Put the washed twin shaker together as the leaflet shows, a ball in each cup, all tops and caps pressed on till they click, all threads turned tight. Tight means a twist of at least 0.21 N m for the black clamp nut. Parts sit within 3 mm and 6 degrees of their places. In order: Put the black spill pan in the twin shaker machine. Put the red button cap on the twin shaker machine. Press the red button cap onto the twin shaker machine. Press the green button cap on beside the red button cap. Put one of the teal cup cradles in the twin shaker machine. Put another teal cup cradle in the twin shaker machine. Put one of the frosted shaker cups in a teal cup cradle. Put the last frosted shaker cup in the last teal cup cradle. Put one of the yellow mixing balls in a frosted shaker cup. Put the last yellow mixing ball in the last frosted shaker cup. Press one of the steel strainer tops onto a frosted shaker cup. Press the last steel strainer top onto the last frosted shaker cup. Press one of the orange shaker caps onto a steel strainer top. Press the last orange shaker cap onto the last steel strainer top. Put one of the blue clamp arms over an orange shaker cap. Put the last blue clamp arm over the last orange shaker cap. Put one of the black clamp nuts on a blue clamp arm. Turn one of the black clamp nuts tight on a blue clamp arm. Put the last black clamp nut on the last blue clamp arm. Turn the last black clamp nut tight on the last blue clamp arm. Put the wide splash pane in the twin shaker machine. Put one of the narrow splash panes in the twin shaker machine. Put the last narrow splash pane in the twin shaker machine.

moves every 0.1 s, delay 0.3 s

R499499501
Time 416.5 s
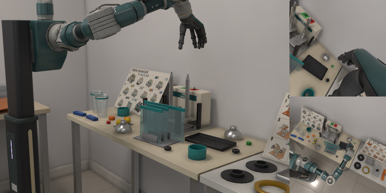C512 R547522612500600500566500576096t515488623i521606624m504606625r487607622l472604602e466500553

hold
Ri501500500r500489501l500498501
R498500500i502500500m501500500r500458494l502476507
Rm502500500r502436467l506446496
Rm502500500r503448447l507438468
Ri501500500r502475456l504461454
R499499501l502488462
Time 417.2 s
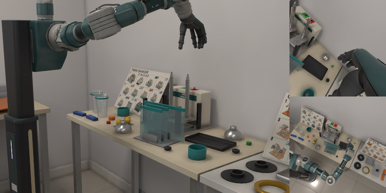C512 R547522612500600500566500576096t515488623i522605624m504606625r487579621l473590608e466500553

hold
Ri500498501r500501495l501500494
R501508502500500499500t500506501i500491501m500494500
R504520505t500511501i500486501m500488500
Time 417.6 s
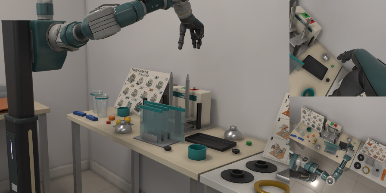C512 R547522612500600500566500576096t515488623i524605624m506606625r490539571l478539563e466500553

R508535509500501498500t500512501i500488500m500488500
R510547512500501497500t500513500i500490499m500488500
R510555513500501496500t500513500i500489500m500488500
R510557514501501495500t500513500i500488500m500488500
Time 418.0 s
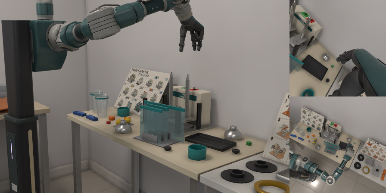C512 R548527613501600500566499575085t515496624i524594626m506598625r490540567l479539560e466500553

R511556514501502495500t500513500i500487500m500488500
R511556514501502496500t500511500i500488500m500488500
R511556514500502496500t500510500i500488500m500488500
R511556514500501496500t500509500i500490500m500488500
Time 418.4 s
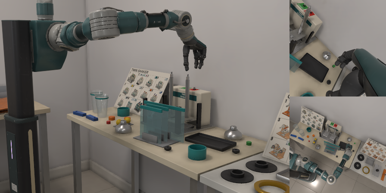C512 R554549618507600500567495575056t515511624i523580625m506583625r490540567l479539559e468502554

R510556514500501496500t500509500i500495500m500495500
R510556514500501495500t500505500i500497500m500495500
R510556514500502495500t500503500m500496500
R510556514500502496500m500499500
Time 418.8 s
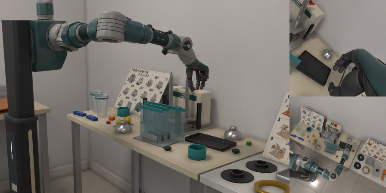C512 R559572624511599501568492573029t515523624i524566625m506569626r490540567l479539559e476505559

R510556514500502496500t501509498i500495499m500496498r500500498l500500499
R511556514500502496500t500502500i500499500m500499500r500500499l500501500
R510554514500501496500t500505499i500497499m500496499r500500499
R509550513500501496500t499498501i500502501m500501501r500500501l500500501
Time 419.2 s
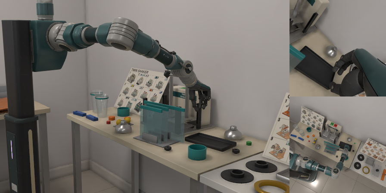C512 R564595630516599501569488572023t515527624i524565625m506566625r490540567l479539559e485513567

R506545511501501496500i500502500
R503537507
R500527503500501498500t500499500i500501500
R500512501
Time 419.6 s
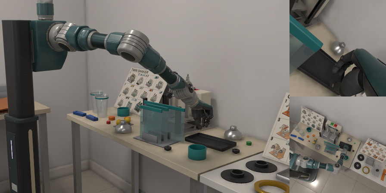C512 R569617635521598501569485571017t515531624i524563625m506563625r490540566l479539560e492525577

hold
hold
hold
hold
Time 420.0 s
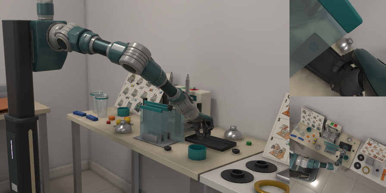C512 R570626637523597501569483570020t515530624i524564625m506565625r490540566l478539560e492532580

hold
R496498500
R494498500
hold
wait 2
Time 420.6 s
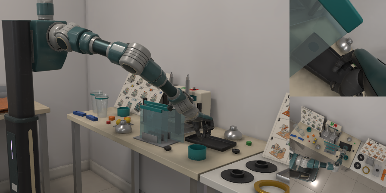C512 R570626637523597501569483570020t515530624i524564625m506565625r490540566l478539560e492532579

R496506500500501500500
R496513501500502500500
R496517500
R497514501
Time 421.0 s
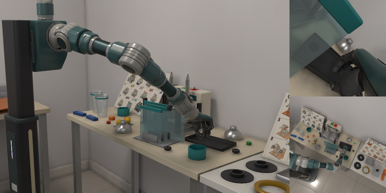C512 R570626637523597501569483570020t515530624i524564625m506565625r490540566l478539560e491533579

R497508500
hold
hold
hold
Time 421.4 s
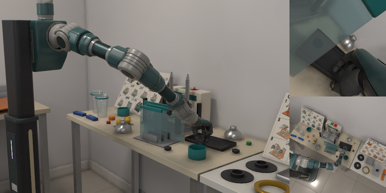C512 R569633637523597501570483569020t515530624i524564625m506565625r490540566l478539560e491538580

hold
Rt500503500i500497500m500497500
Rt500505500i500495500m500495500
Ri500495500m500495500
Rt500504500i500495500m500495500
Rt500504500i500495500m500495500
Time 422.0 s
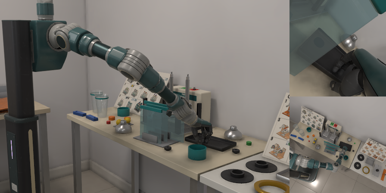C512 R570633637523597501570483569015t515532624i524562626m506562625r490540566l478539560e490538580

Rt500504500i500494500m500495500
Rt500504500i500494500m500495500
Rt500504500i500494500m500495500
Rt500504500m500498499
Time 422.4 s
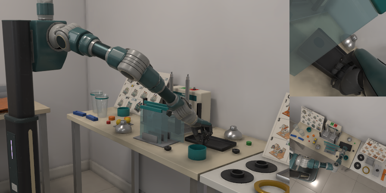C512 R570633637523597501570483569004t515537624i524556626m506556626r490540566l478539560e490538580

Rt502515494i498492496m500493496r500500498l501500499
Rt504530485i496485492m499486491r500500497l501500497
Rt506540475i494479488m498481487
Rt506538477m498481488r500500497l501500497
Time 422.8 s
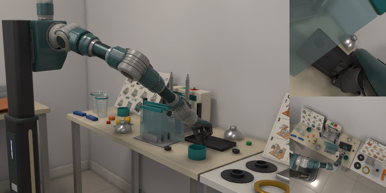C512 R570632637523597501570483569000t515539625i524552626m506554625r490540566l479539560e490538580

Rt506538477i492480490m497480488r500500497l501500497
Ri494479489
Rm498480488l502497502
hold
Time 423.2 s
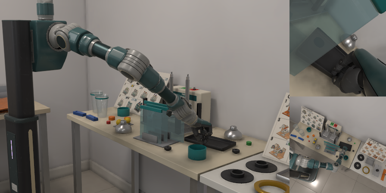C512 R570633637523597501570483569000t515541623i524552625m506553625r490540562l479539556e490538580

Rt506537478l502498503
Rl502498503
hold
hold
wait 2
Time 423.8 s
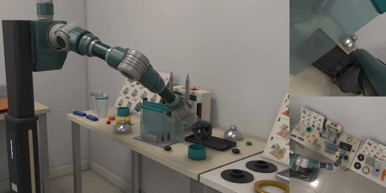C512 R570633637523597501570483569000t515541623i524552626m506553625r490540562l481535560e490538580

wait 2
R498485500
R498470500
R498453501
R494445503
R493439506499500501500
R489440509498500502500
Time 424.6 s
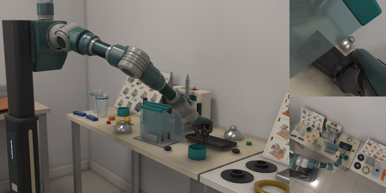C512 R570625637523597501570483569000t515542623i524553626m506554625r490540562l481535560e491531577

R484443515497500504500
R480446521496500505500
R475454530494500507500
R470462536492500509500
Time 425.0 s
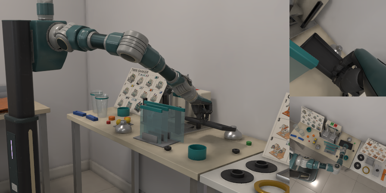C512 R567602639521598498571486569000t515542623i524553626m506554626r490540562l481535560e489516572

R465472542491500511500
R463478544490500511500
R460482545489500511500
R459483544489501511500e520525537
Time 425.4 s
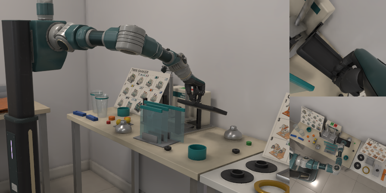C512 R557584650511599489572500569000t515542623i524552626m506554626r490540562l481535560e490517573

R458483543490501511500
R458483543490501511500
R457484542490501512500
R457485541489501512500
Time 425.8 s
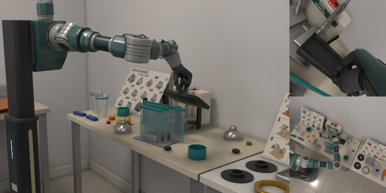C512 R540577667496597474571521567000t515542623i524553626m506554626r490540562l481535560e497527587

R456486540490500511500
R457487538490500510500e509505555
R466491530492501508500e506498542
R476496521494501506500e504493529
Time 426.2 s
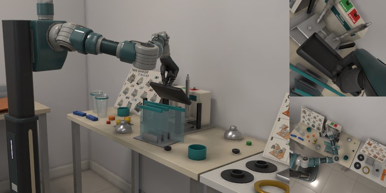C512 R523571683480590461567541562000t515542623i524553626m506554626r490540562l481535560e503533609

R487499510
hold
hold
hold
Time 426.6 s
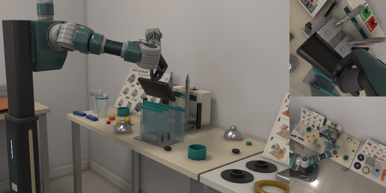C512 R510568693471583452562554556000t515542623i524553626m506554626r490540562l481535560e505532622

hold
hold
R499500501
hold
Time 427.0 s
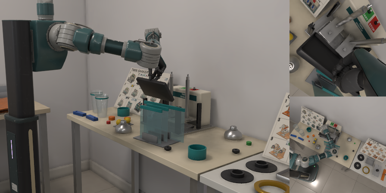C512 R510568694471583452562554556000t515542623i524553626m506554626r490540562l481535560e505532622

hold
R499499500
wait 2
R500508503500499499500
R502519506499498498500
R502528505499499498500
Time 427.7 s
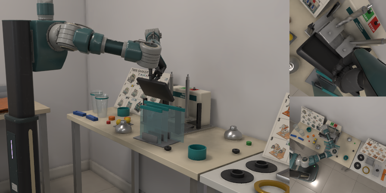C512 R510568694471583452562554556000t515542623i524553626m506554626r490540562l481535560e505532622

R501530503500500498500
R499532501
R498532500
R498532500
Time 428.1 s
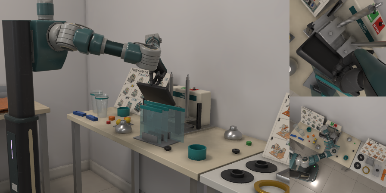C512 R511578696473583451563554557000t515542623i524553626m506554626r490540562l481535560e504536623

R499532500501500499500
R499532500
R499532500
R498528500
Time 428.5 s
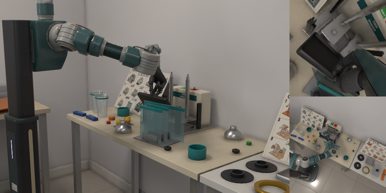C512 R511592696474583452563553557000t515542623i524553626m506554626r490540562l481535560e502541623

R499522500501500499500
R498512500
hold
hold
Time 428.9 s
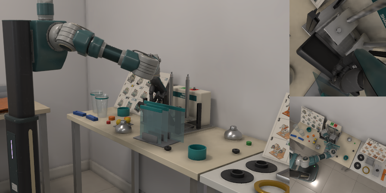C512 R511603696474584452563552557000t515542623i524553626m506554626r490540562l481535560e501545623

hold
hold
hold
hold
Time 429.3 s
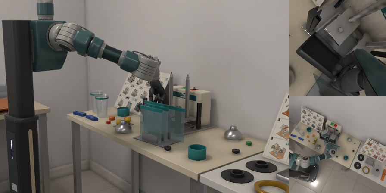C512 R511605696474584452563552558000t515542623i524553626m506554626r490540562l481535560e500546622

R499498499
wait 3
R498505500501500497500e500500499
R497511499501500495500e499502496
R498512497503500493500e499502491
R499508496505500493500
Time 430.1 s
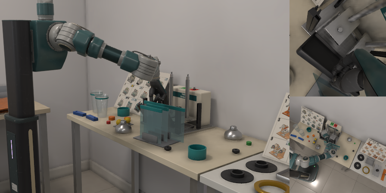C512 R512605696475585453564551558000t515542623i524553626m506554626r490540562l481535560e501546622

R500504495506500493500
R500503496505501494500
R499505498505503494500
R498507501506504494500
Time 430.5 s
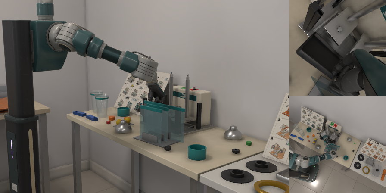C512 R512609695483589458568541561000t515542623i524553626m506554626r490540562l481535560e500546618

R498509502504504495500
R499509503503503496500
R499511504502503497500
R500512504
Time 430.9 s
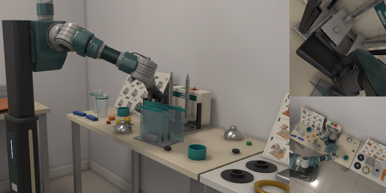C512 R512612695489593465574532560000t514542623i523552626m506554626r490540562l481535560e499548615

R503514505503501496500
R505514506504500494500
R503510503
hold
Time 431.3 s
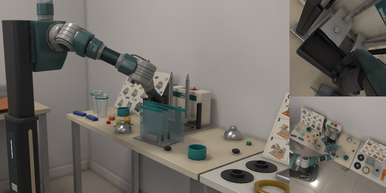C512 R513617697491594468576527559000t515542623i523552626m506553625r490540562l481535560e498550616

hold
hold
R504506504502501497500
R510512508504501495500
R513515510504500495500
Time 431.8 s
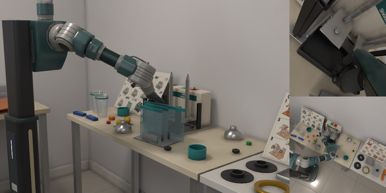C512 R514620698495595470577523559000t515541623i523552625m506553625r490540562l481535560e498551616

R514513511504500495500
R513511510503500495500
R511509510503500496500
R509507508503500497500
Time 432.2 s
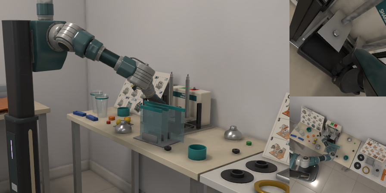C512 R519625701500597475579515560000t515541623i523552625m506553625r490540562l481535560e496554618

R507506506502500497500
R505505504502500497500
R503504503e500499503
R501502501501500499500
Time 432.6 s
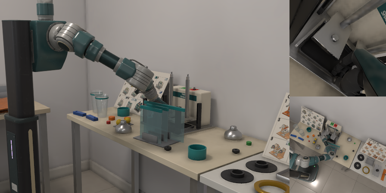C512 R524629705505598479579509560000t515541624i523552625m506552625r490540562l481535560e495557620

hold
hold
Rt504530485i496484493m499486492l500500501
Rt501511496i499494498m500495497l500500501
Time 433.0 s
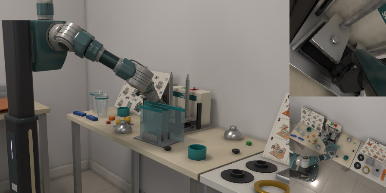C512 R525630707507598481579506561000t515540624i523552625m506552625r490540562l481535560e495556621

Rt500499500i499501500m500501500l501500500
Rt500499500i499502500l501500500
Rt500499500i500502500m500502500
Rt500499500i500503500m500502500
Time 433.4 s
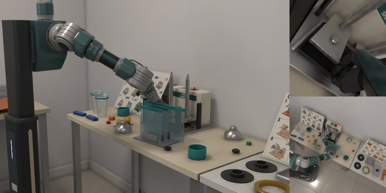C512 R526630707507598481579506560000t515538624i524552626m506552625r490540561l481534560e495556621

Rt500495500i500508500m500507500r500500501l500501500
Rt500493500i500510500m500507501r500500502l499502499
Rt500495500i500511500m500506500l499503500
Rt500498500i500509500m500503500r500500502l499503500
R499498500i500507501r500500502l500502500
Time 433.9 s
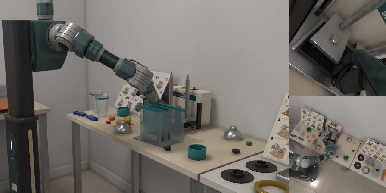C512 R525630706507598481579506560007t515535624i523556625m506557625r490540562l480535560e495556621

R497488500500499500500r500500502
R493476500500497500500i500502501r500500502l500501500
R481466499501492499500i500497500
R469462497501487500500i500495500
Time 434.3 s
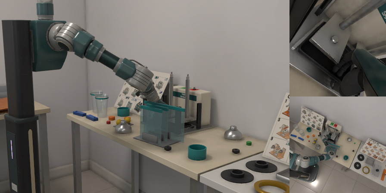C512 R525630706507598481579506561017t515531624i523566625m506562625r490540564l479538559e496556621

R461462498501483500500
R459464502501482500500
R457467507501481500500
R457467512501482501500e505488501
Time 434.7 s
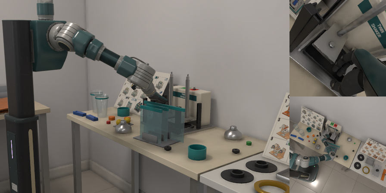C512 R517616706510598483571505570016t515531624i523563625m506562625r490540566l479539559e498550614

R457467515501482501500
R458467517500482501500
R458468518500482501500
R458467520501483501500
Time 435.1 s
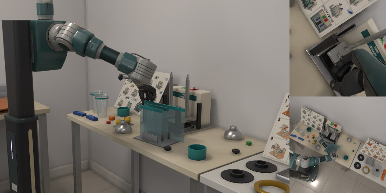C512 R500603709514598488550503586015t515531624i523562625m506562625r490540566l479539560e500546613

R459469519501483501500
R461473518501484501500
R470485514501487501500
R480497510500492500500e501499512
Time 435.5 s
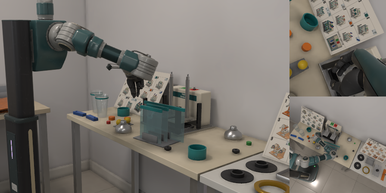C512 R484590716516598492527503596015t515531624i523562625m506562625r490540566l479539560e501545621

R490503504500496500500
hold
hold
hold
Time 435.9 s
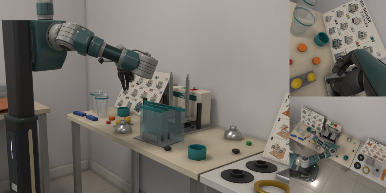C512 R473585721516599495512503599015t515531624i523562625m506562625r490540566l479539560e501544627

hold
Rt500496501i500506502m500497498
Rt499483502i498521503m499486486
Rt499467501i496534501m499480467
Rt500462498i493535497m500487459
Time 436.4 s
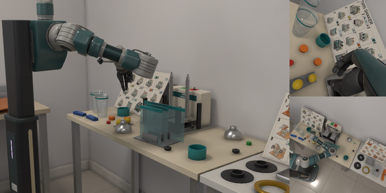C512 R473585722516599496511502599015t515531624i523562625m506562625r490540566l479539560e501544627

Rt501471496i494524495m501496465
Rt501485497
Ri498504498
Ri499502499m500500498
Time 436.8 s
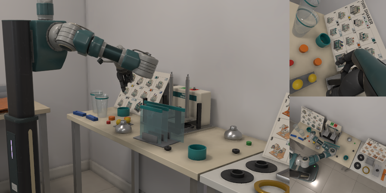C512 R473585722516599496511502599059t514497625i518599626m505543587r490540566l479539560e501544627

hold
B506497501
B516492503
B528486506
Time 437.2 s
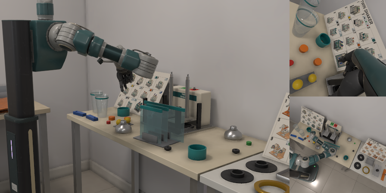C512 R473585722516599496511502599070t515488623i515603625m506544575r490540566l479539560e501544627

B538481508
B545477509
B550475510
B551475510
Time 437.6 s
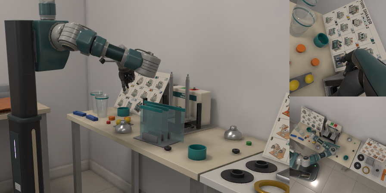C512 R479585725516599496510502599070t515488623i515603625m506544575r490540566l479539560e511544632

B549476510
B544478509
B537481507
B528486505
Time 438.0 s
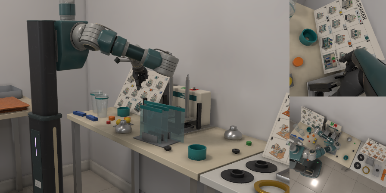C512 R498585737516599496508503600070t515488623i515603625m506544575r490540566l479539560e532544645

B516492503
hold
hold
hold
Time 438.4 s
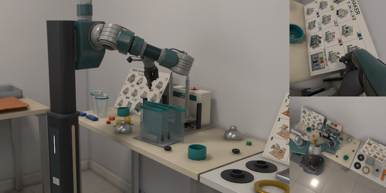C512 R511585746516599497506503600070t515488623i515603625m506544575r490540566l479539560e545544653

hold
hold
hold
hold
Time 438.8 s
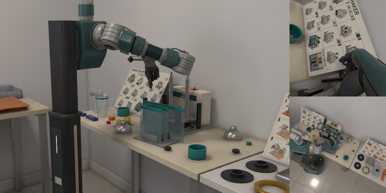C512 R510585746517599497505502600070t515488623i515603625m506544575r490540566l479539560e544544653

hold
hold
hold
hold
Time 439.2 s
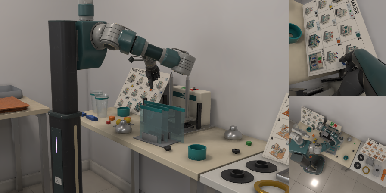C512 R511585746516599497505503600070t515488623i515603625m506544575r490540566l479539560e545544653

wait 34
R490498498500497500500t500508502i500497501
R479498496500494500500t500514502i500491501
R465507493500490500500t500516501i500488500
R456518491501488500500t500511500i500490500
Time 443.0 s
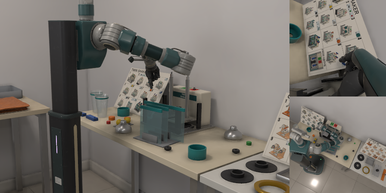C512 R510585746516599497504503600069t515489623i515602625m506544575r490540566l479539560e545544653

R451525490501486501500t500509499i500491499
R450526490501485501500t500511500i500489500
R450527490500485501500t500513500i500489500
R451528489500485501500t500512500i500488500
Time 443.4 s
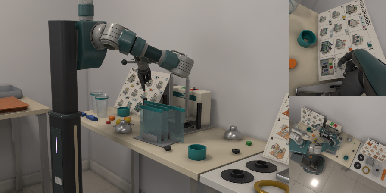C512 R494591743516599500488502599045t515506625i515588626m506544575r490540566l479539560e542550655

R452529489500485501500t500504500i500495500m500500499e489518507
R454530488501484501500t501517497i502482497m500500497r500500498l500501498
R455532488501484501500t500501500i500498500m500499500r500500501l501500500
R456533488501484501500t500506499i500492499r499500500
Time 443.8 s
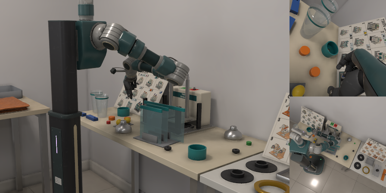C512 R475602738515599504467501595025t515519624i515575626m506544574r490540566l479539560e537558658

R458534489500485501500t499494501i498506501m500500502r500500501l500500501
R462534490500486501500
R473530492500490500500
R485524495501494500500i500502500
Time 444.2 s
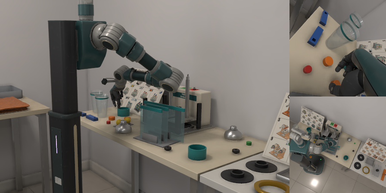C512 R457616734512599507447501585016t515524624i516568625m506543574r490540566l479539559e530567661

R494514498
hold
hold
hold
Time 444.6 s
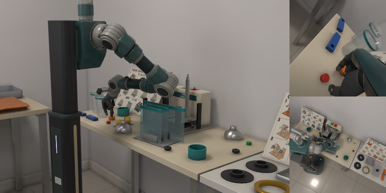C512 R450626731512599509439500579022t515521624i515572625m506544575r490540566l478539559e526571661

R498508500
R496517499499500501500e497503500
R496521498
R497518500500500500500
R498512500
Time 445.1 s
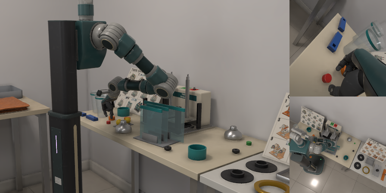C512 R450629731511599508439500579022t515521624i515573625m506544575r490540566l478539559e525572660

hold
hold
hold
Rt500506500i500496500
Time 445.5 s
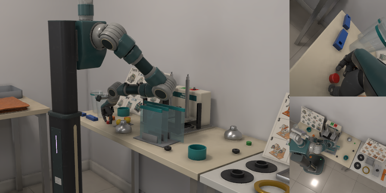C512 R449634731511599508439500579022t515521624i515573625m506544575r490540566l478539559e524574660

hold
Ri500496500
Rt500504500i499496500
Rt500504500i499496500
Rt500504500i500496500
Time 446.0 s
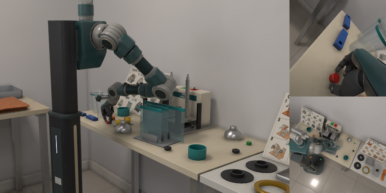C512 R449634731511599508439500579015t515526624i515569625m506544575r490540566l478539559e524574660

Rt500504500i500495500
Rt500501500i500497500
Rt501506498i501493498m500500499r500500499
Rt501512496i502488496m500500497r500500497l501500497
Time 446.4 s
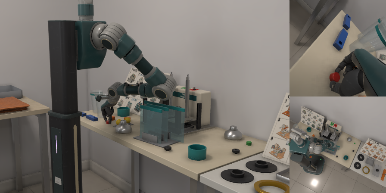C512 R449634731511599508439500579010t515529625i515566626m506544575r490540566l478539559e524574660

Rt502518494i503483494
Rm500500497r500500497
R501493500t502518495i503484495m500500497r500500497l501500498
R505481502i502483494m500500497l501500498
R515470507t501518494i502483494m500500497r500500497l500500498
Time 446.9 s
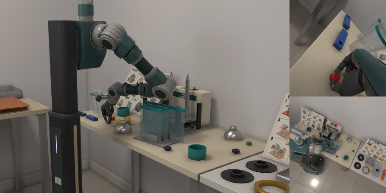C512 R449634731511599508439500579008t515531624i516564625m506544572r490540563l479539557e524574660

R528464512i502482494m500500497r500500497l500500498
R538462516t502519494m500500497l500500498
R543464518m500500497r500501497l500501498
R544466519t502518494m500500497l500501498e526459500
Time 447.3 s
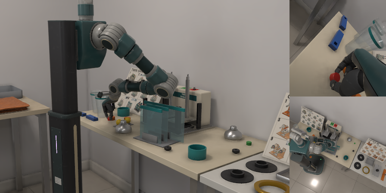C512 R453626733511599509439500579007t515531624i515564625m506544568r490540560l479539555e530567661

R545467520
R546467520m500501498r499501499l500501499
R546467519
R546467519
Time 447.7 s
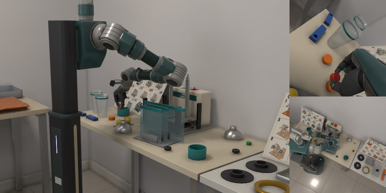C512 R471612740511599509439500579007t515531624i515564625m506544565r491541557l479540552e540552661

R545467519r500502499l500501499
R545467520
R545467519
R546468517
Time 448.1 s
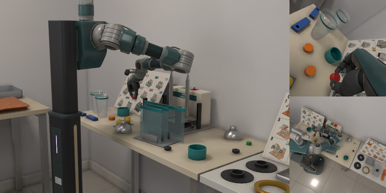C512 R490598748511599508439500579008t515531624i515564625m506545563r490541556l478541551e546538659

R547469515
R550470511
R551472507e503486496
R553476501500501499500e503487493
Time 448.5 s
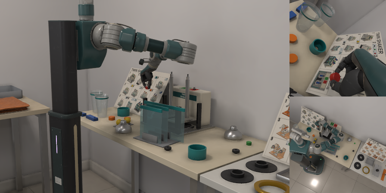C512 R509585756511599508439500579008t515531624i515564625m506545563r490543556l478542551e548530658

R554480495
R554486486
R552492477
R549499470
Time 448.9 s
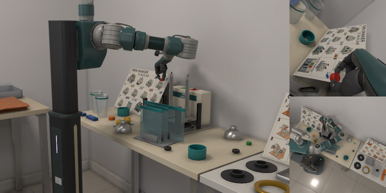C512 R531574758511599508439500579008t515531624i515564625m506545563r490543556l478542550e549526655

R546504465e501499476
R543508462e500500476
R542508461e499501477
R535510467e498503482
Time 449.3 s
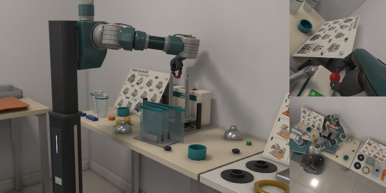C512 R552572749511599508439500579008t515531624i515564625m506545563r490543556l478542550e550525646

R525513476e498504488
R513511487e499504496
R504506495e500501500
Re500501501
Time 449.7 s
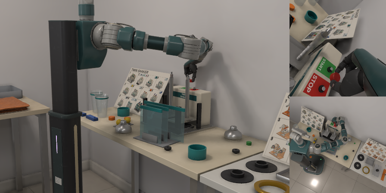C512 R569576735511599508439500579008t515531624i515564625m506545563r490543556l478542550e549526638

hold
hold
hold
R498500500
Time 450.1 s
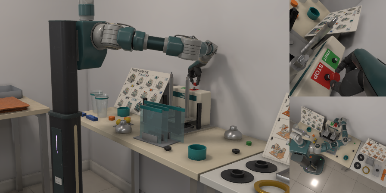C512 R571578733511599508439500579008t515531624i515564625m506545563r490543556l478542550e549527638

R496501499501500500500
R495502498
R495502498
R496503498
R497504499
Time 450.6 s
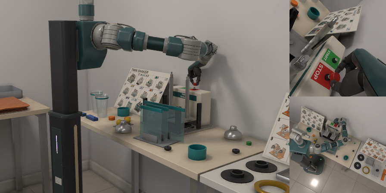C512 R571579732511599509439500579008t515531624i515564625m506545563r490543556l478542550e549527637

R498505499
R498505500
R498504500
R498504500
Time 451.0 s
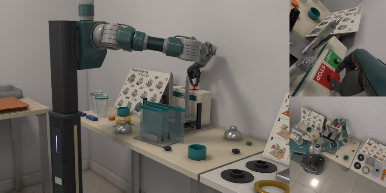C512 R570580732511599509439500579008t515531624i515564625m506545563r490543556l478542550e549527637

R498504500
R498504500
R499503500
R498499500
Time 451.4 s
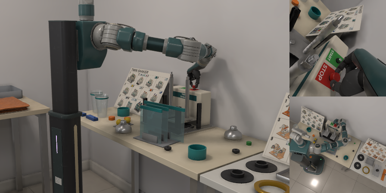C512 R570582732511599509439500579008t515531624i515564625m506545563r490543556l478542550e549528637

hold
hold
hold
hold
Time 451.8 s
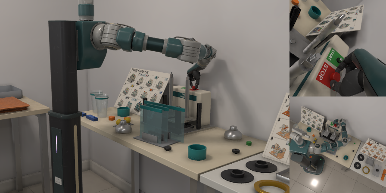C512 R570583732511599509439500579008t515531624i515564625m506545563r490543556l478542550e549528637

hold
Ri503483494
Rt501508498i501492498
Rt500499500i500501500
hold
Rt500499500i500501500
Rt500498500i500502500
Rt500497500i500503500
Rt500492500i500507500m500501503r500499502l500499501
Ri500505500m500500506r500498506l501498505
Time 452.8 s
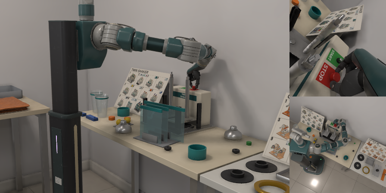C512 R570583732511599509439500579011t515529624i515566625m506545563r490543556l478542550e549528637

Rr500499505l500498504
Rm500500506r500499503l501498506
R498493499m500499505r500498504
R498483500m500500502l501500504
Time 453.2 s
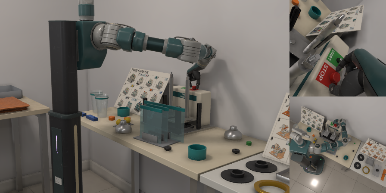C512 R570583732511599509439500579022t515522624i515572625m506545568r490541560l478540554e549528637

R496480504503500502500m500500502l500500502
R492486510508500506500m500500502r500500502
R491495511509500507500m500500502l500500501
R492500510508500506500m500499501
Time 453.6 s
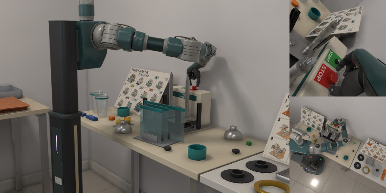C512 R569578732510599510439498579022t515521624i515573625m506544572r490539564l479539559e549527636

R494501506r500501501
R497500502502500501500
R498499500
hold
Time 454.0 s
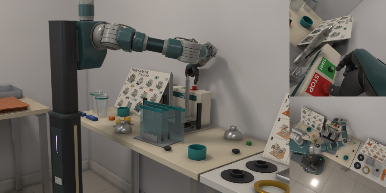C512 R566577737502598520439485578022t515521624i515573625m506544574r490540565l479539560e549530637

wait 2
R499500500
R498502500
R498504500
R498505500
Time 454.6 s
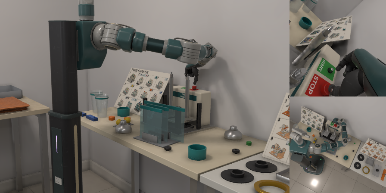C512 R566577737502598521440484578022t515521624i515573625m506543574r490540566l479539560e549530637

R498505500
R498506499
R498508500
R499509500
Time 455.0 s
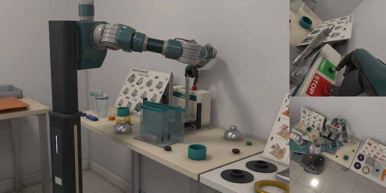C512 R566578737502598521440484578022t515521624i515573625m506543574r490540566l479539560e548530637

R499511501
Rt501500501
hold
R498500501
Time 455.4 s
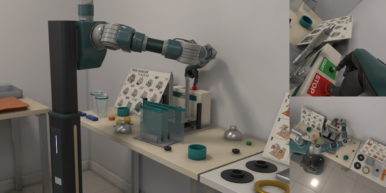C512 R566579736502598521440485578021t515522624i515573625m506543574r490540566l479539560e548531637

Rt501498501
hold
hold
hold
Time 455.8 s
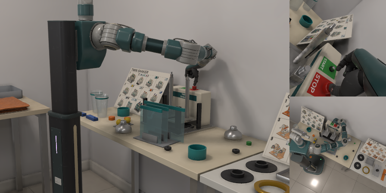C512 R566579737502598520440486578021t515522624i515573625m506543574r490540566l479539560e548531637

hold
Rt500499500
hold
R499496496500501500500
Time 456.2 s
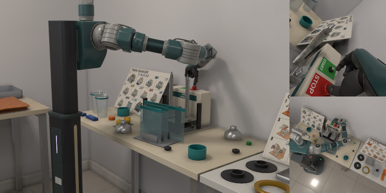C512 R566579737502598520440485578022t515521625i515573625m506543574r490540566l479539560e548531637

R503487490500504500500
R510483478500509500500t500499500
R516488465499515500500t499500500
R519498455498519499500
R521505452498520499500t500501500
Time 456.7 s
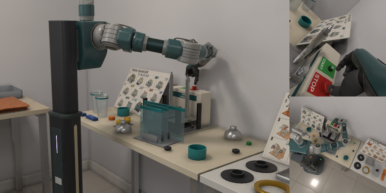C512 R569575733503598520444485582022t515520625i515573625m506543574r490540566l479539560e548529632

R521508452498520499500
R521509453498520500500
R521509454498520500500
R522511455498520500500
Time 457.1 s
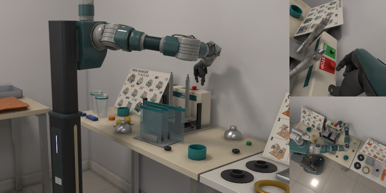C512 R578576714509598516468488594022t515521625i515573625m506543574r490540566l479539560e544524614

R522514456498520499500
R521516458498520499500
R522518459498520500500
R522520460498521500500
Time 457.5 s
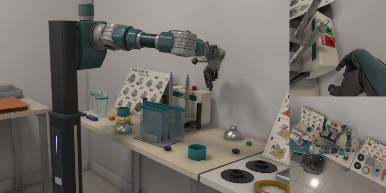C512 R588581696513599510496490599022t515521625i515573625m506543574r490540566l479539560e539519602

R522523461498521500500
R522524463498520500500
R523526464498520500500
R523528465498520500500
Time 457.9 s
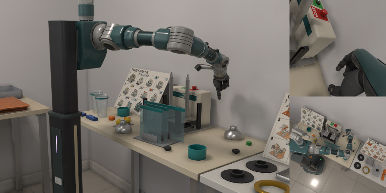C512 R598589679515599504525492597022t515521625i515573625m506543574r490540566l479539560e535515597

R522530466497520501500
R522531467498520501500
R522531467498520501500
R522532467498520500500
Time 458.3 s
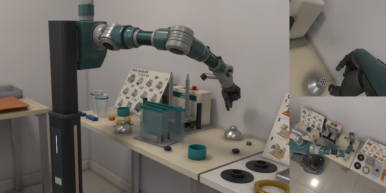C512 R608601664513599497551496586022t515521625i515573625m506543574r490540566l479539560e535516597

R523532468498520500500
R522533469498520501500e509518519
R518532473498517501500
R512526483499511500500
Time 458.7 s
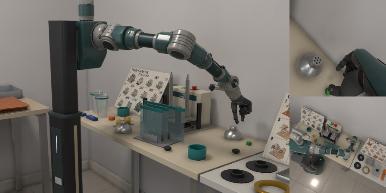C512 R618614651510599492573498568022t515521625i515573625m506543574r490540566l479539560e538522601

R504520491499506500500
R500508497
R498501500
hold
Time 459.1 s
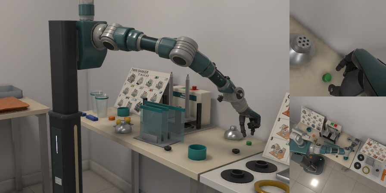C512 R624626643506599489584501554022t515521625i515573625m506543574r490540566l479539560e540528607

hold
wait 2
R496497502
R496497503
hold
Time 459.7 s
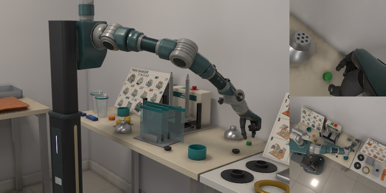C512 R624627642507599489584500554022t515521625i515573625m506543574r490540566l479539560e540529608

hold
hold
R498506504500500499500
R499514506
R499518506
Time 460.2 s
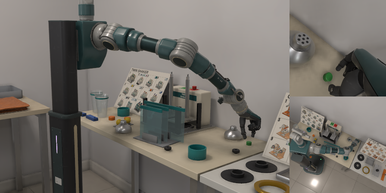C512 R624626643507599489584500554022t515521625i515573625m506543574r490540566l479539560e540529608

R498516503
R497509501
hold
R497498501
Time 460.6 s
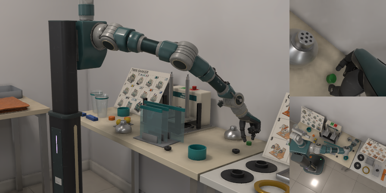C512 R625632644507599489584500554022t515521625i515573625m506543574r490540566l479539560e541534612

hold
Rt500503500i500498500
Rt500505500i500495500
Rt500505500
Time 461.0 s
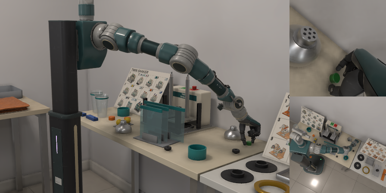C512 R625634644507599489584500554022t515521625i515572625m506543574r490540566l479539560e541535612

Rt500505500i500495500
Rt500505500i500495500
Rt500505500i500495500
Rt500505500i500495500
Rt500501500i500498500
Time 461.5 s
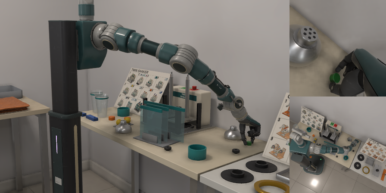C512 R625634644507599489584500554013t515527625i515567625m507543574r490540566l479539560e541535612

Rt500507498i501493498m500500499r500500499l500500499
Rt501513495i502486495m500500497r500500497l501500497
R497496501t502518494i503482494
R496486502t502518494m500500497r500500497
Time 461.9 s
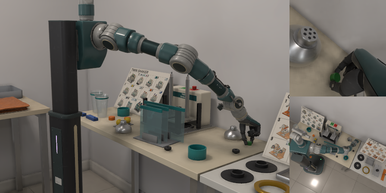C512 R625634644507599489584500554009t515529625i515564626m507543574r490540566l479539560e541535612

R495473504499499499500t502519494i503483494m500500497r500500497l501500497
R490461511499496499500m500500497
R483455519500492500500t502519494i503482494m500500497r500500497
R477454526500489501500m500500497r500500497l500500498
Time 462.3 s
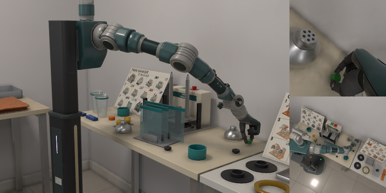C512 R624630645508599488584500554007t515531624i516563625m507544570r490540562l479539556e541531610

R474457530500486501500t502519494m500500497l500500498
R472461535500485501500m500500497r500501497
R471464536500484500500m500500497l500501498
R470466538501483500500
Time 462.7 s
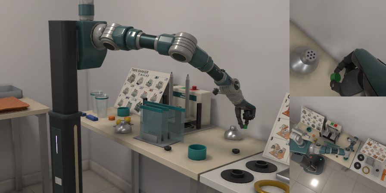C512 R617612654510599489575500566007t515531624i517563625m507544566r491540559l479539553e538521601

R469468538501483501500
R469469539500483501500t503519493m500501499r499501499l500501499
R469471539500482501500
R470472540500482501500
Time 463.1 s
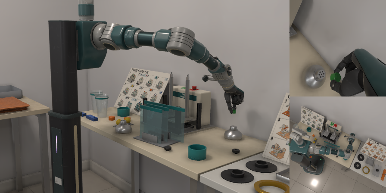C512 R606598668512599492559500581007t515531624i517563625m507544563r491541557l479540551e536516597

R470473541500482501500t503518494r500502500l500501500
R470475542500482500500
R470477543500481500500
R471479544500481500500
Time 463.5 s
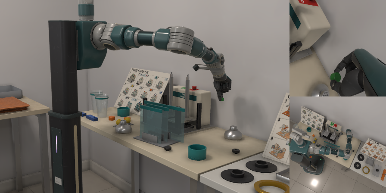C512 R594587684513599494537501593007t515532624i517563625m507545563r490542556l478541551e537516599

R471480545501481501500
R472483546500481501500e514507527
R472485547500481500500
R474488548500481500500
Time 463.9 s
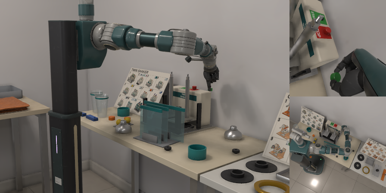C512 R583578702514599498511501599007t516532624i517563625m507545563r490543556l478542551e541520606

R473492548500481500500
R475494549501481500500
R475496549501481500500
R475501548500482500500t504518494i502481493
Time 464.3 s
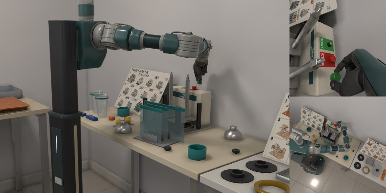C512 R572574722514599501484501599007t516532624i517563625m507545563r490543556l478542551e546523620

R477507544500483500500e505509545
R483514530500488500500
R491517515501494500500
R496513503
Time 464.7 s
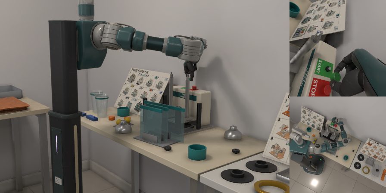C512 R562574741513599505459501591007t517531624i517563625m507545563r490543556l478542551e549527639

hold
hold
hold
hold
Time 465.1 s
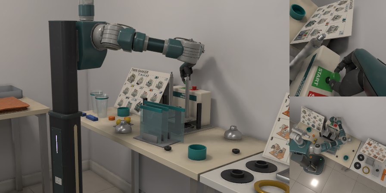C512 R560579745512599506454500589007t518531624i517563625m507545563r490543556l478542551e549530643

hold
R499500499
R500500499
hold
hold
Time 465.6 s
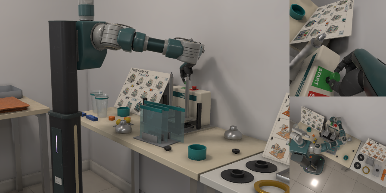C512 R560579745512599506454500589007t518531624i517563625m507545563r490543556l478542551e549530643

hold
R498500499t501518494
R498502498
R498503497
R499504498
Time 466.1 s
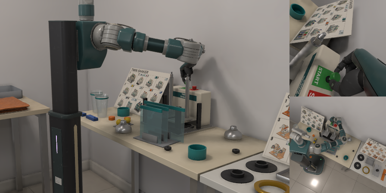C512 R561580745512599506454500589007t517531624i517563625m507545563r490543556l478542551e549530643

R499504499
R498504500
R498504500
R498504500
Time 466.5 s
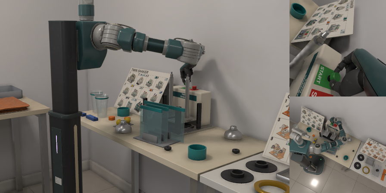C512 R561581744512599506454500589007t517531624i517563625m507545563r490543556l478542551e549530642

R499504500
R499504500
R498504500
R499499500
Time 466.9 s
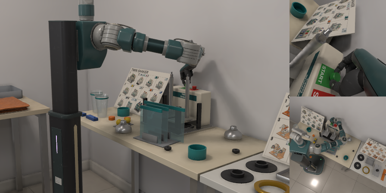C512 R561583744512599506454500589007t517531624i517563625m507545563r490543556l478542551e549531642

hold
hold
hold
hold
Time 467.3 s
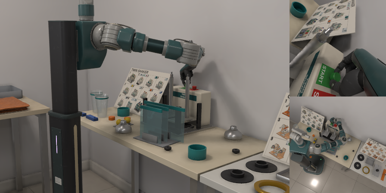C512 R561583744512599506454500589007t517531624i517563625m507545563r490543556l478542551e549531642

hold
R498500499t500515496i501485495
Rt500506499i500494499
Rt500499500i500501500
Ri501501500
Rt501498500i501502500
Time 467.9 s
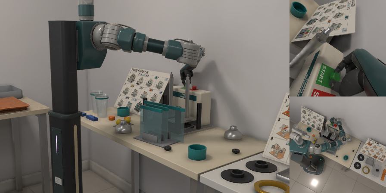C512 R561583744512599506454500589008t517531624i516563625m507545563r490543556l478542551e549531642

Rt500498500i500502500
Rt500495500i500505500m500500501r500499501l500500501
Rt499493500i499507500m500499506r500498503l501498503
Rt499494500m500498507r500499503l500499503
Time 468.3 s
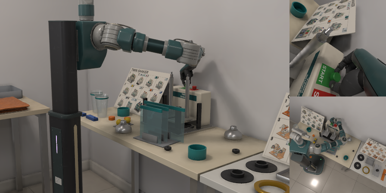C512 R561584744512599506454500589011t517529624i517565626m507545563r490543556l478542551e549531642

Rt499497500i499503500m500498507r500498506l501498505
R499498500t499499500m500500506r500499505l500499503
R499489500r500500504
R498480501r500500502l500500502
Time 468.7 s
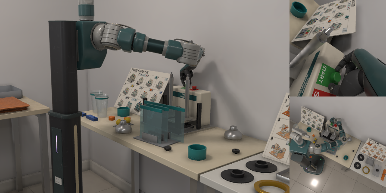C512 R561584744512599506454500589020t516522624i516572626m507543569r490542559l478541554e549531642

R495479506505500502500m499501501r500500502
R492487511509500505500
R492497512510500505500m500500501r500500502l500500502
R494501510508500504500
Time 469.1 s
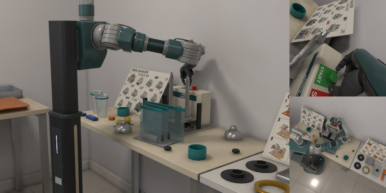C512 R561579744512599507454500589021t516522624i516572626m507543573r490541564l478539557e549530642

R496502505505500502500
hold
Rl501500500
R498499500
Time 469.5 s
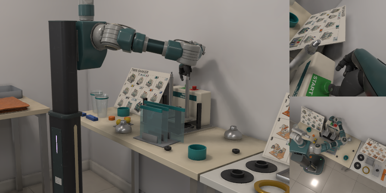C512 R558577749506598519454486588021t516522624i516572626m506543574r490541566l478539559e548533642

hold
hold
hold
R497500500
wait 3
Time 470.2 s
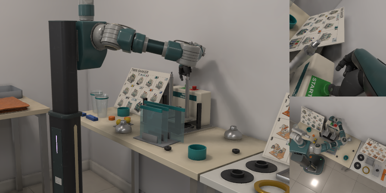C512 R558577750506598520454485588021t516522624i516572626m507543574r490541566l479539559e548533641

hold
R498497500
R496490498
R492483495
R481488486
R472499480
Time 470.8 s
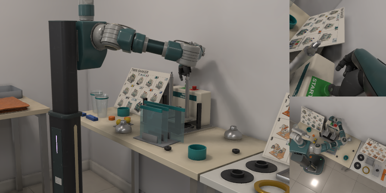C512 R557576749506598520454485588021t516522624i516572626m507543574r490541566l479539559e548532641

R475509482
R485512489e498500488
R493509496e500498497
Re500499499
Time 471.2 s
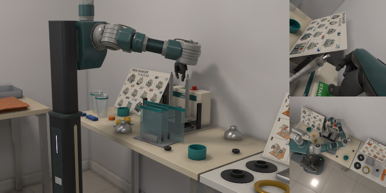C512 R549575743506598520454485588021t516522624i516572626m507543574r490541566l479539559e548531633

hold
R498499500
hold
Rt499496501i500505501m499500504
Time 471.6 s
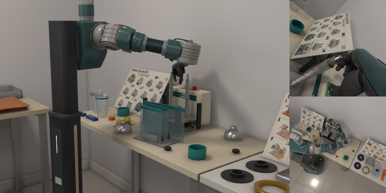C512 R548577742506598520454485588021t516522624i516572626m507543574r490541566l479539559e548530632

Rt499486502i501514502m499504521
Rt499475500i504525500m498525542
Rt500472498i504524499m498550546
Rt501479497i506520497m500558529
Ri505510498m502537509
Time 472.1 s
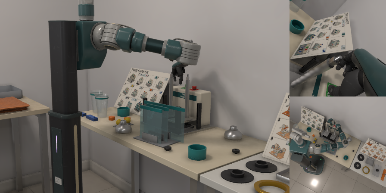C512 R548577742506598520454485588034t515513626i516582627m506544587r490541566l479539559e548531632

Rm502519500
hold
hold
hold
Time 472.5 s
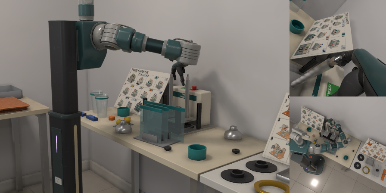C512 R548577742506598520454485588096t515489623i523605625m505601626r490541566l479539559e548531632

R499486500t500505501i500497501m500498500
R499471499i500495501m500496499
R501455495500502500500m500496500
R504450489499505499500t499504501i500499500m501500500
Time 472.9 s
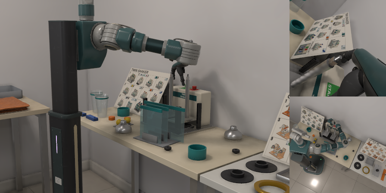C512 R548577742506598520454485588096t515488623i523605624m506606626r490541566l479539559e548530632

R510452476499509499500t499500500i501500500m500499500
R516463465499514498500
R520480455498518498500m500498500
R522494451498519498500t500499500
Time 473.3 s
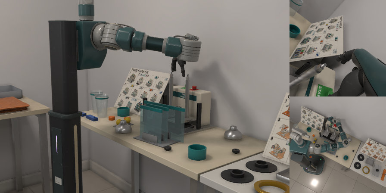C512 R549560739507598519458486590092t515494624i523601625m506603625r490541566l479539559e548524628

R523506450498520498500i499500500
R523513450498520498500
R522518450497519498500
R521520450497519498500
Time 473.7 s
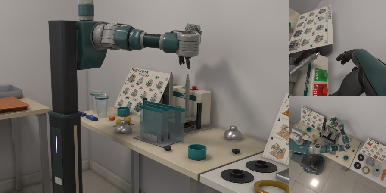C512 R559553720514598515481488598093t515493624i524601626m506601625r490541566l479539559e542518609

R518521450497519498500
R515520449497518498500e475486469
R512520448497517499500
R510519447498517499500
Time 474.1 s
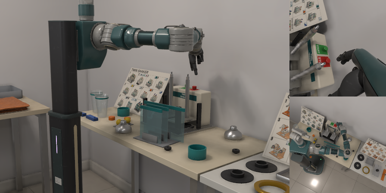C512 R569560700520598507509491599093t515493624i523601625m506601625r490541566l479539559e533512593

R505519445498516499500
R501518445497515499500
R497518445497514499500e469484479
R494517445498513500500e467487479
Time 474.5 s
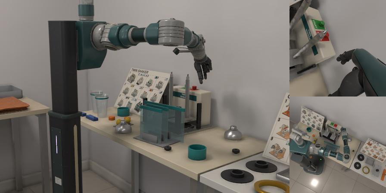C512 R575569678522598499532494594093t515493624i523601625m506601625r490541566l479539559e521505582

R490516445498512500500
R487515445498511500500
R484515446498510500500
R481515446498509500500
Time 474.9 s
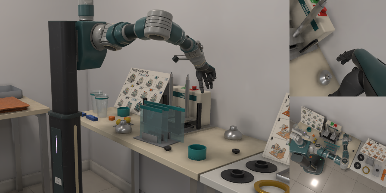C512 R574576655521597492550496587093t515493624i523601625m506601625r490541566l479539559e508499573

R480517448498508500500e464493488
R480519449498508500500
R481523451499508500500
R482528453498508500500
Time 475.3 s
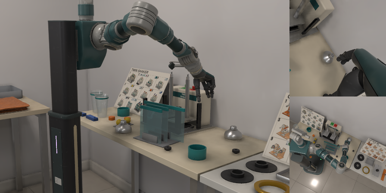C512 R568582633520597487561498579093t515493624i523601625m506601625r490541566l479539559e493494567

R484536458498507500500
R486542465499506500500
R490548474499504500500
R493550484
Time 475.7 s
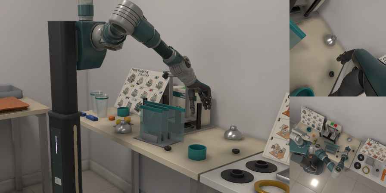C512 R560593612519597483570499572093t515493624i523601625m506601625r490541566l479539559e481498563

R496543493499501500500
R498531499
R500516501
hold
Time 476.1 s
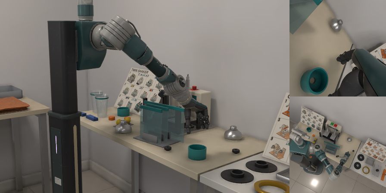C512 R557612602518597481573500568093t515493624i523601625m506601625r490541566l479539559e478514561

hold
hold
hold
hold
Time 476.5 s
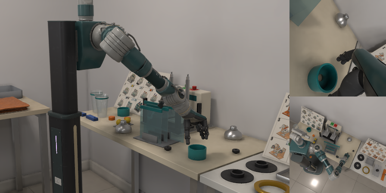C512 R557618602518597481574500568093t515493624i523601625m506601625r490541566l479539559e478518561

R501500502
hold
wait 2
R501507502
R502514502
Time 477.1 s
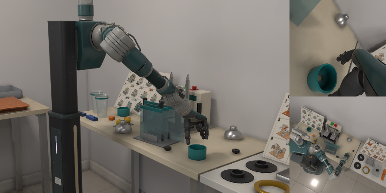C512 R557618602518597481574500568093t515493624i523601625m506601625r490541566l479539559e478518561

R503519502500500501500
R502519502
R500518502
R499515502
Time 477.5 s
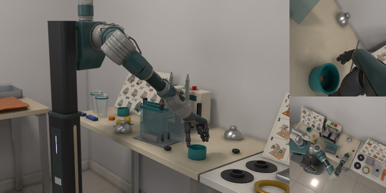C512 R558623602517597481574500568093t515493624i523601625m506601625r490541566l479539559e480522562

R499509501
R500503501
hold
hold
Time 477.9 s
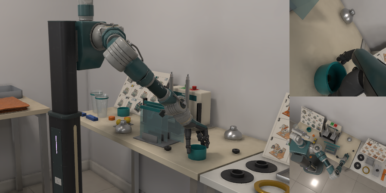C512 R558629602517597481574500568093t515493624i523601625m506601625r490541566l479539559e480528563

Rt500503500i500497500m500497500
Rt500505500i500495500m500495500
hold
Rt500504500i500496500m500495500
Rt500505500i500496500m500495500
Rt500505500i500496500m500495500
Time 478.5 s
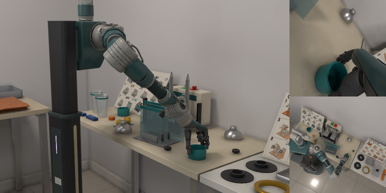C512 R558629602517597481574500568085t515497624i523597626m506597625r490541566l479539559e480528563

Rt500505500i500496500m500495500
Rt500504500i501496500m500495500
Rt500499500i500496500m500500499
Rt500507500i500498500m500498499r500500499
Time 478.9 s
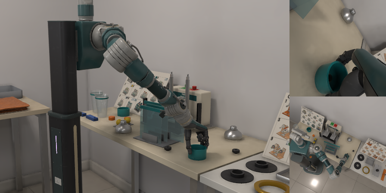C512 R558629602517597481574500568074t515502624i523592626m506591625r490541566l479539559e480528563

Rt501519500i499494500m500493499r500500497l500500498
Rt502531498i499489500m500487499
R499497501t502530498i499486501m500485499r500500497l500500497
R499487501t501530497i499484500m500483498r500500497
R499474502i499483500l501501498e498479497
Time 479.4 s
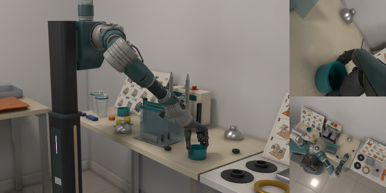C512 R558629602517597481574500568071t515504624i524591625m506590625r490541565l479540558e480528563

R500459504t501530496r500500497l501501498
R499448506500499500500r500500497l500501498
R499444510500496500500
R498445516500494500500r499501497l500500498
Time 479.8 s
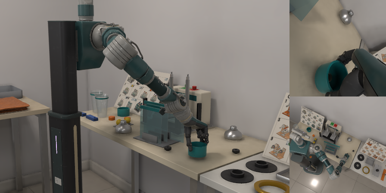C512 R558622602517597481574500568070t515505625i524590626m506590625r490541561l479540556e479520561

R498448524500491500500
R497452531500488500500l500501498
R497458539500485500500
R496465545500482500500r500501499l500501498
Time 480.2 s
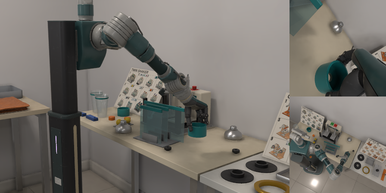C512 R557600607518597482569500572070t515505624i524590626m506590625r490541558l479541553e482496564

R496474548500481500500
R495482548500481500500
R495487548501481500500r500501499
R495490548501480500500
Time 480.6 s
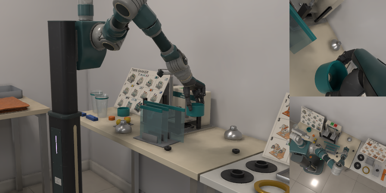C512 R556583622522597486551501586070t515505624i524590626m506590625r490542557l478542551e493473576

R494493548500480500500
R494495548500480500500e533487537
R494496548500481500500e532490537
R494498548501481500500
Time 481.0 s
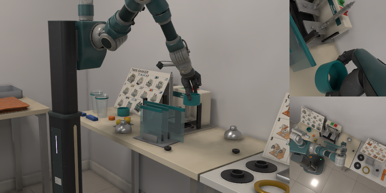C512 R554578642525597493526501597070t515505624i524590626m506590625r490543556l478542551e506464590

R494500548501480500500
R493503548501480500500
R492507549500480500500
R492511550501481500500
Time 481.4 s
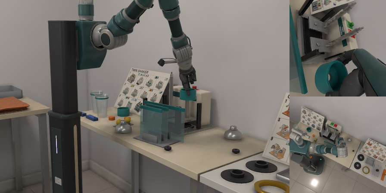C512 R552577662526597499499501600070t515505624i524590626m506590625r490543556l478542551e518461604

R492517549501481500500
R492524548501481499500
R492533543501483499500
R493539536501486500500
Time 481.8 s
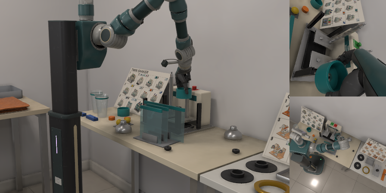C512 R549581683524597506471501596070t515505624i524590626m506590625r490543556l478542551e531466620

R495546525501490500500
R496548516501493499500
R498542506
R499530501
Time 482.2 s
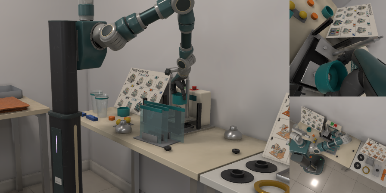C512 R546595700522597512450501587070t515505624i524590626m506590625r490543556l478542551e543481633

R499515499
R499505499
hold
hold
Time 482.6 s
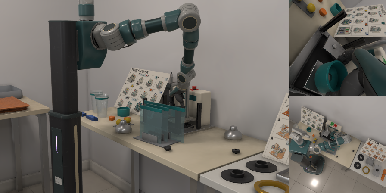C512 R545611703522597513447500585070t515505624i524590626m506590625r490543556l478542551e547495633

hold
hold
R498499499
hold
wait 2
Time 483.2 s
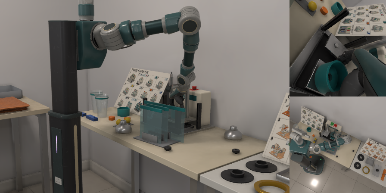C512 R545612703522597514447500585070t515505624i524590626m506590625r490543556l478542551e547496633

R498500500499500500500
R498502501499500501500
R498503501499500501500
R499504501499499501500
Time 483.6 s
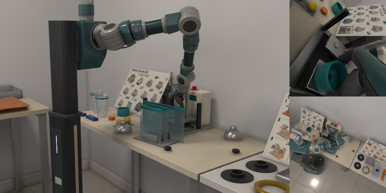C512 R545612702522597513447500585070t515505624i524590626m506590625r490543556l478542551e548496633

R499504501
R499504501499500500500
R498504500
R499504499
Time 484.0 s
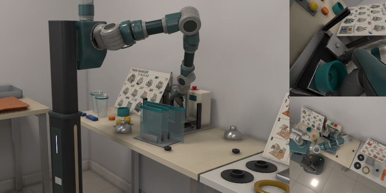C512 R545613703521597512446501584070t515505624i524590626m506590625r490543556l478542551e548496636

R499504499
R499504499t502531497i498484500
R499499500
hold
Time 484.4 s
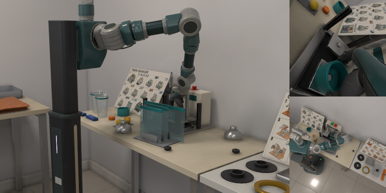C512 R545615703521597512446501584070t515504624i524590626m506589625r490543556l478542551e548497636

hold
hold
hold
hold
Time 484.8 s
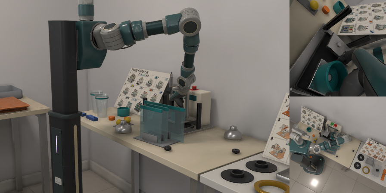C512 R545615703521597512446501584070t515504624i523589626m506589625r490543556l478542551e548497636

R498500499500500500500t501521499i499490500m500490499
Rt500505500i500498500m500498500
Rt500499500i500501500m500501500
Rt500499500i500501500m500501500
Rt500498500i500502500m500502500
Rt500498500i500502500m500502500
Rt500493500i500507500m500507500r500499502l500499501
Rt500492500i500509500m500508500r500497503l501498505
Rt500494500i500506500r500498506l500499504
Rt500498500i500501500r500499504l501498504
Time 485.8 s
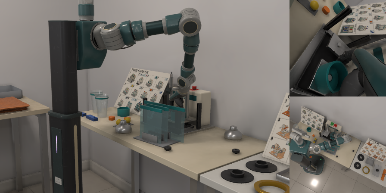C512 R545615703520597512446501584077t515500624i523593626m506592625r490543556l478542551e548497636

R498496500l500499504
R496485498r500500502l501499504
R491473496r500500502
R483461491r500500502
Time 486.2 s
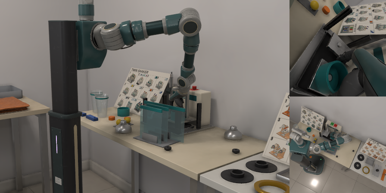C512 R545615703520597512446501584091t515493624i523600626m506600625r490540561l478540555e548497636

R476456486r500500502l500500501
R471454483r500500502
R469455483r500500502
R469457483
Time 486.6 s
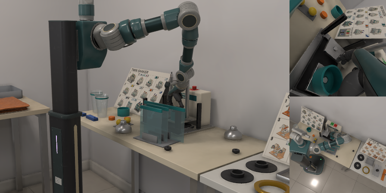C512 R541603700521597512446501584091t515493624i523599626m506600625r490540564l479539559e544484630

R472461484
R477469486
R484478491
R492489495500500501500
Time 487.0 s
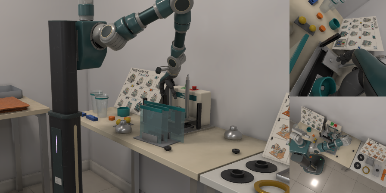C512 R529585693521597512446501584091t515493624i523599626m506600625r490540566l478539559e533468622

hold
R499500500
hold
hold
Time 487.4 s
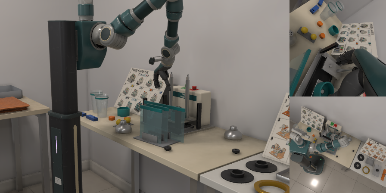C512 R524578689520597512446501584091t515493624i523599626m506600625r490540566l478539559e528462621

hold
R498499500
hold
hold
hold
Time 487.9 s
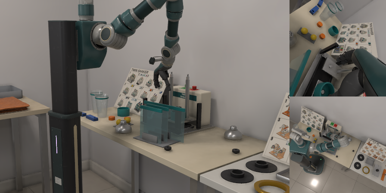C512 R524578689520597512446501584091t515493624i523599626m506600625r490540566l478539559e528462621

hold
R500499500500501500500
R502499500501503499500
R505499500502505499500
R507500500503507500500
R509500500504509500500
R509500501505510500500
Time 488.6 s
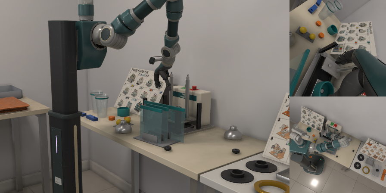C512 R525577690521597512450500586091t515493624i523599626m506600625r490540566l478539559e528463618

R508501502505511501500
R507503504506512502500
R505505507506512503500
R502506510506511504500
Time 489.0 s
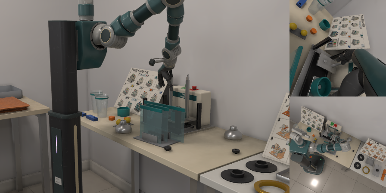C512 R530578690522596516462494592091t515493624i523599626m506600625r490540566l478539559e528471607

R498507514506510506500
R493508520506509507500e506552482
R488508526506507508500e508557489
R483508531505504508500e511557499
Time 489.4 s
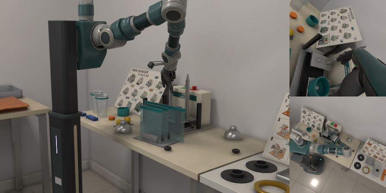C512 R531580694519596521478484596091t515493624i523599626m506600625r490540566l478539559e530488596

R477506536504501508500e514554509
R471504540503499508500e516554519
R465500543503496508500e515551527
R461496544502493506500e517542538
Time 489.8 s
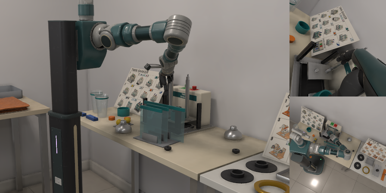C512 R525583706509596526487475596091t515493624i523599626m506600625r490540566l478539559e534512596

R456494543501490504500e517536544
R454491541500488502500e517528551
R452489537499487500500e515521554
R453487532498486497500e514511557
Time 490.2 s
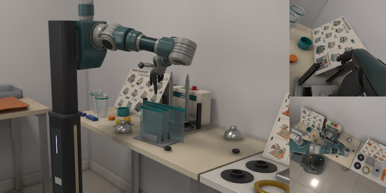C512 R510583724498596529481471594091t515493624i523599626m506600625r490540566l478539559e541531611

R454487527497486495500e511504559
R457488522497486493500e509497557
R461489517497486492500e506491553
R465491513497487491500e503486550
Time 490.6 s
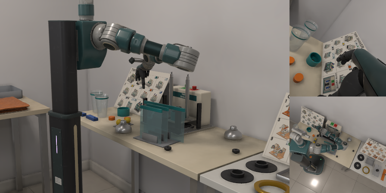C512 R491578737495597525463475589091t515493624i523599626m506600625r490540566l478539559e547537635

R470492509496488490500e501483546
R475494506497490489500e499481541
R480495504497491489500e497482536
R484496503498493490500e497481530
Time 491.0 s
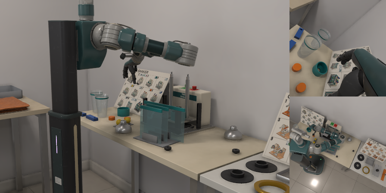C512 R477574743503598520445485582091t515493624i523599626m506600625r490540566l479539559e548532656

R487497502498494492500e497485523
R490498501499495493500e497489517
R493499500499497495500e497492512
R496499500
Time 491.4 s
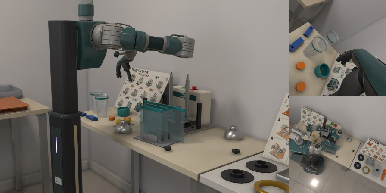C512 R471573744515597518435496576091t515493624i523599626m506600625r490540566l479539559e546525669

R498499500500499499500
hold
hold
hold
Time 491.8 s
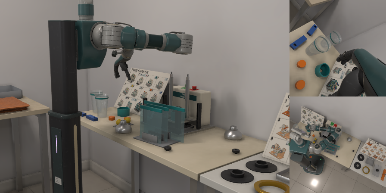C512 R470573744519597518432500574091t515493624i523599626m506600625r490540566l478539559e545523673

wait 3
R499501499
hold
hold
R498499500
R498502502i500501499m500501500
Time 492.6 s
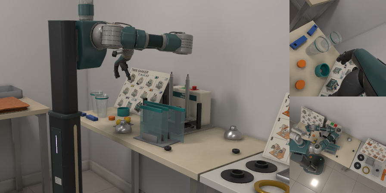C512 R470573744519597518432500573091t515493624i523599626m506600625r490540566l478539559e545523672

R497511509
R497522518i500501500
R496533528
R496541534
R495545537
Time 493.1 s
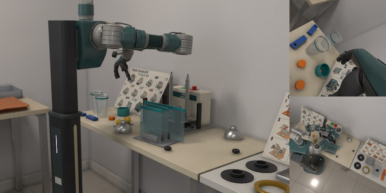C512 R469576746519597518432500573092t515493624i523600625m506600625r490540566l479539559e544526675

R495545537e482522525
R495545537
R496544537
R496544537500501500500
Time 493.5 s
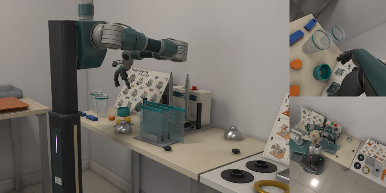C512 R468592760519597517432500573092t515493624i523600626m506601625r490540566l478539559e538536684

R496542534
R496536524
R497527514
R499514506
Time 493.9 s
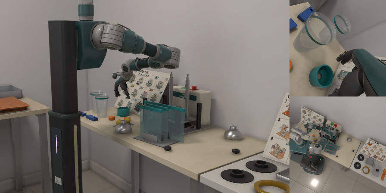C512 R467610775519597516433501574092t515493624i523600626m506601625r490540566l478539559e528544694

hold
hold
R498501499
R499509499501499500500
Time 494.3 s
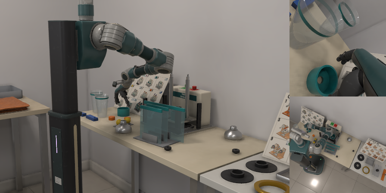C512 R466620781519597516433501574092t515493624i523600626m506601625r490540566l478539559e525548696

R500518498
R501523498
R499522499501500500500e494509500
R499514499
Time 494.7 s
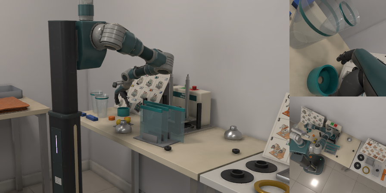C512 R467622780519597517432500573092t515493624i523600626m506601625r490540566l479539559e524550695

hold
R499500499
hold
Rt500503500i500498500m500496500
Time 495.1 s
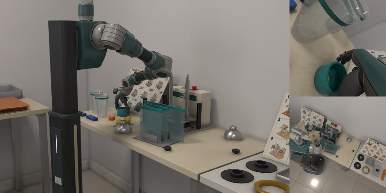C512 R467629780519597518432499573092t515493624i523600626m506601625r490540566l479539559e523553695

Rt500506500i500496500m500494500
Ri500496500
Rt500505500i500496500m500494501
Rt500505500i500496500m500494501
Rt500505500i500496500
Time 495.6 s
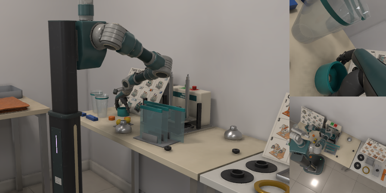C512 R467629780519597518432499573084t515498624i523597626m506596625r490540566l479539559e523553695

Rt500505500i500496500m500495500
Rt500500501i500496500m501500500
Rt500499500i500496500
Rt500508500i500499500m500498499
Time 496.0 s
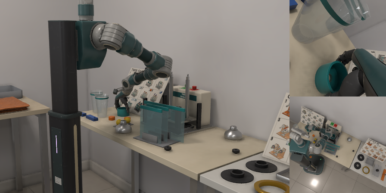C512 R467629780519597518432499573074t515502624i523592626m506591626r490540566l478539559e523553695

Rt501521499i500495500m500492499r500500498l500500498
Rt502531497i499489500m499487498r500500497l501500497
R499498500t501531497i499485500m500484498
R501488499t501531497i499483500m500482498r500500497l501501497
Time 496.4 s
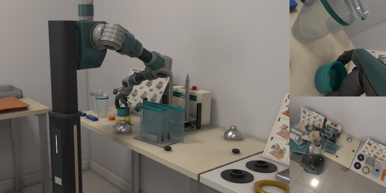C512 R467629780519597518432499573073t515503624i523591625m506591625r490540566l478539559e523553695

R505475497r500500497
R515463492t501531496i499484500l501501498
R524457487i499485500r500500497l500500498
R531456483
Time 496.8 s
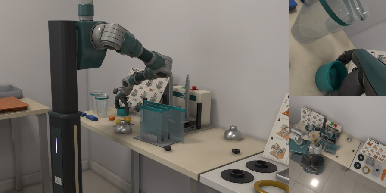C512 R467626780519596518432499573070t515505625i524590625m506590625r490540562l479540556e525551694

R534458481m500484498r500501497l500500498
R536461479
R536464476499500499500e524466469
R536467472r499501499l500501499
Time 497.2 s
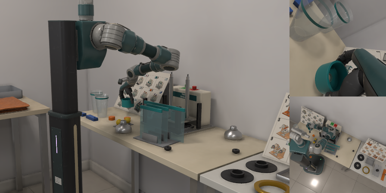C512 R478610775519596519432499573070t515505624i524590626m506590625r490540559l479540553e536539686

R536470468
R536474464
R535477462i498485500r500501499l500501499
R534480460
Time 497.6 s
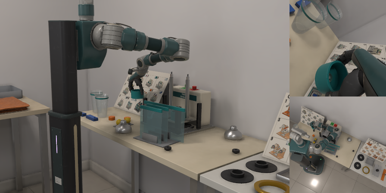C512 R493595764520596519432500573070t515505624i524590626m507590625r490541557l479541552e546527671

R534484458499501500500e506485445
R534492457e502488445
R533502457
R529519462
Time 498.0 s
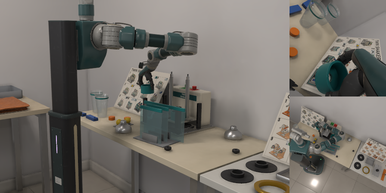C512 R508586749519596519432500573070t515505624i524590626m506590625r490542556l478542551e550520649

R523535469
R514546480
R507549490
R502542496
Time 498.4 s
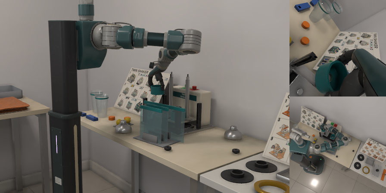C512 R521590732519596518432500574070t515505624i524590626m506590625r490542556l478542551e549520631

R500531498e500509508
R498515499
hold
R498499500
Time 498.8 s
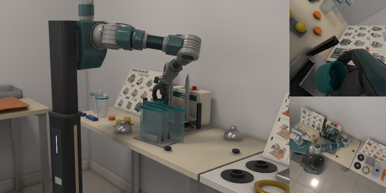C512 R525608729519597517432500574070t515505624i524590626m506590625r490542556l478542551e549526633

hold
hold
R499501500
R500503500
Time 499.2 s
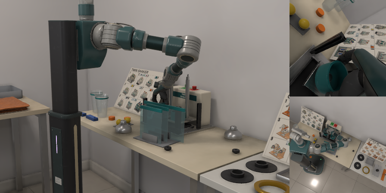C512 R525611728519597517432500574070t516505624i524590626m506590625r490542556l478542551e549526633

R500504499500500501500
R500504499
R500505499
R499505500
R498505500
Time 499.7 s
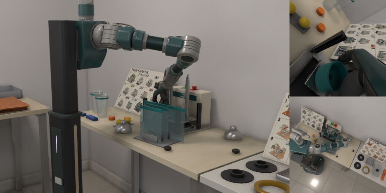C512 R525612728518597517432500574070t516505624i524590626m506590625r490542556l478542551e549527633

R498504500
R498504500
R498504500
R499504500
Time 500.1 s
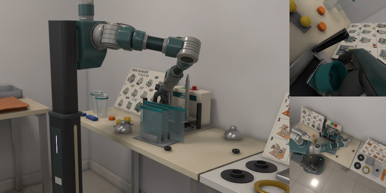C512 R526614728518597517432500574070t516505624i524590626m506590625r490542556l478542551e549528634

R499499500
hold
hold
hold
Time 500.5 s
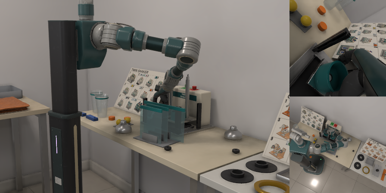C512 R526615728518597518432499574070t515505624i523590626m506590625r490542556l478542551e548528634

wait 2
Rt500516499i499492500m500492499
Rt500501500i500500501m500499500
Rt500499500i500501500m500501500
Rt500499500i500502500m500502500
Rt500499500i500502500m500502500
Rt500498500i500503500m500503500
Rt500491500i500508500m500508500r500500503l500499503
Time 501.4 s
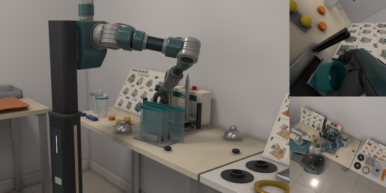C512 R526615728518597518432500574076t516502624i524593626m506592625r490542556l478542551e548528634

Rt500488499i500508500m500511500r500499504
Rt500491500m500508500r500497504l501498506
Ri500503500r500499505l500499503
Rl500500503
Rr500500504l500500502
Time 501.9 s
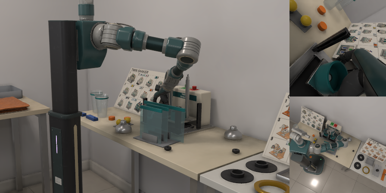C512 R526615728518597517432500574096t515491624i524602626m507603625r490541560l478540554e548528634

R498493500r500500502
R497481500r500500502
R492468504r500500502l501500501
R483459509499499500500
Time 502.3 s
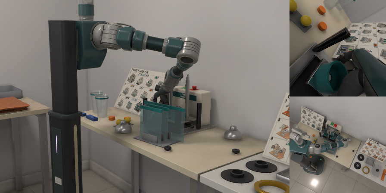C512 R526614728518597517432500574096t515490624i524601626m507603625r490540564l478540558e549528634

R472458516499498500500
R463465523499497501500l500499501e504492523
R456475527499497501500e504495534
R453483529499497501500e502499542
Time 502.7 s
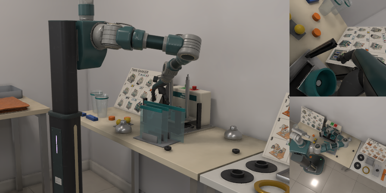C512 R520599731518597517432500573096t515490624i524601626m507603625r490540566l479540559e549524634

R450488528500497500500e499502546
R450492527500497500500
R449493526500497501500
R448495526499497501500
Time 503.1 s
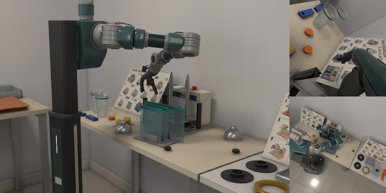C512 R502592743517597517429500570096t515490624i524601626m507603625r490540566l479539560e550523650

R447497524499497500500
R446499523500497500500e484508549
R446501521500497501500
R446502520500497501500
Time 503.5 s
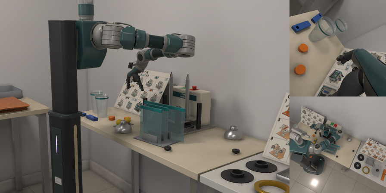C512 R481590753515597516426501567096t515490624i524601626m507603625r490540566l479539560e546526671

R446503519500497500500
R445504518500497500500
R445505517500497500500
R447506517500497500500e465508539
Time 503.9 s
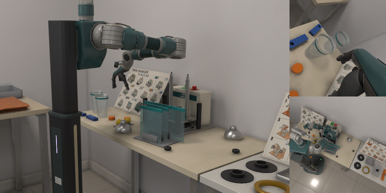C512 R460590761514598516423500564096t515490624i524601626m507603625r490540566l479539560e536531690

R455508514
R469511510500499500500
R483512504
hold
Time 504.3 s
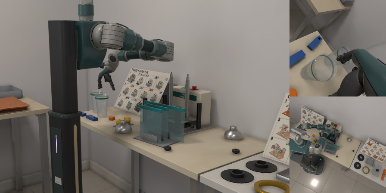C512 R439593768513598516421501561096t515490624i524601626m507603625r490540566l479539560e522534705

hold
hold
R499500500
R499501500
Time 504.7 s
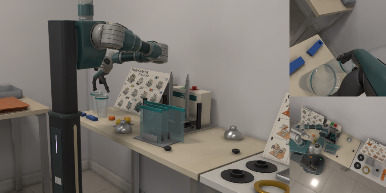C512 R435596769513598516421501561096t515490624i524601626m507603625r490540566l479539560e519537708

R499508499
R499516498501499501500
R499520498
R499518499
R499511499
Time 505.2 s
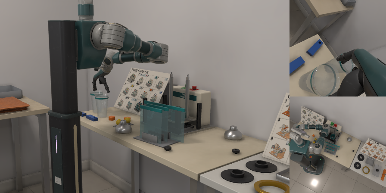C512 R435598769513598516421501561096t515490624i524601626m507603625r490540566l479539560e519539707

R498505500
R499501500
hold
hold
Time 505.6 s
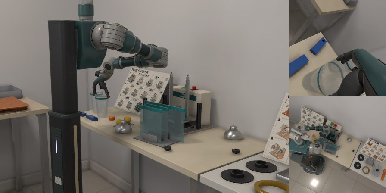C512 R435604769512598517420499560096t515490624i524601626m507603625r490540566l479539560e518543706

hold
hold
R500499499
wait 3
Rt500506501i500500499m500497500
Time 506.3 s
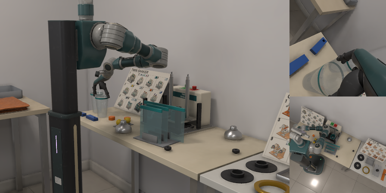C512 R435604769512598517420499560096t515490624i524601626m507603625r490540566l479539560e518543706

Rt500508501i500498500m500495500
hold
Rt499505500i500502499m500495500
Rt499499500i500507498m500495500
Rm500495500
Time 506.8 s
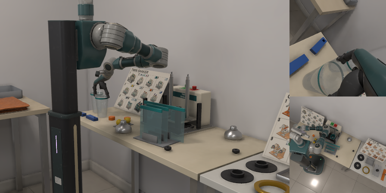C512 R435604769512598517420499560088t516496624i523598627m506599625r490540566l479539560e518543706

Rm500495500
Rm500495500
Rm500495500
Rt500507501i500498501m500498500r500500499
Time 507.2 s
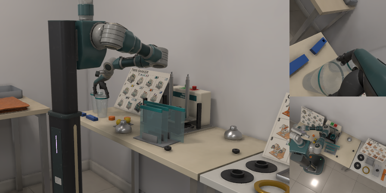C512 R435604769512598517420499560088t515495624i523603625m506594625r490540566l479539560e518543706

Rt501519502i500492502m500493499r500500497l500501498
Rt501530501i499487503m500488499l501500497
R499498500t501529500i499487502m500484498r500500497l501501497
R499487500i500490502m500480498r500500497l501501497
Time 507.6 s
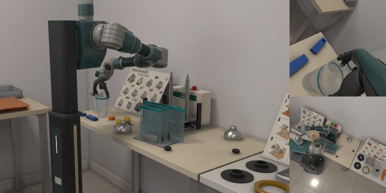C512 R435604769512598517420499560086t515496624i523602625m506592625r490540566l479539560e518543706

R500472499m500479497r500500497
R505457496t499525499r500500497l500500498
R511449492r500500497l500500498e516466497
R521448487
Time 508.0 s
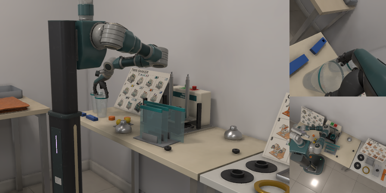C512 R435601769512598517420499560078t516502625i523596627m506594625r490540562l479540556e519540706

R529453482m500481498r500501497l500501498
R537460477
R541466474
R544473472t501527500r500501499l500501498
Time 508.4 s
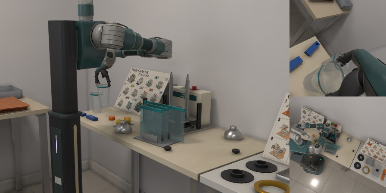C512 R441581765512598517420499560078t515501625i524596627m506593625r490540559l479540553e528527701

R546478472e530480449
R547481471e527484444
R548483471r499501499e522488442
R548486470
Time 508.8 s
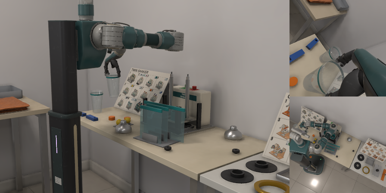C512 R459568755512598518420499560078t515501625i524596627m506592625r490541557l478542551e541518684

R549489469499501500500
R549489469
R549492469
R549495470e499499441
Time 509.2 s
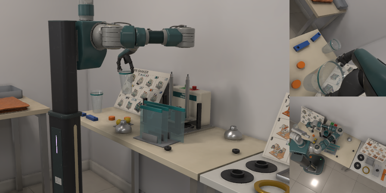C512 R479562743512598518420499560078t515501625i524596627m506592625r490542556l478542551e549515659

R550497470e495498444
R549499469
R549502468
R549504468
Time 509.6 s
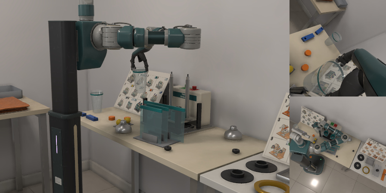C512 R500559731512598517420499561078t515501625i524596627m506592625r490542556l478542551e550514635

R549507469
R548510469
R546514469
R543521471
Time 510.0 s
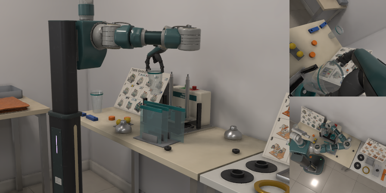C512 R520560718512598517420499561078t515501625i524596627m506592625r490542556l478542551e545515616

R538527474499501499500
R525529483i498491502r500501500
R511526492500500499500
R501515498
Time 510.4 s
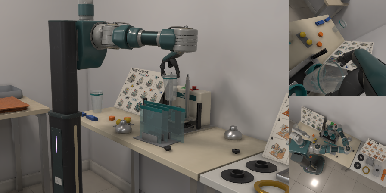C512 R539567706512598517420499560078t515501625i524596627m506592625r490542556l478542551e541516606

R499505500500500499500
hold
R498499500
hold
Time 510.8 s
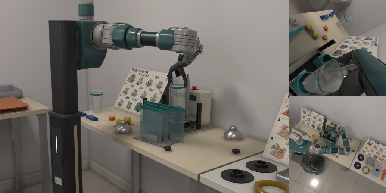C512 R545576702512598517421500561078t515500625i523596627m506591626r490543556l478542551e540517605

hold
hold
R497498501
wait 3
R501503499499500502500
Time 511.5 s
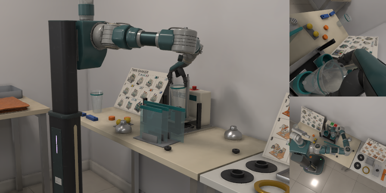C512 R544575703513598516421500561078t515500625i523596627m506591626r490543556l478542551e540517605

R503508499498500505500
R503514500497500505500
R502518500498500503500
R500519500
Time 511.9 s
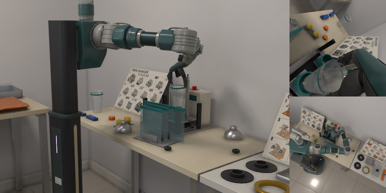C512 R545577702510598515421498561078t515500625i523596627m506591626r490543556l478542551e541517606

R499518499e503500505
R499510500500500500500
R499503500
hold
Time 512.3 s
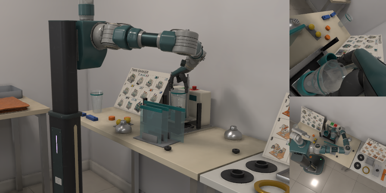C512 R546585702506599513421497561078t515500625i523596627m506591626r490543556l478542551e542519609

hold
hold
R498500500
R497502500
R497504500
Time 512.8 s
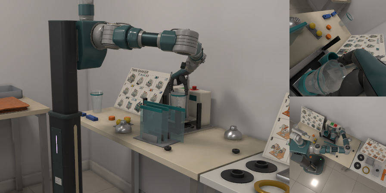C512 R546586703506599513421497561078t515500625i523596627m506591626r490543556l478542551e542518609

R498504500
R499504500
R498504500
R499499500
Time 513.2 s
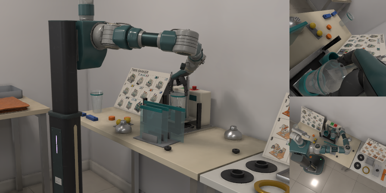C512 R546587703506599513421497561078t515500625i523596627m506591626r490543556l478542551e542519610

hold
hold
hold
hold
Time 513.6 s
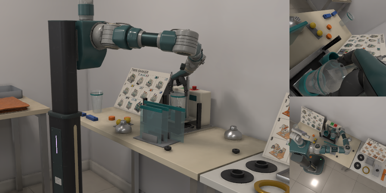C512 R546587703506599513421497561078t515500625i523596627m506591626r490543556l478542551e543519610

hold
Rt501523500i498493501m500486498
R498500499t500510501i499497501m500494500
Rt500499500i500501500m500501500
Rt500499500
Rt500499501i500502500m500502500
Rt500499501i500501500m500502500
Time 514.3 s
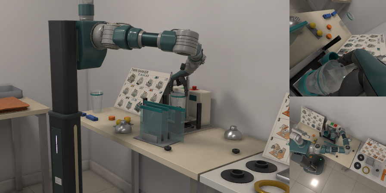C512 R546587703506599513421497561081t514498625i523596627m506593626r490543556l478542551e542519610

Rt500496500i500501500m500505500
Rt501495499i500504499m501511500r500500503l500499501
Rt501495499i500505499m501509500r500499504l501498505
Ri500506498m500505499r500496505l501497505
R498498501r500498506l501498506
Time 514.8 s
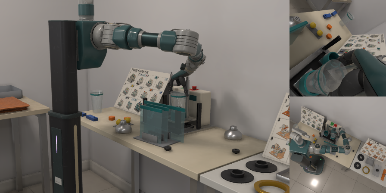C512 R546587702506599513421497561088t514494625i523598627m506597626r490543556l478542551e542519609

R496489502i501504499r500500504
R493478505r500501503l500500503
R483474516i500502499r500500502
R471477528i500499500l500500501
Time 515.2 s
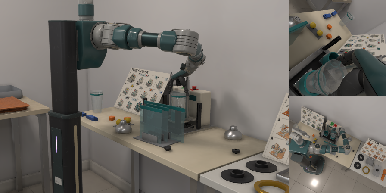C512 R545587703506599513421497561096t515490624i523602626m506603625r490540563l479539557e542518609

R461484537500500499500l500500501
R458490540r500500501
R456496540e512501536
R456500540
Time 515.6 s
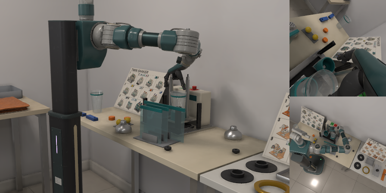C512 R537578710507599513421497561096t515490624i524604625m506604625r490541565l478539559e545518615

R457501540501500499500
R456502539
R456502538
R455503538501500499500e502503550
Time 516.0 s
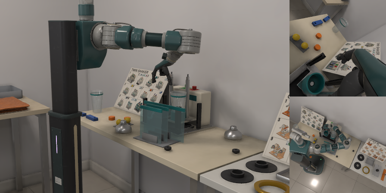C512 R520577727508599513421498561096t515490624i524603625m506604625r490541566l478539559e549519631

R455504537e499502551
R454504537e496501552
R454505535501500499500e492504552
R453506535e488505553
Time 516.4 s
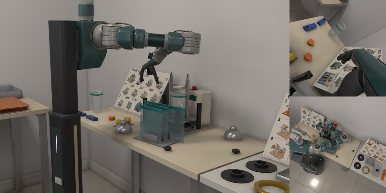C512 R503578743509599514421499561096t515490624i524603625m506604625r490541566l478539559e550520652

R453507534e484505553
R453507534501499499500e482505550
R452507533e478506549
R451508532501500499500
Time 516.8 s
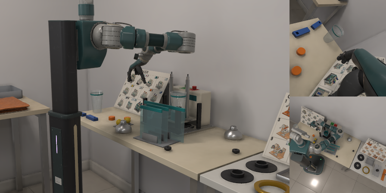C512 R484580757510599514421499561096t515490624i524603625m506604625r490541566l478539559e545522674

R452509532
R452509531501500499500
R452509531
R451509531502500499500e462507539
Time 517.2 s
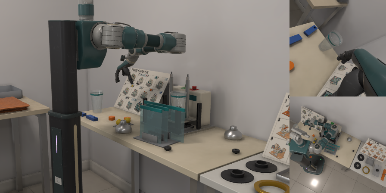C512 R465584771511598515421500561096t515490624i524603625m506604625r490541566l478539559e534525694

R451509532
R451509532e455513533
R452509531501500499500e452528526
R454510529e450532521
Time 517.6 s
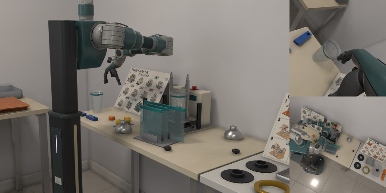C512 R446588784512598515421500561096t515490624i524603625m506604625r490541566l478539559e518528711

R465513522e459525515
R477515515
R490512507
hold
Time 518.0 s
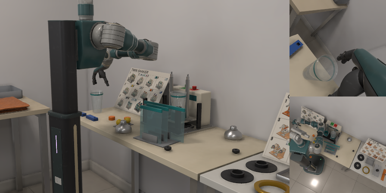C512 R427592796512598515421500561096t515490624i524603625m506604625r490541566l478539559e499538720

hold
hold
hold
hold
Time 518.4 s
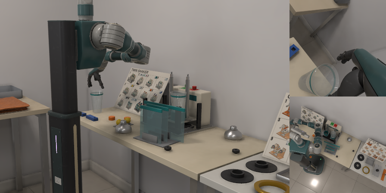C512 R423596799513598516421500561096t515490624i524603625m506604625r490541566l478539559e495540721

hold
R501500498
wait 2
R500500499
hold
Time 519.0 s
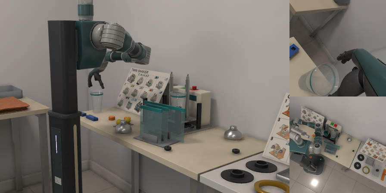C512 R423596799513598516421500561096t515490624i524603625m506604625r490541566l478539559e496540721

R500502499
R499510498
R498517497
R498520498501499500500e494517496
R498517499e493520494
R499510499e495514496
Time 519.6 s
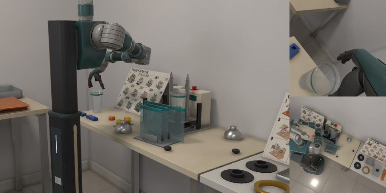C512 R423598798513598516421500561096t515490624i524603625m506604625r490541566l478539559e495542720

Re498505499
hold
hold
Rt500506501i500494501m500495501
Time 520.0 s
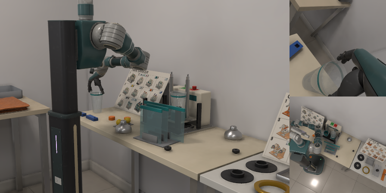C512 R423604798512598517420500560096t515490624i524603625m506604625r490541566l478539559e493548718

Rt500507501i500493501m500494501
hold
Rt500504500i500496500m500496500
Rt500503500i500497500m500496500
Rt500504500i500497500m500496500
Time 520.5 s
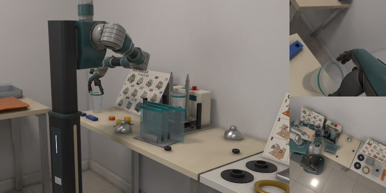C512 R423604798512598517420500560087t515496625i524597626m506599626r490541566l478539559e493547718

Rt500499500i500497500m500496500
Ri500501500m501496500
Rt500508501i500498500m500497500
Rt501522501i499493501m500494500r500500497l501501498
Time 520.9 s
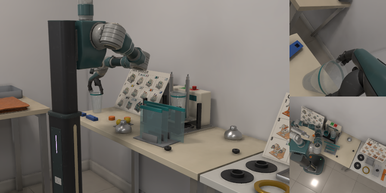C512 R423604798512598517420500560081t515498625i524594626m506595626r490541566l478539559e493547718

Rt501533499i499486501m500488499
Ri499486501m500486499r500500497l501501497
R501496498i499484500m500484498r500500497
R504486497l500500498
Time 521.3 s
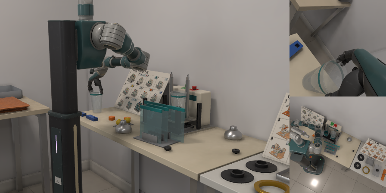C512 R423604798512598517420500560077t515502625i524594626m506594626r490541564l479540558e493547718

R512476494r500500497l500500498
R526472488i499485501r500500497l500500498
R540474482
R549478479r500501497l500501498
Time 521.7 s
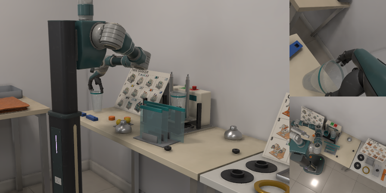C512 R425599797512598517420500560076t515502625i524593625m506594625r490541561l479540555e497545718

R550481478
R551484478
R550485478r500501498l500501498e539488470
R550486478
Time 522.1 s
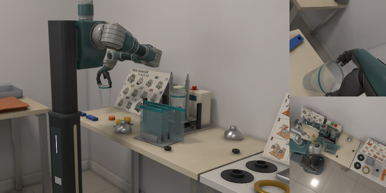C512 R443590790512598518420499560076t515502625i524593626m506594625r490541558l478541553e514542710

R550485478
R549486477
R549485476
R547486475
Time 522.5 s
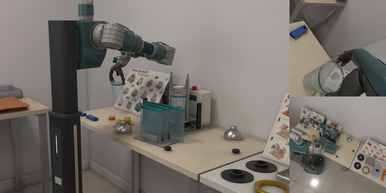C512 R464584781512598518420499560076t515502625i524593626m506594625r490542556l478542551e529538696

R547486473
R545487471e521488459
R544487468499501500500
R542487465
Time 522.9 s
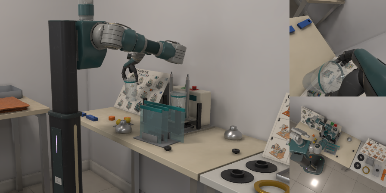C512 R484578771512598518420499560076t515502625i524593626m506594625r490542556l478542551e540535680

R540488463
R537490460
R534491458
R532492455
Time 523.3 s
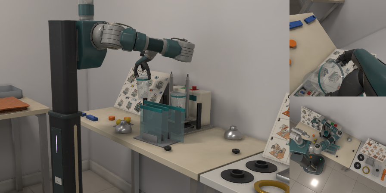C512 R502573757512598517421499561076t515502625i524593626m506594625r490542556l478542551e547530662

R530493454e501488448
R529498455
R526505460
R517513473
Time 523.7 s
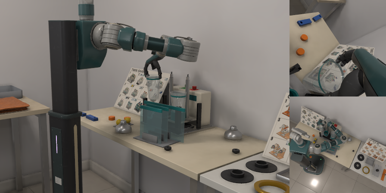C512 R517570740513598517420500561076t515502625i524593626m506594625r490542556l478542551e549527640

R508517486
R502512496
R500504499499501499500
R498499500
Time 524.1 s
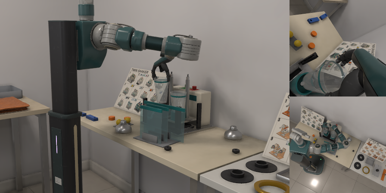C512 R525574728512598517420500561076t515502625i524593626m506594625r490542556l478542551e548526627

hold
hold
hold
hold
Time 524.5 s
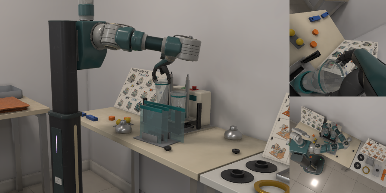C512 R525575727513598516421501561076t515502625i524593626m506594625r490542556l478542551e548526627

R498499501
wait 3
R500506500501500501500
R502513500501500502500
R502518500501500502500
R500518500
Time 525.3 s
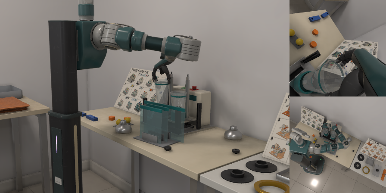C512 R525575728513598516421501561076t515502625i524593626m506594625r490542556l478542551e548527627

R499517500
R498514500
R498508500
hold
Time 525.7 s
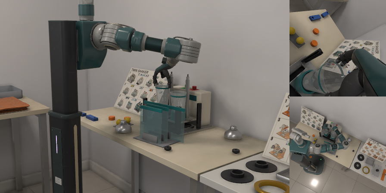C512 R526583728511598517421498561076t515502625i524593626m506594625r490542556l478542551e547529627

hold
hold
R498500499
R498502499
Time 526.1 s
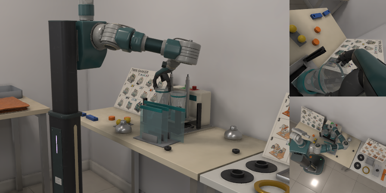C512 R526586728511598517421498561076t515502625i524593626m506594625r490542556l478542551e547530627

R499504500
R499504500
R499504500
R498504499
R498504499
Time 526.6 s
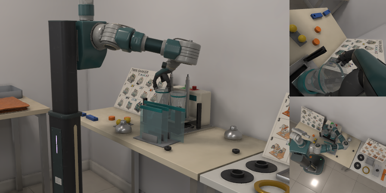C512 R526587728511598517421498561076t515502625i524593626m506594625r490542556l478542551e547530627

R499499500
R499499500
hold
hold
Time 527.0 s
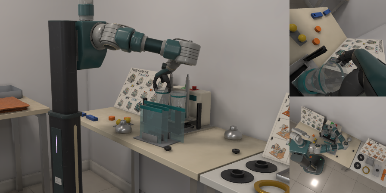C512 R526588728511598518421498561076t515502625i524593626m506594625r490542556l478542551e547531627

hold
hold
Rt500518500i499490501m500490500r500501500
Rt500504500i500498500m500498500r500501500
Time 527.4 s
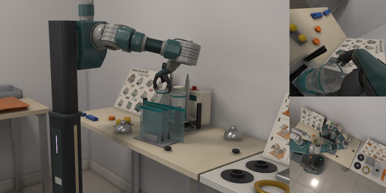C512 R526587728511598517421498561076t515502625i524593626m506594625r490542556l478542551e547531627

Rt500499500i500501500m500501500r500499500
Rt500499500i500502500m500501500r500499500
Rt500499500i500502500m500502500
Rt500499500i500502500m500502500
Rt500494500i500505500m500507500r500499502l500499501
Rt501493500i500505500r500499506l501497503
Ri500504500r500499505l501498505
Rl500499503
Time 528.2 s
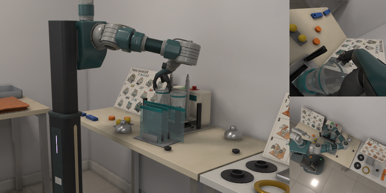C512 R526587728511598517421498561083t514499625i524597626m506597625r490542556l478542551e547531627

R498496500t500499500r500500502l500500502
R498485500m501500500r500500502l500500502
R499475500
R499472500r500500502
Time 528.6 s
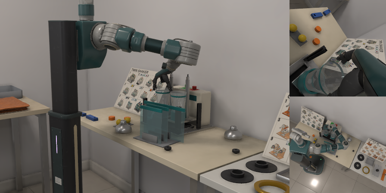C512 R526587728511598517421498561095t515492624i524602625m506602626r491540561l478539555e547531627

R498476500r499500502l500500502
R498486500
Rr500500502
Rl501500501
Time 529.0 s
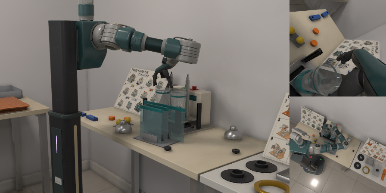C512 R526578728511598518421498561095t515492624i524602626m507602626r491540564l478539557e547528627

hold
R496498499t500504500i500497500m500497500
R488492496499499500500t500510500i500492500m500491500
R477490492499499501500t500512500i500489500m500489500
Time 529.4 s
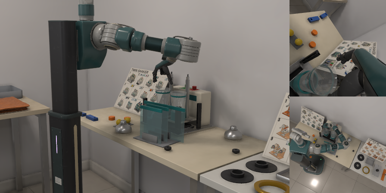C512 R526576728511598517421498561095t515492624i524602626m507602626r490540566l479539559e547527627

R461499487498498501500t500511500i500490500m500489500
R450511485497497502500t500512500i500490500m500488500
R446521486496496502500t500506500i500490500m500488500
R447525489496496503500t500505500i500491500m500495500e500510511
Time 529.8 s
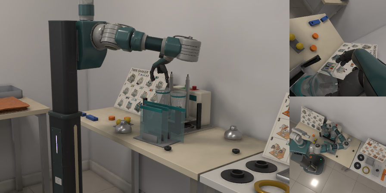C512 R518574725510598516420498560072t515504624i524591626m507592626r490540566l479539559e547527625

R448529491496495503500t500504500i500496500m500495500e501512515
R448531492495495503500i500498500m500498500e500518520
R449533493495495503500t500501500i500498500
R451534493495495503500t500508499i499495499m500495499r500500499l500500499
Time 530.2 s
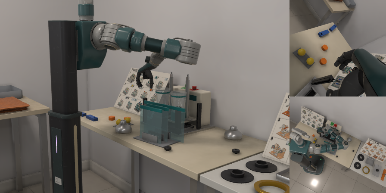C512 R497584720506599511417499555055t515511624i524580626m507582626r490540566l479539559e547531629

R454537494495495502500t500501500i500500499m500500499r499500500l500500501
R457541494496495502500i500501500
R463546495497496502500m500502500r500500501l500500501
R472546496498497501500
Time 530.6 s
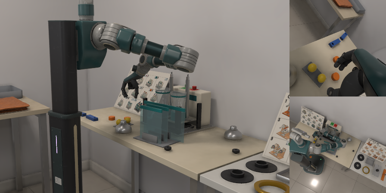C512 R477599717502600504413500549045t515517624i523577625m507577625r490540566l479539559e546542640

R484539498498499500500
R493528499
R498514499500500500500
R499505499
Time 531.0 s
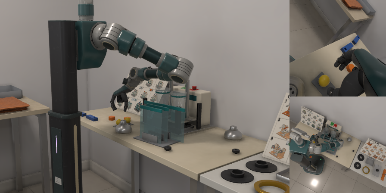C512 R466616715500600500411500546050t515514625i524579626m507579625r490540566l479539560e541554646

hold
hold
R499506502
R499513504501500500500
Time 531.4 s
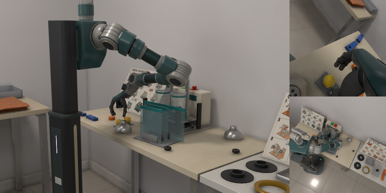C512 R466620715500600499411500546050t515514625i524579626m507579625r490540566l479539560e540555646

R499518504e498504503
R499519502
R500518501
R499515500
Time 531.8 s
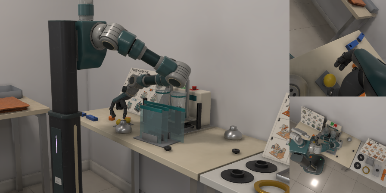C512 R466625716500600500411500546050t515514625i524579626m507579625r490540566l479539560e539557647

R499509500
hold
hold
hold
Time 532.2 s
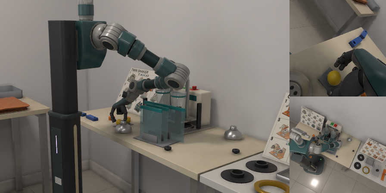C512 R466631716500600500411500546050t515514625i524579626m507579625r490540566l479539560e538559648

Rt500506500i500495500m500496501
hold
Ri500494500m500495500
Rt500505500i500494500m500494500
Rt500504500i500494500m500494500
Rt500504500i500494500m500495500
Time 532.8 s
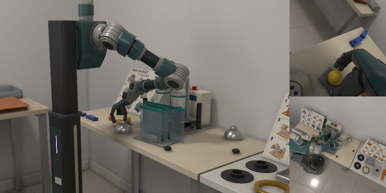C512 R466631716500600500411500546041t515519625i524575626m507576626r490540566l479539560e538559648

Rt500504500i500494500m500494500
Rt499500500i500499500m500494500
Rt500504499i500497499m500498499
Rt501512497i499495498m500497498r500500498l500500498
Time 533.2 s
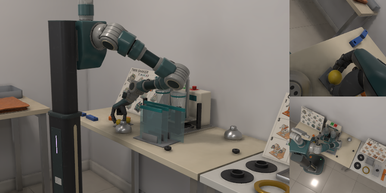C512 R466631716500600500411500546032t515522625i524569626m507570626r490540566l479539560e538559648

Rt501516496i499493498m499496497r500500497l501500497
Rt501514497
R499493500m500494498r500500497l501501497
R499481500i499492498r500500497
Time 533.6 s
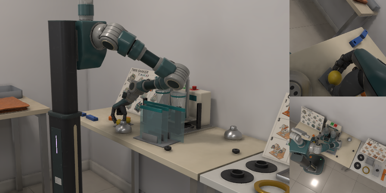C512 R466631716500600500411500546030t515523624i524568625m507568625r490540566l479539559e538559648

R505467499t501513497l500500498
R513457496t501514497r500500497l500500498
R522453494l500500498
R529454493t502516496i499491498m499493498r500500497l500501498
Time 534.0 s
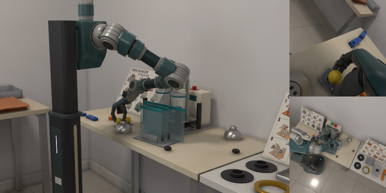C512 R466626716500600500411500546029t515523624i524568625m507568625r490540562l479540555e539556647

R534458492t502518496i498490498m499492498r500501497l500501498
R537460491499499500500
R540462491l500501498
R542464491500499500500m500492497r499501499
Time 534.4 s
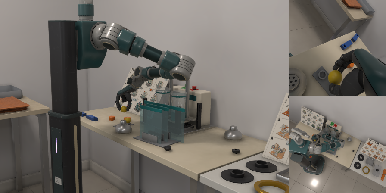C512 R477608714500600501411500546029t515524624i524568625m506568625r490540559l479540553e545543638

R543467491500499500500
R544468490
R545469491499498499500i499490497r500501499
R546471491
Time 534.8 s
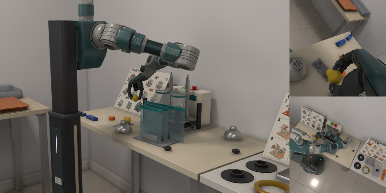C512 R493592710500600501410499545029t515524624i523568626m506568625r490542557l478541551e546532627

R547474491500498500500
R549477491
R551482491500498500500e499489493
R553488492499498499500
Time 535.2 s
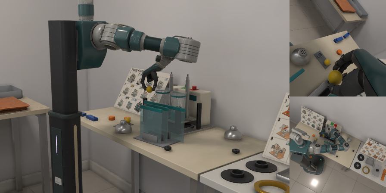C512 R512580706500600500410500543029t515524624i524567625m506568625r490542556l478542551e545525619

R551499493499498499500
R546514494499498499500
R533525496
R516527498
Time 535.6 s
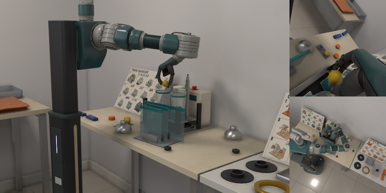C512 R534573703500600501408499540029t515524624i524567625m506568625r490542556l478542551e545522618

R503521499
R498510499500499499500
hold
hold
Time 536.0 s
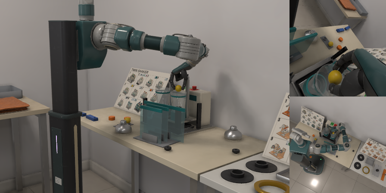C512 R546583702500600500408500539029t515524624i524567625m506568625r490542556l478542551e546525620

hold
Rt501509498i499495499m500496499
Rt501500500i500499500m500499500
Rt500499500i500501500m500501500
Rt500499500i500502500m500502500
Rt500499500i500503500m500503500
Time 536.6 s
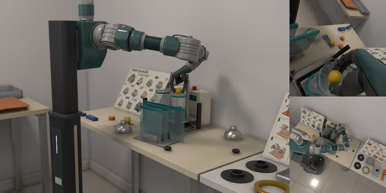C512 R546584702500600500408500538029t515523624i524568626m506568625r490542556l478542551e546526620

Rt500498500i500503500m500503500
Rt500497500i500503500m500503500
Rt500498500i500503500m500503500r500498503l500499501
Rr500498506l500498505
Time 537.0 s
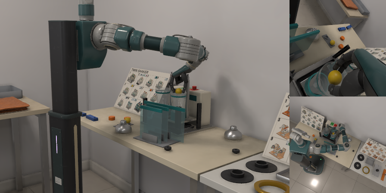C512 R546584702500600500408500538034t515521625i524570626m506571625r490542556l478542551e546526620

Rt500501500r500499505l500499504
R496494501r500500503l500500505
R491483502500501500500r500500502l501499504
R477479505500502500500r500500502l501499504
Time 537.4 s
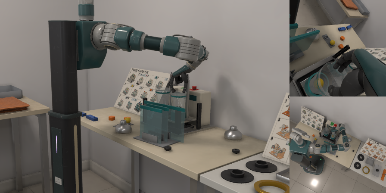C512 R546584702500600500408500538040t515519625i524573626m506574625r490540560l478540554e546526620

R459484508500502500500r500500502
R446495512500503500500r500500502
R442503514500503500500r500500502l500500501e501501503
R443510515500503500500r500500502e503502509
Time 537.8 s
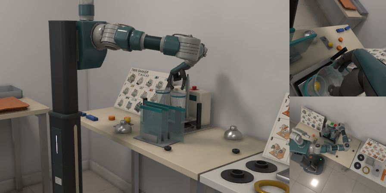C512 R540578703500600500408500540039t515520625i524574626m506574625r490541563l479539558e546524619

R445515516500503500500e503509514
R447521517e504513520
R449526518e503518526
R452530520501501501500e502521529
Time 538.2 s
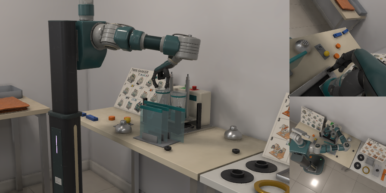C512 R517580709501600500410501543039t515520625i524574626m506574625r490540565l479539560e547526623

R454532521
R457535520501501500500
R459537520
R462541518500501500500
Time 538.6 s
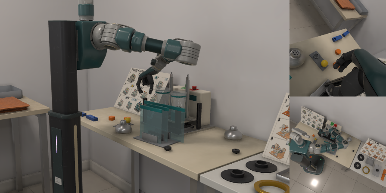C512 R498592716500600500411500545039t515520625i524574626m506574625r490541566l479539560e547534635

R466544516
R475542512
R486535506e492517512
R495523502
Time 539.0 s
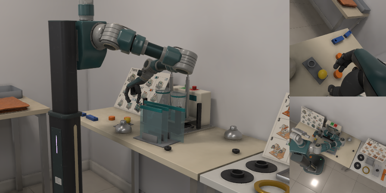C512 R482607724500600499411500546039t515520625i524574626m506574625r490541566l479539560e544546649

R499510500
hold
hold
R498507500t500498500i500502500m500502500
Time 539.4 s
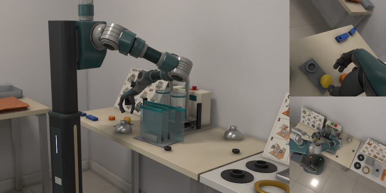C512 R477620727500600500411500546039t515520625i524574626m506574625r490541566l479539560e542551652

R498515499t500494500i500506500m500505500
R498520499500500499500
R499519499t500496500
R499518499
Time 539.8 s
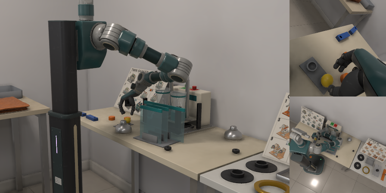C512 R477623727500600500411500546042t515518625i524576626m506576625r490541566l479539560e541553652

R499516499
R499509500
R498503500
hold
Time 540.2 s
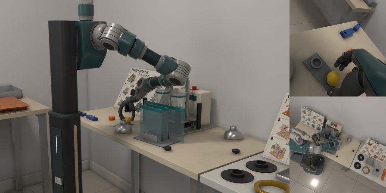C512 R477630727500600500411500546050t515514625i524579626m506579625r490541566l479539560e539556653

hold
Rt500504500i500497500m500497500
Rt500506500i500495500m500495500
Rt500506500i500495500m500495500
Rt500505500i500494500m500495500
Rt500504500i500494500m500495500
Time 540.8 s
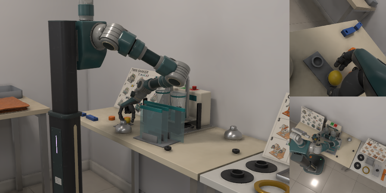C512 R477631727500600500411500546047t515516625i524578626m506578625r490541566l479539560e539556653

Rt500504500i500494500m500495500
Rt500505500i500494500m500495500
Rt499500500i500493500m500495500
Rt500504499i499497499m500498499
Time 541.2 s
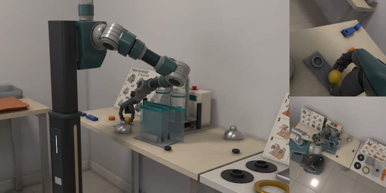C512 R477631727500600500411500546034t515522625i524571626m506571625r490541566l479539560e539556653

Rt501512497i499495498m500496498r500500498l500500498
Rt502520495i499494498m500494497r500500497l501500497
Rt502519495i499492498
R499498500i499491498m500492498r500500497l501501497
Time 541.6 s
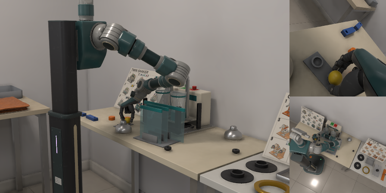C512 R477631727500600500411500546031t515521625i524567626m506568626r490541566l479539560e539556653

R499487500r500500497
R499472500t501517496m500491497l500500498
R500456500r500500497l500500498
R503446499500499500500e513474496
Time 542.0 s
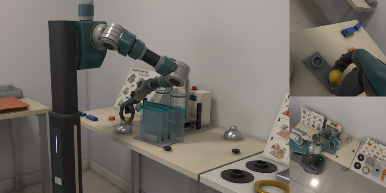C512 R477631727501600500411500546029t515524624i524568626m506569625r490540562l479540556e539556653

R507442498r500501497l500501498e513471494
R511442498500498500500e512471492
R518445497500498500500e510471490
R525448497500497500500r499501498l500501498
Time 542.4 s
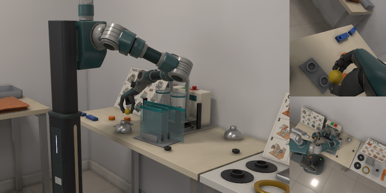C512 R478612726501600500411500546029t515524624i524568626m506568625r490540559l479540554e544546651

R534453497500496500500
R540458497499496500500
R546464500499497500500
R549469502
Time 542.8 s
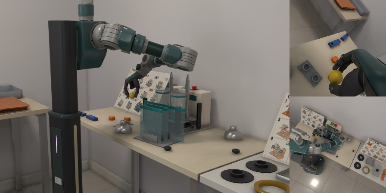C512 R487590725501600501410500543029t515524624i524568626m506568625r490542557l478541552e548535645

R552476504500498500500
R553483506
R549501506
R541518506e500502504
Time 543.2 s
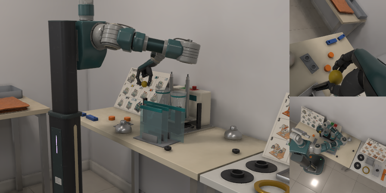C512 R506576725500600501408500539029t515524624i524568626m506568625r490542556l478541551e549529640

R524529503
R509527501
R500517500500499499500
hold
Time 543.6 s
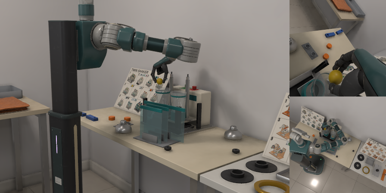C512 R525578728500600501408500538029t515524624i524567626m506568625r490542556l478541551e549529641

R498500500
hold
hold
hold
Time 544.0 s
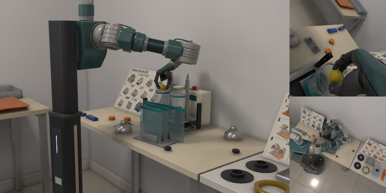C512 R526584728500600501407500537029t515524624i524568626m506568625r490542556l478541551e549531642

Rt501509498i499495499m500496499
Rt500501500i500499500m500499500
Rt500499500i500501500m500501500
Rt500499500i500502500m500502500
Rt500499500i500503500m500502500
Rt500498500i500503500m500503500
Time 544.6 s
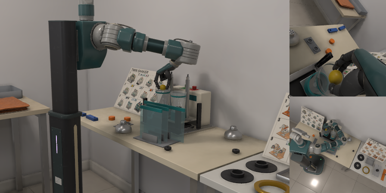C512 R526584728500600501407500537031t515522624i524568626m506569626r490542556l478541551e549531642

Rt500497500i500503500m500503500
Rt500498500i500503500r500499502l500499501
Rr500499504l500499503
Ri499501500r500499507l501497504
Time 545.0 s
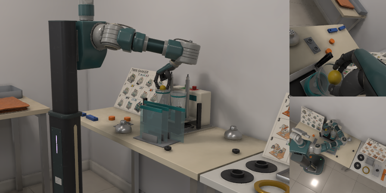C512 R526584728500600501407500537036t515521624i525571626m506572626r490542556l478541551e549531642

R500493498500501500500r500499506l501499505
R502482494500502500500
R507475484500506500500r500500502l500500503
R514476469500513500500r500500502
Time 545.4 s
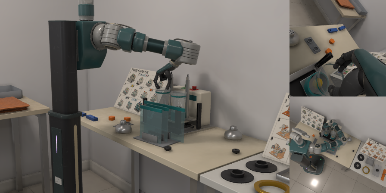C512 R526584728500600501407500537039t515519624i524574626m506574626r490540561l478539554e549531641

R521482456500518500500r500500502l500500502
R524489450500519500500r500500502
R524494450499519500500
R524498452499520500500l501500501
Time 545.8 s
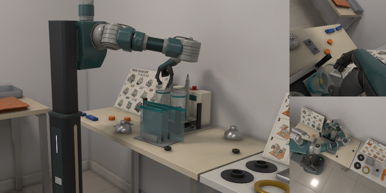C512 R531575719501600501413500549039t515519624i524574626m506574626r490540565l478539558e548526626

R525501454500520500500
R527504457500520500500
R529507460499519500500
R532509465499519500500
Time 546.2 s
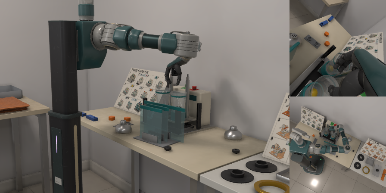C512 R541573699500600500429500571039t515519624i524574626m506574626r490540566l479539559e540518604

R534512469500520500500
R535515473500520500500
R537519476499519500500
R539521480499519500500
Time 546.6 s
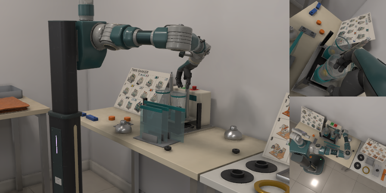C512 R554576684500600500451500587039t515519624i524574626m506574626r490540566l479539560e532512593

R541524484500520499500
R542526488500520499500
R543528491500520499500
R545529493499520499500
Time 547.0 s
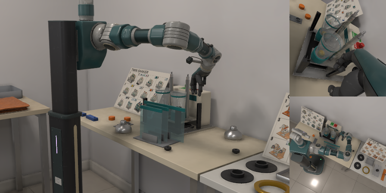C512 R571584675499600500477500597039t515519624i524574626m506574626r490540566l479539560e532511592

R546530494499519499500
R546530495500519499500
R545531495500519499500e515519526
R543531495500519499500
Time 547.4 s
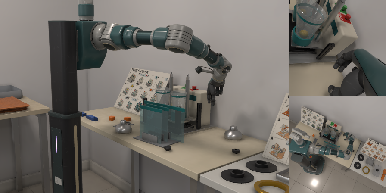C512 R589596671499600500505501600039t515519624i524574626m506574626r490540566l479539560e536517598

R536528497500516499500
R522526498500511499500
R511517499
R502508500499502499500
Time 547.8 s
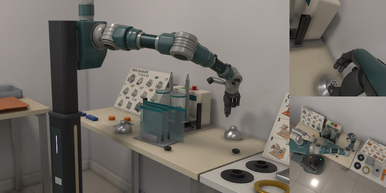C512 R608609669499600500531500595039t515519624i524574626m506574626r490540566l479539560e541525609

hold
hold
hold
hold
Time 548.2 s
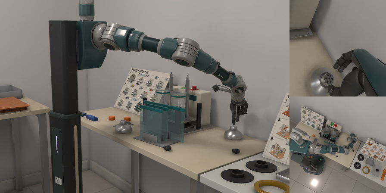C512 R613616669499600500538501592039t515519624i524574626m506574626r490540566l479539560e542528612

R499498500
hold
R498498501
R498498501
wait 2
R496507500501500499500t500498500i500502500m500503500
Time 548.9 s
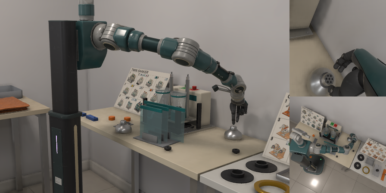C512 R613615669499600499538501592039t515519624i524574626m506574626r490540566l479539560e542528612

R494515500
R494519500
R497516500
R498510501
hold
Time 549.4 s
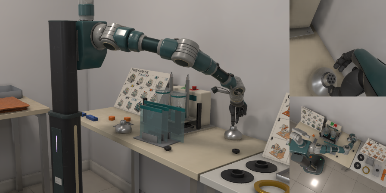C512 R612619669500600500538500592043t515518624i524575626m506576626r490540566l479539560e542530613

hold
hold
hold
Rt500504500i500496500m500496500
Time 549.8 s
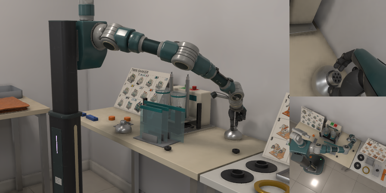C512 R612623669500600500538500592043t515517624i524576626m506576626r490540566l479539560e542532614

Rt500506500i500494500m500494500
Ri500494500
Rt500505500i500493500m500494500
Rt500504500i500493500m500494500
Rt500504500i500493500m500494500
Rt500504500i500493500m500494500
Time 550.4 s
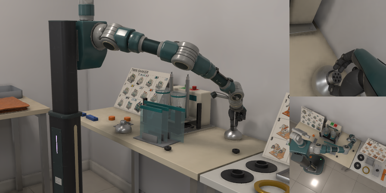C512 R612623669500600500538500592032t515523624i524570626m506571626r490540566l479539560e542532614

Rt500504499i500496499m500497499
Rt501513496i499494497m500494497r500500498l500500498
Rt502522493i498491496m499491495r500500497
R498497500t502524492i498489496m499490495l501500497
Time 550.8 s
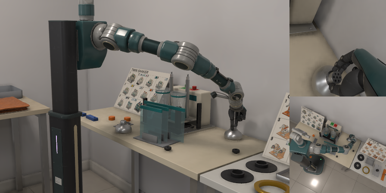C512 R612623669500600500538500592025t515524625i524564626m506565626r490540566l479539560e542532614

R497486500500499500500t502523493r500500497
R494473500500497500500i498488496r500500497l501501497
R486461499500494500500
R477454498500490500500m500490496r500500497l500500498
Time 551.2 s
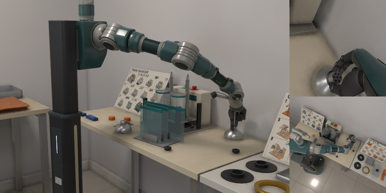C512 R612623669500600500538500593022t515527624i524563625m506565625r490540563l479539557e542531613

R470451498500487500500r500501497l500500498
R467452498500485500500
R464455498500483501500r500501497l500501498
R462456499501482501500
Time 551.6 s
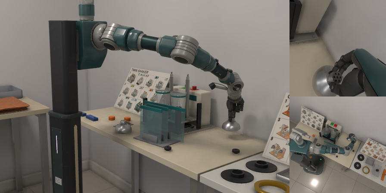C512 R606607668501600500528500596022t515527624i523563625m506565625r490540560l479540554e539521603

R461457501501481501500
R460458504500481501500r500501499l500501499
R459461508500481501500
R459464513500481501500
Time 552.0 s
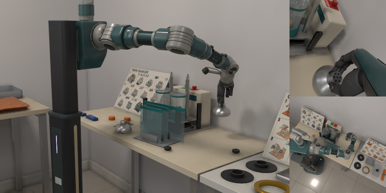C512 R591589667501600500505500600022t515527624i523563625m506565625r490541557l479541552e533513593

R460467520500480501500r499501499
R460471526500480501500
R461475532501480501500
R462479537501481501500
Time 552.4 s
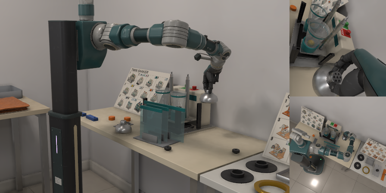C512 R575574671501600500479500598022t515527624i523563625m506565625r490542557l478542551e530509590

R463484541500482501500
R464489543500482500500
R465496543500483500500
R467503539500484500500e520512532
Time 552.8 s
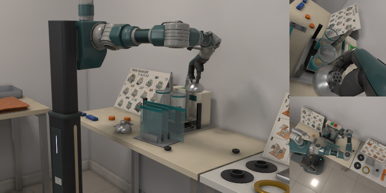C512 R560565684500600500453500588022t515527624i523563625m506565625r489542556l478542551e534513596

R477512527500489501500
R488516513500494500500
R495514503
R497505500501500500500
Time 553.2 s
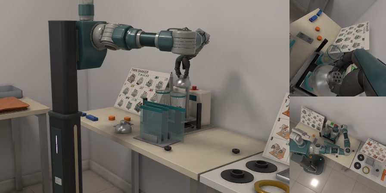C512 R547565700500600500434500575022t515527624i523563625m506565625r489542556l478542551e542518608

hold
hold
hold
hold
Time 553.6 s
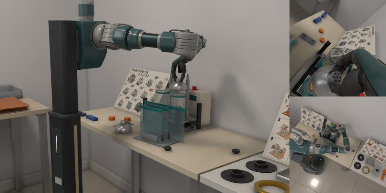C512 R545569702500600500432500573022t515527624i523563625m506565625r489542556l478542551e542519609

hold
R499500499
hold
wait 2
R498500501
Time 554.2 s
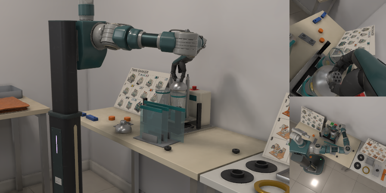C512 R545569702500600500432500573022t515527624i523563625m506565625r489542556l478542551e542519609

R498502501500500499500
R498504501
R498505501499500499500
R498505501
R498505501
R498504500
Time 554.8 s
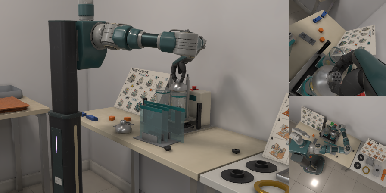C512 R545570702500600500432500573022t515527624i523563625m506565625r489542556l478542551e542520609

R498504499
R499505499
R499505500
R499506500
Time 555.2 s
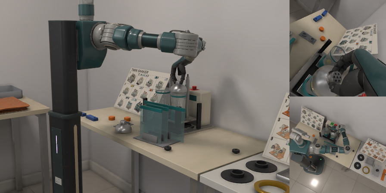C512 R545573702501600499432501573022t515527624i523563625m506565625r489542556l478542551e542520610

R499508500
R499510499
R499511500
R499512499
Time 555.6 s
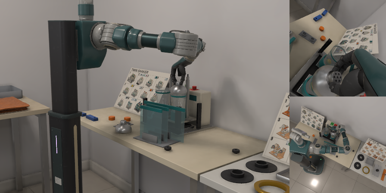C512 R545574702501600500432501573022t515526624i523563625m506565625r489542556l478542551e542520610

R499500500
hold
hold
hold
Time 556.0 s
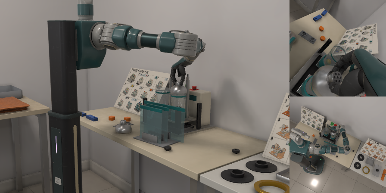C512 R545574702501600500432500574022t515526624i523562625m506564624r489542556l478542551e542520610

hold
hold
hold
hold
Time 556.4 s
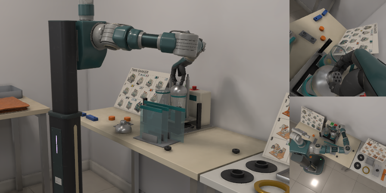C512 R545574703501600499432501573022t515526624i523563625m506564625r489542556l478542551e542520610

hold
hold
hold
hold
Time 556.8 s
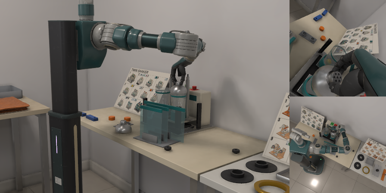C512 R545574702501600499432501573022t515526624i523563625m506564625r489542556l478542551e542520610

hold
hold
hold
hold
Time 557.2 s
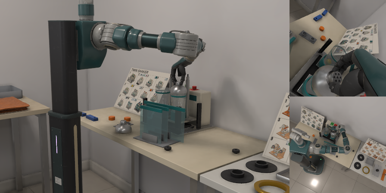C512 R545574702501600499432501573022t515526624i523563625m506564625r489542556l478542551e542520610

hold
hold
R499499500
hold
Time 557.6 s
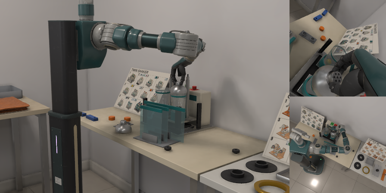C512 R545574702501600499432501573022t515526624i523563625m506564625r489542556l478542551e542520610

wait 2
Rt502521494
R498500500t501510498i499495499m500495499
Rt500499500i500501500m500500501
Rm500501500
Rt500499500i500502500m500502500
Rt500499500i500502500m500502499
Rt500497500i500503500m500503500
Rt500491500i500510500m500510500r500498503l500499503
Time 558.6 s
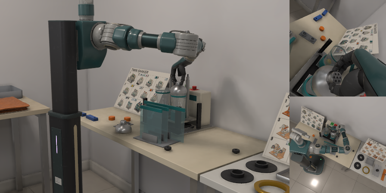C512 R545574703501600499432501573027t515524624i524565625m506566625r489542556l478542551e542520610

Rt500492500i500510500m500509500r500498506
Rt500496500m500508500r501498506l501498506
Rr500500503
Rr500500502l500500503
Rm501500500r500500502l500500502
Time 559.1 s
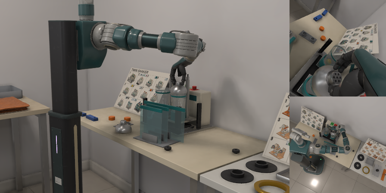C512 R545574703501600499432501573043t515516624i524575625m506575625r490540560l478541554e542520610

R497494499m500499500
R494487497r500500502
R485485493500501500500r500500502l501500501
R472490486500503500500
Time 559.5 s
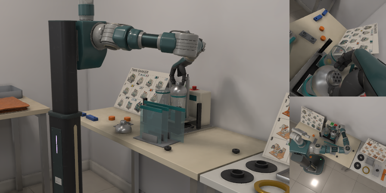C512 R545573702501600499432501573044t515517624i524576625m506577625r490540564l478540558e542520610

R464498482500504500500
R463504481500504500500
R471509485500503500500
R481511491
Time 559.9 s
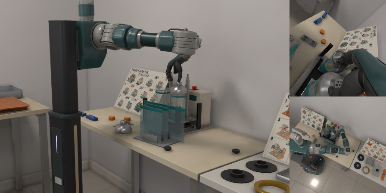C512 R536569698501600499435501576044t515517624i524576625m506576625r490540566l479539559e539517603

R490509496500501501500
R496505499
hold
hold
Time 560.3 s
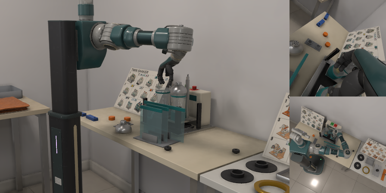C512 R528573693501600499437501578044t515517624i524576625m506576625r490540566l479540559e536515597

R498499500
B497503500
B489512500
B479524500
B469535500
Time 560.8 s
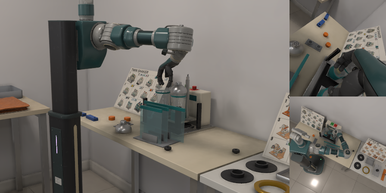C512 R527574693500600499437501578044t515517624i524576625m506576625r490540566l479540559e535515597

B462543500
B459546501
B460545501
B465539501
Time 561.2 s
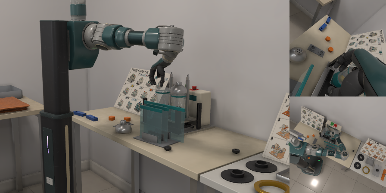C512 R511573692500600499437501578044t515517624i524576625m506576625r490540566l479540559e519514596

R502501500500500500500 B472531500
B483519500
B493508500
hold
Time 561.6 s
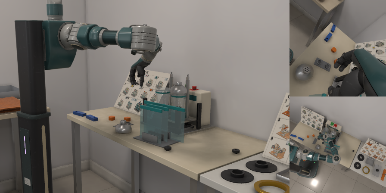C512 R488573690501600499437501577044t515517624i524576625m506576625r490540566l479540559e497514594

hold
hold
hold
hold
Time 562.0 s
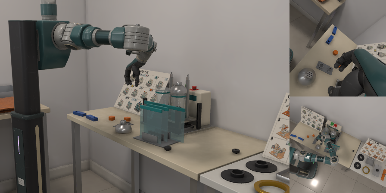C512 R487574690500600499437501578044t515517624i524576625m506576625r490540566l479540559e494514594

hold
hold
R498502500
R495511500500498500500
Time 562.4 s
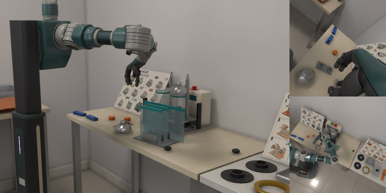C512 R486573690501600499437501577044t515517624i524576625m506576625r490540566l479540559e494514594

R490523501500496500500
R486536502500493500500
R483546502500492500500
R482551502500491500500
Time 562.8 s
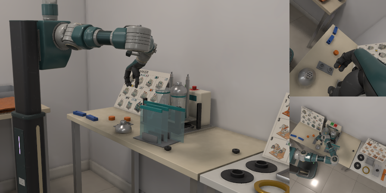C512 R484578690500600499435501576044t515517624i524576625m506576625r490540566l479540559e495515595

R482552502501491500500
R482551502501492500500
R483548501500492500500
R487539501500494500500
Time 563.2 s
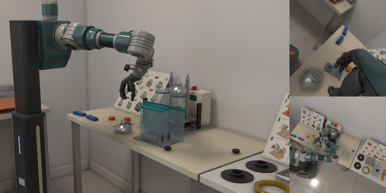C512 R478598691500600500426500567044t515517624i524576625m506576625r490540566l479540559e498522602

R492528501
R496514500501499499500
hold
hold
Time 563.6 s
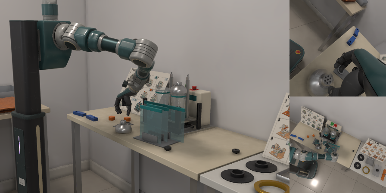C512 R473614692499600500421500561044t515517624i524576625m506576625r490540566l479540559e500530608

hold
hold
hold
R499507500
R499515500
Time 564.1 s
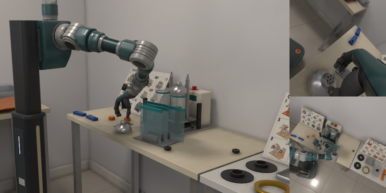C512 R473616692500600500420500560044t515517624i524576625m506576625r490540566l479540559e500531608

R498519499499500500500
R498517499e502504506
R498510499
hold
hold
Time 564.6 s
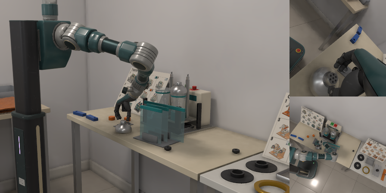C512 R473621692500600499420500561044t515517624i524576625m506576625r490540566l479540559e500534610

Rt500503500i500498500m500498500
Rt500505500i500495500m500496500
Rm500496500
Rt500504500i500495500m500496500
Rt500504500i500495500m500496500
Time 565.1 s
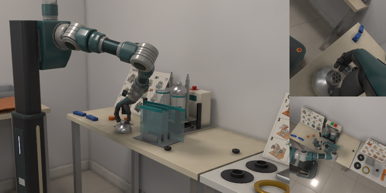C512 R473623692500600499420500561042t515518624i524575625m506575625r490540566l479540559e500533611

Rt500504500m500496500
Rt500504500i500495500m500496500
Rt500504500i500495500m500496500
Rt500504500i500495500m500496500
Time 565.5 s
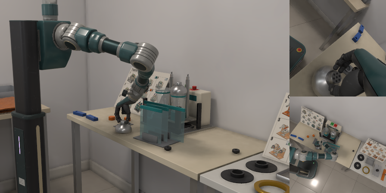C512 R473623692500600499420500561031t515523624i524569625m506570625r490540566l479540559e500534611

Rt500499500i500501500m500496500
R499500500t500505499i500498499m500499499
Rt501514496i499493498m500496498r500500498l500500498
Rt502518495i499491497m500495497r500500497
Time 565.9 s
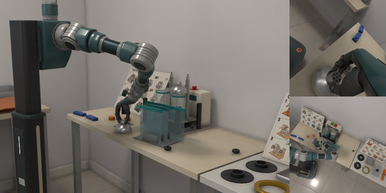C512 R473623692500600499420500561025t515525625i524565625m506566625r490540566l479540559e500533611

Ri499492498m500494498l501500497
R498497500i499492498m500493498r500500497
R498487500r500500497l501500498
R500474501t501516496i498491498l500500498
R502459502m500492497r500500497l500500498
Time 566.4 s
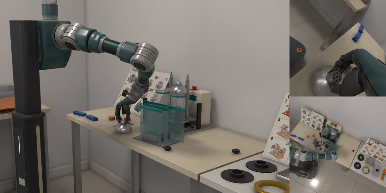C512 R473623691500600499420500561022t515528624i524565625m506566625r490540563l479540557e500533611

R505449505t502518495i498490497l500500498
R509445508t502520494i498489496m500490496r500501497l500501498
R513445511500500501500t502522493i498488496l500501498
R517448514l500501498
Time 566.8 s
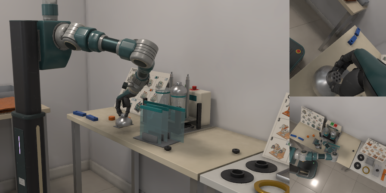C512 R474608692500600500420501561022t515528624i524564626m506566625r490540559l479540554e500528607

R521450516r500501499
R525454519l500501499
R529457522
R533461525t503522493r499501499
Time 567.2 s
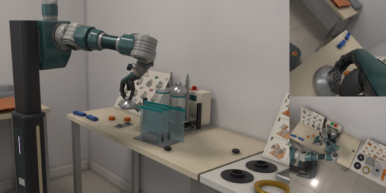C512 R481587698500600500420500561022t515528624i523564625m506565625r490541557l478541552e501523607

R536465526e511498529
R539471528
R541477529
R543484530
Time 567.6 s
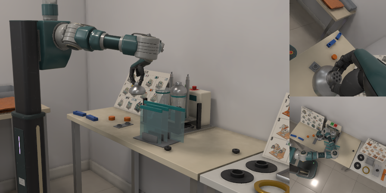C512 R495571707499600500421499561022t515528624i523564625m506565625r490542556l478542551e504523616

R545489530
R544497529
R541504527
R528512520
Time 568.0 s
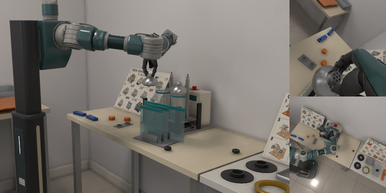C512 R513564719499600500421499561022t515528624i523564625m506565625r490542556l478542551e508524632

R515517510501500498500
R504514503
Re500500502
hold
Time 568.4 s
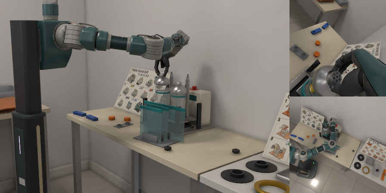C512 R525568728499600500420499561022t515528624i523564625m506565625r490542556l478542551e508526646

hold
hold
R498502499499500500500
R498504499
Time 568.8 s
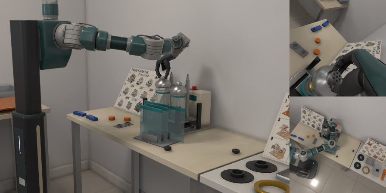C512 R526569728500600500421499561022t515528624i523564625m506565625r490542556l478542551e508526646

R498505499
R498504500
R498504500500500500500
R498504500
R498504500
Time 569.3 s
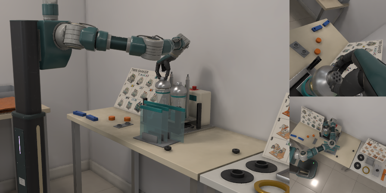C512 R526571728499600499421500561022t515528624i523564625m506565625r490542556l478542551e508527646

R498504500
R498505500
R499507499
R499508499
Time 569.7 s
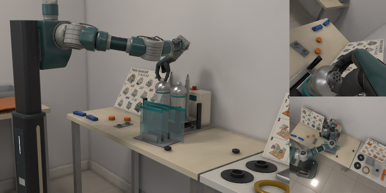C512 R526573728499600500421500561022t515528624i523564625m506565625r490542556l478542551e508528647

R499510499
R499512500
R499513499
R499513499
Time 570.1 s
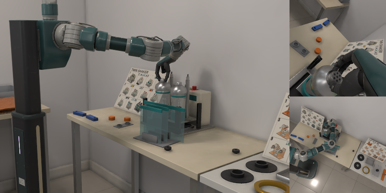C512 R526573728499600500421499561022t515528624i523564625m506565624r490542556l478542551e508528647

R500500500499500500500
hold
hold
R497501499
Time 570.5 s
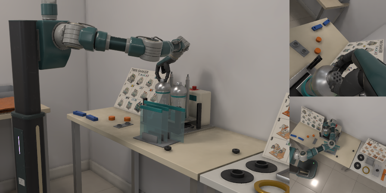C512 R526573728499600501421499561022t515527624i523564625m506565624r490542556l478542551e508528647

hold
hold
hold
R498499500
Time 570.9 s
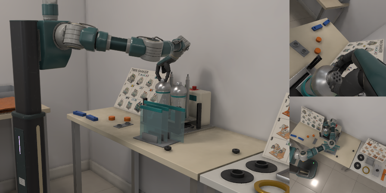C512 R526573729499600500420500561022t515527624i523564625m506565624r490542556l478542551e508528647

hold
hold
hold
hold
hold
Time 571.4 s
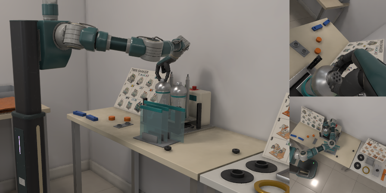C512 R526573729499600500420500561022t515527624i523564625m506565625r490542556l478542551e508528647

R498499500
hold
Rt501517495i499492497m500493497r500501500
Rt500506499i500497499m500498499
Rt500499500i500501500m500501500r500499500
Rt500499500i500501500m500501500r500499500
Rt500498500i499502500m500502500
Rt500498500i500502500m500502500
Rt500495500i500507500m500506500r500500501l500499501
Rt500489500i500512500m500511500r500499502l500498504
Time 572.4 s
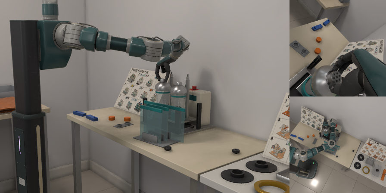C512 R526573729499600500421500561026t515525624i524566625m506567625r490541556l478542551e508528647

Rt500489500i500513500m500511500r500499506l500499503
Rr500499505l501499505
Rt500497500m500504500l501499504
Rr500500502l501499504
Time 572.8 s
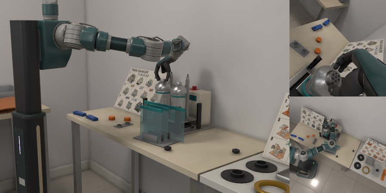C512 R526573729499600500421500561046t515516624i524577625m506577625r490541559l478540554e508528647

R498497500r500500502
R497487502r500500502l500500502
R494476506500499500500r500500502
R481477518500497500500r500500502
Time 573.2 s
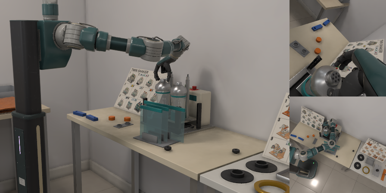C512 R526573729499600500421500561053t515513624i524581625m506581625r490540563l479539558e508528647

R467486530499496500500
R458504536499495500500
R456519533500494500500e495510522
R457532523500494500500e495514514
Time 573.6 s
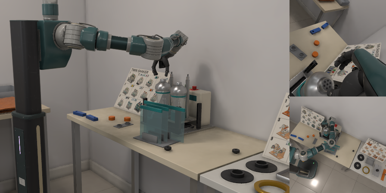C512 R519565735499600499419500558053t515513624i524581625m506581625r490540566l478539560e507526652

R458538515501494500500e495517509
R459543508501494500500
R460545504501494500500
R461547502500495499500
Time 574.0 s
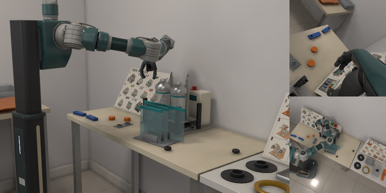C512 R502576746499600499414500551053t515513624i524581625m506581625r490540566l478539560e505531659

R463548500500495500500
R466550499500495500500e492521504
R469551499501495500500
R474551499501496500500
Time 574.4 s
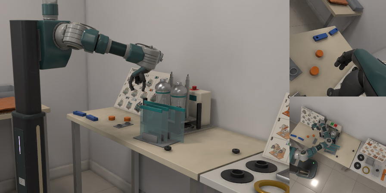C512 R487596747500600499410500544053t515513624i524581625m506581625r490540566l478539560e503541660

R478552499500497500500
R487543499
R493532500
R498516500
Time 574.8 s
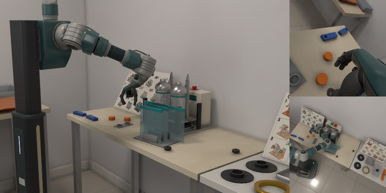C512 R477617747500600499408500539053t515513624i524581625m506581625r490540566l478539560e498550662

R499506499
hold
hold
R498507501
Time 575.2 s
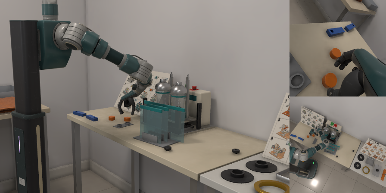C512 R475626747500600499408500538053t515513624i524581625m506581625r490540566l478539560e496554664

R498516502501499499500
R498521501
R499518501
R499511500501500500500
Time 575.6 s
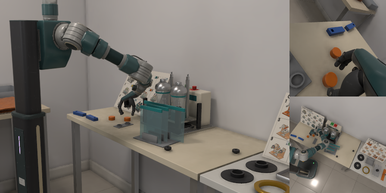C512 R475629747500600500408500538053t515513624i524581625m506581625r490540566l478539560e494556664

Re500499502
hold
hold
Rt500503500i500497500m500498500
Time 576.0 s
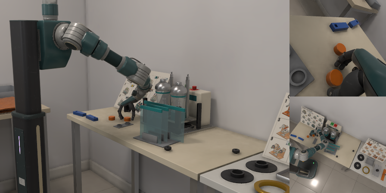C512 R475634747500600501407500537053t515513624i524581625m506581625r490540566l478539560e493558665

Rt500505500i500495500m500496500
Rt500505500i500495500m500496500
Rt500504500i500495500m500496500
Rt500504500i500495500m500496500
Rt500504500i500495500m500496500
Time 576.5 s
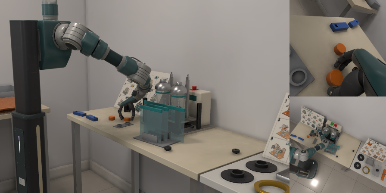C512 R475634747500600501407500537045t515517624i524577625m506578625r490540566l478539560e493557666

Rt500504500i500495500m500496500
Rt500504500i500495500m500496500
Rt500504500i500498500m500496500
Rt500499500i500501500m500496501
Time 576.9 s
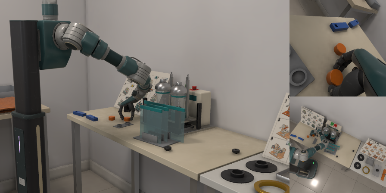C512 R475634747500600501407500537036t515521624i524571625m506573625r490540566l478539560e493557666

Rt500505499i500497499m500499500
Rt501517496i499491498m500494498r500500498l501500498
Rt502524493i499488497m500492496r500500497
Rt502522495m500491497l501500497
R499498500t502521495m499490497r500500497l501500497
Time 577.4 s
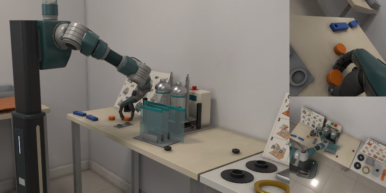C512 R475634747500600501407500537034t515521624i524570625m506570626r490540566l478539560e493557666

R499487500r500500497
R499474500l500500498
R501460497500501500500r500500497l500500498
R504451493500502500500
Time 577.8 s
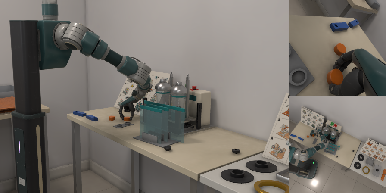C512 R475633747500600501407500537031t515523624i525569625m506570625r490540562l479539556e494557665

R508446488500503500500t503522494i498488497r500501497l500501498
R510448483499504500500t503525493i498486497m500489496l500501498e516474476
R514452477499506500500t503528491i497485496m500487495r500501498e515474471
R518455474500507500500t503529491i497484496r500501498l500501498e513475467
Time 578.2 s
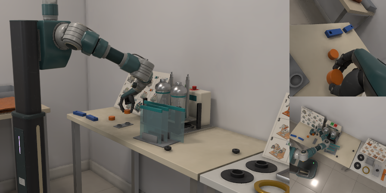C512 R476617746501600501408500539031t515523624i524569625m506570625r490540559l479539554e499549659

R521460469500508501500
R524463466499508501500m500487495r499501499l500501499
R527466465499508500500
R530468467499509500500
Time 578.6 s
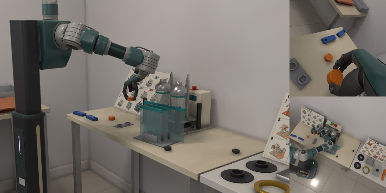C512 R483597736501600501412500547030t515523624i523569625m506570625r490541557l478541552e505539645

R533470469500508500500t504529490r500502500
R536471471500508500500
R539472474499507500500
R542473477499507500500e499485485
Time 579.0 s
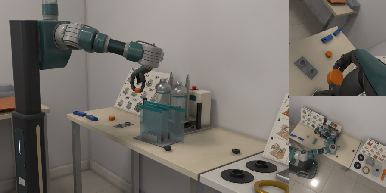C512 R495584722501600500418500557030t515523624i523569626m506570625r490542556l478541551e506531630

R545475480499506500500
R547477482500506500500
R548479485500505500500
R548480486500505500500
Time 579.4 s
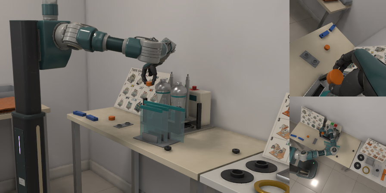C512 R512573712500600500424500565030t515524624i523569626m506570625r490543556l478541551e506526623

R548483487499505499500
R546488487499505499500
R533500490t502529491
R518510494500502499500
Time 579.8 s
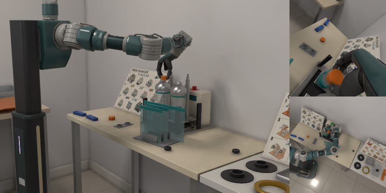C512 R532564706499600501429499571030t515524624i523569626m506570625r490543556l478541551e507524626

R506510498
hold
hold
hold
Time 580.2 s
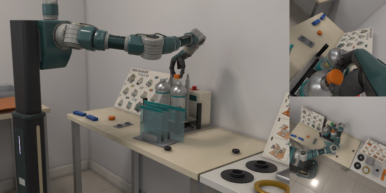C512 R545565703500600500433500574030t515524624i523569626m506570625r490543556l478541551e507524630

hold
hold
R498501499
R498503498
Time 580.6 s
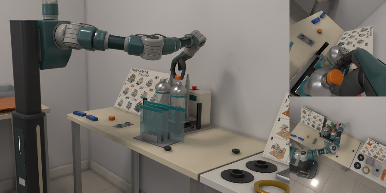C512 R545566703500600500433500574030t514524624i523569626m506570625r490543556l478541551e507524630

R498505498
R499505499e500499501
R499505499
R499504499
R498505499
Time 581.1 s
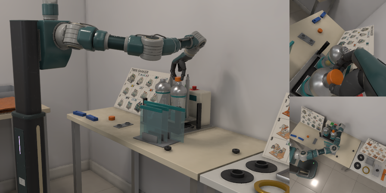C512 R545568702500600500432500574030t514524624i523569626m506570625r490543556l478541551e507525629

R498505500
R498505500
R498505500
R498505500
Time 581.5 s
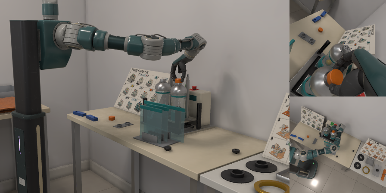C512 R545570702500600500433500574030t514524624i523569626m506570625r490543556l478541551e507525629

R498505500
R498505500
R498505499
R498507499
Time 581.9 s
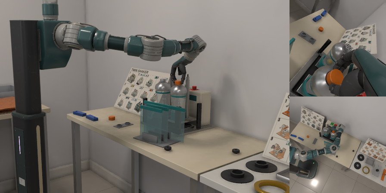C512 R545572702500600500433500574030t514524624i523569626m506570625r490543556l478541551e507526629

R498509499
R498511499
R499512499
R499512499
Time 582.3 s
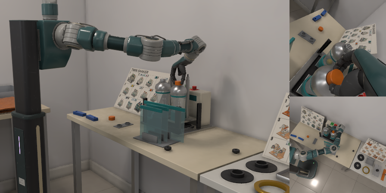C512 R545573702501600501433500574030t514523624i523568625m506569624r490543556l478541551e507526629

hold
hold
R500500500500500500500
hold
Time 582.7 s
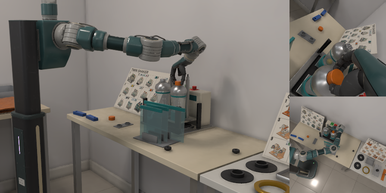C512 R545573702501600501433499574030t514523624i523568625m506569624r490543556l478541551e507526630

hold
hold
hold
R498502500
hold
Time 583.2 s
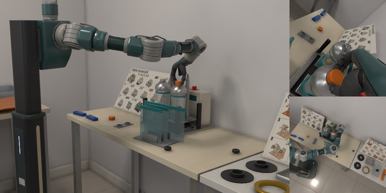C512 R546573702500600502433499574030t514523624i523568625m506570624r490543556l478541551e507526630

R498499500
hold
hold
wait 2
R498499500
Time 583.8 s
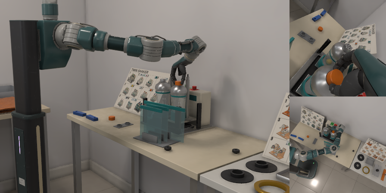C512 R545572702500600501433499574030t514523624i523568626m506570624r490543556l478541551e507526629

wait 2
Rt503524493i499488497m500489497
Rt501509498i500495499m500496499
Rt500499500i500501500m500501500
Rt500499500i499501500
Rt500499500i499502500m500502500
Rt500499500i500502500m500502500
Rt500495500i500506500m500505500r500499501l500500501
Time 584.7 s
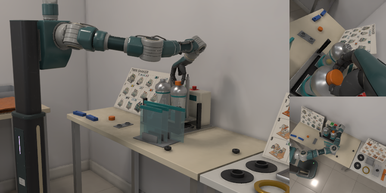C512 R545572702500600501433499574035t514521625i523570626m506572625r490543556l478541551e507526629

Rt501489500i500511500m500510500r500498503l500500503
Rt501492500i500509500m500508500r500496505l500499503
Rt501496500i500505500m500504500r500498506l501498506
Rr500500504l501499503
Rr500501503l500500503
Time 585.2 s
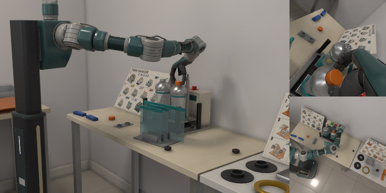C512 R545572702501600501433499574052t515513625i523580626m506580625r490541559l478541553e507526629

R498498499r500500502l500500502
R495489500499500500500r500500502
R490478500498499500500r500500502
R474479501l501500501
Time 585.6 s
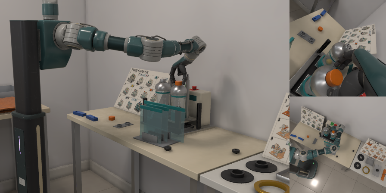C512 R545572702500600501433499574053t515512625i524581626m506581625r490541564l478540558e507526629

R456489502500498500500
R445504506500498501500
R445516512500498501500
R448525519
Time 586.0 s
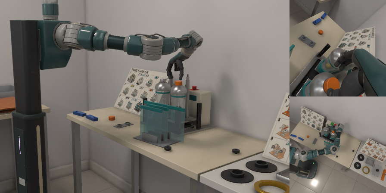C512 R536566703501600500432501573053t515512625i524581626m506581625r490541566l479540559e506524624

R451528523500499501500e499506500
R453529525500499501500
R454529526500498500500
R455530526
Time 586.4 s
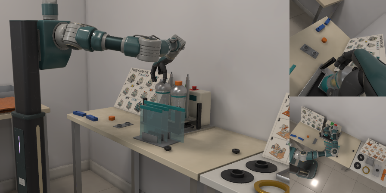C512 R515575709500600499430501571053t515512625i524581626m506581625r490541566l479540559e505526620

R456530527
R458530528500499500500
R457531528
R457531529e499518528
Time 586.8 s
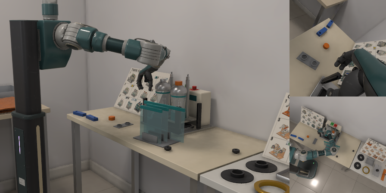C512 R498587720500600499429501570053t515512625i524581626m506581625r490541566l479540559e505532626

R457531528501499500500e497519529
R458530528e495520531
R457531528500499500500e493522532
R457531528500499500500e491522534
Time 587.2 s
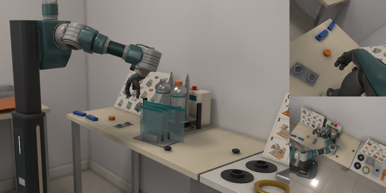C512 R481600731500600499428501569053t515512625i524581626m506581625r490541566l479540559e505540638

R457531528e488522535
R459531527501499500500
R461531525
R470529518500499500500
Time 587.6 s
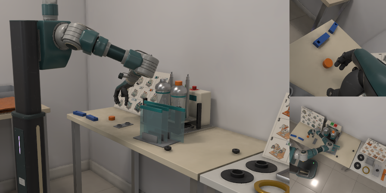C512 R464613743500600498427501568053t515512625i524581626m506581625r490541566l479540559e501549652

R481523512
R492515505
hold
hold
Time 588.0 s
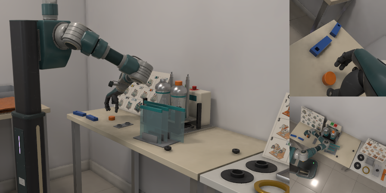C512 R451624751499600498426501567053t515512625i524581626m506581625r490541566l479540559e494557662

hold
R499507501501500499500
R500515503502500499500
R500519502502500499500
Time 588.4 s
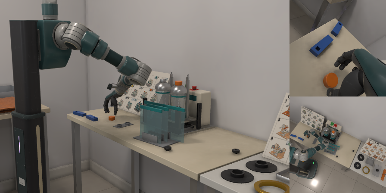C512 R451626751499600498426501567053t515512625i524581626m506581625r490541566l479540559e494558663

R500517501
R499511500
hold
hold
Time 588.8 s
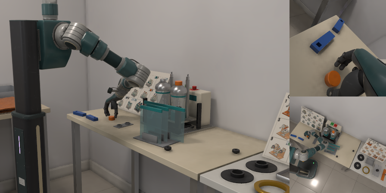C512 R452633752500600500426500567053t515512625i524581626m506581625r490541566l479540559e492561663

hold
Rt500505500i500495500m500495500
hold
Rt500505500i500495500m500495500
Rt500504500i500494500m500495500
Rt500504500i500494500
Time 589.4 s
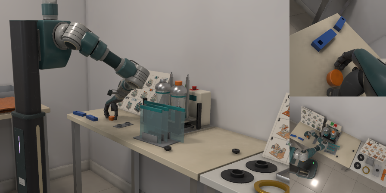C512 R452634752500600501426500567049t515514625i524579626m506578625r490541566l479540559e491561663

Rt500504500i500494500m500495501
Rt500504500i500493500m500495501
Rt500505500i500493500m500495500
Rt500501499i500498499m500499499
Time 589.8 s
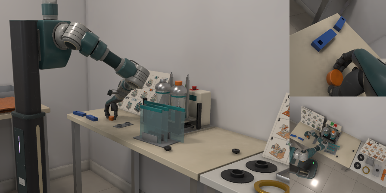C512 R452634752500600501426500567037t515519625i524572626m506573625r490541566l479540559e491561663

Rt501513497i499494498m500495497r500500499l500500499
Rt502525493i498489496m500490496r500500497l500500497
Rt503532490i498485495m500486495
R500493500r500500497
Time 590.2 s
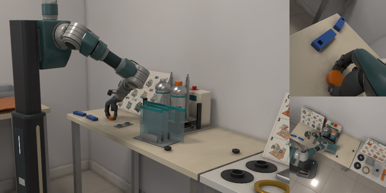C512 R452634752500600501426500567034t515519625i524568626m506570626r490541566l479540559e491561663

R501481499i498485496m500486495r500500497l501501498
R506467497l501501498e513483495
R513457494r500500497l500501498e517477490
R520451492e518474486
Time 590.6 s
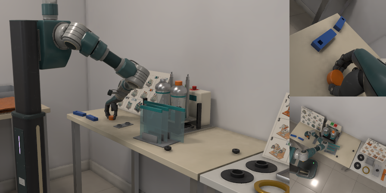C512 R452632752500600501426500567030t515522624i524567625m506569625r490541562l479540556e492560663

R525450490r500501497l500500498
R527452489
R529453488r500501498l500501498
R530454488
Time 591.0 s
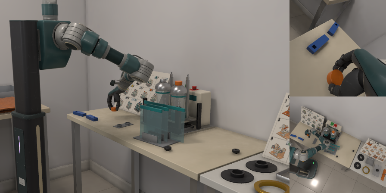C512 R458615750501600501426500567030t516523624i524568625m507569625r490541559l479541554e499550657

R532455488r499501498l500501498
R534458487
R536459486e507479485
R538461486e506480487
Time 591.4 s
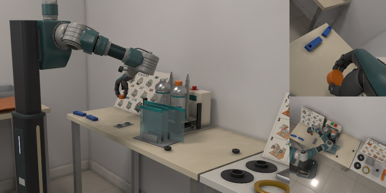C512 R471596745501600501426500567030t516523624i524568625m507569625r490542557l478542552e504541650

R540463487e505481489
R542467486e504484491
R544470486e503486493
R546473485e502489495
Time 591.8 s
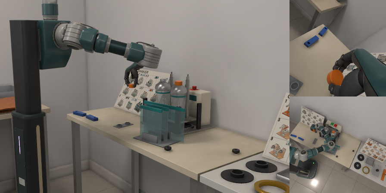C512 R486579740501600501426500567030t516523624i524568625m507569625r490542556l478542551e507533644

R548476485e502489499
R549480485
R549485486
R540494488499500500500
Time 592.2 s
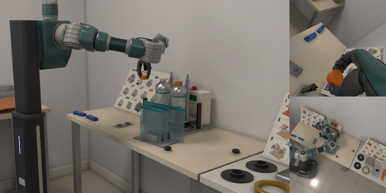C512 R505567734500600501426500567030t516523624i524568625m507569625r490542556l478542551e508528641

R526506492
R512512496
hold
hold
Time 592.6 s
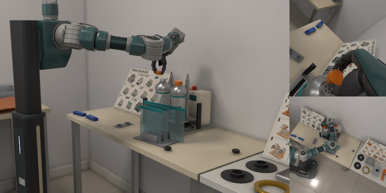C512 R524563729499600500426499567030t516523624i524568625m507569625r490542556l478542551e508526644

hold
hold
R498501499
R497503499
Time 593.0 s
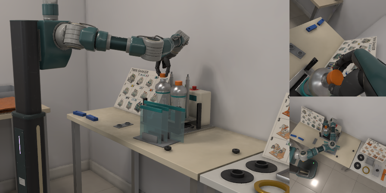C512 R526566728500600500426500567030t516523624i524568625m507569625r490542556l478542551e508527644

R497504499
R497504500
R498504500
R498505500
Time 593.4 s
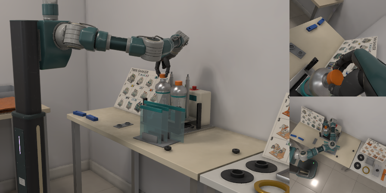C512 R525567728500600500426500567030t516523624i524568625m507569625r490542556l478542551e508527644

R498505500
R498505500
R498505500
R499505499
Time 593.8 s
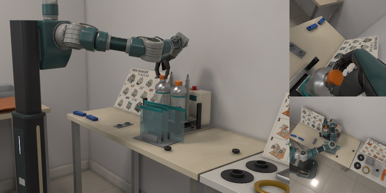C512 R525569728500600500426500567030t516523624i524568625m507569625r490542556l478542551e508528644

R499505499
R498504500
R498504500
R498505500
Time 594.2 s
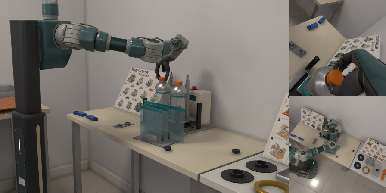C512 R526572728500600500426500567030t516523624i524568625m507569625r490542556l478542551e508529643

R498506499
R498508499
R499510499
R499512500
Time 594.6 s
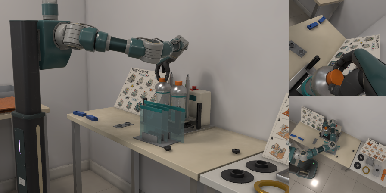C512 R525573728500600500426500567030t516523624i524567625m507569625r490542556l478542551e507530644

R499512499
R499512499
hold
hold
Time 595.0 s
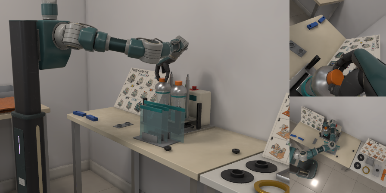C512 R525573728500600501426499567030t516523624i524567625m507569624r490542556l478542551e507530644

R500500500500500500500
hold
hold
hold
hold
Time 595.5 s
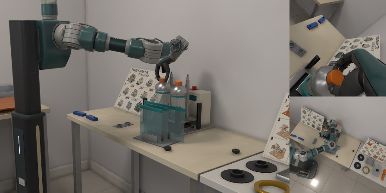C512 R526573728500600501426499567030t516523624i524567625m507569625r490542556l478542551e507530644

hold
R498502500
R498499500
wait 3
Rt501521495i499489497m499490497r500501500
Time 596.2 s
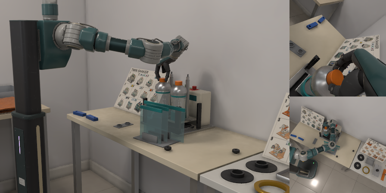C512 R526573728500600501426499567030t516523624i524567625m507569625r490542556l478542551e507530644

Rt500506499i500497499m500497499r500501500
Rt500499500i500501500m500501500r500499500
Rt500499500i499502500r500499500
Rt500499500i499502500m500502500
Rt500498500i500502500m500502500
Rt500495500i500508500m500507500r500500502l500499501
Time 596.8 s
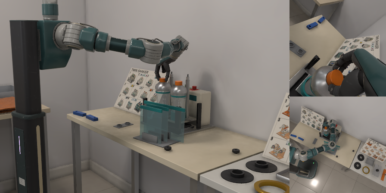C512 R526573728500600501426499567034t516520624i524569625m506570625r490542556l478542551e507530644

Rt500492500i500510500m500509500l501497503
Rt500495500m500507500r500499506l500499504
Rm500503500r500499504l500499503
Ri500501500l500499506
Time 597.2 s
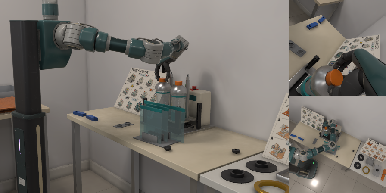C512 R526573728500600501426499567046t515516624i524576626m506577625r490542557l478541552e507530644

Rr500500502
R498497499t500501500r500500502
R494488498499503500500r500500502
R487481497499506500500r500500502
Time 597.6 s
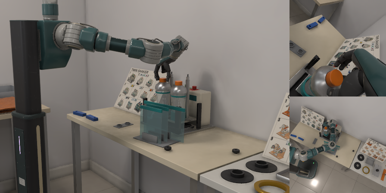C512 R526573728500600501426499567052t515513624i524580625m507580625r490541562l478539558e507530643

R475485495499512500500r500500502
R465495493499517500500r500500502
R459505491500519500500r500500502
R458510492500519500500
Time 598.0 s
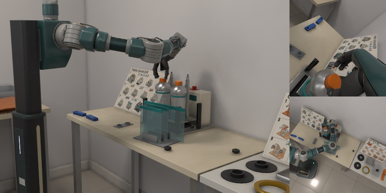C512 R521567727500600500432500573051t515514624i524580625m506580625r490540564l478539559e508528638

R458515495500520500500
R458517500500520500500
R458519503500520500500
R458521506500519501500
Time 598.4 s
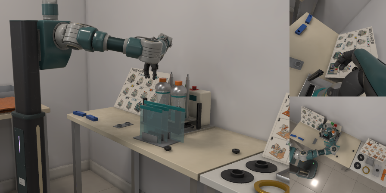C512 R505571724501600499455501589051t515514624i524580625m506580625r490540566l478539559e506528625

R458522509500519501500
R457523511500520500500
R457524513499520500500e501516519
R457525514500520500500
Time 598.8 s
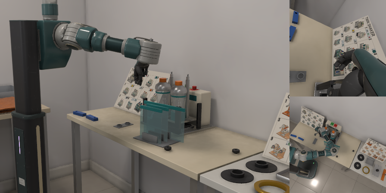C512 R489580726500600499480501598051t515514624i524580625m506580625r490540566l478539559e505530623

R457525516500520499500
R456526517500520499500
R457526519500520499500
R457527520500520500500
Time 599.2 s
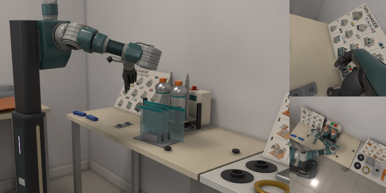C512 R472590732500600499508501600051t515514624i524580625m506580625r490540566l478539559e504539633

R457526520500520500500e477539547
R457526519500520499500e472538547
R458527519500520499500e466537545
R457527519500520499500e460536543
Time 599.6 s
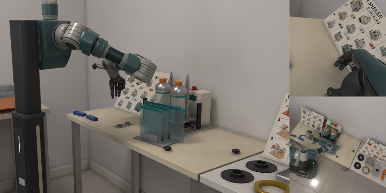C512 R455601740499600499536501593051t515514624i524580625m506580625r490540566l478539559e497556651

R457527519500519499500e456533540
R457527519500519499500e453529538
R459527519500519499500
R462527517500518500500
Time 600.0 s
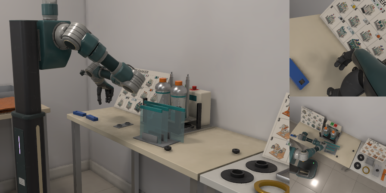C512 R438612747500600499560501580051t515514624i524580625m506580625r490540566l478539559e481571669

R471525512500513500500
R483521506500508500500
R493512502
hold
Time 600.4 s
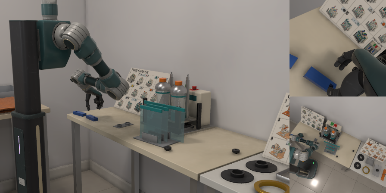C512 R423623754499600499578501563051t515514624i524580625m506580625r490540566l478539559e462580680

R499500500
hold
hold
R499501500
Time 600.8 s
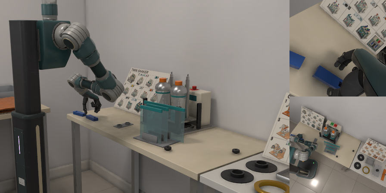C512 R421626755499600499579501561051t515514624i524580625m506580625r490540566l478539559e460581680

R500507501500501499500
R500515502501501499500
R500519501501501499500e498502499
R500517500
R500510500
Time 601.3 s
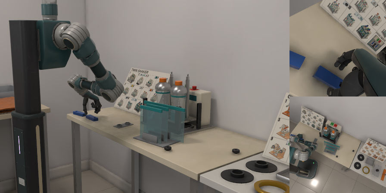C512 R422629755500600499580500560051t515514624i524580625m506580625r490540566l478539559e459582680

hold
hold
hold
Rt500505500i500495500m500495500
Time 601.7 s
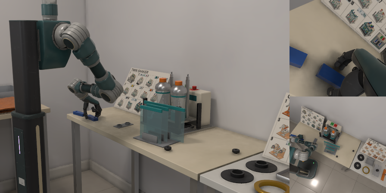C512 R422634755501600500580500560051t515514624i524580625m506580625r490540566l478539559e458582680

hold
Ri500495500m500495500
Rt499504500i500495500m500495500
Rt499504500i500495500m500495500
Ri500495500m500495500
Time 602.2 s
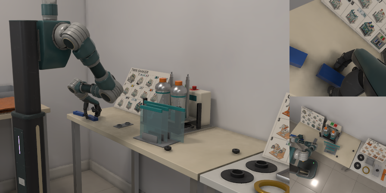C512 R422634755501600500580500560042t516518624i524575626m506575625r490540566l478539559e458582680

Rt500504500i500494500m500495500
Rt500504500i500494500m500495500
Rt500504500i500494500m500495500
Rt500505500i500494500m500495500
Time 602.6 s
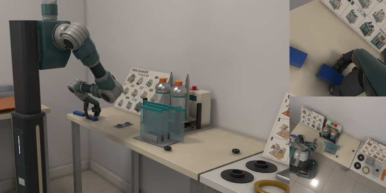C512 R422634755501600500580500560032t515522624i524569626m506569625r490540566l478539559e458582680

Rt501505499i500497499m500498499
Rt501515496i499494497m500495497r500500498l501501498
Rt502525492i498490496m499491495r500500497l501501497
Rt503526491i498488496m499489495
R500493499t503525492i498486496m499488496r500500497l501501498
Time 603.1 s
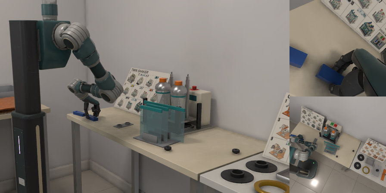C512 R422634755501600500580500560026t515524625i524565626m507566625r490540566l478539559e458582680

R502479499500499500500r500500497l501501498
R509465496500496500500l500500498
R518456492500493500500t502524492r500500497l500500498e530484495
R528454487500490500500e540479489
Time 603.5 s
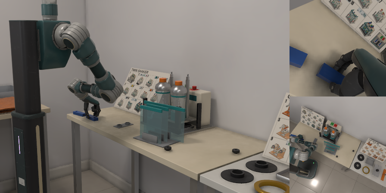C512 R422632755501600500580500560024t515526624i524565625m506566625r490541562l479540556e459582680

R534455484500488500500r500501497l500501498
R537457482500487500500
R538459482500486500500
R539460482500486500500r500501498l500501498
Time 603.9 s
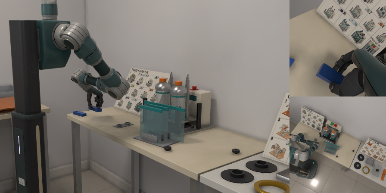C512 R431615752500600500573500568024t515526624i524565625m506565625r490540559l479540554e474574675

R540461482500486500500e540465464
R541461481500485500500e538460460
R541462481499485500500r499501499
R541462481500485500500
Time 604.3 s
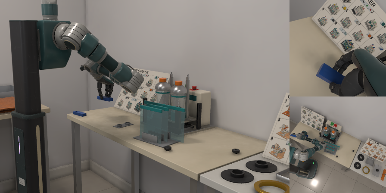C512 R447598744500600501558499581024t515526624i524565625m506565625r490542557l478542551e491563662

R542464481500485500500
R544466481500484500500
R545468481500484500500
R547470481500483500500
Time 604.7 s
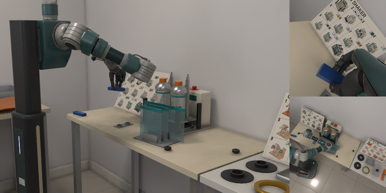C512 R464583737501600500540499592024t515526624i524565625m506565625r490543556l478542551e502547644

R548472480500483501500
R549474481501482501500
R550477481501482500500
R552480481501481500500
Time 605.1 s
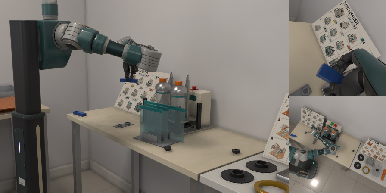C512 R483570729501600500517500599024t515526624i524565625m506565625r490543556l478542551e505533626

R552483480500481500500
R553486480500480500500
R553489481500480499500
R554490482500479499500
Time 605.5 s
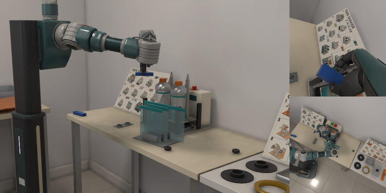C512 R505561721500600501492499600024t515526624i524565625m506565625r490543556l478542551e504527617

R554491482500479499500e507499524
R554491482500480499500
R553492481500480499500
R544496484500483499500
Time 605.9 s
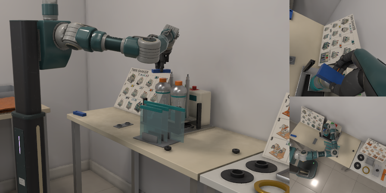C512 R527557714500600501464499593024t515526624i524565625m506565625r490543556l478542551e505527622

R530504489499487499500
R516508493499493499500
R506505496499497499500
hold
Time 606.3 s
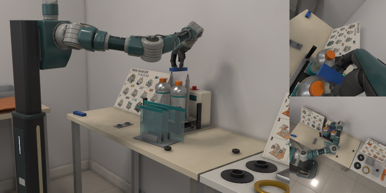C512 R548555707499600502442498581024t515526624i524565625m506565625r490543556l478542551e508525636

R498499500499500499500
hold
R497501501
R497504501500500499500
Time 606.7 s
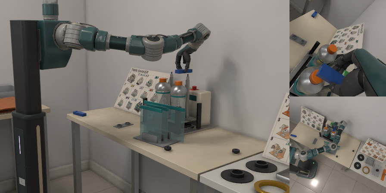C512 R551557706500600501438499579024t515526624i524565625m506565625r490543556l478542551e508525638

R496508500
R497510499
R498510499
R498507500
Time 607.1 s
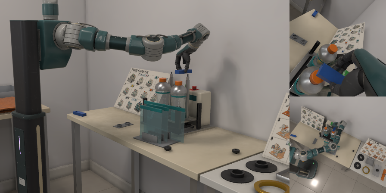C512 R551558706500600501438500579024t515526624i524565625m506565625r490543556l478542551e508526638

R498505500
R498502499
R499500499
R499500500
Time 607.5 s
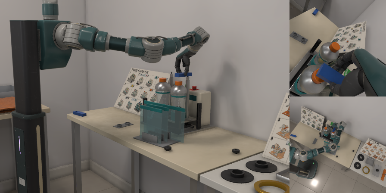C512 R550562706500600500438500579024t515526624i524565625m506565625r490543556l478542551e508527637

R498500501
R497500501
hold
R497500500
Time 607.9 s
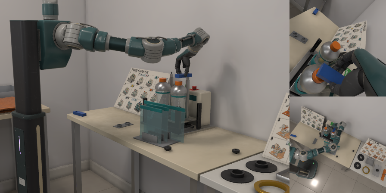C512 R551563706501600501438500579024t515526624i524565625m506565625r490543556l478542551e508527637

R497500499
R497500498
R498500498
hold
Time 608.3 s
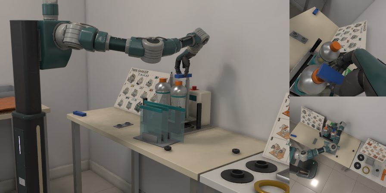C512 R550563706501600500438500579024t515526624i524565625m506565625r490543556l478542551e508528637

R499500499
R498501500
R498501500
hold
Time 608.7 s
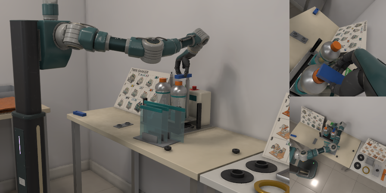C512 R550563706501600501438500579024t515526624i524565625m506565625r490543556l478542551e508528637

hold
R498499500
hold
R498500500
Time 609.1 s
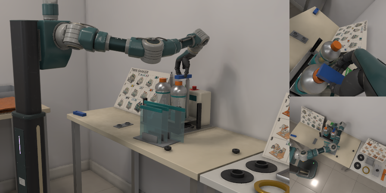C512 R551564706501600500438500579024t515526624i524565625m506565625r490543556l478542551e508528637

R498502499501499499500
R498504499
R498504499501499499500
R498504500
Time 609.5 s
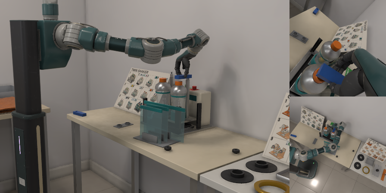C512 R551565706501600501438500578024t515526624i524565625m506565625r490543556l478542551e507528637

R498504500
R498504499
R498504499
R498504499
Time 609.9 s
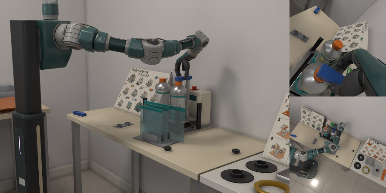C512 R551567706502600502437500578024t515526624i524565625m506565625r490543556l478542551e507529636

hold
R498499500
hold
hold
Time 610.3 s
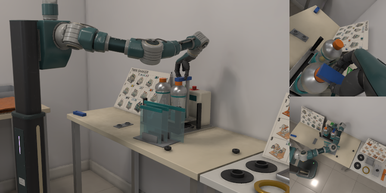C512 R551567706502600502437499578024t514526624i524565625m506565625r490543556l478542551e507529636

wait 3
Rt501516496i499491498m500492497
Rt500504499i500498499m500498499
Rt500499500i500501500m500501500
Rt500499500i500502500m500502500
R499500499t500499500i500502500m500502500
Rt500498500i500503500m500502500
Rt500494500i500508500m500507500r500499502l500499501
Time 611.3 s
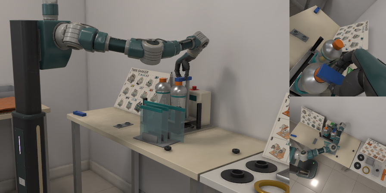C512 R551567706502600502437500578028t514524624i524567625m506567625r490543556l478542551e507529636

Rt500493500i500508500m500508500r501497503l501497503
Rt501495500r500498506l500499504
Rr500499504l500499503
Rr500500503l501499506
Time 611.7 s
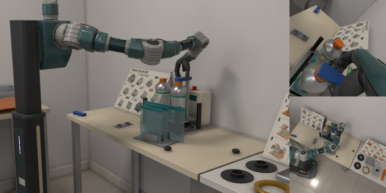C512 R551567706502600502437500578039t514519624i524574625m506573625r490541558l478541552e507529636

Rr500500502
R497495500r500500502
R494484502r500500502
R487476506t500501500r500500502
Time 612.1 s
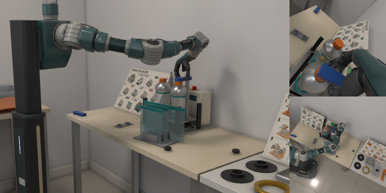C512 R551567706502600502437500578044t515517624i524576625m506576625r490540562l479539558e507529636

R472477515500501500500r500500502
R458485523r500500502
R449496527500502501500
R448504528500502501500e498506493
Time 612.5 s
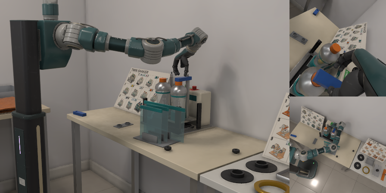C512 R546560709502600502437500578044t515517624i524576625m506576625r490540565l479539559e507528635

R448510527500503501500
R449512527500504501500
R449515526500506502500
R449517526499508502500
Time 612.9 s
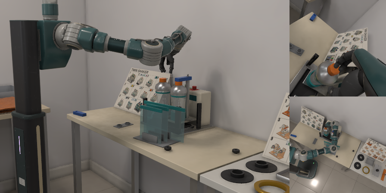C512 R526561720501600501440500580043t515517624i524576625m506576625r490540566l479539559e507530632

R449518525499510502500
R449519525499511502500
R450520524499512502500e498510509
R450521523499513503500e498510512
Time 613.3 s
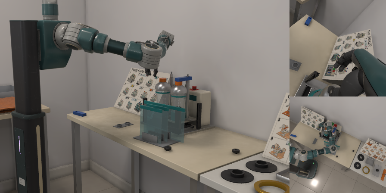C512 R505568730499600499449500586043t515517624i524576625m506576625r490540566l479539559e506535633

R451521523500514503500
R451523522499515503500
R451524522499517503500
R451524522499518503500
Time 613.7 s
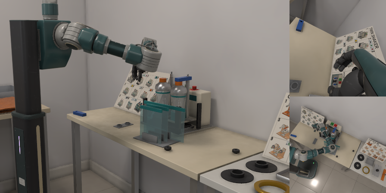C512 R486576740496600499465500594043t515517624i524576625m506576625r490540566l479539559e505540638

R451524522500518503500
R451525521500517503500
R451525521500517504500
R451524521500518503500
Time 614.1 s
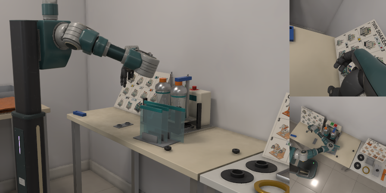C512 R466586749491600499489500599043t515517624i524576625m506576625r490540566l479539559e501548649

R451524522500518503500
R451525522501518503500
R452525521501518503500
R452525520501518503500e461529530
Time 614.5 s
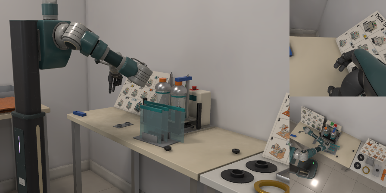C512 R446596757486599502513500599043t515517624i524576625m506576625r490540566l479539559e491562662

R452525521501517503500
R451525521501517502500
R451525521502518502500
R451525521502518502500
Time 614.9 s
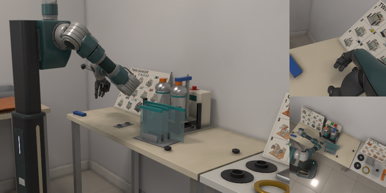C512 R427607766482598507537500593043t515517624i524576625m506576625r490540566l479539559e475574674

R453526520502517503500e448513522
R458525518502515502500e459504523
R471524512502511501500e476497520
R484520507501506500500e490495514
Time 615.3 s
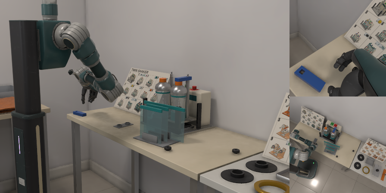C512 R407617775480597513559501581043t515517624i524576625m506576625r490540566l479539559e453582683

R494511502e498496507
hold
R499499499
hold
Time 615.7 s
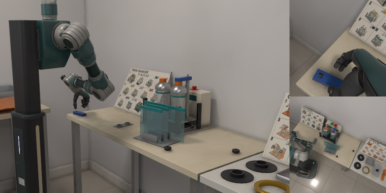C512 R399625779481597517567500574043t515517624i524576625m506576625r490540566l479539559e447581689

hold
hold
hold
R500500499
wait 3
R500508500500501500500e503497502
R501517500e505495505
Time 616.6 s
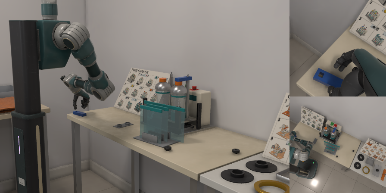C512 R399625779481597517567500574043t515517624i524576625m506576625r490540566l479539559e447581689

R501521500501501500500e506493506
R501518500e506493507
R500511499e504495505
hold
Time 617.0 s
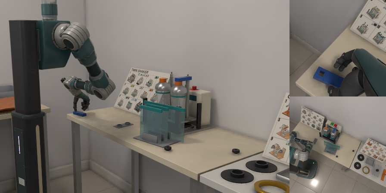C512 R400631779481597518568500574043t515517624i524576625m506576625r490540566l479539559e448580690

hold
hold
Rt500505500i500495500m500495500
hold
Ri500495500m500495500
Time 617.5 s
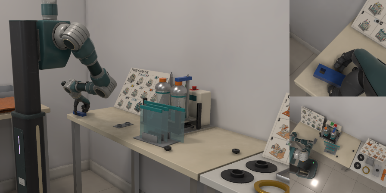C512 R400634779481596518568500573043t515517624i524576625m506576625r490540566l479539559e449578692

Rt500504500i500495500m500495500
Ri500495500m500495500
Rt500503500i500495500m500495500
Rt500504500i500495500m500495500
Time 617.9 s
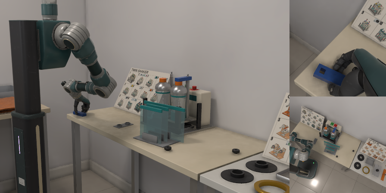C512 R400634779481596518568500573032t515522624i524570625m506570625r490540566l479539559e449578692

Rt499500500i500499500m500499500
Rt500509498i499496499m500496498r500500499
Rt501519494i499492497m500492496r500500497l500500498
Rt502526492i498488496m499489495l501500497
Rr500500497
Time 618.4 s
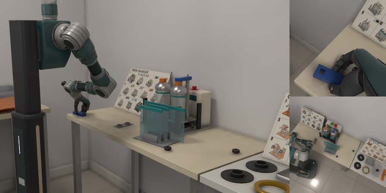C512 R400634779481596518568500573026t515524624i524566626m506566625r490540566l479539559e449578692

R502494499500501500500i498487496m499488495r500500497l501501497
R506483498500503500500t503524492r500500497
R516472496500506500500m500488496r500500497l500500498
R529466493500510500500r500500497l500500498
R540466490500514500500e524493493
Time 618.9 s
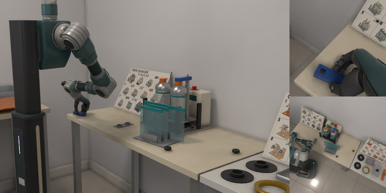C512 R400632779481596518569500573024t515526624i523565625m506566625r490540562l479539556e450578691

R546468488499517500500e525492492
R548471487499518500500t502524492r500501498l500501498e523493491
R548471488499518499500e521494490
R548472488500517499500e520493491
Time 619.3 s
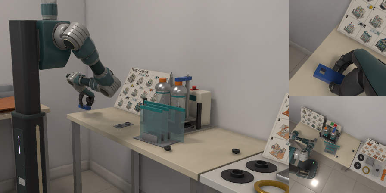C512 R413619776484596521579500561024t515526624i523565625m506566625r490540559l479539553e459576689

R547472488500517500500r499501499l500501499e520492491
R548472487499518500500e519491492
R547471488499518499500e517490494
R547471488499517499500r500502499l500501500e517490494
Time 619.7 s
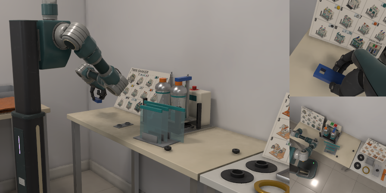C512 R433607771489596524592500540024t515526624i523565625m506566625r490541557l479540551e468573685

R547472488500517499500e516490494
R547472487500518499500e516489494
R546473485500518500500e520483495
R546473484499518500500e537460497
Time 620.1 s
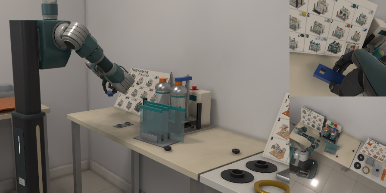C512 R453596766495597526599500517024t515526624i523565625m506566625r490542556l478542551e475569682

R547473483499518499500e546441497
R548472481499519499500e543436494
R546473480499519500500e533444490
R545473479499519500500e526451487
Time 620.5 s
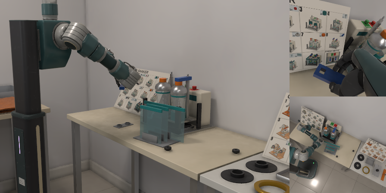C512 R473585761502596526600500492024t515526624i523565625m506566625r490543556l478542551e488555680

R545474478500519500500e521456484
R545475477500519500500e517460483
R545475475499519500500e514463483
R544476474499519500500e511466484
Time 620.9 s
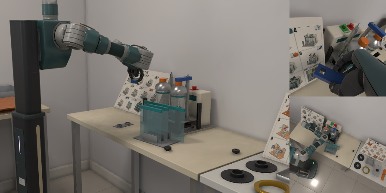C512 R493574753509597524594500466024t515526624i523565625m506566625r490543556l478542551e500534675

R543476474499519499500e509468483
R543476474500519499500e507472483
R542476474500519500500
R536482478500516500500
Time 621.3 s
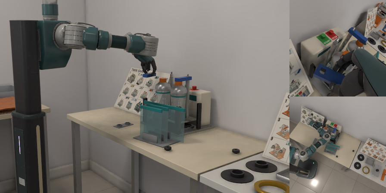C512 R512565742515597521581500442024t515526624i523565625m506566625r490543556l478542551e505520668

R526492484499512500500
R515499490499507499500
hold
R500500499500501499500
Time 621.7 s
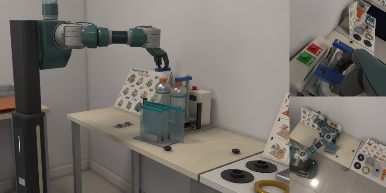C512 R528557733519597517565500424024t515526624i523565625m506566625r490543556l478542551e506515663

hold
hold
R499501501500499500500
R499503501
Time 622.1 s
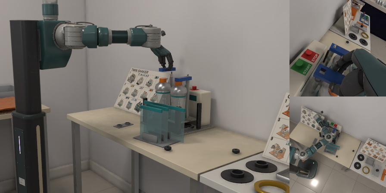C512 R531557731521597515561499421024t515526624i523565625m506566625r490543556l478542551e506515662

R498507501500499500500
R498509500
R498509500
R498506499
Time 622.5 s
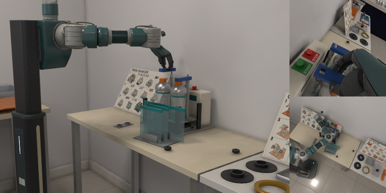C512 R532558732521597515562499421024t515526624i523565625m506566625r490543556l478542551e506515663

R498503499
R499501499
hold
R499500501
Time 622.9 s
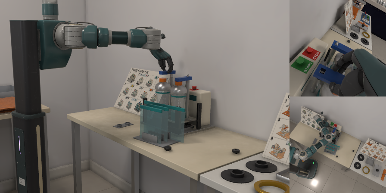C512 R531562732520597515562499422024t515526624i523565625m506566625r490543556l478542551e506517662

hold
R498501501
R497500500
R497500500
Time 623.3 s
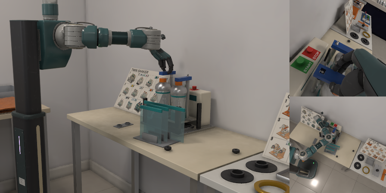C512 R532562732520597515562499422024t515526624i523565625m506566625r490543556l478542551e506517663

R497500499
R498501498e501483499
hold
R500499499
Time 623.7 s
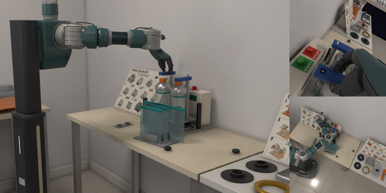C512 R531563732520597515562499422024t515526624i523565625m506566625r490543556l478542551e506517663

R499501500
R499501500
hold
hold
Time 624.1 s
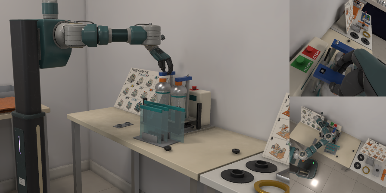C512 R531563731520597515562499422024t515526624i523565625m506566625r490543556l478542551e506513662

hold
hold
hold
R498499500t501524493m499488495
hold
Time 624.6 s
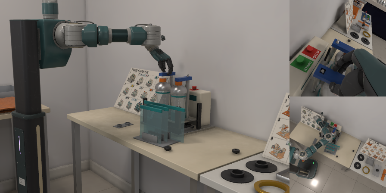C512 R531564732520597515562499422024t515526624i523565625m506566625r490543556l478542551e506513663

hold
R498500500500499500500
R499502499500498500500
R499503499500497500500
R499504499
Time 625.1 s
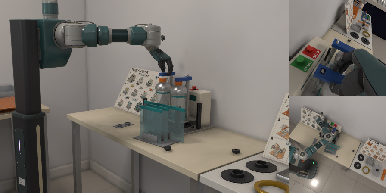C512 R531564732520597516563499422024t515526624i523565625m505565625r490543556l478542551e506513663

R498504500
R498504500
R498504500
R498504500
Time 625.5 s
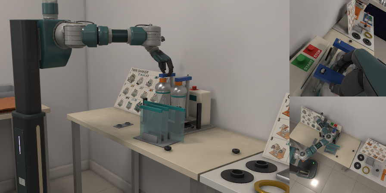C512 R532566731520597516565499424024t515526624i523565625m505565625r490543556l478542551e507514662

R498503500
R498503500
hold
R499499500
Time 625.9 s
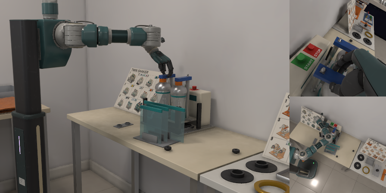C512 R531567732520597516564499424024t515526624i523565625m505565625r490543556l478542551e507514662

hold
hold
hold
hold
R498500500
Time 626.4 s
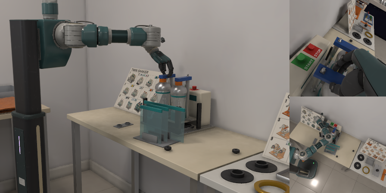C512 R532566732520597516565499424026t515525625i524566625m506566625r490543556l478542551e507514662

Rt501515496i500493498m500493497
Rt500503500i500499500m500499500
Rt500499500i500501500m500501500
R498500500t500498500i499501500m500501500
Rt500498500i500502500m500502500
Rt500498500i500502500m500502500
Rt500494500i500508500m500508500r500499502l500499502
Rr500499504
Rr500497505l501498506
Rm501502500r500499506l501499503
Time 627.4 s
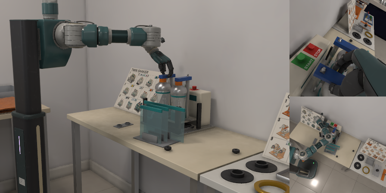C512 R531567732520597516565499424031t515523625i523569625m506569625r490543556l478542551e507515662

Rl501497504
Rr500501504l501499503
R498496499500499500500r500500502
R497488499r500500502
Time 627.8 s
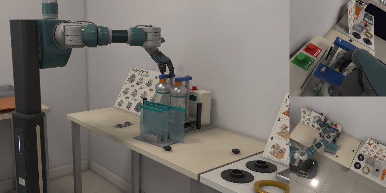C512 R531567732520597516565499424043t515518624i523575625m506575625r490540562l479540556e507515662

R495478497500497501500l500500501
R490470494499492501500l500500501e502482488
R487467490499488501500e502472483
R485470489499487501500e501471481
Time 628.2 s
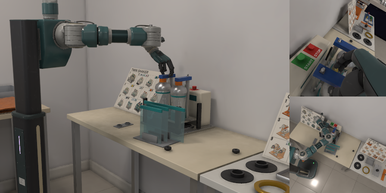C512 R531564731519597516565500424043t515517624i523576625m507576625r490541565l479539559e507513661

R486480489499488501500e500479483
R489491493499491501500
R493500496499495501500
R496502499
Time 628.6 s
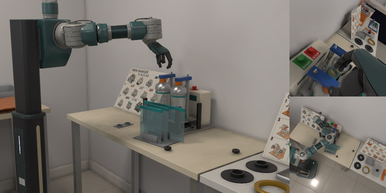C512 R526552728515597518577500436043t515517624i523576625m507576625r490541566l479539559e508502653

hold
hold
hold
B503497494
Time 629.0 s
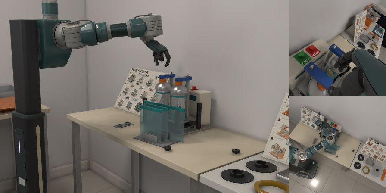C512 R524552726513598518581500441043t515517624i523576625m507576625r490541566l479539559e508502652

B508489482
B514479466
B520470452
B526462440
B529456430
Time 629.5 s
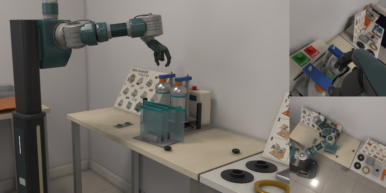C512 R528551722514598517579499439043t515517624i523576625m507576625r490541566l479539559e512502646

B531452424
B531451422
B531451423
B530454428
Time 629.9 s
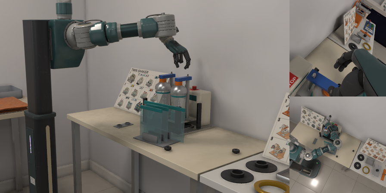C512 R558552694516598514567500426043t515517624i523576625m507576625r490541566l479539559e528502619

B527459435
B523466446
B517474458
B511484473
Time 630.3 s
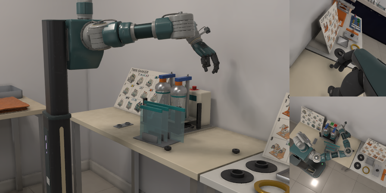C512 R585552652519598511550500413043t515517624i523576625m507576625r490541566l479539559e540502587

B505494488
hold
hold
hold
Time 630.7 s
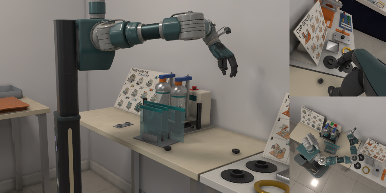C512 R595552629520598509540500408043t515517624i523576625m507576625r490541566l479539559e543502573

hold
hold
hold
R498499501
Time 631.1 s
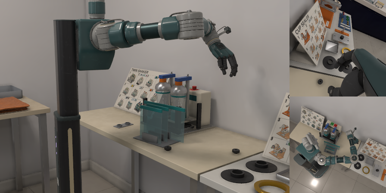C512 R594551631520598509540500408043t515517624i523576625m507576625r490541566l479539559e543502574

hold
hold
hold
R495510500500496500500t500499500i501502500m500502500
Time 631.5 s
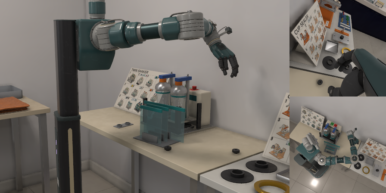C512 R594552630520598509540500408043t515517624i523576625m507576625r490541566l479539559e543502574

R491522499500491501500
R486536498499486502500
R484542498499483502500
R482548499498482502500e493516485
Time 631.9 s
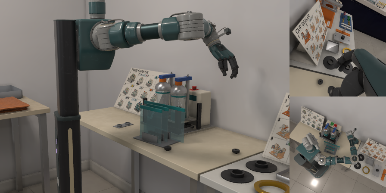C512 R593556630519598510545500411045t515517624i524577625m507577625r490541566l479539559e542504572

R482548499499481502500e492515485
R481548499499481502500e492515485
R481548498499481502500e491517486
R481547498498481501500e493516490
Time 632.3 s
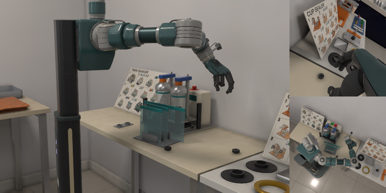C512 R587574629514598512566500425046t515517624i524577625m507577625r490541566l479539559e540510566

R481546498498481501500e493515490
R480543498498481501500e493514491
R479540498498481501500e493514492
R478536498499481501500e492512491
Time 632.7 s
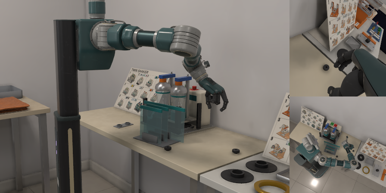C512 R580594628508599512584500445046t515517624i524577625m507577625r490541566l479539559e537517562

R476534498499481501500e492511491
R475530498498481501500
R474526498498481500500
R472522498498481500500
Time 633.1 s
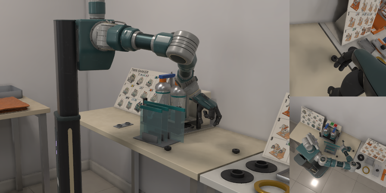C512 R571610627503599511595500469046t515517624i524577625m507577625r490541566l479539559e534522558

R470519497498481500500
R469514498498481500500e486508486
R467510498498481500500
R466505497498481500500
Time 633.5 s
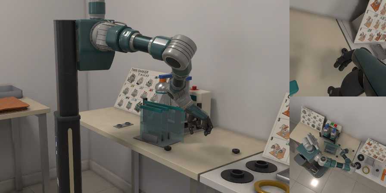C512 R560619626501600508600500496046t515517624i524577625m507577625r490541566l479539559e531525555

R464502497498481500500e482503484
R463501497498481500500e481502483
R463500497498482499500e482501484
R464501497498482499500e482501485
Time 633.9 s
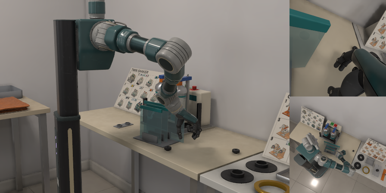C512 R547622624499600504597500523046t515517624i524577625m507577625r490541566l479539559e525527549

R466502498498483499500
R474507498499486500500
R482510499499491500500
R491508500
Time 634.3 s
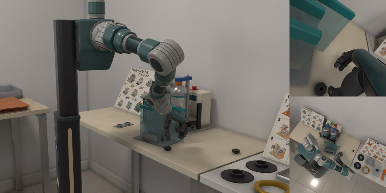C512 R533623623500600501588500547046t515517624i524577625m507577625r490541566l479539559e518528543

R496503501500499500500
hold
hold
R500507501
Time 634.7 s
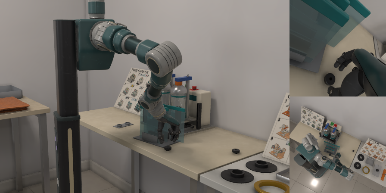C512 R528626622500600500584500554046t515517624i524577625m507577625r490541566l479539559e518529543

R501515501
R501519501
R500517501
R500510500
R499504500
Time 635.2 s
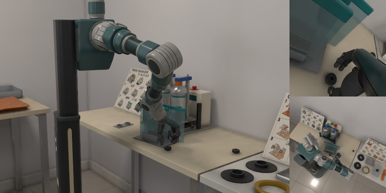C512 R529630622500600500584500554046t515517624i524577625m507577625r490541566l479539559e519532545

hold
hold
Rt500503500i500497500m500497500
Rt500506500i500495500m500495500
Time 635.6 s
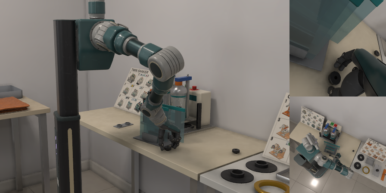C512 R529634622500600500584500554046t515517624i524577625m507577625r490541566l479539559e520533546

Ri500495500m500495500
Rt500505500i500495500m500495500
Rt500504500i500495500m500495500
Rt500504500i500495500m500495500
Rt500504500i500495500m500495500
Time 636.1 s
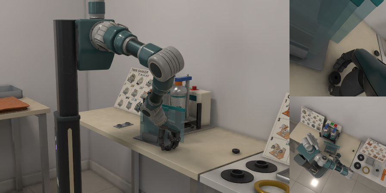C512 R529634622500600500584500554035t515522624i524572625m507572625r490541566l479539559e520533546

Rt500505500i500495500m500495500
Rt500500499i500495500m500499500
Rt500502500i499499500m500499500
Rt501510498i499496499m500495498r500500499l500500499
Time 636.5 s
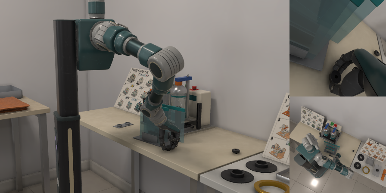C512 R529634622500600500584500554026t515525625i524566626m507567626r490541566l479539559e520533546

Rt502519496i499494498m499492497r500500497l500500497
R499498501500499500500t501517496i499493498l501500497
R502487501t501517496i499492498m499491497r500500497
R506475502500498500500r500500497l501501497
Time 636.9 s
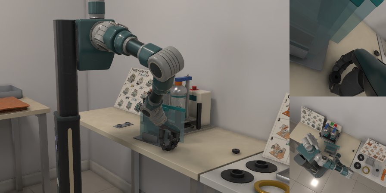C512 R529634622500600500584500554024t515527625i524565626m507566626r490541565l479539558e520533546

R517463506500495500500
R527458510500492500500t501516495r500500497
R537457512501490499500t501518495i499492498m500491497r500500497l500500498
R540460513500490500500i499491497l500500498
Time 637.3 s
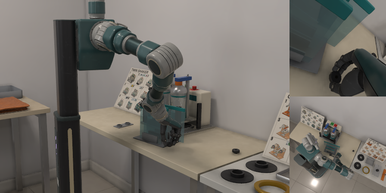C512 R532625623500600500582500557023t515527625i524565626m506566626r490541561l479540555e518528543

R542462513500489500500m500490496r500501497e504478499
R542462514500488500500t502518494i498491497l500501499
R542462513500488499500
R542463513500489499500t502520494m500489496r499501499l500501499e509488507
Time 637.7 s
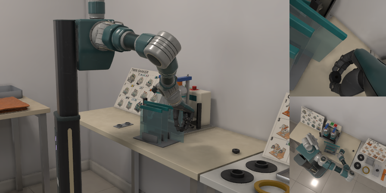C512 R548609628500600500573500568022t515527625i524564625m506566626r490541558l479540552e518519541

R541463514501489500500t502521493i498490497l500501499
R540463516500488500500t502522493r499501499
R538461520500486500500m499488496r500501499
R534460524500485500500
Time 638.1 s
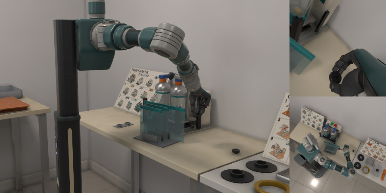C512 R565594634500600500561500579022t515527624i524564625m507566625r490542556l478541551e522513544

R528461530500483499500
R520463536500481499500
R510466541500480500500e524489533
R502469544501480500500
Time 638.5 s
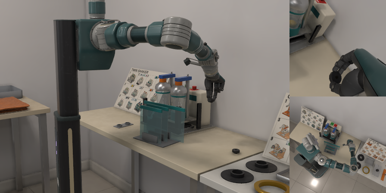C512 R580578643500600500544500590022t515528624i523564625m506566626r490543556l478541551e531507553

R493473547501480500500
R485478548500481500500
R479482549500481500500e518496537
R475484550500482500500e516494538
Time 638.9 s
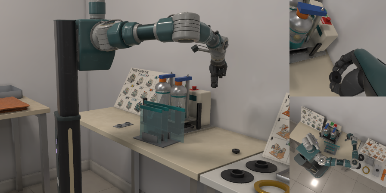C512 R582565660500600500516499599022t515528624i523564625m506566626r490543556l478541551e540503567

R471486550500482500500e514495539
R470487549500482500500e512497539
R470487549501482500500e511499542
R470487549501482500500
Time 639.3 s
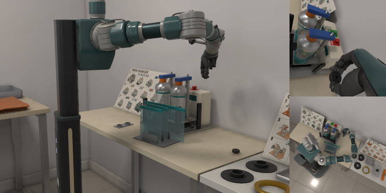C512 R573559680500600500490500600022t515528624i523564625m506566626r490543556l478541551e546501583

R469489549500482500500
R469489549500483499500e504499549
R469488550500483499500e501499552
R470487549500482500500e498500555
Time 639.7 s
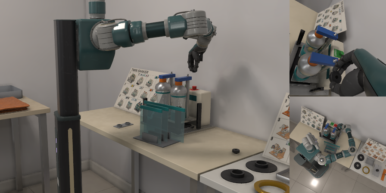C512 R561554700500600500465500594022t515528624i523564625m506566626r490543556l478541551e549500601

R470489549501482500500e495503557
R470493549501482500500e491506558
R470501548500483500500e486508558
R472508544500484500500
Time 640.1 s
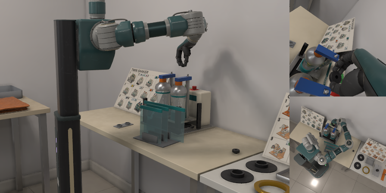C512 R549549720500600500443500582022t515528624i523564625m506566626r490543556l478541551e548500623

R481516530500489499500
R490519515
R497514503
R499506499501500500500
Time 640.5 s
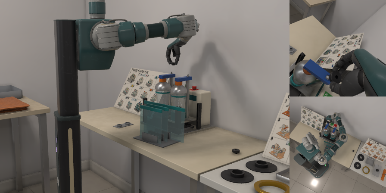C512 R538552737500600500427500568022t515528624i523564625m506566626r490543556l478541551e543504643

hold
hold
hold
R499501500
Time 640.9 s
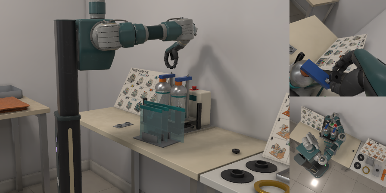C512 R538556738500600501426500567022t515528624i523564625m506566626r490543556l478541551e542506644

R499503499499500500500
R499505498
R499505498
R498505498
R498504499
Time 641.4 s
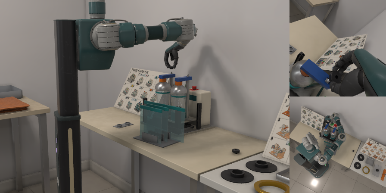C512 R538556738500600500426500567022t515528624i523564625m506566626r490543556l478541551e542507645

R499505500
R499505500
R498505500
R498504500
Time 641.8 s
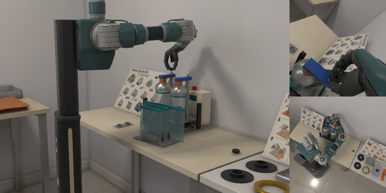C512 R538558737500600500426500567022t515528624i523564625m506566626r490543556l478541551e543508644

R498505500
R499505500
R498505500
R498504500
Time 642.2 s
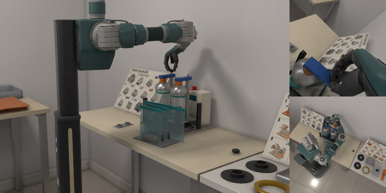C512 R538561737500600500426500567022t515527624i523564625m506566626r490543556l478541551e543509644

R499500500
R498500500
R498500500
hold
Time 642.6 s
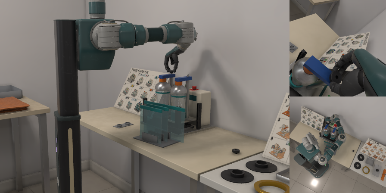C512 R538562737500600500426500567022t515527624i523564625m506565626r490543556l478541551e543510644

hold
Rt501522493i499490497m500488495
hold
R498500500500513500500
R498500500499534500500
R498500500500546500500e507466473
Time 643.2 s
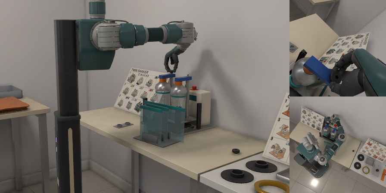C512 R538561737500600500426500567022t514527624i524564625m506565626r490543556l478541551e543510644

R499500500500545499500
R499500500500541499500e490445496
R499500500500538500500
R500500500500535500500t505522494i499491498
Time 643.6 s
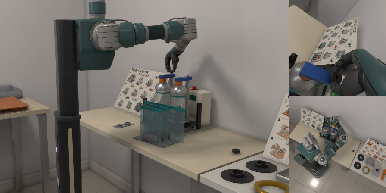C512 R538561737500600500463500593022t512528624i524563625m506566626r490543556l478541551e545498636

R500500499500533499500
R500500499500526499500
hold
R500500499499504500500
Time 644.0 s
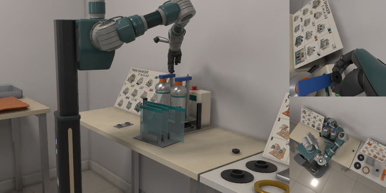C512 R538561738499600500514500599022t513528624i524564625m507566626r490543556l478541551e535476641

R500500499499501500500
hold
hold
Rt502511497i499495498m499493497
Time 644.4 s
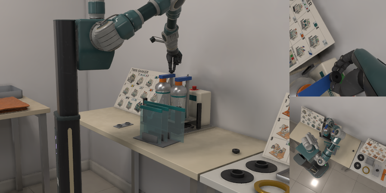C512 R538561738500600500531500595022t514528624i525564626m507566626r490543556l478541551e530471644

Rt501500500i500499500m500499500
Rt500499500i500501500m500501500
Rt500498500i500502500m500502500
Rt500498500i500502500m500502500
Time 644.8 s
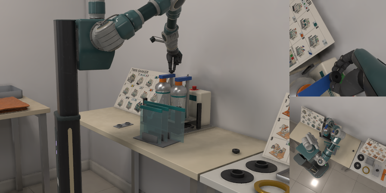C512 R538561738500600500531500595023t514528624i525564626m506567626r490543556l478541551e530470644

Rt500498500i500502500m500502500
R499500499t500493500i499509500m500507500r500499504l500500502
Rt500488500i498516499m500512500l500499503
Ri499513499m500510499r500498507l501498506
Ri499506499m500505499
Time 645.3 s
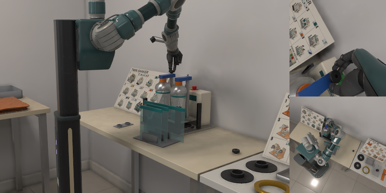C512 R538562737500600499531501595031t514524625i525569626m507571626r490543556l478541551e530470644

Rt501498500r500500504l500500503
Ri500499500r500500502l500500502
R497501495500497500500r500500502l500500502e508506492
R494503486501491500500l501499502e518513479
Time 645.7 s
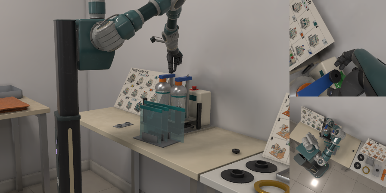C512 R538562737500600499531501595052t514513625i524581625m507580625r490541563l479540557e530470644

R504503479501486500500r500500502e531530464
R524501479500484500500r500499501e537547458
R528501481499484500500i499497500
R512501482500484500500i498490500
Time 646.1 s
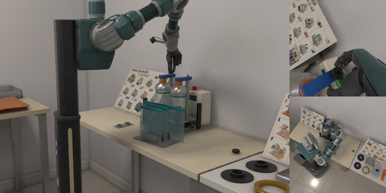C512 R537562733500600500520499598054t515513625i524583625m507583625r490541565l479539559e536475637

R482500487500483500500i499490500
R460499494500484500500i500497500
R454500503500483500500e502509505
R466502511499482501500i502506501e503517510
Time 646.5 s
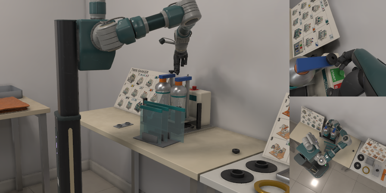C512 R544562726501600500499500600051t515513625i521579625m507580625r490540566l479539559e545488624

R495505519498482500500i501503501m502510503e505532515
R529503522499484500500i500502500e505541516
R545501517500484500500m500501501e502539517
R547500510500484500500m498497500e498531519
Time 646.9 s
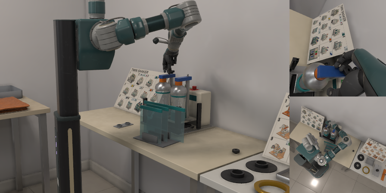C512 R532562729501600500475500597051t515513625i524579626m506580625r490540566l479539559e546494628

R531500499500484500500m499495499
R505499486500484500500i499492500m500498499
R481498478500484499500i500497500
R464499475500484499500m500501500
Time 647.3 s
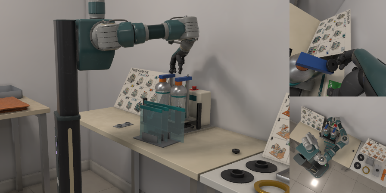C512 R549563734500600500454500589053t515513625i524582625m506580626r490540566l479539559e546507635

R459500484499482500500m500501500
R470503502498481501500i502505501m501507502e495505516
R497504524498486500500m501509502
R522501537499492500500i500501500m500502500
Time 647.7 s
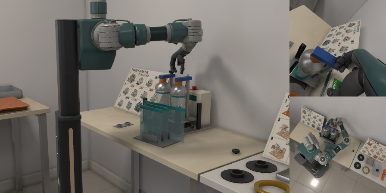C512 R541561724501600501437500577047t515513625i523578625m505574623r490540566l479539559e548508628

R533500533
R534500519m499494500
R520500497i498494500m500497500
R497499476i499495500m500499500e513496474
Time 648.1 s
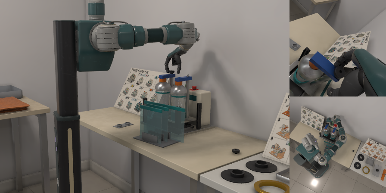C512 R544562737499600500426500567055t515514625i525586626m506583625r490540566l479539559e542512646

R477498465i500499500
R463498464i502499500e516492454
R459500479e507495476
R472504503i502504500m502509502e498502505
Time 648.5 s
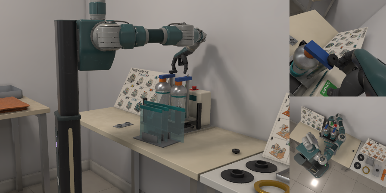C512 R549563732501600500428501569048t515513625i519573625m506580625r490540566l479539559e545511639

R501503528m501506501e490505531
R524501538m500501500
R535501531
R531501513i499499500m499494500
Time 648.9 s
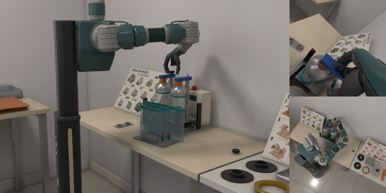C512 R539562730500600500426500567052t515513625i524580625m508582625r490540566l479539559e545510637

R515500491i498494500m500498500
R491498472
R474498464i500499500e519493452
R461499466e514492458
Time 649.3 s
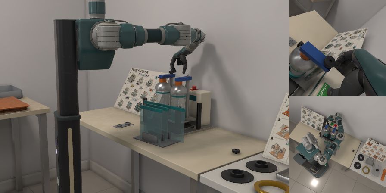C512 R550563737500600499426500568052t515513625i524581625m506580625r490540566l479539559e541512648

R460501482i506509501m500501500
R479504510m502510503
R507502531i500501500m501504501
R526502536m500501500
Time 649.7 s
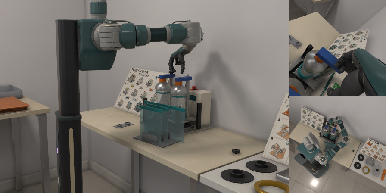C512 R540562725501600501427500568050t515513625i524580625m506577625r490540566l479539559e547509631

R537501531
R531501511i499497500m498495499
R517499490i499493500e501498498
R494498470501495499500i500498500m500499500e514493470
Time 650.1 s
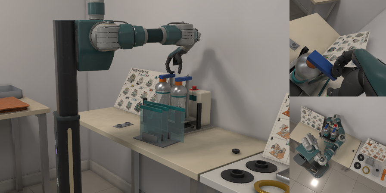C512 R546563738499600499426500567055t515513625i525586625m506582625r490540566l479539559e541513648

R475498461501490499500e518496458
R465500467500486500500i502503500e512500469
R467501483499485500500i502506501
R484502511499486500500i500502500m502507502
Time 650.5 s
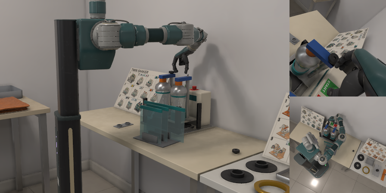C512 R549562730501600501423500564047t515513625i522575625m505577624r490540566l479539559e545511639

R501501532499488500500m501502500
R504501537499488500500
R493500528500488500500m498498500
R485501516500490500500m497495499
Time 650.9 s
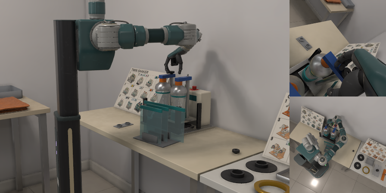C512 R541562730500600500412500547053t515513625i524581625m509582626r490540566l479539559e542512645

R487499505m499498500
hold
hold
hold
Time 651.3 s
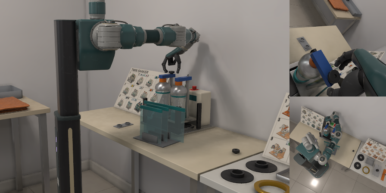C512 R538563739500600500406500535052t515513625i524581625m506580625r490540566l479539559e535513657

hold
hold
hold
R499500499
hold
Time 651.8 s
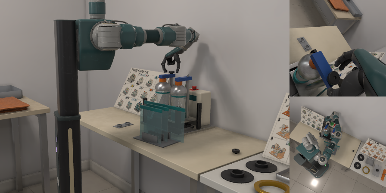C512 R538563738500600500407500536052t515513625i524581625m506580625r490540566l479539559e535513657

hold
R498500499
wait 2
R499500498t500505500i500495500m500495500
R499501497
Ri500495500m500495500
Rt500505500i500495500m500495500
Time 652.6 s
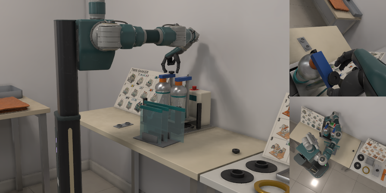C512 R538563738500600500407500536052t515513625i524581625m506580625r490540566l479539559e536513657

R499499499i500495500m500495500
Rt500505500i500495500m500495500
Rt500505500i500495500m500495500
Rt499505500i500495500m500495500
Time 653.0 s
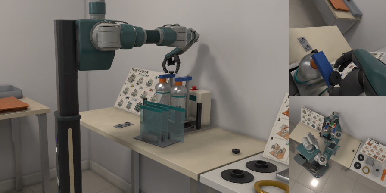C512 R538563737500600500407500536039t515519625i524574625m506573625r490540566l479539559e536514656

Rt499505500i500495500m500495500
Rt500501499i500495500m500495500
Ri500495500m501500500
Rt500504499i500499500m500499499
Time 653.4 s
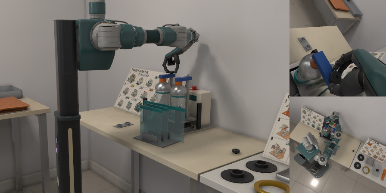C512 R538563737500600500407500536028t515524625i524568625m506567625r490540566l479539559e536513656

R499500499500502500500t501518496i499495498m500493497r500501499l500500499
R499500499500514500500t503530491i498489496m499487495r500500497l500500497e510497484
R499500499500528500500l501500497
R498499499500536500500t503529490i498488496m499487495r500500497
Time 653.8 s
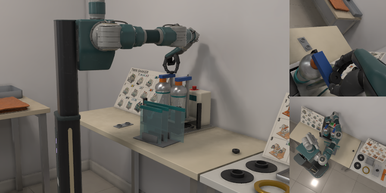C512 R538563737500600500407500536026t515524624i524565626m506566625r490540566l479539559e536513656

R498499499500538500500t504530489i498486495m499486494r500500497l501501497e516487464
R498500499500538500500t505533487i498485495m500484493
R499500500500538500500t507536485i498483494m500482492r500500497
R499500500500538500500r500500497l500500498e502467483
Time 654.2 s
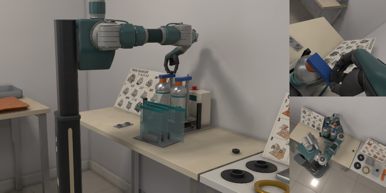C512 R538563737500600500427500568022t513527624i523565625m506565625r490540563l479539556e543510642

R499500499500537499500t509535485l500500498
R499500499500536499500t510535485r500501497
R500500499500535499500
R499500500500500500500t513534485m498480491l500501499
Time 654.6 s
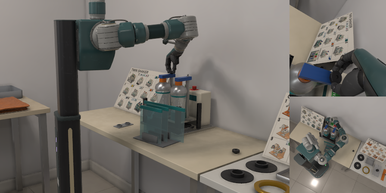C512 R538563737500600500471500596022t510528624i524564625m507566625r490540559l479540553e545497635

Rt515534486r499501499
Rt516535485
hold
Rr500502499l500501499
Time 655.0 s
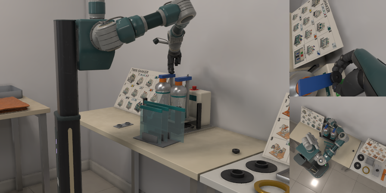C512 R538563738500600500493500600021t510528624i524563625m507566625r490541557l479540552e544493635

hold
R498500499500503500500
R498500499500508500500
R498500499499512499500
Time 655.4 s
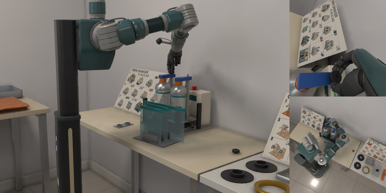C512 R538563737500600500489500599022t512528624i524564625m507566625r490542556l478541551e544493635

R498500500499513499500t514535485i497483494
R499500500499513500500e494488506
R500500499499513500500e497494503
R501500499500513500500t505532486m498479490e498497502
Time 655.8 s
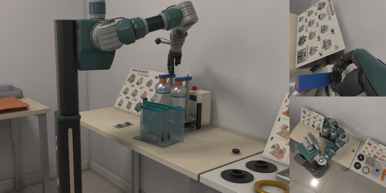C512 R538563737500600500499500600022t512528624i524564625m507567625r490543556l478542551e542487636

R500500499500513499500e499499502
R500500498499512499500e500502501
R501500499499509499500
R502500499500506500500
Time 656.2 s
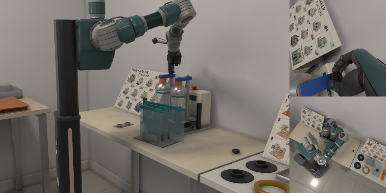C512 R537563738499600501516500599019t518530624i524562625m507567625r490543556l478542551e541485637

R502500498500505500500e501502501
R502500498499506499500e500501501
R502500498499506499500
R502500498499506499500
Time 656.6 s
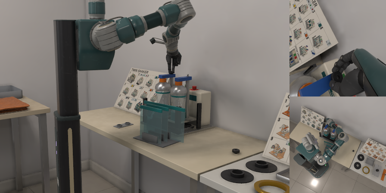C512 R537563738500600501526500597019t517530624i524562625m507567625r490543556l478542551e541485637

R499500499500499500500
hold
hold
hold
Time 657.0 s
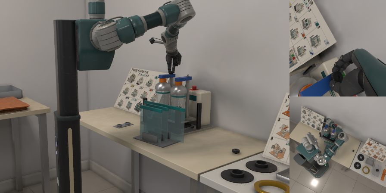C512 R537563738500600500531500595019t516530624i524561624m507567625r490543556l478542551e541485637

hold
Rt504519494i498492497m499487495
Rt500502500i500499500m500499500
Rt500499500i500501500m500501500
R500500499t501499500i500501500m500501500
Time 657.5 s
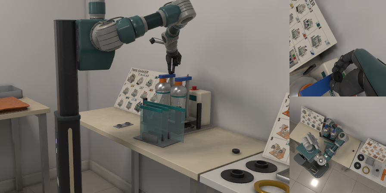C512 R537563738500600501528500596019t516530624i524562625m507567625r490543556l478542551e541486637

Rt501498500i500502500m500501500
Rt501498500i500502500m500502500
Rt500491500i500509500m500507499r500499502l500499501
Rt499489500i500514500m500511499r500498506l501498505
Ri499512500m500507499r500499504l500498504
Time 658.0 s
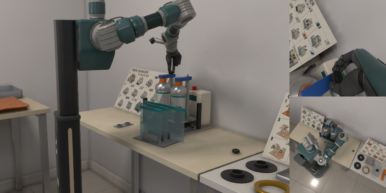C512 R537563738500600500529500596025t516527624i525565625m507570626r490543556l478542551e541486637

Ri499506500m500501500r500497504l501499506
Ri499500500r500498504
Rl501500504
R499494499l500500502
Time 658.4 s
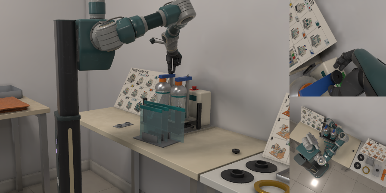C512 R537563737500600500529500596046t515517624i524578625m507580625r490541560l478540555e541486637

R501482497r500500502
R508473490l500500501
R519473476r500501501e505490470
R529481463r500501501e509495459
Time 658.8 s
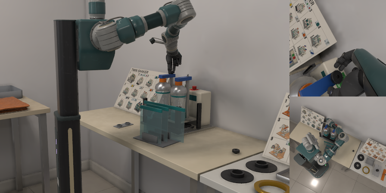C512 R537562737500600500529500596046t515516624i524577625m507577625r490539564l479539559e541485636

R535491456e510502454
R536500455e510509455
R536506455e508513456
R535508456e506514458
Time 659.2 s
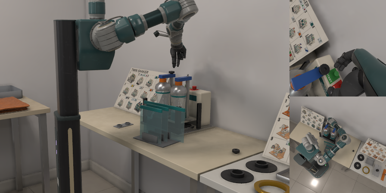C512 R546552727500600500529499596046t515516624i524577625m507577625r490540566l479539560e544482621

R534510456
R532511455
R531513454
R529515453e498518463
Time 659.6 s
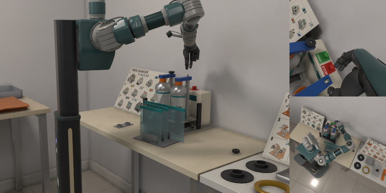C512 R562555708500600500529500596046t515516624i524577625m507577625r490540566l479539560e547487604

R528517453500501500500e496517465
R525518453e495518467
R523520452e493520466
R521521451e492519469
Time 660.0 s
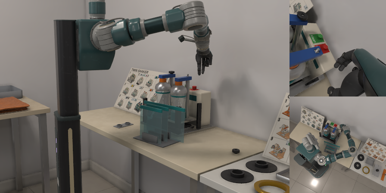C512 R575560689500600500529500596046t515516624i524577625m507577625r490540566l479539560e546494588

R520522451
R517523451
R515525451
R514526451
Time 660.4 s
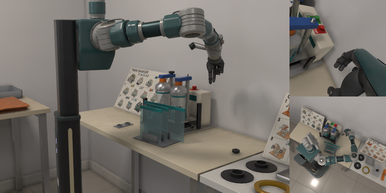C512 R585569669500600501529500596046t515516624i524577625m507577625r490540566l479539560e543502574

R513528452499501499500e489516480
R512529452e490516482
R511531453e489517484
R510534455e490519487
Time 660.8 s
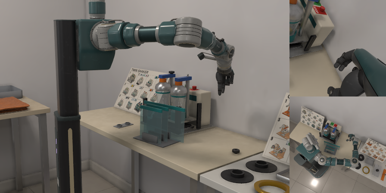C512 R592579649500600500529500596046t515516624i524577625m507577625r490540566l479539560e538510563

R510537458e493519492
R509541462
R508545465
R506548472
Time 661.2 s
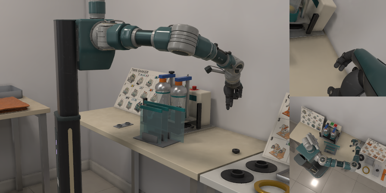C512 R598593630500600500530500595046t515516624i524577625m507577625r490540566l479539560e534517558

R503551480
R501548489e505527515
R499539495
R499524499
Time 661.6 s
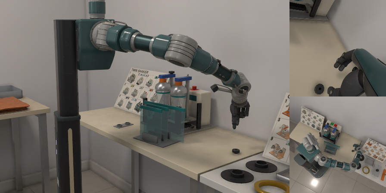C512 R602612617500600500530500595046t515516624i524577625m507577625r490540566l479539560e533528559

R498511501
hold
hold
hold
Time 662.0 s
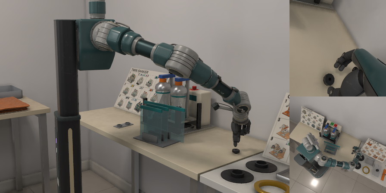C512 R602626615500600500530500595046t515516624i524577625m507577625r490540566l479539560e535534563

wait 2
R499498501
R499497502
R499498502
hold
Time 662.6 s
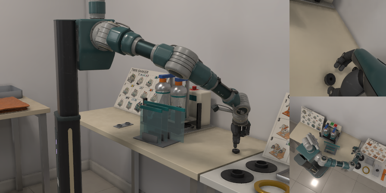C512 R602626615500600500530500595046t515516624i524577625m507577625r490540566l479539560e535534563

hold
R499507501
R499516501
R500521501
R500518501
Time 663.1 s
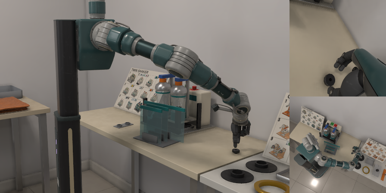C512 R602626615500600500530500595046t515516624i524577625m507577625r490540566l479539560e535535564

R499510501
R498503500
hold
hold
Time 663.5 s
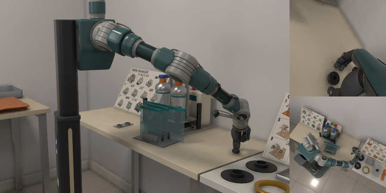C512 R603634616500600500530500595046t515516624i524577625m507577625r490540566l479539560e535540567

R499499501t500503500i500498500m500497500
Rt500505500i500496500m500495500
Ri500496500
Rt500504500i500496500m500495500
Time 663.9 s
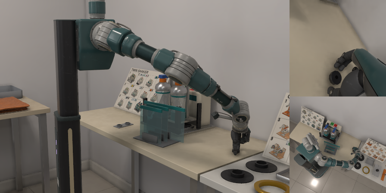C512 R603634615500600500530500595045t515516624i524577625m507577625r490540566l479539560e535540567

Rt500504500i500496500m500495500
Ri500496500m500495500
Rt500504500i500496500m500495500
Rt500504500i500496500m500495500
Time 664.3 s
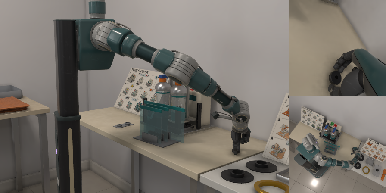C512 R603634615500600500530500595034t515521624i524571625m507570625r490540566l479539560e535540567

Rt500504500i500496500m500495500
Rt500499500i500496500m499500500
Ri500496500
Ri500496500
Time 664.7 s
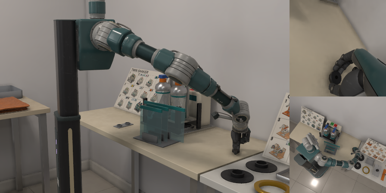C512 R603634615500600500530500595027t515524624i524566625m507566626r490540566l479539560e535540567

Rt500506499i500499500m500497499
Rt501512498i500498499m500494498r500500498l500500498
R498497501t501513498r500500497l501500497
R497487505500499500500t501512497i499496498m500494498
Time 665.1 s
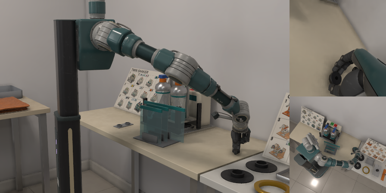C512 R603634615500600500530500595026t515523624i524563625m506566625r490540566l479539560e535540567

R496475510500497500500t500513496i499494498m500492497r500500497l501501497
R493465521500493500500t500514496r500500497e505478496
R489460532500489501500l500500498
R487459541500486501500t500514497m500491497r500500497l500500498
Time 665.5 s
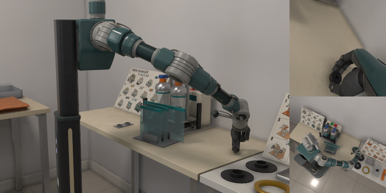C512 R602630617500600500528500596023t516526624i524564625m506565625r490540563l479540557e535537566

R486462544500484500500t501517495i499493498m500490496l500500498
R485464545500484500500r500501497l500501498e510485513
R485463544500484500500l500501498e513484517
R484463544500484501500l500501498
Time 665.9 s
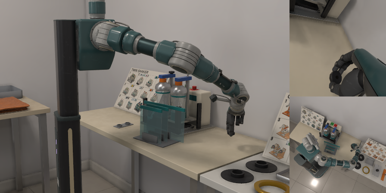C512 R597614632500600500510500599023t516527624i524564625m506565625r490540559l479540554e538529567

R484464544500484500500t500516496r499501499
R483464544500484500500
R482463544500484500500e511487524
R480463543500483501500r500501499e512484528
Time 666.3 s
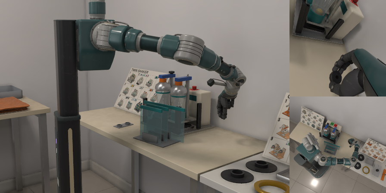C512 R591600649500600500488500599022t516527624i524564625m506565625r490541557l478541552e543522573

R480464543500483501500
R479464542500484500500
R479464542501484500500
R477464541501484500500
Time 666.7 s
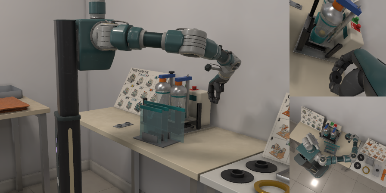C512 R584585667500600499465500594022t516527624i524563625m506565625r490542556l478541551e547516584

R477464542500484501500e506486537
R477464542500484501500e505483541
R477464542500484500500
R475466541500483500500
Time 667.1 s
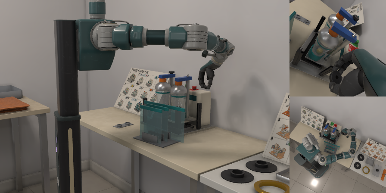C512 R575571683500600500445500583022t516527624i524563625m506565625r490542556l478541551e550511597

R475467542500483500500
R475473543500483500500e495490551
R475481542500483500500e492493552
R481498530500488500500e493501537
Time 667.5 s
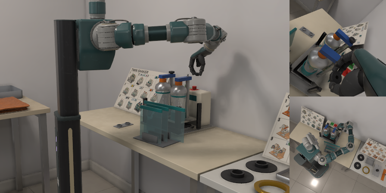C512 R566557700499600500427500568022t516527624i524563625m506565625r490542556l478541551e550506614

R489512516500494500500
R497514503500498500500t500518495m499490496r500501499
hold
R499500500
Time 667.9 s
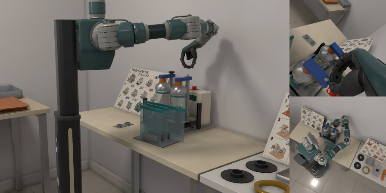C512 R559555713499600499416500554022t516527624i524563625m506565625r490542556l478541551e548505629

hold
hold
R498501500500500499500
R498502498
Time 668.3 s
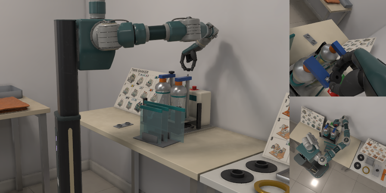C512 R559556713499600500416499554022t516527624i524563625m506565625r490543556l478541551e548506630

R497503497
R497504498
R497504499
R497505500
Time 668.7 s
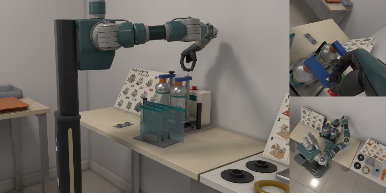C512 R558557712500600500416500554022t516527624i524563625m506565625r490543556l478541551e548506629

R498505500
R498505500
R498505501
R498505501
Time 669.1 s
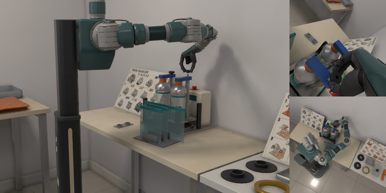C512 R558559712500600500416500554022t516527624i524563625m506565625r490543556l478541551e548507628

R498505501
R499505500
R498505500
R499504500
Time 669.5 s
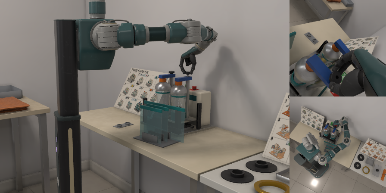C512 R558561712500600500416500554022t516527624i524563625m506565625r490543556l478541551e548509628

Rt500518495i498492498m500489496
Rt500519495m500488496
R499500501
Rt500519494
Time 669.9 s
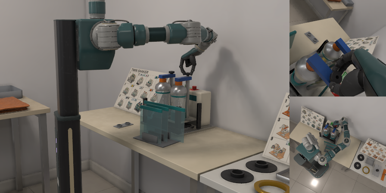C512 R558562712500600500416500554022t516527624i524563625m506565625r490543556l478541551e548509628

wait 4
R499500500500521499500
R499501500500543499500e507489459
R499500499500554499500
R499500500500553500500e499469464
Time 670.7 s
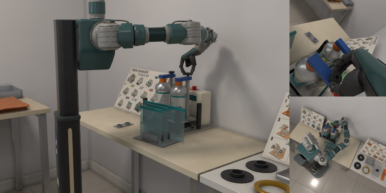C512 R558562712500600499421501561022t516527624i523563625m506565625r490543556l478541551e549509626

R499501500501547500500
R499500499501540500500e492458491
R499500499500536500500e487450506
R499500499499525500500
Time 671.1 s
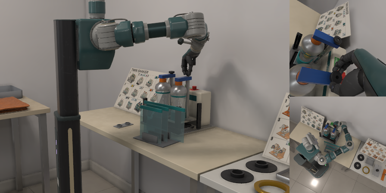C512 R558562712501600500480500598022t515527624i523564625m506565625r490543556l478541551e549498611

R499500499500512500500
R499501498500503500500
hold
R499500500500500500500
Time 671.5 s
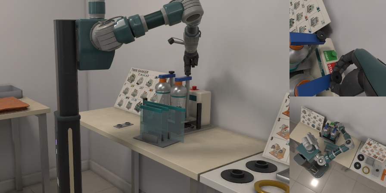C512 R558562712500600500515500599022t515527624i523564625m506565625r490543556l478541551e545483613

hold
hold
hold
R498500501500500500500
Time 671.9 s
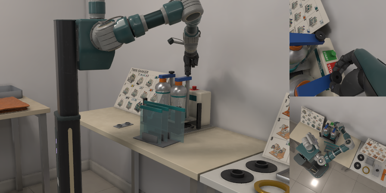C512 R558562712500600501515499599022t515527624i523564625m506566625r490543556l478541551e545483612

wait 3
Rt501518495m500487494
Rt500510498i500495499m500493497
Rt500501500i500499500m500499500
Rt500499500i500501500m500501500
Rt500499500i499502500m500502501
Rt500499500i500503500m500502500
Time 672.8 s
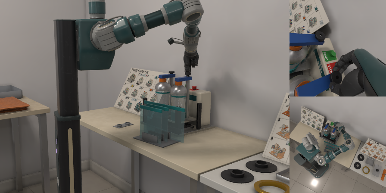C512 R558562712500600501515499599025t515525624i524564625m506566626r490543556l478541551e545483613

R499500500t500498500i500503500m500503500
Rt500492500i500509500m500509500r500499502l500499502
Rt500488500i500513500m500512500r500498506l500499503
R498499501t500491500r500499505l501497504
Rt500495500r500499503l501499505
Rr500498504l500500503
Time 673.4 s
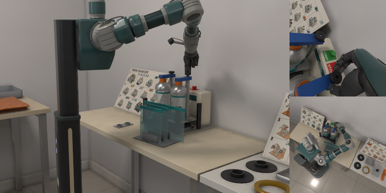C512 R558562712500600501515499599041t515518624i523574625m506575626r490542558l478541553e545483613

Ri500501500l500500503
Rr500499503
Rr500500502l500500502
R498500495499497500500
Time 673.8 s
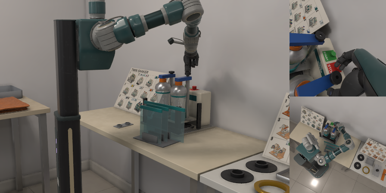C512 R558562712500600501515499599051t515513624i523580625m506580626r490539563l478540557e545483613

R498500485498491500500r500501501
R508501479499487500500r500501501l501500501
R526500483500485500500
R531501487500484500500
R515501486499484500500i498490500e504522492
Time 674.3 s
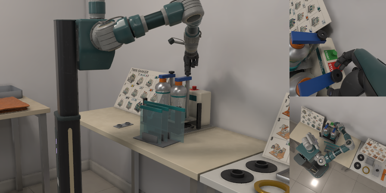C512 R558562709500600499507501600052t515513624i524580625m506581626r490540565l478539559e547488607

R487500486499484500500i499490500e501509491
R464498489500484500500i500497500e499501488
R455499495500483500500i502499500
R464501505499482500500i503507501
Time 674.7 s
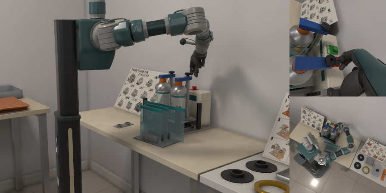C512 R567562703500600499485501599052t515513624i522582625m506580626r490540566l479539560e549497602

R489505517498482500500i501503500m502510502
R522504527499483501500
R540502526500484501500m501501500e503522548
R546500520500485500500
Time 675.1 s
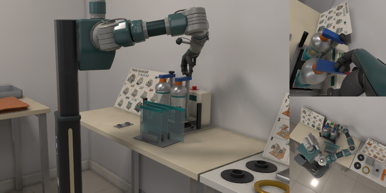C512 R554562701501600500463501593050t515513624i523579625m506579625r490540566l479539560e550500604

R533499506500485499500m499495499
R509500489500484499500i499493500m499498500
R485498476500485499500i500498500
R468498470500487500500e503497472
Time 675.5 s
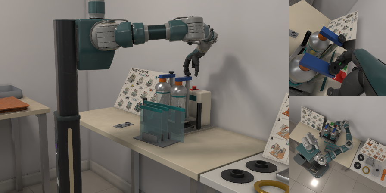C512 R568562711499600499443500582054t515513624i524584625m507581626r490540566l479539560e550508622

R461499476499489501500i503505501
R467503495i502507501m503507501
R489504519i501502500m502511502
R516502536m501503500
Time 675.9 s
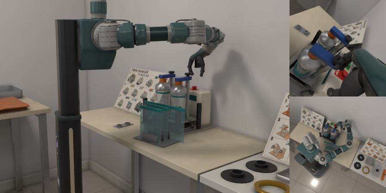C512 R565561701500600501429500571046t515513624i523577625m504571623r490540566l479539560e551507612

R531501535i500499500
R535501523500501499500m498494499e492504544
R523500501m499496500
R500498477i499495500m499499500
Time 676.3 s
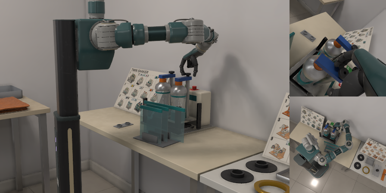C512 R562562709499600499426500567056t515514624i525583626m508586626r490540566l479539560e549510626

R478497465i499499500
R463498464
R460501478i503509500e502495467
R473504503i502505500
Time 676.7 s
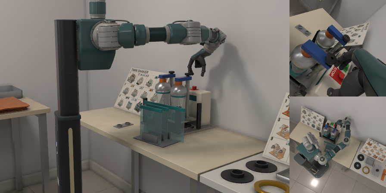C512 R570562708500600500427501568050t515513624i520577625m506580625r490540566l479539560e550508621

R500503527i501501500m501506501
R523502539m501501500
R535501533
R532501514m498493500
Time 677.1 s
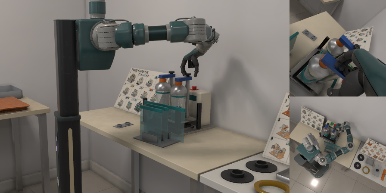C512 R559562702501600500426501568052t515514624i523581625m506580625r490540566l479539560e550507617

R515499490i498494500m499498500
R490498471e506492464
R472497464
R460499468i503502500
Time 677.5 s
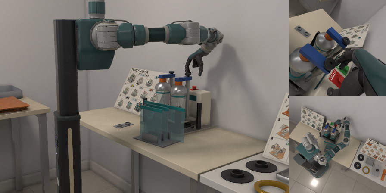C512 R570563713499600499426500567052t515513624i524581626m506580625r490540566l479539560e548510629

R463501487i503509501
R484504514i502503500m502510502
R510502532i501501500m501503501
R529502537m500501500
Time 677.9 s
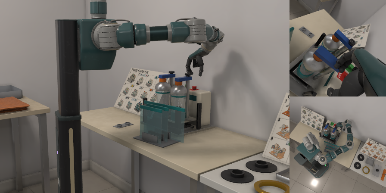C512 R561561699500600500427500568049t515513624i522579625m505575624r490540566l479539560e550507611

R538501530m498495500e490505551
R530501508i498495500m498495499
R511498484500499499500i499494500
R486498466501494499500i500498500
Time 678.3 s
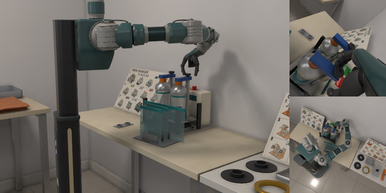C512 R565562712500600499426500567056t515514624i525587625m507583626r490540566l479539560e548510630

R471497462501489499500
R465500472499486500500i502505500m501500500
R472502493499485501500i501504500m502506502e500500501
R492501524499485501500m501503501
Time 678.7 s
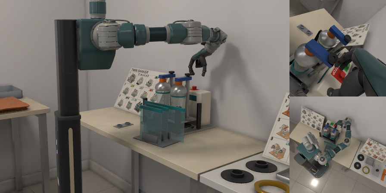C512 R569562705501600500423500564048t515513624i522574625m505579625r490540566l479539560e550508619

R503500540499486500500
R494502536499486500500
R487501522500489499500m497495499
R487500507500493500500i500499500
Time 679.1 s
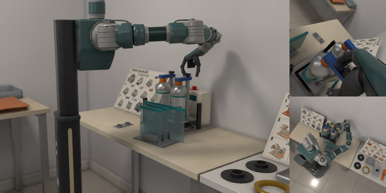C512 R561562704500600499412500547053t515513624i524581625m509583626r490540566l479539560e548509629

hold
R497499499
hold
hold
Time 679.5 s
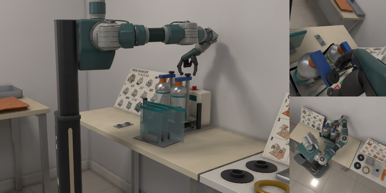C512 R558562713500600499406500535052t515513624i524581625m506581625r490540566l479539560e546510637

hold
hold
R498501500
hold
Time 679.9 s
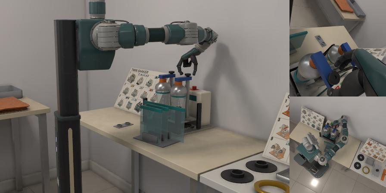C512 R558562713500600499406500535052t515513624i524580625m506580625r490540566l479539560e546510637

hold
hold
R498500499501500499500t500504500i500496500m500497500
R499500497t500505500i500495500m500495500
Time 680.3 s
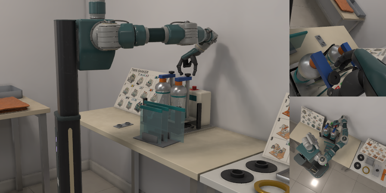C512 R558563713500600499406500535052t515513624i524580625m506580625r490540566l479539560e546510637

R499499497501500500500i500495500
Rt500504500i500495500m500496500
R498500501t500504500i500495500m500496500
Rt500504500i500495500m500496500
Rt500504500i500495500m500496500
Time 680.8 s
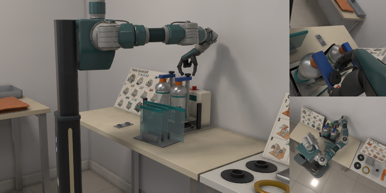C512 R558563712500600500406500535042t515518624i524575625m506576625r490540566l479539560e546510635

Rt500504500i500495500m500496500
Rt500504500i500495500m500496500
Rt500504500i500495500m500496500
Rt500504500i500495500m500496500
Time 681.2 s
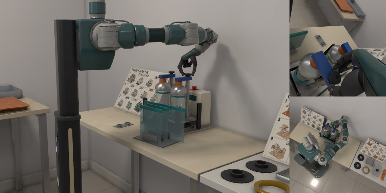C512 R558563712500600500406500535032t515522624i524569625m506571625r490540566l479539560e546511635

Rt500499500i500500499m500496501
R498500500500503500500t500499500i500501500m500496501
R499500500500515500500t500509498i499494499m500498499l500500499e504496484
R499500500500528500500t502523494i498488497m500493496r500500497l500500497
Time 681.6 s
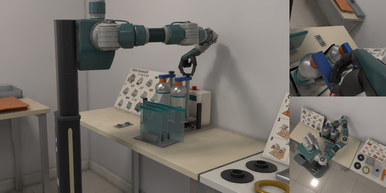C512 R558563712500600500406500535026t515524625i524565626m506566625r490540566l479539560e546511635

R499499499500536500500t503531489i498484495m500489494
R499499499500538500500t505532488i497483494m499487494r500500497e506491463
R499499500500538500500t507534486i497481493m499485493r500500497l501500498
R499499500500538499500t508534486i497480493m499484493r500500497l501501498
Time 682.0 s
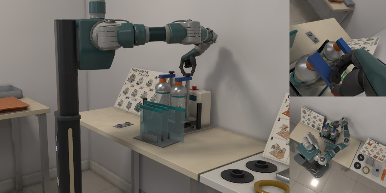C512 R558563712500600500422500563022t513527624i524564626m506565625r490540564l479539558e549509625

R499499500501538499500r500500497l501501498e499476476
R499499499501538500500r500500497l500500498
R499499499500538500500e492459493
R499499500500537500500i495480492r500501497l500500498
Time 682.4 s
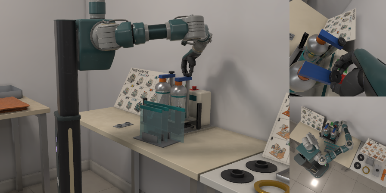C512 R558563712501600500465500594021t513528624i525564626m506565625r490540561l479540555e550501613

R498499500500534499500e480441519
R499499500500532499500e471436533
R500499499499530499500t510534486r499501499l500501498
R500498498499528500500
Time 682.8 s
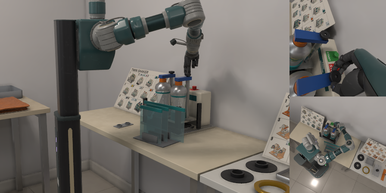C512 R558563712500600501514499599021t512528624i525564626m506565625r491541558l479540553e545482613

R499500501500491500500
Rt513534485i496480492m499483492r500501499l500501499
hold
R499500499m500485493r500501499
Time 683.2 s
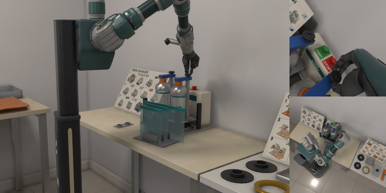C512 R558563713501600499541500591021t510528624i524563625m506565625r490542557l478541551e534465625

hold
R497500501500503500500t507534486i497477492m501486494
R498500500500507500500e497495504
R498500500500511500500e496494506
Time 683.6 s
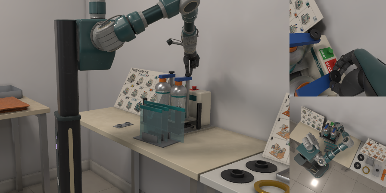C512 R558563712500600501526499596021t515528624i523565625m505564624r490543556l478542551e541474618

R497500500500513500500e497495506
R497500500500513500500e498498505
R498500501499513500500t511534486m499484493e501502503
R498500500499513500500e504507500
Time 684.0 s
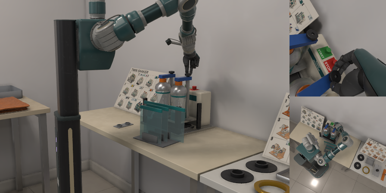C512 R558563712500600501538499592021t513528624i524565626m507565625r490543556l478542551e539472619

R498500500500513500500e506510499
R498500500500513500500t515534485m499483492e506512498
R498500500500513500500e506513500
R498500500499512500500e506513500
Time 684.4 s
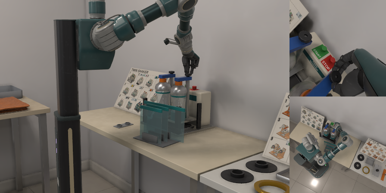C512 R558563712500600501553499585021t510528624i525564626m506565625r490543556l478542550e540473619

R498500500499509500500t517535485
R499500500500507500500
R499500500500505500500
R498500500500498500500
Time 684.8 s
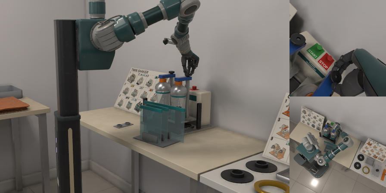C512 R558563712500600501565499576021t510528624i525564626m507566625r490543556l478542550e542477619

Rt507533486
hold
hold
Rt505532486
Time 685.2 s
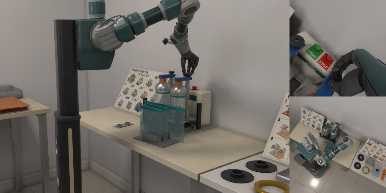C512 R558563713500600501565499576019t520529624i524563625m506566625r490543556l478542550e543478618

R498499500500500500500
hold
Rt504532486i496481492
hold
Rt502522492i498487495m499488495
Rt501505499i501497499m500497499
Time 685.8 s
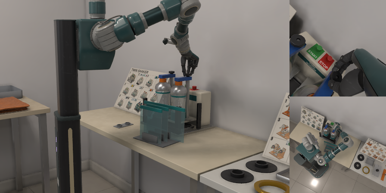C512 R558563713500600502564499577020t519529624i523563625m506566625r490543556l478542550e543478618

Rt501499500i501500500m500501500
Rt501498500i500501500m501501500
R499500500t501498500i499501500m500501500
Rt501498500i499502500m500501500
Rt499494500i499508500m500506500r500499502l500499501
Rt497489500i499514499m500513500r500497503l501498505
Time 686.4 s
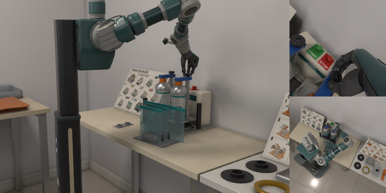C512 R558563712500600502564499576024t520527624i525565626m506568625r490543556l478542550e543478618

Rt496491500m500510500r500498506l500498504
Ri500505500m500504500r500499504l501498504
Rt498498500m500498500r500500503l500499504
Rr500500502l501500504
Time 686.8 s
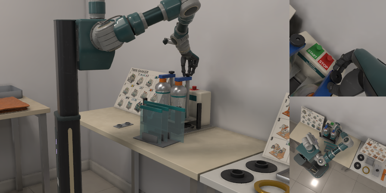C512 R558563712500600501565499576041t518520624i523575625m506577625r490541558l478540553e543478618

R499496499r500500502
R501487495499501500500t499500500r500500502
R506480486r500500502l500500501
R513483469500502500500r500500502
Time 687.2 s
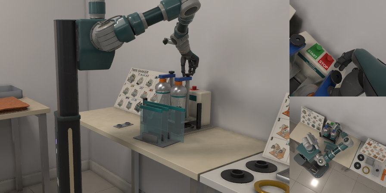C512 R558563712500600501565499576046t516516624i524578626m506577625r490540563l479539558e543478618

R517493453500502500500r500500502e502505451
R514501443499502500500e502512443
R507504442499502500500e499515441
R501506443e495520440
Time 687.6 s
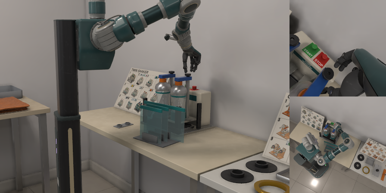C512 R562557704500600501566499575046t515516624i524578626m506577625r490540565l479539559e542476606

R498509449499501500500e492520446
R498512462499501500500e493518461
R498513478e497516477
R499509491
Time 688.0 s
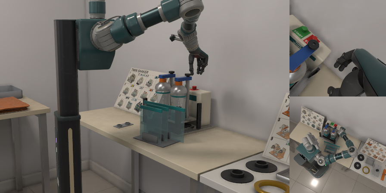C512 R565559680500600501568499573046t515516624i524578626m506577625r490540566l479539559e541483582

hold
hold
hold
B499501500
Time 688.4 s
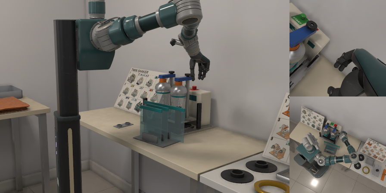C512 R566563671500600500568500573046t515516624i524578626m506577625r490540566l479539559e540487576

R498500501 B493505500
B482511500
B470519500
B460526500
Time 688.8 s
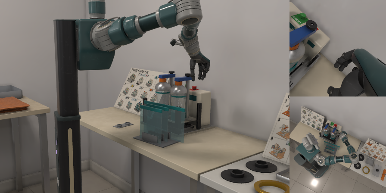C512 R565563671500600500568500573046t515516624i524578626m506577625r490540566l479539559e539487576

B452531500
B446535501
B444536501
B444536501
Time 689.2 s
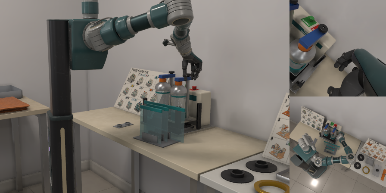C512 R550563674500600500569500573046t515516624i524578626m506577625r490540566l479539559e522487579

B446535500
B451532500
B458527500
B468521501
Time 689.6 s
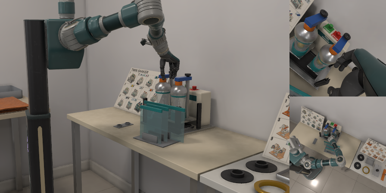C512 R523563679500600500568500573046t515516624i524578626m506577625r490540566l479539559e495487584

B478514500
B490507500
hold
hold
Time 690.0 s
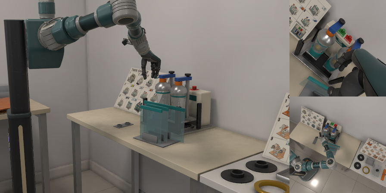C512 R504563683500600500568500573046t515516624i524578626m506577625r490540566l479539559e479487587

hold
hold
hold
hold
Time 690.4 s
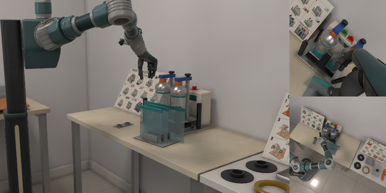C512 R504563683500600500568500573046t515516624i524578626m506577625r490540566l479539559e478487587

hold
hold
R505506496t500504500i500495500m500495500
R511512491t500510500i500489500m500490500
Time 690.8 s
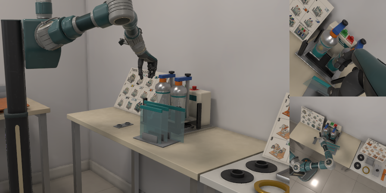C512 R503563683500600500568500573046t515516624i524578626m506577625r490540566l479539559e478487587

R519520485t500512500i500487500m500488500e501522489
R525525482500501500500t500511500i500494500m500495500e501526487
R529529479t500503500i500495500m500495500
R529528480t500503500
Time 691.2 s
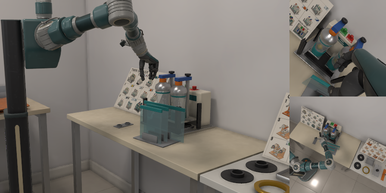C512 R506566681500600500568500573033t515522624i524570626m506571626r490540566l479539559e478491585

R527528481500501499500t500505499i500495499m500495499e500522492
R524527482t500501500i500499500m500499500e500523493
R517524487t500501500
R509518493i500501500
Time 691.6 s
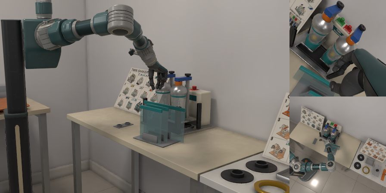C512 R518578673500600500569500572020t515529624i524564626m506564626r490540566l479539559e478500582

R502510498t500499500
hold
hold
hold
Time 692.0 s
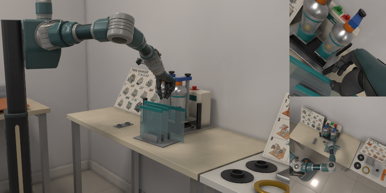C512 R525587668500600500570500572017t515531624i524563626m506563625r490540566l479539559e479505581

hold
R499500501
R500499501
hold
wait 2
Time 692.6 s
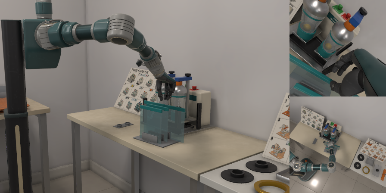C512 R525587668500600500570500572018t515530624i524563625m506563626r490540566l479539559e479505581

R497506500501500500500
R495512500501501501500
R495517500
R497516501
R497516501
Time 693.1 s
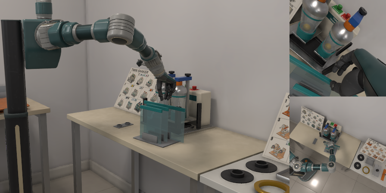C512 R525589668500600500570500572018t515530624i524563625m506563626r490540566l479539559e479507581

R498513500
R498508500
hold
hold
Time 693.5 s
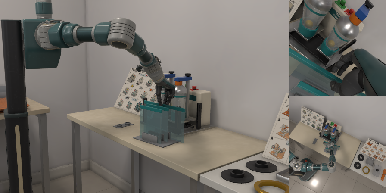C512 R524595668499600500570500571018t515530624i524563625m506563626r490540566l479539559e480510582

hold
Rt500504500i500495500m500495500
hold
Rt500504500i500495500m500494500
Rt500504500i500495500m500494500
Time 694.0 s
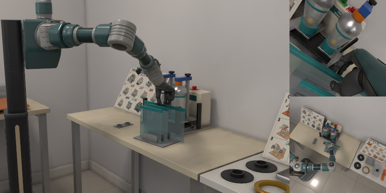C512 R524597668499600501570500571017t515530624i524562625m506563626r490540566l479539559e480511582

Rt500504500i500495500m500494500
Rt500499500i500495500m500499499
Rt500506498i499497499m500496498
Rt502519493i498493496m499492495r500500498l500500498
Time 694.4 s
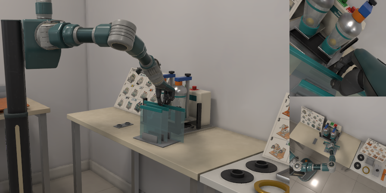C512 R524597668499600501570500571007t515534625i524556626m506556626r490540566l479539559e480511582

Rt504531487i497488494m499487493r500500497
Rt504532485i497486493m499485492l501500497
Rr500500497
Ri497485494r500500497l501501498
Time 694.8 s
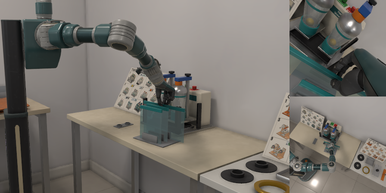C512 R524597668499600501570500571004t515535624i523555625m506555625r490540564l478539558e480511582

Rt503530486l501501498
Rr500500497l500500498
Rl500500498
Rl501498502
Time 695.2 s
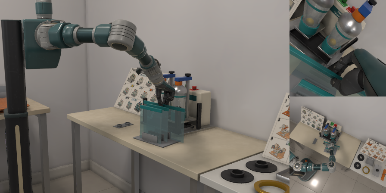C512 R524597668499600501570500571004t516536624i525555625m509555625r490540561l479540555e480511582

hold
Rr500501499
Rl502498502
Rl502498502
Rl502498502
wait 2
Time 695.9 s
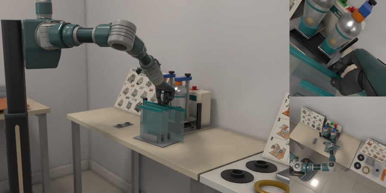C512 R524597668499600501570500571004t516536624i525555625m509555625r491541559l481536558e480511582

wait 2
R499486501
R499472501e498484498
R499455503e496475496
R498447506
R499442511
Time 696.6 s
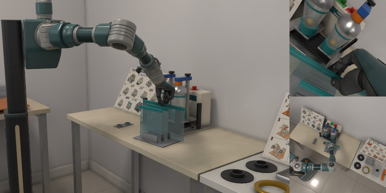C512 R525592668499600501570500571004t516536624i525554625m509555625r491541559l481536558e479508581

R499444517
R499448526
R499455535e508478527
R499465545499501499500e511479537
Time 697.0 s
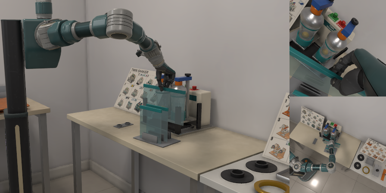C512 R524570672500600501570500571004t516536624i525554625m509555625r491541559l481536558e478498581

R499474552499502499500e513483545
R498482553499505498500e512487548
R497488548498507497500e509488548
R496497535498508496500e505491539
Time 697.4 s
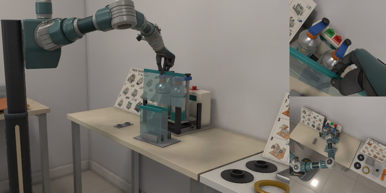C512 R524556688500600500571500570004t516536624i525554625m509555625r491541559l481536558e481490594

R496503520498508497500e503497526
R498504507499505498500e502501512
Re501502504
hold
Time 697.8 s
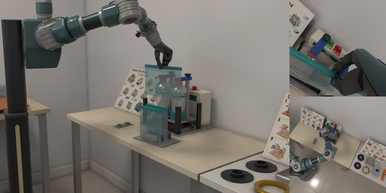C512 R524554703504600497578499562004t516536624i525554625m509555625r491541559l481536558e484486610

hold
hold
hold
R498505501500501499500
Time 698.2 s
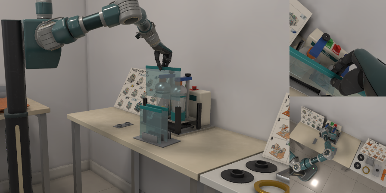C512 R524554703504600497579499561004t516536624i525554625m509555625r491541559l481536558e484486611

R497512502499502498500
R497516502499503498500
R497514502499503498500
hold
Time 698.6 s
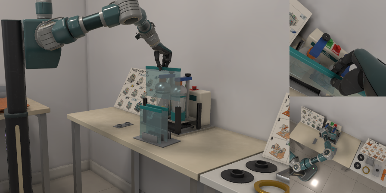C512 R524557704505600497580498560004t516536624i525554625m509555625r491541559l481536558e484487612

R498502501
hold
hold
R496499501500500499500
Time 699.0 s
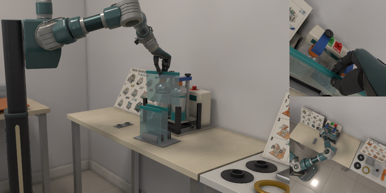C512 R524561704507600496581497558004t516536624i525554625m509555625r491541559l481536558e485489614

R493499502499500499500
hold
R496499502500500500500
hold
R499500502
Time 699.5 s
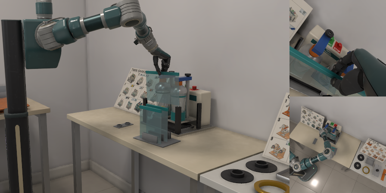C512 R522561704508600495581497558004t516536624i525554625m509555625r491541559l481536558e485488614

R500499502
R500499503
R500499502
R500499502501500500500
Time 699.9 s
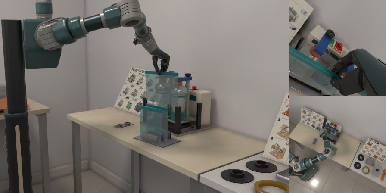C512 R522561705508600495581497558004t516536624i525554625m509555625r491541559l481536558e485489614

R498499500
hold
R496499501
R496499503500500501500
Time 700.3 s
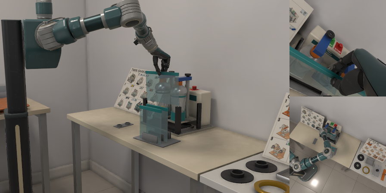C512 R523561706507600496581496558004t516536624i525554625m509555625r491541559l481536558e485489614

R495499504e500498504
R496499503e500498504
R497499502e500499503
hold
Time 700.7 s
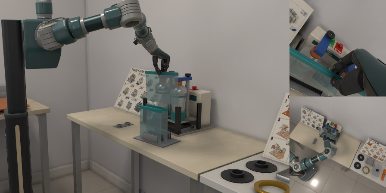C512 R522561706506600496581497558004t516536624i525554625m509555625r491541559l481536558e485489615

R498499501
hold
hold
R500498498500500499500
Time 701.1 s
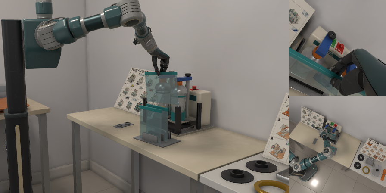C512 R521562706506600496581497558004t516536624i525554625m509555625r491541559l481536558e485488616

R502497495
R504496494
R503496494499500500500
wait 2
R499499501500500499500
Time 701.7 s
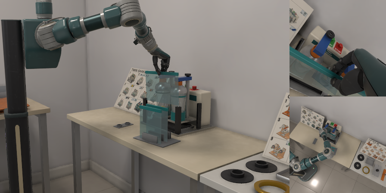C512 R523561705507600496581496558004t516536624i525554625m509555625r491541559l481536558e485488614

hold
hold
R495499501499501499500
R492499503498501499500
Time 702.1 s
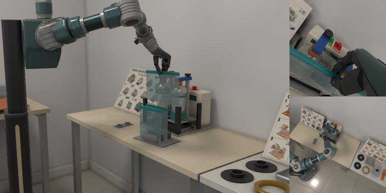C512 R523561704508600496581496558004t516536624i525554625m509555625r491541559l481536558e485488614

R493499504
R496500503500500500500
R499500501
hold
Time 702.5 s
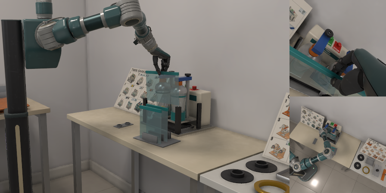C512 R522561704509599494582496558004t516536624i525554625m509555625r491541559l481536558e485488615

R500499501
R500499502
R500499503
hold
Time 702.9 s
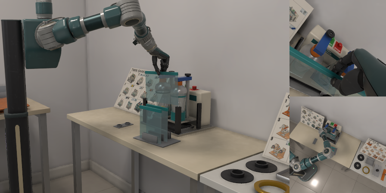C512 R522561705508600495582496558004t516536624i525554625m509555625r491541559l481536558e485488615

R498499501501500500500
R497499500
R496499501
R496499502
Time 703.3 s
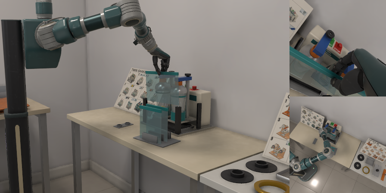C512 R523561705508600495582496557004t516536624i525554625m509555625r491541559l481536558e485488615

R496499504
R496499504
hold
R498499501500500501500
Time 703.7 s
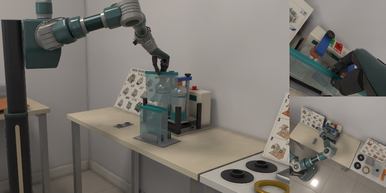C512 R522561706508600495582496557004t516536624i525554625m509555625r491541559l481536558e485488615

R498499501
hold
hold
hold
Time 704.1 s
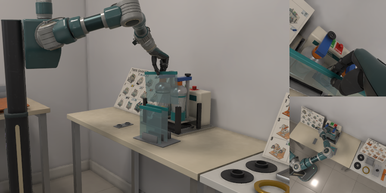C512 R521561706507600495582497557004t516536624i525554625m509555625r491541559l481536558e485489616

R500498498500500499500
R502498495
R504497493500499499500
R504497493
hold
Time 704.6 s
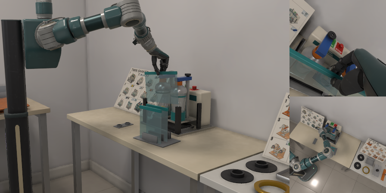C512 R522561706508600495582496557004t516536624i525554625m509555625r491541559l481536558e485489615

hold
R498499501499500499500
Re499496502
hold
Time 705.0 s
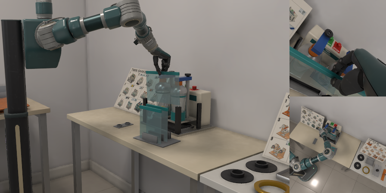C512 R523561704508600496581496558004t516536624i525554625m509555625r491541559l481536558e485489613

hold
R496498502501501501500
R495498503502501501500
R495498503
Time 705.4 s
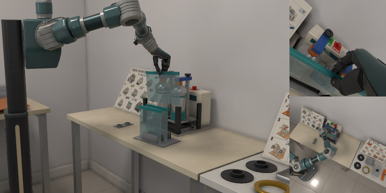C512 R523561704509599495581496558004t516536624i525554625m509555625r491541559l481536558e485488614

R496499502501500501500
R498499502
hold
R500499502
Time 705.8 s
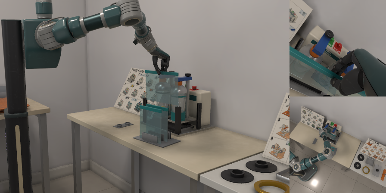C512 R522561705508600497582495557004t516536624i525554625m509555625r491541559l481536558e485488614

R500499502
R500499503
hold
R498499501501500500500
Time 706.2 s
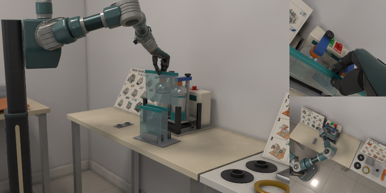C512 R522561705507600497582496557004t516536624i525554625m509555625r491541559l481536558e485488614

R497500500
R496500500
R496499502
R496499504
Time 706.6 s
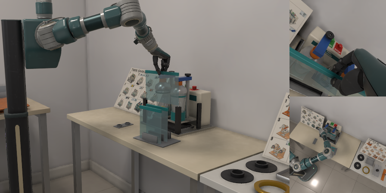C512 R522561706507600498582496557004t516536624i525554625m509555625r491541559l481536558e485488614

R496499504
hold
R498498501
hold
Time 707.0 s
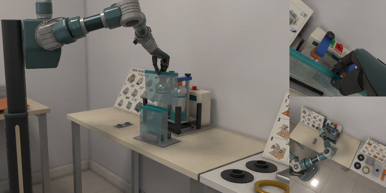C512 R521561706507600498582496557004t516536624i525554625m509555625r491541559l481536558e485489615

hold
R499501500
R499502500500500501500
R499503500
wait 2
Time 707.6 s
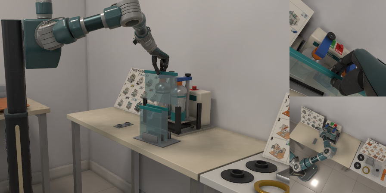C512 R521561707507600498582496557004t516536624i525554625m509555625r491541559l481536558e485489615

R498499501
hold
R499499501
hold
R498499500
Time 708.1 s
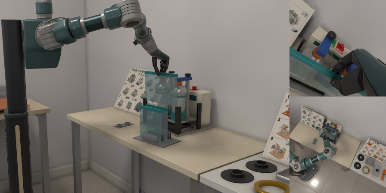C512 R521562707506600498582496557004t516536624i525554625m509555625r491541559l481536558e485489615

R497499500
R497499500500501499500
hold
R498499500500501500500
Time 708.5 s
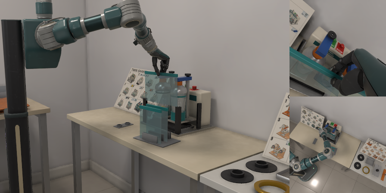C512 R521562706506600498582496557004t516536624i525554625m509555625r491541559l481536558e485489615

hold
R499498501500499500500
hold
hold
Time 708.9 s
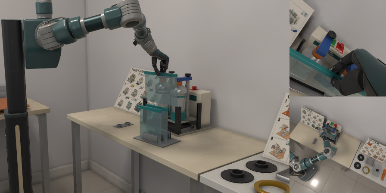C512 R521563706506600498583496556004t516536624i525554625m509555625r491541559l481536558e485489615

hold
R499500500
R499502500
R498503500
hold
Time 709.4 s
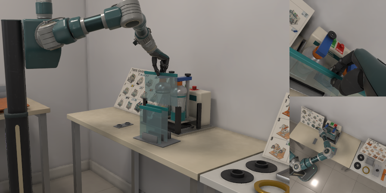C512 R521562707506600498582496557004t516536624i525554625m509555625r491541559l481536558e485490615

R498500501
hold
hold
R500509498501500501500
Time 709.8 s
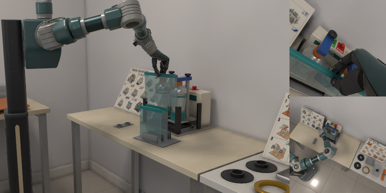C512 R521564706506600498582496557004t516536624i525554625m509555625r491541559l481536558e485490615

R501519496502501501500e503512497
R502528495502501501500e504517499
R500530498502500500500e504517502
R499532500e504519504
R498531501e504520506
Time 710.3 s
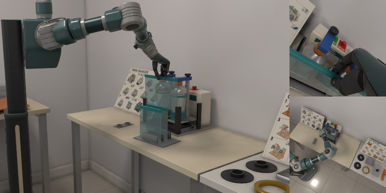C512 R522570705505600500582496556004t516536624i525554625m509555625r491541559l481536558e486494614

R498527501500500500500e503518505
R499523500e502515504
R499513500e501509503
hold
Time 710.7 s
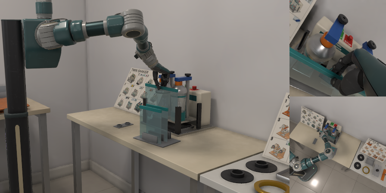C512 R522583705504600501582496557004t516536624i525554625m509555625r491541559l481536558e488501616

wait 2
R498500501
R499502501
R499504501
R499504500
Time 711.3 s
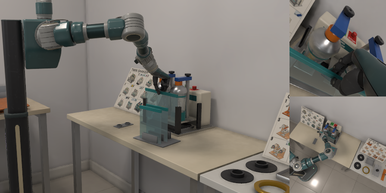C512 R522587705505600501582496557004t516536624i525554625m509555625r491541559l481536558e488504617

R499504501
R499499501
hold
hold
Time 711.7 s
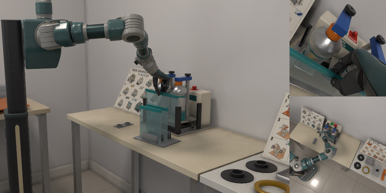C512 R522588705505600501582495557004t516536624i525554625m509555625r491541559l481536558e488505617

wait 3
R499500500t502523490i497489495m497489494l500499501
Rt501508498i499496499m499496499l500500501
Rt500499500i500501500m500501500l500501500
Rt500499500i500502500l500501499
Rt500499500i500502500m500502500
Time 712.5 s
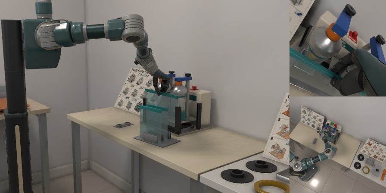C512 R522588705505600501582496557004t516535624i525554625m510555625r491541559l480535559e488505617

Rt500499500i500502500m500502500l501500500
Rt500495500i500507500m500507500r500500501
Rt499494500i499507500m499507500r500499504l500501501
Rt499496500m498505500
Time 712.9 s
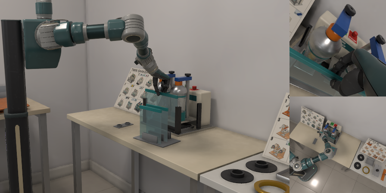C512 R523588705505600501582496557009t516533624i525557625m510557626r491541558l480536558e488505617

Rt499501500m497502500r499500504
R498497500r499501503l500501500
R496488496500499500500m499500500r500501503l500501500
R493479489499497500500t500501500r500500502l500501500
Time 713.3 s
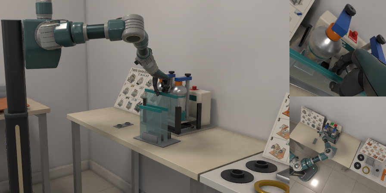C512 R523588705505600501582496557020t515528624i524563625m508564626r491540562l480537559e488505617

R487479474497493500500r500500502l500501500
R480486460496489500500r500499501e491482459
R477494450496489500500l500501501
R477500448496491500500e486501447
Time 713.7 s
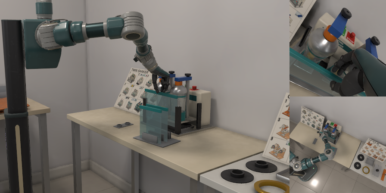C512 R520582700505600499580497560018t515530624i524564625m507564626r490541565l479538559e487500610

R479506449497494500500e484514447
R482510452e482514452
R487514465499498500500e486512467
R491516479e491513479
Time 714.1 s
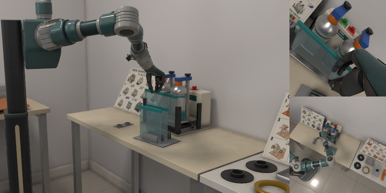C512 R512582679506600495571499570018t515530624i524564625m507564626r490540566l479539560e482500589

R495512492e496512490
hold
hold
hold
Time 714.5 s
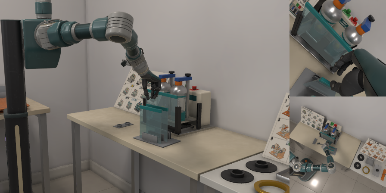C512 R509587668506600495570500571018t515530624i524564625m507564626r490540566l479539560e478505579

hold
R498505498
R497512497
R496517497
R497517498
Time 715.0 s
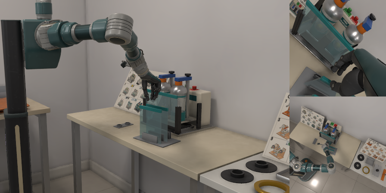C512 R509587668506600495570500571018t515530624i524564625m507564626r490540566l479539560e478505578

R498515499
R499513500
R499508501
R498503501
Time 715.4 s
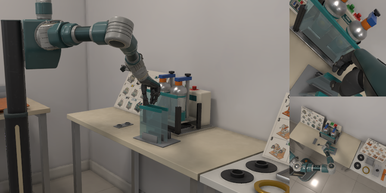C512 R508594667506600495570500571018t515530624i524564625m507564626r490540566l479539560e478509578

hold
hold
Rt500503500i500497500m500496500
Rt500505500i500495500m500494500
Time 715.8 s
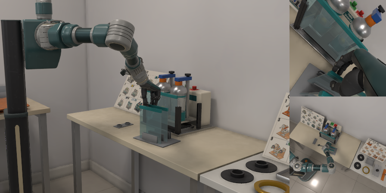C512 R508597667506600495570500571018t515530624i524564625m507564626r490540566l479539560e478511579

Rt500505500i500494500m500494500
Rt500505500i500494500m500494500
Rt500505500i500494500m500494500
Rt500500499i499494500m500499500
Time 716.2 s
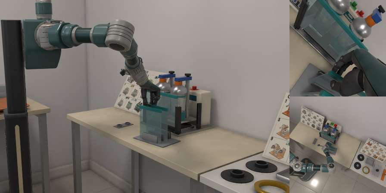C512 R508597667506600495570500571011t515533624i524560626m507560626r490540566l479539560e478511579

Rt501511496i498495498m499495497r500500499l500500499
R499500500t503523491i497491495m499490494r500500497l500500497
Rt504532486i497488493m499486492l501500497
Ri497487494m499487493r500500497
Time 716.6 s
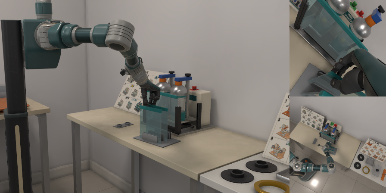C512 R508597667506600495570500571007t515533625i524555626m507556626r490540566l479539560e478511579

Rm498486493r500500497l501501497
hold
Rt504528487i498486494r500500497
Rl502498502
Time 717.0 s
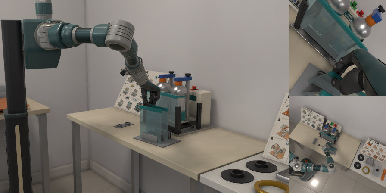C512 R508597667506600495570500571004t515536624i523556625m508556625r490540563l479539557e478511579

hold
hold
Rl501498502
Rl501498502
hold
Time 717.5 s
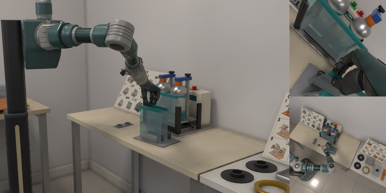C512 R508597667506600495570500571004t515537624i524556625m506556625r491540560l480537557e478511579

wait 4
R499487501
R499473501e497483497
R498456503500499500500
R497448504499498500500
R495443507499496499500
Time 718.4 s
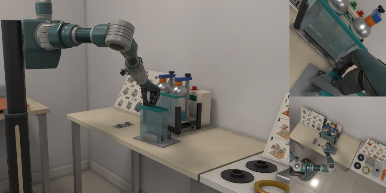C512 R508594667506600495570500571004t515537624i524556625m506556626r491540560l481536558e477508578

R494443511499494499500e493472497
R492445516499491499500e495471502
R489447520499489499500e496472506
R486449525499486499500
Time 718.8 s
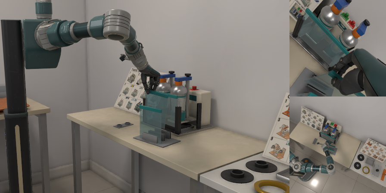C512 R507573669507600495567499574004t515537624i524556625m506556626r491540560l481536558e475497576

R484452528499484499500
R483457531499482498500
R482463532499481498500
R481468532499481498500e504485520
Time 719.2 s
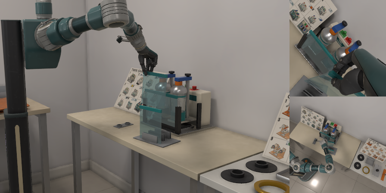C512 R502552677509599495554500584004t515537624i524556625m506556626r491540560l481536558e474487580

R482471532500481498500e505487521
R483474532500481498500e506491522
R485477532500480498500e507495523
R487479533500480498500
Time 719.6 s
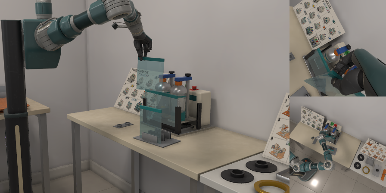C512 R496538689513599496530500595004t515537624i524556625m506556626r491540560l481536558e475480588

R490480533501481498500
R493482533501481498500
R497485533501481498500
R502488533501481498500
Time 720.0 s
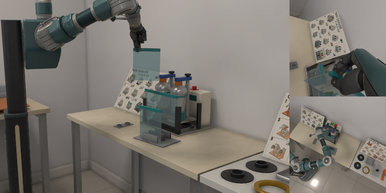C512 R490529703516599500502500600004t515537624i524556625m506556626r491540560l481536558e478478599

R507492534501481497500e509509535
R515497534501481497500
R521502535501481497500
R526514534502481498500
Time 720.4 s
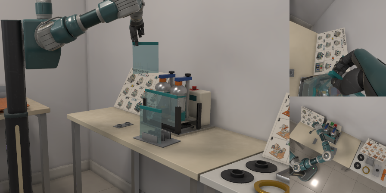C512 R490523716518598505475499597004t515537624i524556625m506556626r491540560l481536558e482482612

R528525533502482498500
R524538526501486498500e503531537
R517546520501489498500e501530528
R509551511501493498500e502530516
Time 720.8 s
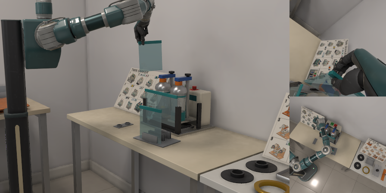C512 R499526730518598512450499587004t515537624i524556625m506556626r491540560l481536558e485492630

R504551506e503530510
R501542502500499499500e502525505
R499530501e501518503
R498515500e500508500
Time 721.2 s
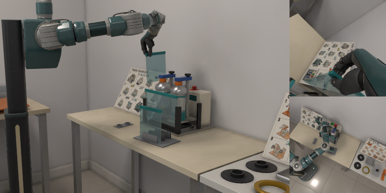C512 R506545738517597515439499579004t515537624i524556625m506556626r491540560l481536558e486504638

hold
R498499500
hold
hold
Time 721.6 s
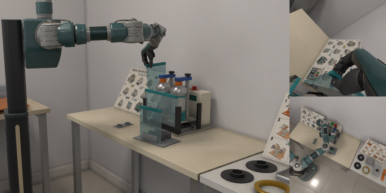C512 R507556738517597515439499579004t515537624i524556625m506556626r491540560l481536558e486508638

hold
R498505499502500499500
R497512498503500499500
R496515497503500499500
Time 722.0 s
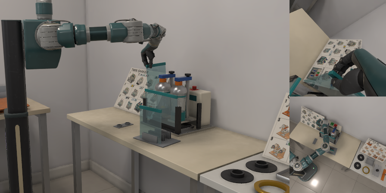C512 R507556738518597515439499579004t515537624i524556625m506556626r491540560l481536558e486508638

R496513497503500499500
R497508498
hold
R498499501500500499500
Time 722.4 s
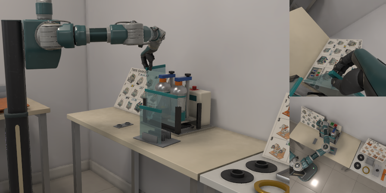C512 R506561737518597518438497579004t515537624i524556625m506556626r491540560l481536558e487512634

hold
hold
R497499497500500499500
R495500494501500498500
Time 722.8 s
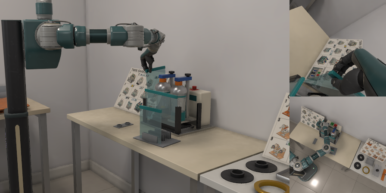C512 R506562737519596519438496579004t515537624i524556625m506556626r491540560l481536558e487512634

R495500495500500499500
hold
R498499502499500501500
hold
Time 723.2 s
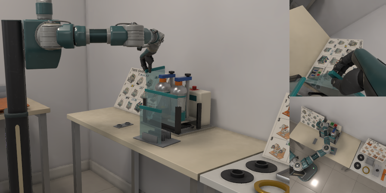C512 R505562735521596520438497579004t515537624i524556625m506556626r491540560l481536558e488512631

R497499502
R497499502500500500500
R497499502
R497499502
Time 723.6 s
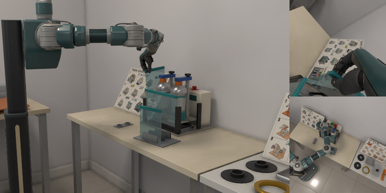C512 R505562735519596519438497579004t515537624i524556625m506556626r491540560l481536558e488512632

R498500501500500500500
R499500499499500501500
R499499498
R498499498
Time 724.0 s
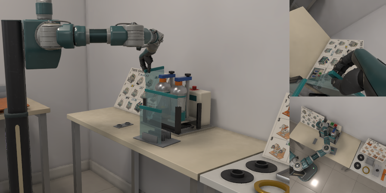C512 R504562736519596519438497579004t515537624i524556625m506556626r491540560l481536558e487512633

R496499498
R495499498
hold
hold
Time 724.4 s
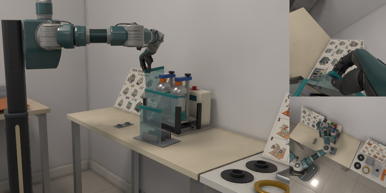C512 R504563735518597518438497579004t515537624i524556625m506556626r491540560l481536558e488512632

hold
hold
hold
hold
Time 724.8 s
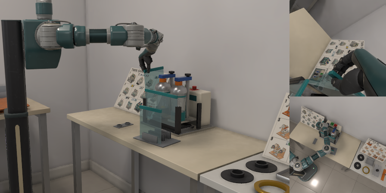C512 R504562735518597518439497579004t515537624i524556625m506556626r491540560l481536558e488512632

R497499500
hold
hold
hold
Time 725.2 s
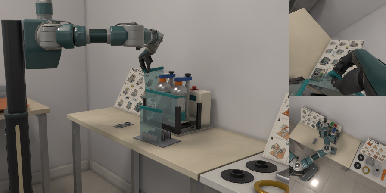C512 R503562735518597518438497579004t515537624i524556625m506556626r491540560l481536558e488512632

R500501501499500501500
R501502502499499502500
R500502502
hold
R498500500
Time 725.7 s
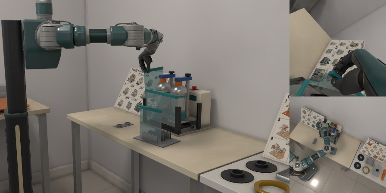C512 R504563735517597517438497579004t515537624i524556625m506556626r491540560l481536558e487513633

R499500500500499500500
hold
R498500501500499500500
hold
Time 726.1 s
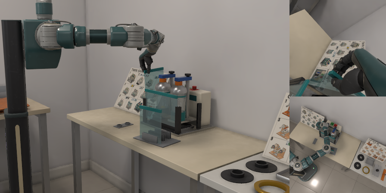C512 R504563735516597517438496578004t515537624i524556625m506556626r491540560l481536558e487513633

R498500500500501500500
R499499500500502500500
R499499500500502499500
R499499500500502499500
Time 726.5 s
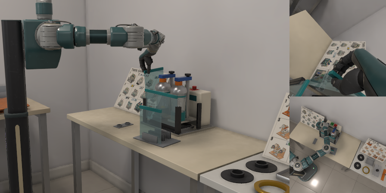C512 R504564735515597517437496578004t515537624i524556625m506556626r491540560l481536558e487514634

R498500500
hold
R498499501500499500500
hold
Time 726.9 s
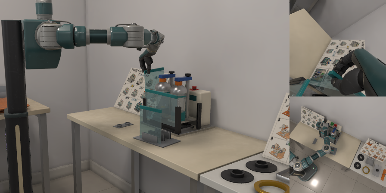C512 R504564735516597517439496579004t515537624i524556625m506556626r491540560l481536558e487513633

R498499501500499500500
hold
R499500500
R499502500e500499502
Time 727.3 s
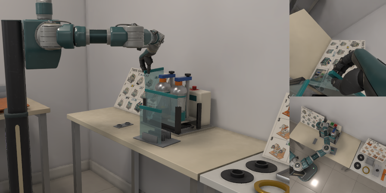C512 R504564735516597517438496579004t515537624i524556625m506556626r491540560l481536558e487513633

R498503500
hold
hold
hold
R498498500501500499500
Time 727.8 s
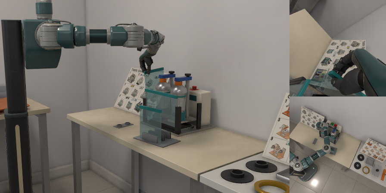C512 R504564735516597517438496579004t515537624i524556625m506556626r491540560l481536558e487513633

R497496499502500498500
R497494499
R497495499
hold
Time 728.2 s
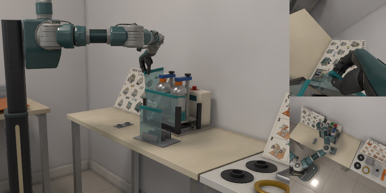C512 R504564735517597518438496579004t515537624i524556625m506556626r491540560l481536558e488513632

hold
hold
R500499501499500500500
R500499502499500501500
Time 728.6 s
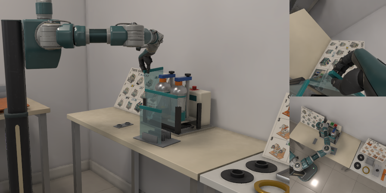C512 R503563734517597519438496579004t515537624i524556625m506556626r491540560l481536558e488512631

R500499502499500501500
R499500501
hold
R498500500500501500500
hold
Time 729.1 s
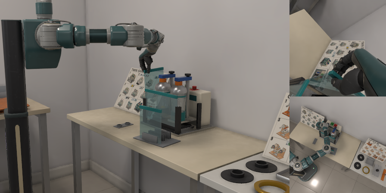C512 R504563735516597517438496579004t515537624i524556625m506556626r491540560l481536558e487512633

R498500500500502499500
R499499500500500499500
R499499500
R498500501500498500500
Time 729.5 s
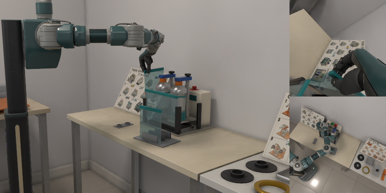C512 R504563735516597517439496579004t515537624i524556625m506556626r491540560l481536558e488512632

R498500501500498500500
R498499501500498500500
hold
hold
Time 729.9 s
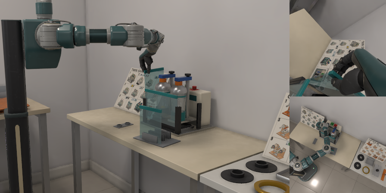C512 R504563735516597517438496578004t515537624i524556625m506556626r491540560l481536558e487513633

R498499500500501500500
hold
R499499500500501499500
hold
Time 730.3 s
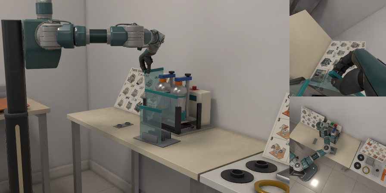C512 R504563735515597517437496578004t515537624i524556625m506556626r491540560l481536558e487513633

R498500500
R498502501
R499503501
hold
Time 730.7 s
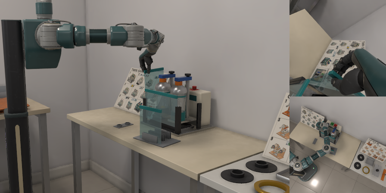C512 R504563735516597517438497578004t515537624i524556625m506556626r491540560l481536558e487513633

R498500500
hold
hold
R502508503499500502500
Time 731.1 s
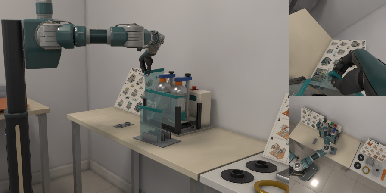C512 R504564735516597517438497578004t515537624i524556625m506556626r491540560l481536558e487513633

R505518505498500505500
R505528506497500505500e496518521
R503530504e497516516
R500532502499500500500e497516511
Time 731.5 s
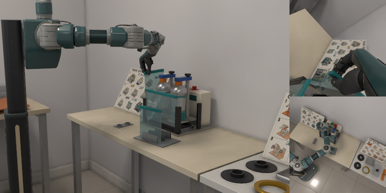C512 R505568735513598516438496578004t515537624i524556625m506556626r491540560l481536558e487516636

R498531500
R498528500
R498523500
R498513500
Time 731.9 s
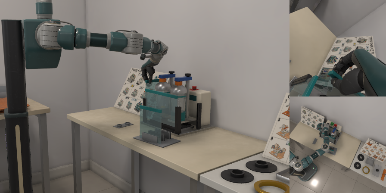C512 R506581736510599514438496579004t515537624i524556625m506556626r491540560l481536558e486522640

hold
hold
hold
hold
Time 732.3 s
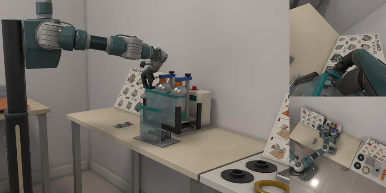C512 R506587736511598514438496579004t515537624i524556625m506556626r491540560l481536558e485526640

R499499501
R499501501
R498503501
R498505500
R498504500
R498504500
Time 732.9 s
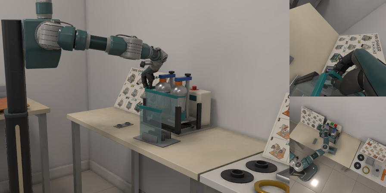C512 R506588736511598514438496579004t515537624i524556625m506556626r491540560l481536558e485527640

R498505500
R499499500
hold
hold
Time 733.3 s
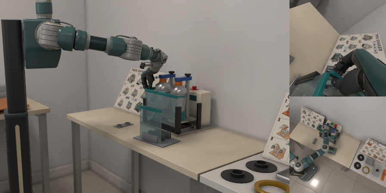C512 R506589736511598514438496579004t515537624i524556625m506556626r491540560l481536558e484528640

hold
hold
hold
R498500501500500500500t503520492i498490496m499490495l500499501
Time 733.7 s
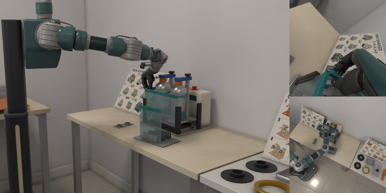C512 R506589736511598514438496579004t515537624i524556625m506556626r491540560l481536558e485528640

Rt501506498i499497499m500497499l500500501
Rt500499500i500501500m500501500l500501500
Rt500499500i500501500m500501500l500501499
Rt500499500i500502500m500502500
Rt500498500i500502500m500502500l501500500
Rt500495500i500506500m500507499r500500502
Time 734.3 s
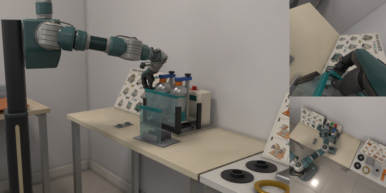C512 R506589736510598514438496579008t514535624i524558625m506558626r491540559l480536558e484528641

Rt501495500i500505500m500505499l500501501
Rt501497500
Ri500501500r500500502
R498496499l500501500
R497486496500502500500r500500502l500501500
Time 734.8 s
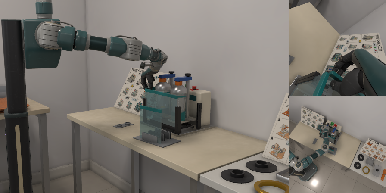C512 R506589736510598514438496579018t515530624i524563625m506564625r491540561l480536559e484528641

R496475491499505501500r500500502l500501500
R492471480498511501500l500501500
R487474469498516502500r500500502e509473457
R484479462498519503500l500501501
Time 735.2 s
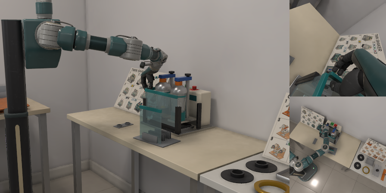C512 R506585735511599514440496580018t515530624i524563625m506564625r491540563l479537559e486525637

R484484461498519504500r499500502
R485488462498519504500
R487490463498519503500
R489491462498519503500
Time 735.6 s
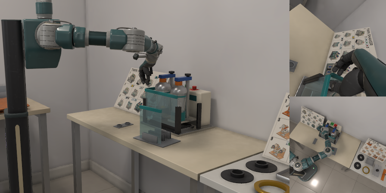C512 R501576722510599509459496591018t515530624i524563625m506564625r491540565l479538559e488514618

R491493461498519504500e491480462
R495496459499520504500e489483463
R499499458499520504500e487488462
R503501457499520504500e485494461
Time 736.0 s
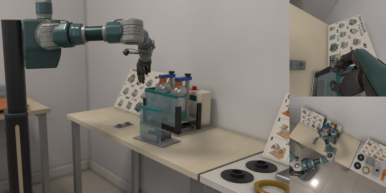C512 R497572706508600504485497599018t515530624i524563625m506564625r490540566l479539560e486505601

R506503456499519504500e483499461
R510506455499519504500e481502460
R513508454499519504500e480506462
R518510453500520503500e479508464
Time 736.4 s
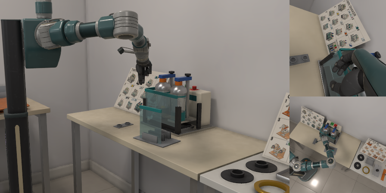C512 R497572689503600502513498599018t515530624i524563625m506564625r490540566l479539560e480501585

R520513452500519503500e478510466
R521514451500519503500e478510470
R522514451501519503500e477510472
R522515452501519503500
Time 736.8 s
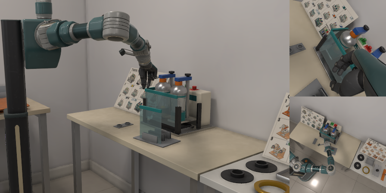C512 R504575670498600502540499592018t515530624i524563625m506564625r490540566l479539560e472504570

R520517456501518502500
R513519469500513502500
R507518482500507501500
R502511493500503500500
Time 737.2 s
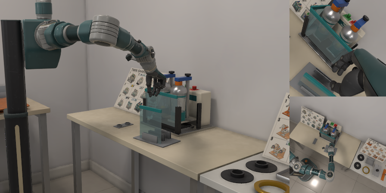C512 R513582650494600505563500578018t515530624i524563625m506564625r490540566l479539560e463508559

hold
hold
R498501501
R499509501
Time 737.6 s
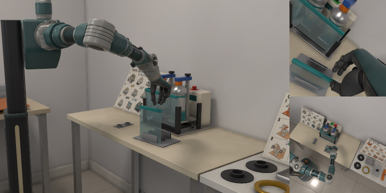C512 R517588643494600506570500571018t515530624i524563625m506564625r490540566l479539560e462510558

R500518500499500500500
R500523500
R499521501
R498513500
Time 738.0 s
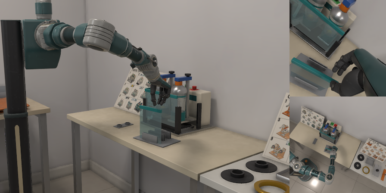C512 R517590643494600506570500571018t515530624i524563625m506564625r490540566l479539560e463511559

hold
hold
hold
Rt500502500i500497500m500497500
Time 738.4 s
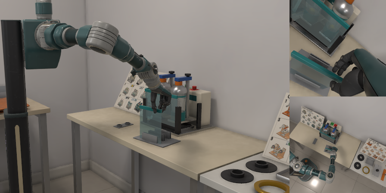C512 R517597642494600505570501571018t515530624i524563625m506564625r490540566l479539560e464513560

Rt500504500i500495500m500495500
R498500501i500495500m500495500
Rt500503501i500495500m500495500
Rt500503501i500495500m500495500
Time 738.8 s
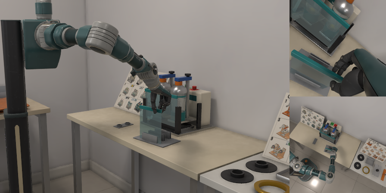C512 R517597642494600505570501571015t515531624i524561626m506561625r490540566l479539560e464513560

Rt500504500i500495500m500495500
Rt500501500i500496500m500497500
Rt501513496i499495498m500495497r500501499l500500499
Rt502524490i498490495m499491494r500500497l501500497
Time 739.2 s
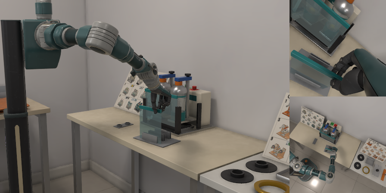C512 R517597642494600505570501571007t515534625i524556626m506556626r490540566l479539560e464513560

Rt504532485i497487493m499487492
Rt503530486r500500497
Rt503529487i496485494m499486493r500500497l501500497
hold
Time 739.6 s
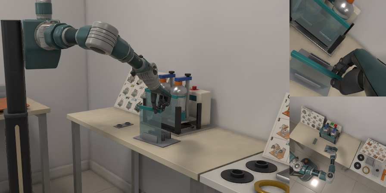C512 R517597642494600505570501571004t515536624i524555625m506556625r490540564l479539558e464513560

Rr500500497
Rr500501497l500500498
Ri497485493l502498502
hold
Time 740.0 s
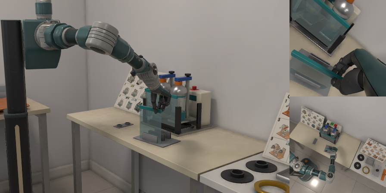C512 R517597642494600505570501571004t515536624i523555626m506556625r490540561l479539555e464513560

Rr500500499
Rl501499503
Rl501499503
hold
hold
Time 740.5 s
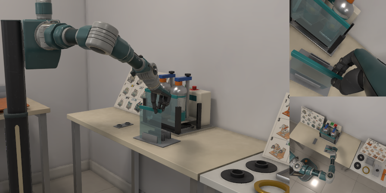C512 R517597642494600505570501571004t515536624i524555625m506556625r490540559l480536558e464513560

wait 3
R498486501500499500500e497494498
R498472501500498500500e494489495
R498456499501493500500
R497448498502488501500
R496443498502484502500
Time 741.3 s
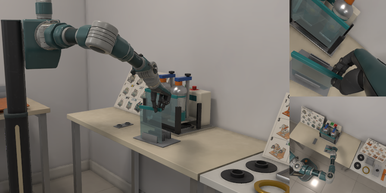C512 R517592642494600505569500572004t515536624i524555625m506555625r490540559l481536559e463510559

R495445498502482503500
R495448497502480503500
R496451497502480504500
R496453497502480504500
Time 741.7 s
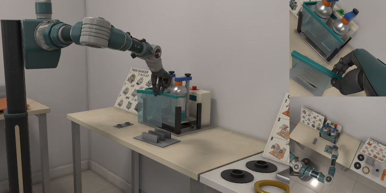C512 R516571641491599506554500584004t515536624i524555625m506555625r490540559l481536559e458507555

R495454498502480504500e508489508
R495455497502480504500e510488510
R495457498501482503500e510487511
R496466498500485503500
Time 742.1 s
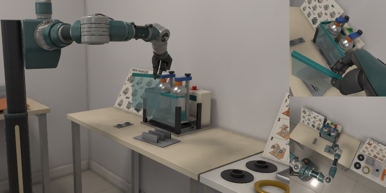C512 R514552639484599505528499596004t515536624i524555625m506555625r490540559l481536559e459505556

R497475499500489502500
R498486500500494502500
hold
hold
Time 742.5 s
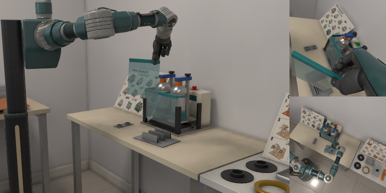C512 R513538638480598502507499600004t515536624i524555625m506555625r490540559l481536559e463500560

hold
B501498502
B504493509
B509485519
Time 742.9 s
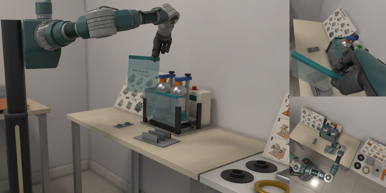C512 R513537638479598502505499600004t515536624i524555625m506555625r490540559l481536559e463500561

B514477529
B518470538
B522464546
B525460553
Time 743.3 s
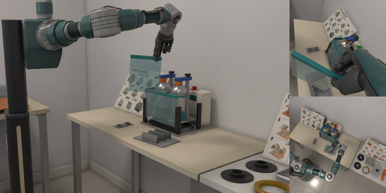C512 R517537641479598501501499600004t515536624i524555625m506555625r490540559l481536559e472500561

B528456558
B530454561
B531452563
R498499500 B530453562
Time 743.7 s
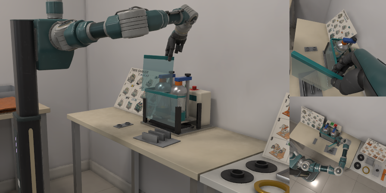C512 R533537651479598498486499599004t515536624i524555625m506555625r490540559l481536559e500500566

B529455560
B527458556
B524462550
B520467543
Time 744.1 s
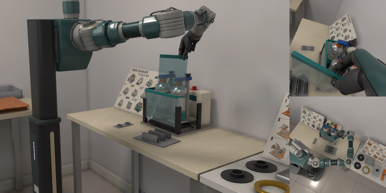C512 R550537667480598494469499595004t515536624i524555625m506555625r490540559l481536559e532500577

B517473535
B512480526
B507488515
hold
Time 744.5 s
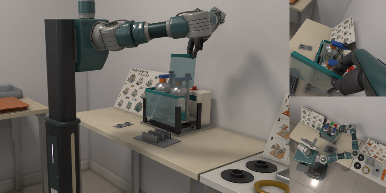C512 R561537680481598492457499590004t515536624i524555625m506555625r490540559l481536559e554500589

hold
hold
hold
hold
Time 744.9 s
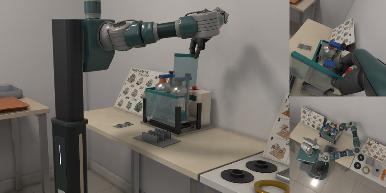C512 R562537683481598491455499589004t515536624i524555625m506555625r490540559l481536559e558500591

hold
hold
hold
R501509507500497500500
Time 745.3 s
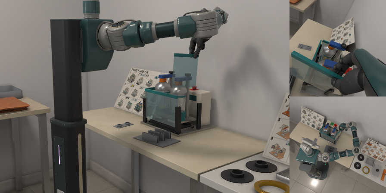C512 R563537683481598491455499589004t515536624i524555625m506555625r490540559l481536559e558500591

R505520516500494501500
R508533525499490502500
R510537529499488502500
R507534524499490501500
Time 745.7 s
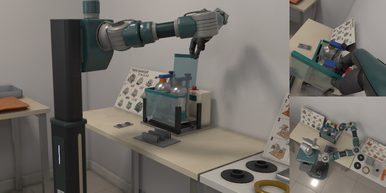C512 R564541685481598491451499587004t515536624i524555625m506555625r490540559l481536559e559500595

R504525515499494501500e502506526
R500512505500497500500
R499503501
hold
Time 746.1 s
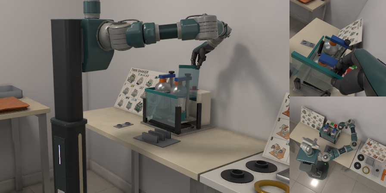C512 R567555695480597486440499580004t515536624i524555625m506555625r490540559l481536559e561504610

hold
R499505501
R500512501499500500500
R501515501
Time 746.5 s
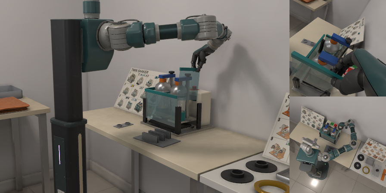C512 R567556696480597487439499579004t515536624i524555625m506555625r490540559l481536559e561504611

R501514502
R500508501500499500500
hold
hold
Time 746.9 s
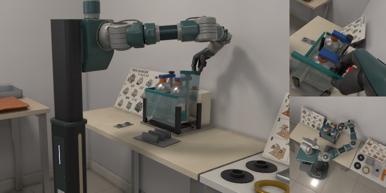C512 R568561696480597486439499579004t515536624i524555625m506555625r490540559l481536559e562506613

hold
hold
R501499501499500501500
R504500502
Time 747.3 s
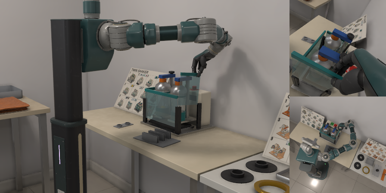C512 R568562696480597486438499579004t515536624i524555625m506555625r490540559l481536559e562506613

hold
hold
R498498500500500499500
R497498500
R497499501
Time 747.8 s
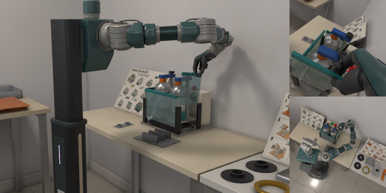C512 R570562697479597485438499579004t515536624i524555625m506555625r490540559l481536559e562507615

R497499501
R497499502
R497499501501500499500
hold
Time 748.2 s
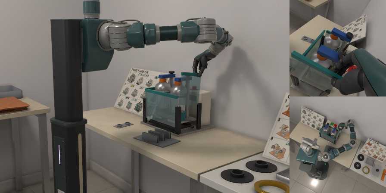C512 R570562697480597485438500579004t515536624i524555625m506555625r490540559l481536559e562507615

R499499498
R500499499
R501499500500500499500
R501499502
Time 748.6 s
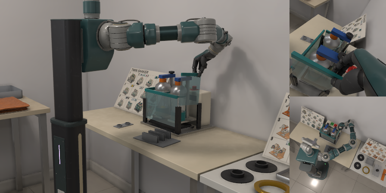C512 R569562698481597486438500579004t515536624i524555625m506555625r490540559l481536559e562507615

R501498502
hold
R499499500
hold
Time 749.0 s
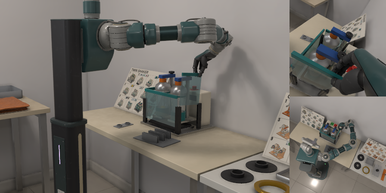C512 R570562698482597486438500579004t515536624i524555625m506555625r490540559l481536559e562507615

hold
R497500499501500499500
R495502499501500498500
R496502499501500498500
hold
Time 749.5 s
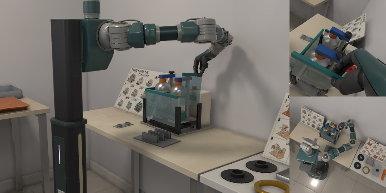C512 R571562698482597486438500579004t515536624i524555625m506555625r490540559l481536559e562507615

hold
R498499500500501500500
hold
R498499499500502500500
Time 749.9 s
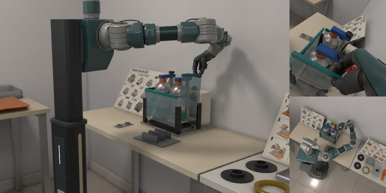C512 R570563698484598487438500579004t515536624i524555625m506555625r490540559l481536559e562507614

R499499499500500500500
hold
R498499500500498500500
R498500500500498500500
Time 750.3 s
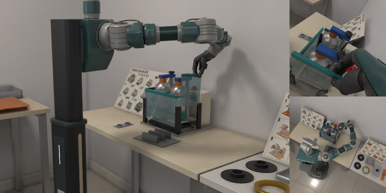C512 R570563698484598488440500580004t515536624i524555625m506555625r490540559l481536559e562507613

R498500500500498500500
hold
hold
R498498499500501500500
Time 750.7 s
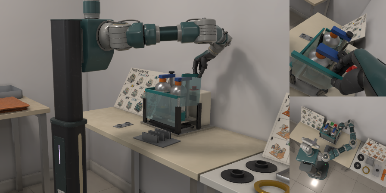C512 R570564698484598487438500578004t515536624i524555625m506555625r490540559l481536559e562507614

hold
hold
hold
R499500500
R498501500e500499503
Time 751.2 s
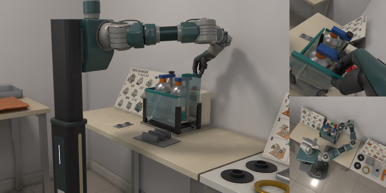C512 R570563698484598488438500578004t515536624i524555625m506555625r490540559l481536559e562507614

R498503500e500498504
Re500499503
hold
hold
hold
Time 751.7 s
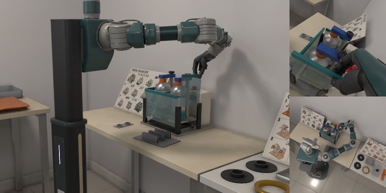C512 R570565698484598487438500578004t515536624i524555625m506555625r490540559l481536559e562507614

R495507497501501497500
R491516494503501494500
R491525493503500495500
R494529495503500497500
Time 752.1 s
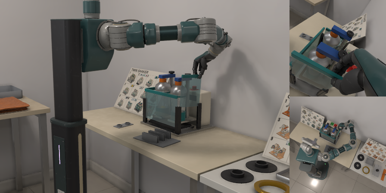C512 R570565698484598488438500579004t515536624i524555625m506555625r490540559l481536559e562507613

R496532498
R498532500500500499500
R499529500e500508506
R498523499
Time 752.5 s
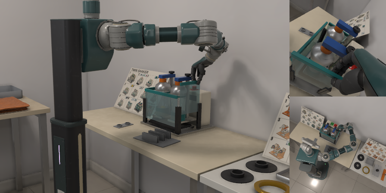C512 R568575696490599492439500579004t515536624i524555625m506555625r490540559l481536559e562511609

R498512499
hold
R499500500
hold
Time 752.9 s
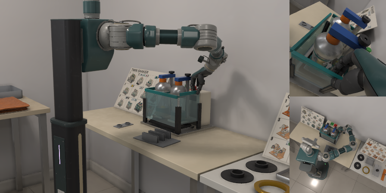C512 R568587696490599492438501579004t515536624i524555625m506555625r490540559l481536559e562514611

hold
R498500499
R498503499
R498504499
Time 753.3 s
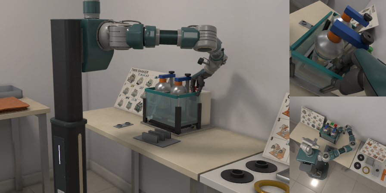C512 R568587696490599492439501579004t515536624i524555625m506555625r490540559l481536559e562514611

R499504500
R499504500
R499505500
R498499500
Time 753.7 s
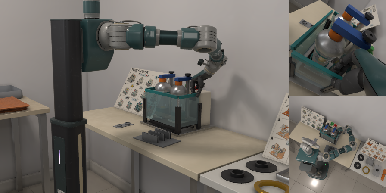C512 R568589696490599492438500579004t515536624i524555625m506555625r490540559l481536559e562515612

hold
hold
R498499499
hold
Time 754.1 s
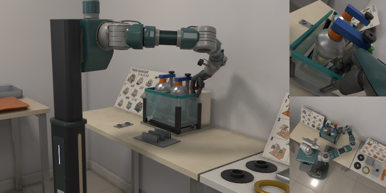C512 R568589696490599492439501579004t515536624i524555625m506555625r490540559l481536559e562515612

hold
Rt502518493i498491496m499492496l500499501
Rt500503499i500498499m500498499l500500501
Rt500499500i500501500m500501500l500501500
Rt500499500i500501500m500501500l500501499
Rt500499500i500502500m500502500
Rt500498500i500502500m500502500l501500500
Rt500495500i500506500m500506500r500500502l501501501
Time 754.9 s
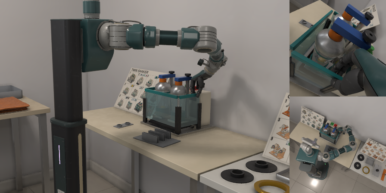C512 R568589696490599492438501579007t515534624i524557625m506557625r490540558l480536559e562515612

Rl500502500
Rt500498500r500501504l500501500
Rr500500504l500501500
R499496499r500500504l500501500
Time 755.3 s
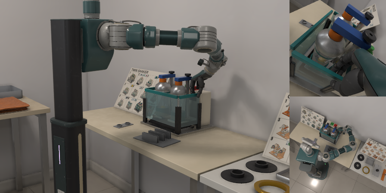C512 R568589696490599492439501579017t515530624i524562625m506562625r490540560l480537559e562515612

R500486496
R502473493r500500502l500501500
R502460489501502499500r500500502
R499453485501504499500e497483474
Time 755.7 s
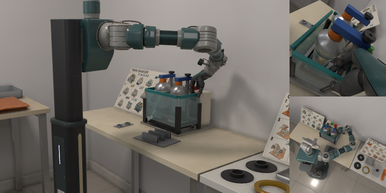C512 R568587695490599491438501579018t515530624i524563626m506563625r490541564l479538559e562515611

R494451481501507498500e495482467
R488453477502509498500e492485460
R481457474502512497500
R476461472502514496500
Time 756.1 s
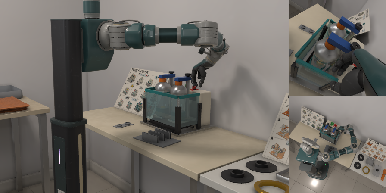C512 R568569690492599494443500582018t515530624i524563626m506563625r490541566l479538559e561508600

R473465472502515495500
R475472475502514496500
R481485482501511497500
R489496489501507498500
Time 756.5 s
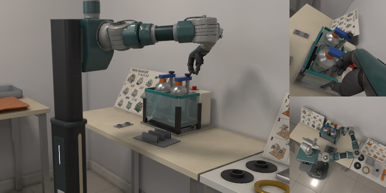C512 R561553679497600498459500591018t515530624i524563626m506563625r490541566l479538559e555506580

R495501496
hold
R498500500
hold
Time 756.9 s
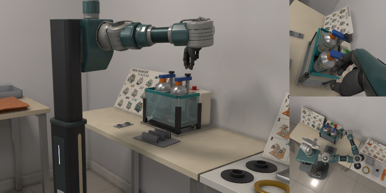C512 R556550673500600501470499595018t515530624i524563626m506563625r490541566l479538559e551509572

hold
hold
hold
hold
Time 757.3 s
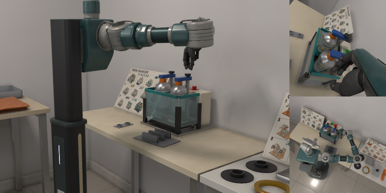C512 R556550673500600500470500595018t515530624i524563626m506563625r490541566l479538559e551509572

hold
R498499500
hold
hold
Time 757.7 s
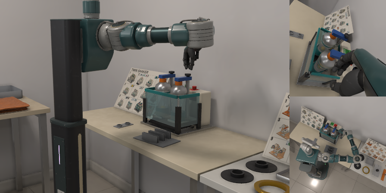C512 R556550673500600500470500595018t515530624i524563626m506563625r490541566l479538559e551509572

hold
hold
hold
hold
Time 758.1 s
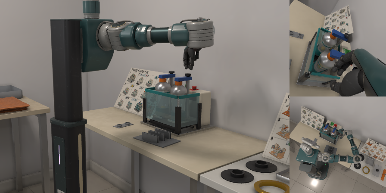C512 R556550673500600500470500595018t515530624i524563626m506563625r490541566l479538559e551509572

done
